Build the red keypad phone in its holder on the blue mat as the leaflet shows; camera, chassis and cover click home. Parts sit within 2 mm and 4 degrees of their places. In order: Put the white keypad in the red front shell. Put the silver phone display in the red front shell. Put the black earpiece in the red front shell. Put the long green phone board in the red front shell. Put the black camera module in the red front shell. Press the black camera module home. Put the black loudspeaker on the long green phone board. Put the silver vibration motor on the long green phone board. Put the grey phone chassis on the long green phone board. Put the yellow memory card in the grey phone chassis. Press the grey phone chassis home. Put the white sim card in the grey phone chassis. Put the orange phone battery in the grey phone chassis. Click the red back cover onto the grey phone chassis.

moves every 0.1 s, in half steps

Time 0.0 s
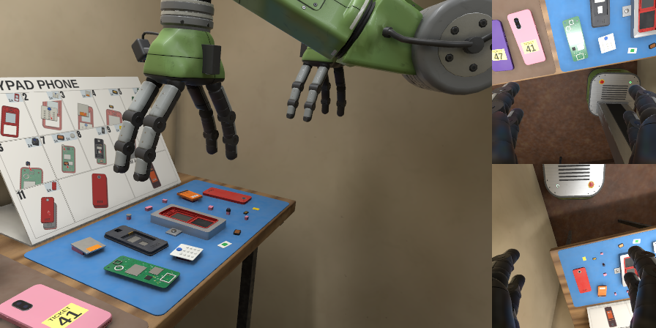C516 R539523442500600500438500422126t518426647i518574647m482574647r482426647e611488434 L483531363500600500562500578126t518574647i518426647m482426647r482574647e556493355

R502498499 L502498499
L502498499 B504500504
B515500513
B529500525
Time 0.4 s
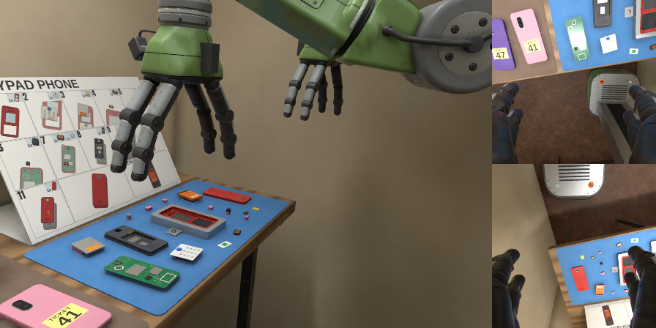C516 R536522442500600500440500420126t518426647i518574647m482574647r482426647e608488435 L482530362500600500560500580126t518574647i518426647m482426647r482574647e554493356

R496504506 B539500533
B540500534
B534500529
B521500518
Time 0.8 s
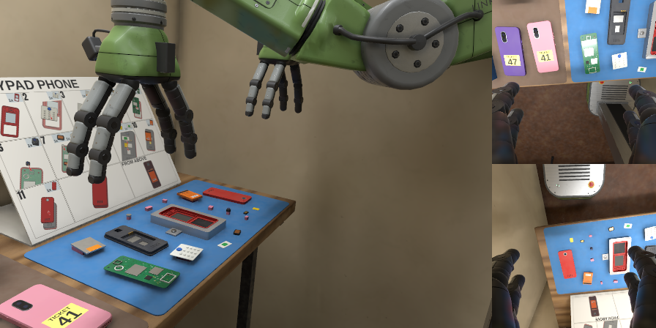C516 R516524446501600500447500415126t518426647i518574647m482574647r482426647e591488443 L469532361501600499553500585126t518574647i518426647m482426647r482574647e544493360

hold
hold
hold
hold
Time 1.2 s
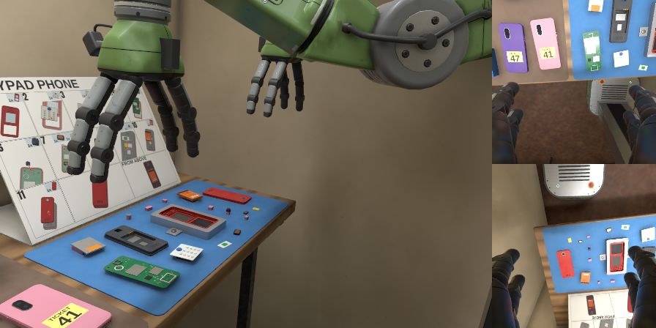C516 R519522443500600500448500415126t518426647i518574647m482574647r482426647e590488444 L472530359500600500552500585126t518574647i518426647m482426647r482574647e544493360

hold
hold
hold
hold
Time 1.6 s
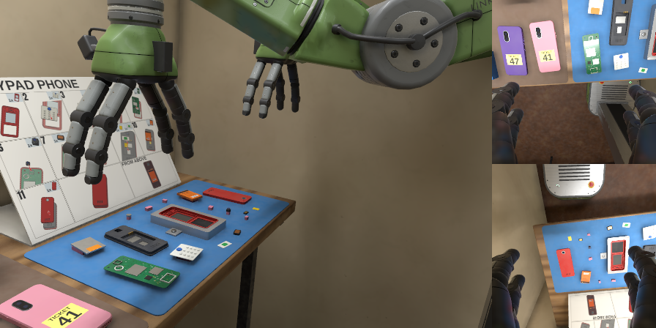C516 R516524445501600500448500415126t518426647i518574647m482574647r482426647e589488444 L469531360501600500553500585126t518574647i518426647m482426647r482574647e543493360

hold
hold
hold
hold
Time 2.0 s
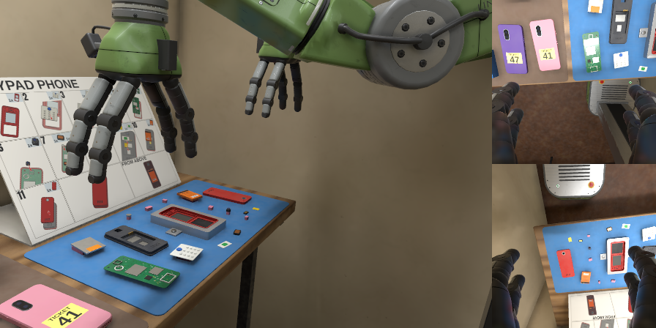C516 R518523444500600500448500415126t518426647i518574647m482574647r482426647e589488444 L471531360500600500552500585126t518574647i518426647m482426647r482574647e543493360

hold
hold
hold
hold
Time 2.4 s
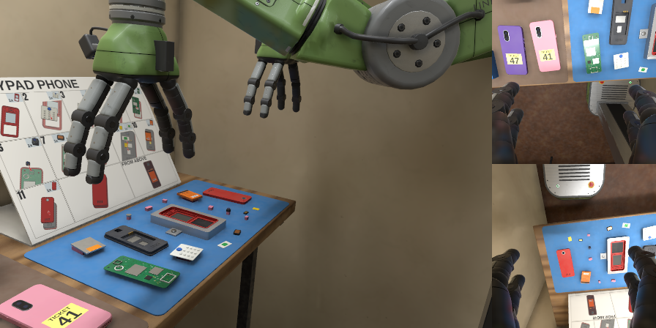C516 R517523445500600500448500415126t518426647i518574647m482574647r482426647e589488444 L470531360500600500552500585126t518574647i518426647m482426647r482574647e543493360

hold
hold
hold
hold
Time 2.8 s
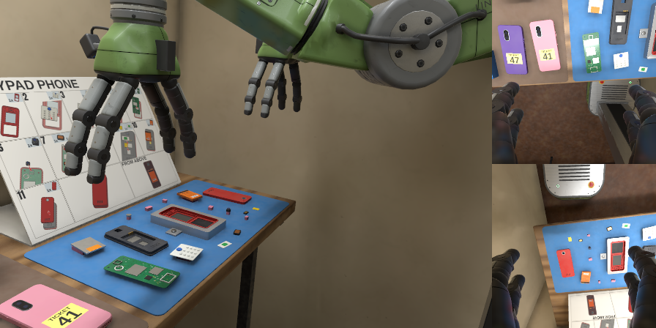C516 R517523445500600500448500415126t518426647i518574647m482574647r482426647e589488444 L470531360500600500552500585126t518574647i518426647m482426647r482574647e543493360

hold
hold
hold
hold
hold
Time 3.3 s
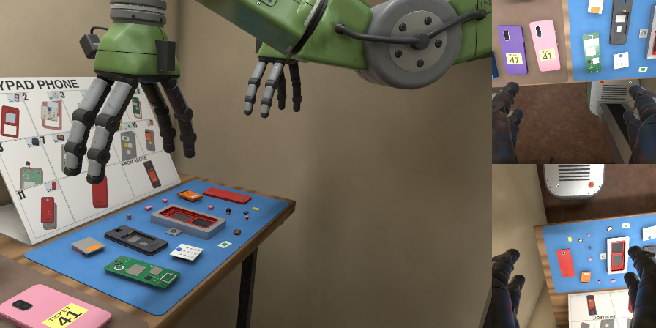C516 R517523445500600500448500415126t518426647i518574647m482574647r482426647e589488444 L470531360500600500552500585126t518574647i518426647m482426647r482574647e543493360

hold
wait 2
R501522508504498507500t500503500i500498500m500498500r500502500 L505508509500520500500t500497500i500503500m500503500r500497500
R497550518509498514500t500508500i500492500m500492500r500508500 L510520518500544500500t500492500i500509500m500509500r500491500
R494580527514496523500t500512500i500488500m500488500r500512500 L513532527500568500500t500488500i500512500m500512500r500488500
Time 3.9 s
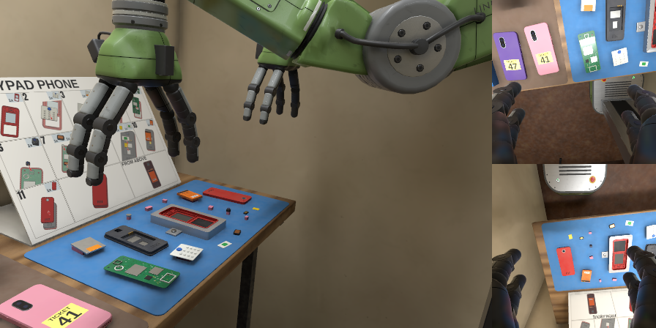C516 R517528446496600503448500414125t518430647i518571647m482571647r482429647e591495444 L471533361500600500564500577125t518570647i518430647m482430647r482570647e544495360

R490596535516496529500t500510500i500489500m500489500r500511500e552586500 L515538533500582500500t500489500i500511500m500511500r500489500e518522503
R491606537519494532500t500508500i500489500m500489500r500511500e540540500 L518542536500590500500t500492500i500511500m500511500r500489500e522518503
R490606535518494534500t500506500i500489500m500489500r500511500 L518544536500592500500t500494500i500511500m500511500r500489500
R492600532516494535500t500505500i500489500m500489500r500511500 L518544536501594502500t500495500i500511500m500511500r500489500
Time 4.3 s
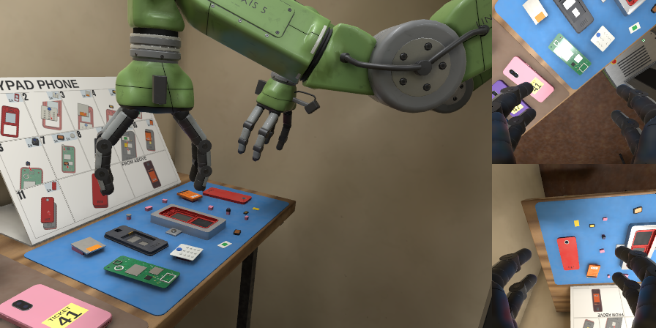C516 R513549454477596514452501412098t518442647i518556647m482556647r482444647e603508444 L474542368500600499597500526098t518558647i518444647m482444647r482556647e547500361

R493592530515496533500t500505500i500489500m500489500r500511500 L518544534501594502500t500495500i500511500m500511500r500489500
R493572523513498525500t500507499i500489496m500489496r500511496 L516544535502594499500t500493500i500511496m500511496r500489496
R495552516508498518500t500508499i500489492m500489492r500511492 L516544535502592499500t500492499i500511491m500511491r500489491
R497526509504498511500t500509500i500488487m500488487r500512487 L516544537500592500500t500491500i500512486m500512486r500488486
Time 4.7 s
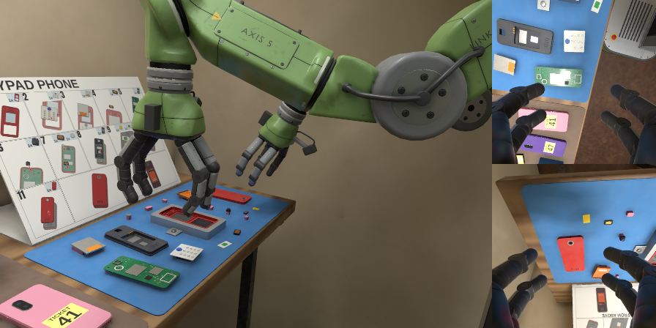C516 R511564459460589521453500412075t518450646i518541644m482541644r482459644e613515444 L477551376500600500592500461075t518550647i518459643m482459643r482541643e550507361

Rt500509496i500488487m500488487r500512487 L516542535500592500500t500491496i500511487m500511487r500489487
Rt500509493i500489491m500489491r500511491 L516542535500592500500t500491492i500504493m500504493r500496493
Rt500509490i500490496m500490496r500510496 L518544534500594500500t500491489i500504497m500504497r500496497
Rt500511488i500491499m500491499r500509499 L518544536500594500500t500489488
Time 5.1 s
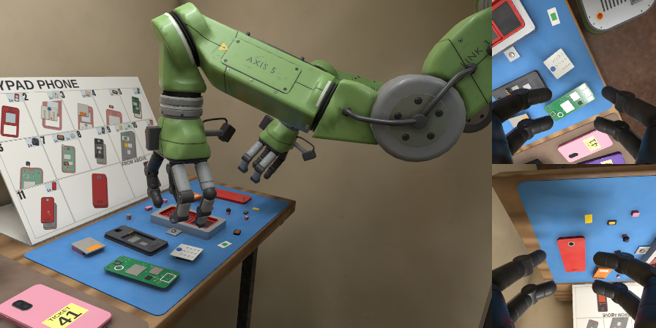C516 R511565460458588521454499411049t518462640i518527631m482527631r482473631e614515444 L480560383500600500548500412054t518538639i518468631m482468631r482532631e552513361

R502500499t500510491i500488500m500488500r500512500 L518542534502592499500t500488496i500508497m500508497r500492497
Rt500508495i500495500m500495500r500505500 L515540533502586499500t500502502i500501500m500501500r500499500
Rt500506499i500495500m500495500r500505500 L514536529501580502500t500502498i500499500m500499500r500501500
Rt500505500i500497500m500497500r500503500 L512528523501564502500t500501496
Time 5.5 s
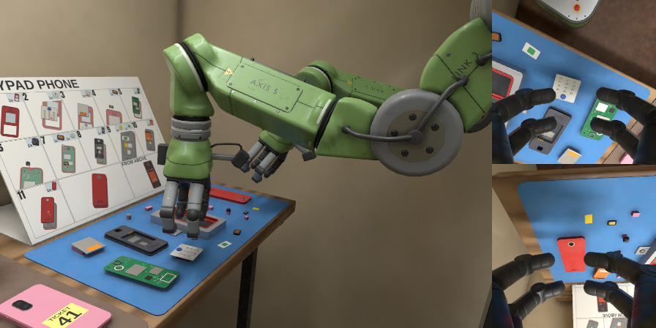C516 R511565460458588521454499411029t518473631i518519631m482519631r482482631e614515444 L482569390500600500489500401045t518533636i518472630m482472630r482528630e553517361

Rt500506500 L509520516500544500500t500496497i500505498m500505498r500495498
Rt500507500 L505510509500524500500t500489497i500517493m500517493r500483493
Rt500506500 Lt500501500i500500501m500500501r500500501
Rt500506500 Lt500501499i500494502m500494502r500506502
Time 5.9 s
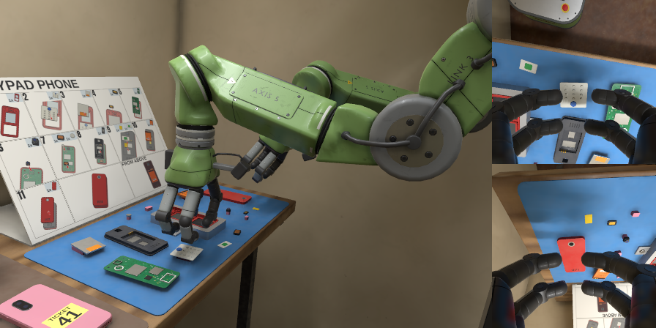C516 R511565460458588521454499411019t518481631i518516631m482516631r482484631e614515444 L483572392500600500467500405029t518525631i518481627m482481627r482519627e553518361

Rt500503498i500494497m500494497r500506497 Lt500504500
Rt500502500i500500499m500500499r500500499
Rt500501500i500501500m500501500r500499500
hold
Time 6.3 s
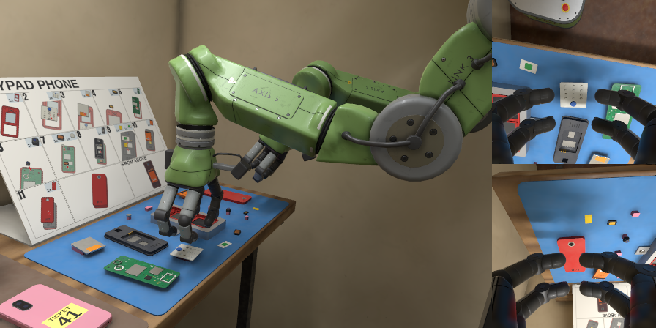C516 R511565460458588521454499411014t518484631i518514630m482514630r482486630e614515444 L483572392500600500468500405043t518530631i518471630m482471630r482529630e553518361

L504498499
hold
hold
hold
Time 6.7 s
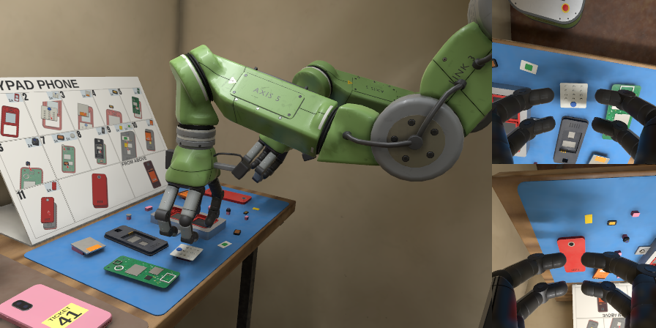C516 R511565460458588521454499411015t518485631i518516630m482516630r482484630e614515444 L484571392500600500468500405043t518530631i518471630m482471630r482529630e554518361

L496528501
L490556503
L492554502500498500500
L498534501
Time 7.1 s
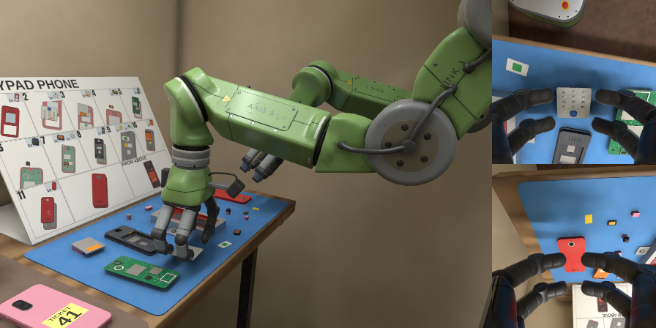C516 R511565460458588521454499411015t518485631i518516630m482516630r482484630e614515444 L482580393500600500468500405043t518530631i518471630m482471630r482529630e552520362

L502518499
L503510501
hold
hold
hold
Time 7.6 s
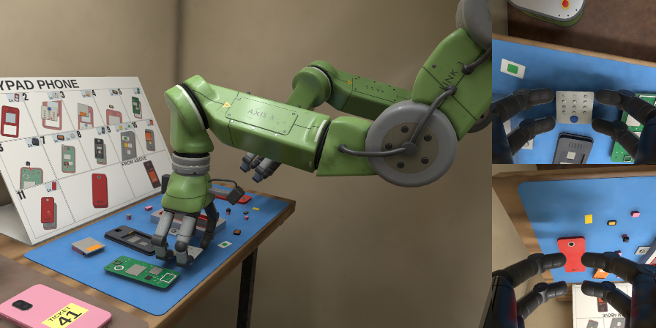C516 R511565460458588521454499411015t518485631i518516630m482516630r482484630e614515444 L482582393500600500469500405043t518530631i518471630m482471630r482529630e552520362

Lt500493499i500505500m500505500r500495500
hold
Lt500495500
Lt500502500i500501500m500501500r500499500
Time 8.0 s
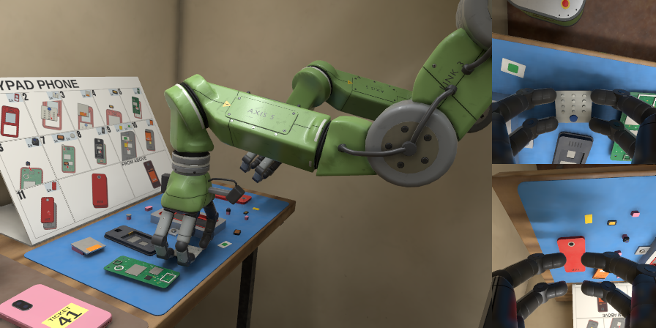C516 R511565460458588521454499411015t518485631i518516630m482516630r482484630e614515444 L482582393500600500469500405036t518525631i518474630m482474630r482525630e552520362

Lt500500499i500504499m500503499r500497499
Lt500499498i500505498m500504498r500496498
Lt500498499
hold
Li500503499
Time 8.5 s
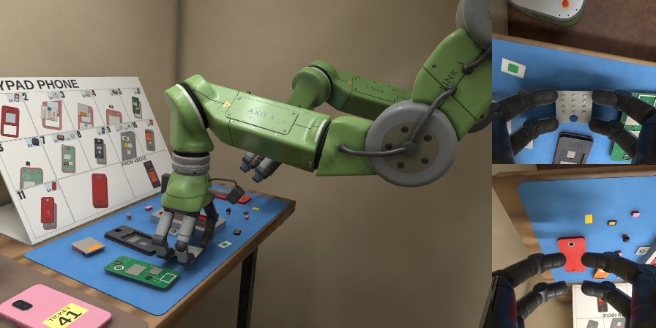C516 R511565460458588521454499411015t518485631i518516630m482516630r482484630e614515444 L482582393500600500469500405035t518526630i518475630m482475630r482525630e553520362

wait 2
L503488501
L502472508500502500500
L504460532501506502500
L508458556500510500500
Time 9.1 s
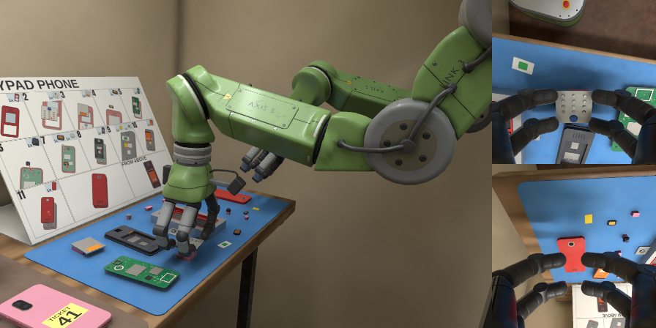C516 R511565460458588521454499411015t518485631i518516630m482516630r482484630e614515444 L482578396499600500467500406035t518526630i518475630m482475630r482525630e552520362

L512470576500512500500
L512486582502512499500
L512500580502510499500
L509504573502510499500
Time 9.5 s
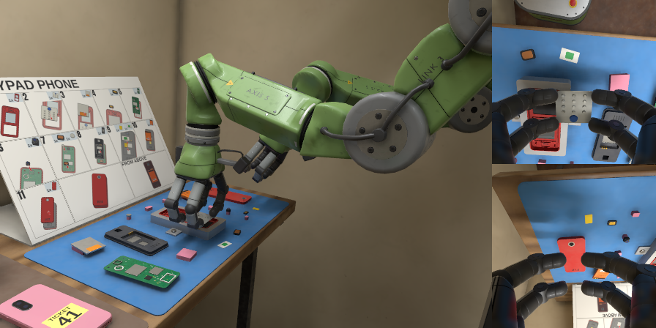C516 R511565460458588521454499411015t518485631i518516630m482516630r482484630e614515444 L484574412499600500459500409035t518526630i518475630m482475630r482525630e547518367

L509506558500508500500
L507506540502506499500
L504504520
hold
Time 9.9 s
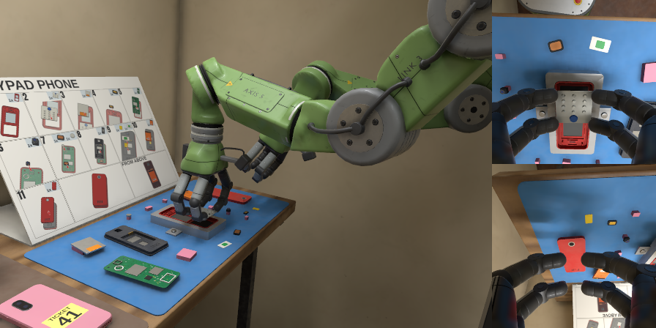C516 R511565460458588521454499411015t518485631i518516630m482516630r482484630e614515444 L485576421500600500455500411035t518526630i518475630m482475630r482525630e544518371

L502498499
hold
L502500499
L499508498
L499516498
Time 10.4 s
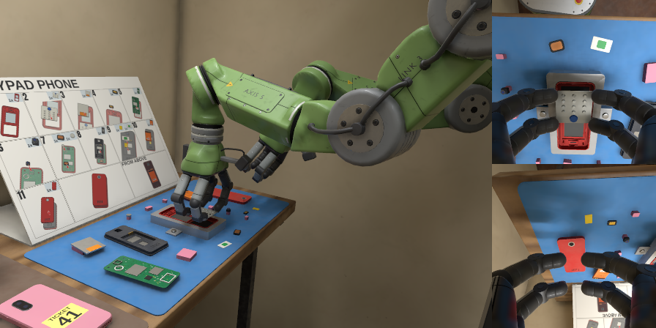C516 R511565460458588521454499411015t518485631i518516630m482516630r482484630e614515444 L485576421500600501455500411035t518526630i518475630m482475630r482525630e544518370

L499516498500502500500
L501514497
hold
hold
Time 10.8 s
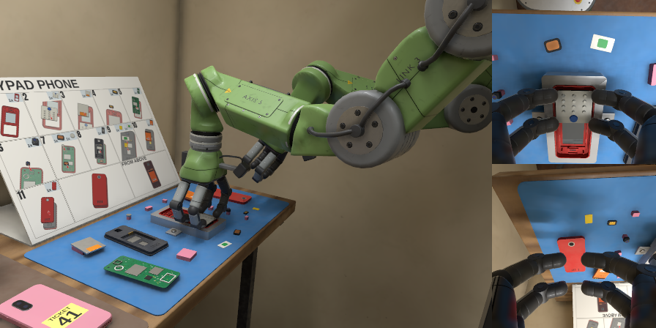C516 R511565460458588521454499411015t518485631i518516630m482516630r482484630e614515444 L485579421500600500455500411035t518526630i518475630m482475630r482525630e544518370

hold
Lt500499500i500501500m500502500r500498500
Lt500500499i500501500m500501500r500499500
Lt500501500i500499500m500499500r500501500
Lt500502500i500498500m500498500r500502500
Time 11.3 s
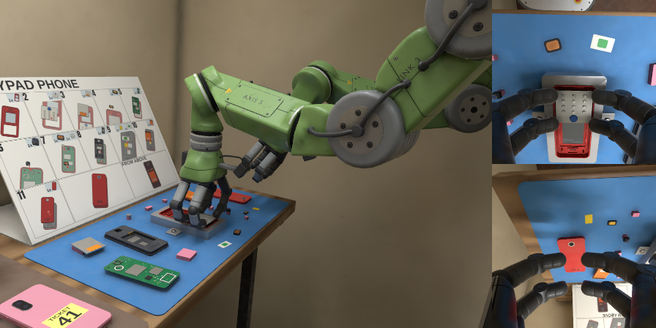C516 R511565460458588521454499411015t518485631i518516630m482516630r482484630e614515444 L485579421500600500455500411035t518526630i518475630m482475630r482525630e544518370

Lt500503500i500497500m500497500r500503500
Lt500502500i500498500m500498500r500502500
hold
Lm500499501r500501501
L502494499t500500501i500499501
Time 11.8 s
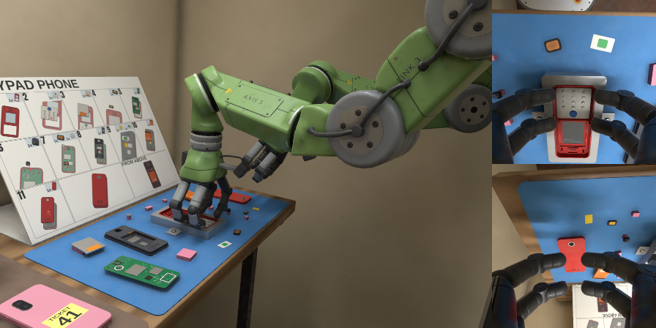C516 R511565460458588521454499411015t518485631i518516630m482516630r482484630e614515444 L485579421500600500455500411040t518528630i518473630m482473630r482527630e544518370

L502484499
L502482499
hold
hold
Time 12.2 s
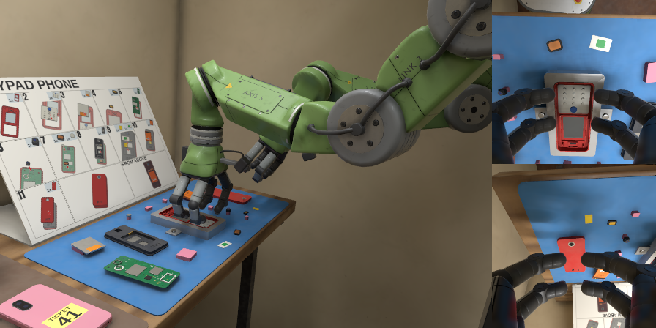C516 R511565460458588521454499411015t518485631i518516630m482516630r482484630e614515444 L485577421500600501455500411041t518528631i518472631m482472631r482528631e544518370

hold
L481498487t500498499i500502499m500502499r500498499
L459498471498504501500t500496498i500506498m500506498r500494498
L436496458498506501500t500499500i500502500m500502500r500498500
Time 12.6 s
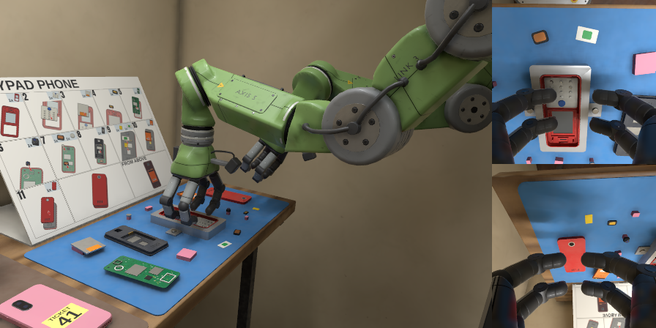C516 R511565460458588521454499411015t518485631i518516630m482516630r482484630e614515444 L480577417500600500453500412035t518526630i518475630m482475630r482525629e542518371

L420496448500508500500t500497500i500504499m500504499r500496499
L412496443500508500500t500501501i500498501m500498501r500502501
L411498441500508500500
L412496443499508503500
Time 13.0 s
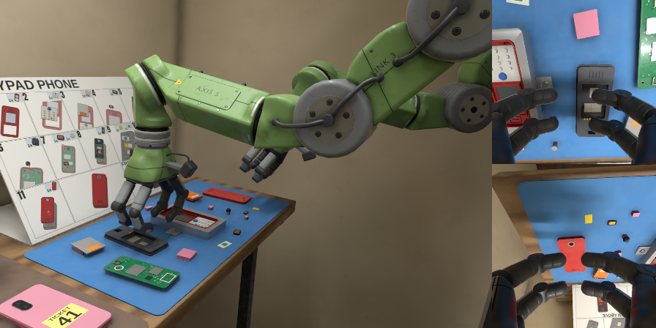C516 R511565460458588521454499411015t518485631i518516630m482516630r482484630e614515444 L462576406501600500448501415036t518526631i518474630m482474630r482526630e532516372

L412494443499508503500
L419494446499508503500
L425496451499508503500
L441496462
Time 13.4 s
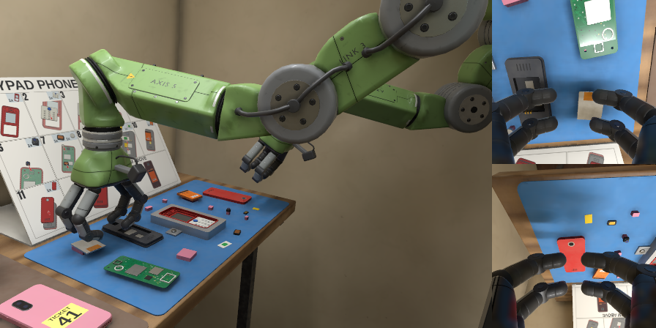C516 R511565460458588521454499411015t518485631i518516630m482516630r482484630e614515444 L445576395501600500443500418037t518526631i518474630m482474630r482526630e520512372

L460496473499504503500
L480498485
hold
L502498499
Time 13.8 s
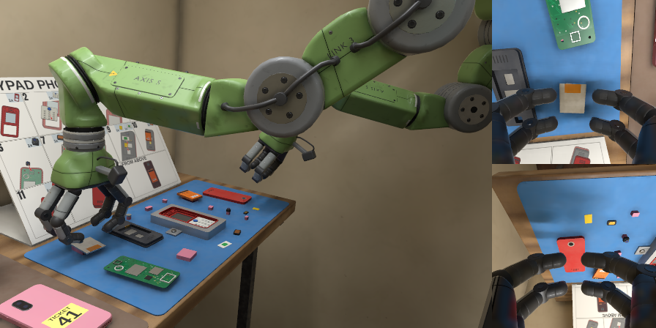C516 R511565460458588521454499411015t518485631i518516630m482516630r482484630e614515444 L441576392500600500442500418037t518526631i518474630m482474630r482526630e515511372

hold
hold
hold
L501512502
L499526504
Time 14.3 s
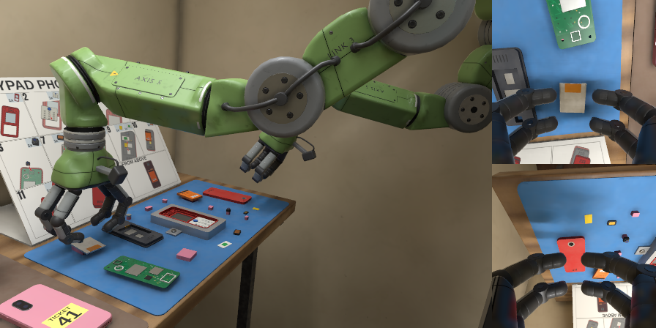C516 R511565460458588521454499411015t518485631i518516630m482516630r482484630e614515444 L441576392500600500442499418037t518526631i518474630m482474630r482526630e515511372

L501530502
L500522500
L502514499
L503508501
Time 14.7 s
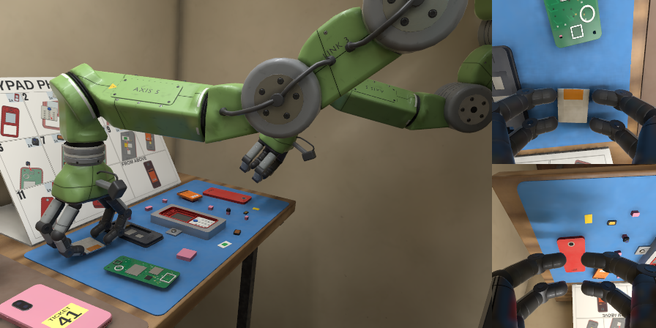C516 R511565460458588521454499411015t518485631i518516630m482516630r482484630e614515444 L440582393500600499442500418037t518526631i518474630m482474630r482526630e514511372

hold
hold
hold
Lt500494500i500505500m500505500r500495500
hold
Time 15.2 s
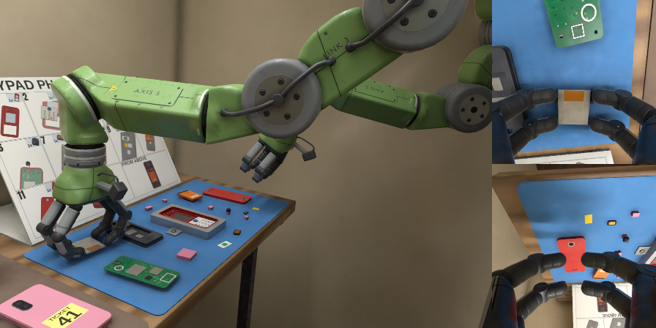C516 R511565460458588521454499411015t518485631i518516630m482516630r482484630e614515444 L440582393500600499442499418035t518525631i518474630m482474630r482526630e515511372

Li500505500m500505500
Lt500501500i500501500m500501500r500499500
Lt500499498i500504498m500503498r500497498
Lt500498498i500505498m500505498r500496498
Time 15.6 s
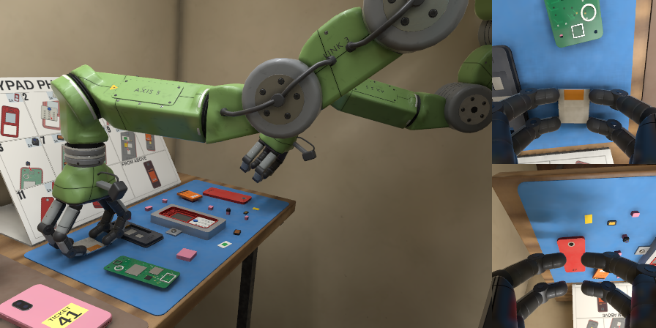C516 R511565460458588521454499411015t518485631i518516630m482516630r482484630e614515444 L440582393500600500442499418030t518523631i518477630m482477630r482523630e515511372

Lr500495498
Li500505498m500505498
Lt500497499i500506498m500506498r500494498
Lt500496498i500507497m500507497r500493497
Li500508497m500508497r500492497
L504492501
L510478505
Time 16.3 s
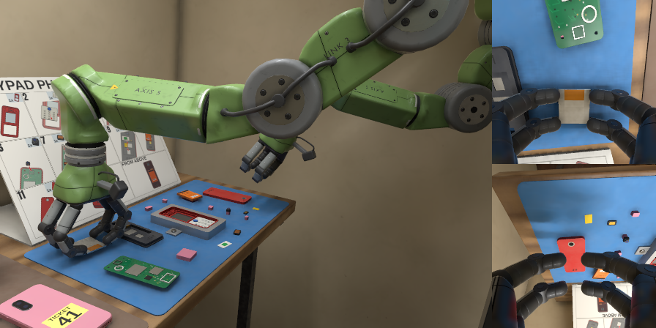C516 R511565460458588521454499411015t518485631i518516630m482516630r482484630e614515444 L441581393500600499442499418030t518523630i518477630m482478630r482523630e515511372

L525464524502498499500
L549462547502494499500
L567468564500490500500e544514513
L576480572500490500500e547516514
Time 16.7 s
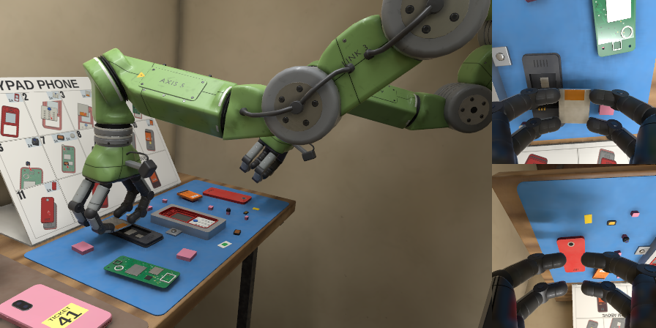C516 R511565459458588521454499411015t518485631i518516630m482516630r482484630e614515444 L451575403499600500446499416030t518523630i518478630m482478630r482523630e522513373

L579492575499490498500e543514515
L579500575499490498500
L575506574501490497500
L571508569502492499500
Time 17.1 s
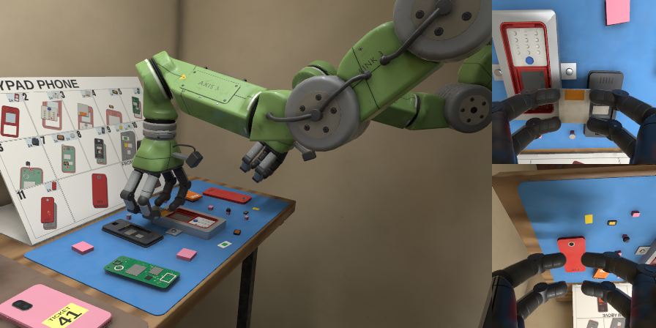C516 R511565460458588521454499411015t518485631i518516630m482516630r482484630e614515444 L466575418499600500452499412030t518523630i518478630m482478630r482523630e530515376

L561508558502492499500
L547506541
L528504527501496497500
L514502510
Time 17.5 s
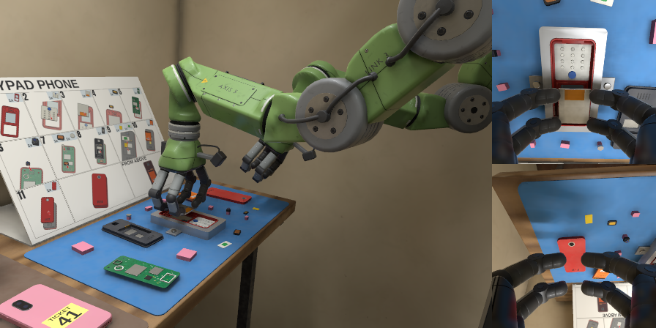C516 R511565460458588521454499411015t518485631i518516630m482516630r482484630e614515444 L474576426500600500456500410030t518523630i518478630m482478630r482523630e534516377

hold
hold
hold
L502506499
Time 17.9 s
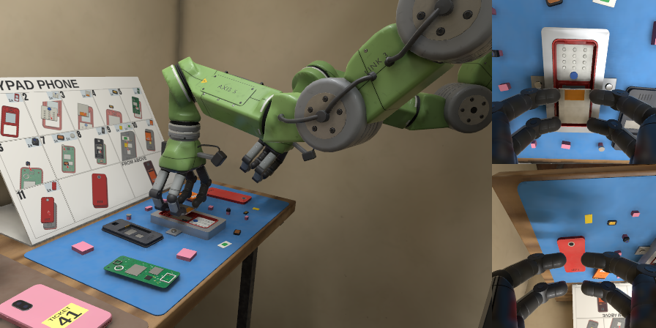C516 R511565460458588521454499411015t518485631i518516630m482516630r482484630e614515444 L474576426500600500456500410030t518523630i518478630m482478630r482523630e534516378

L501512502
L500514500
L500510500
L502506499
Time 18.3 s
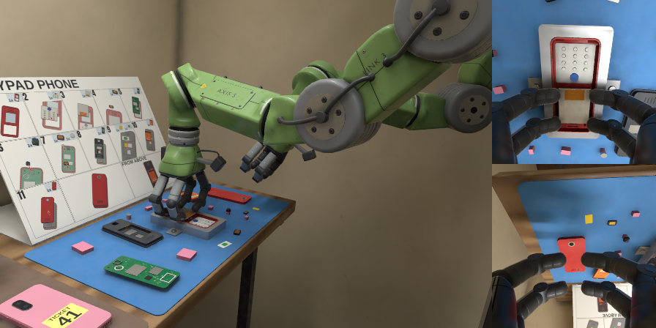C516 R511565460458588521454499411015t518485631i518516630m482516630r482484630e614515444 L474579426500600500456500410030t518523630i518478630m482478630r482523630e534516378

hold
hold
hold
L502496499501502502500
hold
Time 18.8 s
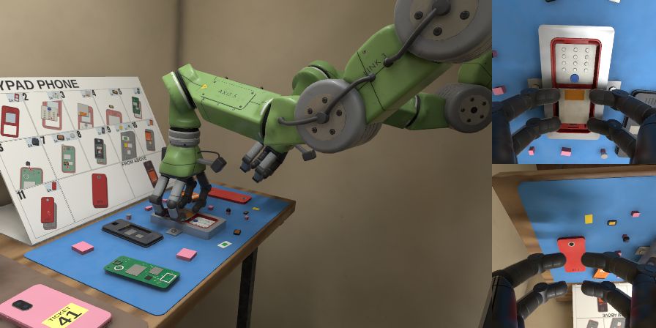C516 R511565460458588521454499411015t518485631i518516630m482516630r482484630e614515444 L474579426500600500455500411030t518523630i518478630m482478630r482523630e534516378

L500498500500502500500
L500502500t500497499i500505498m500506498r500494498
Lt500499499i500502499m500502499r500498499
Lt500501500i500499500m500499500r500501500
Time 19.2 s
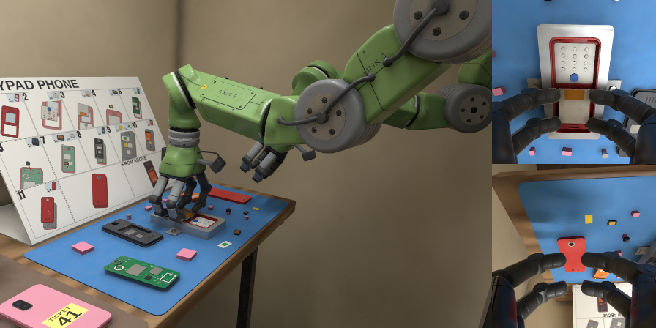C516 R511565460458588521454499411015t518485631i518516630m482516630r482484630e614515444 L474579426500600500454500411030t518523630i518478630m482478630r482523630e534516378

Lt500502500
Lt500502500i500498500m500498500r500502500
Li500498500m500498500
L502496499m500498500
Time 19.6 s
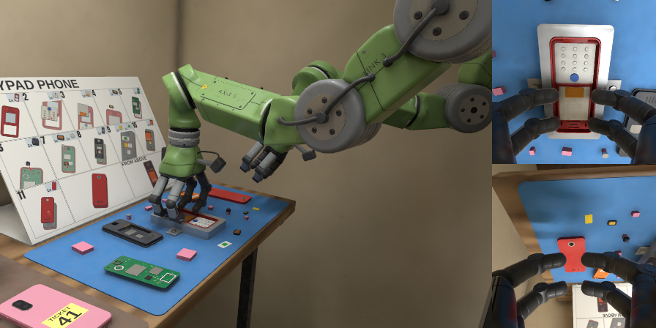C516 R511565460458588521454499411015t518485631i518516630m482516630r482484630e614515444 L474579426500600500454500411034t518525630i518476630m482476630r482525630e534516378

L502488499i500499500
L502482499
L501484497
hold
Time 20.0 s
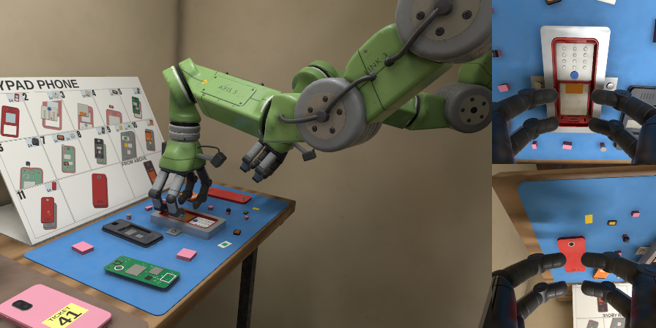C516 R511565460458588521454499411015t518485631i518516630m482516630r482484630e614515444 L474577426500600500454500411035t518526630i518475630m482475630r482525630e534516378

hold
L502500499
R498502494 L501500496t500502500i500497500m500497500r500503500
R486520471502498499500 L499500477500498500500t500506500i500493500m500494500r500506500
R471538444 L496498455
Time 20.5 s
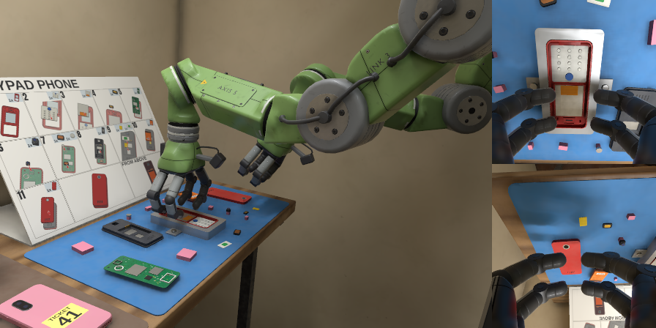C516 R509568456458588522455500411015t518485631i518516630m482516630r482484630e613516444 L474577423500600500455500411042t518529630i518471630m482471630r482529630e535516377

R466542435 L491498427500496500500m500496500
R471536442 L487498408500494500500
R482522464 L486498399500494500500
L488498399498494501500
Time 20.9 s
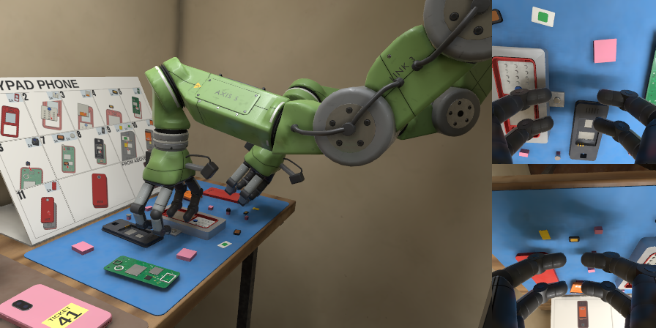C516 R503574446458588522455501411015t518485631i518516630m482516630r482484630e606518444 L471577405500600501458501409048t518532630i518468630m482469630r482531630e539518370

L488496399498494501500
L489496401
L488498407498496501500
L489500415498494501500
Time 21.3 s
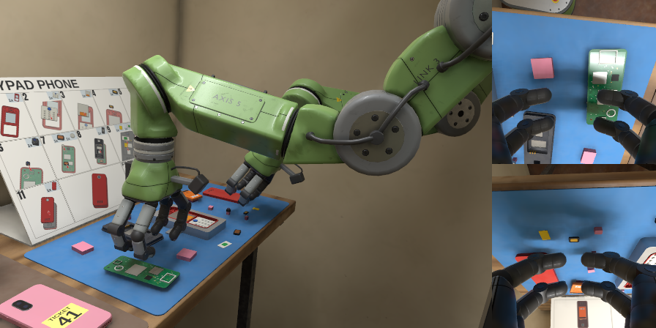C516 R504574446458588522455500411015t518485631i518516630m482516630r482484630e606518444 L468576385500600501462501408048t518532630i518468630m482469630r482531630e542518364

L490498432
L495498451498498501500
L498498475
hold
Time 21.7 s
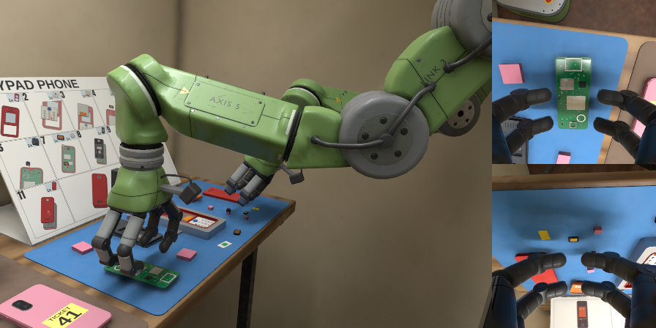C516 R504574446458588522455500411015t518485631i518516630m482516630r482484630e606518444 L467576377500600500463500407048t518532630i518468630m482469630r482531630e543519363

L502498499
hold
hold
hold
R502514499500496500500
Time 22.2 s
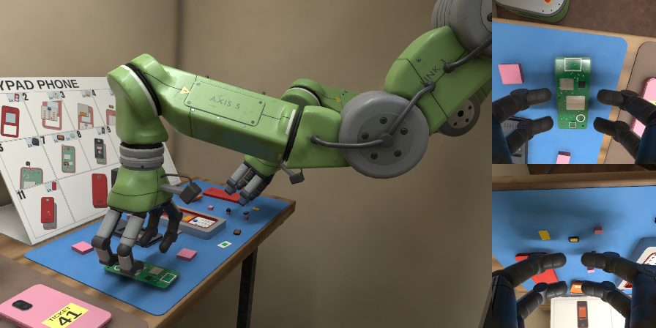C516 R503574446458588521455500411015t518485631i518516630m482516630r482484630e606518444 L467576376500600500463500407048t518532630i518468630m482469630r482531630e543519363

R502526499
R502530499
R500524500
R502518499
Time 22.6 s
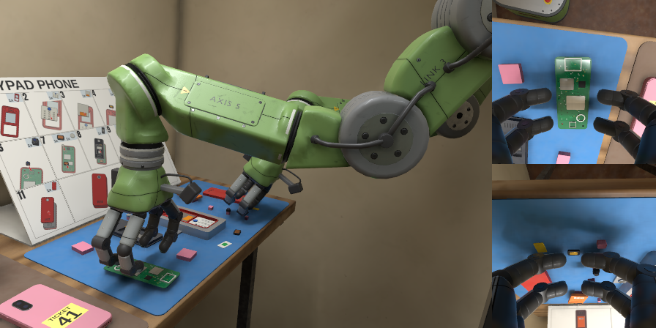C516 R503580446458588521456500410015t518485631i518516630m482516630r482484630e606519444 L467576377500600500463500407048t518532630i518468630m482469630r482531630e543519363

R502510499
hold
hold
Rt500503500i500498500m500498500r500502500
Rt500505500i500495500m500495500r500505500
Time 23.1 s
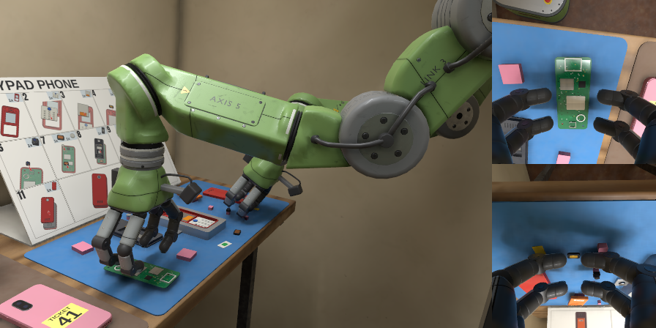C516 R503581446458588521456500410013t518486630i518515630m482515630r482485630e606519444 L467576377500600500463500407048t518532630i518468630m482469630r482531630e543519363

hold
Rt500504500i500495500m500495500r500505500
Rt500499500i500500501m500495500r500505500
Rm500495500r500505500
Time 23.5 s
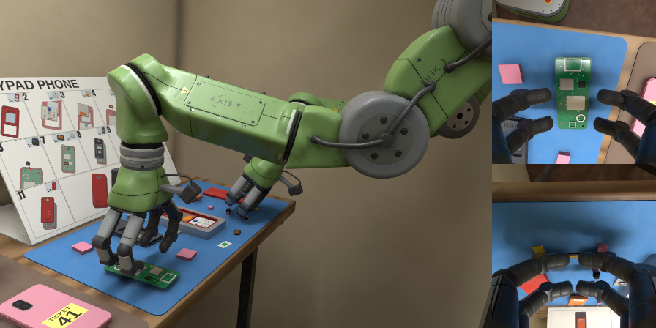C516 R503581446458588521456500410009t518488631i518513631m482509630r482491630e606519444 L467576377500600500463500407048t518532630i518468630m482469630r482531630e543519363

Ri500500499m500495500r500505500
Rt500501499i500498499m500499499r500501499
Rt500504499i500495498m500497498r500503498
R503500501501498502500
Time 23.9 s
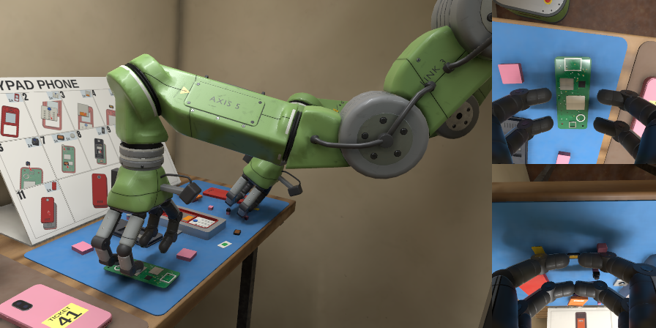C516 R503581446458588521456500410008t518488630i518513630m482507630r482493630e606519444 L467576377500600500463500407048t518532630i518468630m482469630r482531630e543519363

Ri500494498m500497498r500503498
hold
hold
R497486499
R488472496
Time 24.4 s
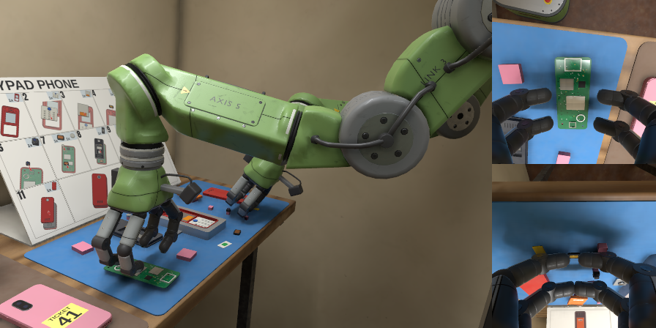C516 R503580446458588520457500410008t518488631i518512631m482506630r482494630e606519444 L467576377500600500463500407048t518532630i518468630m482469630r482531630e543519363

R462460485t500503498i500495498m500498499r500502499
R435460475500502500500
R416468469
R411480466
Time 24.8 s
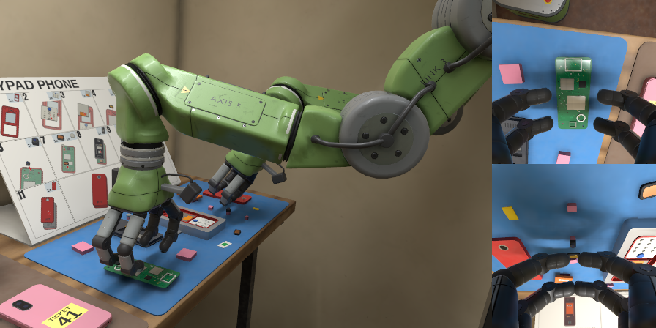C516 R491573442458588521456500410008t518488631i518512631m482506630r482494630e594517442 L467576377500600500463500407048t518532630i518468630m482469630r482531630e543519363

R411490466
R414494467
R419500470
R426502472498502501500i500495497
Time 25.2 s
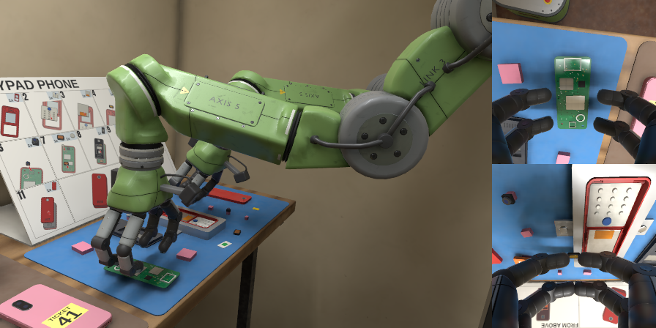C516 R473573435458588521456501410008t518488631i518512631m482506630r482494630e575513437 L467576376500600500463500407048t518532630i518468630m482469630r482531630e543519363

R442504477
R461502483i500494497
R481502494
R496498499
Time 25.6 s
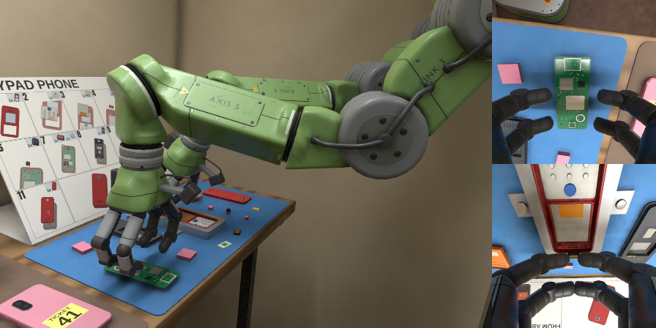C516 R463573431458588521455500411008t518488631i518512631m482506630r482494630e565508435 L467576376500600500463500407048t518532630i518468630m482469630r482531630e543519363

Ri500496497
Ri500496498
hold
hold
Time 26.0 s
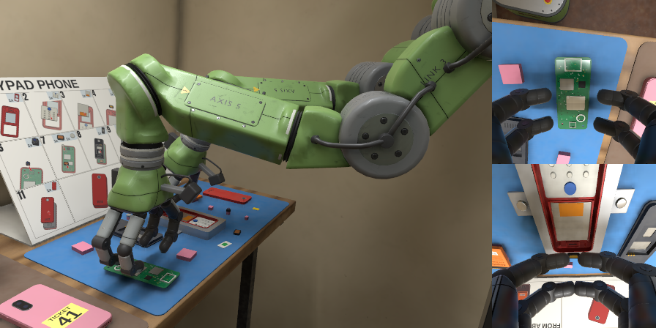C516 R463573432458588521455500411008t518488631i518512631m482506630r482494630e565509435 L467576377500600500463500407048t518532630i518468630m482469630r482531630e543519363

R501506502
R501512502
R501514504
R501510502
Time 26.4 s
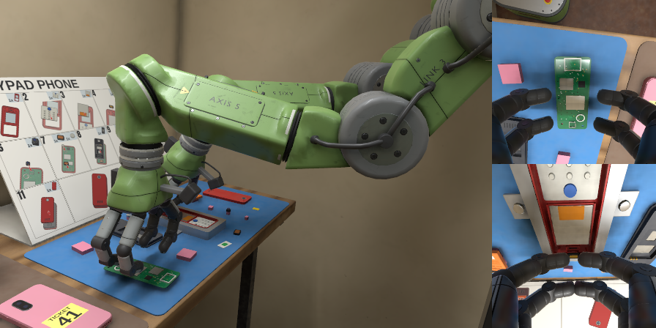C516 R463576432458588521455500411008t518488631i518512631m482506630r482494630e564509435 L467576376500600500463500407048t518532630i518468630m482469630r482531630e543519363

R503506501
hold
hold
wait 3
R503496501
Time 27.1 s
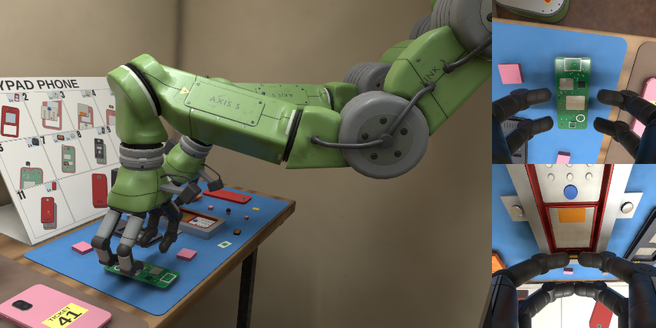C516 R463577432458588521455500411008t518488631i518512631m482506630r482494630e564509435 L467576376500600500463500407048t518532630i518468630m482469630r482531630e543519363

hold
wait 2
Rt500501499i500498499m500499500r500501500
Rt500501500i500499500m500499500r500501500
Rt500499500i500501500m500501500r500499500
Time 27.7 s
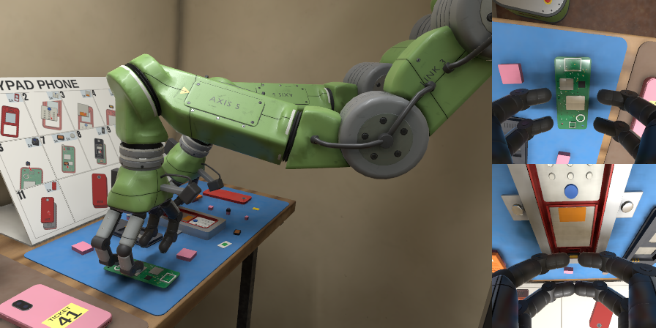C516 R463576432458588521455500411008t518488631i518512631m482507630r482493630e564509435 L467576376500600500463500407048t518532630i518468630m482469630r482531630e543519363

Rt500498500i500502500m500502500r500498500
Rt500497500i500503500m500503500r500497500
Rm500506500r500494500
Ri500501499m500506500r500494500
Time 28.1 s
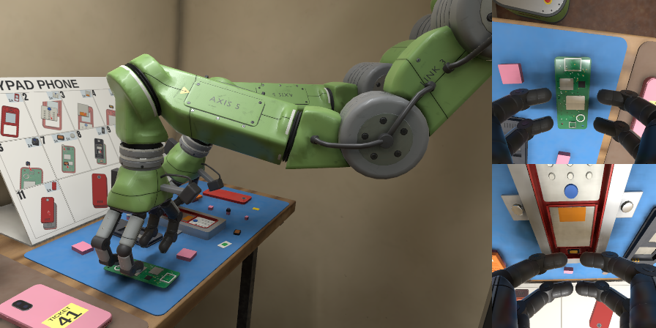C516 R463576432458588521455500411013t518486631i518515631m482510630r482490630e564509435 L467576376500600500463500407048t518532630i518468630m482469630r482531630e543519363

hold
hold
hold
R503494501
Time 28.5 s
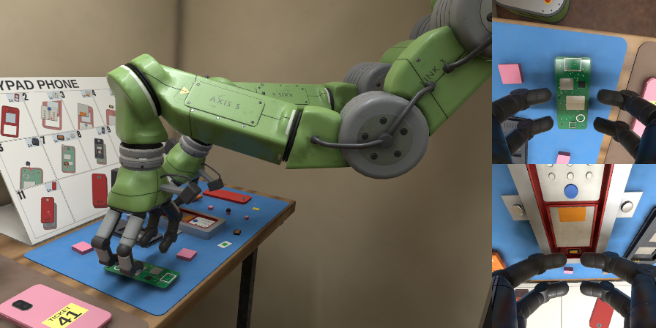C516 R463576432458588521455500411014t518485631i518515630m482514630r482486630e564509435 L467576376500600500463500407048t518532630i518468630m482469630r482531630e543519363

R503484501
R504482501
R503488501
hold
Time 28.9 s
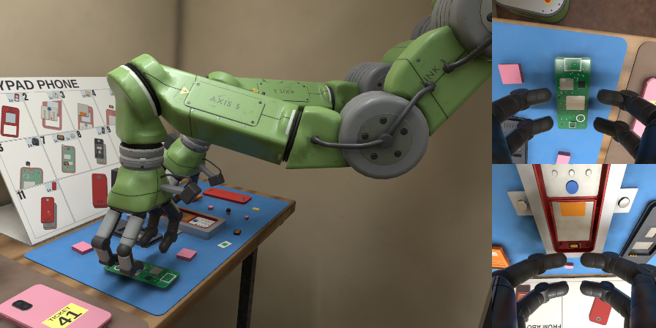C516 R463574432458588521455500411014t518485631i518515630m482514630r482486630e565509435 L467576376500600500463500407048t518532630i518468630m482469630r482531630e543519363

R502498499
hold
hold
R520496515499500498500m500501500r500499500 L503512501500498500500
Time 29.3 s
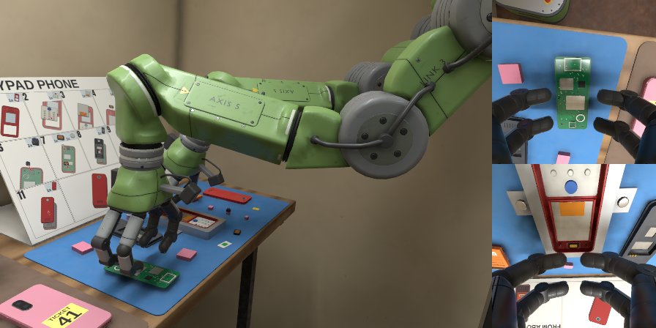C516 R463574432458588521455500411014t518485631i518515630m482514630r482486630e565509435 L467576376500600500463500407048t518532630i518468630m482469630r482531630e543519363

R540492531498498494500 L503526503
R562490549495498491500 L503530503500498500500
R574486560494498489500 L503522501
R582486566494500489500 L503514501
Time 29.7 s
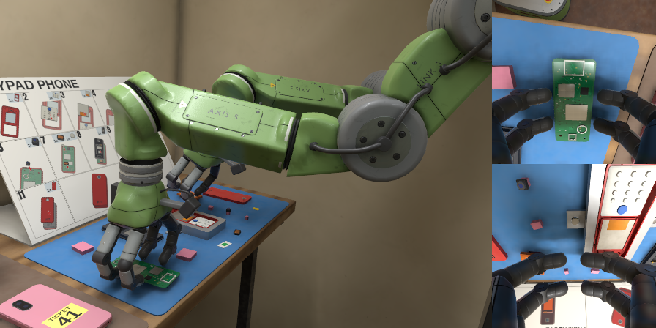C516 R476572442463591517456500410014t518485631i518515630m482515630r482485630e574512440 L467582377500600500464500407048t518532630i518468630m482469630r482531630e543519363

R582486566494500489500 L503508501t500498500i500503500m500503500r500498500
R582486566496498487500 Lt500496500i500505500m500505500r500495500
R580486564496498487500e552496519 Lt500496500e500502500
R577486561496498487500 Lt500494500i500505500m500505500r500495500
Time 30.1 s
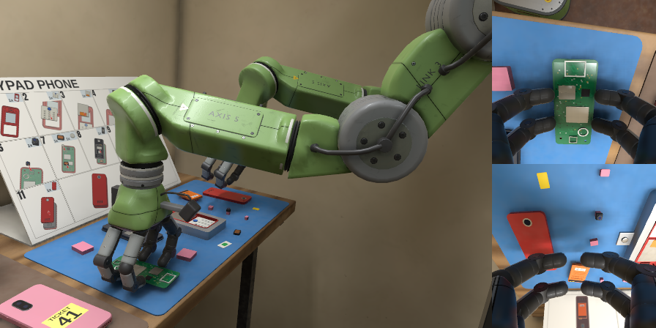C516 R493569455470595513458499409014t518485631i518515630m482515630r482485630e587514444 L467583377500600500464500407041t518529630i518472630m482472631r482528631e543520363

R571488555496500489500 Lt500499500i500501500m500502500r500499500
R557492545497500490500 Lt500498499i500504498m500505498r500496498
R540494533498500492500 Lt500498499i500505498m500506498r500495498
R521496518 Lm500505498
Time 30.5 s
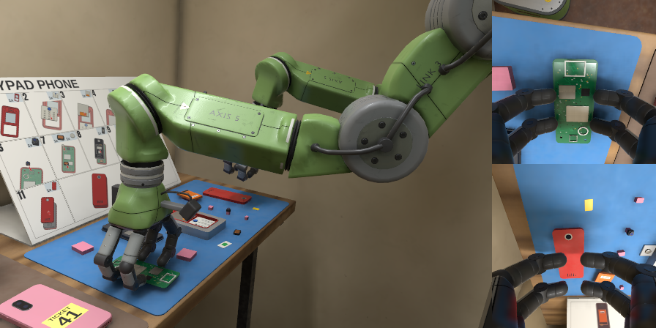C516 R503567463476596510458499409014t518485631i518515630m482515630r482485630e594513446 L467583377500600500464500407038t518527630i518474629m482474629r482526629e543520363

Lt500497499i500504499m500504499r500495499
Li500504499m500504499
Lt500497499
Li500505499m500505499
R502498499
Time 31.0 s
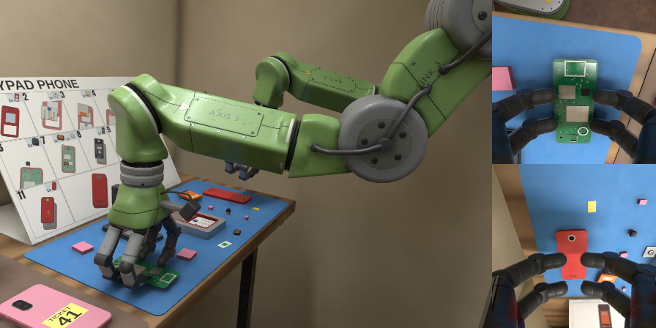C516 R503567464476597511458500409014t518485631i518515630m482515630r482485630e594513446 L467583377500600500464500407037t518527630i518474629m482474629r482526629e543520363

L503494503
L505480509
L509466533500502500500t500496499i500505499m500505499r500495499
L517460566500504500500
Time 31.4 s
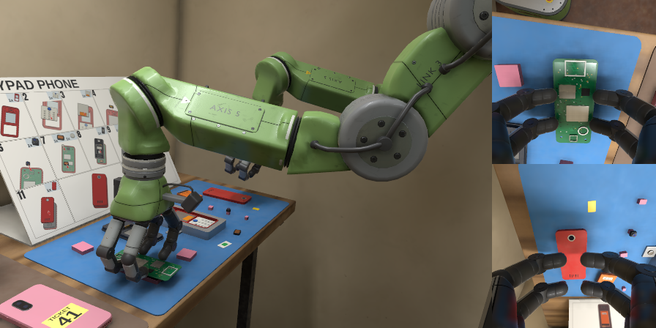C516 R503567464476597511458500409014t518485631i518515630m482515630r482485630e594513446 L468579380500600500464500407037t518527630i518474630m482475630r482526630e543519363

L524466591500506500500
L525478603500506500500
L527492607500506500500
L527500609502506499500
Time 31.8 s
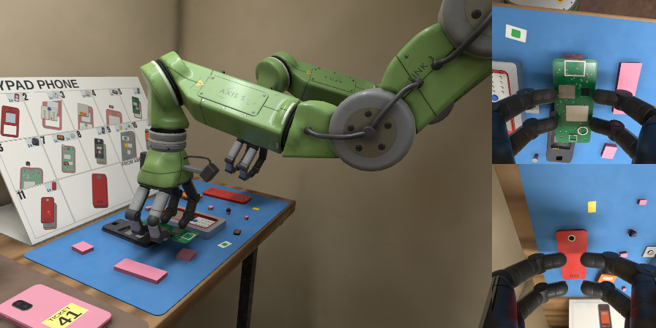C516 R503567464476597511458500409014t518485631i518515630m482515630r482485630e594513446 L472575399500600499460499408037t518526630i518474630m482474630r482526630e542518367

L525502603502506499500
L524506598502506499500e481500533
L520506582502506499500e483500531
L516506562e487498525
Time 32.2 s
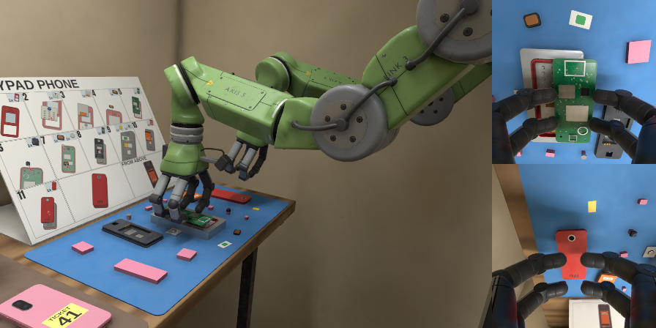C516 R503568464476597511458500409014t518485631i518515630m482515630r482485630e594514446 L477576419500600499456499410037t518526630i518474630m482474630r482526630e539517373

L511502539502504499500e492496515
L507500516502502499500e498500507
Re500492500
L501498497
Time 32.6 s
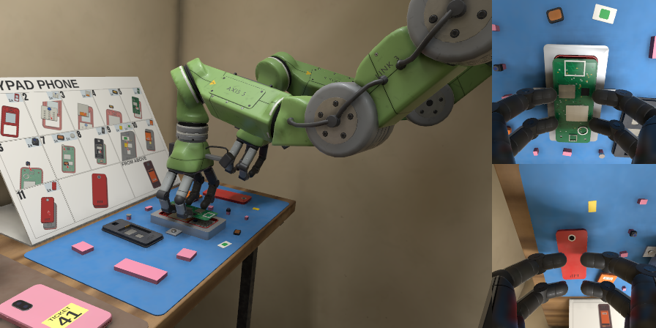C516 R503567464476597511458500409014t518485631i518515630m482515630r482485630e594513446 L478576424500600500455500411037t518526630i518474630m482474631r482526630e538516375

hold
hold
hold
L500506500
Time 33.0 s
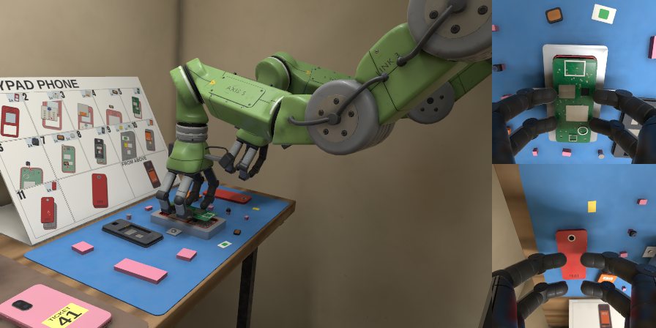C516 R503567464476597511458500409014t518485631i518515630m482515630r482485630e594513446 L478577424500600500455500411037t518526630i518474630m482474631r482526630e538516375

L500512500
L499514498
L502510499
L502506499
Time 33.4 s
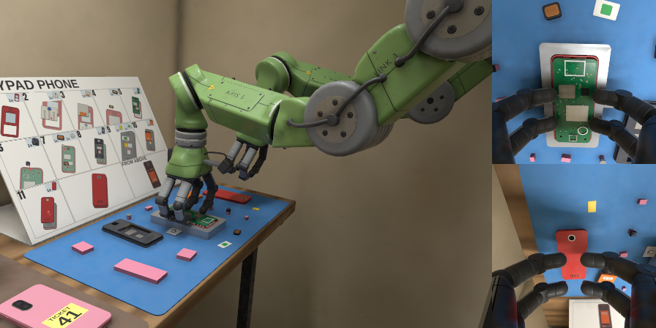C516 R503567464476597511458500409014t518485631i518515630m482515630r482485630e595513446 L478579424500600500455500411037t518526630i518474631m482474631r482526630e537516375

L502502499501500502500
hold
hold
L502498499
L502496499
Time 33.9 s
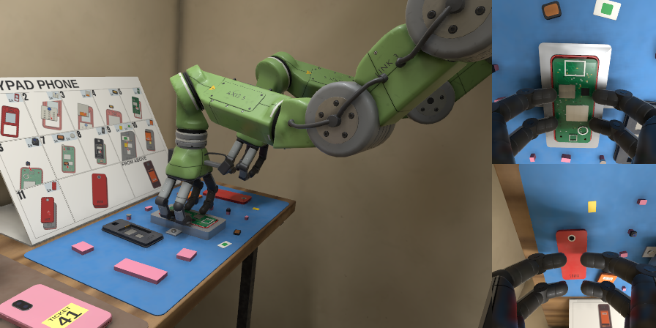C516 R503567464476597511458500409014t518485631i518515630m482515630r482485630e594513446 L478579424500600500455500411037t518527630i518474631m482474631r482526630e538517375

L502498499
L502500499r500495498
Lt500498499i500503498m500503498r500497499
Lt500501500i500499500m500499500r500501500
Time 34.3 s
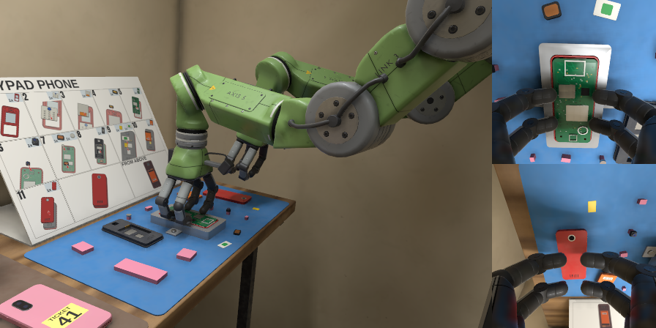C516 R503567464476597511458500409014t518485631i518515630m482515630r482485630e594513446 L478579424500600500455500411037t518527630i518474631m482474631r482526630e538517375

Lt500504500i500496500m500496500r500504500
Lm500495500r500505500
Lt500504500i500495500m500495500r500505500
Lt500501500r500502500
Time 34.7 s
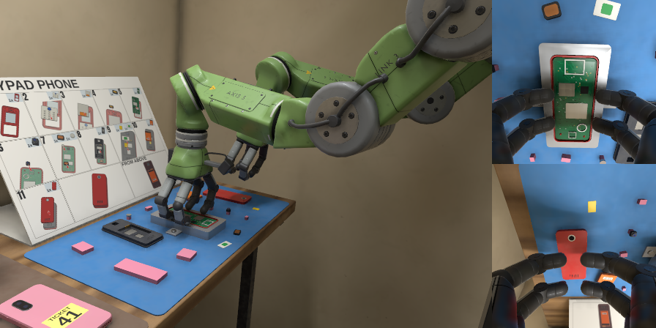C516 R503567464476597511458500409014t518485631i518515630m482515630r482485630e594513446 L478579424500600500455500411044t518530630i518471630m482470630r482530630e538517375

Lm500499500
L502498499
L502490499i500501500
L502482499m500501500e498502501
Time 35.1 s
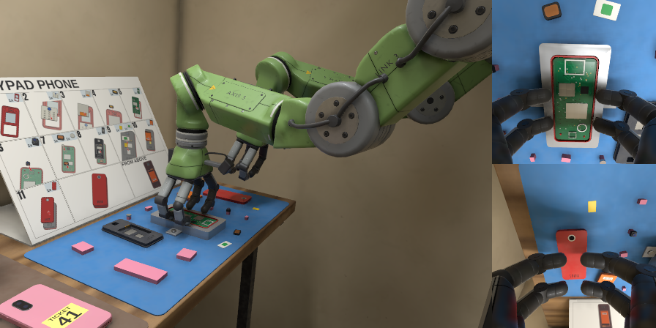C516 R503567464476597511458500409014t518485631i518515630m482515630r482485630e594513446 L478579424500600500455500411046t518531630i518469630m482469630r482531630e538516375

L502484499e498502501
Le498502501
hold
hold
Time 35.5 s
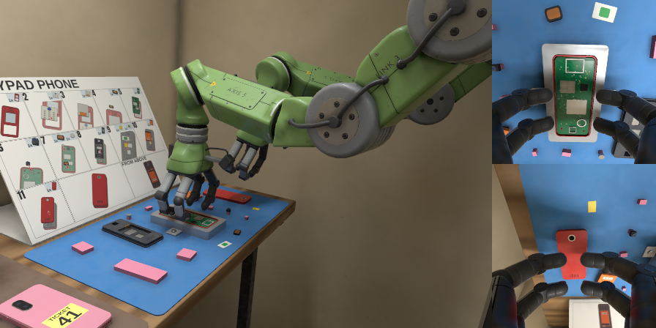C516 R503567464476597511458500409014t518485631i518515630m482515630r482485630e594513446 L478577424499600500455500411045t518531630i518469630m482470630r482531630e538517375

R490506476 L504496473499496498500t500493500i500505500m500505500r500495500
R477516449 L506492448498492494500t500488500i500511500m500511500r500489500
R465522425 L509488417498488492500t500488500i500512500m500512500r500488500
R458522417 L509486400495486491500t500502500i500501500m500501500r500499500
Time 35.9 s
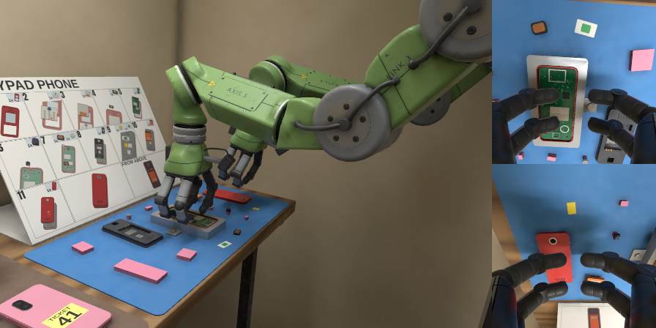C516 R499570455477597511458500409014t518485631i518515630m482515630r482485630e591514445 L479576415503600499460500409027t518520630i518478630m482478630r482522630e540517371

R463520426 L512486389495486491500t500501499i500503498m500503498r500497498
R474514447 L512486389495486491500t500502500i500503500m500503500r500497500
R489508472 L512486389495484491500t500497501
L513486391494484489500t500496500
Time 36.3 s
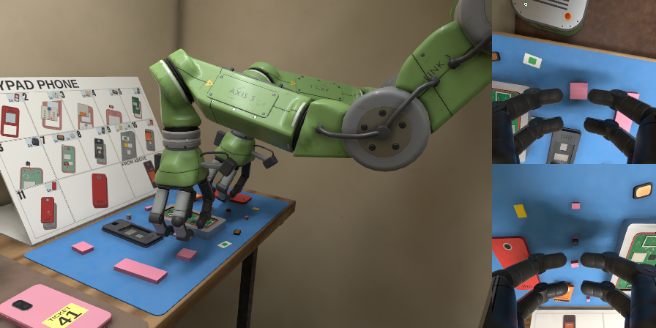C516 R493574444477597511458500409014t518485631i518515630m482515630r482485630e585514442 L481573392509600498470501405025t518522631i518481630m482481630r482519630e547517364

L513488397494486489500t500498500i500501500m500502500r500499500
L511488406495488491500t500496498i500505498m500505498r500495498
Re500498500 L509490424498490492500t500501500i500501500m500501500r500500501e506502492
L507492445498492494500t500499499i500503499m500503499r500497499
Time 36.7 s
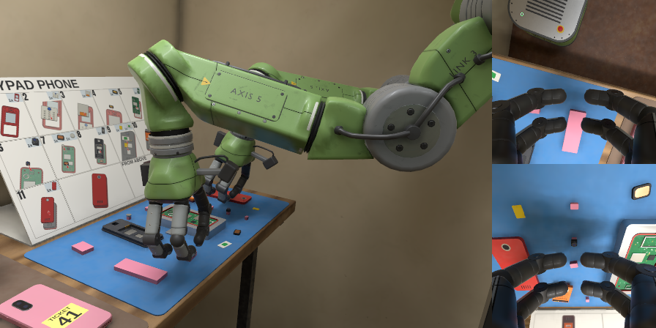C516 R493574444476597511458500409014t518485631i518515630m482515630r482485630e585513443 L483571373515599497478501402018t518518630i518484629m482485629r482516629e549516361

L505496471t500500501i500498501m500498501r500502501
Li500498501
hold
hold
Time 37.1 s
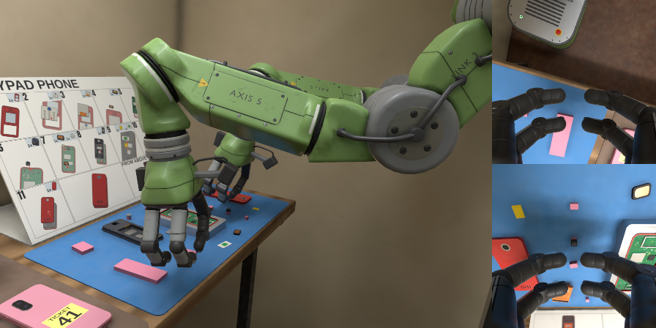C516 R493574444476597511458500409014t518485631i518515630m482515630r482485630e585513443 L484570370517599497480500402019t518518630i518483630m482483630r482517630e549516361

hold
R504512499500502500500
R504524499500504500500
R504528499
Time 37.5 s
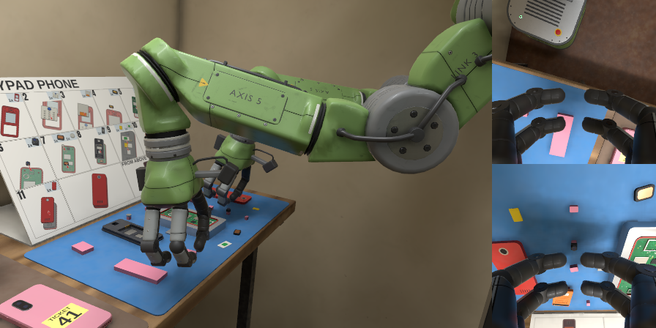C516 R493576443477597511457500410014t518485631i518515630m482515630r482485630e585514442 L484570370517599497480500402020t518518631i518483630m482483630r482518630e549516361

R503524501
R503516501
R503510501
hold
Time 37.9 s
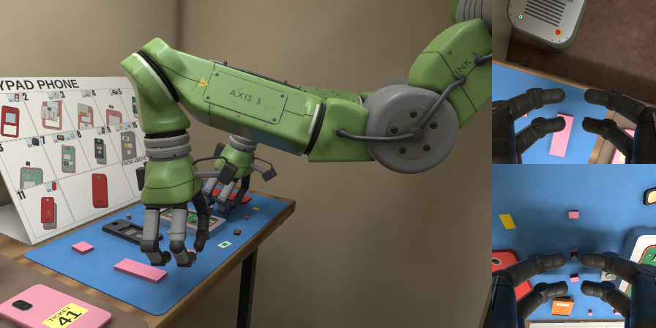C516 R493580444477597511456500410014t518485631i518515630m482515630r482485630e585515442 L484570370517599497480500402020t518518631i518483630m482483630r482518630e549516361

hold
hold
Rt500506499i500495500m500495500r500505500
hold
hold
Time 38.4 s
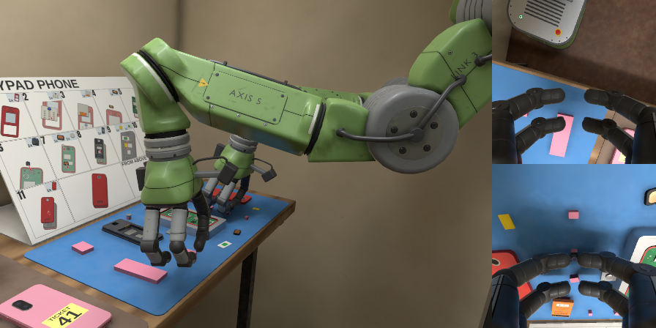C516 R493580443477597511456500410005t518490630i518511630m482511630r482489630e585515442 L484570370517599497480500402020t518518631i518483630m482483630r482518630e549516361

Rt500503500i500495500m500495500r500505500
Rt500498500i500500501m500495500r500505500
Rt500498500i500501500m500495500r500505500
Rt500500499i500498499m500500499r500500499
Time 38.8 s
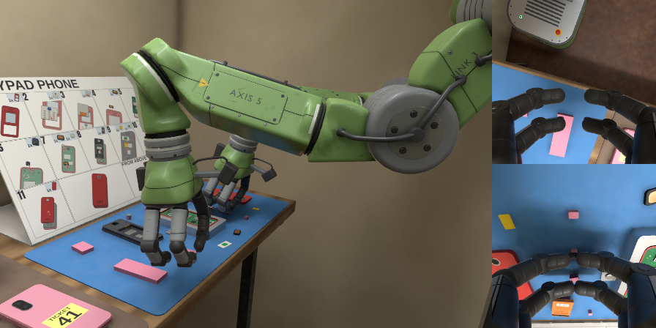C516 R493580443477597511456500410006t518489630i518511631m482507631r482493631e585515442 L484570370517599497480500402020t518518631i518483630m482483630r482518630e549516361

Rt500503499i500495497m500497498r500503498
hold
Rt500503499
hold
Ri500496499
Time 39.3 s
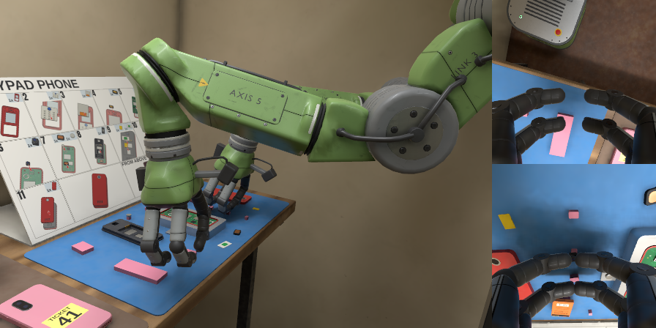C516 R493580444477597511456500410003t518490630i518509630m482507630r482493630e585515442 L484570370517599497480500402020t518518631i518483630m482483630r482518630e549516361

hold
R500492500
R497478499
R478466490m500498499r500502499
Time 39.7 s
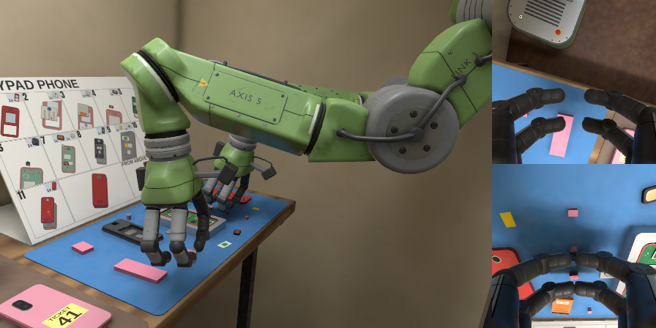C516 R493579443477597511456500410003t518490630i518509631m482506630r482493630e585514442 L484570370517599497480500402020t518518631i518483630m482483630r482518630e549516361

R451460480500502500500i500497498
R427468471
R415482467
R415496465
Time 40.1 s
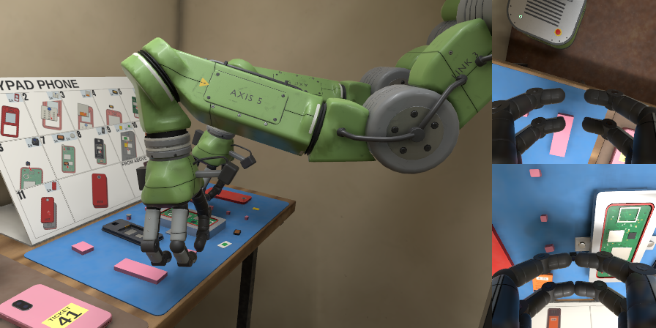C516 R480573438477597512456500410003t518490630i518509631m482507630r482493630e571509440 L484570370517599497480500402020t518518631i518483630m482483630r482518630e549516361

R420504467
R434508473501502502500
R453506480
R473504490i500496498
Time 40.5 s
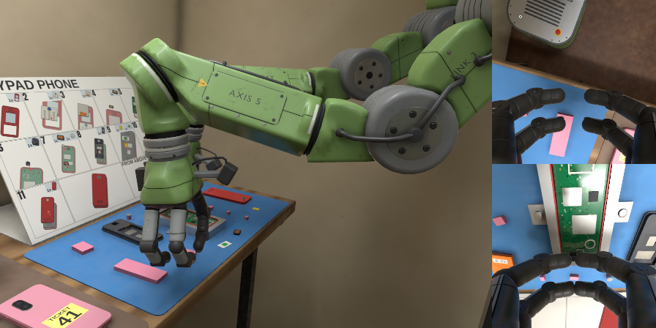C516 R465574432477597513455501411003t518490630i518509631m482507630r482493630e555502436 L484570370517599497480500402020t518518631i518483630m482483630r482518630e550516361

R491502497t500503499i500495498m500497499r500503499
Ri500496498m500498499r500502499
hold
hold
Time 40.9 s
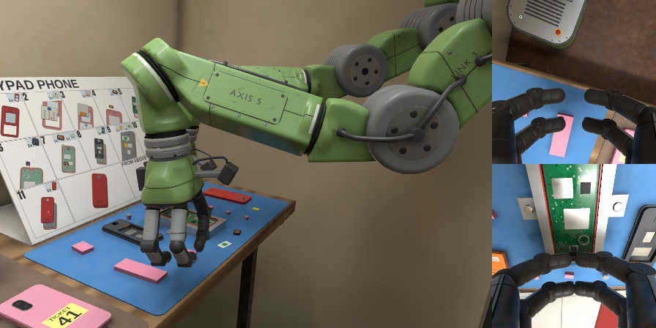C516 R464575432477596512455501411003t518491631i518509631m482506630r482494630e554501436 L484570370517599497480500402020t518518631i518483630m482483630r482518630e550516361

R502506499
R504512499498498501500
R504514499
R503510501
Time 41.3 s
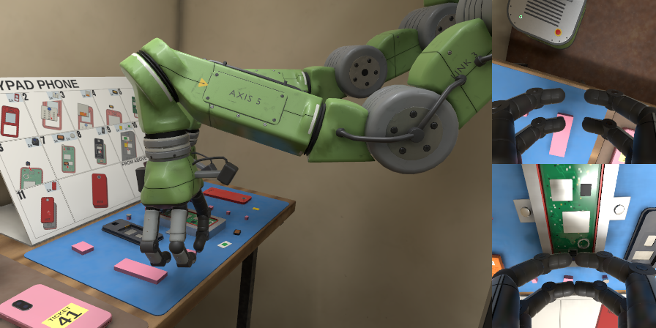C516 R464577432477597511455500410003t518491631i518509631m482506630r482493630e554502436 L484570370517599497480500402020t518518631i518483630m482483630r482518630e550516361

R503506501
hold
hold
hold
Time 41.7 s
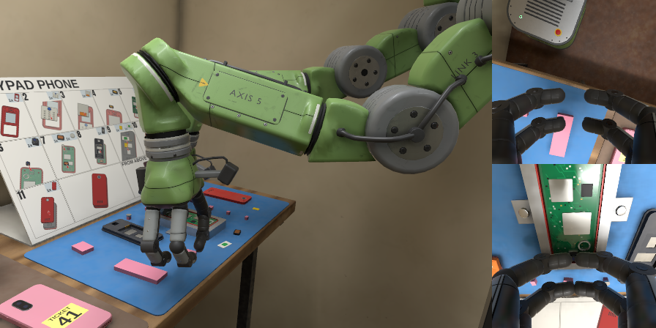C516 R464578432477597511455500410003t518491631i518509631m482506630r482493630e554502436 L484570370517599497480500402020t518518631i518483630m482483630r482518630e550516361

Rt500501499i500498499m500499499r500501499
Rt500500501i500499500m500499500r500501500
Rt500499500i500501500m500501500r500499500
Rt500498500i500502500m500502500r500498500
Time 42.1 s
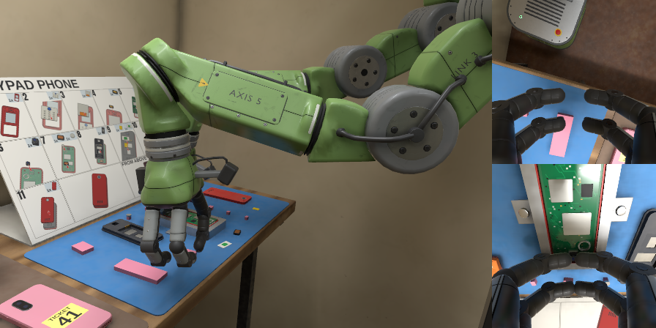C516 R464578432477597511455500410003t518490631i518509631m482507630r482493630e553502436 L484570370517599497480500402020t518518631i518483630m482483630r482518630e550516361

Rt500497500i500503500m500503500r500497500
Rt500496500i500504500m500503500r500497500
Ri500505501m500504500r500496500
Ri500505501
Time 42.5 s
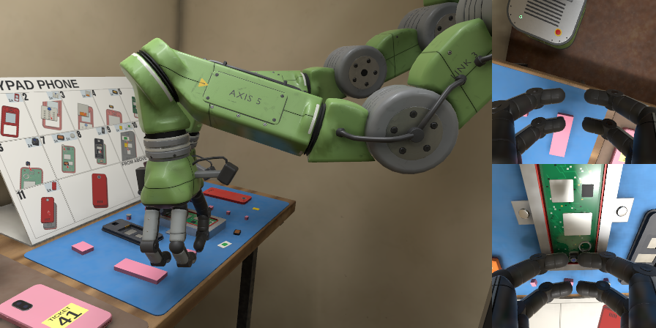C516 R464578432477597511455500410010t518486631i518513630m482510630r482490630e554502436 L484570370517599497480500402020t518518631i518483630m482483630r482518630e550516361

Ri500502500m500503500r500497500
hold
R503492501
R503484501i500499500
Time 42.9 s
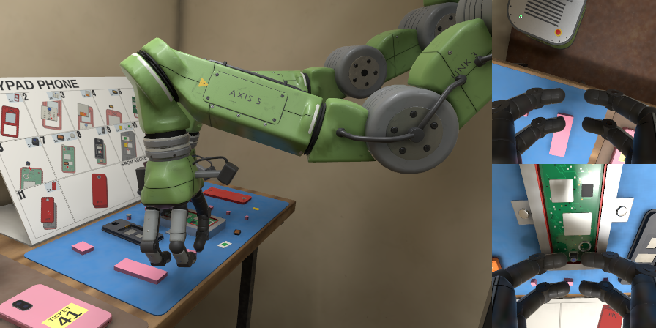C516 R464578432477597511455500410013t518486630i518515631m482513630r482487630e554502436 L484570370517599497480500402020t518518631i518483630m482483630r482518630e550516361

R503482501m500501500r500499500
hold
R503496501
hold
hold
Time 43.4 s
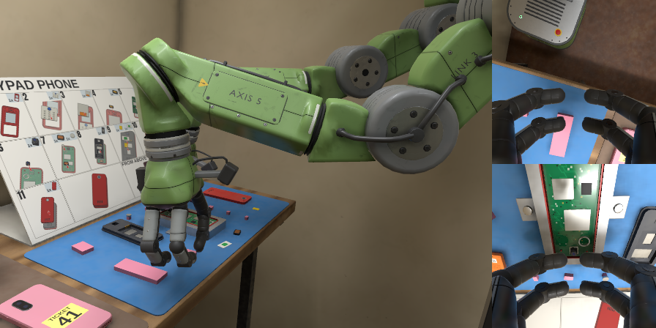C516 R464575432477597511455500410012t518486631i518514631m482514630r482486630e554502436 L484570370517599497480500402020t518518631i518483630m482483630r482518630e550516361

R502500499493500485500t500505500i500495500m500496500r500504500
R500502500486502471500
R496502501482502466500t500505500i500495500m500496500r500504500
R501504502484500471500t500504500i500495500m500495500r500505500e411406510
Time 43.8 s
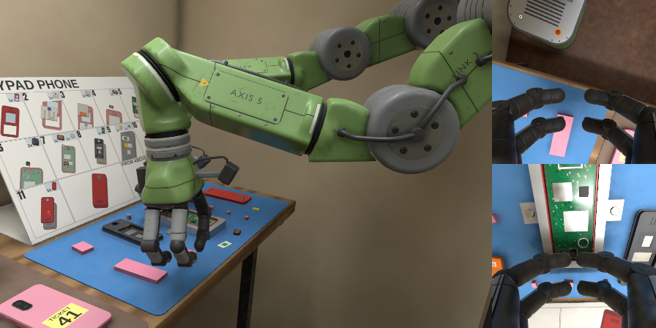C516 R464577432492600504455500411003t518491630i518510631m482510630r482490630e542492437 L484570370517599497480500402020t518518631i518483630m482483630r482518630e550516361

R503502501490500482500t500503500i500495500
R506504500t500504500i500495500m500495500r500505500
R506506500t500500499i500498499m500499500r500501500
R506508500t500502498i500496497m500497498r500503498
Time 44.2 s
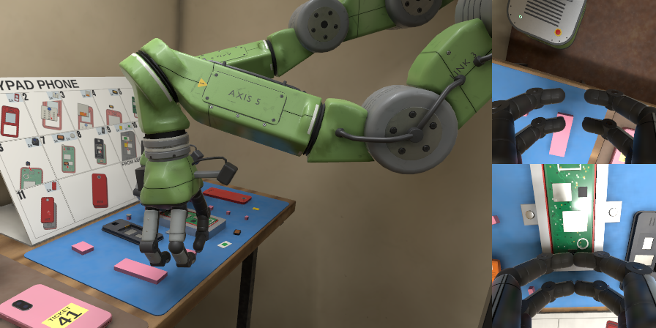C516 R464578431500600500455500411000t518493631i518506631m482507631r482493631e534482438 L484570370517599497480500402020t518518631i518483630m482483630r482518630e550516361

R507512502t500504497i500493496m500494496r500506496
R507512502t500506497i500491495m500492495r500508495
R509512501t500505498i500492496
hold
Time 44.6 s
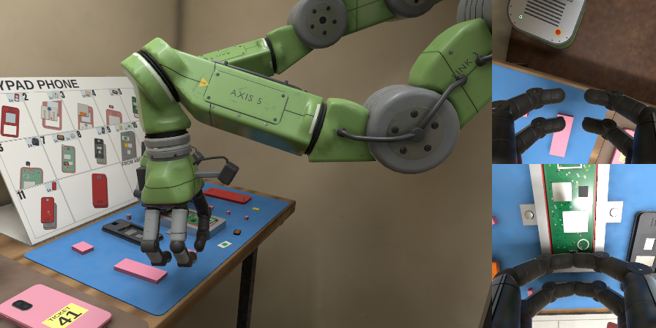C516 R464578431500600500455500411000t518494629i518505629m482506630r482494630e533481438 L484570370517599497480500402020t518518631i518483630m482483630r482518630e549516361

Ri500492497
hold
hold
R509508501e521528499
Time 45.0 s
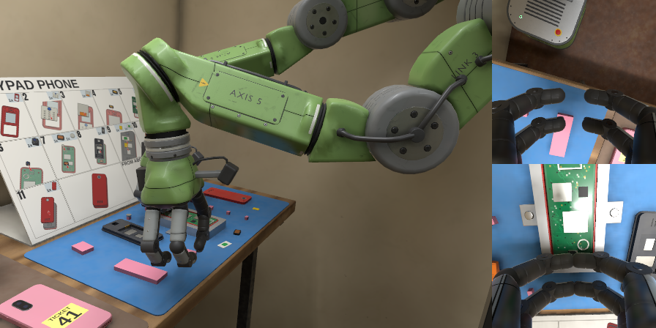C516 R464578431500600500455500411000t518494629i518505629m482506630r482494630e533481438 L484570370517599497480500402020t518518631i518483630m482483630r482518630e549516361

R511506503503500501500e529542499
R511510503e521530499
R509514501e504502499
R509518501e487474498
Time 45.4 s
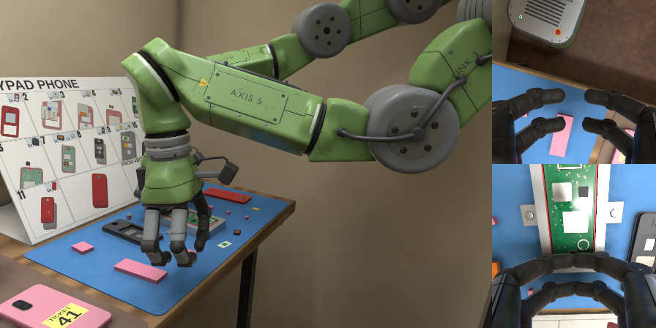C516 R464578431499600500455500411000t518494628i518505629m482506630r482494630e535485438 L484570369517599497480500402020t518518631i518483630m482483630r482518630e550516361

R511520501e478458497
R511518503
hold
hold
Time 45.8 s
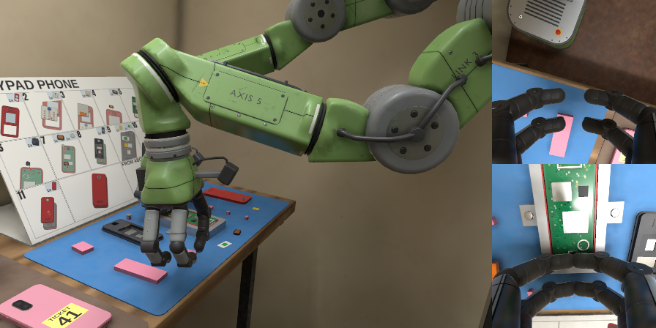C516 R464579432500600500455500411000t518494628i518506628m482506630r482494630e531479437 L484570369517599497480500402020t518518631i518483630m482483630r482518630e549516361

hold
R516510511t500502500i500494498m500495497r500505497 L506500513
R519502521t500494502i500504501m500505500r500495500 L512502523
R521494527501502502500t500484503i500515502m500516501r500484501e545538515 L516502529e504502501
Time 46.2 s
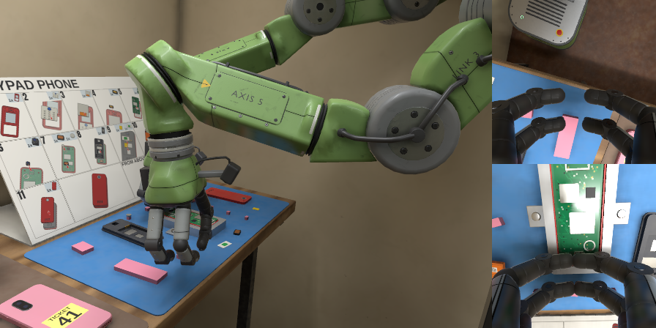C516 R465579434500600500454500411000t518491629i518507628m482508629r482492629e531476438 L485571372517598497480500402020t518518631i518483630m482483630r482518630e550516361

R524482534501502502500t500482502i500520502m500519501r500481501 L523502537
R532464559501504502500i500520502e569554530 L535504562e506502500
R542454583500506500500t500494500i500510501 L549512585
R551452597500506500500i500503500e573558543 L551512597
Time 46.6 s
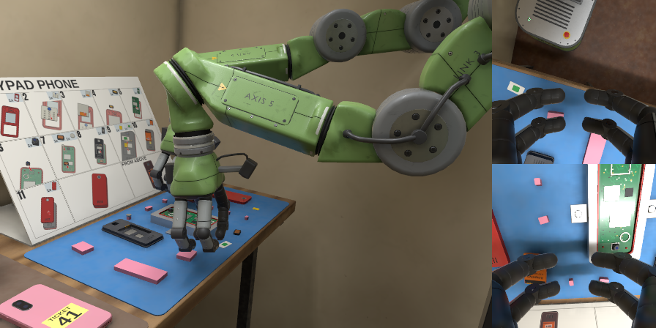C516 R472571447499600500451500413036t518475631i518527631m482525631r482475631e545486444 L492572386517599496480500402020t518518631i518483630m482483630r482518630e553517361

R549452600500506500500 L551512597
R549456600502508499500i500499500 L551512597
R545454599502508499500 L550510595
R548458600501506497500 L547510592
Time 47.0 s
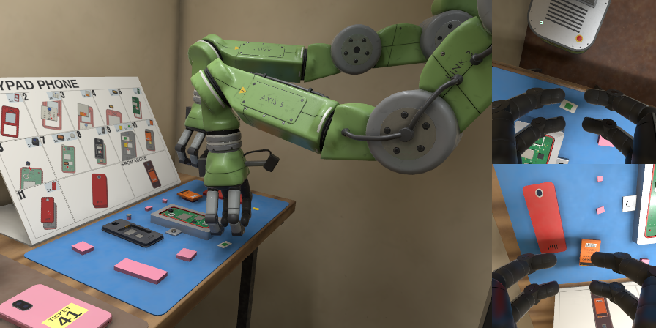C516 R481563467498600500447499415035t518474631i518526631m482525631r482475631e557492452 L502575406516599496480499402020t518518631i518483630m482483630r482518630e554517362

R548458600501506497500 L541510581
R548458602501506497500 L533508563
R548460602499508498500e523480537 L523504543e494502508
R548462602499508498500e519478538 L513500521
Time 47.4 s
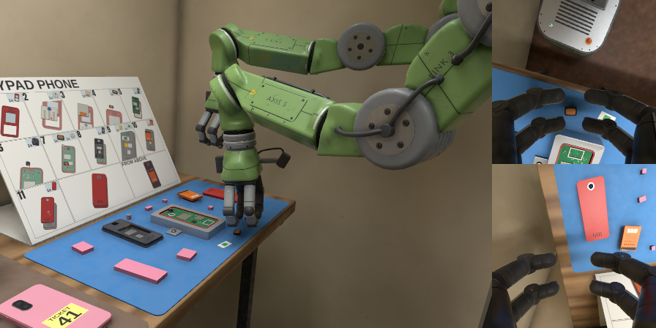C516 R490555488499600500443499418035t518474631i518526631m482525631r482475631e563490460 L508577417517599496480499402020t518518631i518483630m482483630r482518630e552517364

R549462598502506499500e516478537 Le499500503
R545466593502506499500
R539472582
R532482565501504497500 L502500499
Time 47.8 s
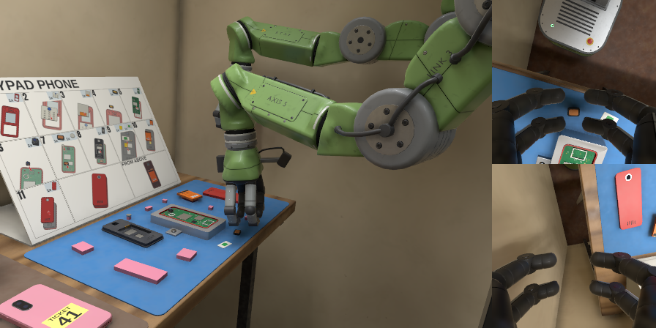C516 R498548506499600500441499420035t518474631i518526631m482525631r482475631e566486467 L508576418517599497480500402020t518518631i518483630m482483630r482518630e552517365

R521490544
R511496520
R506498504500502500500
hold
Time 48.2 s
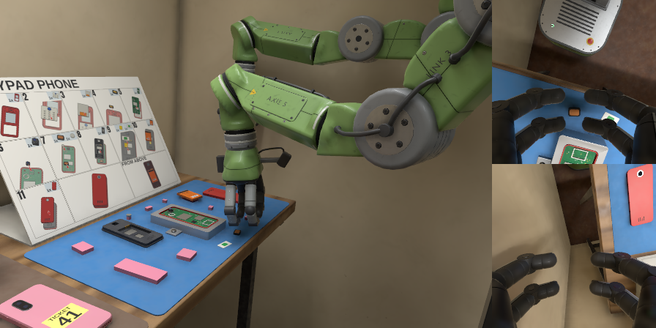C516 R500548510500600500439500421035t518474631i518526631m482525631r482475631e567485470 L508577418517599497480500402020t518518631i518483630m482483630r482518630e552517365

hold
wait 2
R499500498
hold
hold
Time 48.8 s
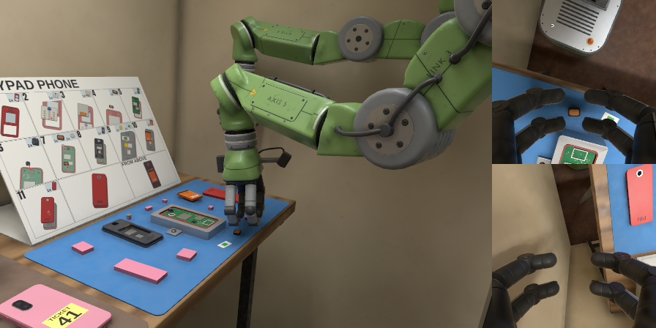C516 R500548510500600500439500421035t518474631i518526631m482525631r482475631e566485470 L508577418517599497480500402020t518518631i518483630m482483630r482518630e552517365

hold
L499514498
L499526498
L499530498
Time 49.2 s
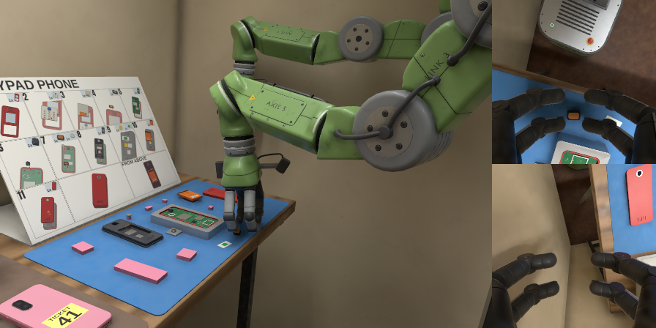C516 R500548510500600500439500421035t518474631i518526631m482525631r482475631e566485470 L508580418517598497480500402020t518518631i518483630m482483630r482518630e551517365

L502524499
L502516499
L502508499
hold
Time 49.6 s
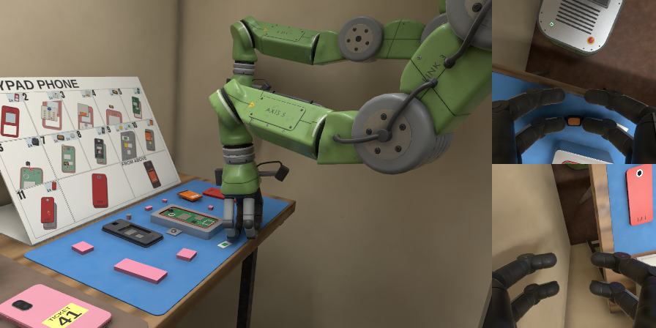C516 R500548510500600500439500421035t518474631i518526631m482525631r482475631e566485470 L508583418517599497480500402020t518518631i518483630m482483630r482518630e551518365

hold
hold
Lt500494500i500505500m500504500r500496500
hold
Lm500504500r500496500
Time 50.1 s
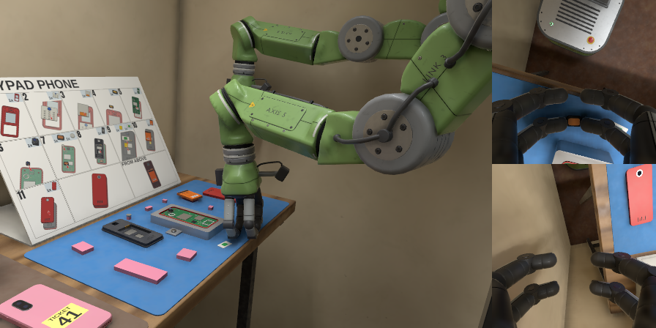C516 R500548510500600500439500421035t518474631i518526631m482525631r482475631e566485470 L508583418517599497480500402011t518513631i518486630m482485630r482515630e552518365

Lt500497500i500505500m500500501r500500501
Lt500497500i500505500m500499500
Lt500497500i500505500r500501500
Lt500497500i500505500
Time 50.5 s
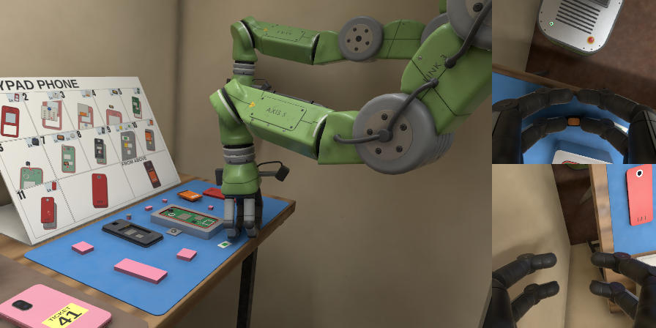C516 R500548510500600500439500421035t518474631i518526631m482525631r482475631e566485470 L508583418517599497480500402002t518509631i518492630m482485630r482515630e552518365

Lt500496500i500505500
hold
Lt500496500
Lt500500499i500502499m500502500r500498500
Lt500500498i500504497m500503499r500497499
Lt500499498i500505497m500504499r500496499
Li500504498
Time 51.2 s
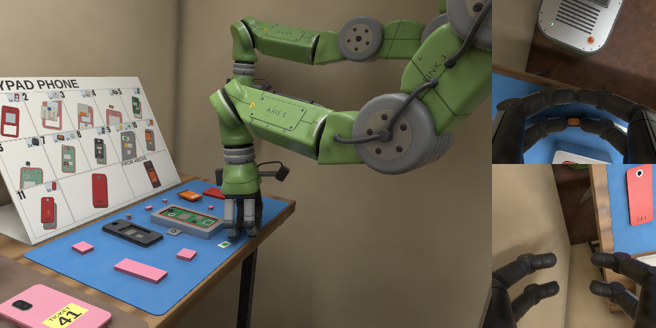C516 R500548510500600500439500421035t518474631i518526631m482525631r482475631e566485470 L508583418517599497480500402000t518508630i518495630m482486630r482515630e552518365

hold
hold
L483468499500508500500
L461442498500516500500
L432450499500532500500
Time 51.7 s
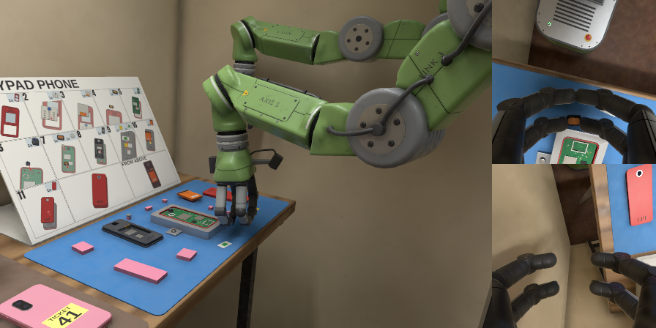C516 R500548510500600500439500421035t518474631i518526631m482525631r482475631e566485470 L503576417516599496473500404000t518508630i518495630m482486630r482514630e550517366

L422484498498542501500
L443500500500532500500
L477500499500514500500
R503498497
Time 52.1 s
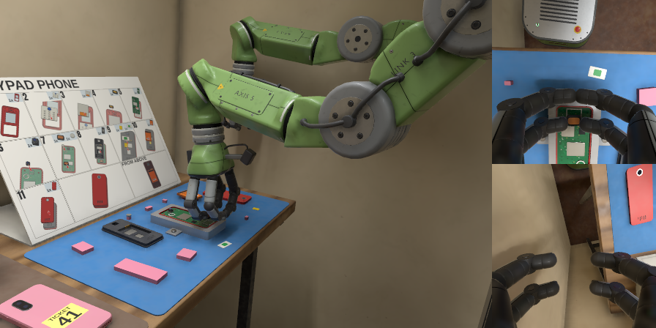C516 R500548510500600500439500421035t518474631i518526631m482525631r482475631e566485470 L493576417516598492455500411000t518508630i518495630m482486630r482514630e542516372

hold
Lt500499499i500503498
hold
hold
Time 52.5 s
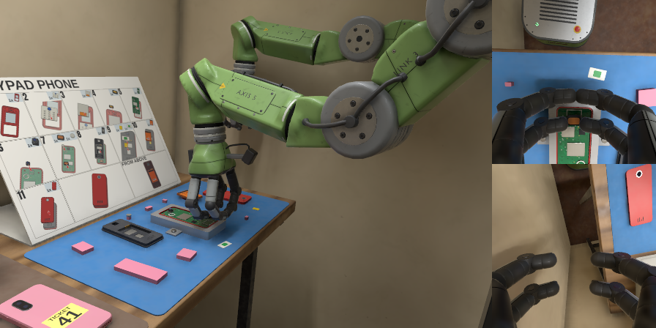C516 R500548510500600500439500421035t518474631i518526631m482525631r482475631e567485469 L493575417515599492455500411000t518508630i518495630m482486630r482514630e542516372

hold
L502506499i500502499
L501512497
L501514497
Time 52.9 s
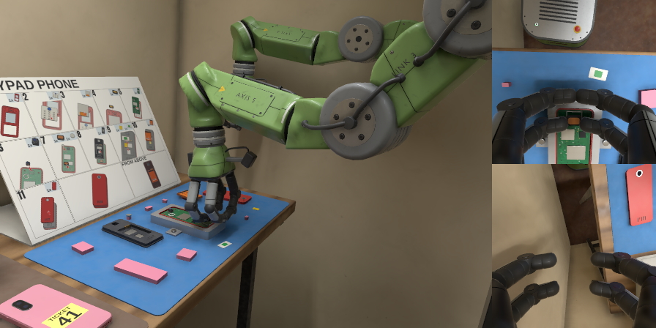C516 R500548510500600500439500421035t518474631i518526631m482525631r482475631e567485469 L493577417516598492455500411000t518508630i518495630m482486630r482514630e542516372

L502512499500498500500
hold
hold
hold
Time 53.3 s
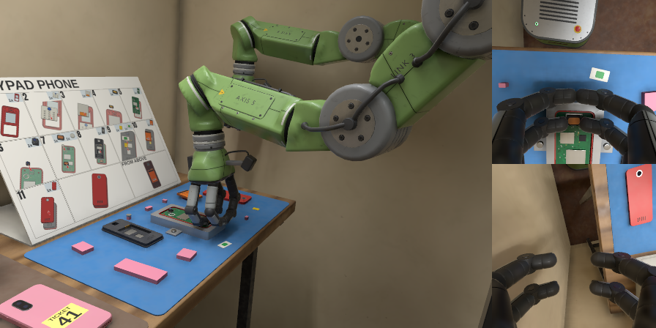C516 R500548510500600500439500421035t518474631i518526631m482525631r482475631e567485469 L493579417516598492456500410000t518508630i518495630m482486630r482515630e542517372

hold
Lt500500499i500501499m500502499r500498499
Lt500504500i500495500m500500499r500499500
Lt500508500i500489500m500498500r500501500
Lt500508500i500488500r500502500
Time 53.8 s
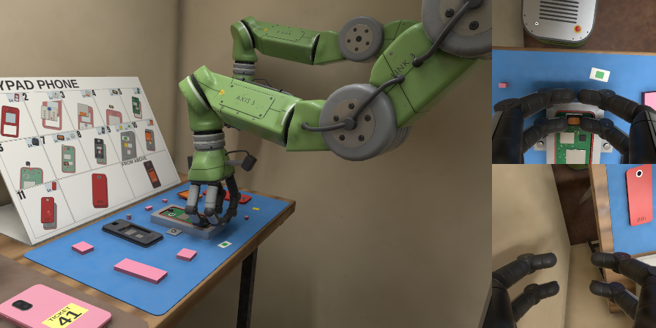C516 R500548510500600500439500421035t518474631i518526631m482525631r482475631e567485469 L493578417516598492456500410005t518512630i518491630m482486630r482515630e542517372

Lm500498501
Lt500502500
L501494497i500499500
L501486497
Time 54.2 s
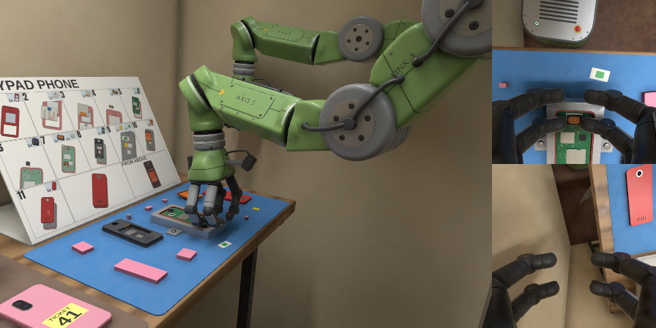C516 R500548510500600500439500421035t518474631i518526631m482525631r482475631e567485470 L493578417516598492456500410019t518517630i518483630m482484631r482516630e542517372

L501482497
hold
L502496499
hold
hold
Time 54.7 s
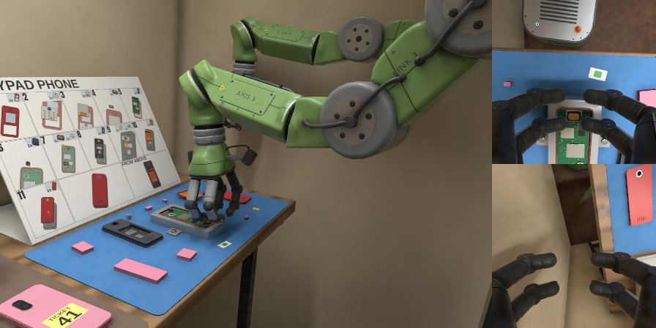C516 R500548510500600500439500421035t518474631i518526631m482525631r482475631e567485469 L493576417516598492456500410019t518517630i518483630m482484631r482516630e542516372

L480498502502500506500t500499500m500501500r500499500
L456498508505500509500t500497499i500504499m500504498r500496498
L429496515507500515500t500498500i500502500m500501500r500498500
L413496518508502518500m500502500r500498500
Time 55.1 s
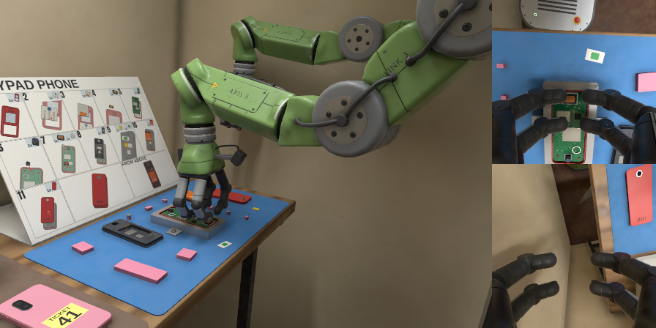C516 R500548510500600500439500421035t518474631i518526631m482525631r482475631e567485469 L485576419510599495456500410014t518515630i518485630m482486630r482514630e539516374

L404494521511502522500t500498500i500503499m500503499r500497499
L401494520511500522500t500500501i500501500m500501500r500499500
L403494519512500523500i500500501m500499501r500501501
L403494519512500523500m500498501
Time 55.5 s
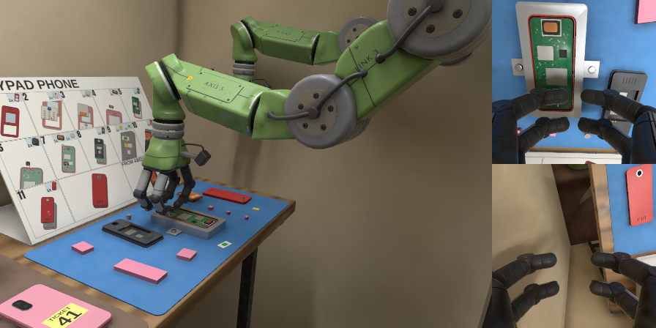C516 R500548510500600500439500421035t518474631i518526631m482525631r482475631e567485469 L464575423497600502456500410013t518514631i518486630m482487630r482513630e530515378

L409496517509500522500
L417494517509500520500
L435496513507500516500
L454496509506500513500
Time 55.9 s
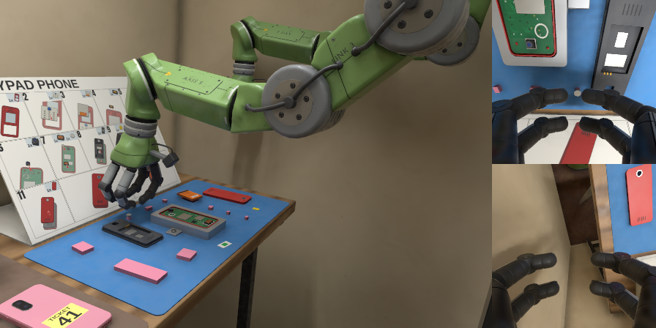C516 R500548510500600500439500421035t518474631i518526631m482525631r482475631e567485469 L447575427484598508455500411014t518515631i518486631m482486631r482514631e522512381

L478498503
hold
L502498499
hold
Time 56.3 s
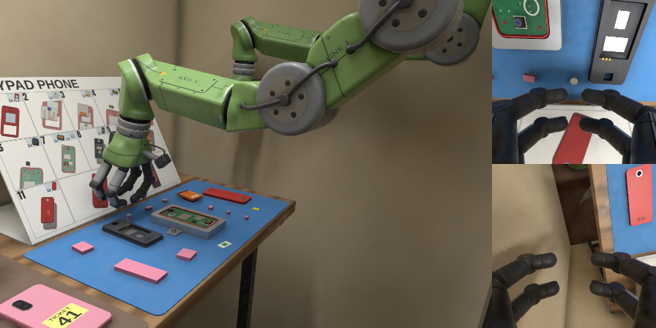C516 R500548510500600500439500421035t518474631i518526631m482525631r482475631e567485469 L443575428482598509455500410014t518515631i518486631m482486631r482514631e521512381

L502500499
L502512499
L502524499
L502528499
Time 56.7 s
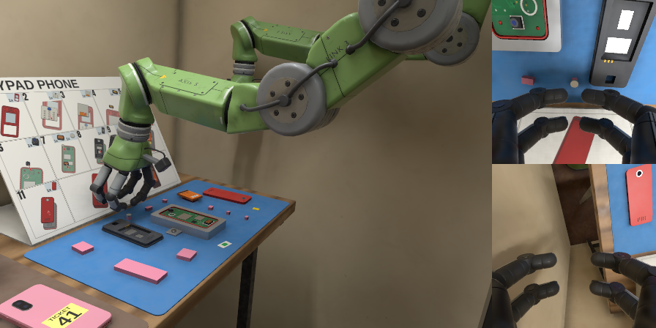C516 R500548510500600500439500421035t518474631i518526631m482525631r482475631e567485469 L443577428482598509455500411014t518515631i518486631m482486631r482514631e521512382

L502524499
L502516499
L502508499
L502502499
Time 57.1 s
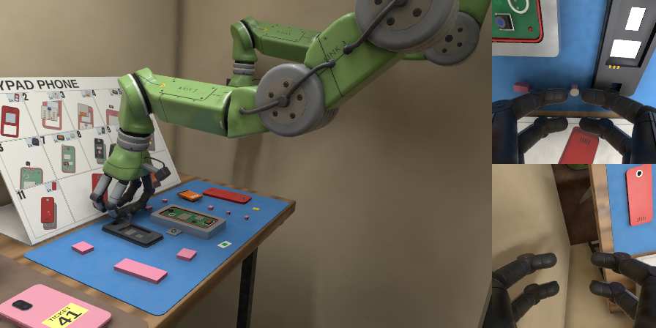C516 R500548510500600500439500421035t518474631i518526631m482525631r482475631e567485469 L443581428482598509455500411013t518515631i518486631m482486631r482514631e521512382

hold
Lt500496500i500503500m500503500r500497500
Lt500494500i500505500m500505500r500495500
Li500505500m500505500r500495500
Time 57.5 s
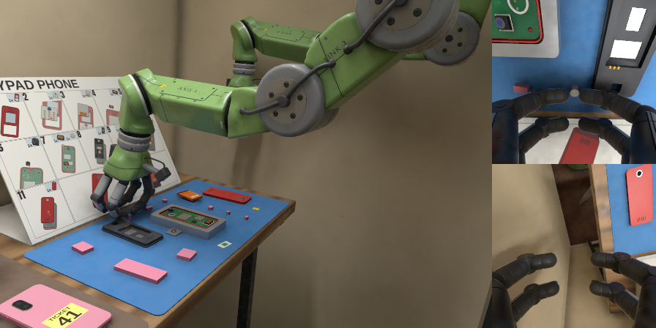C516 R500548510500600500439500421035t518474631i518526631m482525631r482475631e567485469 L443581428482598509455500411008t518511631i518488631m482488631r482512631e521512382

Lt500496500i500505500m500505500r500495500
Lt500502500i500500499m500505500r500495500
Lm500505500r500495500
Lt500498498i500504497m500502498r500498498
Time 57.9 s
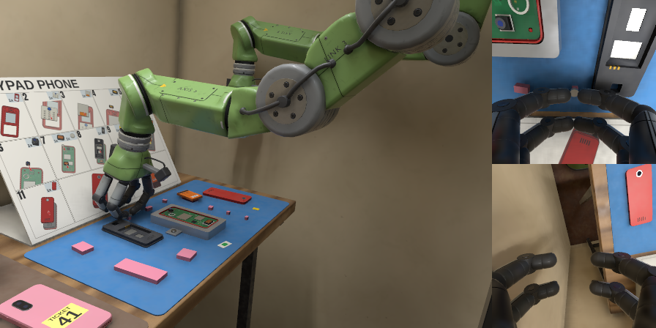C516 R500548510500600500439500421035t518474631i518526631m482525631r482475631e567485469 L444581428482598509455500410007t518511631i518489631m482493631r482507631e521512382

Li500505498m500502497r500497497
Lt500496499i500506498m500503497
hold
hold
hold
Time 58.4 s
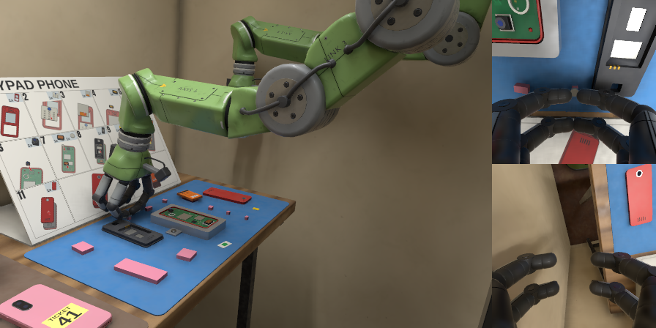C516 R500548510500600500439500421035t518474631i518526631m482525631r482475631e567485469 L443581428482598509455500410005t518510631i518490631m482494630r482506630e521512382

L506486498
L514470498
L537458498
L565458500
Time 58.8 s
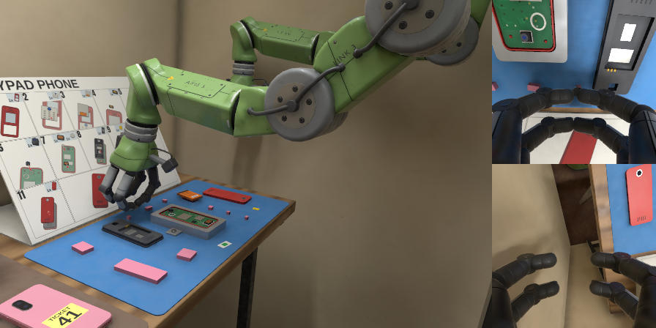C516 R500548510500600500439500421035t518474631i518526631m482525631r482475631e567485469 L448575428481598509455500410002t518510631i518492629m482494630r482506630e524513380

L583476498
L584496500t500496498i500503500r500497499
L567508499
L546510500
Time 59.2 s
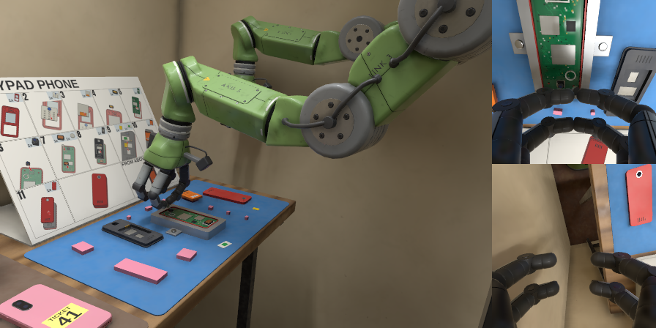C516 R500548510500600500439500421035t518474631i518526631m482525631r482475631e567485469 L463574428481598509455500410002t518510632i518492630m482494630r482506630e536517375

L523506499
L508502499
hold
hold
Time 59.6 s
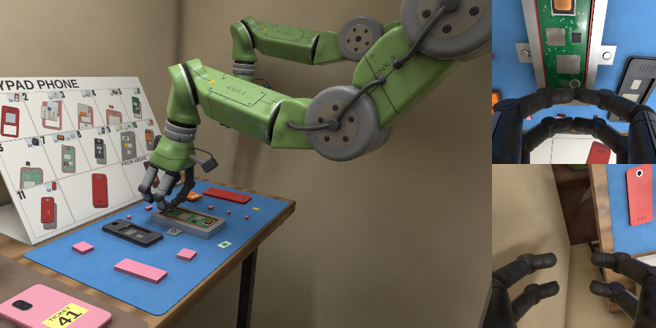C516 R500548510500600500439500421035t518474631i518526631m482525631r482475631e567485469 L465575428481598509455500410002t518510632i518492630m482494630r482506630e538518374

L502506499
L501514502
L501516502t500496496i500502499
L500510500
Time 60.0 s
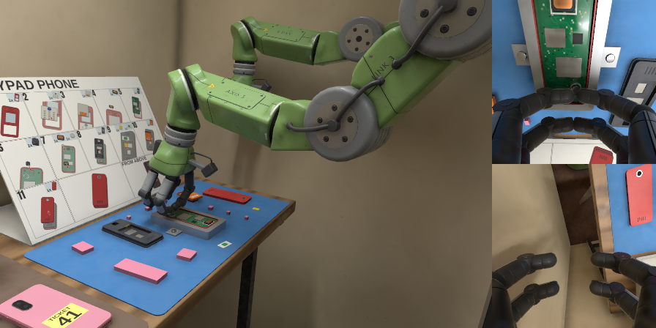C516 R500548510500600500439500421035t518474631i518526631m482525631r482475631e567485469 L465578428482598509455500411002t518510632i518492630m482494630r482506630e537518375

L502504499
hold
L502500499
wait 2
L501496497
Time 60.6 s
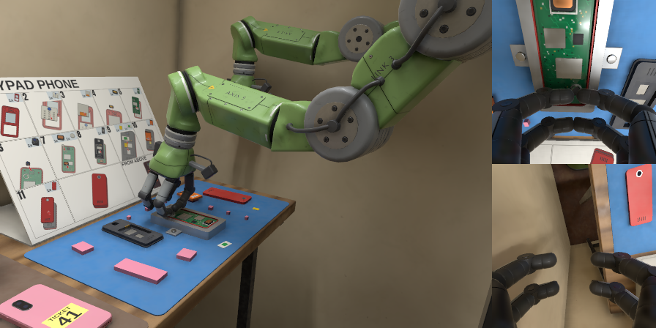C516 R500548510500600500439500421035t518474631i518526631m482525631r482475631e567485469 L465578428481598509455500410002t518510631i518492629m482494630r482506630e537518375

Li500502501
hold
L502500499t500497497r500498499
Lt500499499i500501499m500501500r500499500
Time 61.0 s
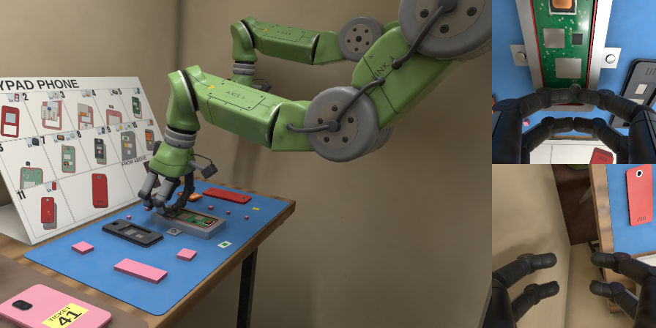C516 R500548510500600500439500421035t518474631i518526631m482525631r482475631e567485469 L465578428481598509455500410003t518510631i518491631m482494630r482506630e538518375

Lt500501500i500500498m500499500r500501500
Lt500502500i500499499
Lt500502500i500498500m500498500r500502500
Lt500503500i500497500m500497500r500503500
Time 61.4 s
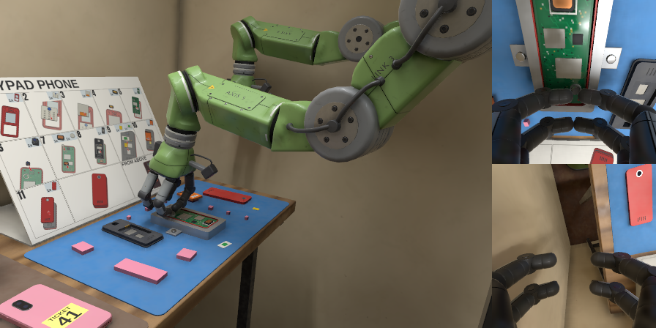C516 R500548510500600500439500421035t518474631i518526631m482525631r482475631e567485469 L465578428481598509455500410005t518512631i518491630m482492630r482508630e538518375

Lt500503500i500496500m500495500r500506500
Lm500495500
Li500498501
hold
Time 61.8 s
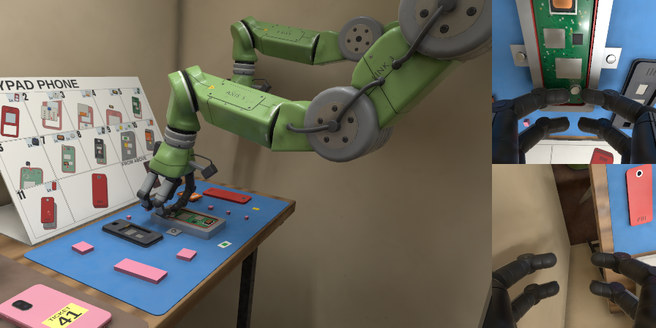C516 R500548510500600500439500421035t518474631i518526631m482525631r482475631e567485469 L465578428481598509455500410012t518514631i518487630m482487630r482513630e538518375

L499498498i500499501
L499490498
L502482499
L502484499
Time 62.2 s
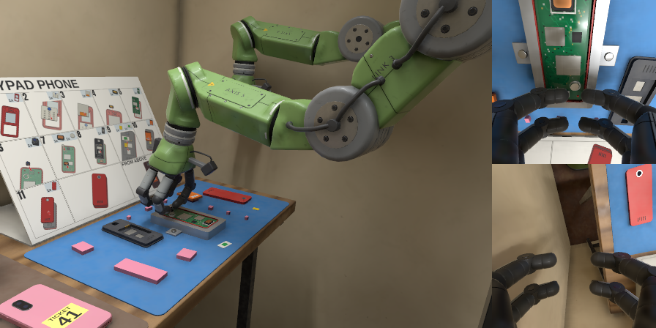C516 R500548510500600500439500421035t518474631i518526631m482525631r482475631e567485469 L465576428481598509455500410013t518515631i518486631m482486630r482513630e537518375

hold
hold
hold
L489482468t500505499i500494500m500494500r500506500
L475468437t500511500i500489500m500488500r500512500
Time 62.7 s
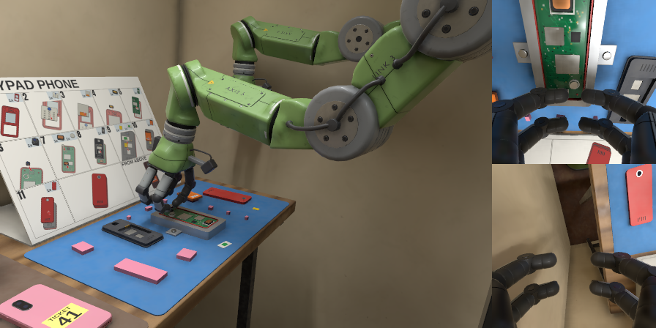C516 R500548510500600500439500421035t518474631i518526631m482525631r482475631e567485469 L464575426481598509455500411015t518516631i518485631m482486630r482514630e538518374

L466468414501500502500t500515501i500485500m500485500r500516500
L466478416e499508477
L480488445501500502500i500493500
L493496477
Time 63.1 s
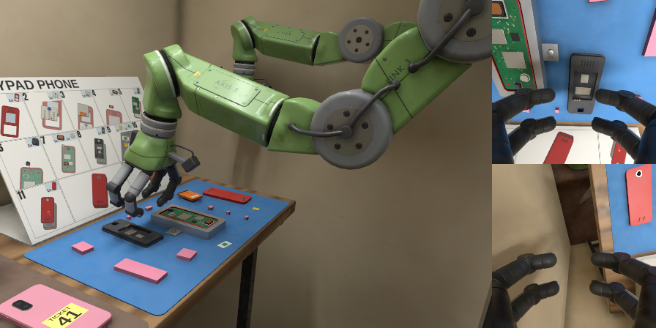C516 R500548510500600500439500421035t518474631i518526631m482525631r482475631e567486469 L458570411481598510455500411043t518530632i518471631m482471630r482529630e538519369

Lt500500499
hold
L503498501
hold
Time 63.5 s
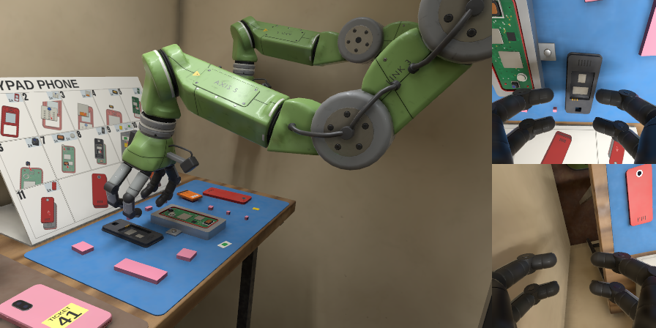C516 R500548510500600500439500421035t518474631i518526631m482525631r482475631e567486469 L458570411480598510455500411044t518530631i518470631m482471630r482530630e538519369

Lt500504503i500494504m500494505r500505505
Lt500508509i500489512m500490512r500510512
Lt500516515i500488514m500488514r500511514
Lt500517512i500483511m500483511r500517511
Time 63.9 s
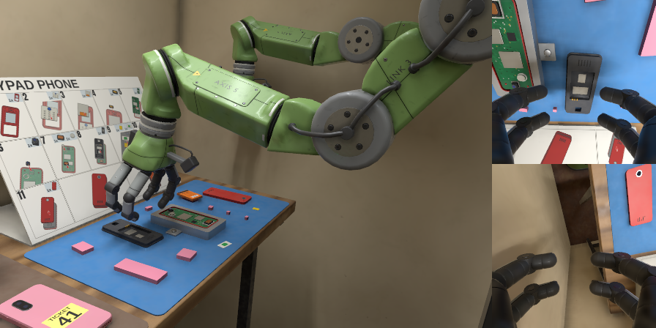C516 R500548510500600500439500421035t518474631i518526631m482525631r482475631e567486469 L458570411480598510455500411064t518539640i518460641m482461641r482540641e538519369

Lt500517506i500482505m500481505r500518505
Lt500516501i500481502m500480502r500519502
Lt500519499i500481500m500481500r500519500
Lt500518500i500483500m500483500r500518500
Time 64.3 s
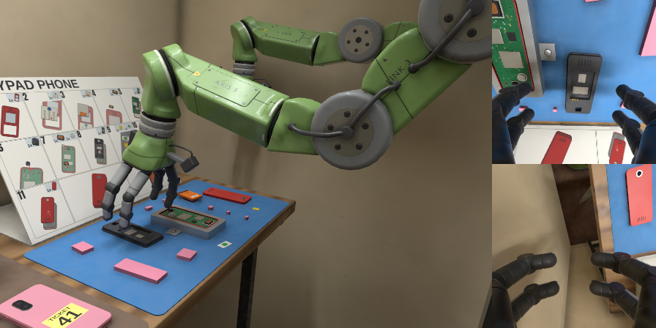C516 R500548510500600500439500421035t518474631i518526631m482525631r482475631e567486469 L458570411480598510455500411108t518562646i518438647m482437647r482562647e538519369

hold
L502500499
L502508499t500502500
L503514501
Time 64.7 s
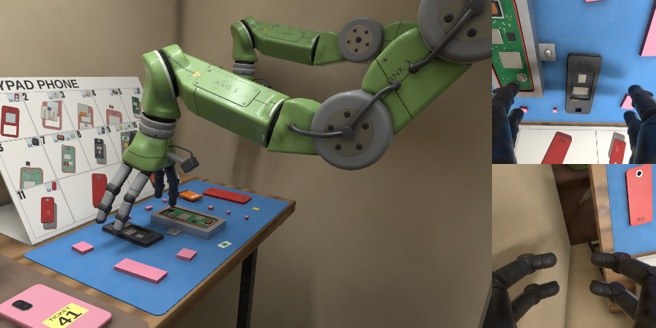C516 R500548510500600500439500421035t518474631i518526631m482525631r482475631e567486469 L458571411480598510455500411126t518574647i518426647m482426646r482574646e538519369

L502516499
L502514499
L502512499t500499500
L502510499
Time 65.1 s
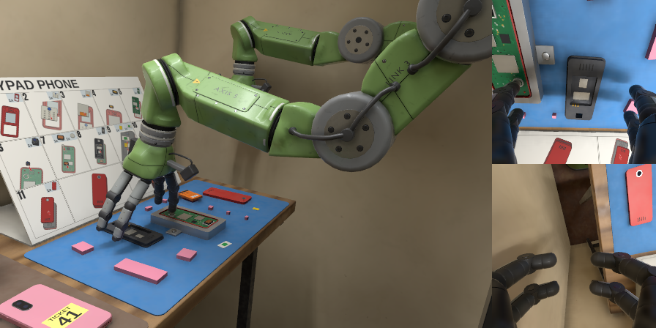C516 R500548510500600500439500421035t518474631i518526631m482525631r482475631e567486469 L458574411480598510455500411126t518574647i518426647m482426646r482574646e538519369

L501504496
L500502494
L498500494
L498500494
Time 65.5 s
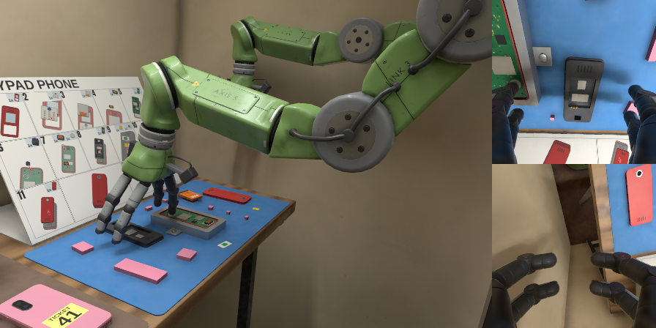C516 R500548510500600500439500421035t518474631i518526631m482525631r482475631e567486469 L457575410480598510455500411126t518574647i518425646m482426646r482574646e538519369

L498498492
hold
L501498496
hold
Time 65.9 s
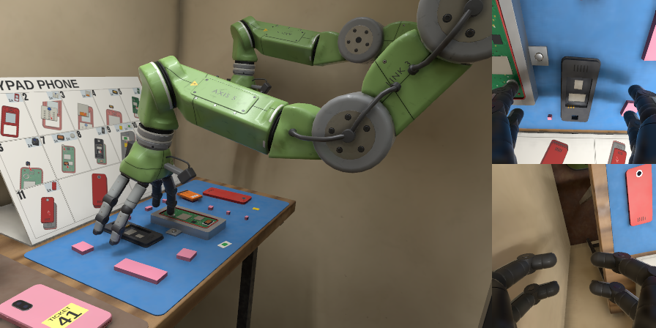C516 R500548510500600500439500421035t518474631i518526631m482525631r482475631e567486469 L457574409480598510455500411126t518574647i518425646m482426646r482574646e538519369

L503492501
L504484505i500502501
L507476508
L506476506i500501500
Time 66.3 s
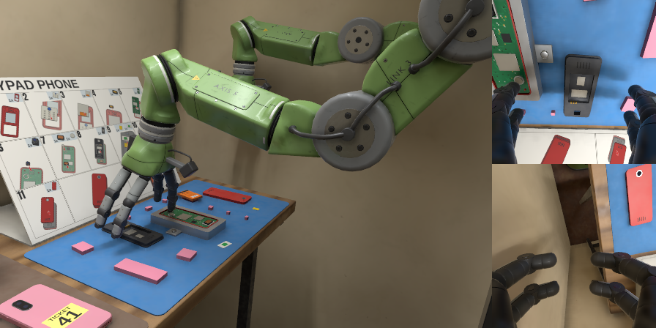C516 R500548510500600500439500421035t518474631i518526631m482525631r482475631e567486469 L458571410480598510455500411126t518574647i518427647m482426646r482574646e538519369

L504484505i500499500
hold
hold
hold
L502500499499500498500t500496500i500504500m500505500r500496500
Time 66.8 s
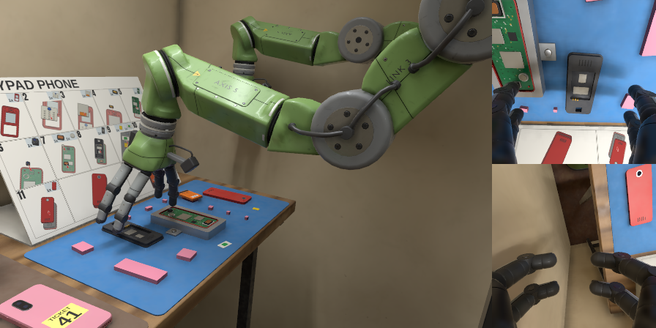C516 R500548510500600500439500421035t518474631i518526631m482525631r482475631e567486469 L458570411480598510455500411126t518574647i518425647m482426646r482574646e538519369

L501502497t500491500i500510500m500510500r500490500
L499502498499502496500t500488500i500511500m500512500r500488500
L497504497496502495500t500490500i500510499m500512500r500489500
L495506497496502493500t500493500i500510499m500512500r500489500
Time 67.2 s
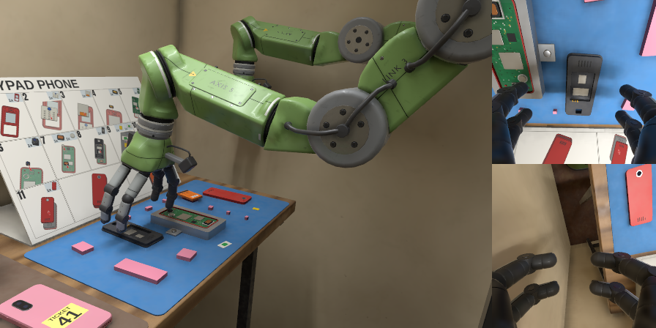C516 R500548510500600500439500421035t518474631i518526631m482525631r482475631e567486469 L457571411483598509454500411108t518561647i518438647m482439647r482562647e536518370

L497506497496502493500t500495500i500511500m500512500r500489500
L497506497498502494500t500495500i500512500m500512500r500489500
L497504499498502494500t500494500i500512500m500512497r500489500
L497504499496502495500t500493500i500512496m500512492r500489495
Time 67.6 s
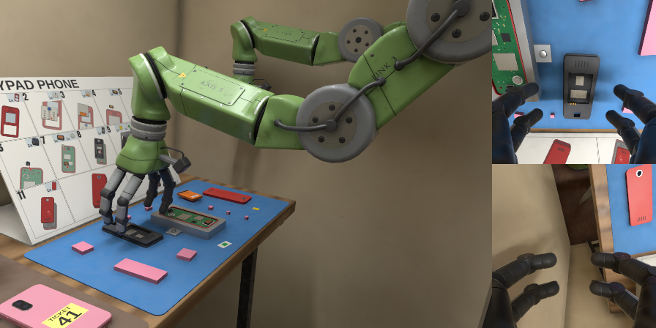C516 R500548510500600500439500421035t518474631i518526631m482525631r482475631e567486469 L456572410488599507453500412088t518554647i518451647m482454646r482549647e533517372

L497504497496502495500t500492500i500512491m500513487r500488491
L497506497496500493500t500491499i500513485m500511487r500488485
L497506497498500492500t500491495i500509487m500504493r500490488
L497504499498502494500t500491491i500503493m500502496r500496493
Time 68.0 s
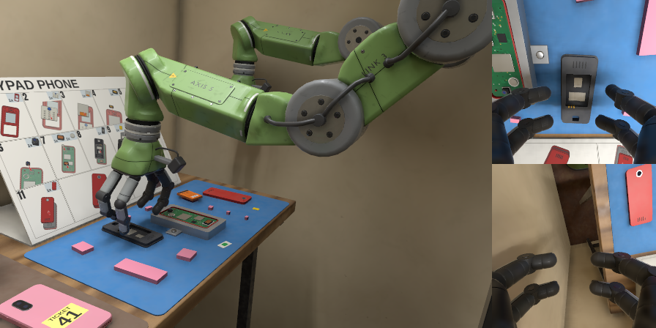C516 R500548510500600500439500421035t518474631i518526631m482525631r482475631e567486469 L455574410492600504453500412060t518543646i518468633m482469632r482533633e530516373

L499506498496502495500t500491488i500501497r500498497
L497506499496502495500t500490490m500500499r500500499
L497504497496502495500t500494499i500505498m500504498r500495498
L497504497498502494500t500503503i500501500m500501500r500499500
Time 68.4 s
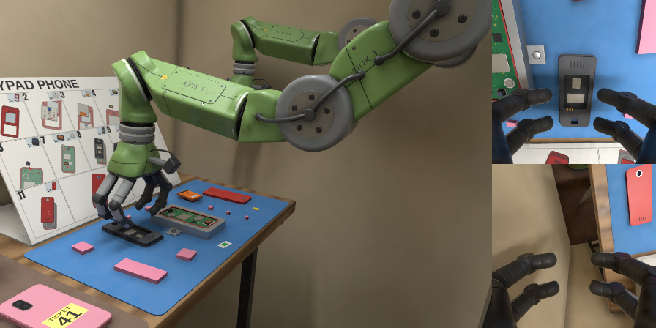C516 R500548510500600500439500421035t518474631i518526631m482525631r482475631e567486469 L455575410496600502451500413047t518532634i518469630m482469631r482530630e527515374

L497504499498502494500t500501499r500500501
L499502498497500497500t500499496i500500501m500501500r500500501
L499502498497500499500t500496497i500504499m500504499r500497499
Lt500498497i500499500m500499500r500501500
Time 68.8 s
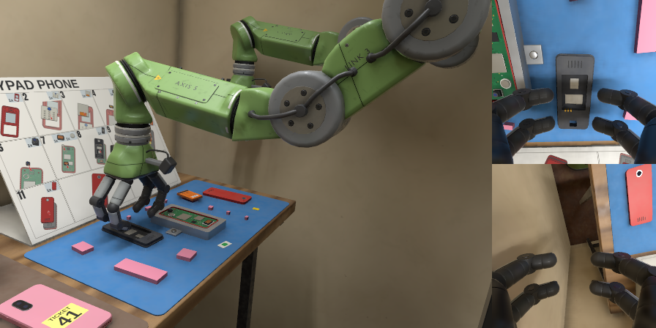C516 R500548510500600500439500421035t518474631i518526631m482525631r482475631e567486469 L454576409499600500451500413045t518532633i518471630m482471630r482529631e524514375

hold
hold
L502512499
L502524499
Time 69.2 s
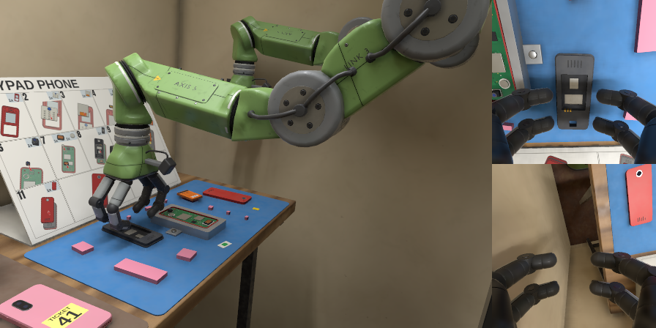C516 R500548510500600500439500421035t518474631i518526631m482525631r482475631e567486469 L454577409499600500451500413046t518531631i518470630m482470630r482530631e524514376

L502530499
L502524499500500500500
L502516499
L502508499
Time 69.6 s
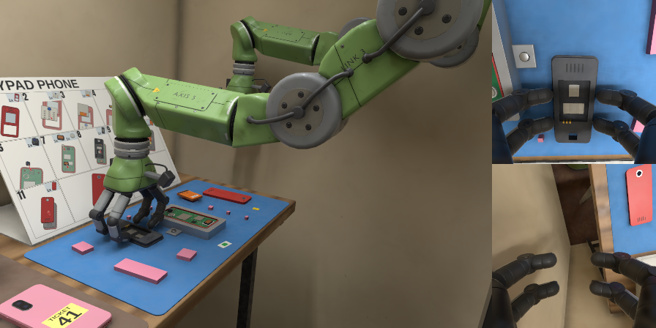C516 R500548510500600500439500421035t518474631i518526631m482525631r482475631e567486469 L454582409500600500451500413046t518531631i518470630m482469630r482530631e524515376

hold
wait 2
Lt500496499i500505500m500505500r500495500
hold
Lt500496500m500505500r500495500
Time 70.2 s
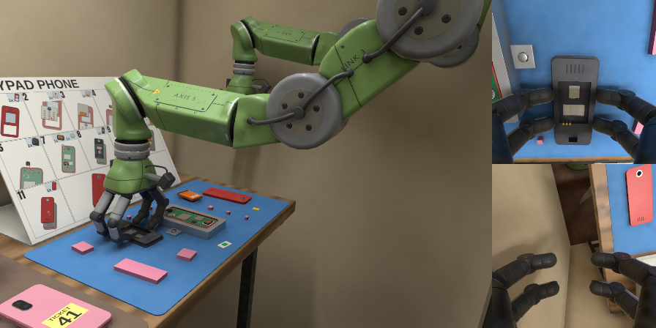C516 R500548510500600500439500421035t518474631i518526631m482525631r482475631e567486469 L454583409500600500451500413043t518530631i518471631m482471631r482529631e524515376

Lt500498499i500502499m500502499r500498499
Lt500495498i500506498m500506497r500494497
Lt500493497i500509497m500509496r500491496
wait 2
L504486501
L510472505
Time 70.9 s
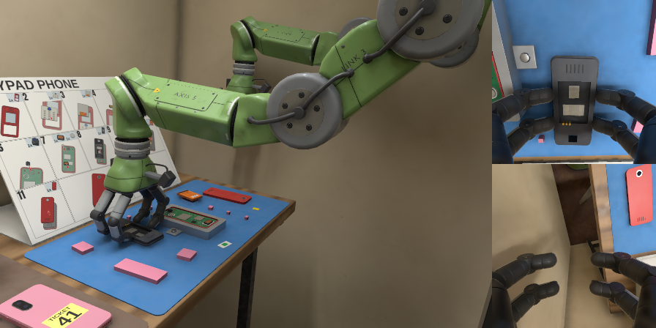C516 R500548510500600500439500421035t518474631i518526631m482525631r482475631e567486469 L455581409500600500451500413043t518529631i518471631m482471631r482529631e524515376

L529458518500498500500
L550456530500496500500
L567468539500496500500
L573484543500496500500t500495499i500506498m500507498r500493498
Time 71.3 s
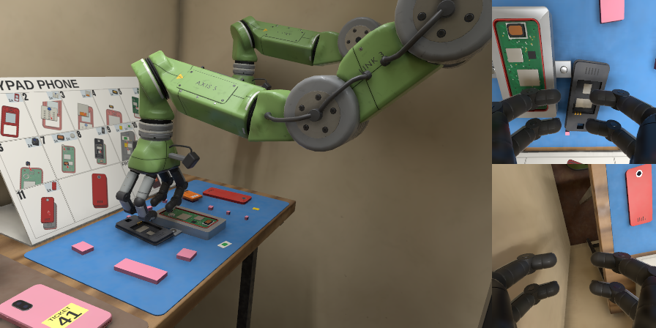C516 R500548510500600500439500421035t518474631i518526631m482525631r482475631e567486469 L465574416499600500453499412029t518523629i518479628m482479628r482521628e530515375

L573498543499496498500i500504499m500504500
L555504533t500500502i500502503m500501503r500499503
L528502516501498497500t500499502i500502503m500501503r500498503
Lt500497502i500502503m500502503
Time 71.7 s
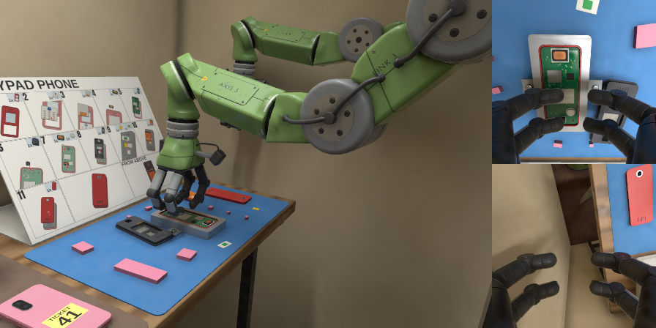C516 R500548510500600500439500421035t518474631i518526631m482525631r482475631e567486469 L474575422500600500454500411024t518521630i518482630m482481630r482518630e536516375

Lt500495501i500504501m500504501r500496501
L502498499500500500500t500495500i500505500m500505500r500495500
L502498499t500495500i500505500m500505500r500495500
Li500505500m500505500r500495500
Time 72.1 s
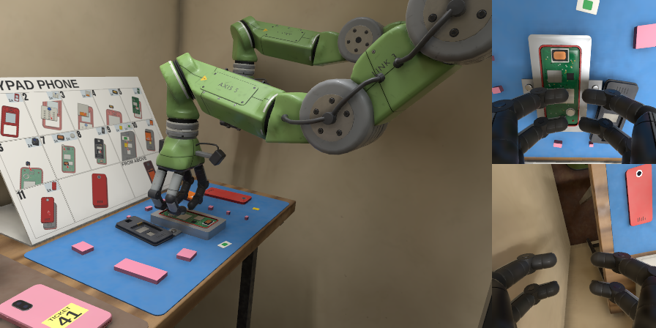C516 R500548510500600500439500421035t518474631i518526631m482525631r482475631e567486469 L474575422500600500455500411012t518515631i518487631m482486631r482513630e536516375

Lt500497500i500505500m500505500r500495500
Lt500496500i500505500m500505500r500495500
Lt500496500i500505500m500505500r500495500
Lt500496500i500505500m500505500r500495500
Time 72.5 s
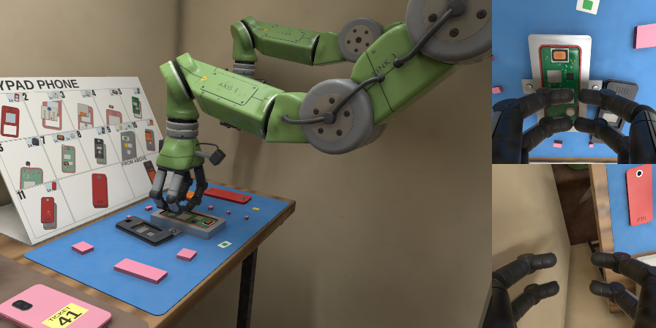C516 R500548510500600500439500421035t518474631i518526631m482525631r482475631e567486469 L474575422500600500455500411002t518510631i518492631m482492631r482507631e536516375

Lt500501500i500496500m500497500r500504500
L502488499t500508500i500489500m500490500r500510500
L502476499t500513500i500484500m500485500r500516500
L502478499t500516501i500482500m500482500r500518500
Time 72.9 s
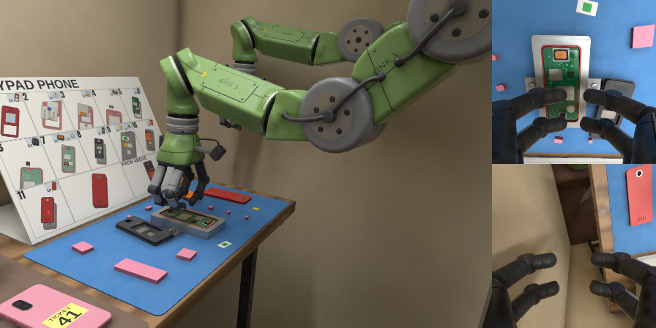C516 R500548510500600500439500421035t518474631i518526631m482525631r482475631e567486469 L474572422500600500455500411022t518519631i518482631m482482631r482518631e536515375

Lt500514500i500485500m500485500r500516500
Lr500510500
hold
hold
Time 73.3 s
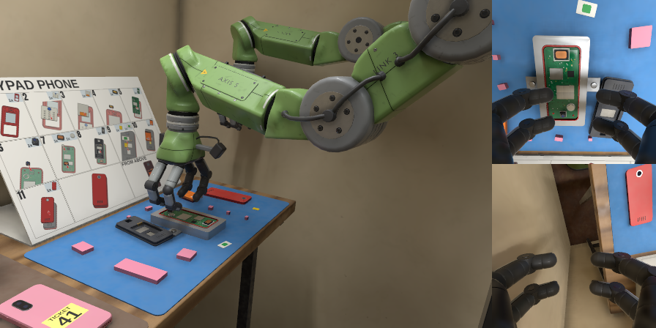C516 R500548510500600500439500421035t518474631i518526631m482525631r482475631e567486469 L474571422500600500455500411045t518531631i518470631m482470631r482530631e536515375

L487498485501500504500t500502500r500500499
L470500468504500507500t500501501i500502499m500502499r500498499
L454502450506500511500t500498500i500506498m500506498r500494498
L445504440506500513500t500499500i500501499m500501499r500499500
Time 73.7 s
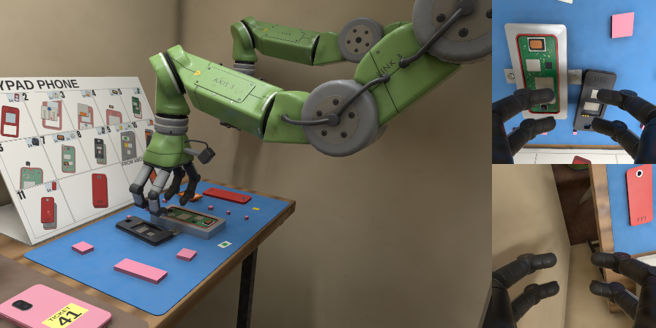C516 R500548510500600500439500421035t518474631i518526631m482525631r482475631e567486469 L467572415495600503454500411043t518531631i518473630m482473630r482527629e536516373

L438504434507500515500t500497498i500503499m500503499r500497499
L438502434507500516500t500499499i500497501m500497501r500503501
L442502437507498515500
L448502443507498515500
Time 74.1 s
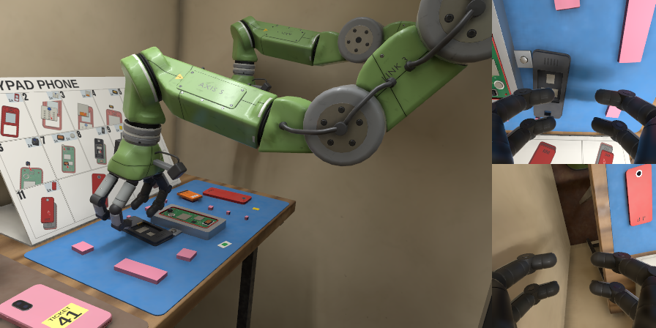C516 R500548510500600500439500421035t518474631i518526631m482525631r482475631e567486469 L454573402486599508455501411043t518529630i518471630m482471630r482529630e535517369

L458502455504500511500
L470500468503500510500
L486500483
hold
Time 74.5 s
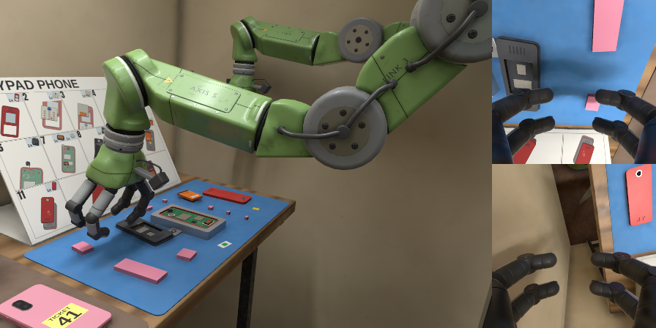C516 R500548510500600500439500421035t518474631i518526631m482525631r482475631e567486469 L448573396481598510455500411044t518530630i518470631m482471630r482530630e534518367

L502498499
hold
Lt500503501i500497501m500497501r500503501
Lt500506507i500493508m500493508r500507508
Lt500511513i500486516m500486516r500514516
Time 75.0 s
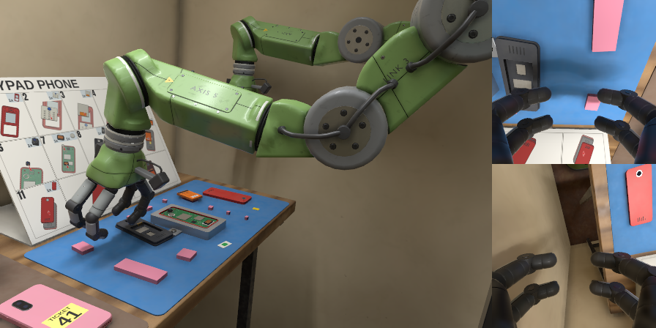C516 R500548510500600500439500421035t518474631i518526631m482525631r482475631e567486469 L448573396480598510455500411053t518534635i518465635m482465635r482535635e534518367

Lt500516514i500487513m500487513r500513513
Lt500518509i500484508m500484508r500516508
Lt500518503i500484502m500484502r500516502
Lt500519501i500484501m500484501r500516501
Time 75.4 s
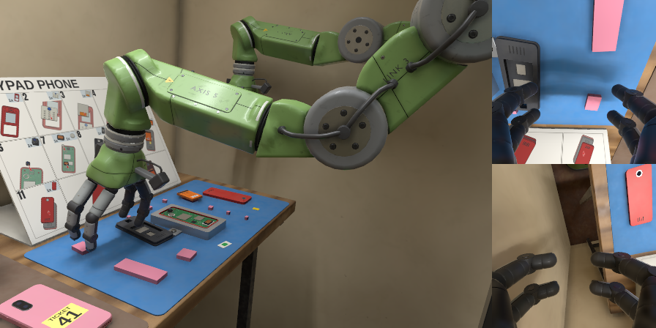C516 R500548510500600500439500421035t518474631i518526631m482525631r482475631e567486469 L448573396480598510455500411095t518556647i518445647m482445647r482555647e534518367

Lt500517500i500482500m500482500r500518500
Lt500513501i500483500m500483500r500517500
hold
L502504499t500503500
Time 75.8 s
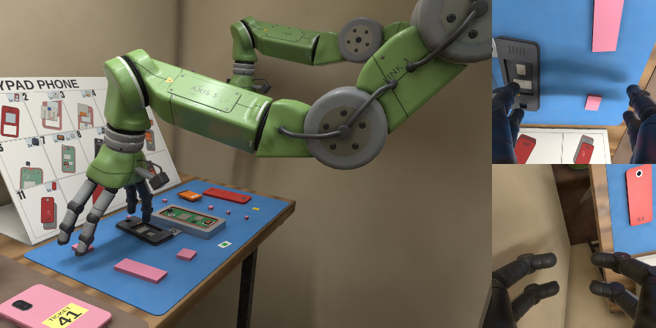C516 R500548510500600500439500421035t518474631i518526631m482525631r482475631e567486469 L448573396480598510455500411126t518572648i518426647m482426647r482574646e534518367

L502514499t500503499
L502520499t500503499
L502518499t500501499
L502516499
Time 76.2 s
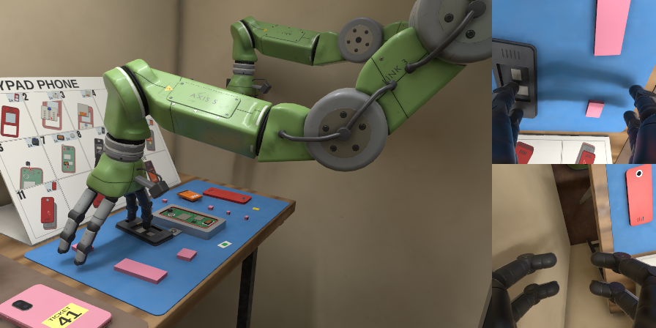C516 R500548510500600500439500421035t518474631i518526631m482525631r482475631e567486469 L448577396481598510455500411126t518574646i518426647m482426647r482574647e534519367

L500512500
L501508497
L502504493i500501500
L501502489
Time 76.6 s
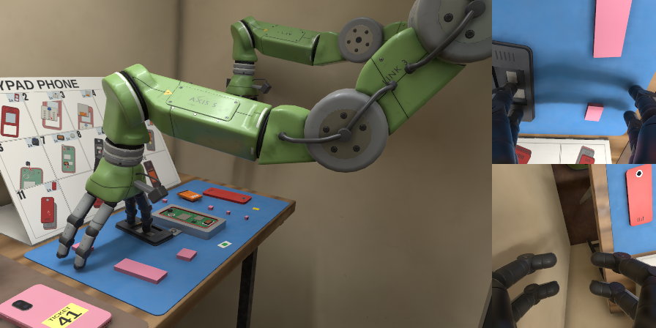C516 R500548510500600500439500421035t518474631i518526631m482525631r482475631e567486469 L448578396481598510455501411126t518574646i518424646m482426647r482574647e534519367

L500502487i500503501
L498500488
L500500487i500503501
L500500487i500504501
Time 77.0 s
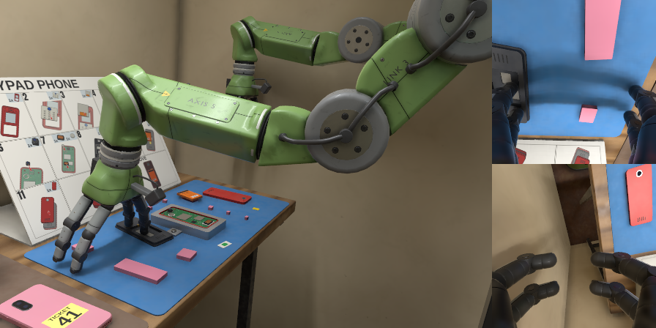C516 R500548510500600500439500421035t518474631i518526631m482525631r482475631e567486469 L448579393481598510455501411126t518574646i518424646m482426647r482574647e534519366

L500500487
L499498490
L499498490i500504502
L498498488i500504502
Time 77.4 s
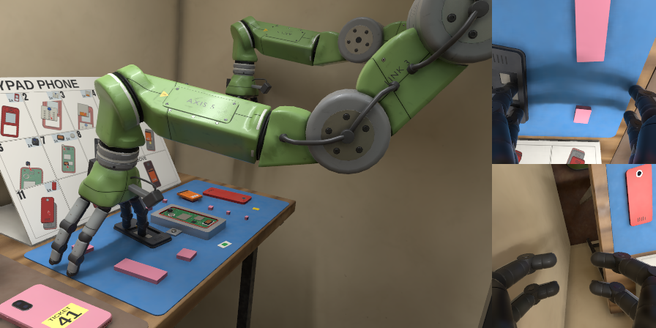C516 R500548510500600500439500421035t518474631i518526631m482525631r482475631e567486469 L447579391481598510455500411126t518574646i518425646m482426647r482574647e534519366

L498500488i500504502
L500500487
L501500489i500505502
L501500491
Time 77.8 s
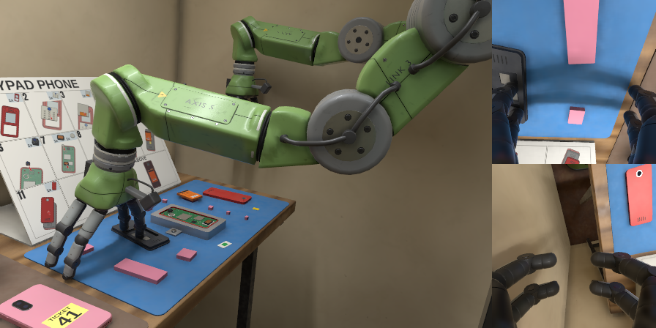C516 R500548510500600500439500421035t518474631i518526631m482525631r482475631e567486469 L447579389481598510455501411126t518574646i518425646m482426647r482574647e534519365

L501500496
L502494499
L502486506i500505502
L502474508
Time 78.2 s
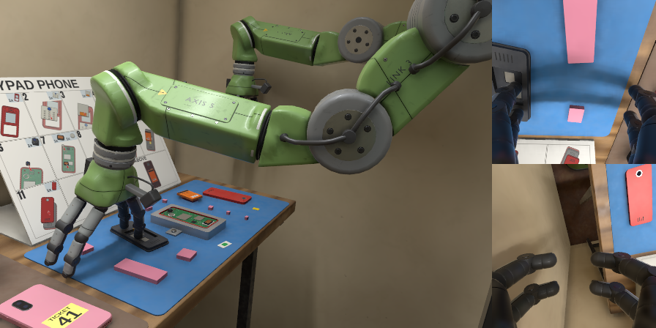C516 R500548510500600500439500421035t518474631i518526631m482525631r482475631e567486469 L447577389481598510455500411126t518574646i518429648m482426647r482574647e534519365

L502464506i500499500
L503470501i500497499
hold
Li500498499
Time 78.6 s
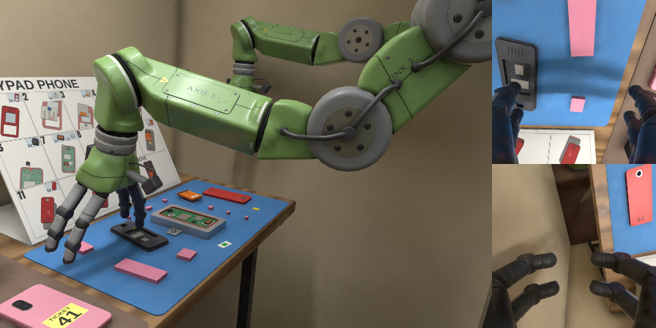C516 R500548510500600500439500421035t518474631i518526631m482525631r482475631e567486469 L447573390480598510455500411126t518574646i518427647m482426647r482574647e534518365

L500498500
Lt500499500m500501500r500499500
L503498503499502498500t500493500i500506500m500506500r500493500
L508500506t500488500i500511500m500512500r500488500
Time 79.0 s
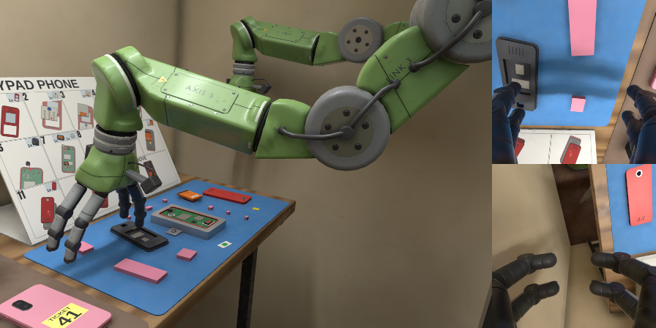C516 R500548510500600500439500421035t518474631i518526631m482525631r482475631e567486469 L447572390481598510454500411124t518569647i518430647m482430647r482570647e534518366

L511500509497504497500t500488500i500511500m500511500r500489500
L514502512496504495500t500491500i500510499m500511499r500489499
L516502516498506494500t500494500i500510499m500511499r500489499
L516504518498506494500t500496500i500511500m500511500r500489500
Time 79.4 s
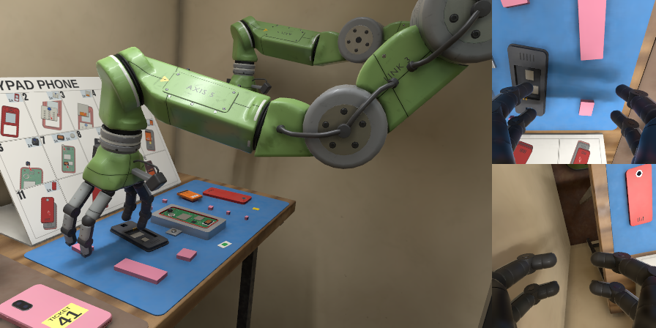C516 R500548510500600500439500421035t518474631i518526631m482525631r482475631e567486469 L450573393485598509451500413097t518557647i518444647m482445646r482555646e534518366

L516502516496506495500t500496500i500512500m500512500r500487500
L516502516496506493500t500494500i500512497m500513496r500487495
L516502518496506493500t500492500i500512494m500512493r500488492
L516502516498506494500t500491500i500512488m500512487r500488486
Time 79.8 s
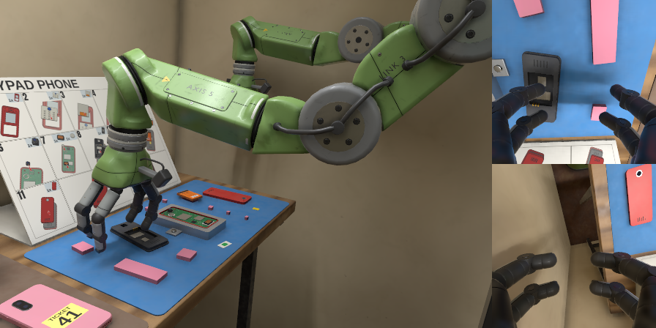C516 R500548510500600500439500421035t518474631i518526631m482525631r482475631e567486469 L453574397489599506448500415074t518549647i518460643m482461642r482539641e533517368

L516502516498506494500t500491498i500512487m500510488r500492491
L516502516496506495500t500491493i500504493m500504493r500496493
L516502518496506493500t500491490i500503495m500503496r500497497
L516502518496506493500t500489487
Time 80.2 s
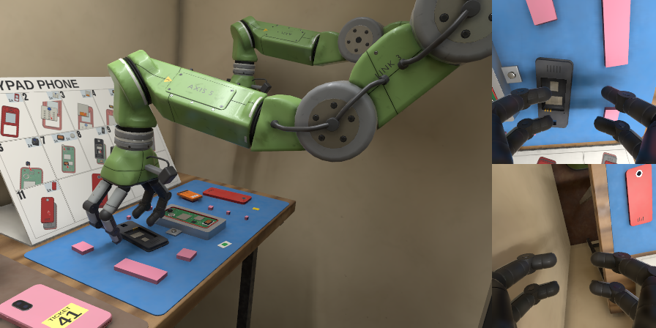C516 R500548510500600500439500421035t518474631i518526631m482525631r482475631e567486469 L456575400494600504444500417053t518537639i518468632m482468632r482532632e532516369

L514502518496506495500t500492495i500503498m500503498r500498499
L516504516496506495500t500498502i500506497m500506497r500494497
L516504516496506495500t500503502i500500499m500499500r500500499
L515502514496506495500t500499496i500499500m500499501r500501500
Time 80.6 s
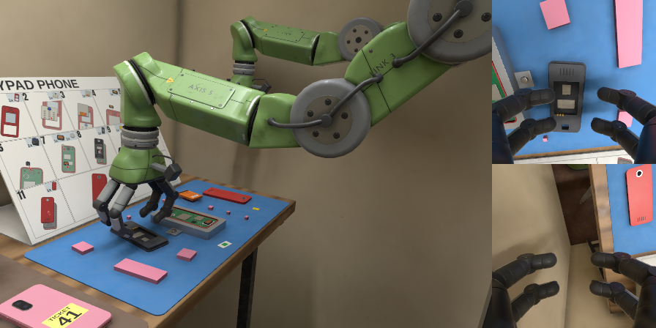C516 R500548510500600500439500421035t518474631i518526631m482525631r482475631e567486469 L459576404498600501441499419047t518534636i518471630m482471630r482529630e531516371

L512502511498504494500t500498496i500501500m500501500r500499500
L509500510499504496500t500499497i500499501m500499501r500501501
Lt500499497m500499500
L504498501t500499498i500498501
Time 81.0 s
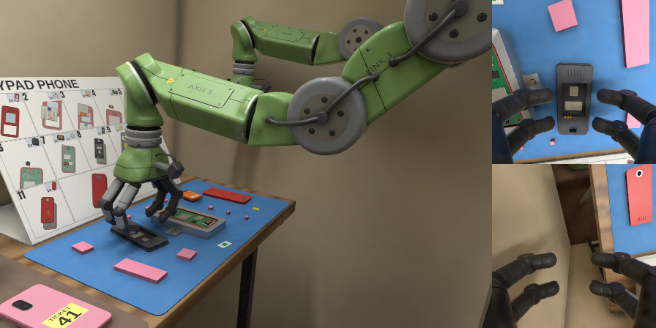C516 R500548510500600500439500421035t518474631i518526631m482525631r482475631e567486469 L460576405500600500439500421045t518531631i518470631m482470631r482530631e530515372

hold
L502500499i500499500r500501500
hold
L498508501
L495520504
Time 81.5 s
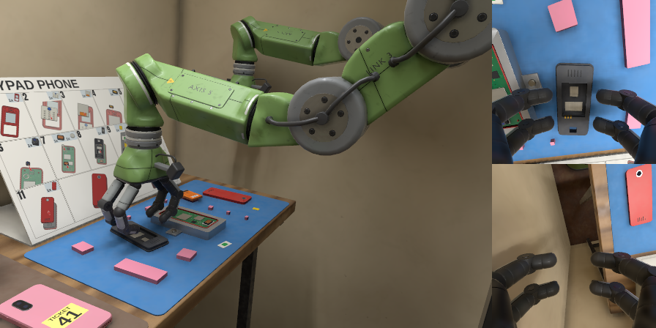C516 R500548510500600500439500421035t518474631i518526631m482525631r482475631e567486469 L460577405500600500439500421046t518531631i518469631m482470631r482531631e530515372

L496528506
L499526503
L502518499
L502512499
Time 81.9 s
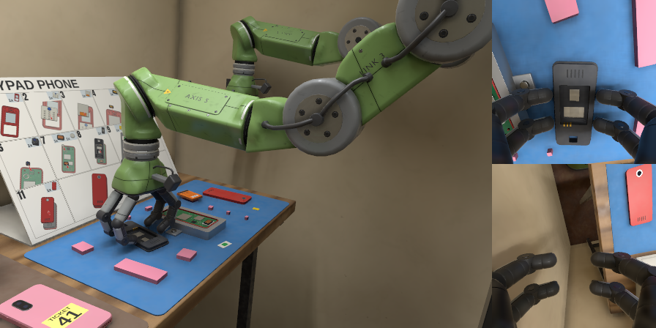C516 R500548510500600500439500421035t518474631i518526631m482525631r482475631e567486469 L459582406500600500439500421046t518531631i518469631m482470631r482531631e529516373

hold
L502500499500500500500
Lt500498500i500501500r500499500
Lt500494500i500505500m500505500r500495500
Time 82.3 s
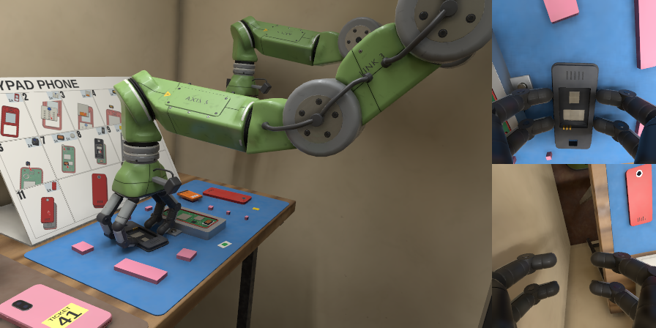C516 R500548510500600500439500421035t518474631i518526631m482525631r482475631e567486469 L459583406500600500439500421045t518530631i518470631m482470631r482530631e529516373

Lt500494500
Lt500500499i500502500m500502500r500495500
Lt500499499i500504499m500502499r500498499
Lt500497498i500507497m500506497r500494497
hold
Lm500505498r500495498
Li500505499m500504499
Lt500496499m500505499r500495499
Li500506498m500506499r500494498
Lt500495499i500507498m500507498r500493498
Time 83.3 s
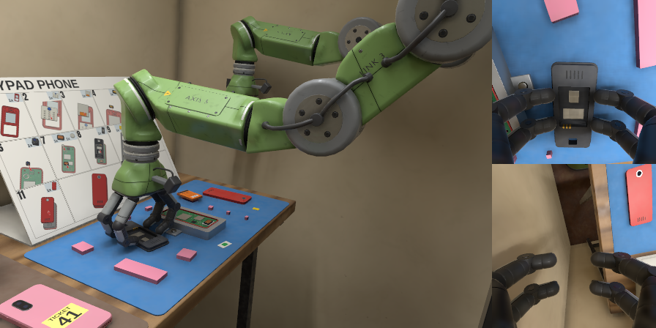C516 R500548510500600500439500421035t518474631i518526631m482525631r482475631e567486469 L459582406500600500439500421040t518528630i518472630m482472630r482527630e529516373

L504490501
L508474504500498500500
L528460522500492500500t500495498i500508497m500508498
L555456545500484500500
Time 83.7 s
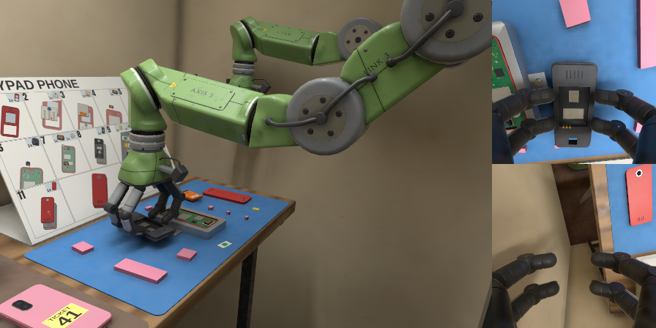C516 R500548510500600500439500421035t518474631i518526631m482525631r482475631e567486469 L463577409500600500442500419040t518528631i518472630m482472630r482527630e531516373

L574466560500480500500
L578484565500480500500e532504508
L567500556499482498500e523506507
L550506543499486498500e515504508
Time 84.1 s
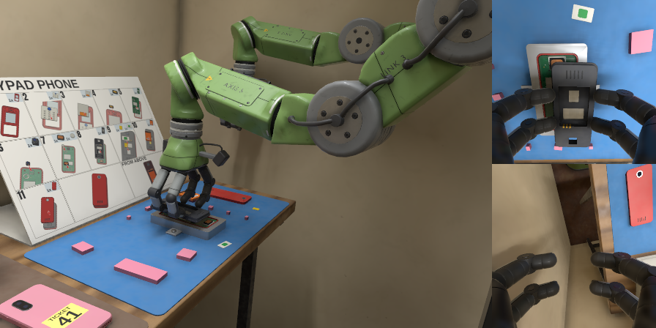C516 R500548510500600500439500421035t518474631i518526631m482525631r482475631e567486469 L477574421499600499453499412040t518528631i518472630m482472630r482527630e538516374

L531506525501492497500e508500504
Le503500501
L504500501
hold
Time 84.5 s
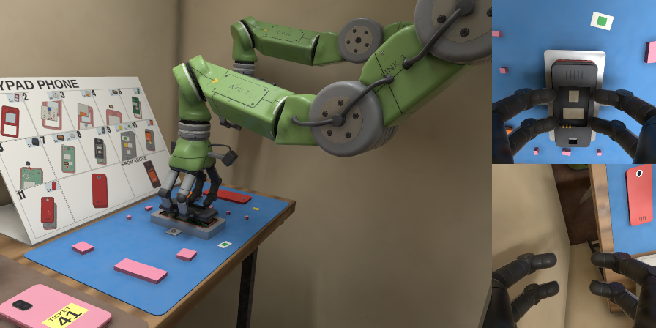C516 R500548510500600500439500421035t518474631i518526631m482525631r482475631e567486469 L479575423500600500455500410040t518528631i518472630m482472630r482527630e539516374

hold
L500504500
L500512500
L499516498
L501514497
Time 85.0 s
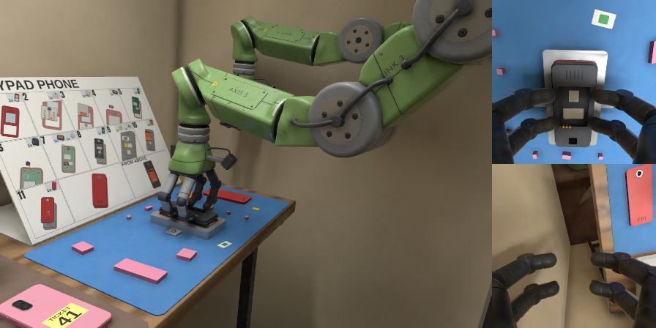C516 R500548510500600500439500421035t518474631i518526631m482525631r482475631e567486469 L479577424500600500455500411040t518528631i518472630m482472630r482527630e539517374

L501508497
hold
hold
hold
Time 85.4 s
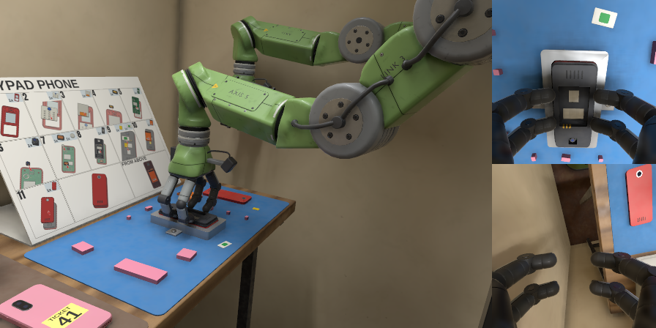C516 R500548510500600500439500421035t518474631i518526631m482525631r482475631e567486470 L479578423500600500455500411040t518528631i518472630m482472630r482527630e539517374

hold
L502508499
L502512499
L502516499
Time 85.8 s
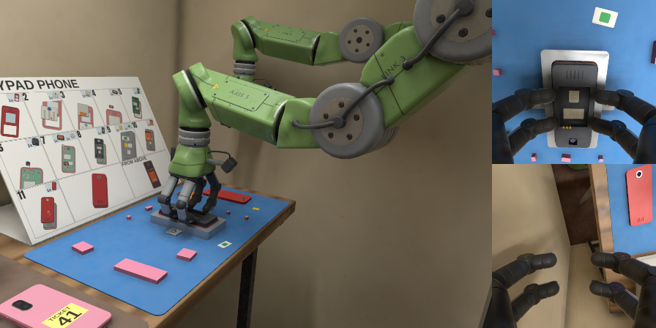C516 R501548510500600500439500421035t518474631i518526631m482525631r482475631e566486470 L479578424500600500455500411040t518528630i518472630m482472630r482528630e539517374

L502522499
L501526497
L499526498
L501526497
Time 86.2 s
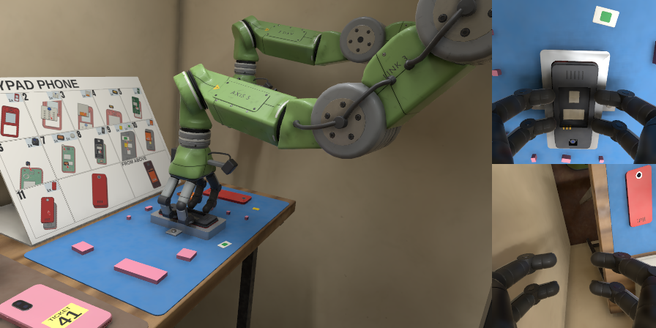C516 R501548510499600500439500421035t518474631i518526631m482525631r482475631e566486470 L479579424499600501455500411041t518528629i518472629m482472629r482528629e539517374

hold
L501518497
L501510497
L501504497
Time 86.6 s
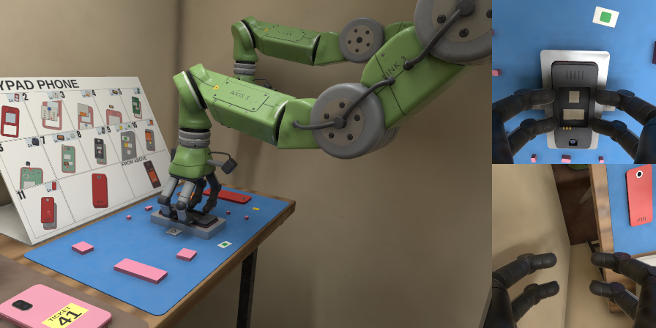C516 R500548510500600500439500421035t518474631i518526631m482525631r482475631e566486470 L479579424500600500455500411040t518528630i518472629m482472629r482528629e539517374

L501500497
hold
L500500500
hold
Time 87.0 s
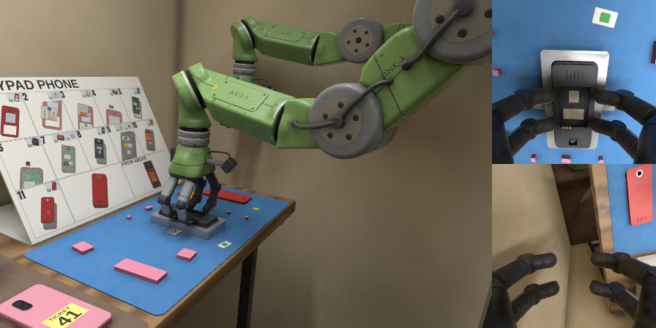C516 R500548510500600500439500421035t518474631i518526631m482525631r482475631e566486470 L479578424500600500455500411040t518528630i518472630m482472630r482527630e539517374

hold
Lt500496498i500506498m500506498r500494498
Lt500499499i500502499m500502499r500498499
Lt500501500i500499500m500499500r500501500
Lt500502500
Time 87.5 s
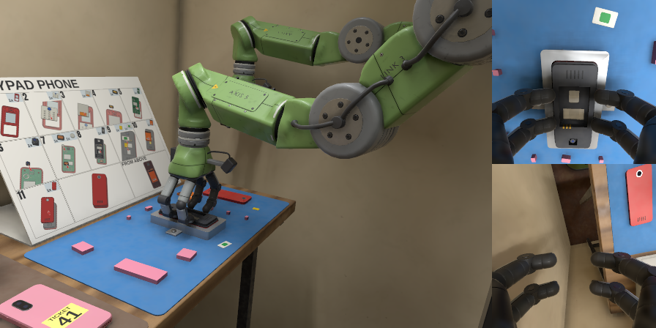C516 R500548510500600500439500421035t518474631i518526631m482525631r482475631e566486470 L479578424500600500455500411041t518528630i518472630m482472629r482528629e539517374

Lt500503500i500497500m500498500r500502500
Li500497501m500497501r500503501
Lt500504503i500494504m500494504r500506504
Li500496504m500494505
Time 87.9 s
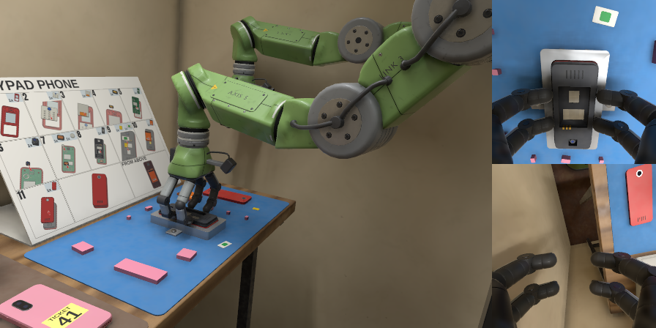C516 R500548510500600500439500421035t518474631i518526631m482525631r482475631e567486470 L479579424500600500455500411047t518532631i518469631m482469631r482531631e539517374

Li500498502m500497502
hold
hold
L502490499
L502482499
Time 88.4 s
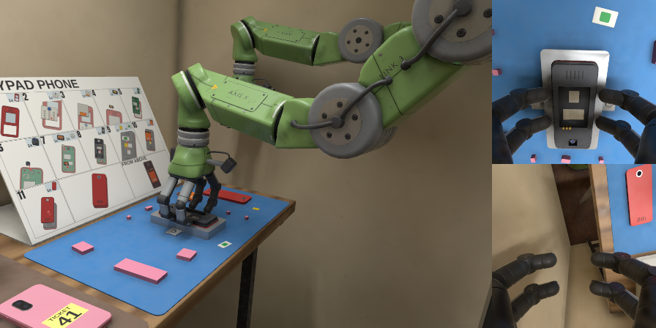C516 R500548510500600500439500421035t518474631i518526631m482525631r482475631e567486469 L479578424500600500455500411052t518534633i518466633m482466633r482534633e539517374

L501484497
hold
hold
hold
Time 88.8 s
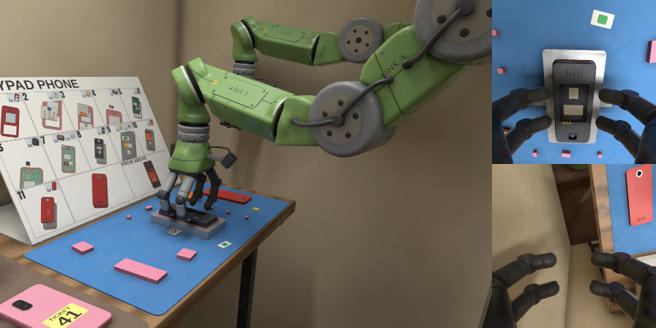C516 R500548510500600500439500421035t518474631i518526631m482525631r482475631e567486469 L479576423500600500455500411052t518534633i518466633m482466633r482534633e539516374

R505508477501498502500t500506500i500494500m500494500r500506500 L503492478500502500500t500493497i500505497m500506497r500494497
R508520453504494505500t500511500i500489500m500489500r500511500 L507484451497506499500t500488497i500511497m500512497r500489497
R514534428507490508500t500502499i500497499m500497499r500503499 L509480419497508497500t500489498i500511498m500512498r500489498
R517540410508488510500i500499500m500499500r500501500 L511482399496510495500t500499499i500504499m500506499r500496499
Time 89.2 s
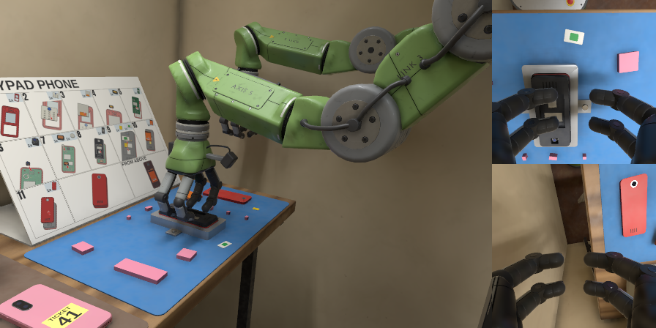C516 R502553500496600503443500418022t518481631i518519630m482519630r482481630e572490464 L480573412502600499452500412031t518523630i518476630m482477630r482524631e542517370

R518544401508486510500t500500499i500496500m500496500r500504500 L512486389498510494500t500498499i500506498m500508498r500494498
R516546402506486511500t500503500i500495500m500496500r500504500 L511488387496512495500t500501500i500500501m500499500r500499500
R516548406506486511500t500505500i500495500m500495500r500505500 L510490389494512494500t500498500i500503500m500502500r500496499
R516548406506486511500t500504500m500498500r500502500 L509492392494512494500t500496499i500505498m500504498r500494498
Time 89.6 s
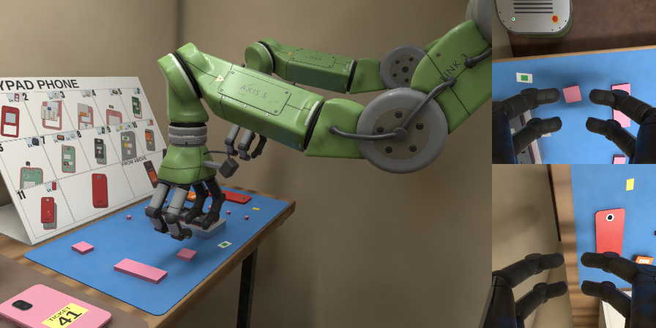C516 R505563480488599507452501412016t518483630i518515630m482515630r482485630e584499453 L483571389506600497445500417029t518523630i518478630m482479630r482521630e550517363

R516548406506486511500t500501500i500497499m500497499r500503499 L508494396494510496500t500499500i500501500m500500501r500499500
R518546406504486511500i500499500m500499500r500501500e553518470 L509496405494508496500i500501500m500501500r500499500e520508489
R517544410504488511500t500500499i500498500m500498500r500502500 L509500424495508497500t500500501i500498502m500498502r500502502
R515540417504488511500t500503499i500496498m500496498r500504498 L506502448497506497500i500499501
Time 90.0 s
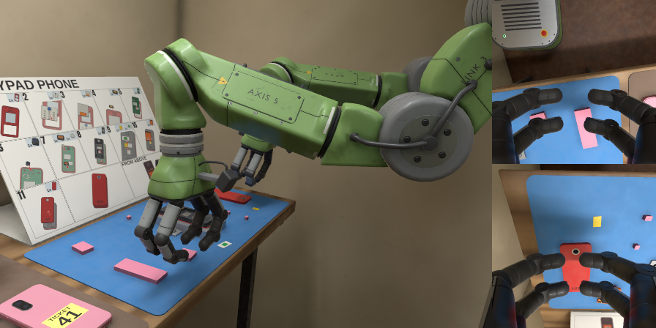C516 R507572461480597510460501408013t518484630i518513630m482513630r482487630e595504446 L484570372508600495440500420026t518522630i518480630m482480630r482520630e554518361

R510532436502490508500t500502500i500501500m500501500r500499500 L506502473
R508522455500494506500t500501501m500502501 L501500491r500501500
R505510477499496504500
hold
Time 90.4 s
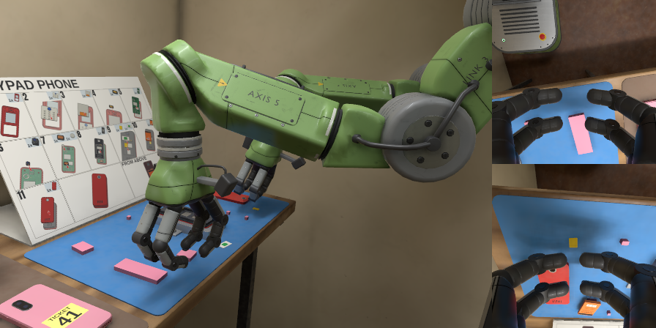C516 R509576453476597510464500407013t518485630i518514630m482514631r482486630e600506445 L484571369509599494439500421026t518521630i518479631m482480631r482521631e554518360

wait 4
R503500501
hold
hold
hold
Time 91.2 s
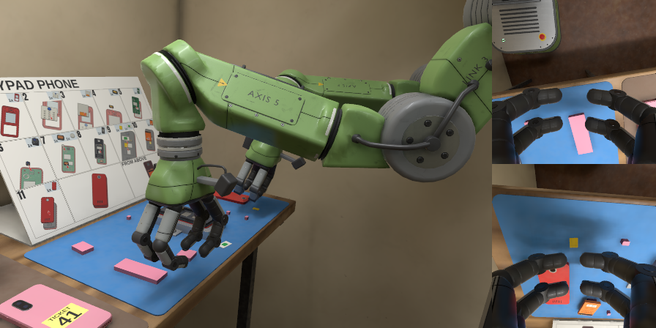C516 R509576454476597509464500407013t518485630i518514630m482514631r482486630e600506445 L484571369509599494439500420026t518521630i518479631m482480631r482521631e554518360

R504512499500502500500
R504524499
R504530499
R502524499
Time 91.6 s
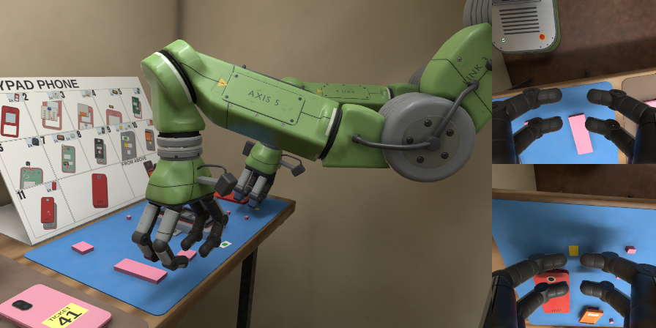C516 R509581453476597510463500407013t518485630i518514630m482514631r482486630e600507445 L484571369509599494439500420026t518521630i518479631m482480631r482521631e554518360

R502518499
R502508499
R503502501
Rt500503501i500498501m500497500r500502501
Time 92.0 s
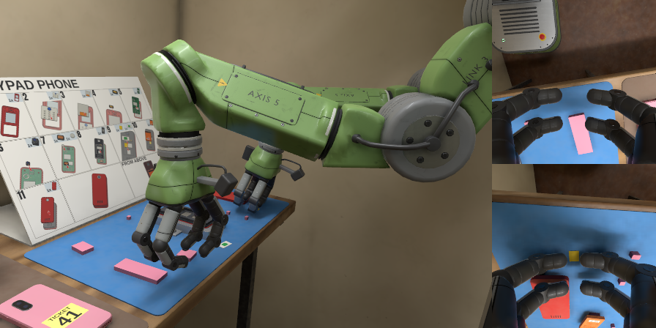C516 R509583454476597510463500407012t518486630i518514630m482514631r482486630e600508445 L484571369509599494439500420026t518521630i518479631m482480631r482521631e554518360

Rt500505501i500496501m500495500r500504501
R502500499r500505500
Rt500504500i500495500m500495500r500505500
Rt500504500i500495500m500495500r500505500
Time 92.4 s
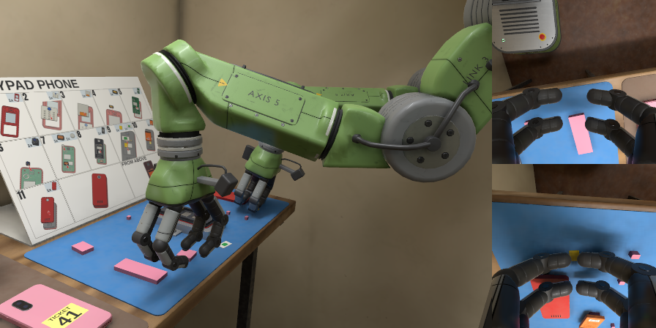C516 R509582453476597510463500407006t518490631i518511631m482509631r482491631e600508445 L484571369509599494439500420026t518521630i518479631m482480631r482521631e554518360

Rt500499500i500499500m500495500r500505500
Rt500500499i500498499m500499499r500501499
Rt500502497i500494496m500497497r500503497
Ri500495497
Rt500503499r500503498
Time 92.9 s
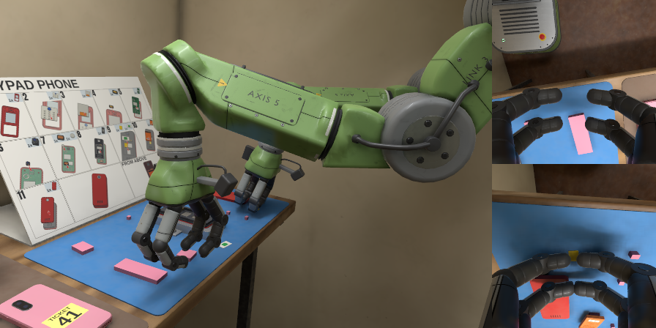C516 R509582453476597510463500407006t518489630i518511631m482506630r482493630e600508445 L484571369509599494439500420026t518521630i518479631m482480631r482521631e554518360

Ri500495498m500497499
hold
hold
R499488496
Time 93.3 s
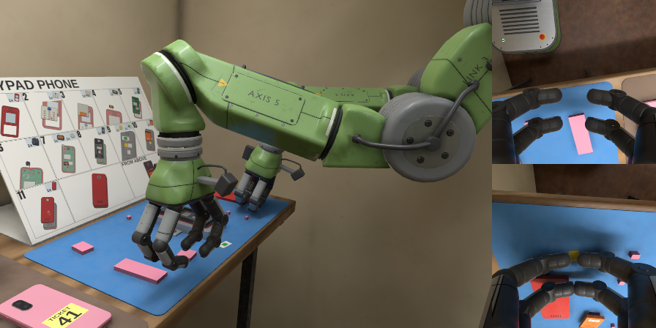C516 R509582453476597510463500407005t518490631i518511631m482506630r482493630e600508445 L484571369509599494439500420026t518521630i518479631m482480631r482521631e554518360

R491472490
R470458472500502500500
R451458453500504500500i500496498m500498499r500502499
R434464440500506500500
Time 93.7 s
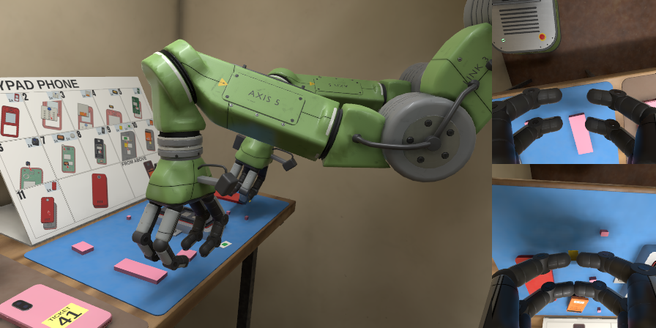C516 R502575447476597510461500408005t518489631i518511631m482506630r482493630e595506444 L484571370509599494439500420026t518521630i518479631m482480631r482521631e554518360

R431478436500506500500
R430488434500506500500
R432494434500506500500
R433496438499506503500
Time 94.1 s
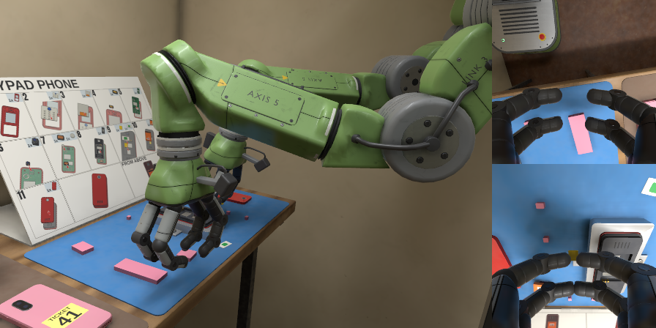C516 R487573433477597512457501410005t518489631i518511631m482506630r482493630e579504440 L484571369509599494439500420026t518521630i518479631m482480631r482521631e554518360

R440498444499504503500e432476474
R455500458t500503498
R469500468498502501500i500495498r500503499
R487502485t500504498m500497499
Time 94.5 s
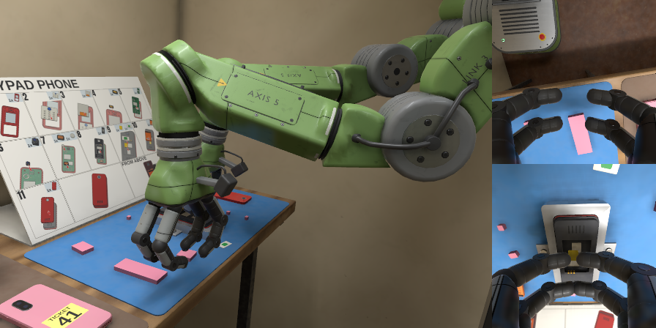C516 R478573425478597512455501411005t518489631i518511631m482506630r482493630e567500435 L484571369509599494439500420026t518521630i518479631m482480631r482521631e554518360

Rt500503498i500496498m500498499
Rr500502499
R503498501
hold
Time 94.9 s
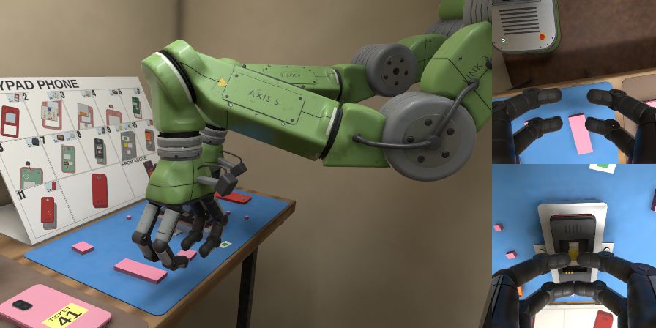C516 R478573425477597512455500411005t518490631i518511631m482506630r482493630e566500435 L484571369509599494439500420026t518521630i518479631m482480631r482521631e554518360

R502504499
R502510499501498502500
R503514501
R503512501
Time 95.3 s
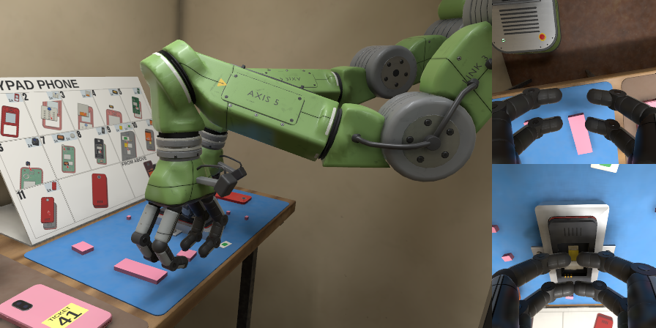C516 R477576425476596512456500410005t518490631i518511631m482506630r482493630e566501435 L484571369509599494439500420026t518521630i518479631m482480631r482521631e554518360

hold
hold
hold
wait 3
Rt500501499i500498499m500499499r500501499
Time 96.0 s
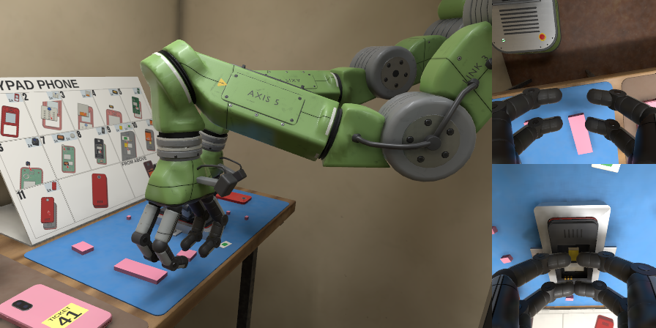C516 R477576425476596512456500410005t518490631i518511631m482506630r482493630e566501435 L484571369509599494439500420026t518521630i518479631m482480631r482521631e554518360

Rt500499500i500501500m500501500r500499500
hold
Rt500498500i500502500m500502500r500498500
Rt500496500i500504500m500507500r500494500
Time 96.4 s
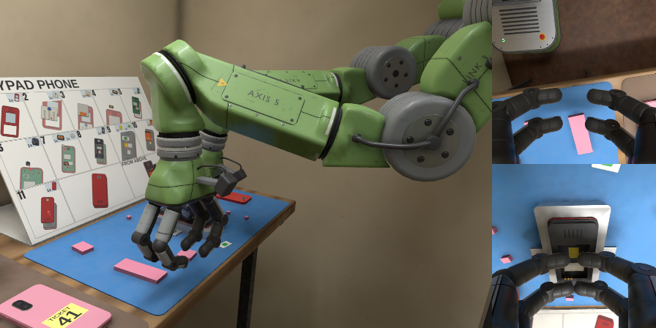C516 R477576425476596512456500410008t518488631i518512631m482508630r482491630e566501435 L484571369509599494439500420026t518521630i518479631m482480631r482521631e554518360

Ri500503499
Rt500498500
hold
R503492501
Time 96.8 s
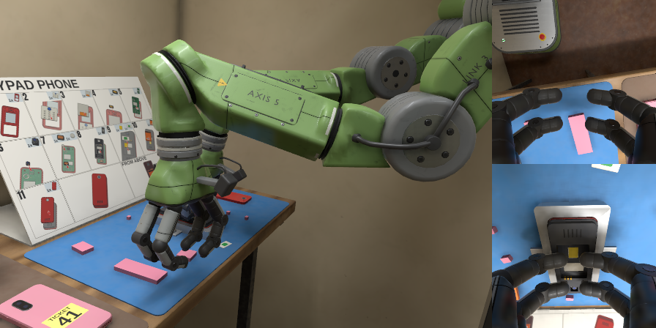C516 R477576425476596512456500410012t518486631i518514630m482514630r482486630e566501435 L484571369509599494439500420026t518521630i518479631m482480631r482521631e554518360

R503484501i500500501
R503482501
hold
Ri500501500
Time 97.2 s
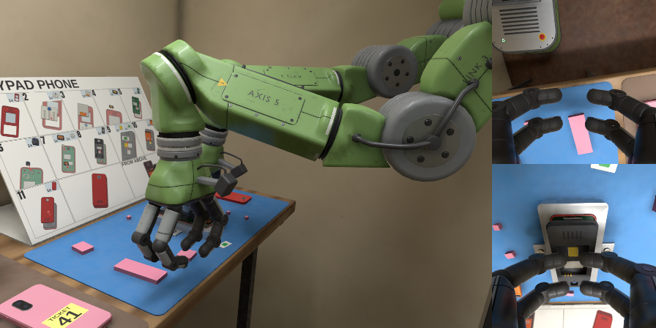C516 R478574425476596512456500410012t518486631i518514631m482514630r482486630e567501435 L484571369509599494439500420026t518521630i518479631m482480631r482521631e554518360

R502498499
hold
R502500499
R503504501
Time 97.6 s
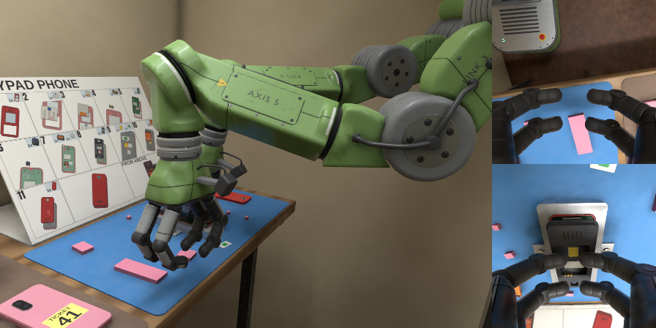C516 R477574425476596512456500410012t518486631i518514631m482514630r482486630e567501435 L484571369509599494439500420026t518521630i518479631m482480631r482521631e554518360

R503508501
R503508501
R503508501t500500499
R504506501
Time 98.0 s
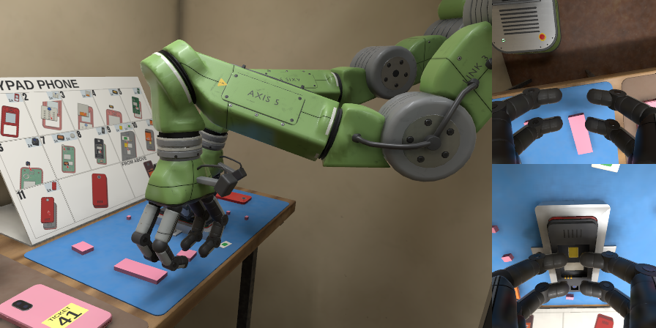C516 R478576425476596512456500410012t518486630i518514631m482514630r482486630e566501435 L484571369509599494439500420026t518521630i518479631m482480631r482521631e554518360

hold
R502500499t500500501
Ri500499500
Rt500505500i500495500m500495500r500504500
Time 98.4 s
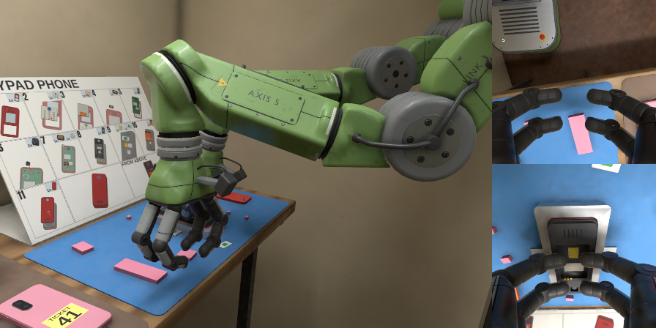C516 R478576425476596512456500410012t518486631i518514631m482514630r482486630e566501435 L484571369509599494439500420026t518521630i518479631m482480631r482521631e554518360

Rt500505500
Rt500505500i500495500r500504500
Rt500504500i500495500m500495500r500505500
Rt500503500i500495500m500495500
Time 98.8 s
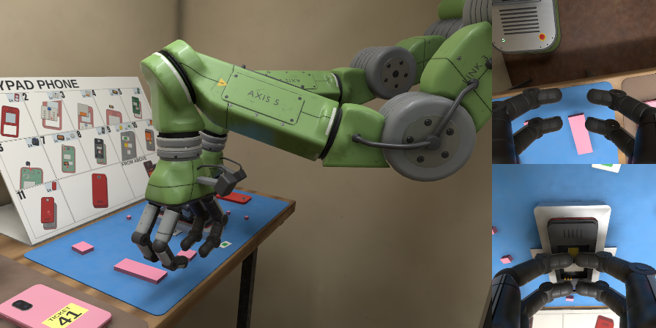C516 R478576425476596512456500410000t518492631i518508631m482508630r482492630e566501435 L484571369509599494439500420026t518521630i518479631m482480631r482521631e554518360

Rt500504500i500495500m500495500r500505500
R497498503t500500499i500498499m500499499r500501499
R486496509t500503498i500495497m500496497r500505497
R484496509t500502498m500496498r500504498
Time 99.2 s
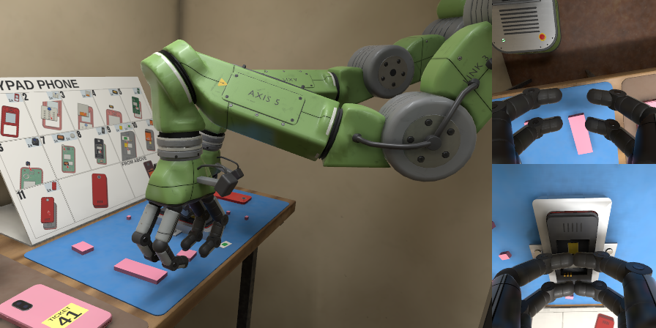C516 R475576426476596512456500410000t518493630i518506631m482506630r482493630e565501435 L484571369509599494439500420026t518521630i518479631m482480631r482521631e554518360

Ri500496498
hold
hold
hold
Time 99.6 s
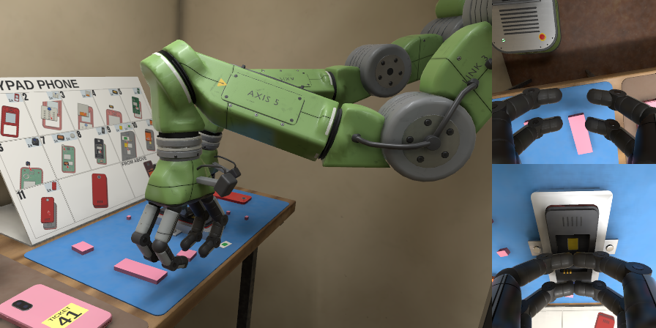C516 R475576426476596512456500410000t518493630i518506631m482506631r482493630e564501435 L484571369509599494439500420026t518521630i518479631m482480631r482521631e554518360

R503498501
Ri500497498m500497498r500503498
hold
hold
Rt500501499m500498498
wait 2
R503500501r500502499
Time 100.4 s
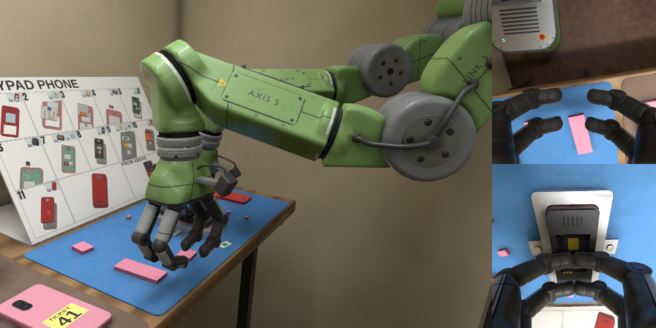C516 R475576426476596512456500410000t518493630i518506630m482506630r482494630e564501435 L484571369509599494439500420026t518521630i518479631m482480631r482521631e554518360

R503504501
R503508501
R502508499
R503512501t500502499m500497498r500503498
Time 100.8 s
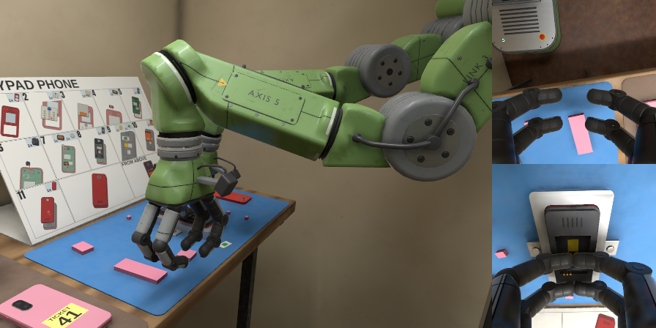C516 R475577426476596512456500410000t518493630i518505630m482506630r482493630e564501435 L484571369509599494439500420026t518521630i518479631m482480631r482521631e554518360

R504518501t500504498i500494497m500494497r500506497
R504522501t500505498i500493497m500492496r500508496
R505526503t500505498i500493497
R505526503t500506498i500493497m500492496r500508496
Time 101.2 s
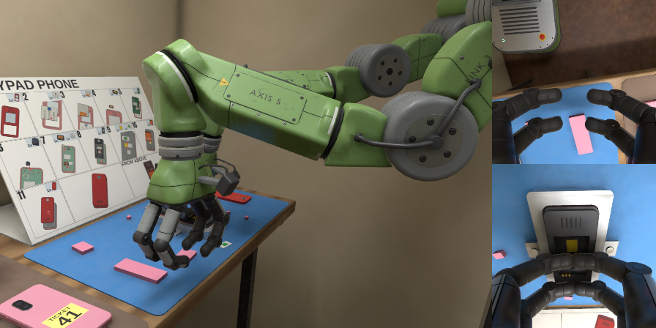C516 R475577426476596511456499410000t518493629i518504628m482506630r482494630e563501435 L485570369508599494439500420026t518521630i518479631m482480631r482521631e554518360

R505524503
R505518503
R505510503
R505502503
R505494503
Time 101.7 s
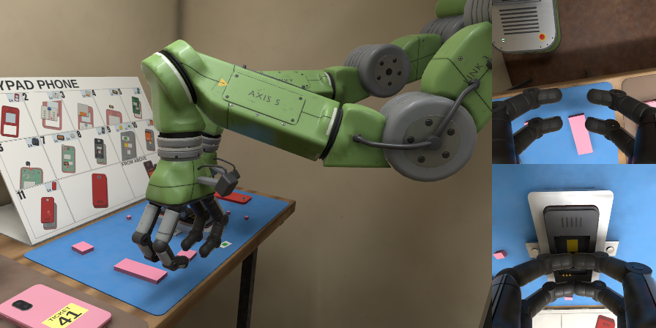C516 R475577426477597511456500410000t518494629i518505629m482506630r482494630e563501435 L484571369509599494439500420026t518521630i518479631m482480631r482521631e554518360

R504486501
R504482501i500492496
R504484501
hold
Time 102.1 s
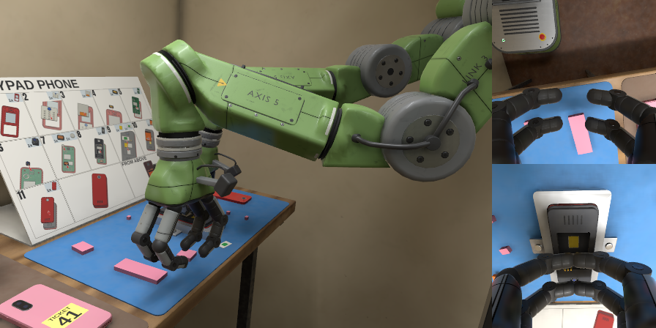C516 R475574426476596512456500410000t518494630i518505630m482506630r482494630e564500435 L484571369509599494439500420026t518521630i518479631m482480631r482521631e554518360

hold
hold
hold
Rt500503498i500494497m500494497r500505497
Rt500501500i500498499m500498499r500502499
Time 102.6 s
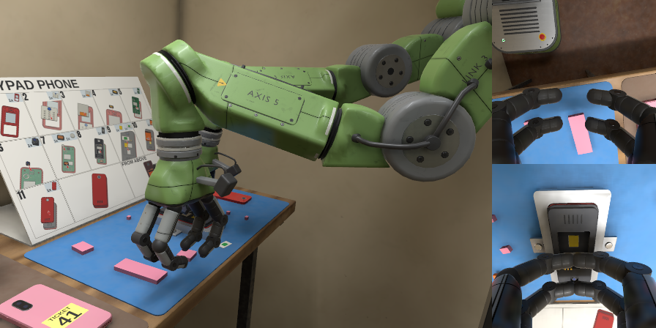C516 R475574426476596512456500410000t518493630i518506630m482506630r482494630e564500435 L484571369509599494439500420026t518521630i518479631m482480631r482521631e554518360

Rt500500499
Rr500502499
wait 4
Rr500502498
hold
Ri500498499
Rr500502499
R502498499499500498500t500499500i500500499m500500499r500500499
R502498499499500496500t500490502i500511502m500511502r500490502
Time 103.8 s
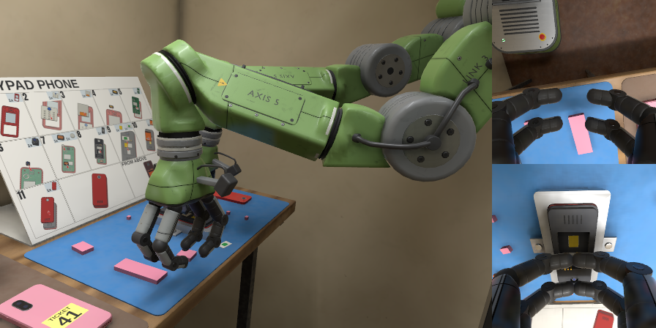C516 R475574426477597511456500410000t518492630i518506630m482507630r482493630e564500435 L484571369509599494439500420026t518521630i518479631m482480631r482521631e554518360

R504500501496500495500t500478503i500524503m500523503r500477503
R506502500496500493500t500475503i500527502m500527502r500474502
R506500500495500491500i500520501r500481501
R504500499495502491500t500492500i500510500m500510500
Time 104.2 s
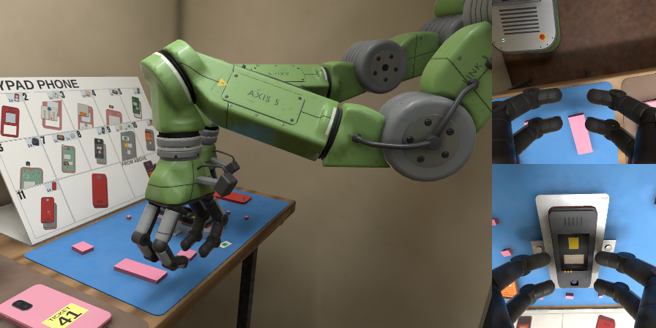C516 R476575426482598509456500410050t518466633i518532633m482533633r482468633e562499435 L484571369509599494439500420026t518521630i518479631m482480631r482521631e554518360

R506502498494502489500t500498499m500503500
R506502498494500489500t500500499i500501500
R506500498494500489500t500501500r500501500
R506500498494500489500t500501500i500499500r500501500
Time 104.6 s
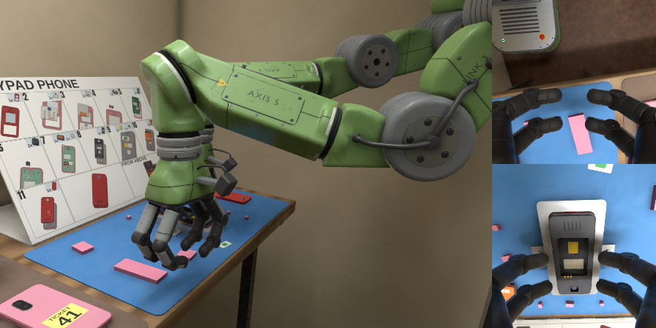C516 R476575425490599505455500411052t518466633i518534633m482534633r482466632e558497435 L484571369509599494439500420026t518521630i518479631m482480631r482521631e554518360

R506500498495500491500
R506500500495500491500
R506500500495500491500
R506502498496500493500
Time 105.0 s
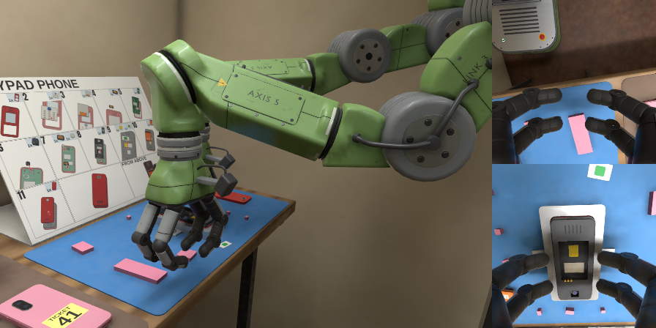C516 R477576425496600502455500411051t518466633i518533633m482534633r482467633e554495436 L484571369509599494439500420026t518521630i518479631m482480631r482521631e554518360

R506500498498502492500
R504500501498502494500
R503500501499500496500
R503506501
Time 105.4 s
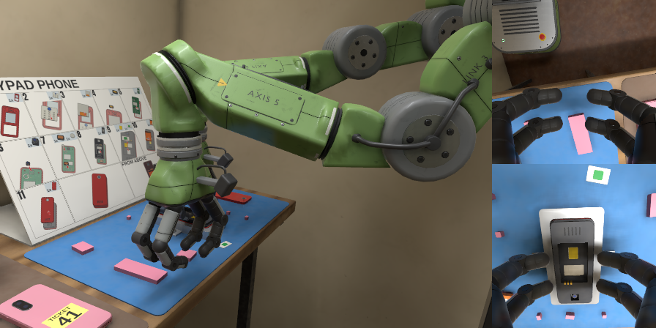C516 R478576424500600500455500411051t518466633i518533633m482534633r482467633e552493436 L484571369509599494439500420026t518521630i518479631m482480631r482521631e555518360

R504508501
R504508501
R502504499
R502502499
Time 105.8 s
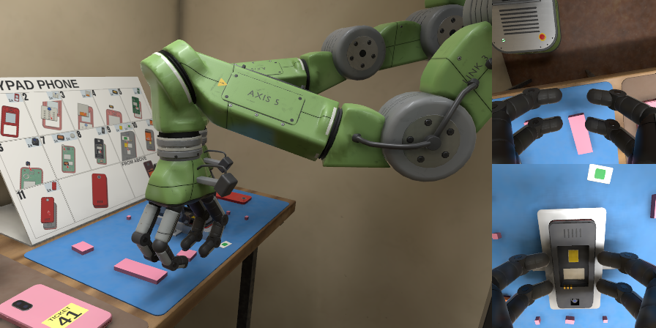C516 R478578424500600500455501411051t518466633i518533633m482534633r482467633e551494435 L484571369509599494439500420026t518521630i518479631m482480631r482521631e555518360

hold
hold
Rt500505498i500495498m500495498r500505498
hold
Rm500495498
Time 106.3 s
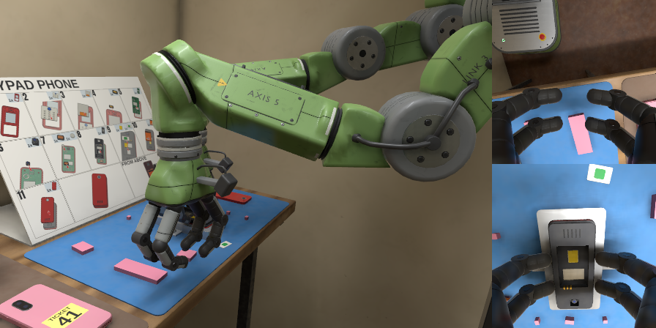C516 R478578424500600500455501411044t518470631i518530631m482531631r482470631e551494435 L484571369509599494439500420026t518521630i518479631m482480631r482521631e554518360

Ri500496499m500497499r500504499
Rt500496501i500495500m500495500r500505500
Rt500500501i500499500m500499500r500501500
Rt500506499i500497499m500497499r500503499
Rt500509498i500495498m500495498r500506498
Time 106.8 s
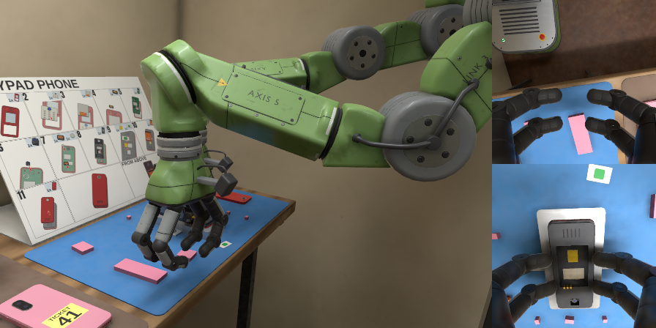C516 R478578424500600500455500411041t518471631i518528631m482528631r482471631e551494435 L484571369509599494439500420026t518521630i518479631m482480631r482521631e554518360

R503500501
Rt500505498i500495498m500495498
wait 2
R503496501
R503492501
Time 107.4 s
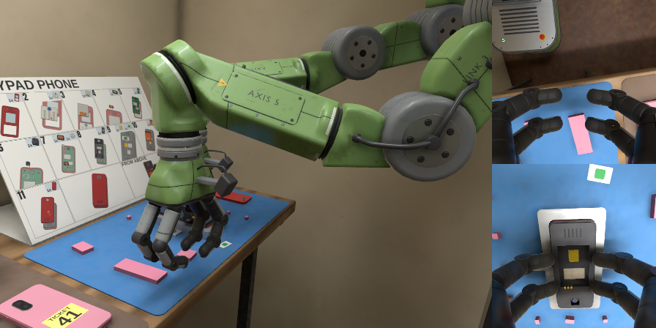C516 R478578424500600500455501411040t518472631i518528631m482528630r482473631e551494435 L484571369509599494439500420026t518521630i518479631m482480631r482521631e554518360

R502486499
R502482499t500506498i500493497m500493498r500506498
R503478501
R504480501t500507498i500491497m500492497r500508497
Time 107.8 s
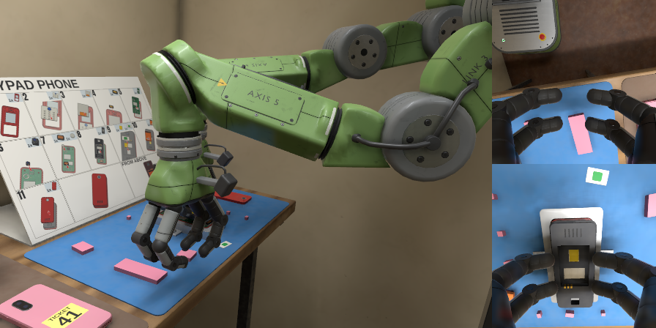C516 R478575424500600500455501411040t518472631i518528631m482528630r482473631e552493436 L484571369509599494439500420026t518521630i518479631m482480631r482521631e555518360

R503482501
R502486499
hold
hold
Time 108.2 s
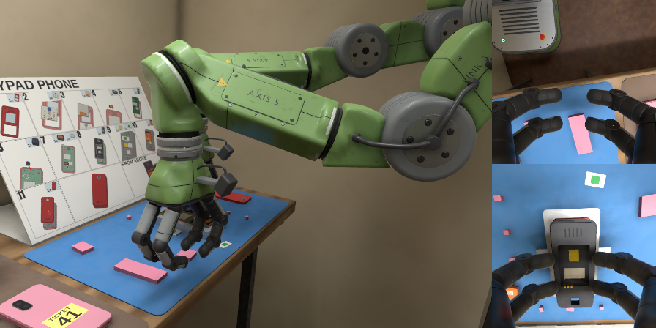C516 R478572424500600500455500411039t518472631i518528631m482528630r482473631e552492436 L484571369509599494439500420026t518521630i518479631m482480631r482521631e554518360

hold
R503508501
R504516501
R504520501e496500501
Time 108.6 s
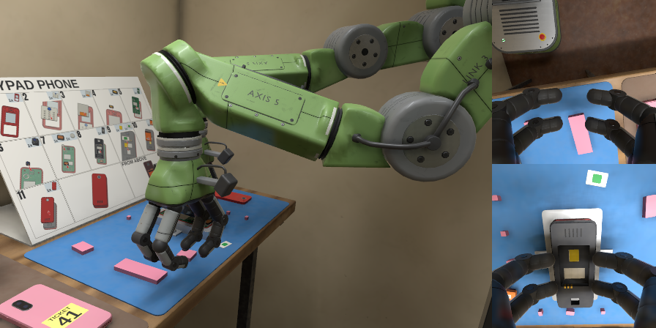C516 R478575424500600501455501411039t518472631i518528631m482528630r482473631e552493436 L484571369509599494439500420026t518521630i518479631m482480631r482521631e554518360

R503518501e494498502
R503512501
R503510501
hold
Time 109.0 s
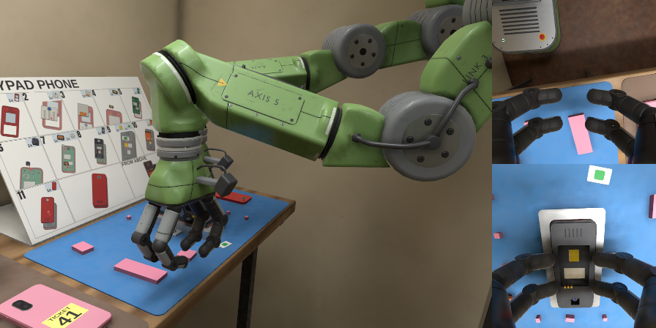C516 R478578424500600500455501411039t518472631i518528631m482528630r482473631e551493435 L484571369509599494439500420026t518521630i518479631m482480631r482521631e554518360

R503502501
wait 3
R502504499
R503510501
R504514501
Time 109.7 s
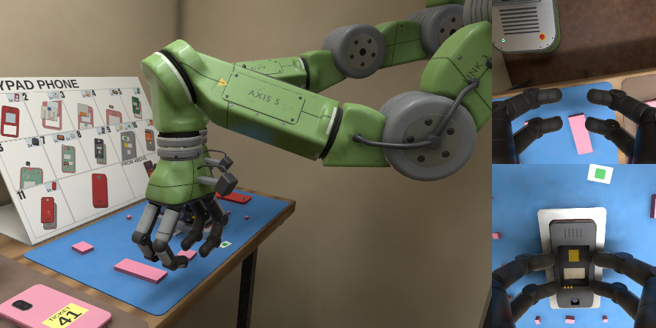C516 R478578424500600500455500411040t518472631i518528631m482528630r482473630e551493435 L484571369509599494439500420026t518521630i518479631m482480631r482521631e555518360

R504520501
R504524501 L500500500
R504526501
hold
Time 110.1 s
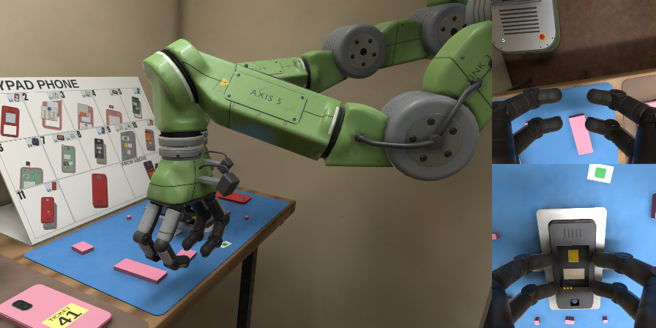C516 R478578424499600501455500411040t518471630i518527630m482527629r482472630e550493435 L485570369508599494439500421026t518521630i518479631m482480631r482521631e554518360

hold
R505518503
R505514503
R504510501
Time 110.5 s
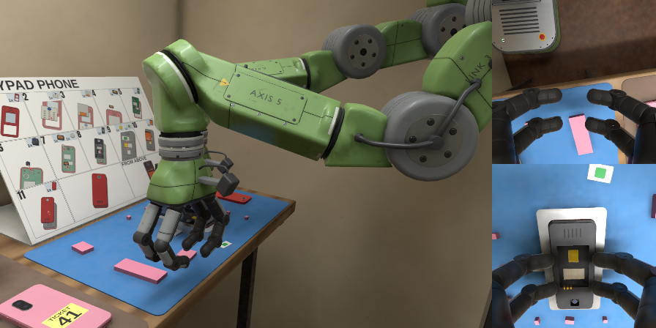C516 R478578424500600501455500411040t518471630i518527630m482527629r482472630e551493435 L485571369508599494439500420026t518521630i518479631m482480631r482521631e554518360

R504508501
hold
R503508501498500501500
hold
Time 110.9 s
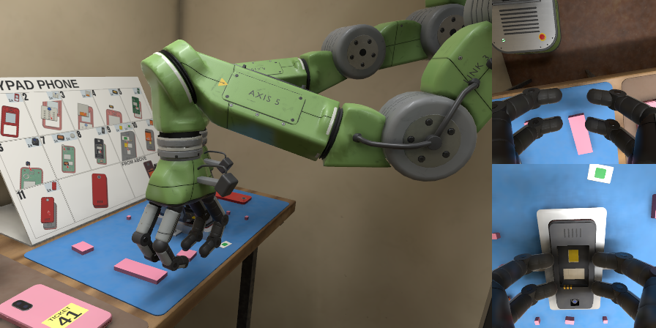C516 R478578424500600500455500411040t518472631i518527630m482528630r482472630e551493435 L484571369509599494439500420026t518521630i518479631m482480631r482521631e554518360

hold
R503504501
Rt500506498i500493498m500494498r500506498
R503502501t500502499i500498499m500498499r500502499
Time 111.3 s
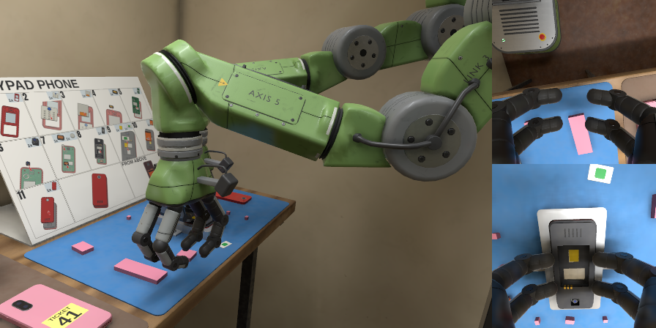C516 R478578424500600500455500411040t518472631i518528630m482528630r482473630e551494436 L484571369509599494439500420026t518521630i518479631m482480631r482521631e554518360

Rt500499500i500501500m500501500r500499500
Rt500498500r500498500
Rt500497500i500502500m500502500r500497500
Rt500497500i500503500m500503500r500497500
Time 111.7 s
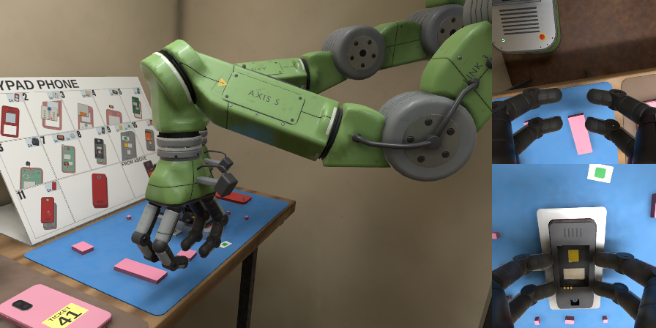C516 R478578424500600500455500411042t518470631i518529630m482529630r482471630e551494436 L484571369509599494439500420026t518521630i518479631m482480631r482521631e554518360

R504502501t500496503i500505503m500505504r500495504
Rr500497503
Rt500498502m500502502r500498502
Rr500499501
Rm500501500
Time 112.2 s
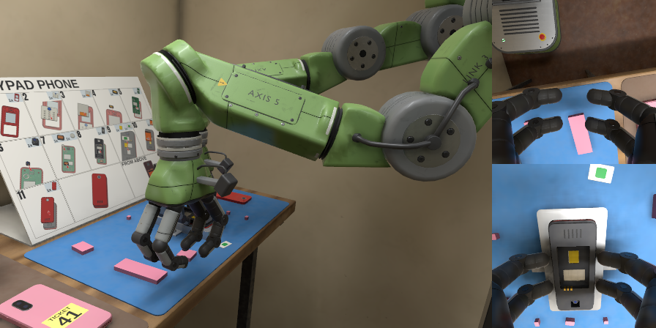C516 R478579424500600500455500411051t518466633i518533633m482533633r482467633e551494436 L484571369509599494439500420026t518521630i518479631m482480631r482521631e555518360

R503488501
R503478501
R503480501
hold
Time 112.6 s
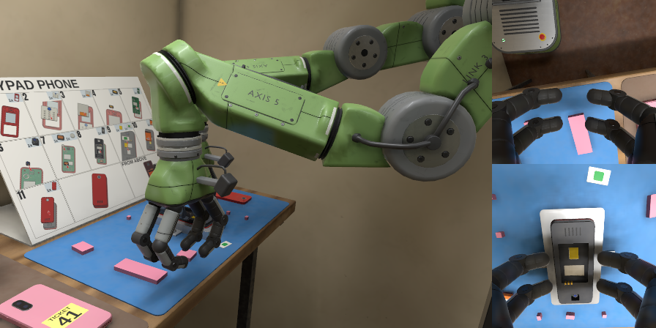C516 R478576425500600500455500411051t518466633i518533633m482534633r482466633e552493436 L484571369509599494439500420026t518521630i518479631m482480631r482521631e555518360

R502496499
hold
R502500499
R503506501
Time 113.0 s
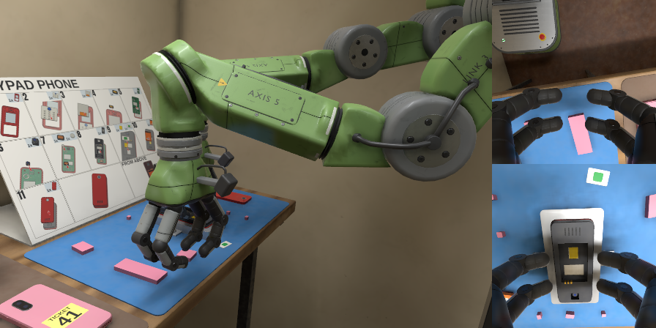C516 R478576424500600500455500411051t518466633i518533633m482534633r482466633e552493436 L484571369509599494439500420026t518521630i518479631m482480631r482521631e555518360

R503512501
R503512501
R503508501
hold
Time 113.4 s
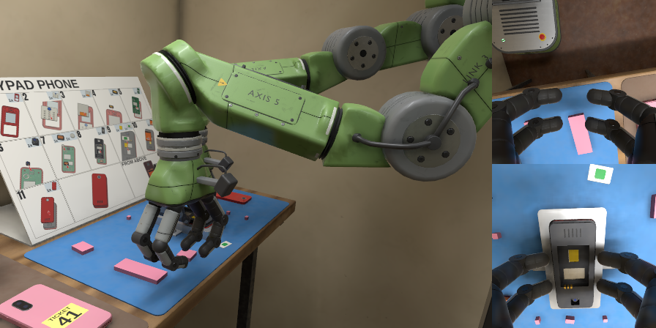C516 R478578424500600500455500411051t518466633i518533633m482534633r482466633e552494436 L484571369509599494439500420026t518521630i518479631m482480631r482521631e555518360

R503500501
Rt500503498i500498498m500497498r500503498
Rt500505498i500495498m500495498r500505498
Rt500505498m500495498r500505498
Ri500496499m500496499r500504499
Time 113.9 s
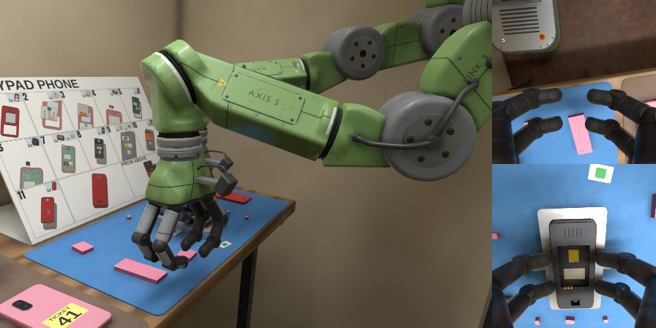C516 R478578425500600500455500411043t518470631i518530631m482530631r482470631e551494436 L484571369509599494439500420026t518521630i518479631m482480631r482521631e555518360

Ri500494499m500494499r500504499
Rt500496501i500499499r500506499
Rt500504499i500498499m500498499r500502499
Rt500507498i500495498m500496498r500506498
Rm500495498
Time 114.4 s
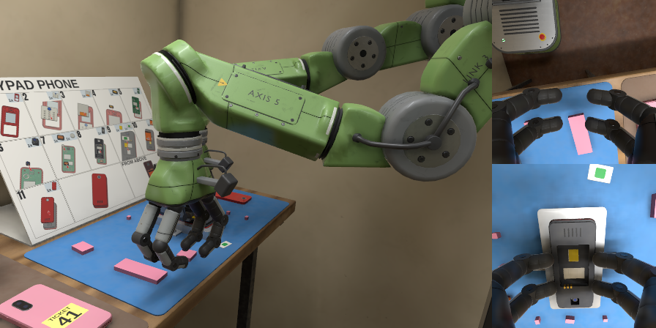C516 R478578425500600500455500411040t518472631i518528630m482528630r482473631e552494436 L484571369509599494439500420026t518521630i518479631m482480631r482521631e555518360

hold
Ri500493498m500494498r500505498
Rt500506498m500493498r500506498
Ri500492497m500492497r500507497
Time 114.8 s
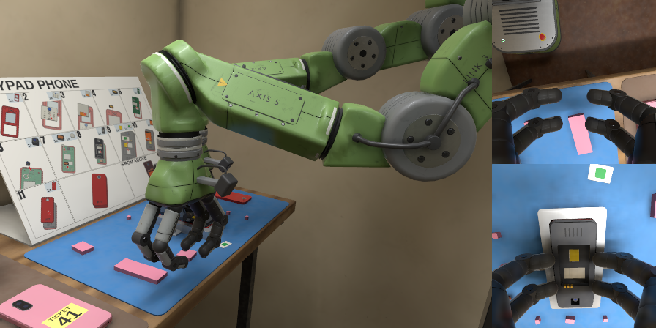C516 R478578425500600500455500411039t518473631i518528630m482528630r482473630e551494436 L484571369509599494439500420026t518521630i518479631m482480631r482521631e555518360

Rt500507498i500491497m500491497r500508497
hold
R502494499
R502488499
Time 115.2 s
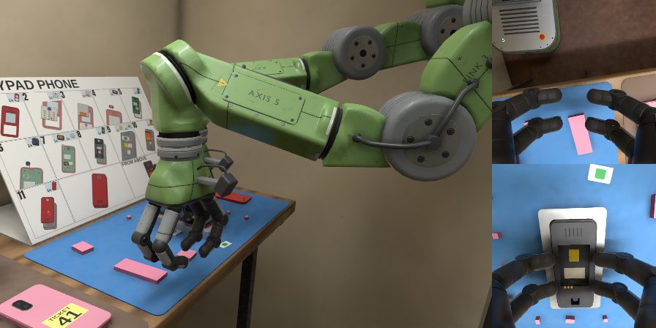C516 R478577425500600500455500411039t518473631i518528631m482528630r482473630e551494436 L484571369509599494439500420026t518521630i518479631m482480631r482521631e555518360

R502482499
R504478501
R504474501
R503476501
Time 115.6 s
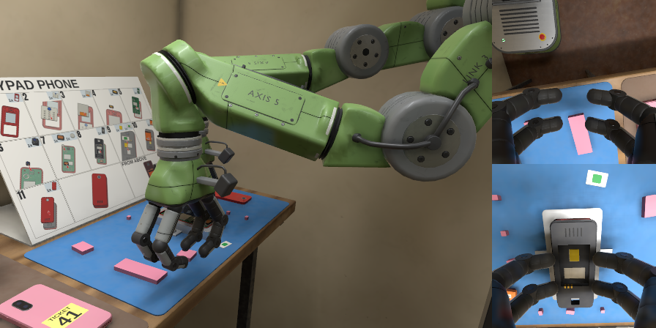C516 R478573424500600500455500411039t518473631i518528631m482528630r482473630e553493436 L484571369509599494439500420026t518521630i518479631m482480631r482521631e555518360

R503486501
R503498501
R500510500
R500518500
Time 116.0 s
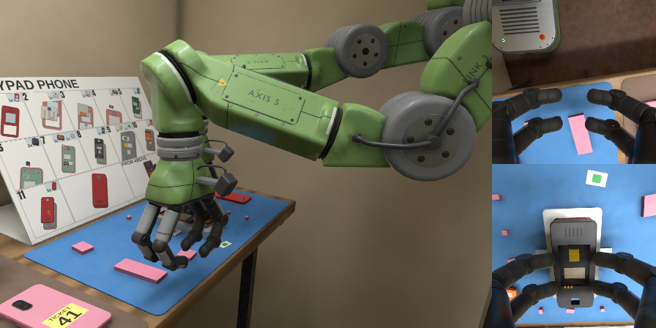C516 R478574425500600500455500411039t518473631i518528631m482528630r482473630e553493436 L484571369509599494439500420026t518521630i518479631m482480631r482521631e555518360

R502520499
R504518501
R504512501
R503508501
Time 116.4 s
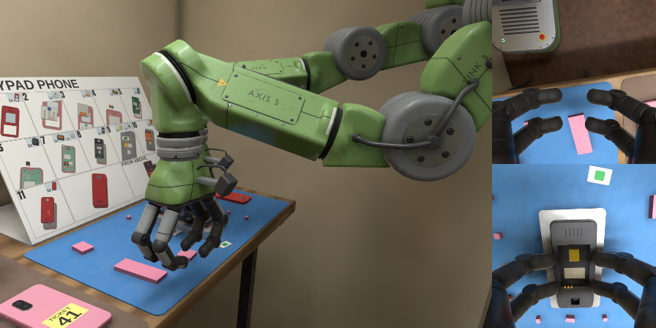C516 R478577424500600500455500411039t518473631i518528631m482528630r482473630e552494436 L484571369509599494439500420026t518521630i518479631m482480631r482521631e555518360

R501504502
R503502501
hold
hold
R504504499
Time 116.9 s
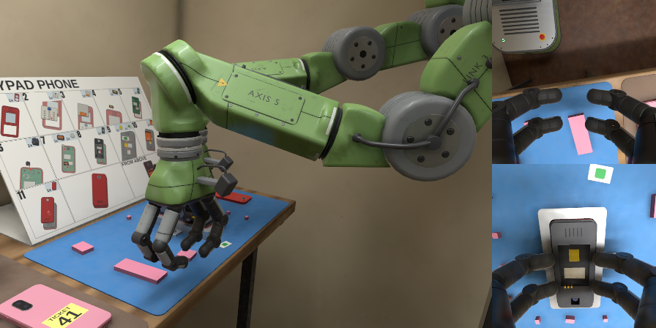C516 R478578425500600500455500411040t518473631i518528631m482528630r482473630e552494436 L484571369509599494439500420026t518521630i518479631m482480631r482521631e555518360

R504510501
R504516501
R504520501
R504524501t500507497r500507498
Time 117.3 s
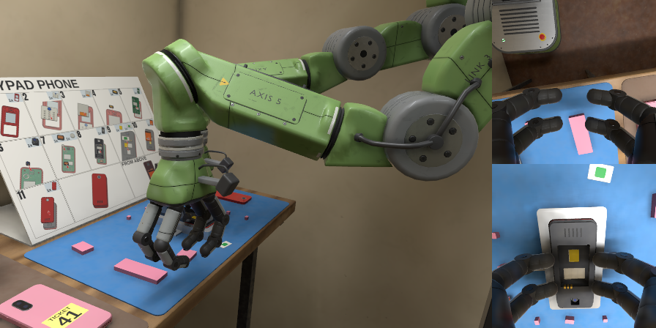C516 R478578425499600500455499411040t518472631i518528630m482528630r482473630e551494436 L485570369508599494439500420026t518521630i518479631m482480631r482521631e554518360

R504528501
hold
hold
R505518503
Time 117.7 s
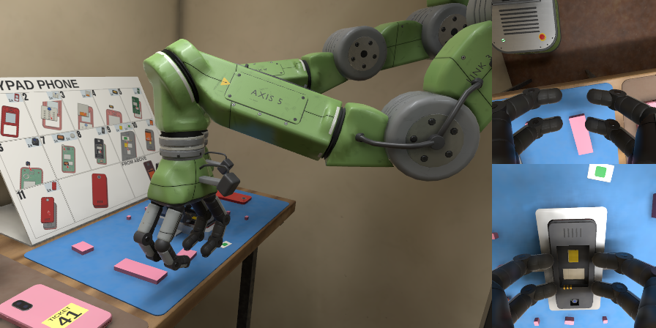C516 R478579424499600500455499411040t518471630i518527629m482527629r482472629e551494436 L485570369508599494439500420026t518521630i518479631m482480631r482521631e554518360

R505512503
R504508501
R504504501
hold
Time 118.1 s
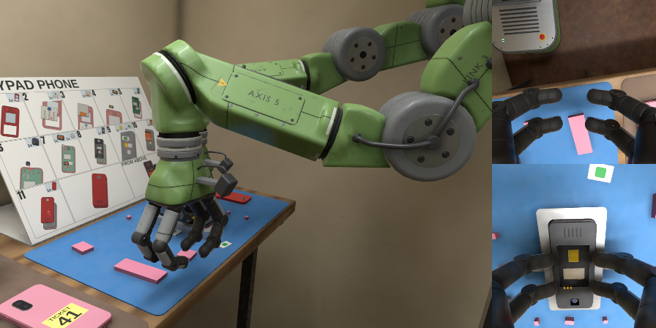C516 R478579424500600500455500411040t518472630i518528630m482528630r482472629e551494436 L484571369509599494439500420026t518521630i518479631m482480631r482521631e554518360

hold
R504500501500498500500
R504496501t500506498i500493498m500494498r500507498e497492499
Rt500502499i500498499m500498499r500502499 Le500502500
Rt500499500i500500499m500500499r500499500
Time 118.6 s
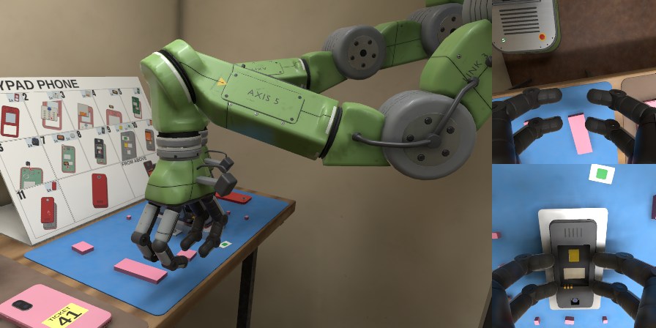C516 R478578425500600500456500410040t518472630i518528630m482528630r482473630e552494436 L484571369509599494439500420026t518521630i518479631m482480631r482521631e554517360

Rt500498500i500501500m500501500r500498500
Rt500497500i500502500m500502500r500497500
R503498501t500496501i500504502m500504502r500496502
Rt500496502i500505503m500505503r500495503
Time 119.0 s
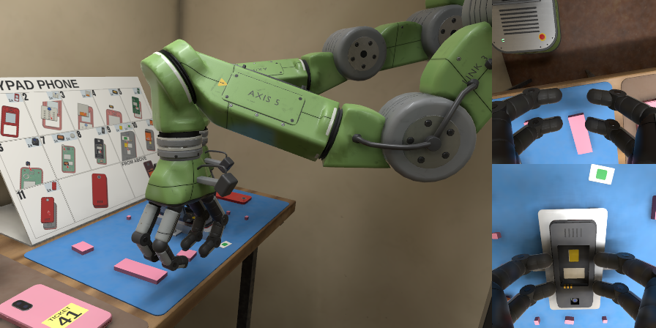C516 R478578424500600500456500410044t518469631i518530630m482529630r482470630e552494436 L484571369509599494439500420026t518521630i518479631m482480631r482521631e555518360

Rt500497502
Rt500498502m500503502r500498502
Rr500499501
R502496499
R502488499
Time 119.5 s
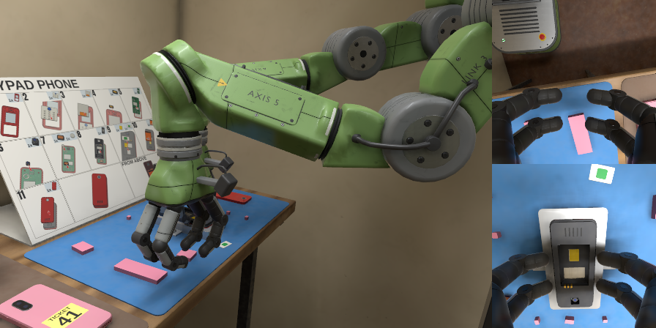C516 R478578425500600500456500410051t518466633i518533633m482534633r482466633e552494436 L484571369509599494439500420026t518521630i518479631m482480631r482521631e555518360

R503482501
R504486501
hold
R502496499
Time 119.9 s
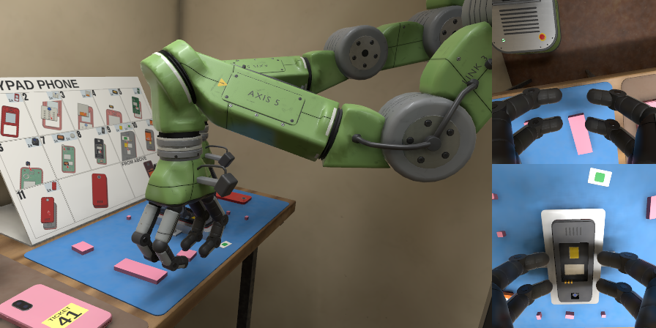C516 R478576424500600500456500410051t518466633i518533633m482534633r482466633e552493436 L484571369509599494439500420026t518521630i518479631m482480631r482521631e555518360

hold
hold
R503498501
R504496513500502500500t500506497i500496497m500495497r500505497 L508500510
R505494534500504500500i500496497 L518504528
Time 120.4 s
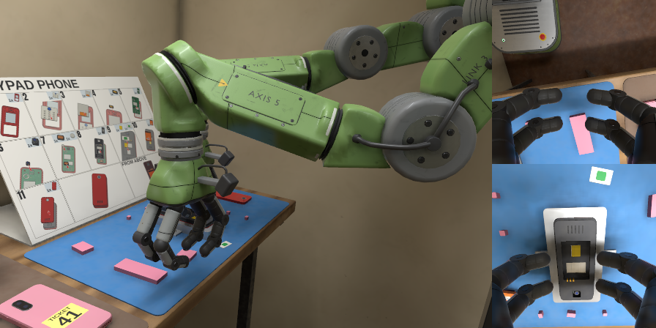C516 R478575426500600500455500411047t518469632i518531631m482532632r482468632e552493436 L485571371509599494439500421026t518521630i518479631m482480631r482521631e555518360

R507490561500508500500i500496498 L528508552
R508488584500510500500i500495500m500496500r500504500e507498535 L538512572
R509486598500510500500t500502500m500496500r500504500e507492542 L544514582e513504494
R510486602500510500500t500504500i500499500m500498500r500502500 L547516586
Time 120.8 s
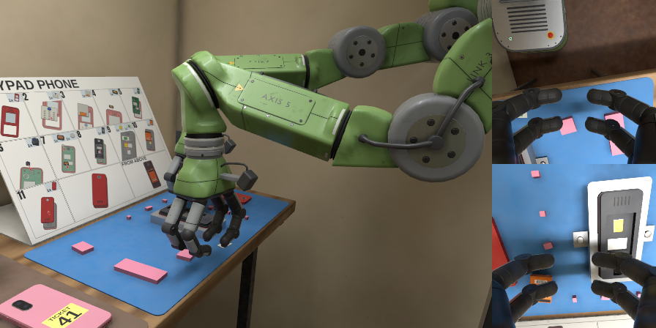C516 R479573443500600500449500414038t518473630i518526631m482527631r482473631e554493443 L492574385508599493439499421026t518521630i518479631m482480631r482521631e558518359

R510486602502512499500t500506499i500497498m500496498r500504498 L544514584
R508482603502512499500t500499500i500499500m500499500r500501500 L543514579
R509484598502510499500t500500499i500495499m500496499r500504499 L536512566
R509486592500510500500t500498501i500500501m500500501r500500501 L527508550
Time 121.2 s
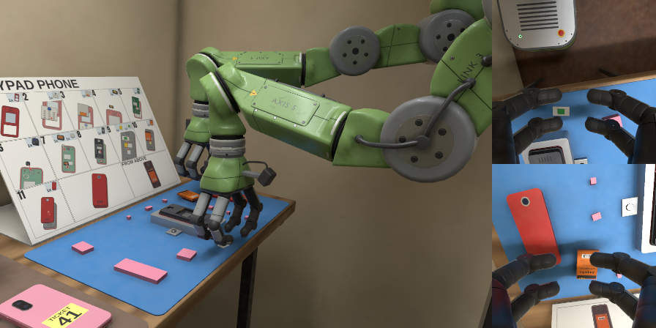C516 R481570464500600500443500418033t518475630i518524630m482524630r482476630e556492451 L500577400508599493439499421026t518521630i518479631m482480631r482521631e557518359

R507488578500508500500 L516504530
R507490559500506500500 L509502514
R505492536502504499500m500501500 L503500503
R505496515r500499500
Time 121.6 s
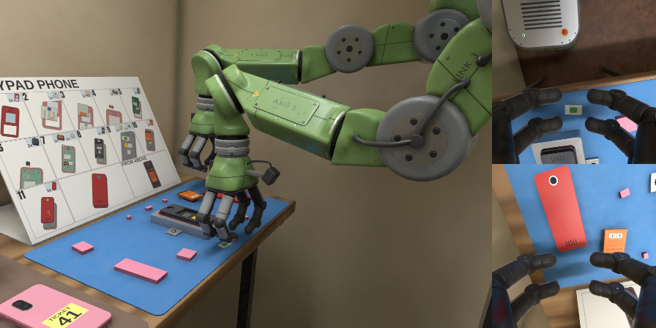C516 R481568475500600500439500421035t518474631i518525630m482525631r482475630e555491457 L501577403509599493439500420026t518521630i518479631m482480631r482521631e557518359

hold
hold
hold
hold
L502512499
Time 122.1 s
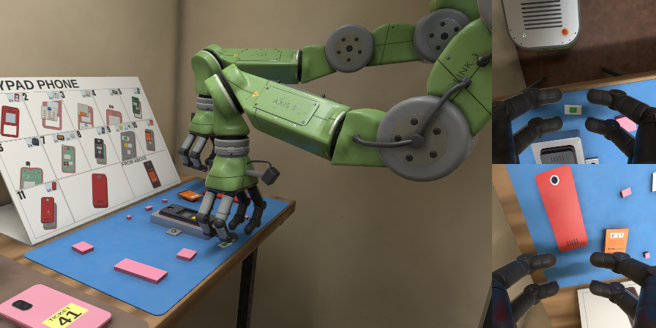C516 R481568475500600500439500421035t518474631i518525630m482525630r482474631e555491457 L501577403509599494439500420026t518521630i518479631m482480631r482521631e557518359

L502526499
L504530499
L502524499
L503516501
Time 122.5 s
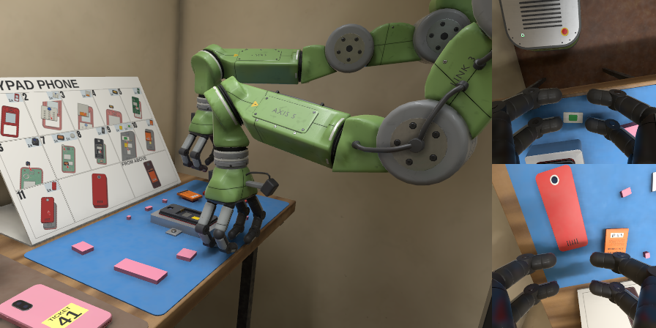C516 R481568475500600500439500421035t518474631i518525630m482525630r482474631e555491457 L501583403509599494439500421026t518521630i518479631m482480631r482521631e557519359

L502508499
hold
L502502499m500499500
hold
Lt500495500i500505500m500504500r500496500
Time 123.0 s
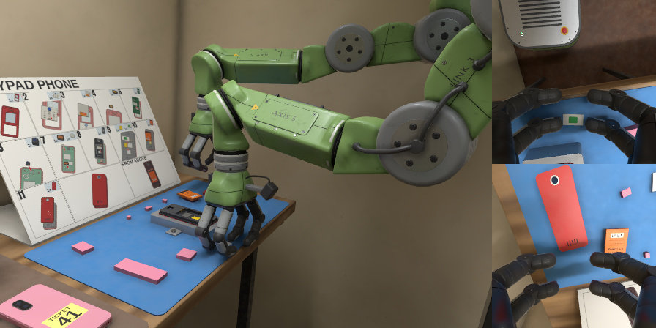C516 R481568475500600500439500421035t518474631i518525630m482525630r482474631e555491457 L501583403508599494439500420026t518521630i518479631m482480630r482521630e557519359

Lr500496501
Li500505500r500496501
Lt500497500i500504500m500504501r500496501
Lt500501500i500501499m500501500r500499500
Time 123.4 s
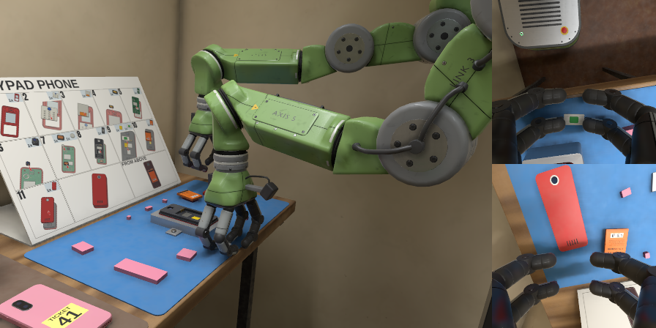C516 R481568475500600500439500421035t518474631i518525630m482525631r482474631e555491457 L501583403508599494439500420016t518516630i518485631m482483630r482518630e557519359

Lt500500499i500503498m500504498r500496498
Lr500496498
Lt500498499i500504499m500505498r500494498
hold
hold
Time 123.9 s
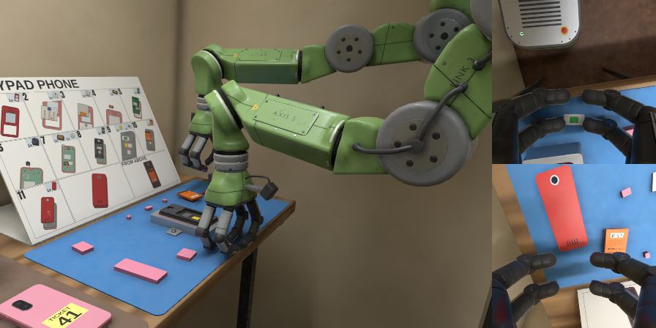C516 R481568475500600500439500421035t518474631i518525630m482525631r482474631e555491457 L501584403508599494439500420010t518515629i518489629m482483630r482518630e557519359

hold
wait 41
L501488502
L496472508500498500500
L480458523500494500500r500495498
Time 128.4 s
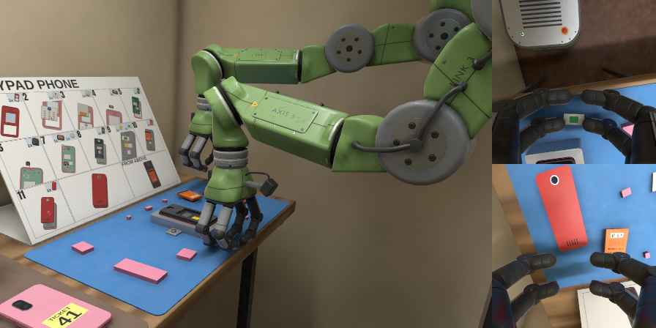C516 R481568475500600500439500421035t518474631i518525630m482525630r482474631e555491457 L501581404508599494440500420009t518514629i518489629m482483631r482518631e556519360

L462454540500488500500
L446462553500484500500
L441476559500484500500
L443488559500486500500
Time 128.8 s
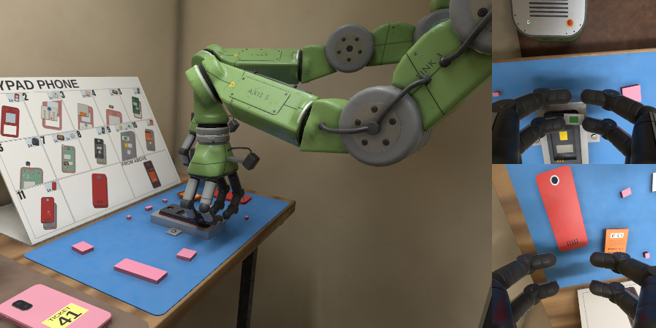C516 R481568475500600500439500421035t518474631i518525630m482525630r482474631e555491457 L491574413509599495448500415009t518514629i518489629m482483631r482518631e545516369

L448496553500486500500
L459500541500488500500
L471500528501492502500
L488498514
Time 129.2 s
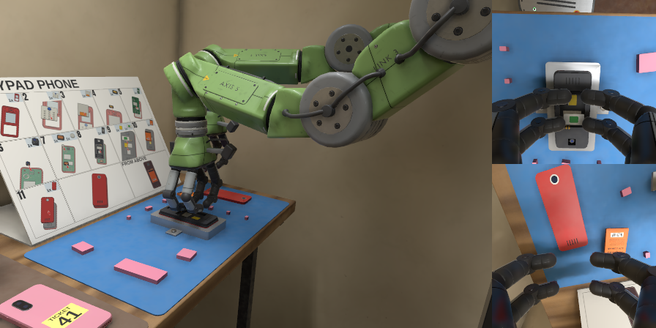C516 R481568475500600500439500421035t518474631i518525630m482525630r482474631e555491457 L481574422510599495455500411009t518514629i518489629m482483631r482518631e535514377

hold
L502498499
hold
hold
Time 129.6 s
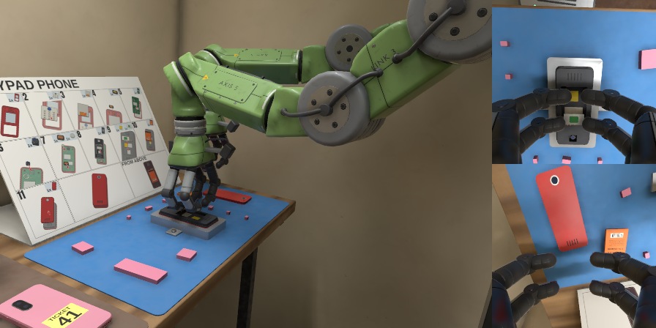C516 R481568475500600500439500421035t518474631i518525630m482525631r482474631e555491457 L481574423509599495455500411009t518514629i518489629m482483631r482518631e535514377

L500506500
L502512499
L502514499
L502510499
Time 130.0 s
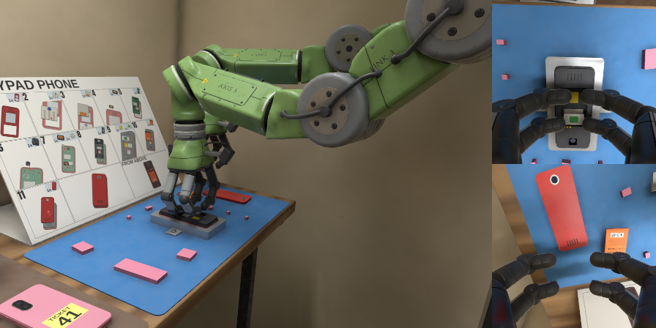C516 R481568475500600500439500421035t518474631i518525630m482525631r482474631e555491457 L481576423509599495455500411009t518514629i518489629m482483631r482518631e535514377

L502506499
hold
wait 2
Lt500501500i500499500m500504498
Lt500503501i500496501m500502499r500498499
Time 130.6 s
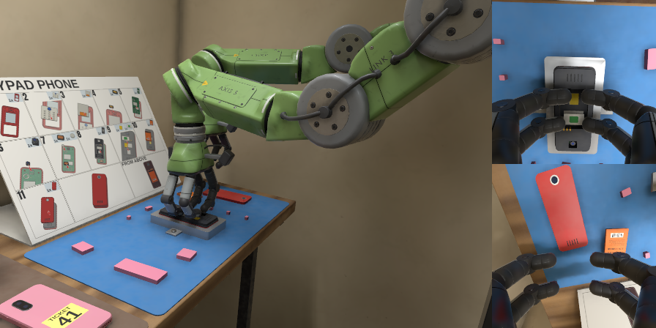C516 R481568475500600500439500421035t518474631i518525630m482525630r482474631e555491457 L481577423509599495455500411010t518515629i518489629m482483631r482518631e535514377

Lt500505501i500492502m500498500r500501500
Lt500505501i500492502m500497500r500502500
Li500494501r500503500
Lr500502500
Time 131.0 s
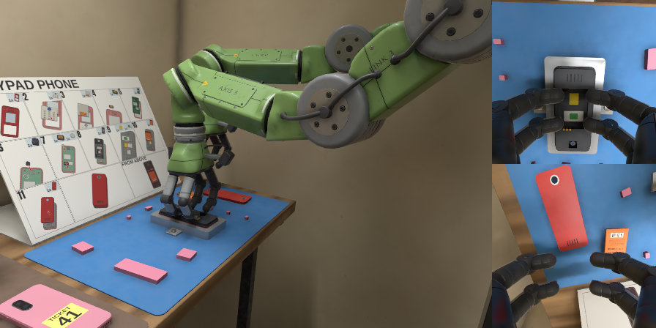C516 R481568475500600500439500421035t518474631i518525630m482525631r482474631e555491457 L481577423509599495455500411023t518520630i518481631m482480631r482520631e535514377

hold
hold
L502494499
L502484499
L502482499
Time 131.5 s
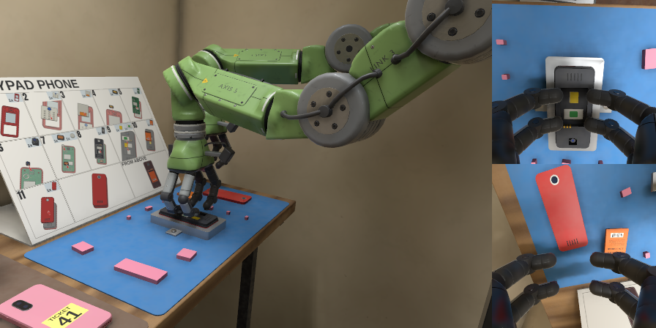C516 R481568475500600500439500421035t518474631i518525630m482525630r482474631e555491457 L481575423509599495455500411024t518520630i518480631m482480631r482520631e535514377

L502488499
hold
hold
hold
L474484477504500507500t500505500i500495500m500495500r500505500
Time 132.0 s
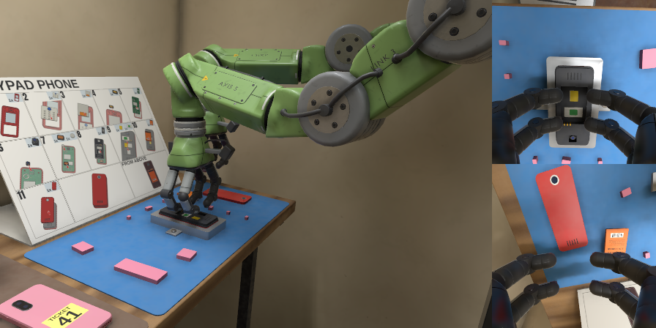C516 R481568475500600500439500421035t518474631i518525630m482525630r482474631e555491457 L481574423509599495455500411024t518520630i518480631m482480631r482520631e535514377

L445472453510500518500t500510501i500490500m500490500r500510500
L429474437518500536500
L433486436524500547500
L458492455516500537500t500502500
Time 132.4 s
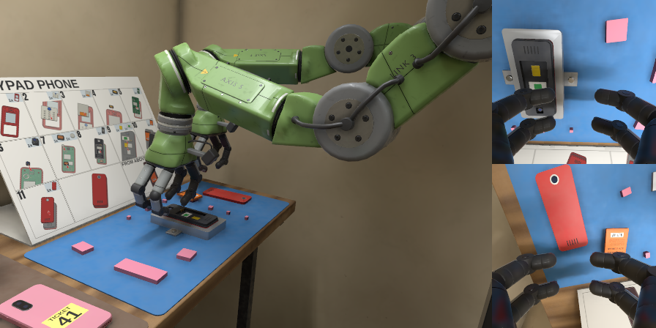C516 R481568475500600500439500421035t518474631i518525630m482525630r482474631e555491457 L467570412489599507455501411043t518530631i518471631m482471631r482529631e541517369

L484496482506500519500t500500499
hold
hold
hold
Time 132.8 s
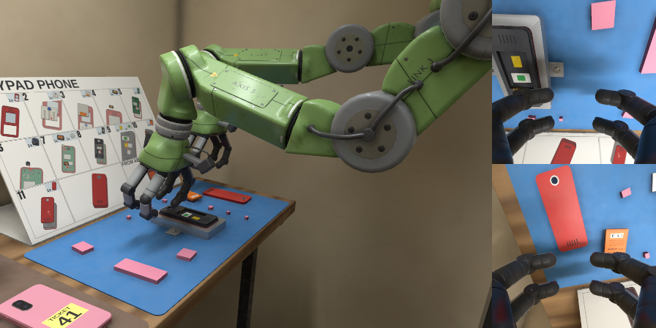C516 R481568475500600500439500421035t518474631i518525630m482525630r482474631e555491457 L465570410481598510455500411044t518530630i518470631m482470631r482530631e544518367

hold
L506498498
hold
hold
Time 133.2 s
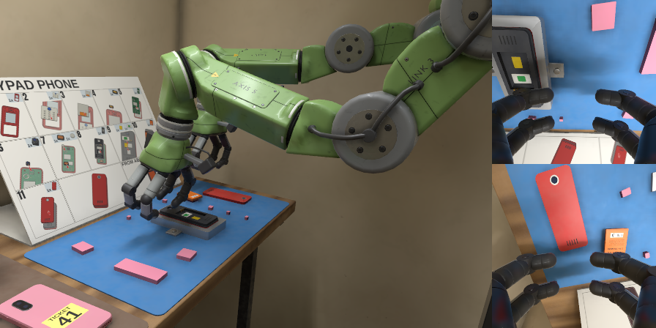C516 R481568475500600500439500421035t518474631i518525630m482525630r482474631e555491457 L465570410480598510455500411044t518530630i518470631m482470631r482530631e544518367

hold
hold
R485514467 L499488477499500496500
R468526435 L495474451495500491500
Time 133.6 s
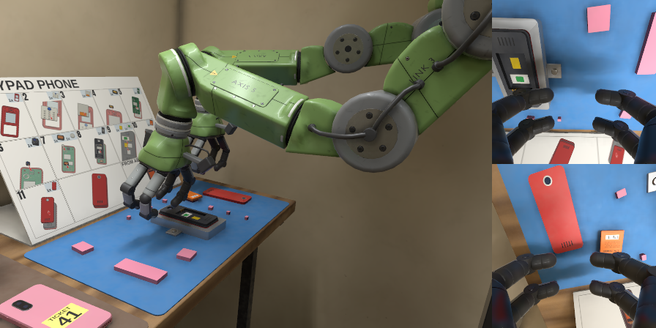C516 R479571471501600500439500421035t518474631i518525630m482525630r482474631e554491456 L465568407482598509455500411044t518530630i518470631m482470631r482530631e544518367

R462530422 L489462422493500485500e476492497
R468524435 L487456403492500482500e470486497
R483514459 L487454401489500480500e465482495
L489456409490500482500
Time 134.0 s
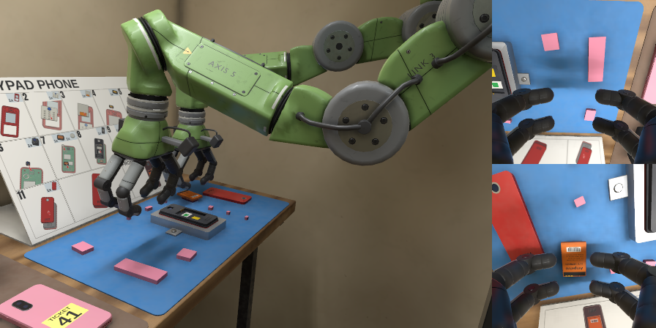C516 R473575459501600500439501421035t518474631i518525630m482525630r482474631e547491451 L462560389494600504455501411044t518530630i518470631m482470631r482530631e539516365

L492466429491500486500
L496474449492500490500
L500484473
hold
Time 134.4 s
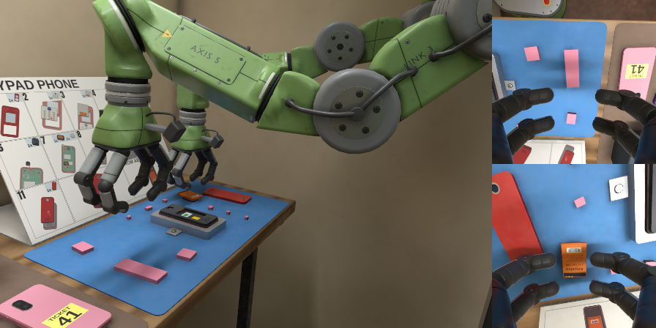C516 R474575460500600500439500421035t518474631i518525630m482525630r482474631e548491451 L461556380500600500455500411044t518530630i518470631m482470631r482530631e535512364

hold
hold
R502512499
R504524499
R504528499
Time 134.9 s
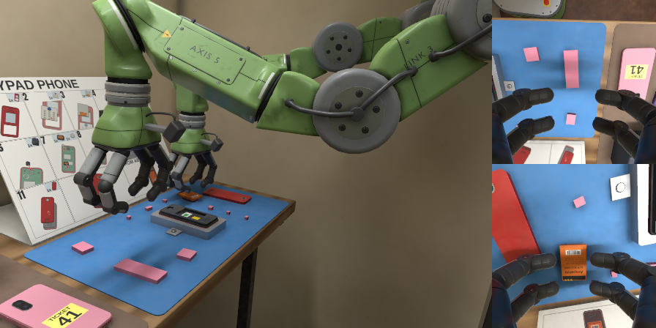C516 R474578459501600500439501421035t518474631i518525630m482525630r482474631e547491451 L461556380500600500455500411044t518530630i518470631m482470631r482530631e535512365

R502522499
R503516501
R503508501
R504504501
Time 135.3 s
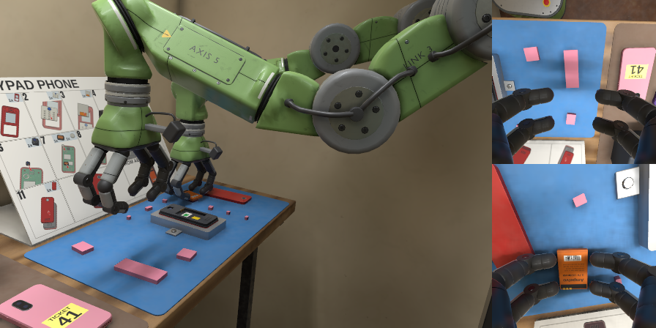C516 R474581460500600500439500421035t518474631i518525630m482525630r482474631e546492451 L461556380500600500455500411044t518530630i518470631m482470631r482530631e535512365

hold
hold
Rt500504500i500497500m500497500r500503500
R503498501t500506500i500495500m500495500r500505500
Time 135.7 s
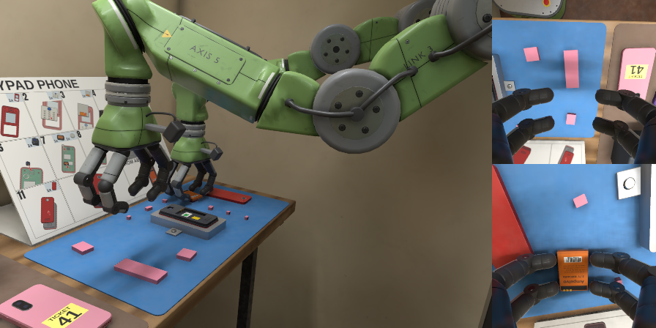C516 R474582459500600500439500421034t518475631i518525630m482525630r482475631e546492451 L461556380500600500455500411044t518530630i518470631m482470631r482530631e535512365

hold
Rt500499500i500500501m500495500r500505500
Rt500499499i500497499m500498499r500502499
Rt500502498i500495498m500495498r500505498
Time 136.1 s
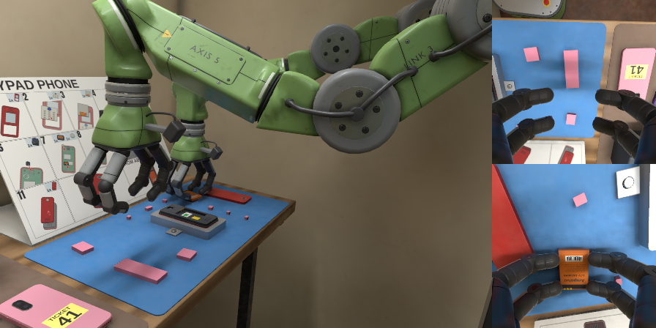C516 R474581460500600500439500421029t518477631i518522631m482522631r482478631e546492451 L461556380500600500455500411044t518530630i518470631m482470631r482530631e535512365

Rt500502498
Rt500502499r500505498
Ri500494498m500495498r500506498
Rt500503498i500494497m500494497r500507497
Ri500493497m500493497r500508497
R504498499t500504498i500492496m500492496r500508496
R504484494
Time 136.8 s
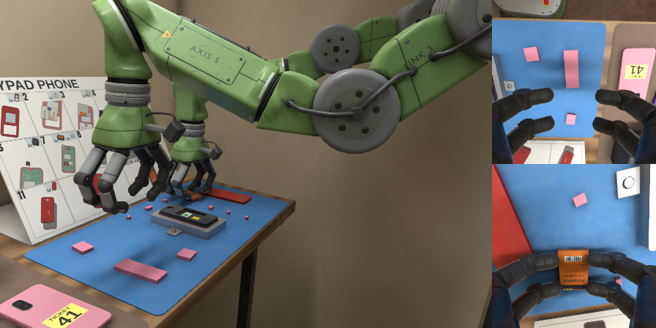C516 R474581459500600500439500421028t518477630i518521630m482521630r482478630e546492451 L461556380500600500455500411044t518530630i518470631m482470631r482530631e535512365

R505468484500498500500
R508458455501492502500
R515458424500488500500i500493497
R518472401500484500500
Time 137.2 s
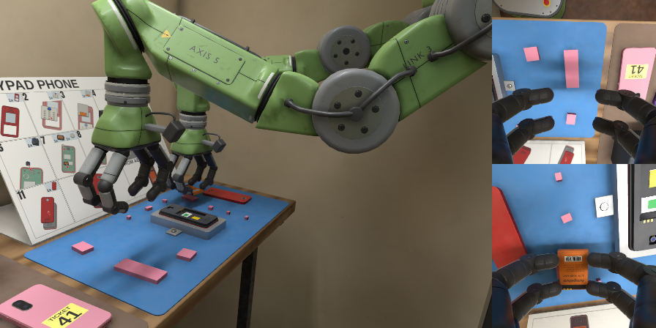C516 R475575451500600500443500418028t518477630i518521630m482521630r482478630e551493447 L461556380500600500455500411044t518530630i518470631m482470631r482530631e535512365

R516486396500484500500
R518500400499486498500
R513504412497486499500
R511506431498490501500
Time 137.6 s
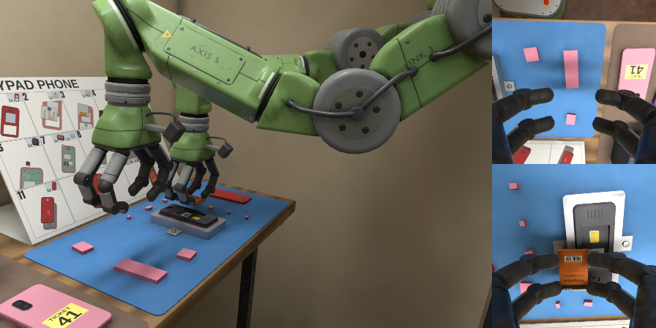C516 R478573431500600501452501412028t518477630i518521630m482521630r482478630e553494438 L461556379500600500455500411044t518530630i518470631m482470631r482530631e535512365

R509504451498492501500
R508502474
hold
R502498499
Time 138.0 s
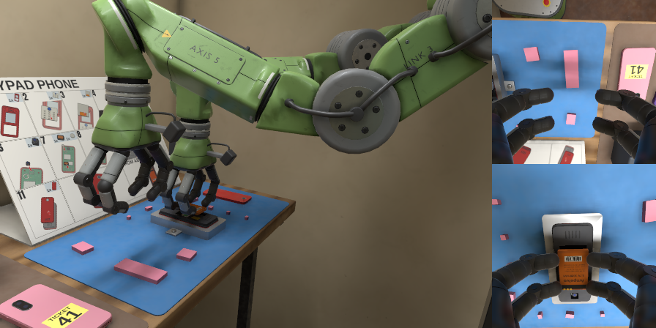C516 R479574424500600500455500411028t518477630i518521630m482521630r482478630e554495436 L461556380500600500455500411044t518530630i518470631m482470631r482530631e535512365

hold
hold
R503506501
R503512501
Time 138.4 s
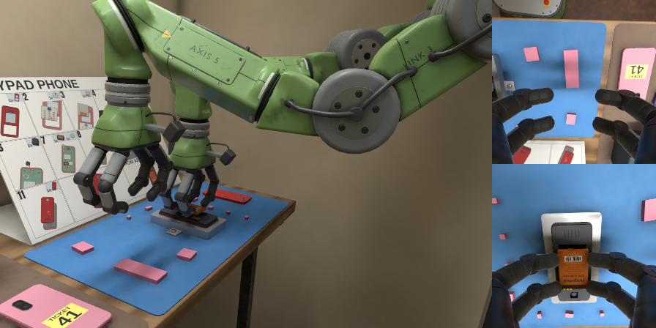C516 R479575424500600500455500411028t518477630i518521630m482521630r482478630e553495436 L461556380500600500455500411044t518530630i518470631m482470631r482530631e535512365

R504514501
R504510499
R502504499
R503502501
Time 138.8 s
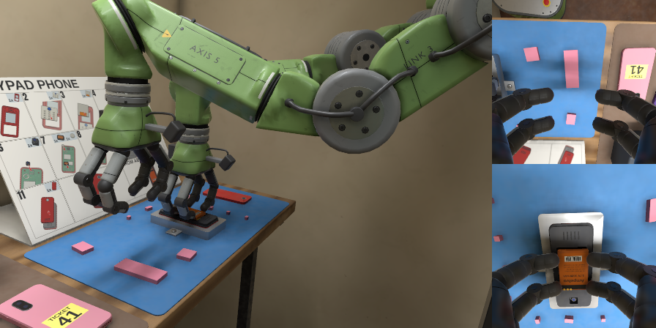C516 R479577424500600500455500411028t518477630i518521630m482521630r482478630e553495435 L461556380500600500455500411044t518530630i518470631m482470631r482530631e535512365

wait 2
R503498501
R504496501
hold
R504498501
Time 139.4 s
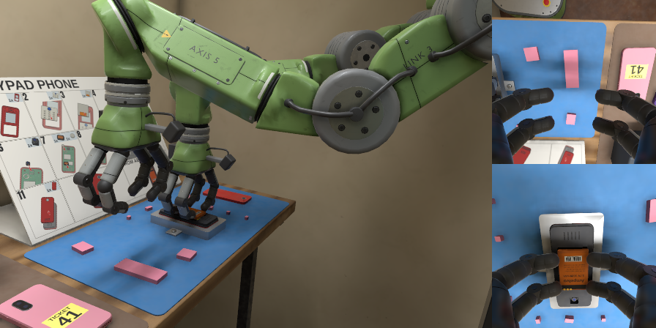C516 R479577424500600500455500411028t518477630i518521630m482521630r482478630e553495436 L461556380500600500455500411044t518530630i518470631m482470631r482530631e535512365

R504500501
R504504501
hold
hold
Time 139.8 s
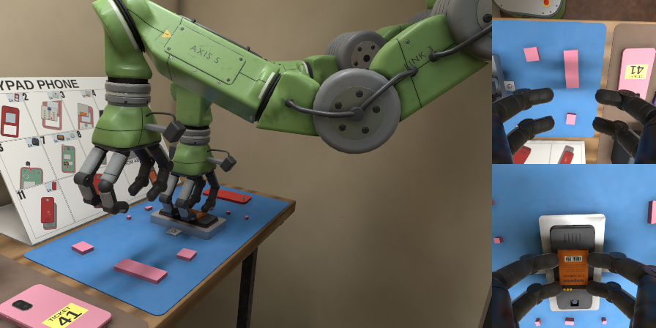C516 R479577424500600500455500411028t518477630i518521630m482521630r482478630e553496436 L461556380500600500455500411044t518530630i518470631m482470631r482530631e535512365

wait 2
Rt500502499i500496498m500496498r500504498
Rt500500499i500499500m500499500r500501500
Rt500499500i500501500m500501500r500499500
Rt500498500i500502500m500502500r500498500
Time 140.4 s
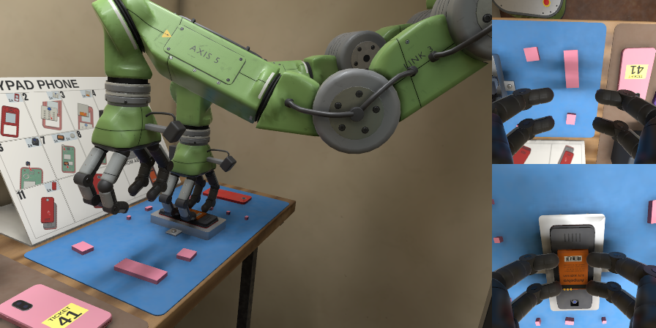C516 R479577424500600500455500411029t518477630i518521630m482522630r482477630e553496436 L461556380500600500455500411044t518530630i518470631m482470631r482530631e535512365

hold
Ri500502500m500502500
R503494501
R503484501i500501500m500501500
R503482501
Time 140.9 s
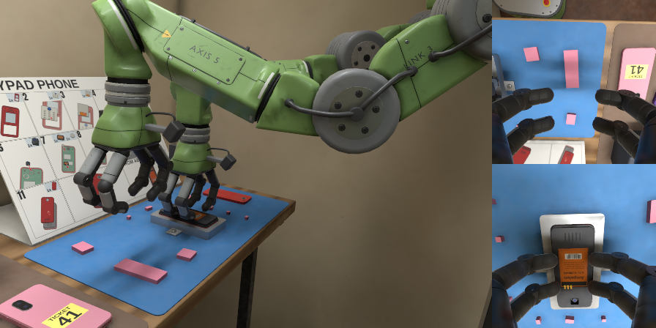C516 R479576424500600500455500411032t518475630i518524630m482524630r482476630e554495436 L461556380500600500455500411044t518530630i518470631m482470631r482530631e535512365

R502488499
hold
hold
R503498501
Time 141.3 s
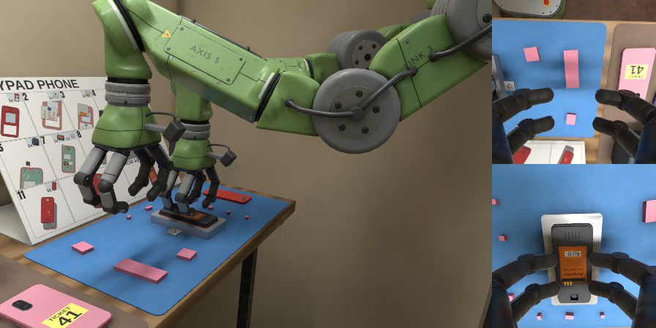C516 R479575424500600500455500411033t518475630i518524630m482524630r482476630e554495436 L461556380500600500455500411044t518530630i518470631m482470631r482530631e535512365

R504498507500488500500t500495500i500506500m500506500r500494500
R509498516500470500500t500491502i500509502m500509502r500491502e504492505 Le498502501
R513500527501448502500
R516500537501426502500t500496502i500505502m500505502r500495502
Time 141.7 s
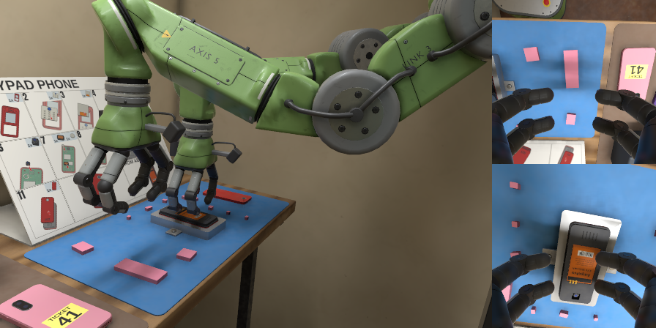C516 R480575427500600500480500402049t518467632i518532632m482532632r482468632e555494437 L461556380500600500455500411044t518530630i518470631m482470631r482530631e535512365

R520500542500414500500
R519498544500408500500
R519500544502408499500
R518502542502410499500e511490515 Le498502501
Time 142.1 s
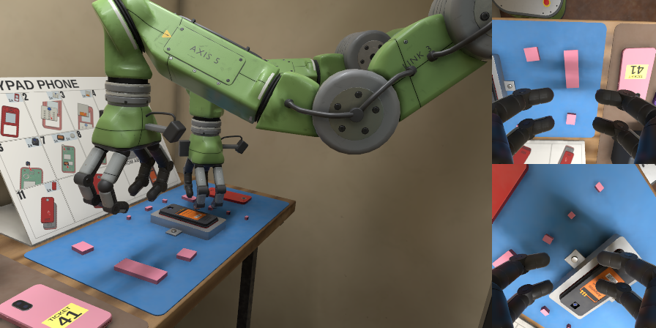C516 R484575436500600500543500410050t518467632i518533633m482533633r482467633e559495441 L461556380500600500455500411044t518530630i518470631m482470631r482530631e535512365

R520502542502408499500e514500517
R519500544500408500500e516504518 Le498504501
R521500544500408500500
R519500544500410500500
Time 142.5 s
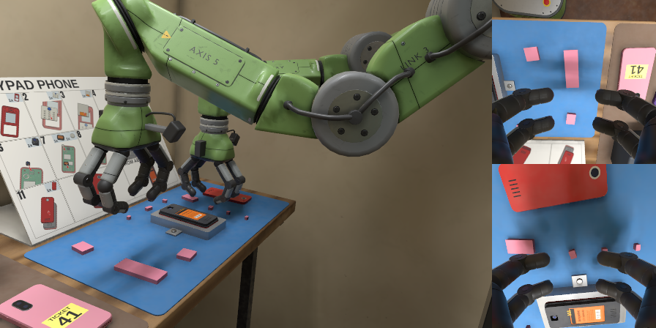C516 R487575445500600500589500454050t518467632i518533633m482533633r482467633e562495444 L461556380500600500455500411044t518530630i518470631m482470631r482530631e535513365

R519500544500408500500
R519500544500408500500
R521500544502408499500e515506514
R519500544503410501500e513504515
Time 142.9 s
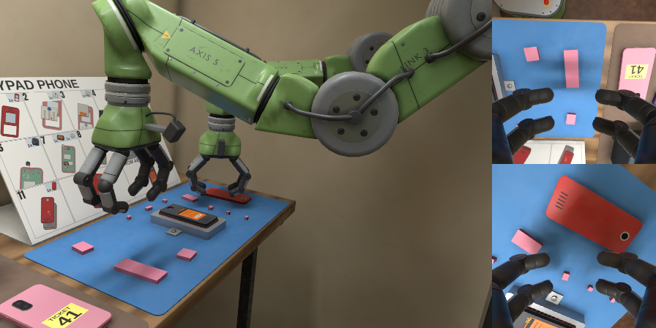C516 R491576454500600500598500517050t518467632i518533633m482533633r482467633e565495448 L461556380500600500455500411044t518530630i518470631m482470631r482530631e535513365

R519500544501410502500
R519500544500408500500
R520502542500410500500e509508514
R517500541502416499500e507512508 Le498494501
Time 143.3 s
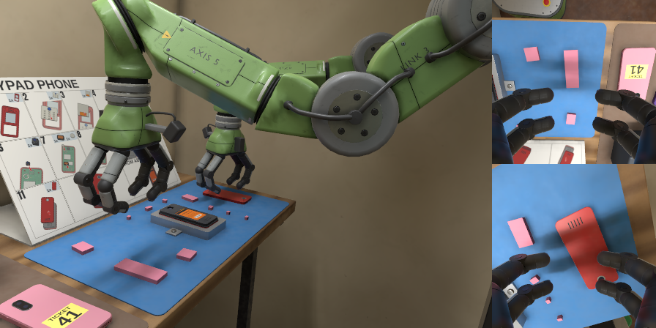C516 R494576463500600500569500573050t518467632i518533633m482533633r482467633e568495451 L461556380500600500455500411044t518530630i518470631m482470631r482530631e535513365

R515500533502430499500
R511498526500446500500
R509500516500466500500
hold
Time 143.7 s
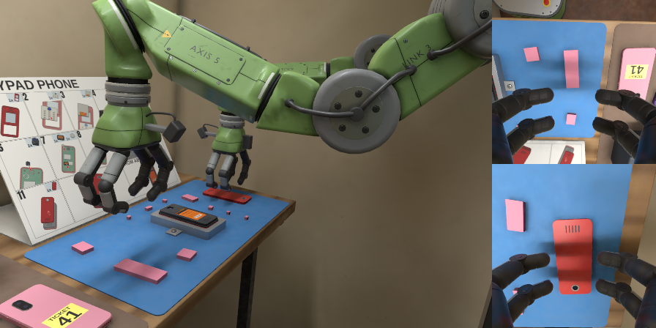C516 R496576468500600500541500591050t518467632i518533633m482533633r482467633e569495452 L461556380500600500455500411044t518530630i518470631m482470631r482530631e535512365

hold
hold
R502512499500498500500
R503524501500496500500
R504528501
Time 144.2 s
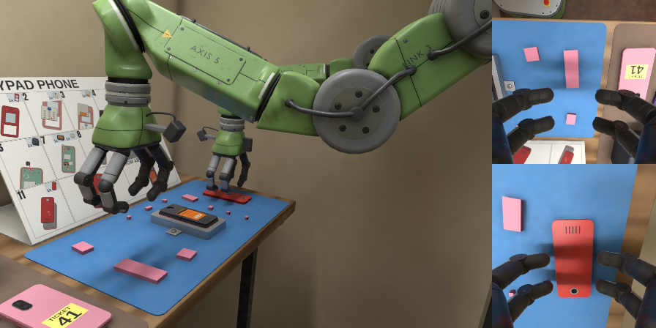C516 R496579468500600500539500592050t518467632i518533633m482533633r482467633e569496452 L461556380500600500455500411044t518530630i518470631m482470631r482530631e535512365

R503524501
R503516501
R503508501
hold
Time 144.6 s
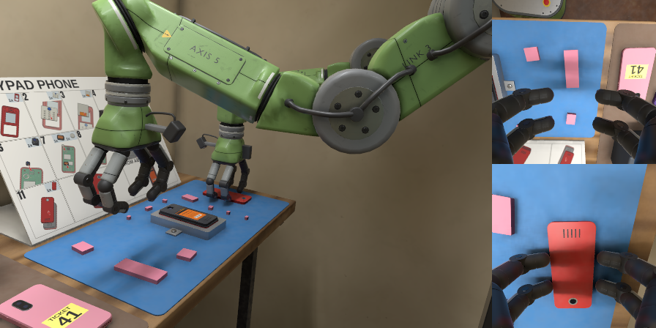C516 R496583468500600500539500592050t518467632i518533633m482533633r482467633e568497453 L461556380500600500455500411044t518530630i518470631m482470631r482530631e535512365

R502500499
R502500499
Rt500505498i500496498m500496498r500505498
hold
Ri500496498m500496498
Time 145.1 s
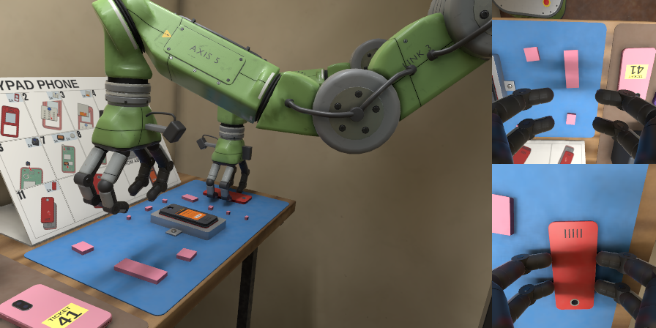C516 R496583468500600500539500592045t518470631i518531631m482531631r482470631e568497453 L461556380500600500455500411044t518530630i518470631m482470631r482530631e535512365

Rt500497501i500501500m500499499r500501499
Rt500499501i500498500m500496499r500504499
Rt500501500i500496499m500494498r500506498
hold
Rt500502498i500496498m500494498r500506498
hold
Rr500507498
Rt500502499i500495498m500493498r500508498
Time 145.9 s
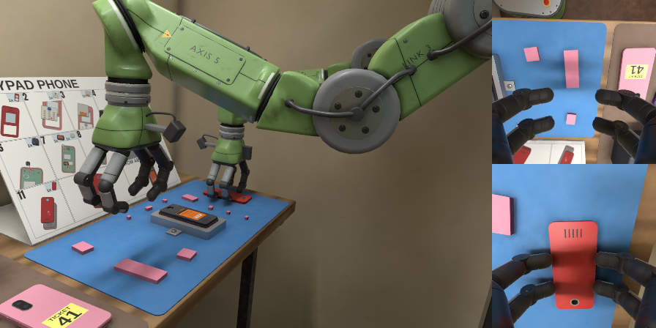C516 R496583468500600500539500592043t518470630i518529630m482529630r482471630e568497453 L461556380500600500455500411044t518530630i518470631m482470631r482530631e535512365

R502496499t500503499i500494498m500492497r500509497
R502492499500504500500m500491497
R501484496501516502500t500504499i500493498m500490497r500510497
R498478492501536502500
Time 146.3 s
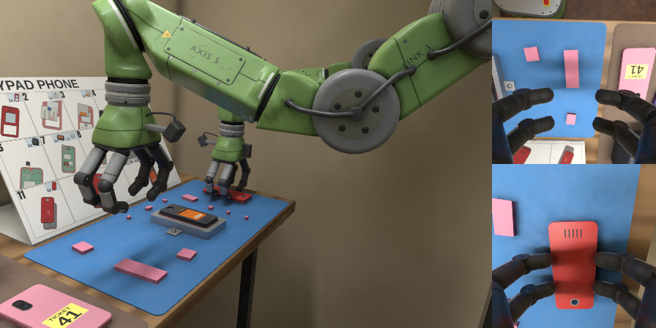C516 R496581468500600500546500589043t518470630i518529630m482529630r482471631e569497452 L461556380500600500455500411044t518530630i518470631m482470631r482530631e535512365

R496476487500550500500
R496478482500554500500
R493482479500554500500r500511496
R492486475500554500500
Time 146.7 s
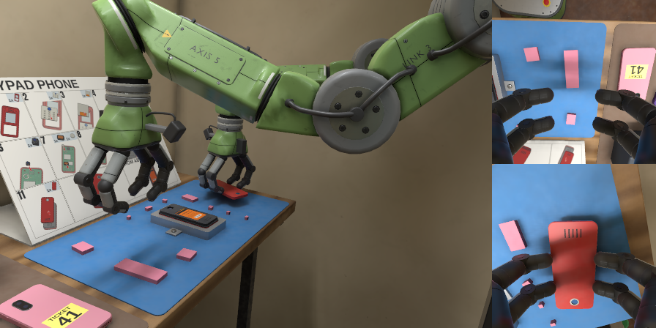C516 R494577464500600500576500565043t518470631i518529630m482529630r482471631e569497451 L461556380500600500455500411044t518530630i518470631m482470631r482530631e535512365

R489486474500554500500
R491490473500554500500
R491490473498554501500
R491490473498556501500
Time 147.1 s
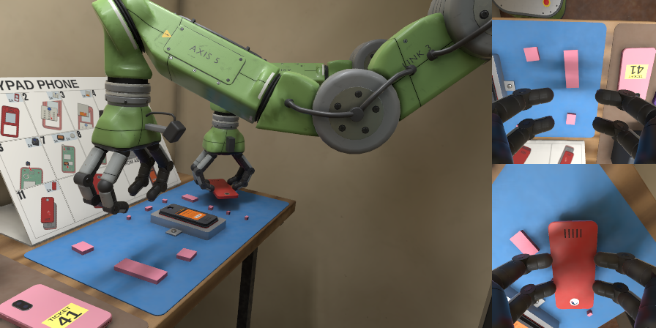C516 R492575458500600500595500531043t518470631i518529630m482529630r482471631e568498449 L461556380500600500455500411044t518530630i518470631m482470631r482530631e535512365

R491492473498556501500
R491494473500554500500
R491496473500554500500
R491496473500554500500
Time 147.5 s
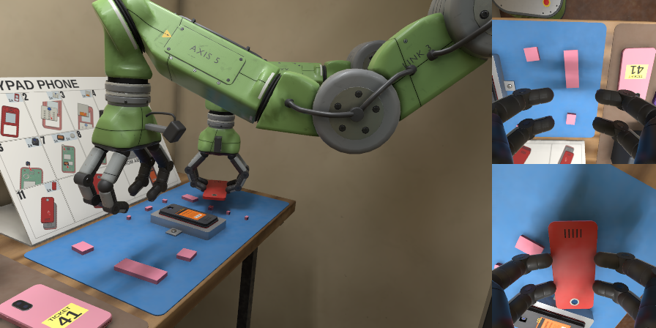C516 R490574453500600500600500493043t518470631i518529630m482529630r482471631e566498447 L461556380500600500455500411044t518530630i518470631m482470631r482530631e535512365

R491496473500554500500
R491496473500554500500
R491498471498556501500
R491496471498556501500
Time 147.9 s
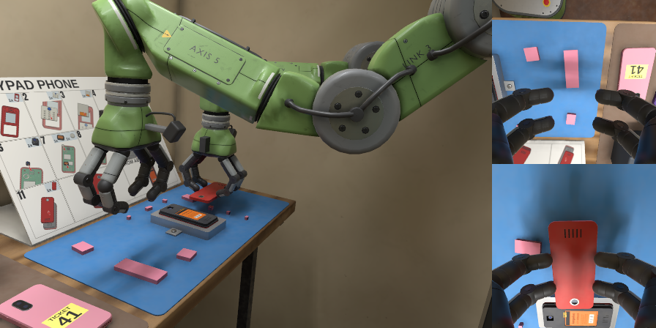C516 R487574447500600500589500455043t518470631i518529630m482529630r482471631e564499445 L461556380500600500455500411044t518530630i518470631m482470631r482530631e535512365

R491498473500554500500
R491498473500554500500
R491498473501554502500
R491498473501554502500
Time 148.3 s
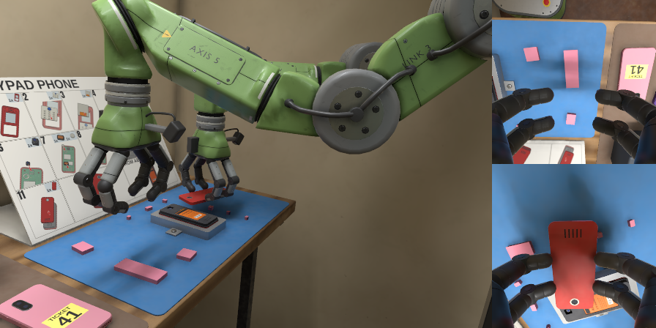C516 R485574441500600501565501424043t518470631i518529630m482529630r482471631e562500443 L461556380500600500455500411044t518530630i518470631m482470631r482530631e535512365

R491498473498554501500
R491500473498556501500
R491500471500556500500
R491500473500554500500
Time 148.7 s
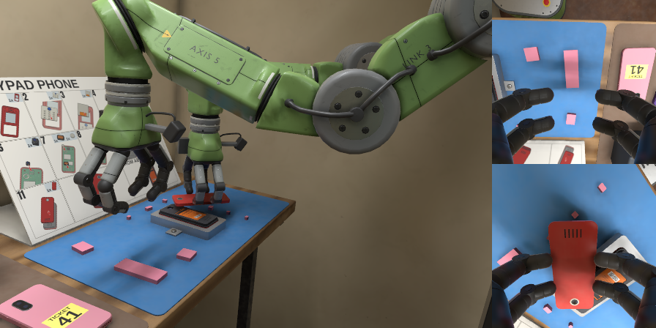C516 R482574436500600500531500405043t518470631i518529630m482529630r482471631e559500441 L461556380500600500455500411044t518530630i518470631m482470631r482530631e535512365

R491498473498554501500
R491500473498554501500
R491500473500554500500
R491500473500554500500
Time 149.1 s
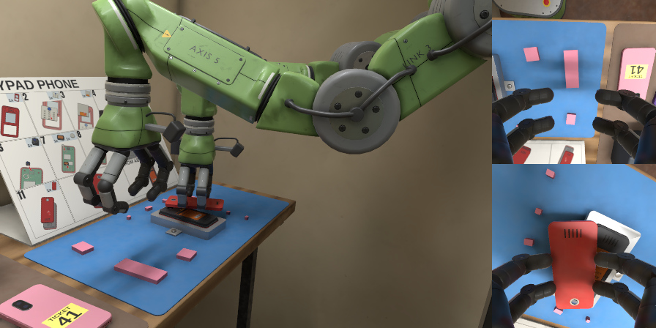C516 R480574430500600500493500400043t518470631i518529630m482529630r482471631e557500439 L461556380500600500455500411044t518530630i518470631m482470631r482530631e535512365

R491500473501554502500
R492502475501550502500t500503500m500490496r500511495
R493500479498542501500
R497500484498532501500
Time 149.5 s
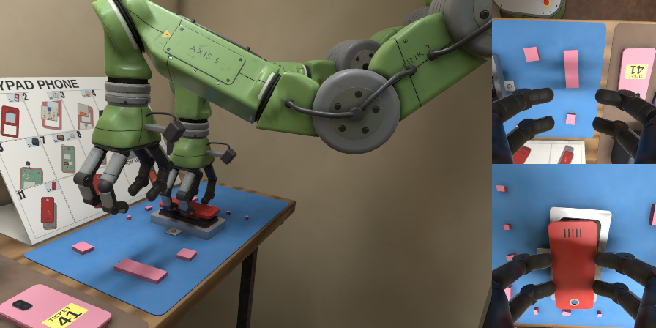C516 R478575425500600500461500408043t518470631i518529630m482529630r482471631e554499436 L461556380500600500455500411044t518530630i518470631m482470631r482530631e535512365

R499498492500520500500
R501498497
hold
hold
hold
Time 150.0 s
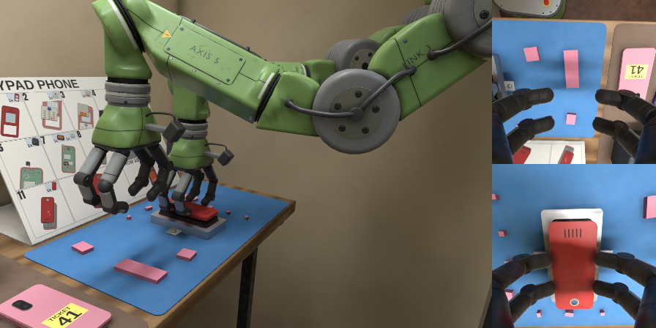C516 R478575424500600500455500410043t518470631i518529630m482529630r482471631e553499436 L461556380500600500455500411044t518530630i518470631m482470631r482530631e535512365

R504504501
R504510501
R503514501
R503512501
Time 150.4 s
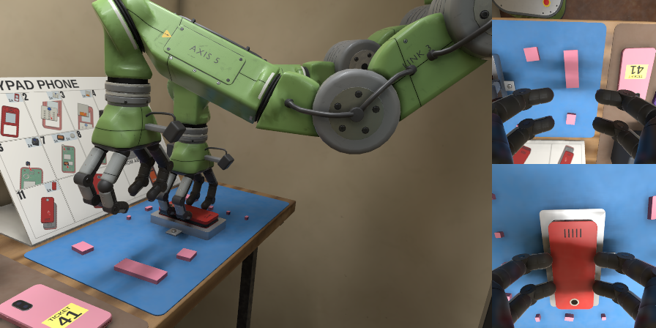C516 R478577424500600500456500410043t518470631i518529630m482529630r482471631e553499436 L461556380500600500455500411044t518530630i518470631m482470631r482530631e535512365

hold
hold
hold
R503504501
R503508501
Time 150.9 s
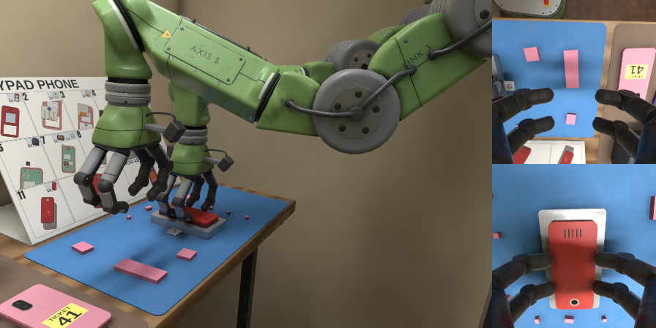C516 R478578424500600500456500410043t518470631i518529630m482529630r482471630e553500436 L461556380500600500455500411044t518530630i518470631m482470631r482530631e535512365

R503514501
R504520501
R504522501
R505524503t500505498i500494498m500491498r500511497
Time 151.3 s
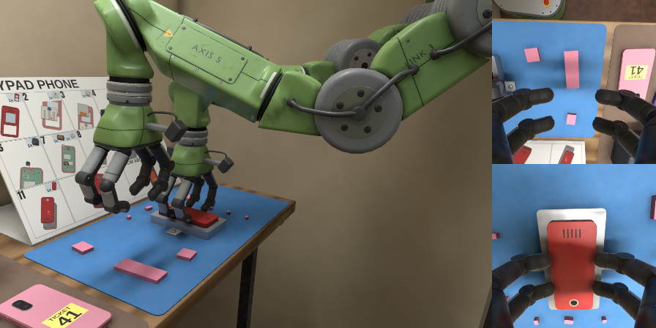C516 R478578424500600500455500410044t518469630i518528629m482528629r482470630e552499436 L462555380500600500455500411044t518530630i518470631m482470631r482530631e535512365

R505524503
R505522503
R505514503
R505506503
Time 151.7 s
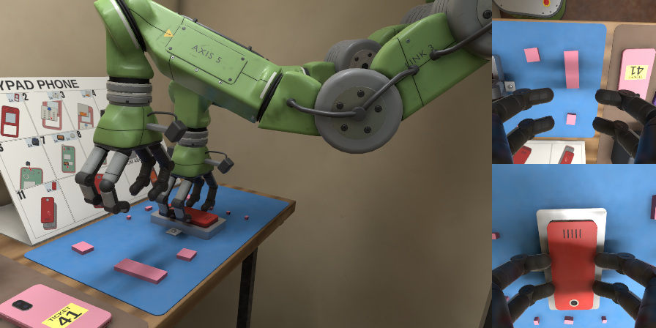C516 R478578424499600500455500410044t518469629i518529629m482529629r482470629e552499436 L462556380500600500455500411044t518530630i518470631m482470631r482530631e535512365

R504500501
R504496501
R504496501
hold
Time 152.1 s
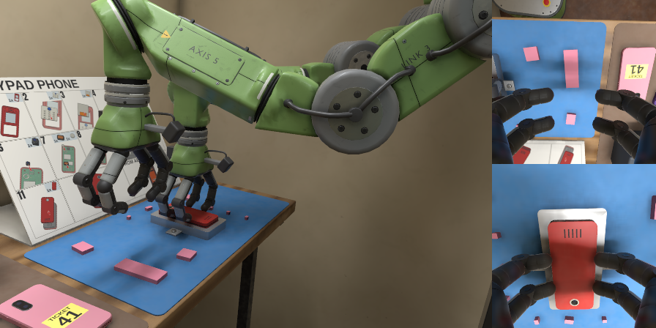C516 R478578424500600500455500410043t518470630i518529630m482529630r482471630e553500436 L461556380500600500455500411044t518530630i518470631m482470631r482530631e535512365

hold
hold
Rt500504499r500509497
Rt500502500i500497499m500495499r500505499
Rt500499500i500501500m500500501r500500501
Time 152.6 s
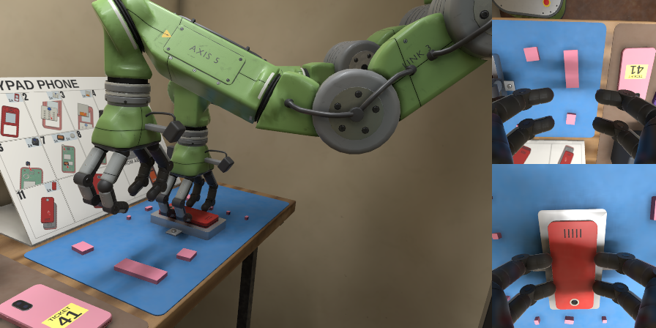C516 R478578424500600500456500410043t518470630i518529630m482529630r482471630e553500436 L461556380500600500455500411044t518530630i518470631m482470631r482530631e535512365

Rm500501500r500499500
Rt500498500i500502501m500502500r500498500
Rt500497501i500503502m500503500r500497501
Rt500497502i500504503m500504502r500496503
hold
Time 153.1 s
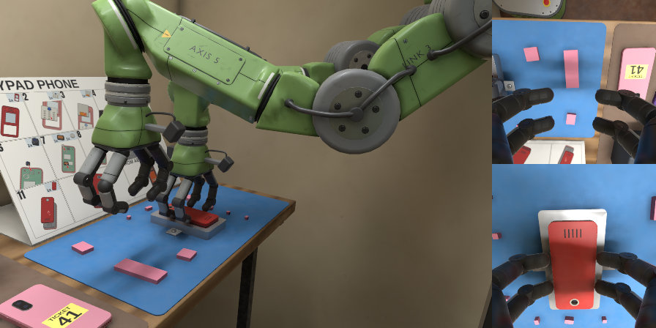C516 R478578424500600500456500410050t518466632i518533632m482532632r482467632e553500436 L461556380500600500455500411044t518530630i518470631m482470631r482530631e535512365

Rm500502502
R503492501t500500501m500501501
R503482501t500500501
R503482501
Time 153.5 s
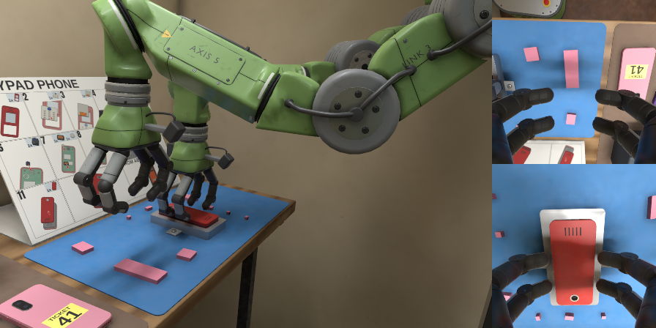C516 R478576424500600500456500410052t518466633i518534633m482534633r482466633e553500436 L461556380500600500455500411044t518530630i518470631m482470631r482530631e535512365

hold
hold
R505496503
R514488518
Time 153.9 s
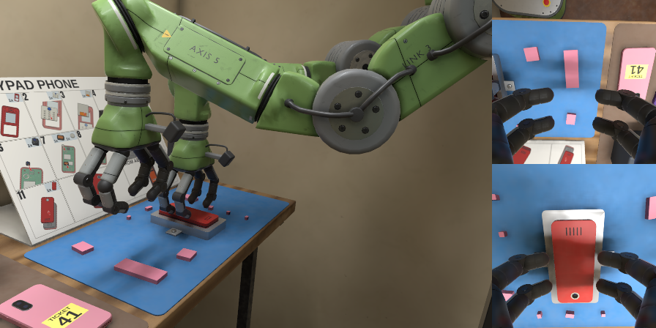C516 R479575425500600500456500410052t518466633i518534633m482534633r482466633e554500436 L461556380500600500455500411044t518530630i518470631m482470631r482530631e535512365

R527480537
R540470558
R550464574
R554460581
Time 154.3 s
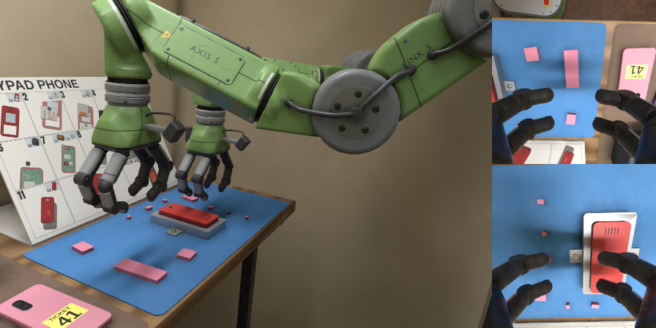C516 R486569437499600500456499410052t518466633i518534633m482534633r482466633e563503441 L461556380500600500455500411044t518530630i518470631m482470631r482530631e535512365

R556460583
R556460581
R554460581
R551462578501502497500
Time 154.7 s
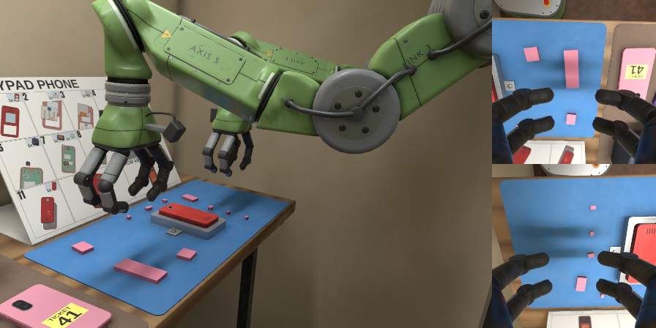C516 R497561454499600500455499410052t518466633i518534633m482534633r482466633e573505447 L461556380500600500455500411044t518530630i518470631m482470631r482530631e535512365

R546466571
R537472555
R528480539
R515490520
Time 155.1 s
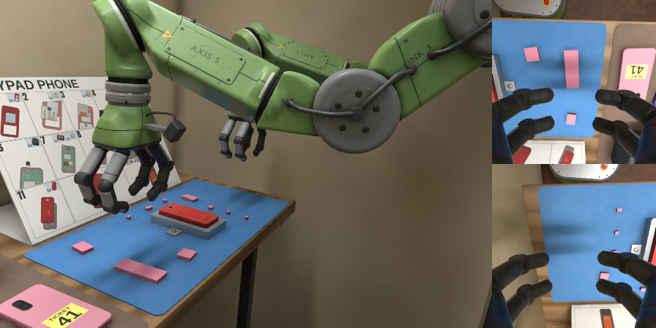C516 R504556464500600500455500411052t518466633i518534633m482534633r482466633e579504450 L461556380500600500455500411044t518530630i518470631m482470631r482530631e535512365

R507496508
hold
hold
hold
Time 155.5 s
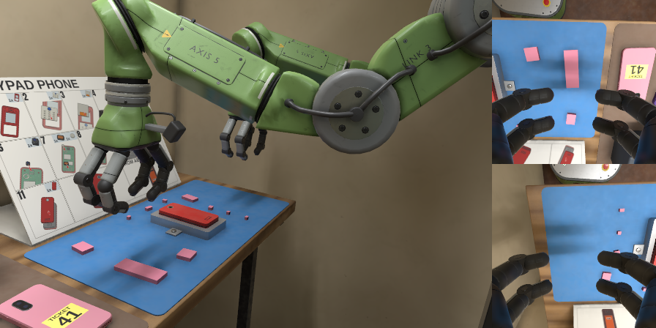C516 R504555465500600500455500411052t518466633i518534633m482534633r482466633e579503450 L461556380500600500455500411044t518530630i518470631m482470631r482530631e535512365

hold
hold
hold
hold
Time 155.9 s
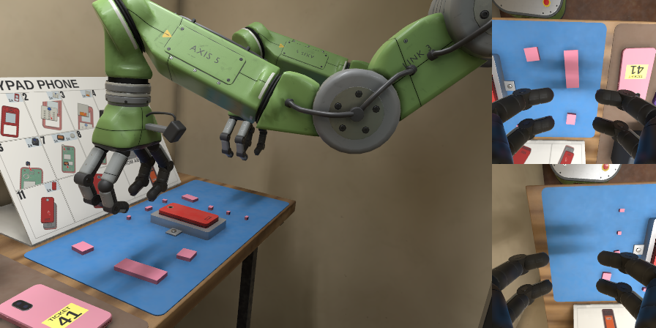C516 R504555465500600500455500411052t518466633i518534633m482534633r482466633e579503450 L461556380500600500455500411044t518530630i518470631m482470631r482530631e535512365

hold
hold
hold
hold
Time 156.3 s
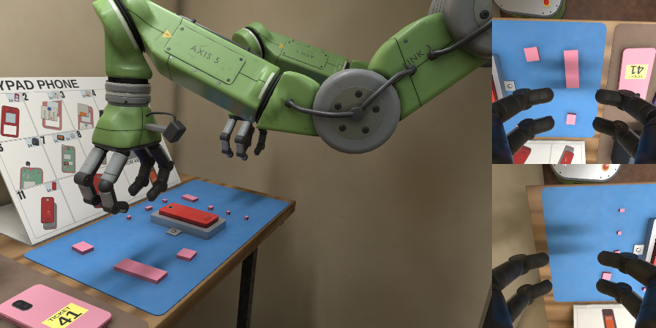C516 R504555465500600500455500411052t518466633i518534633m482534633r482466633e579503450 L461556380500600500455500411044t518530630i518470631m482470631r482530631e535512365

done
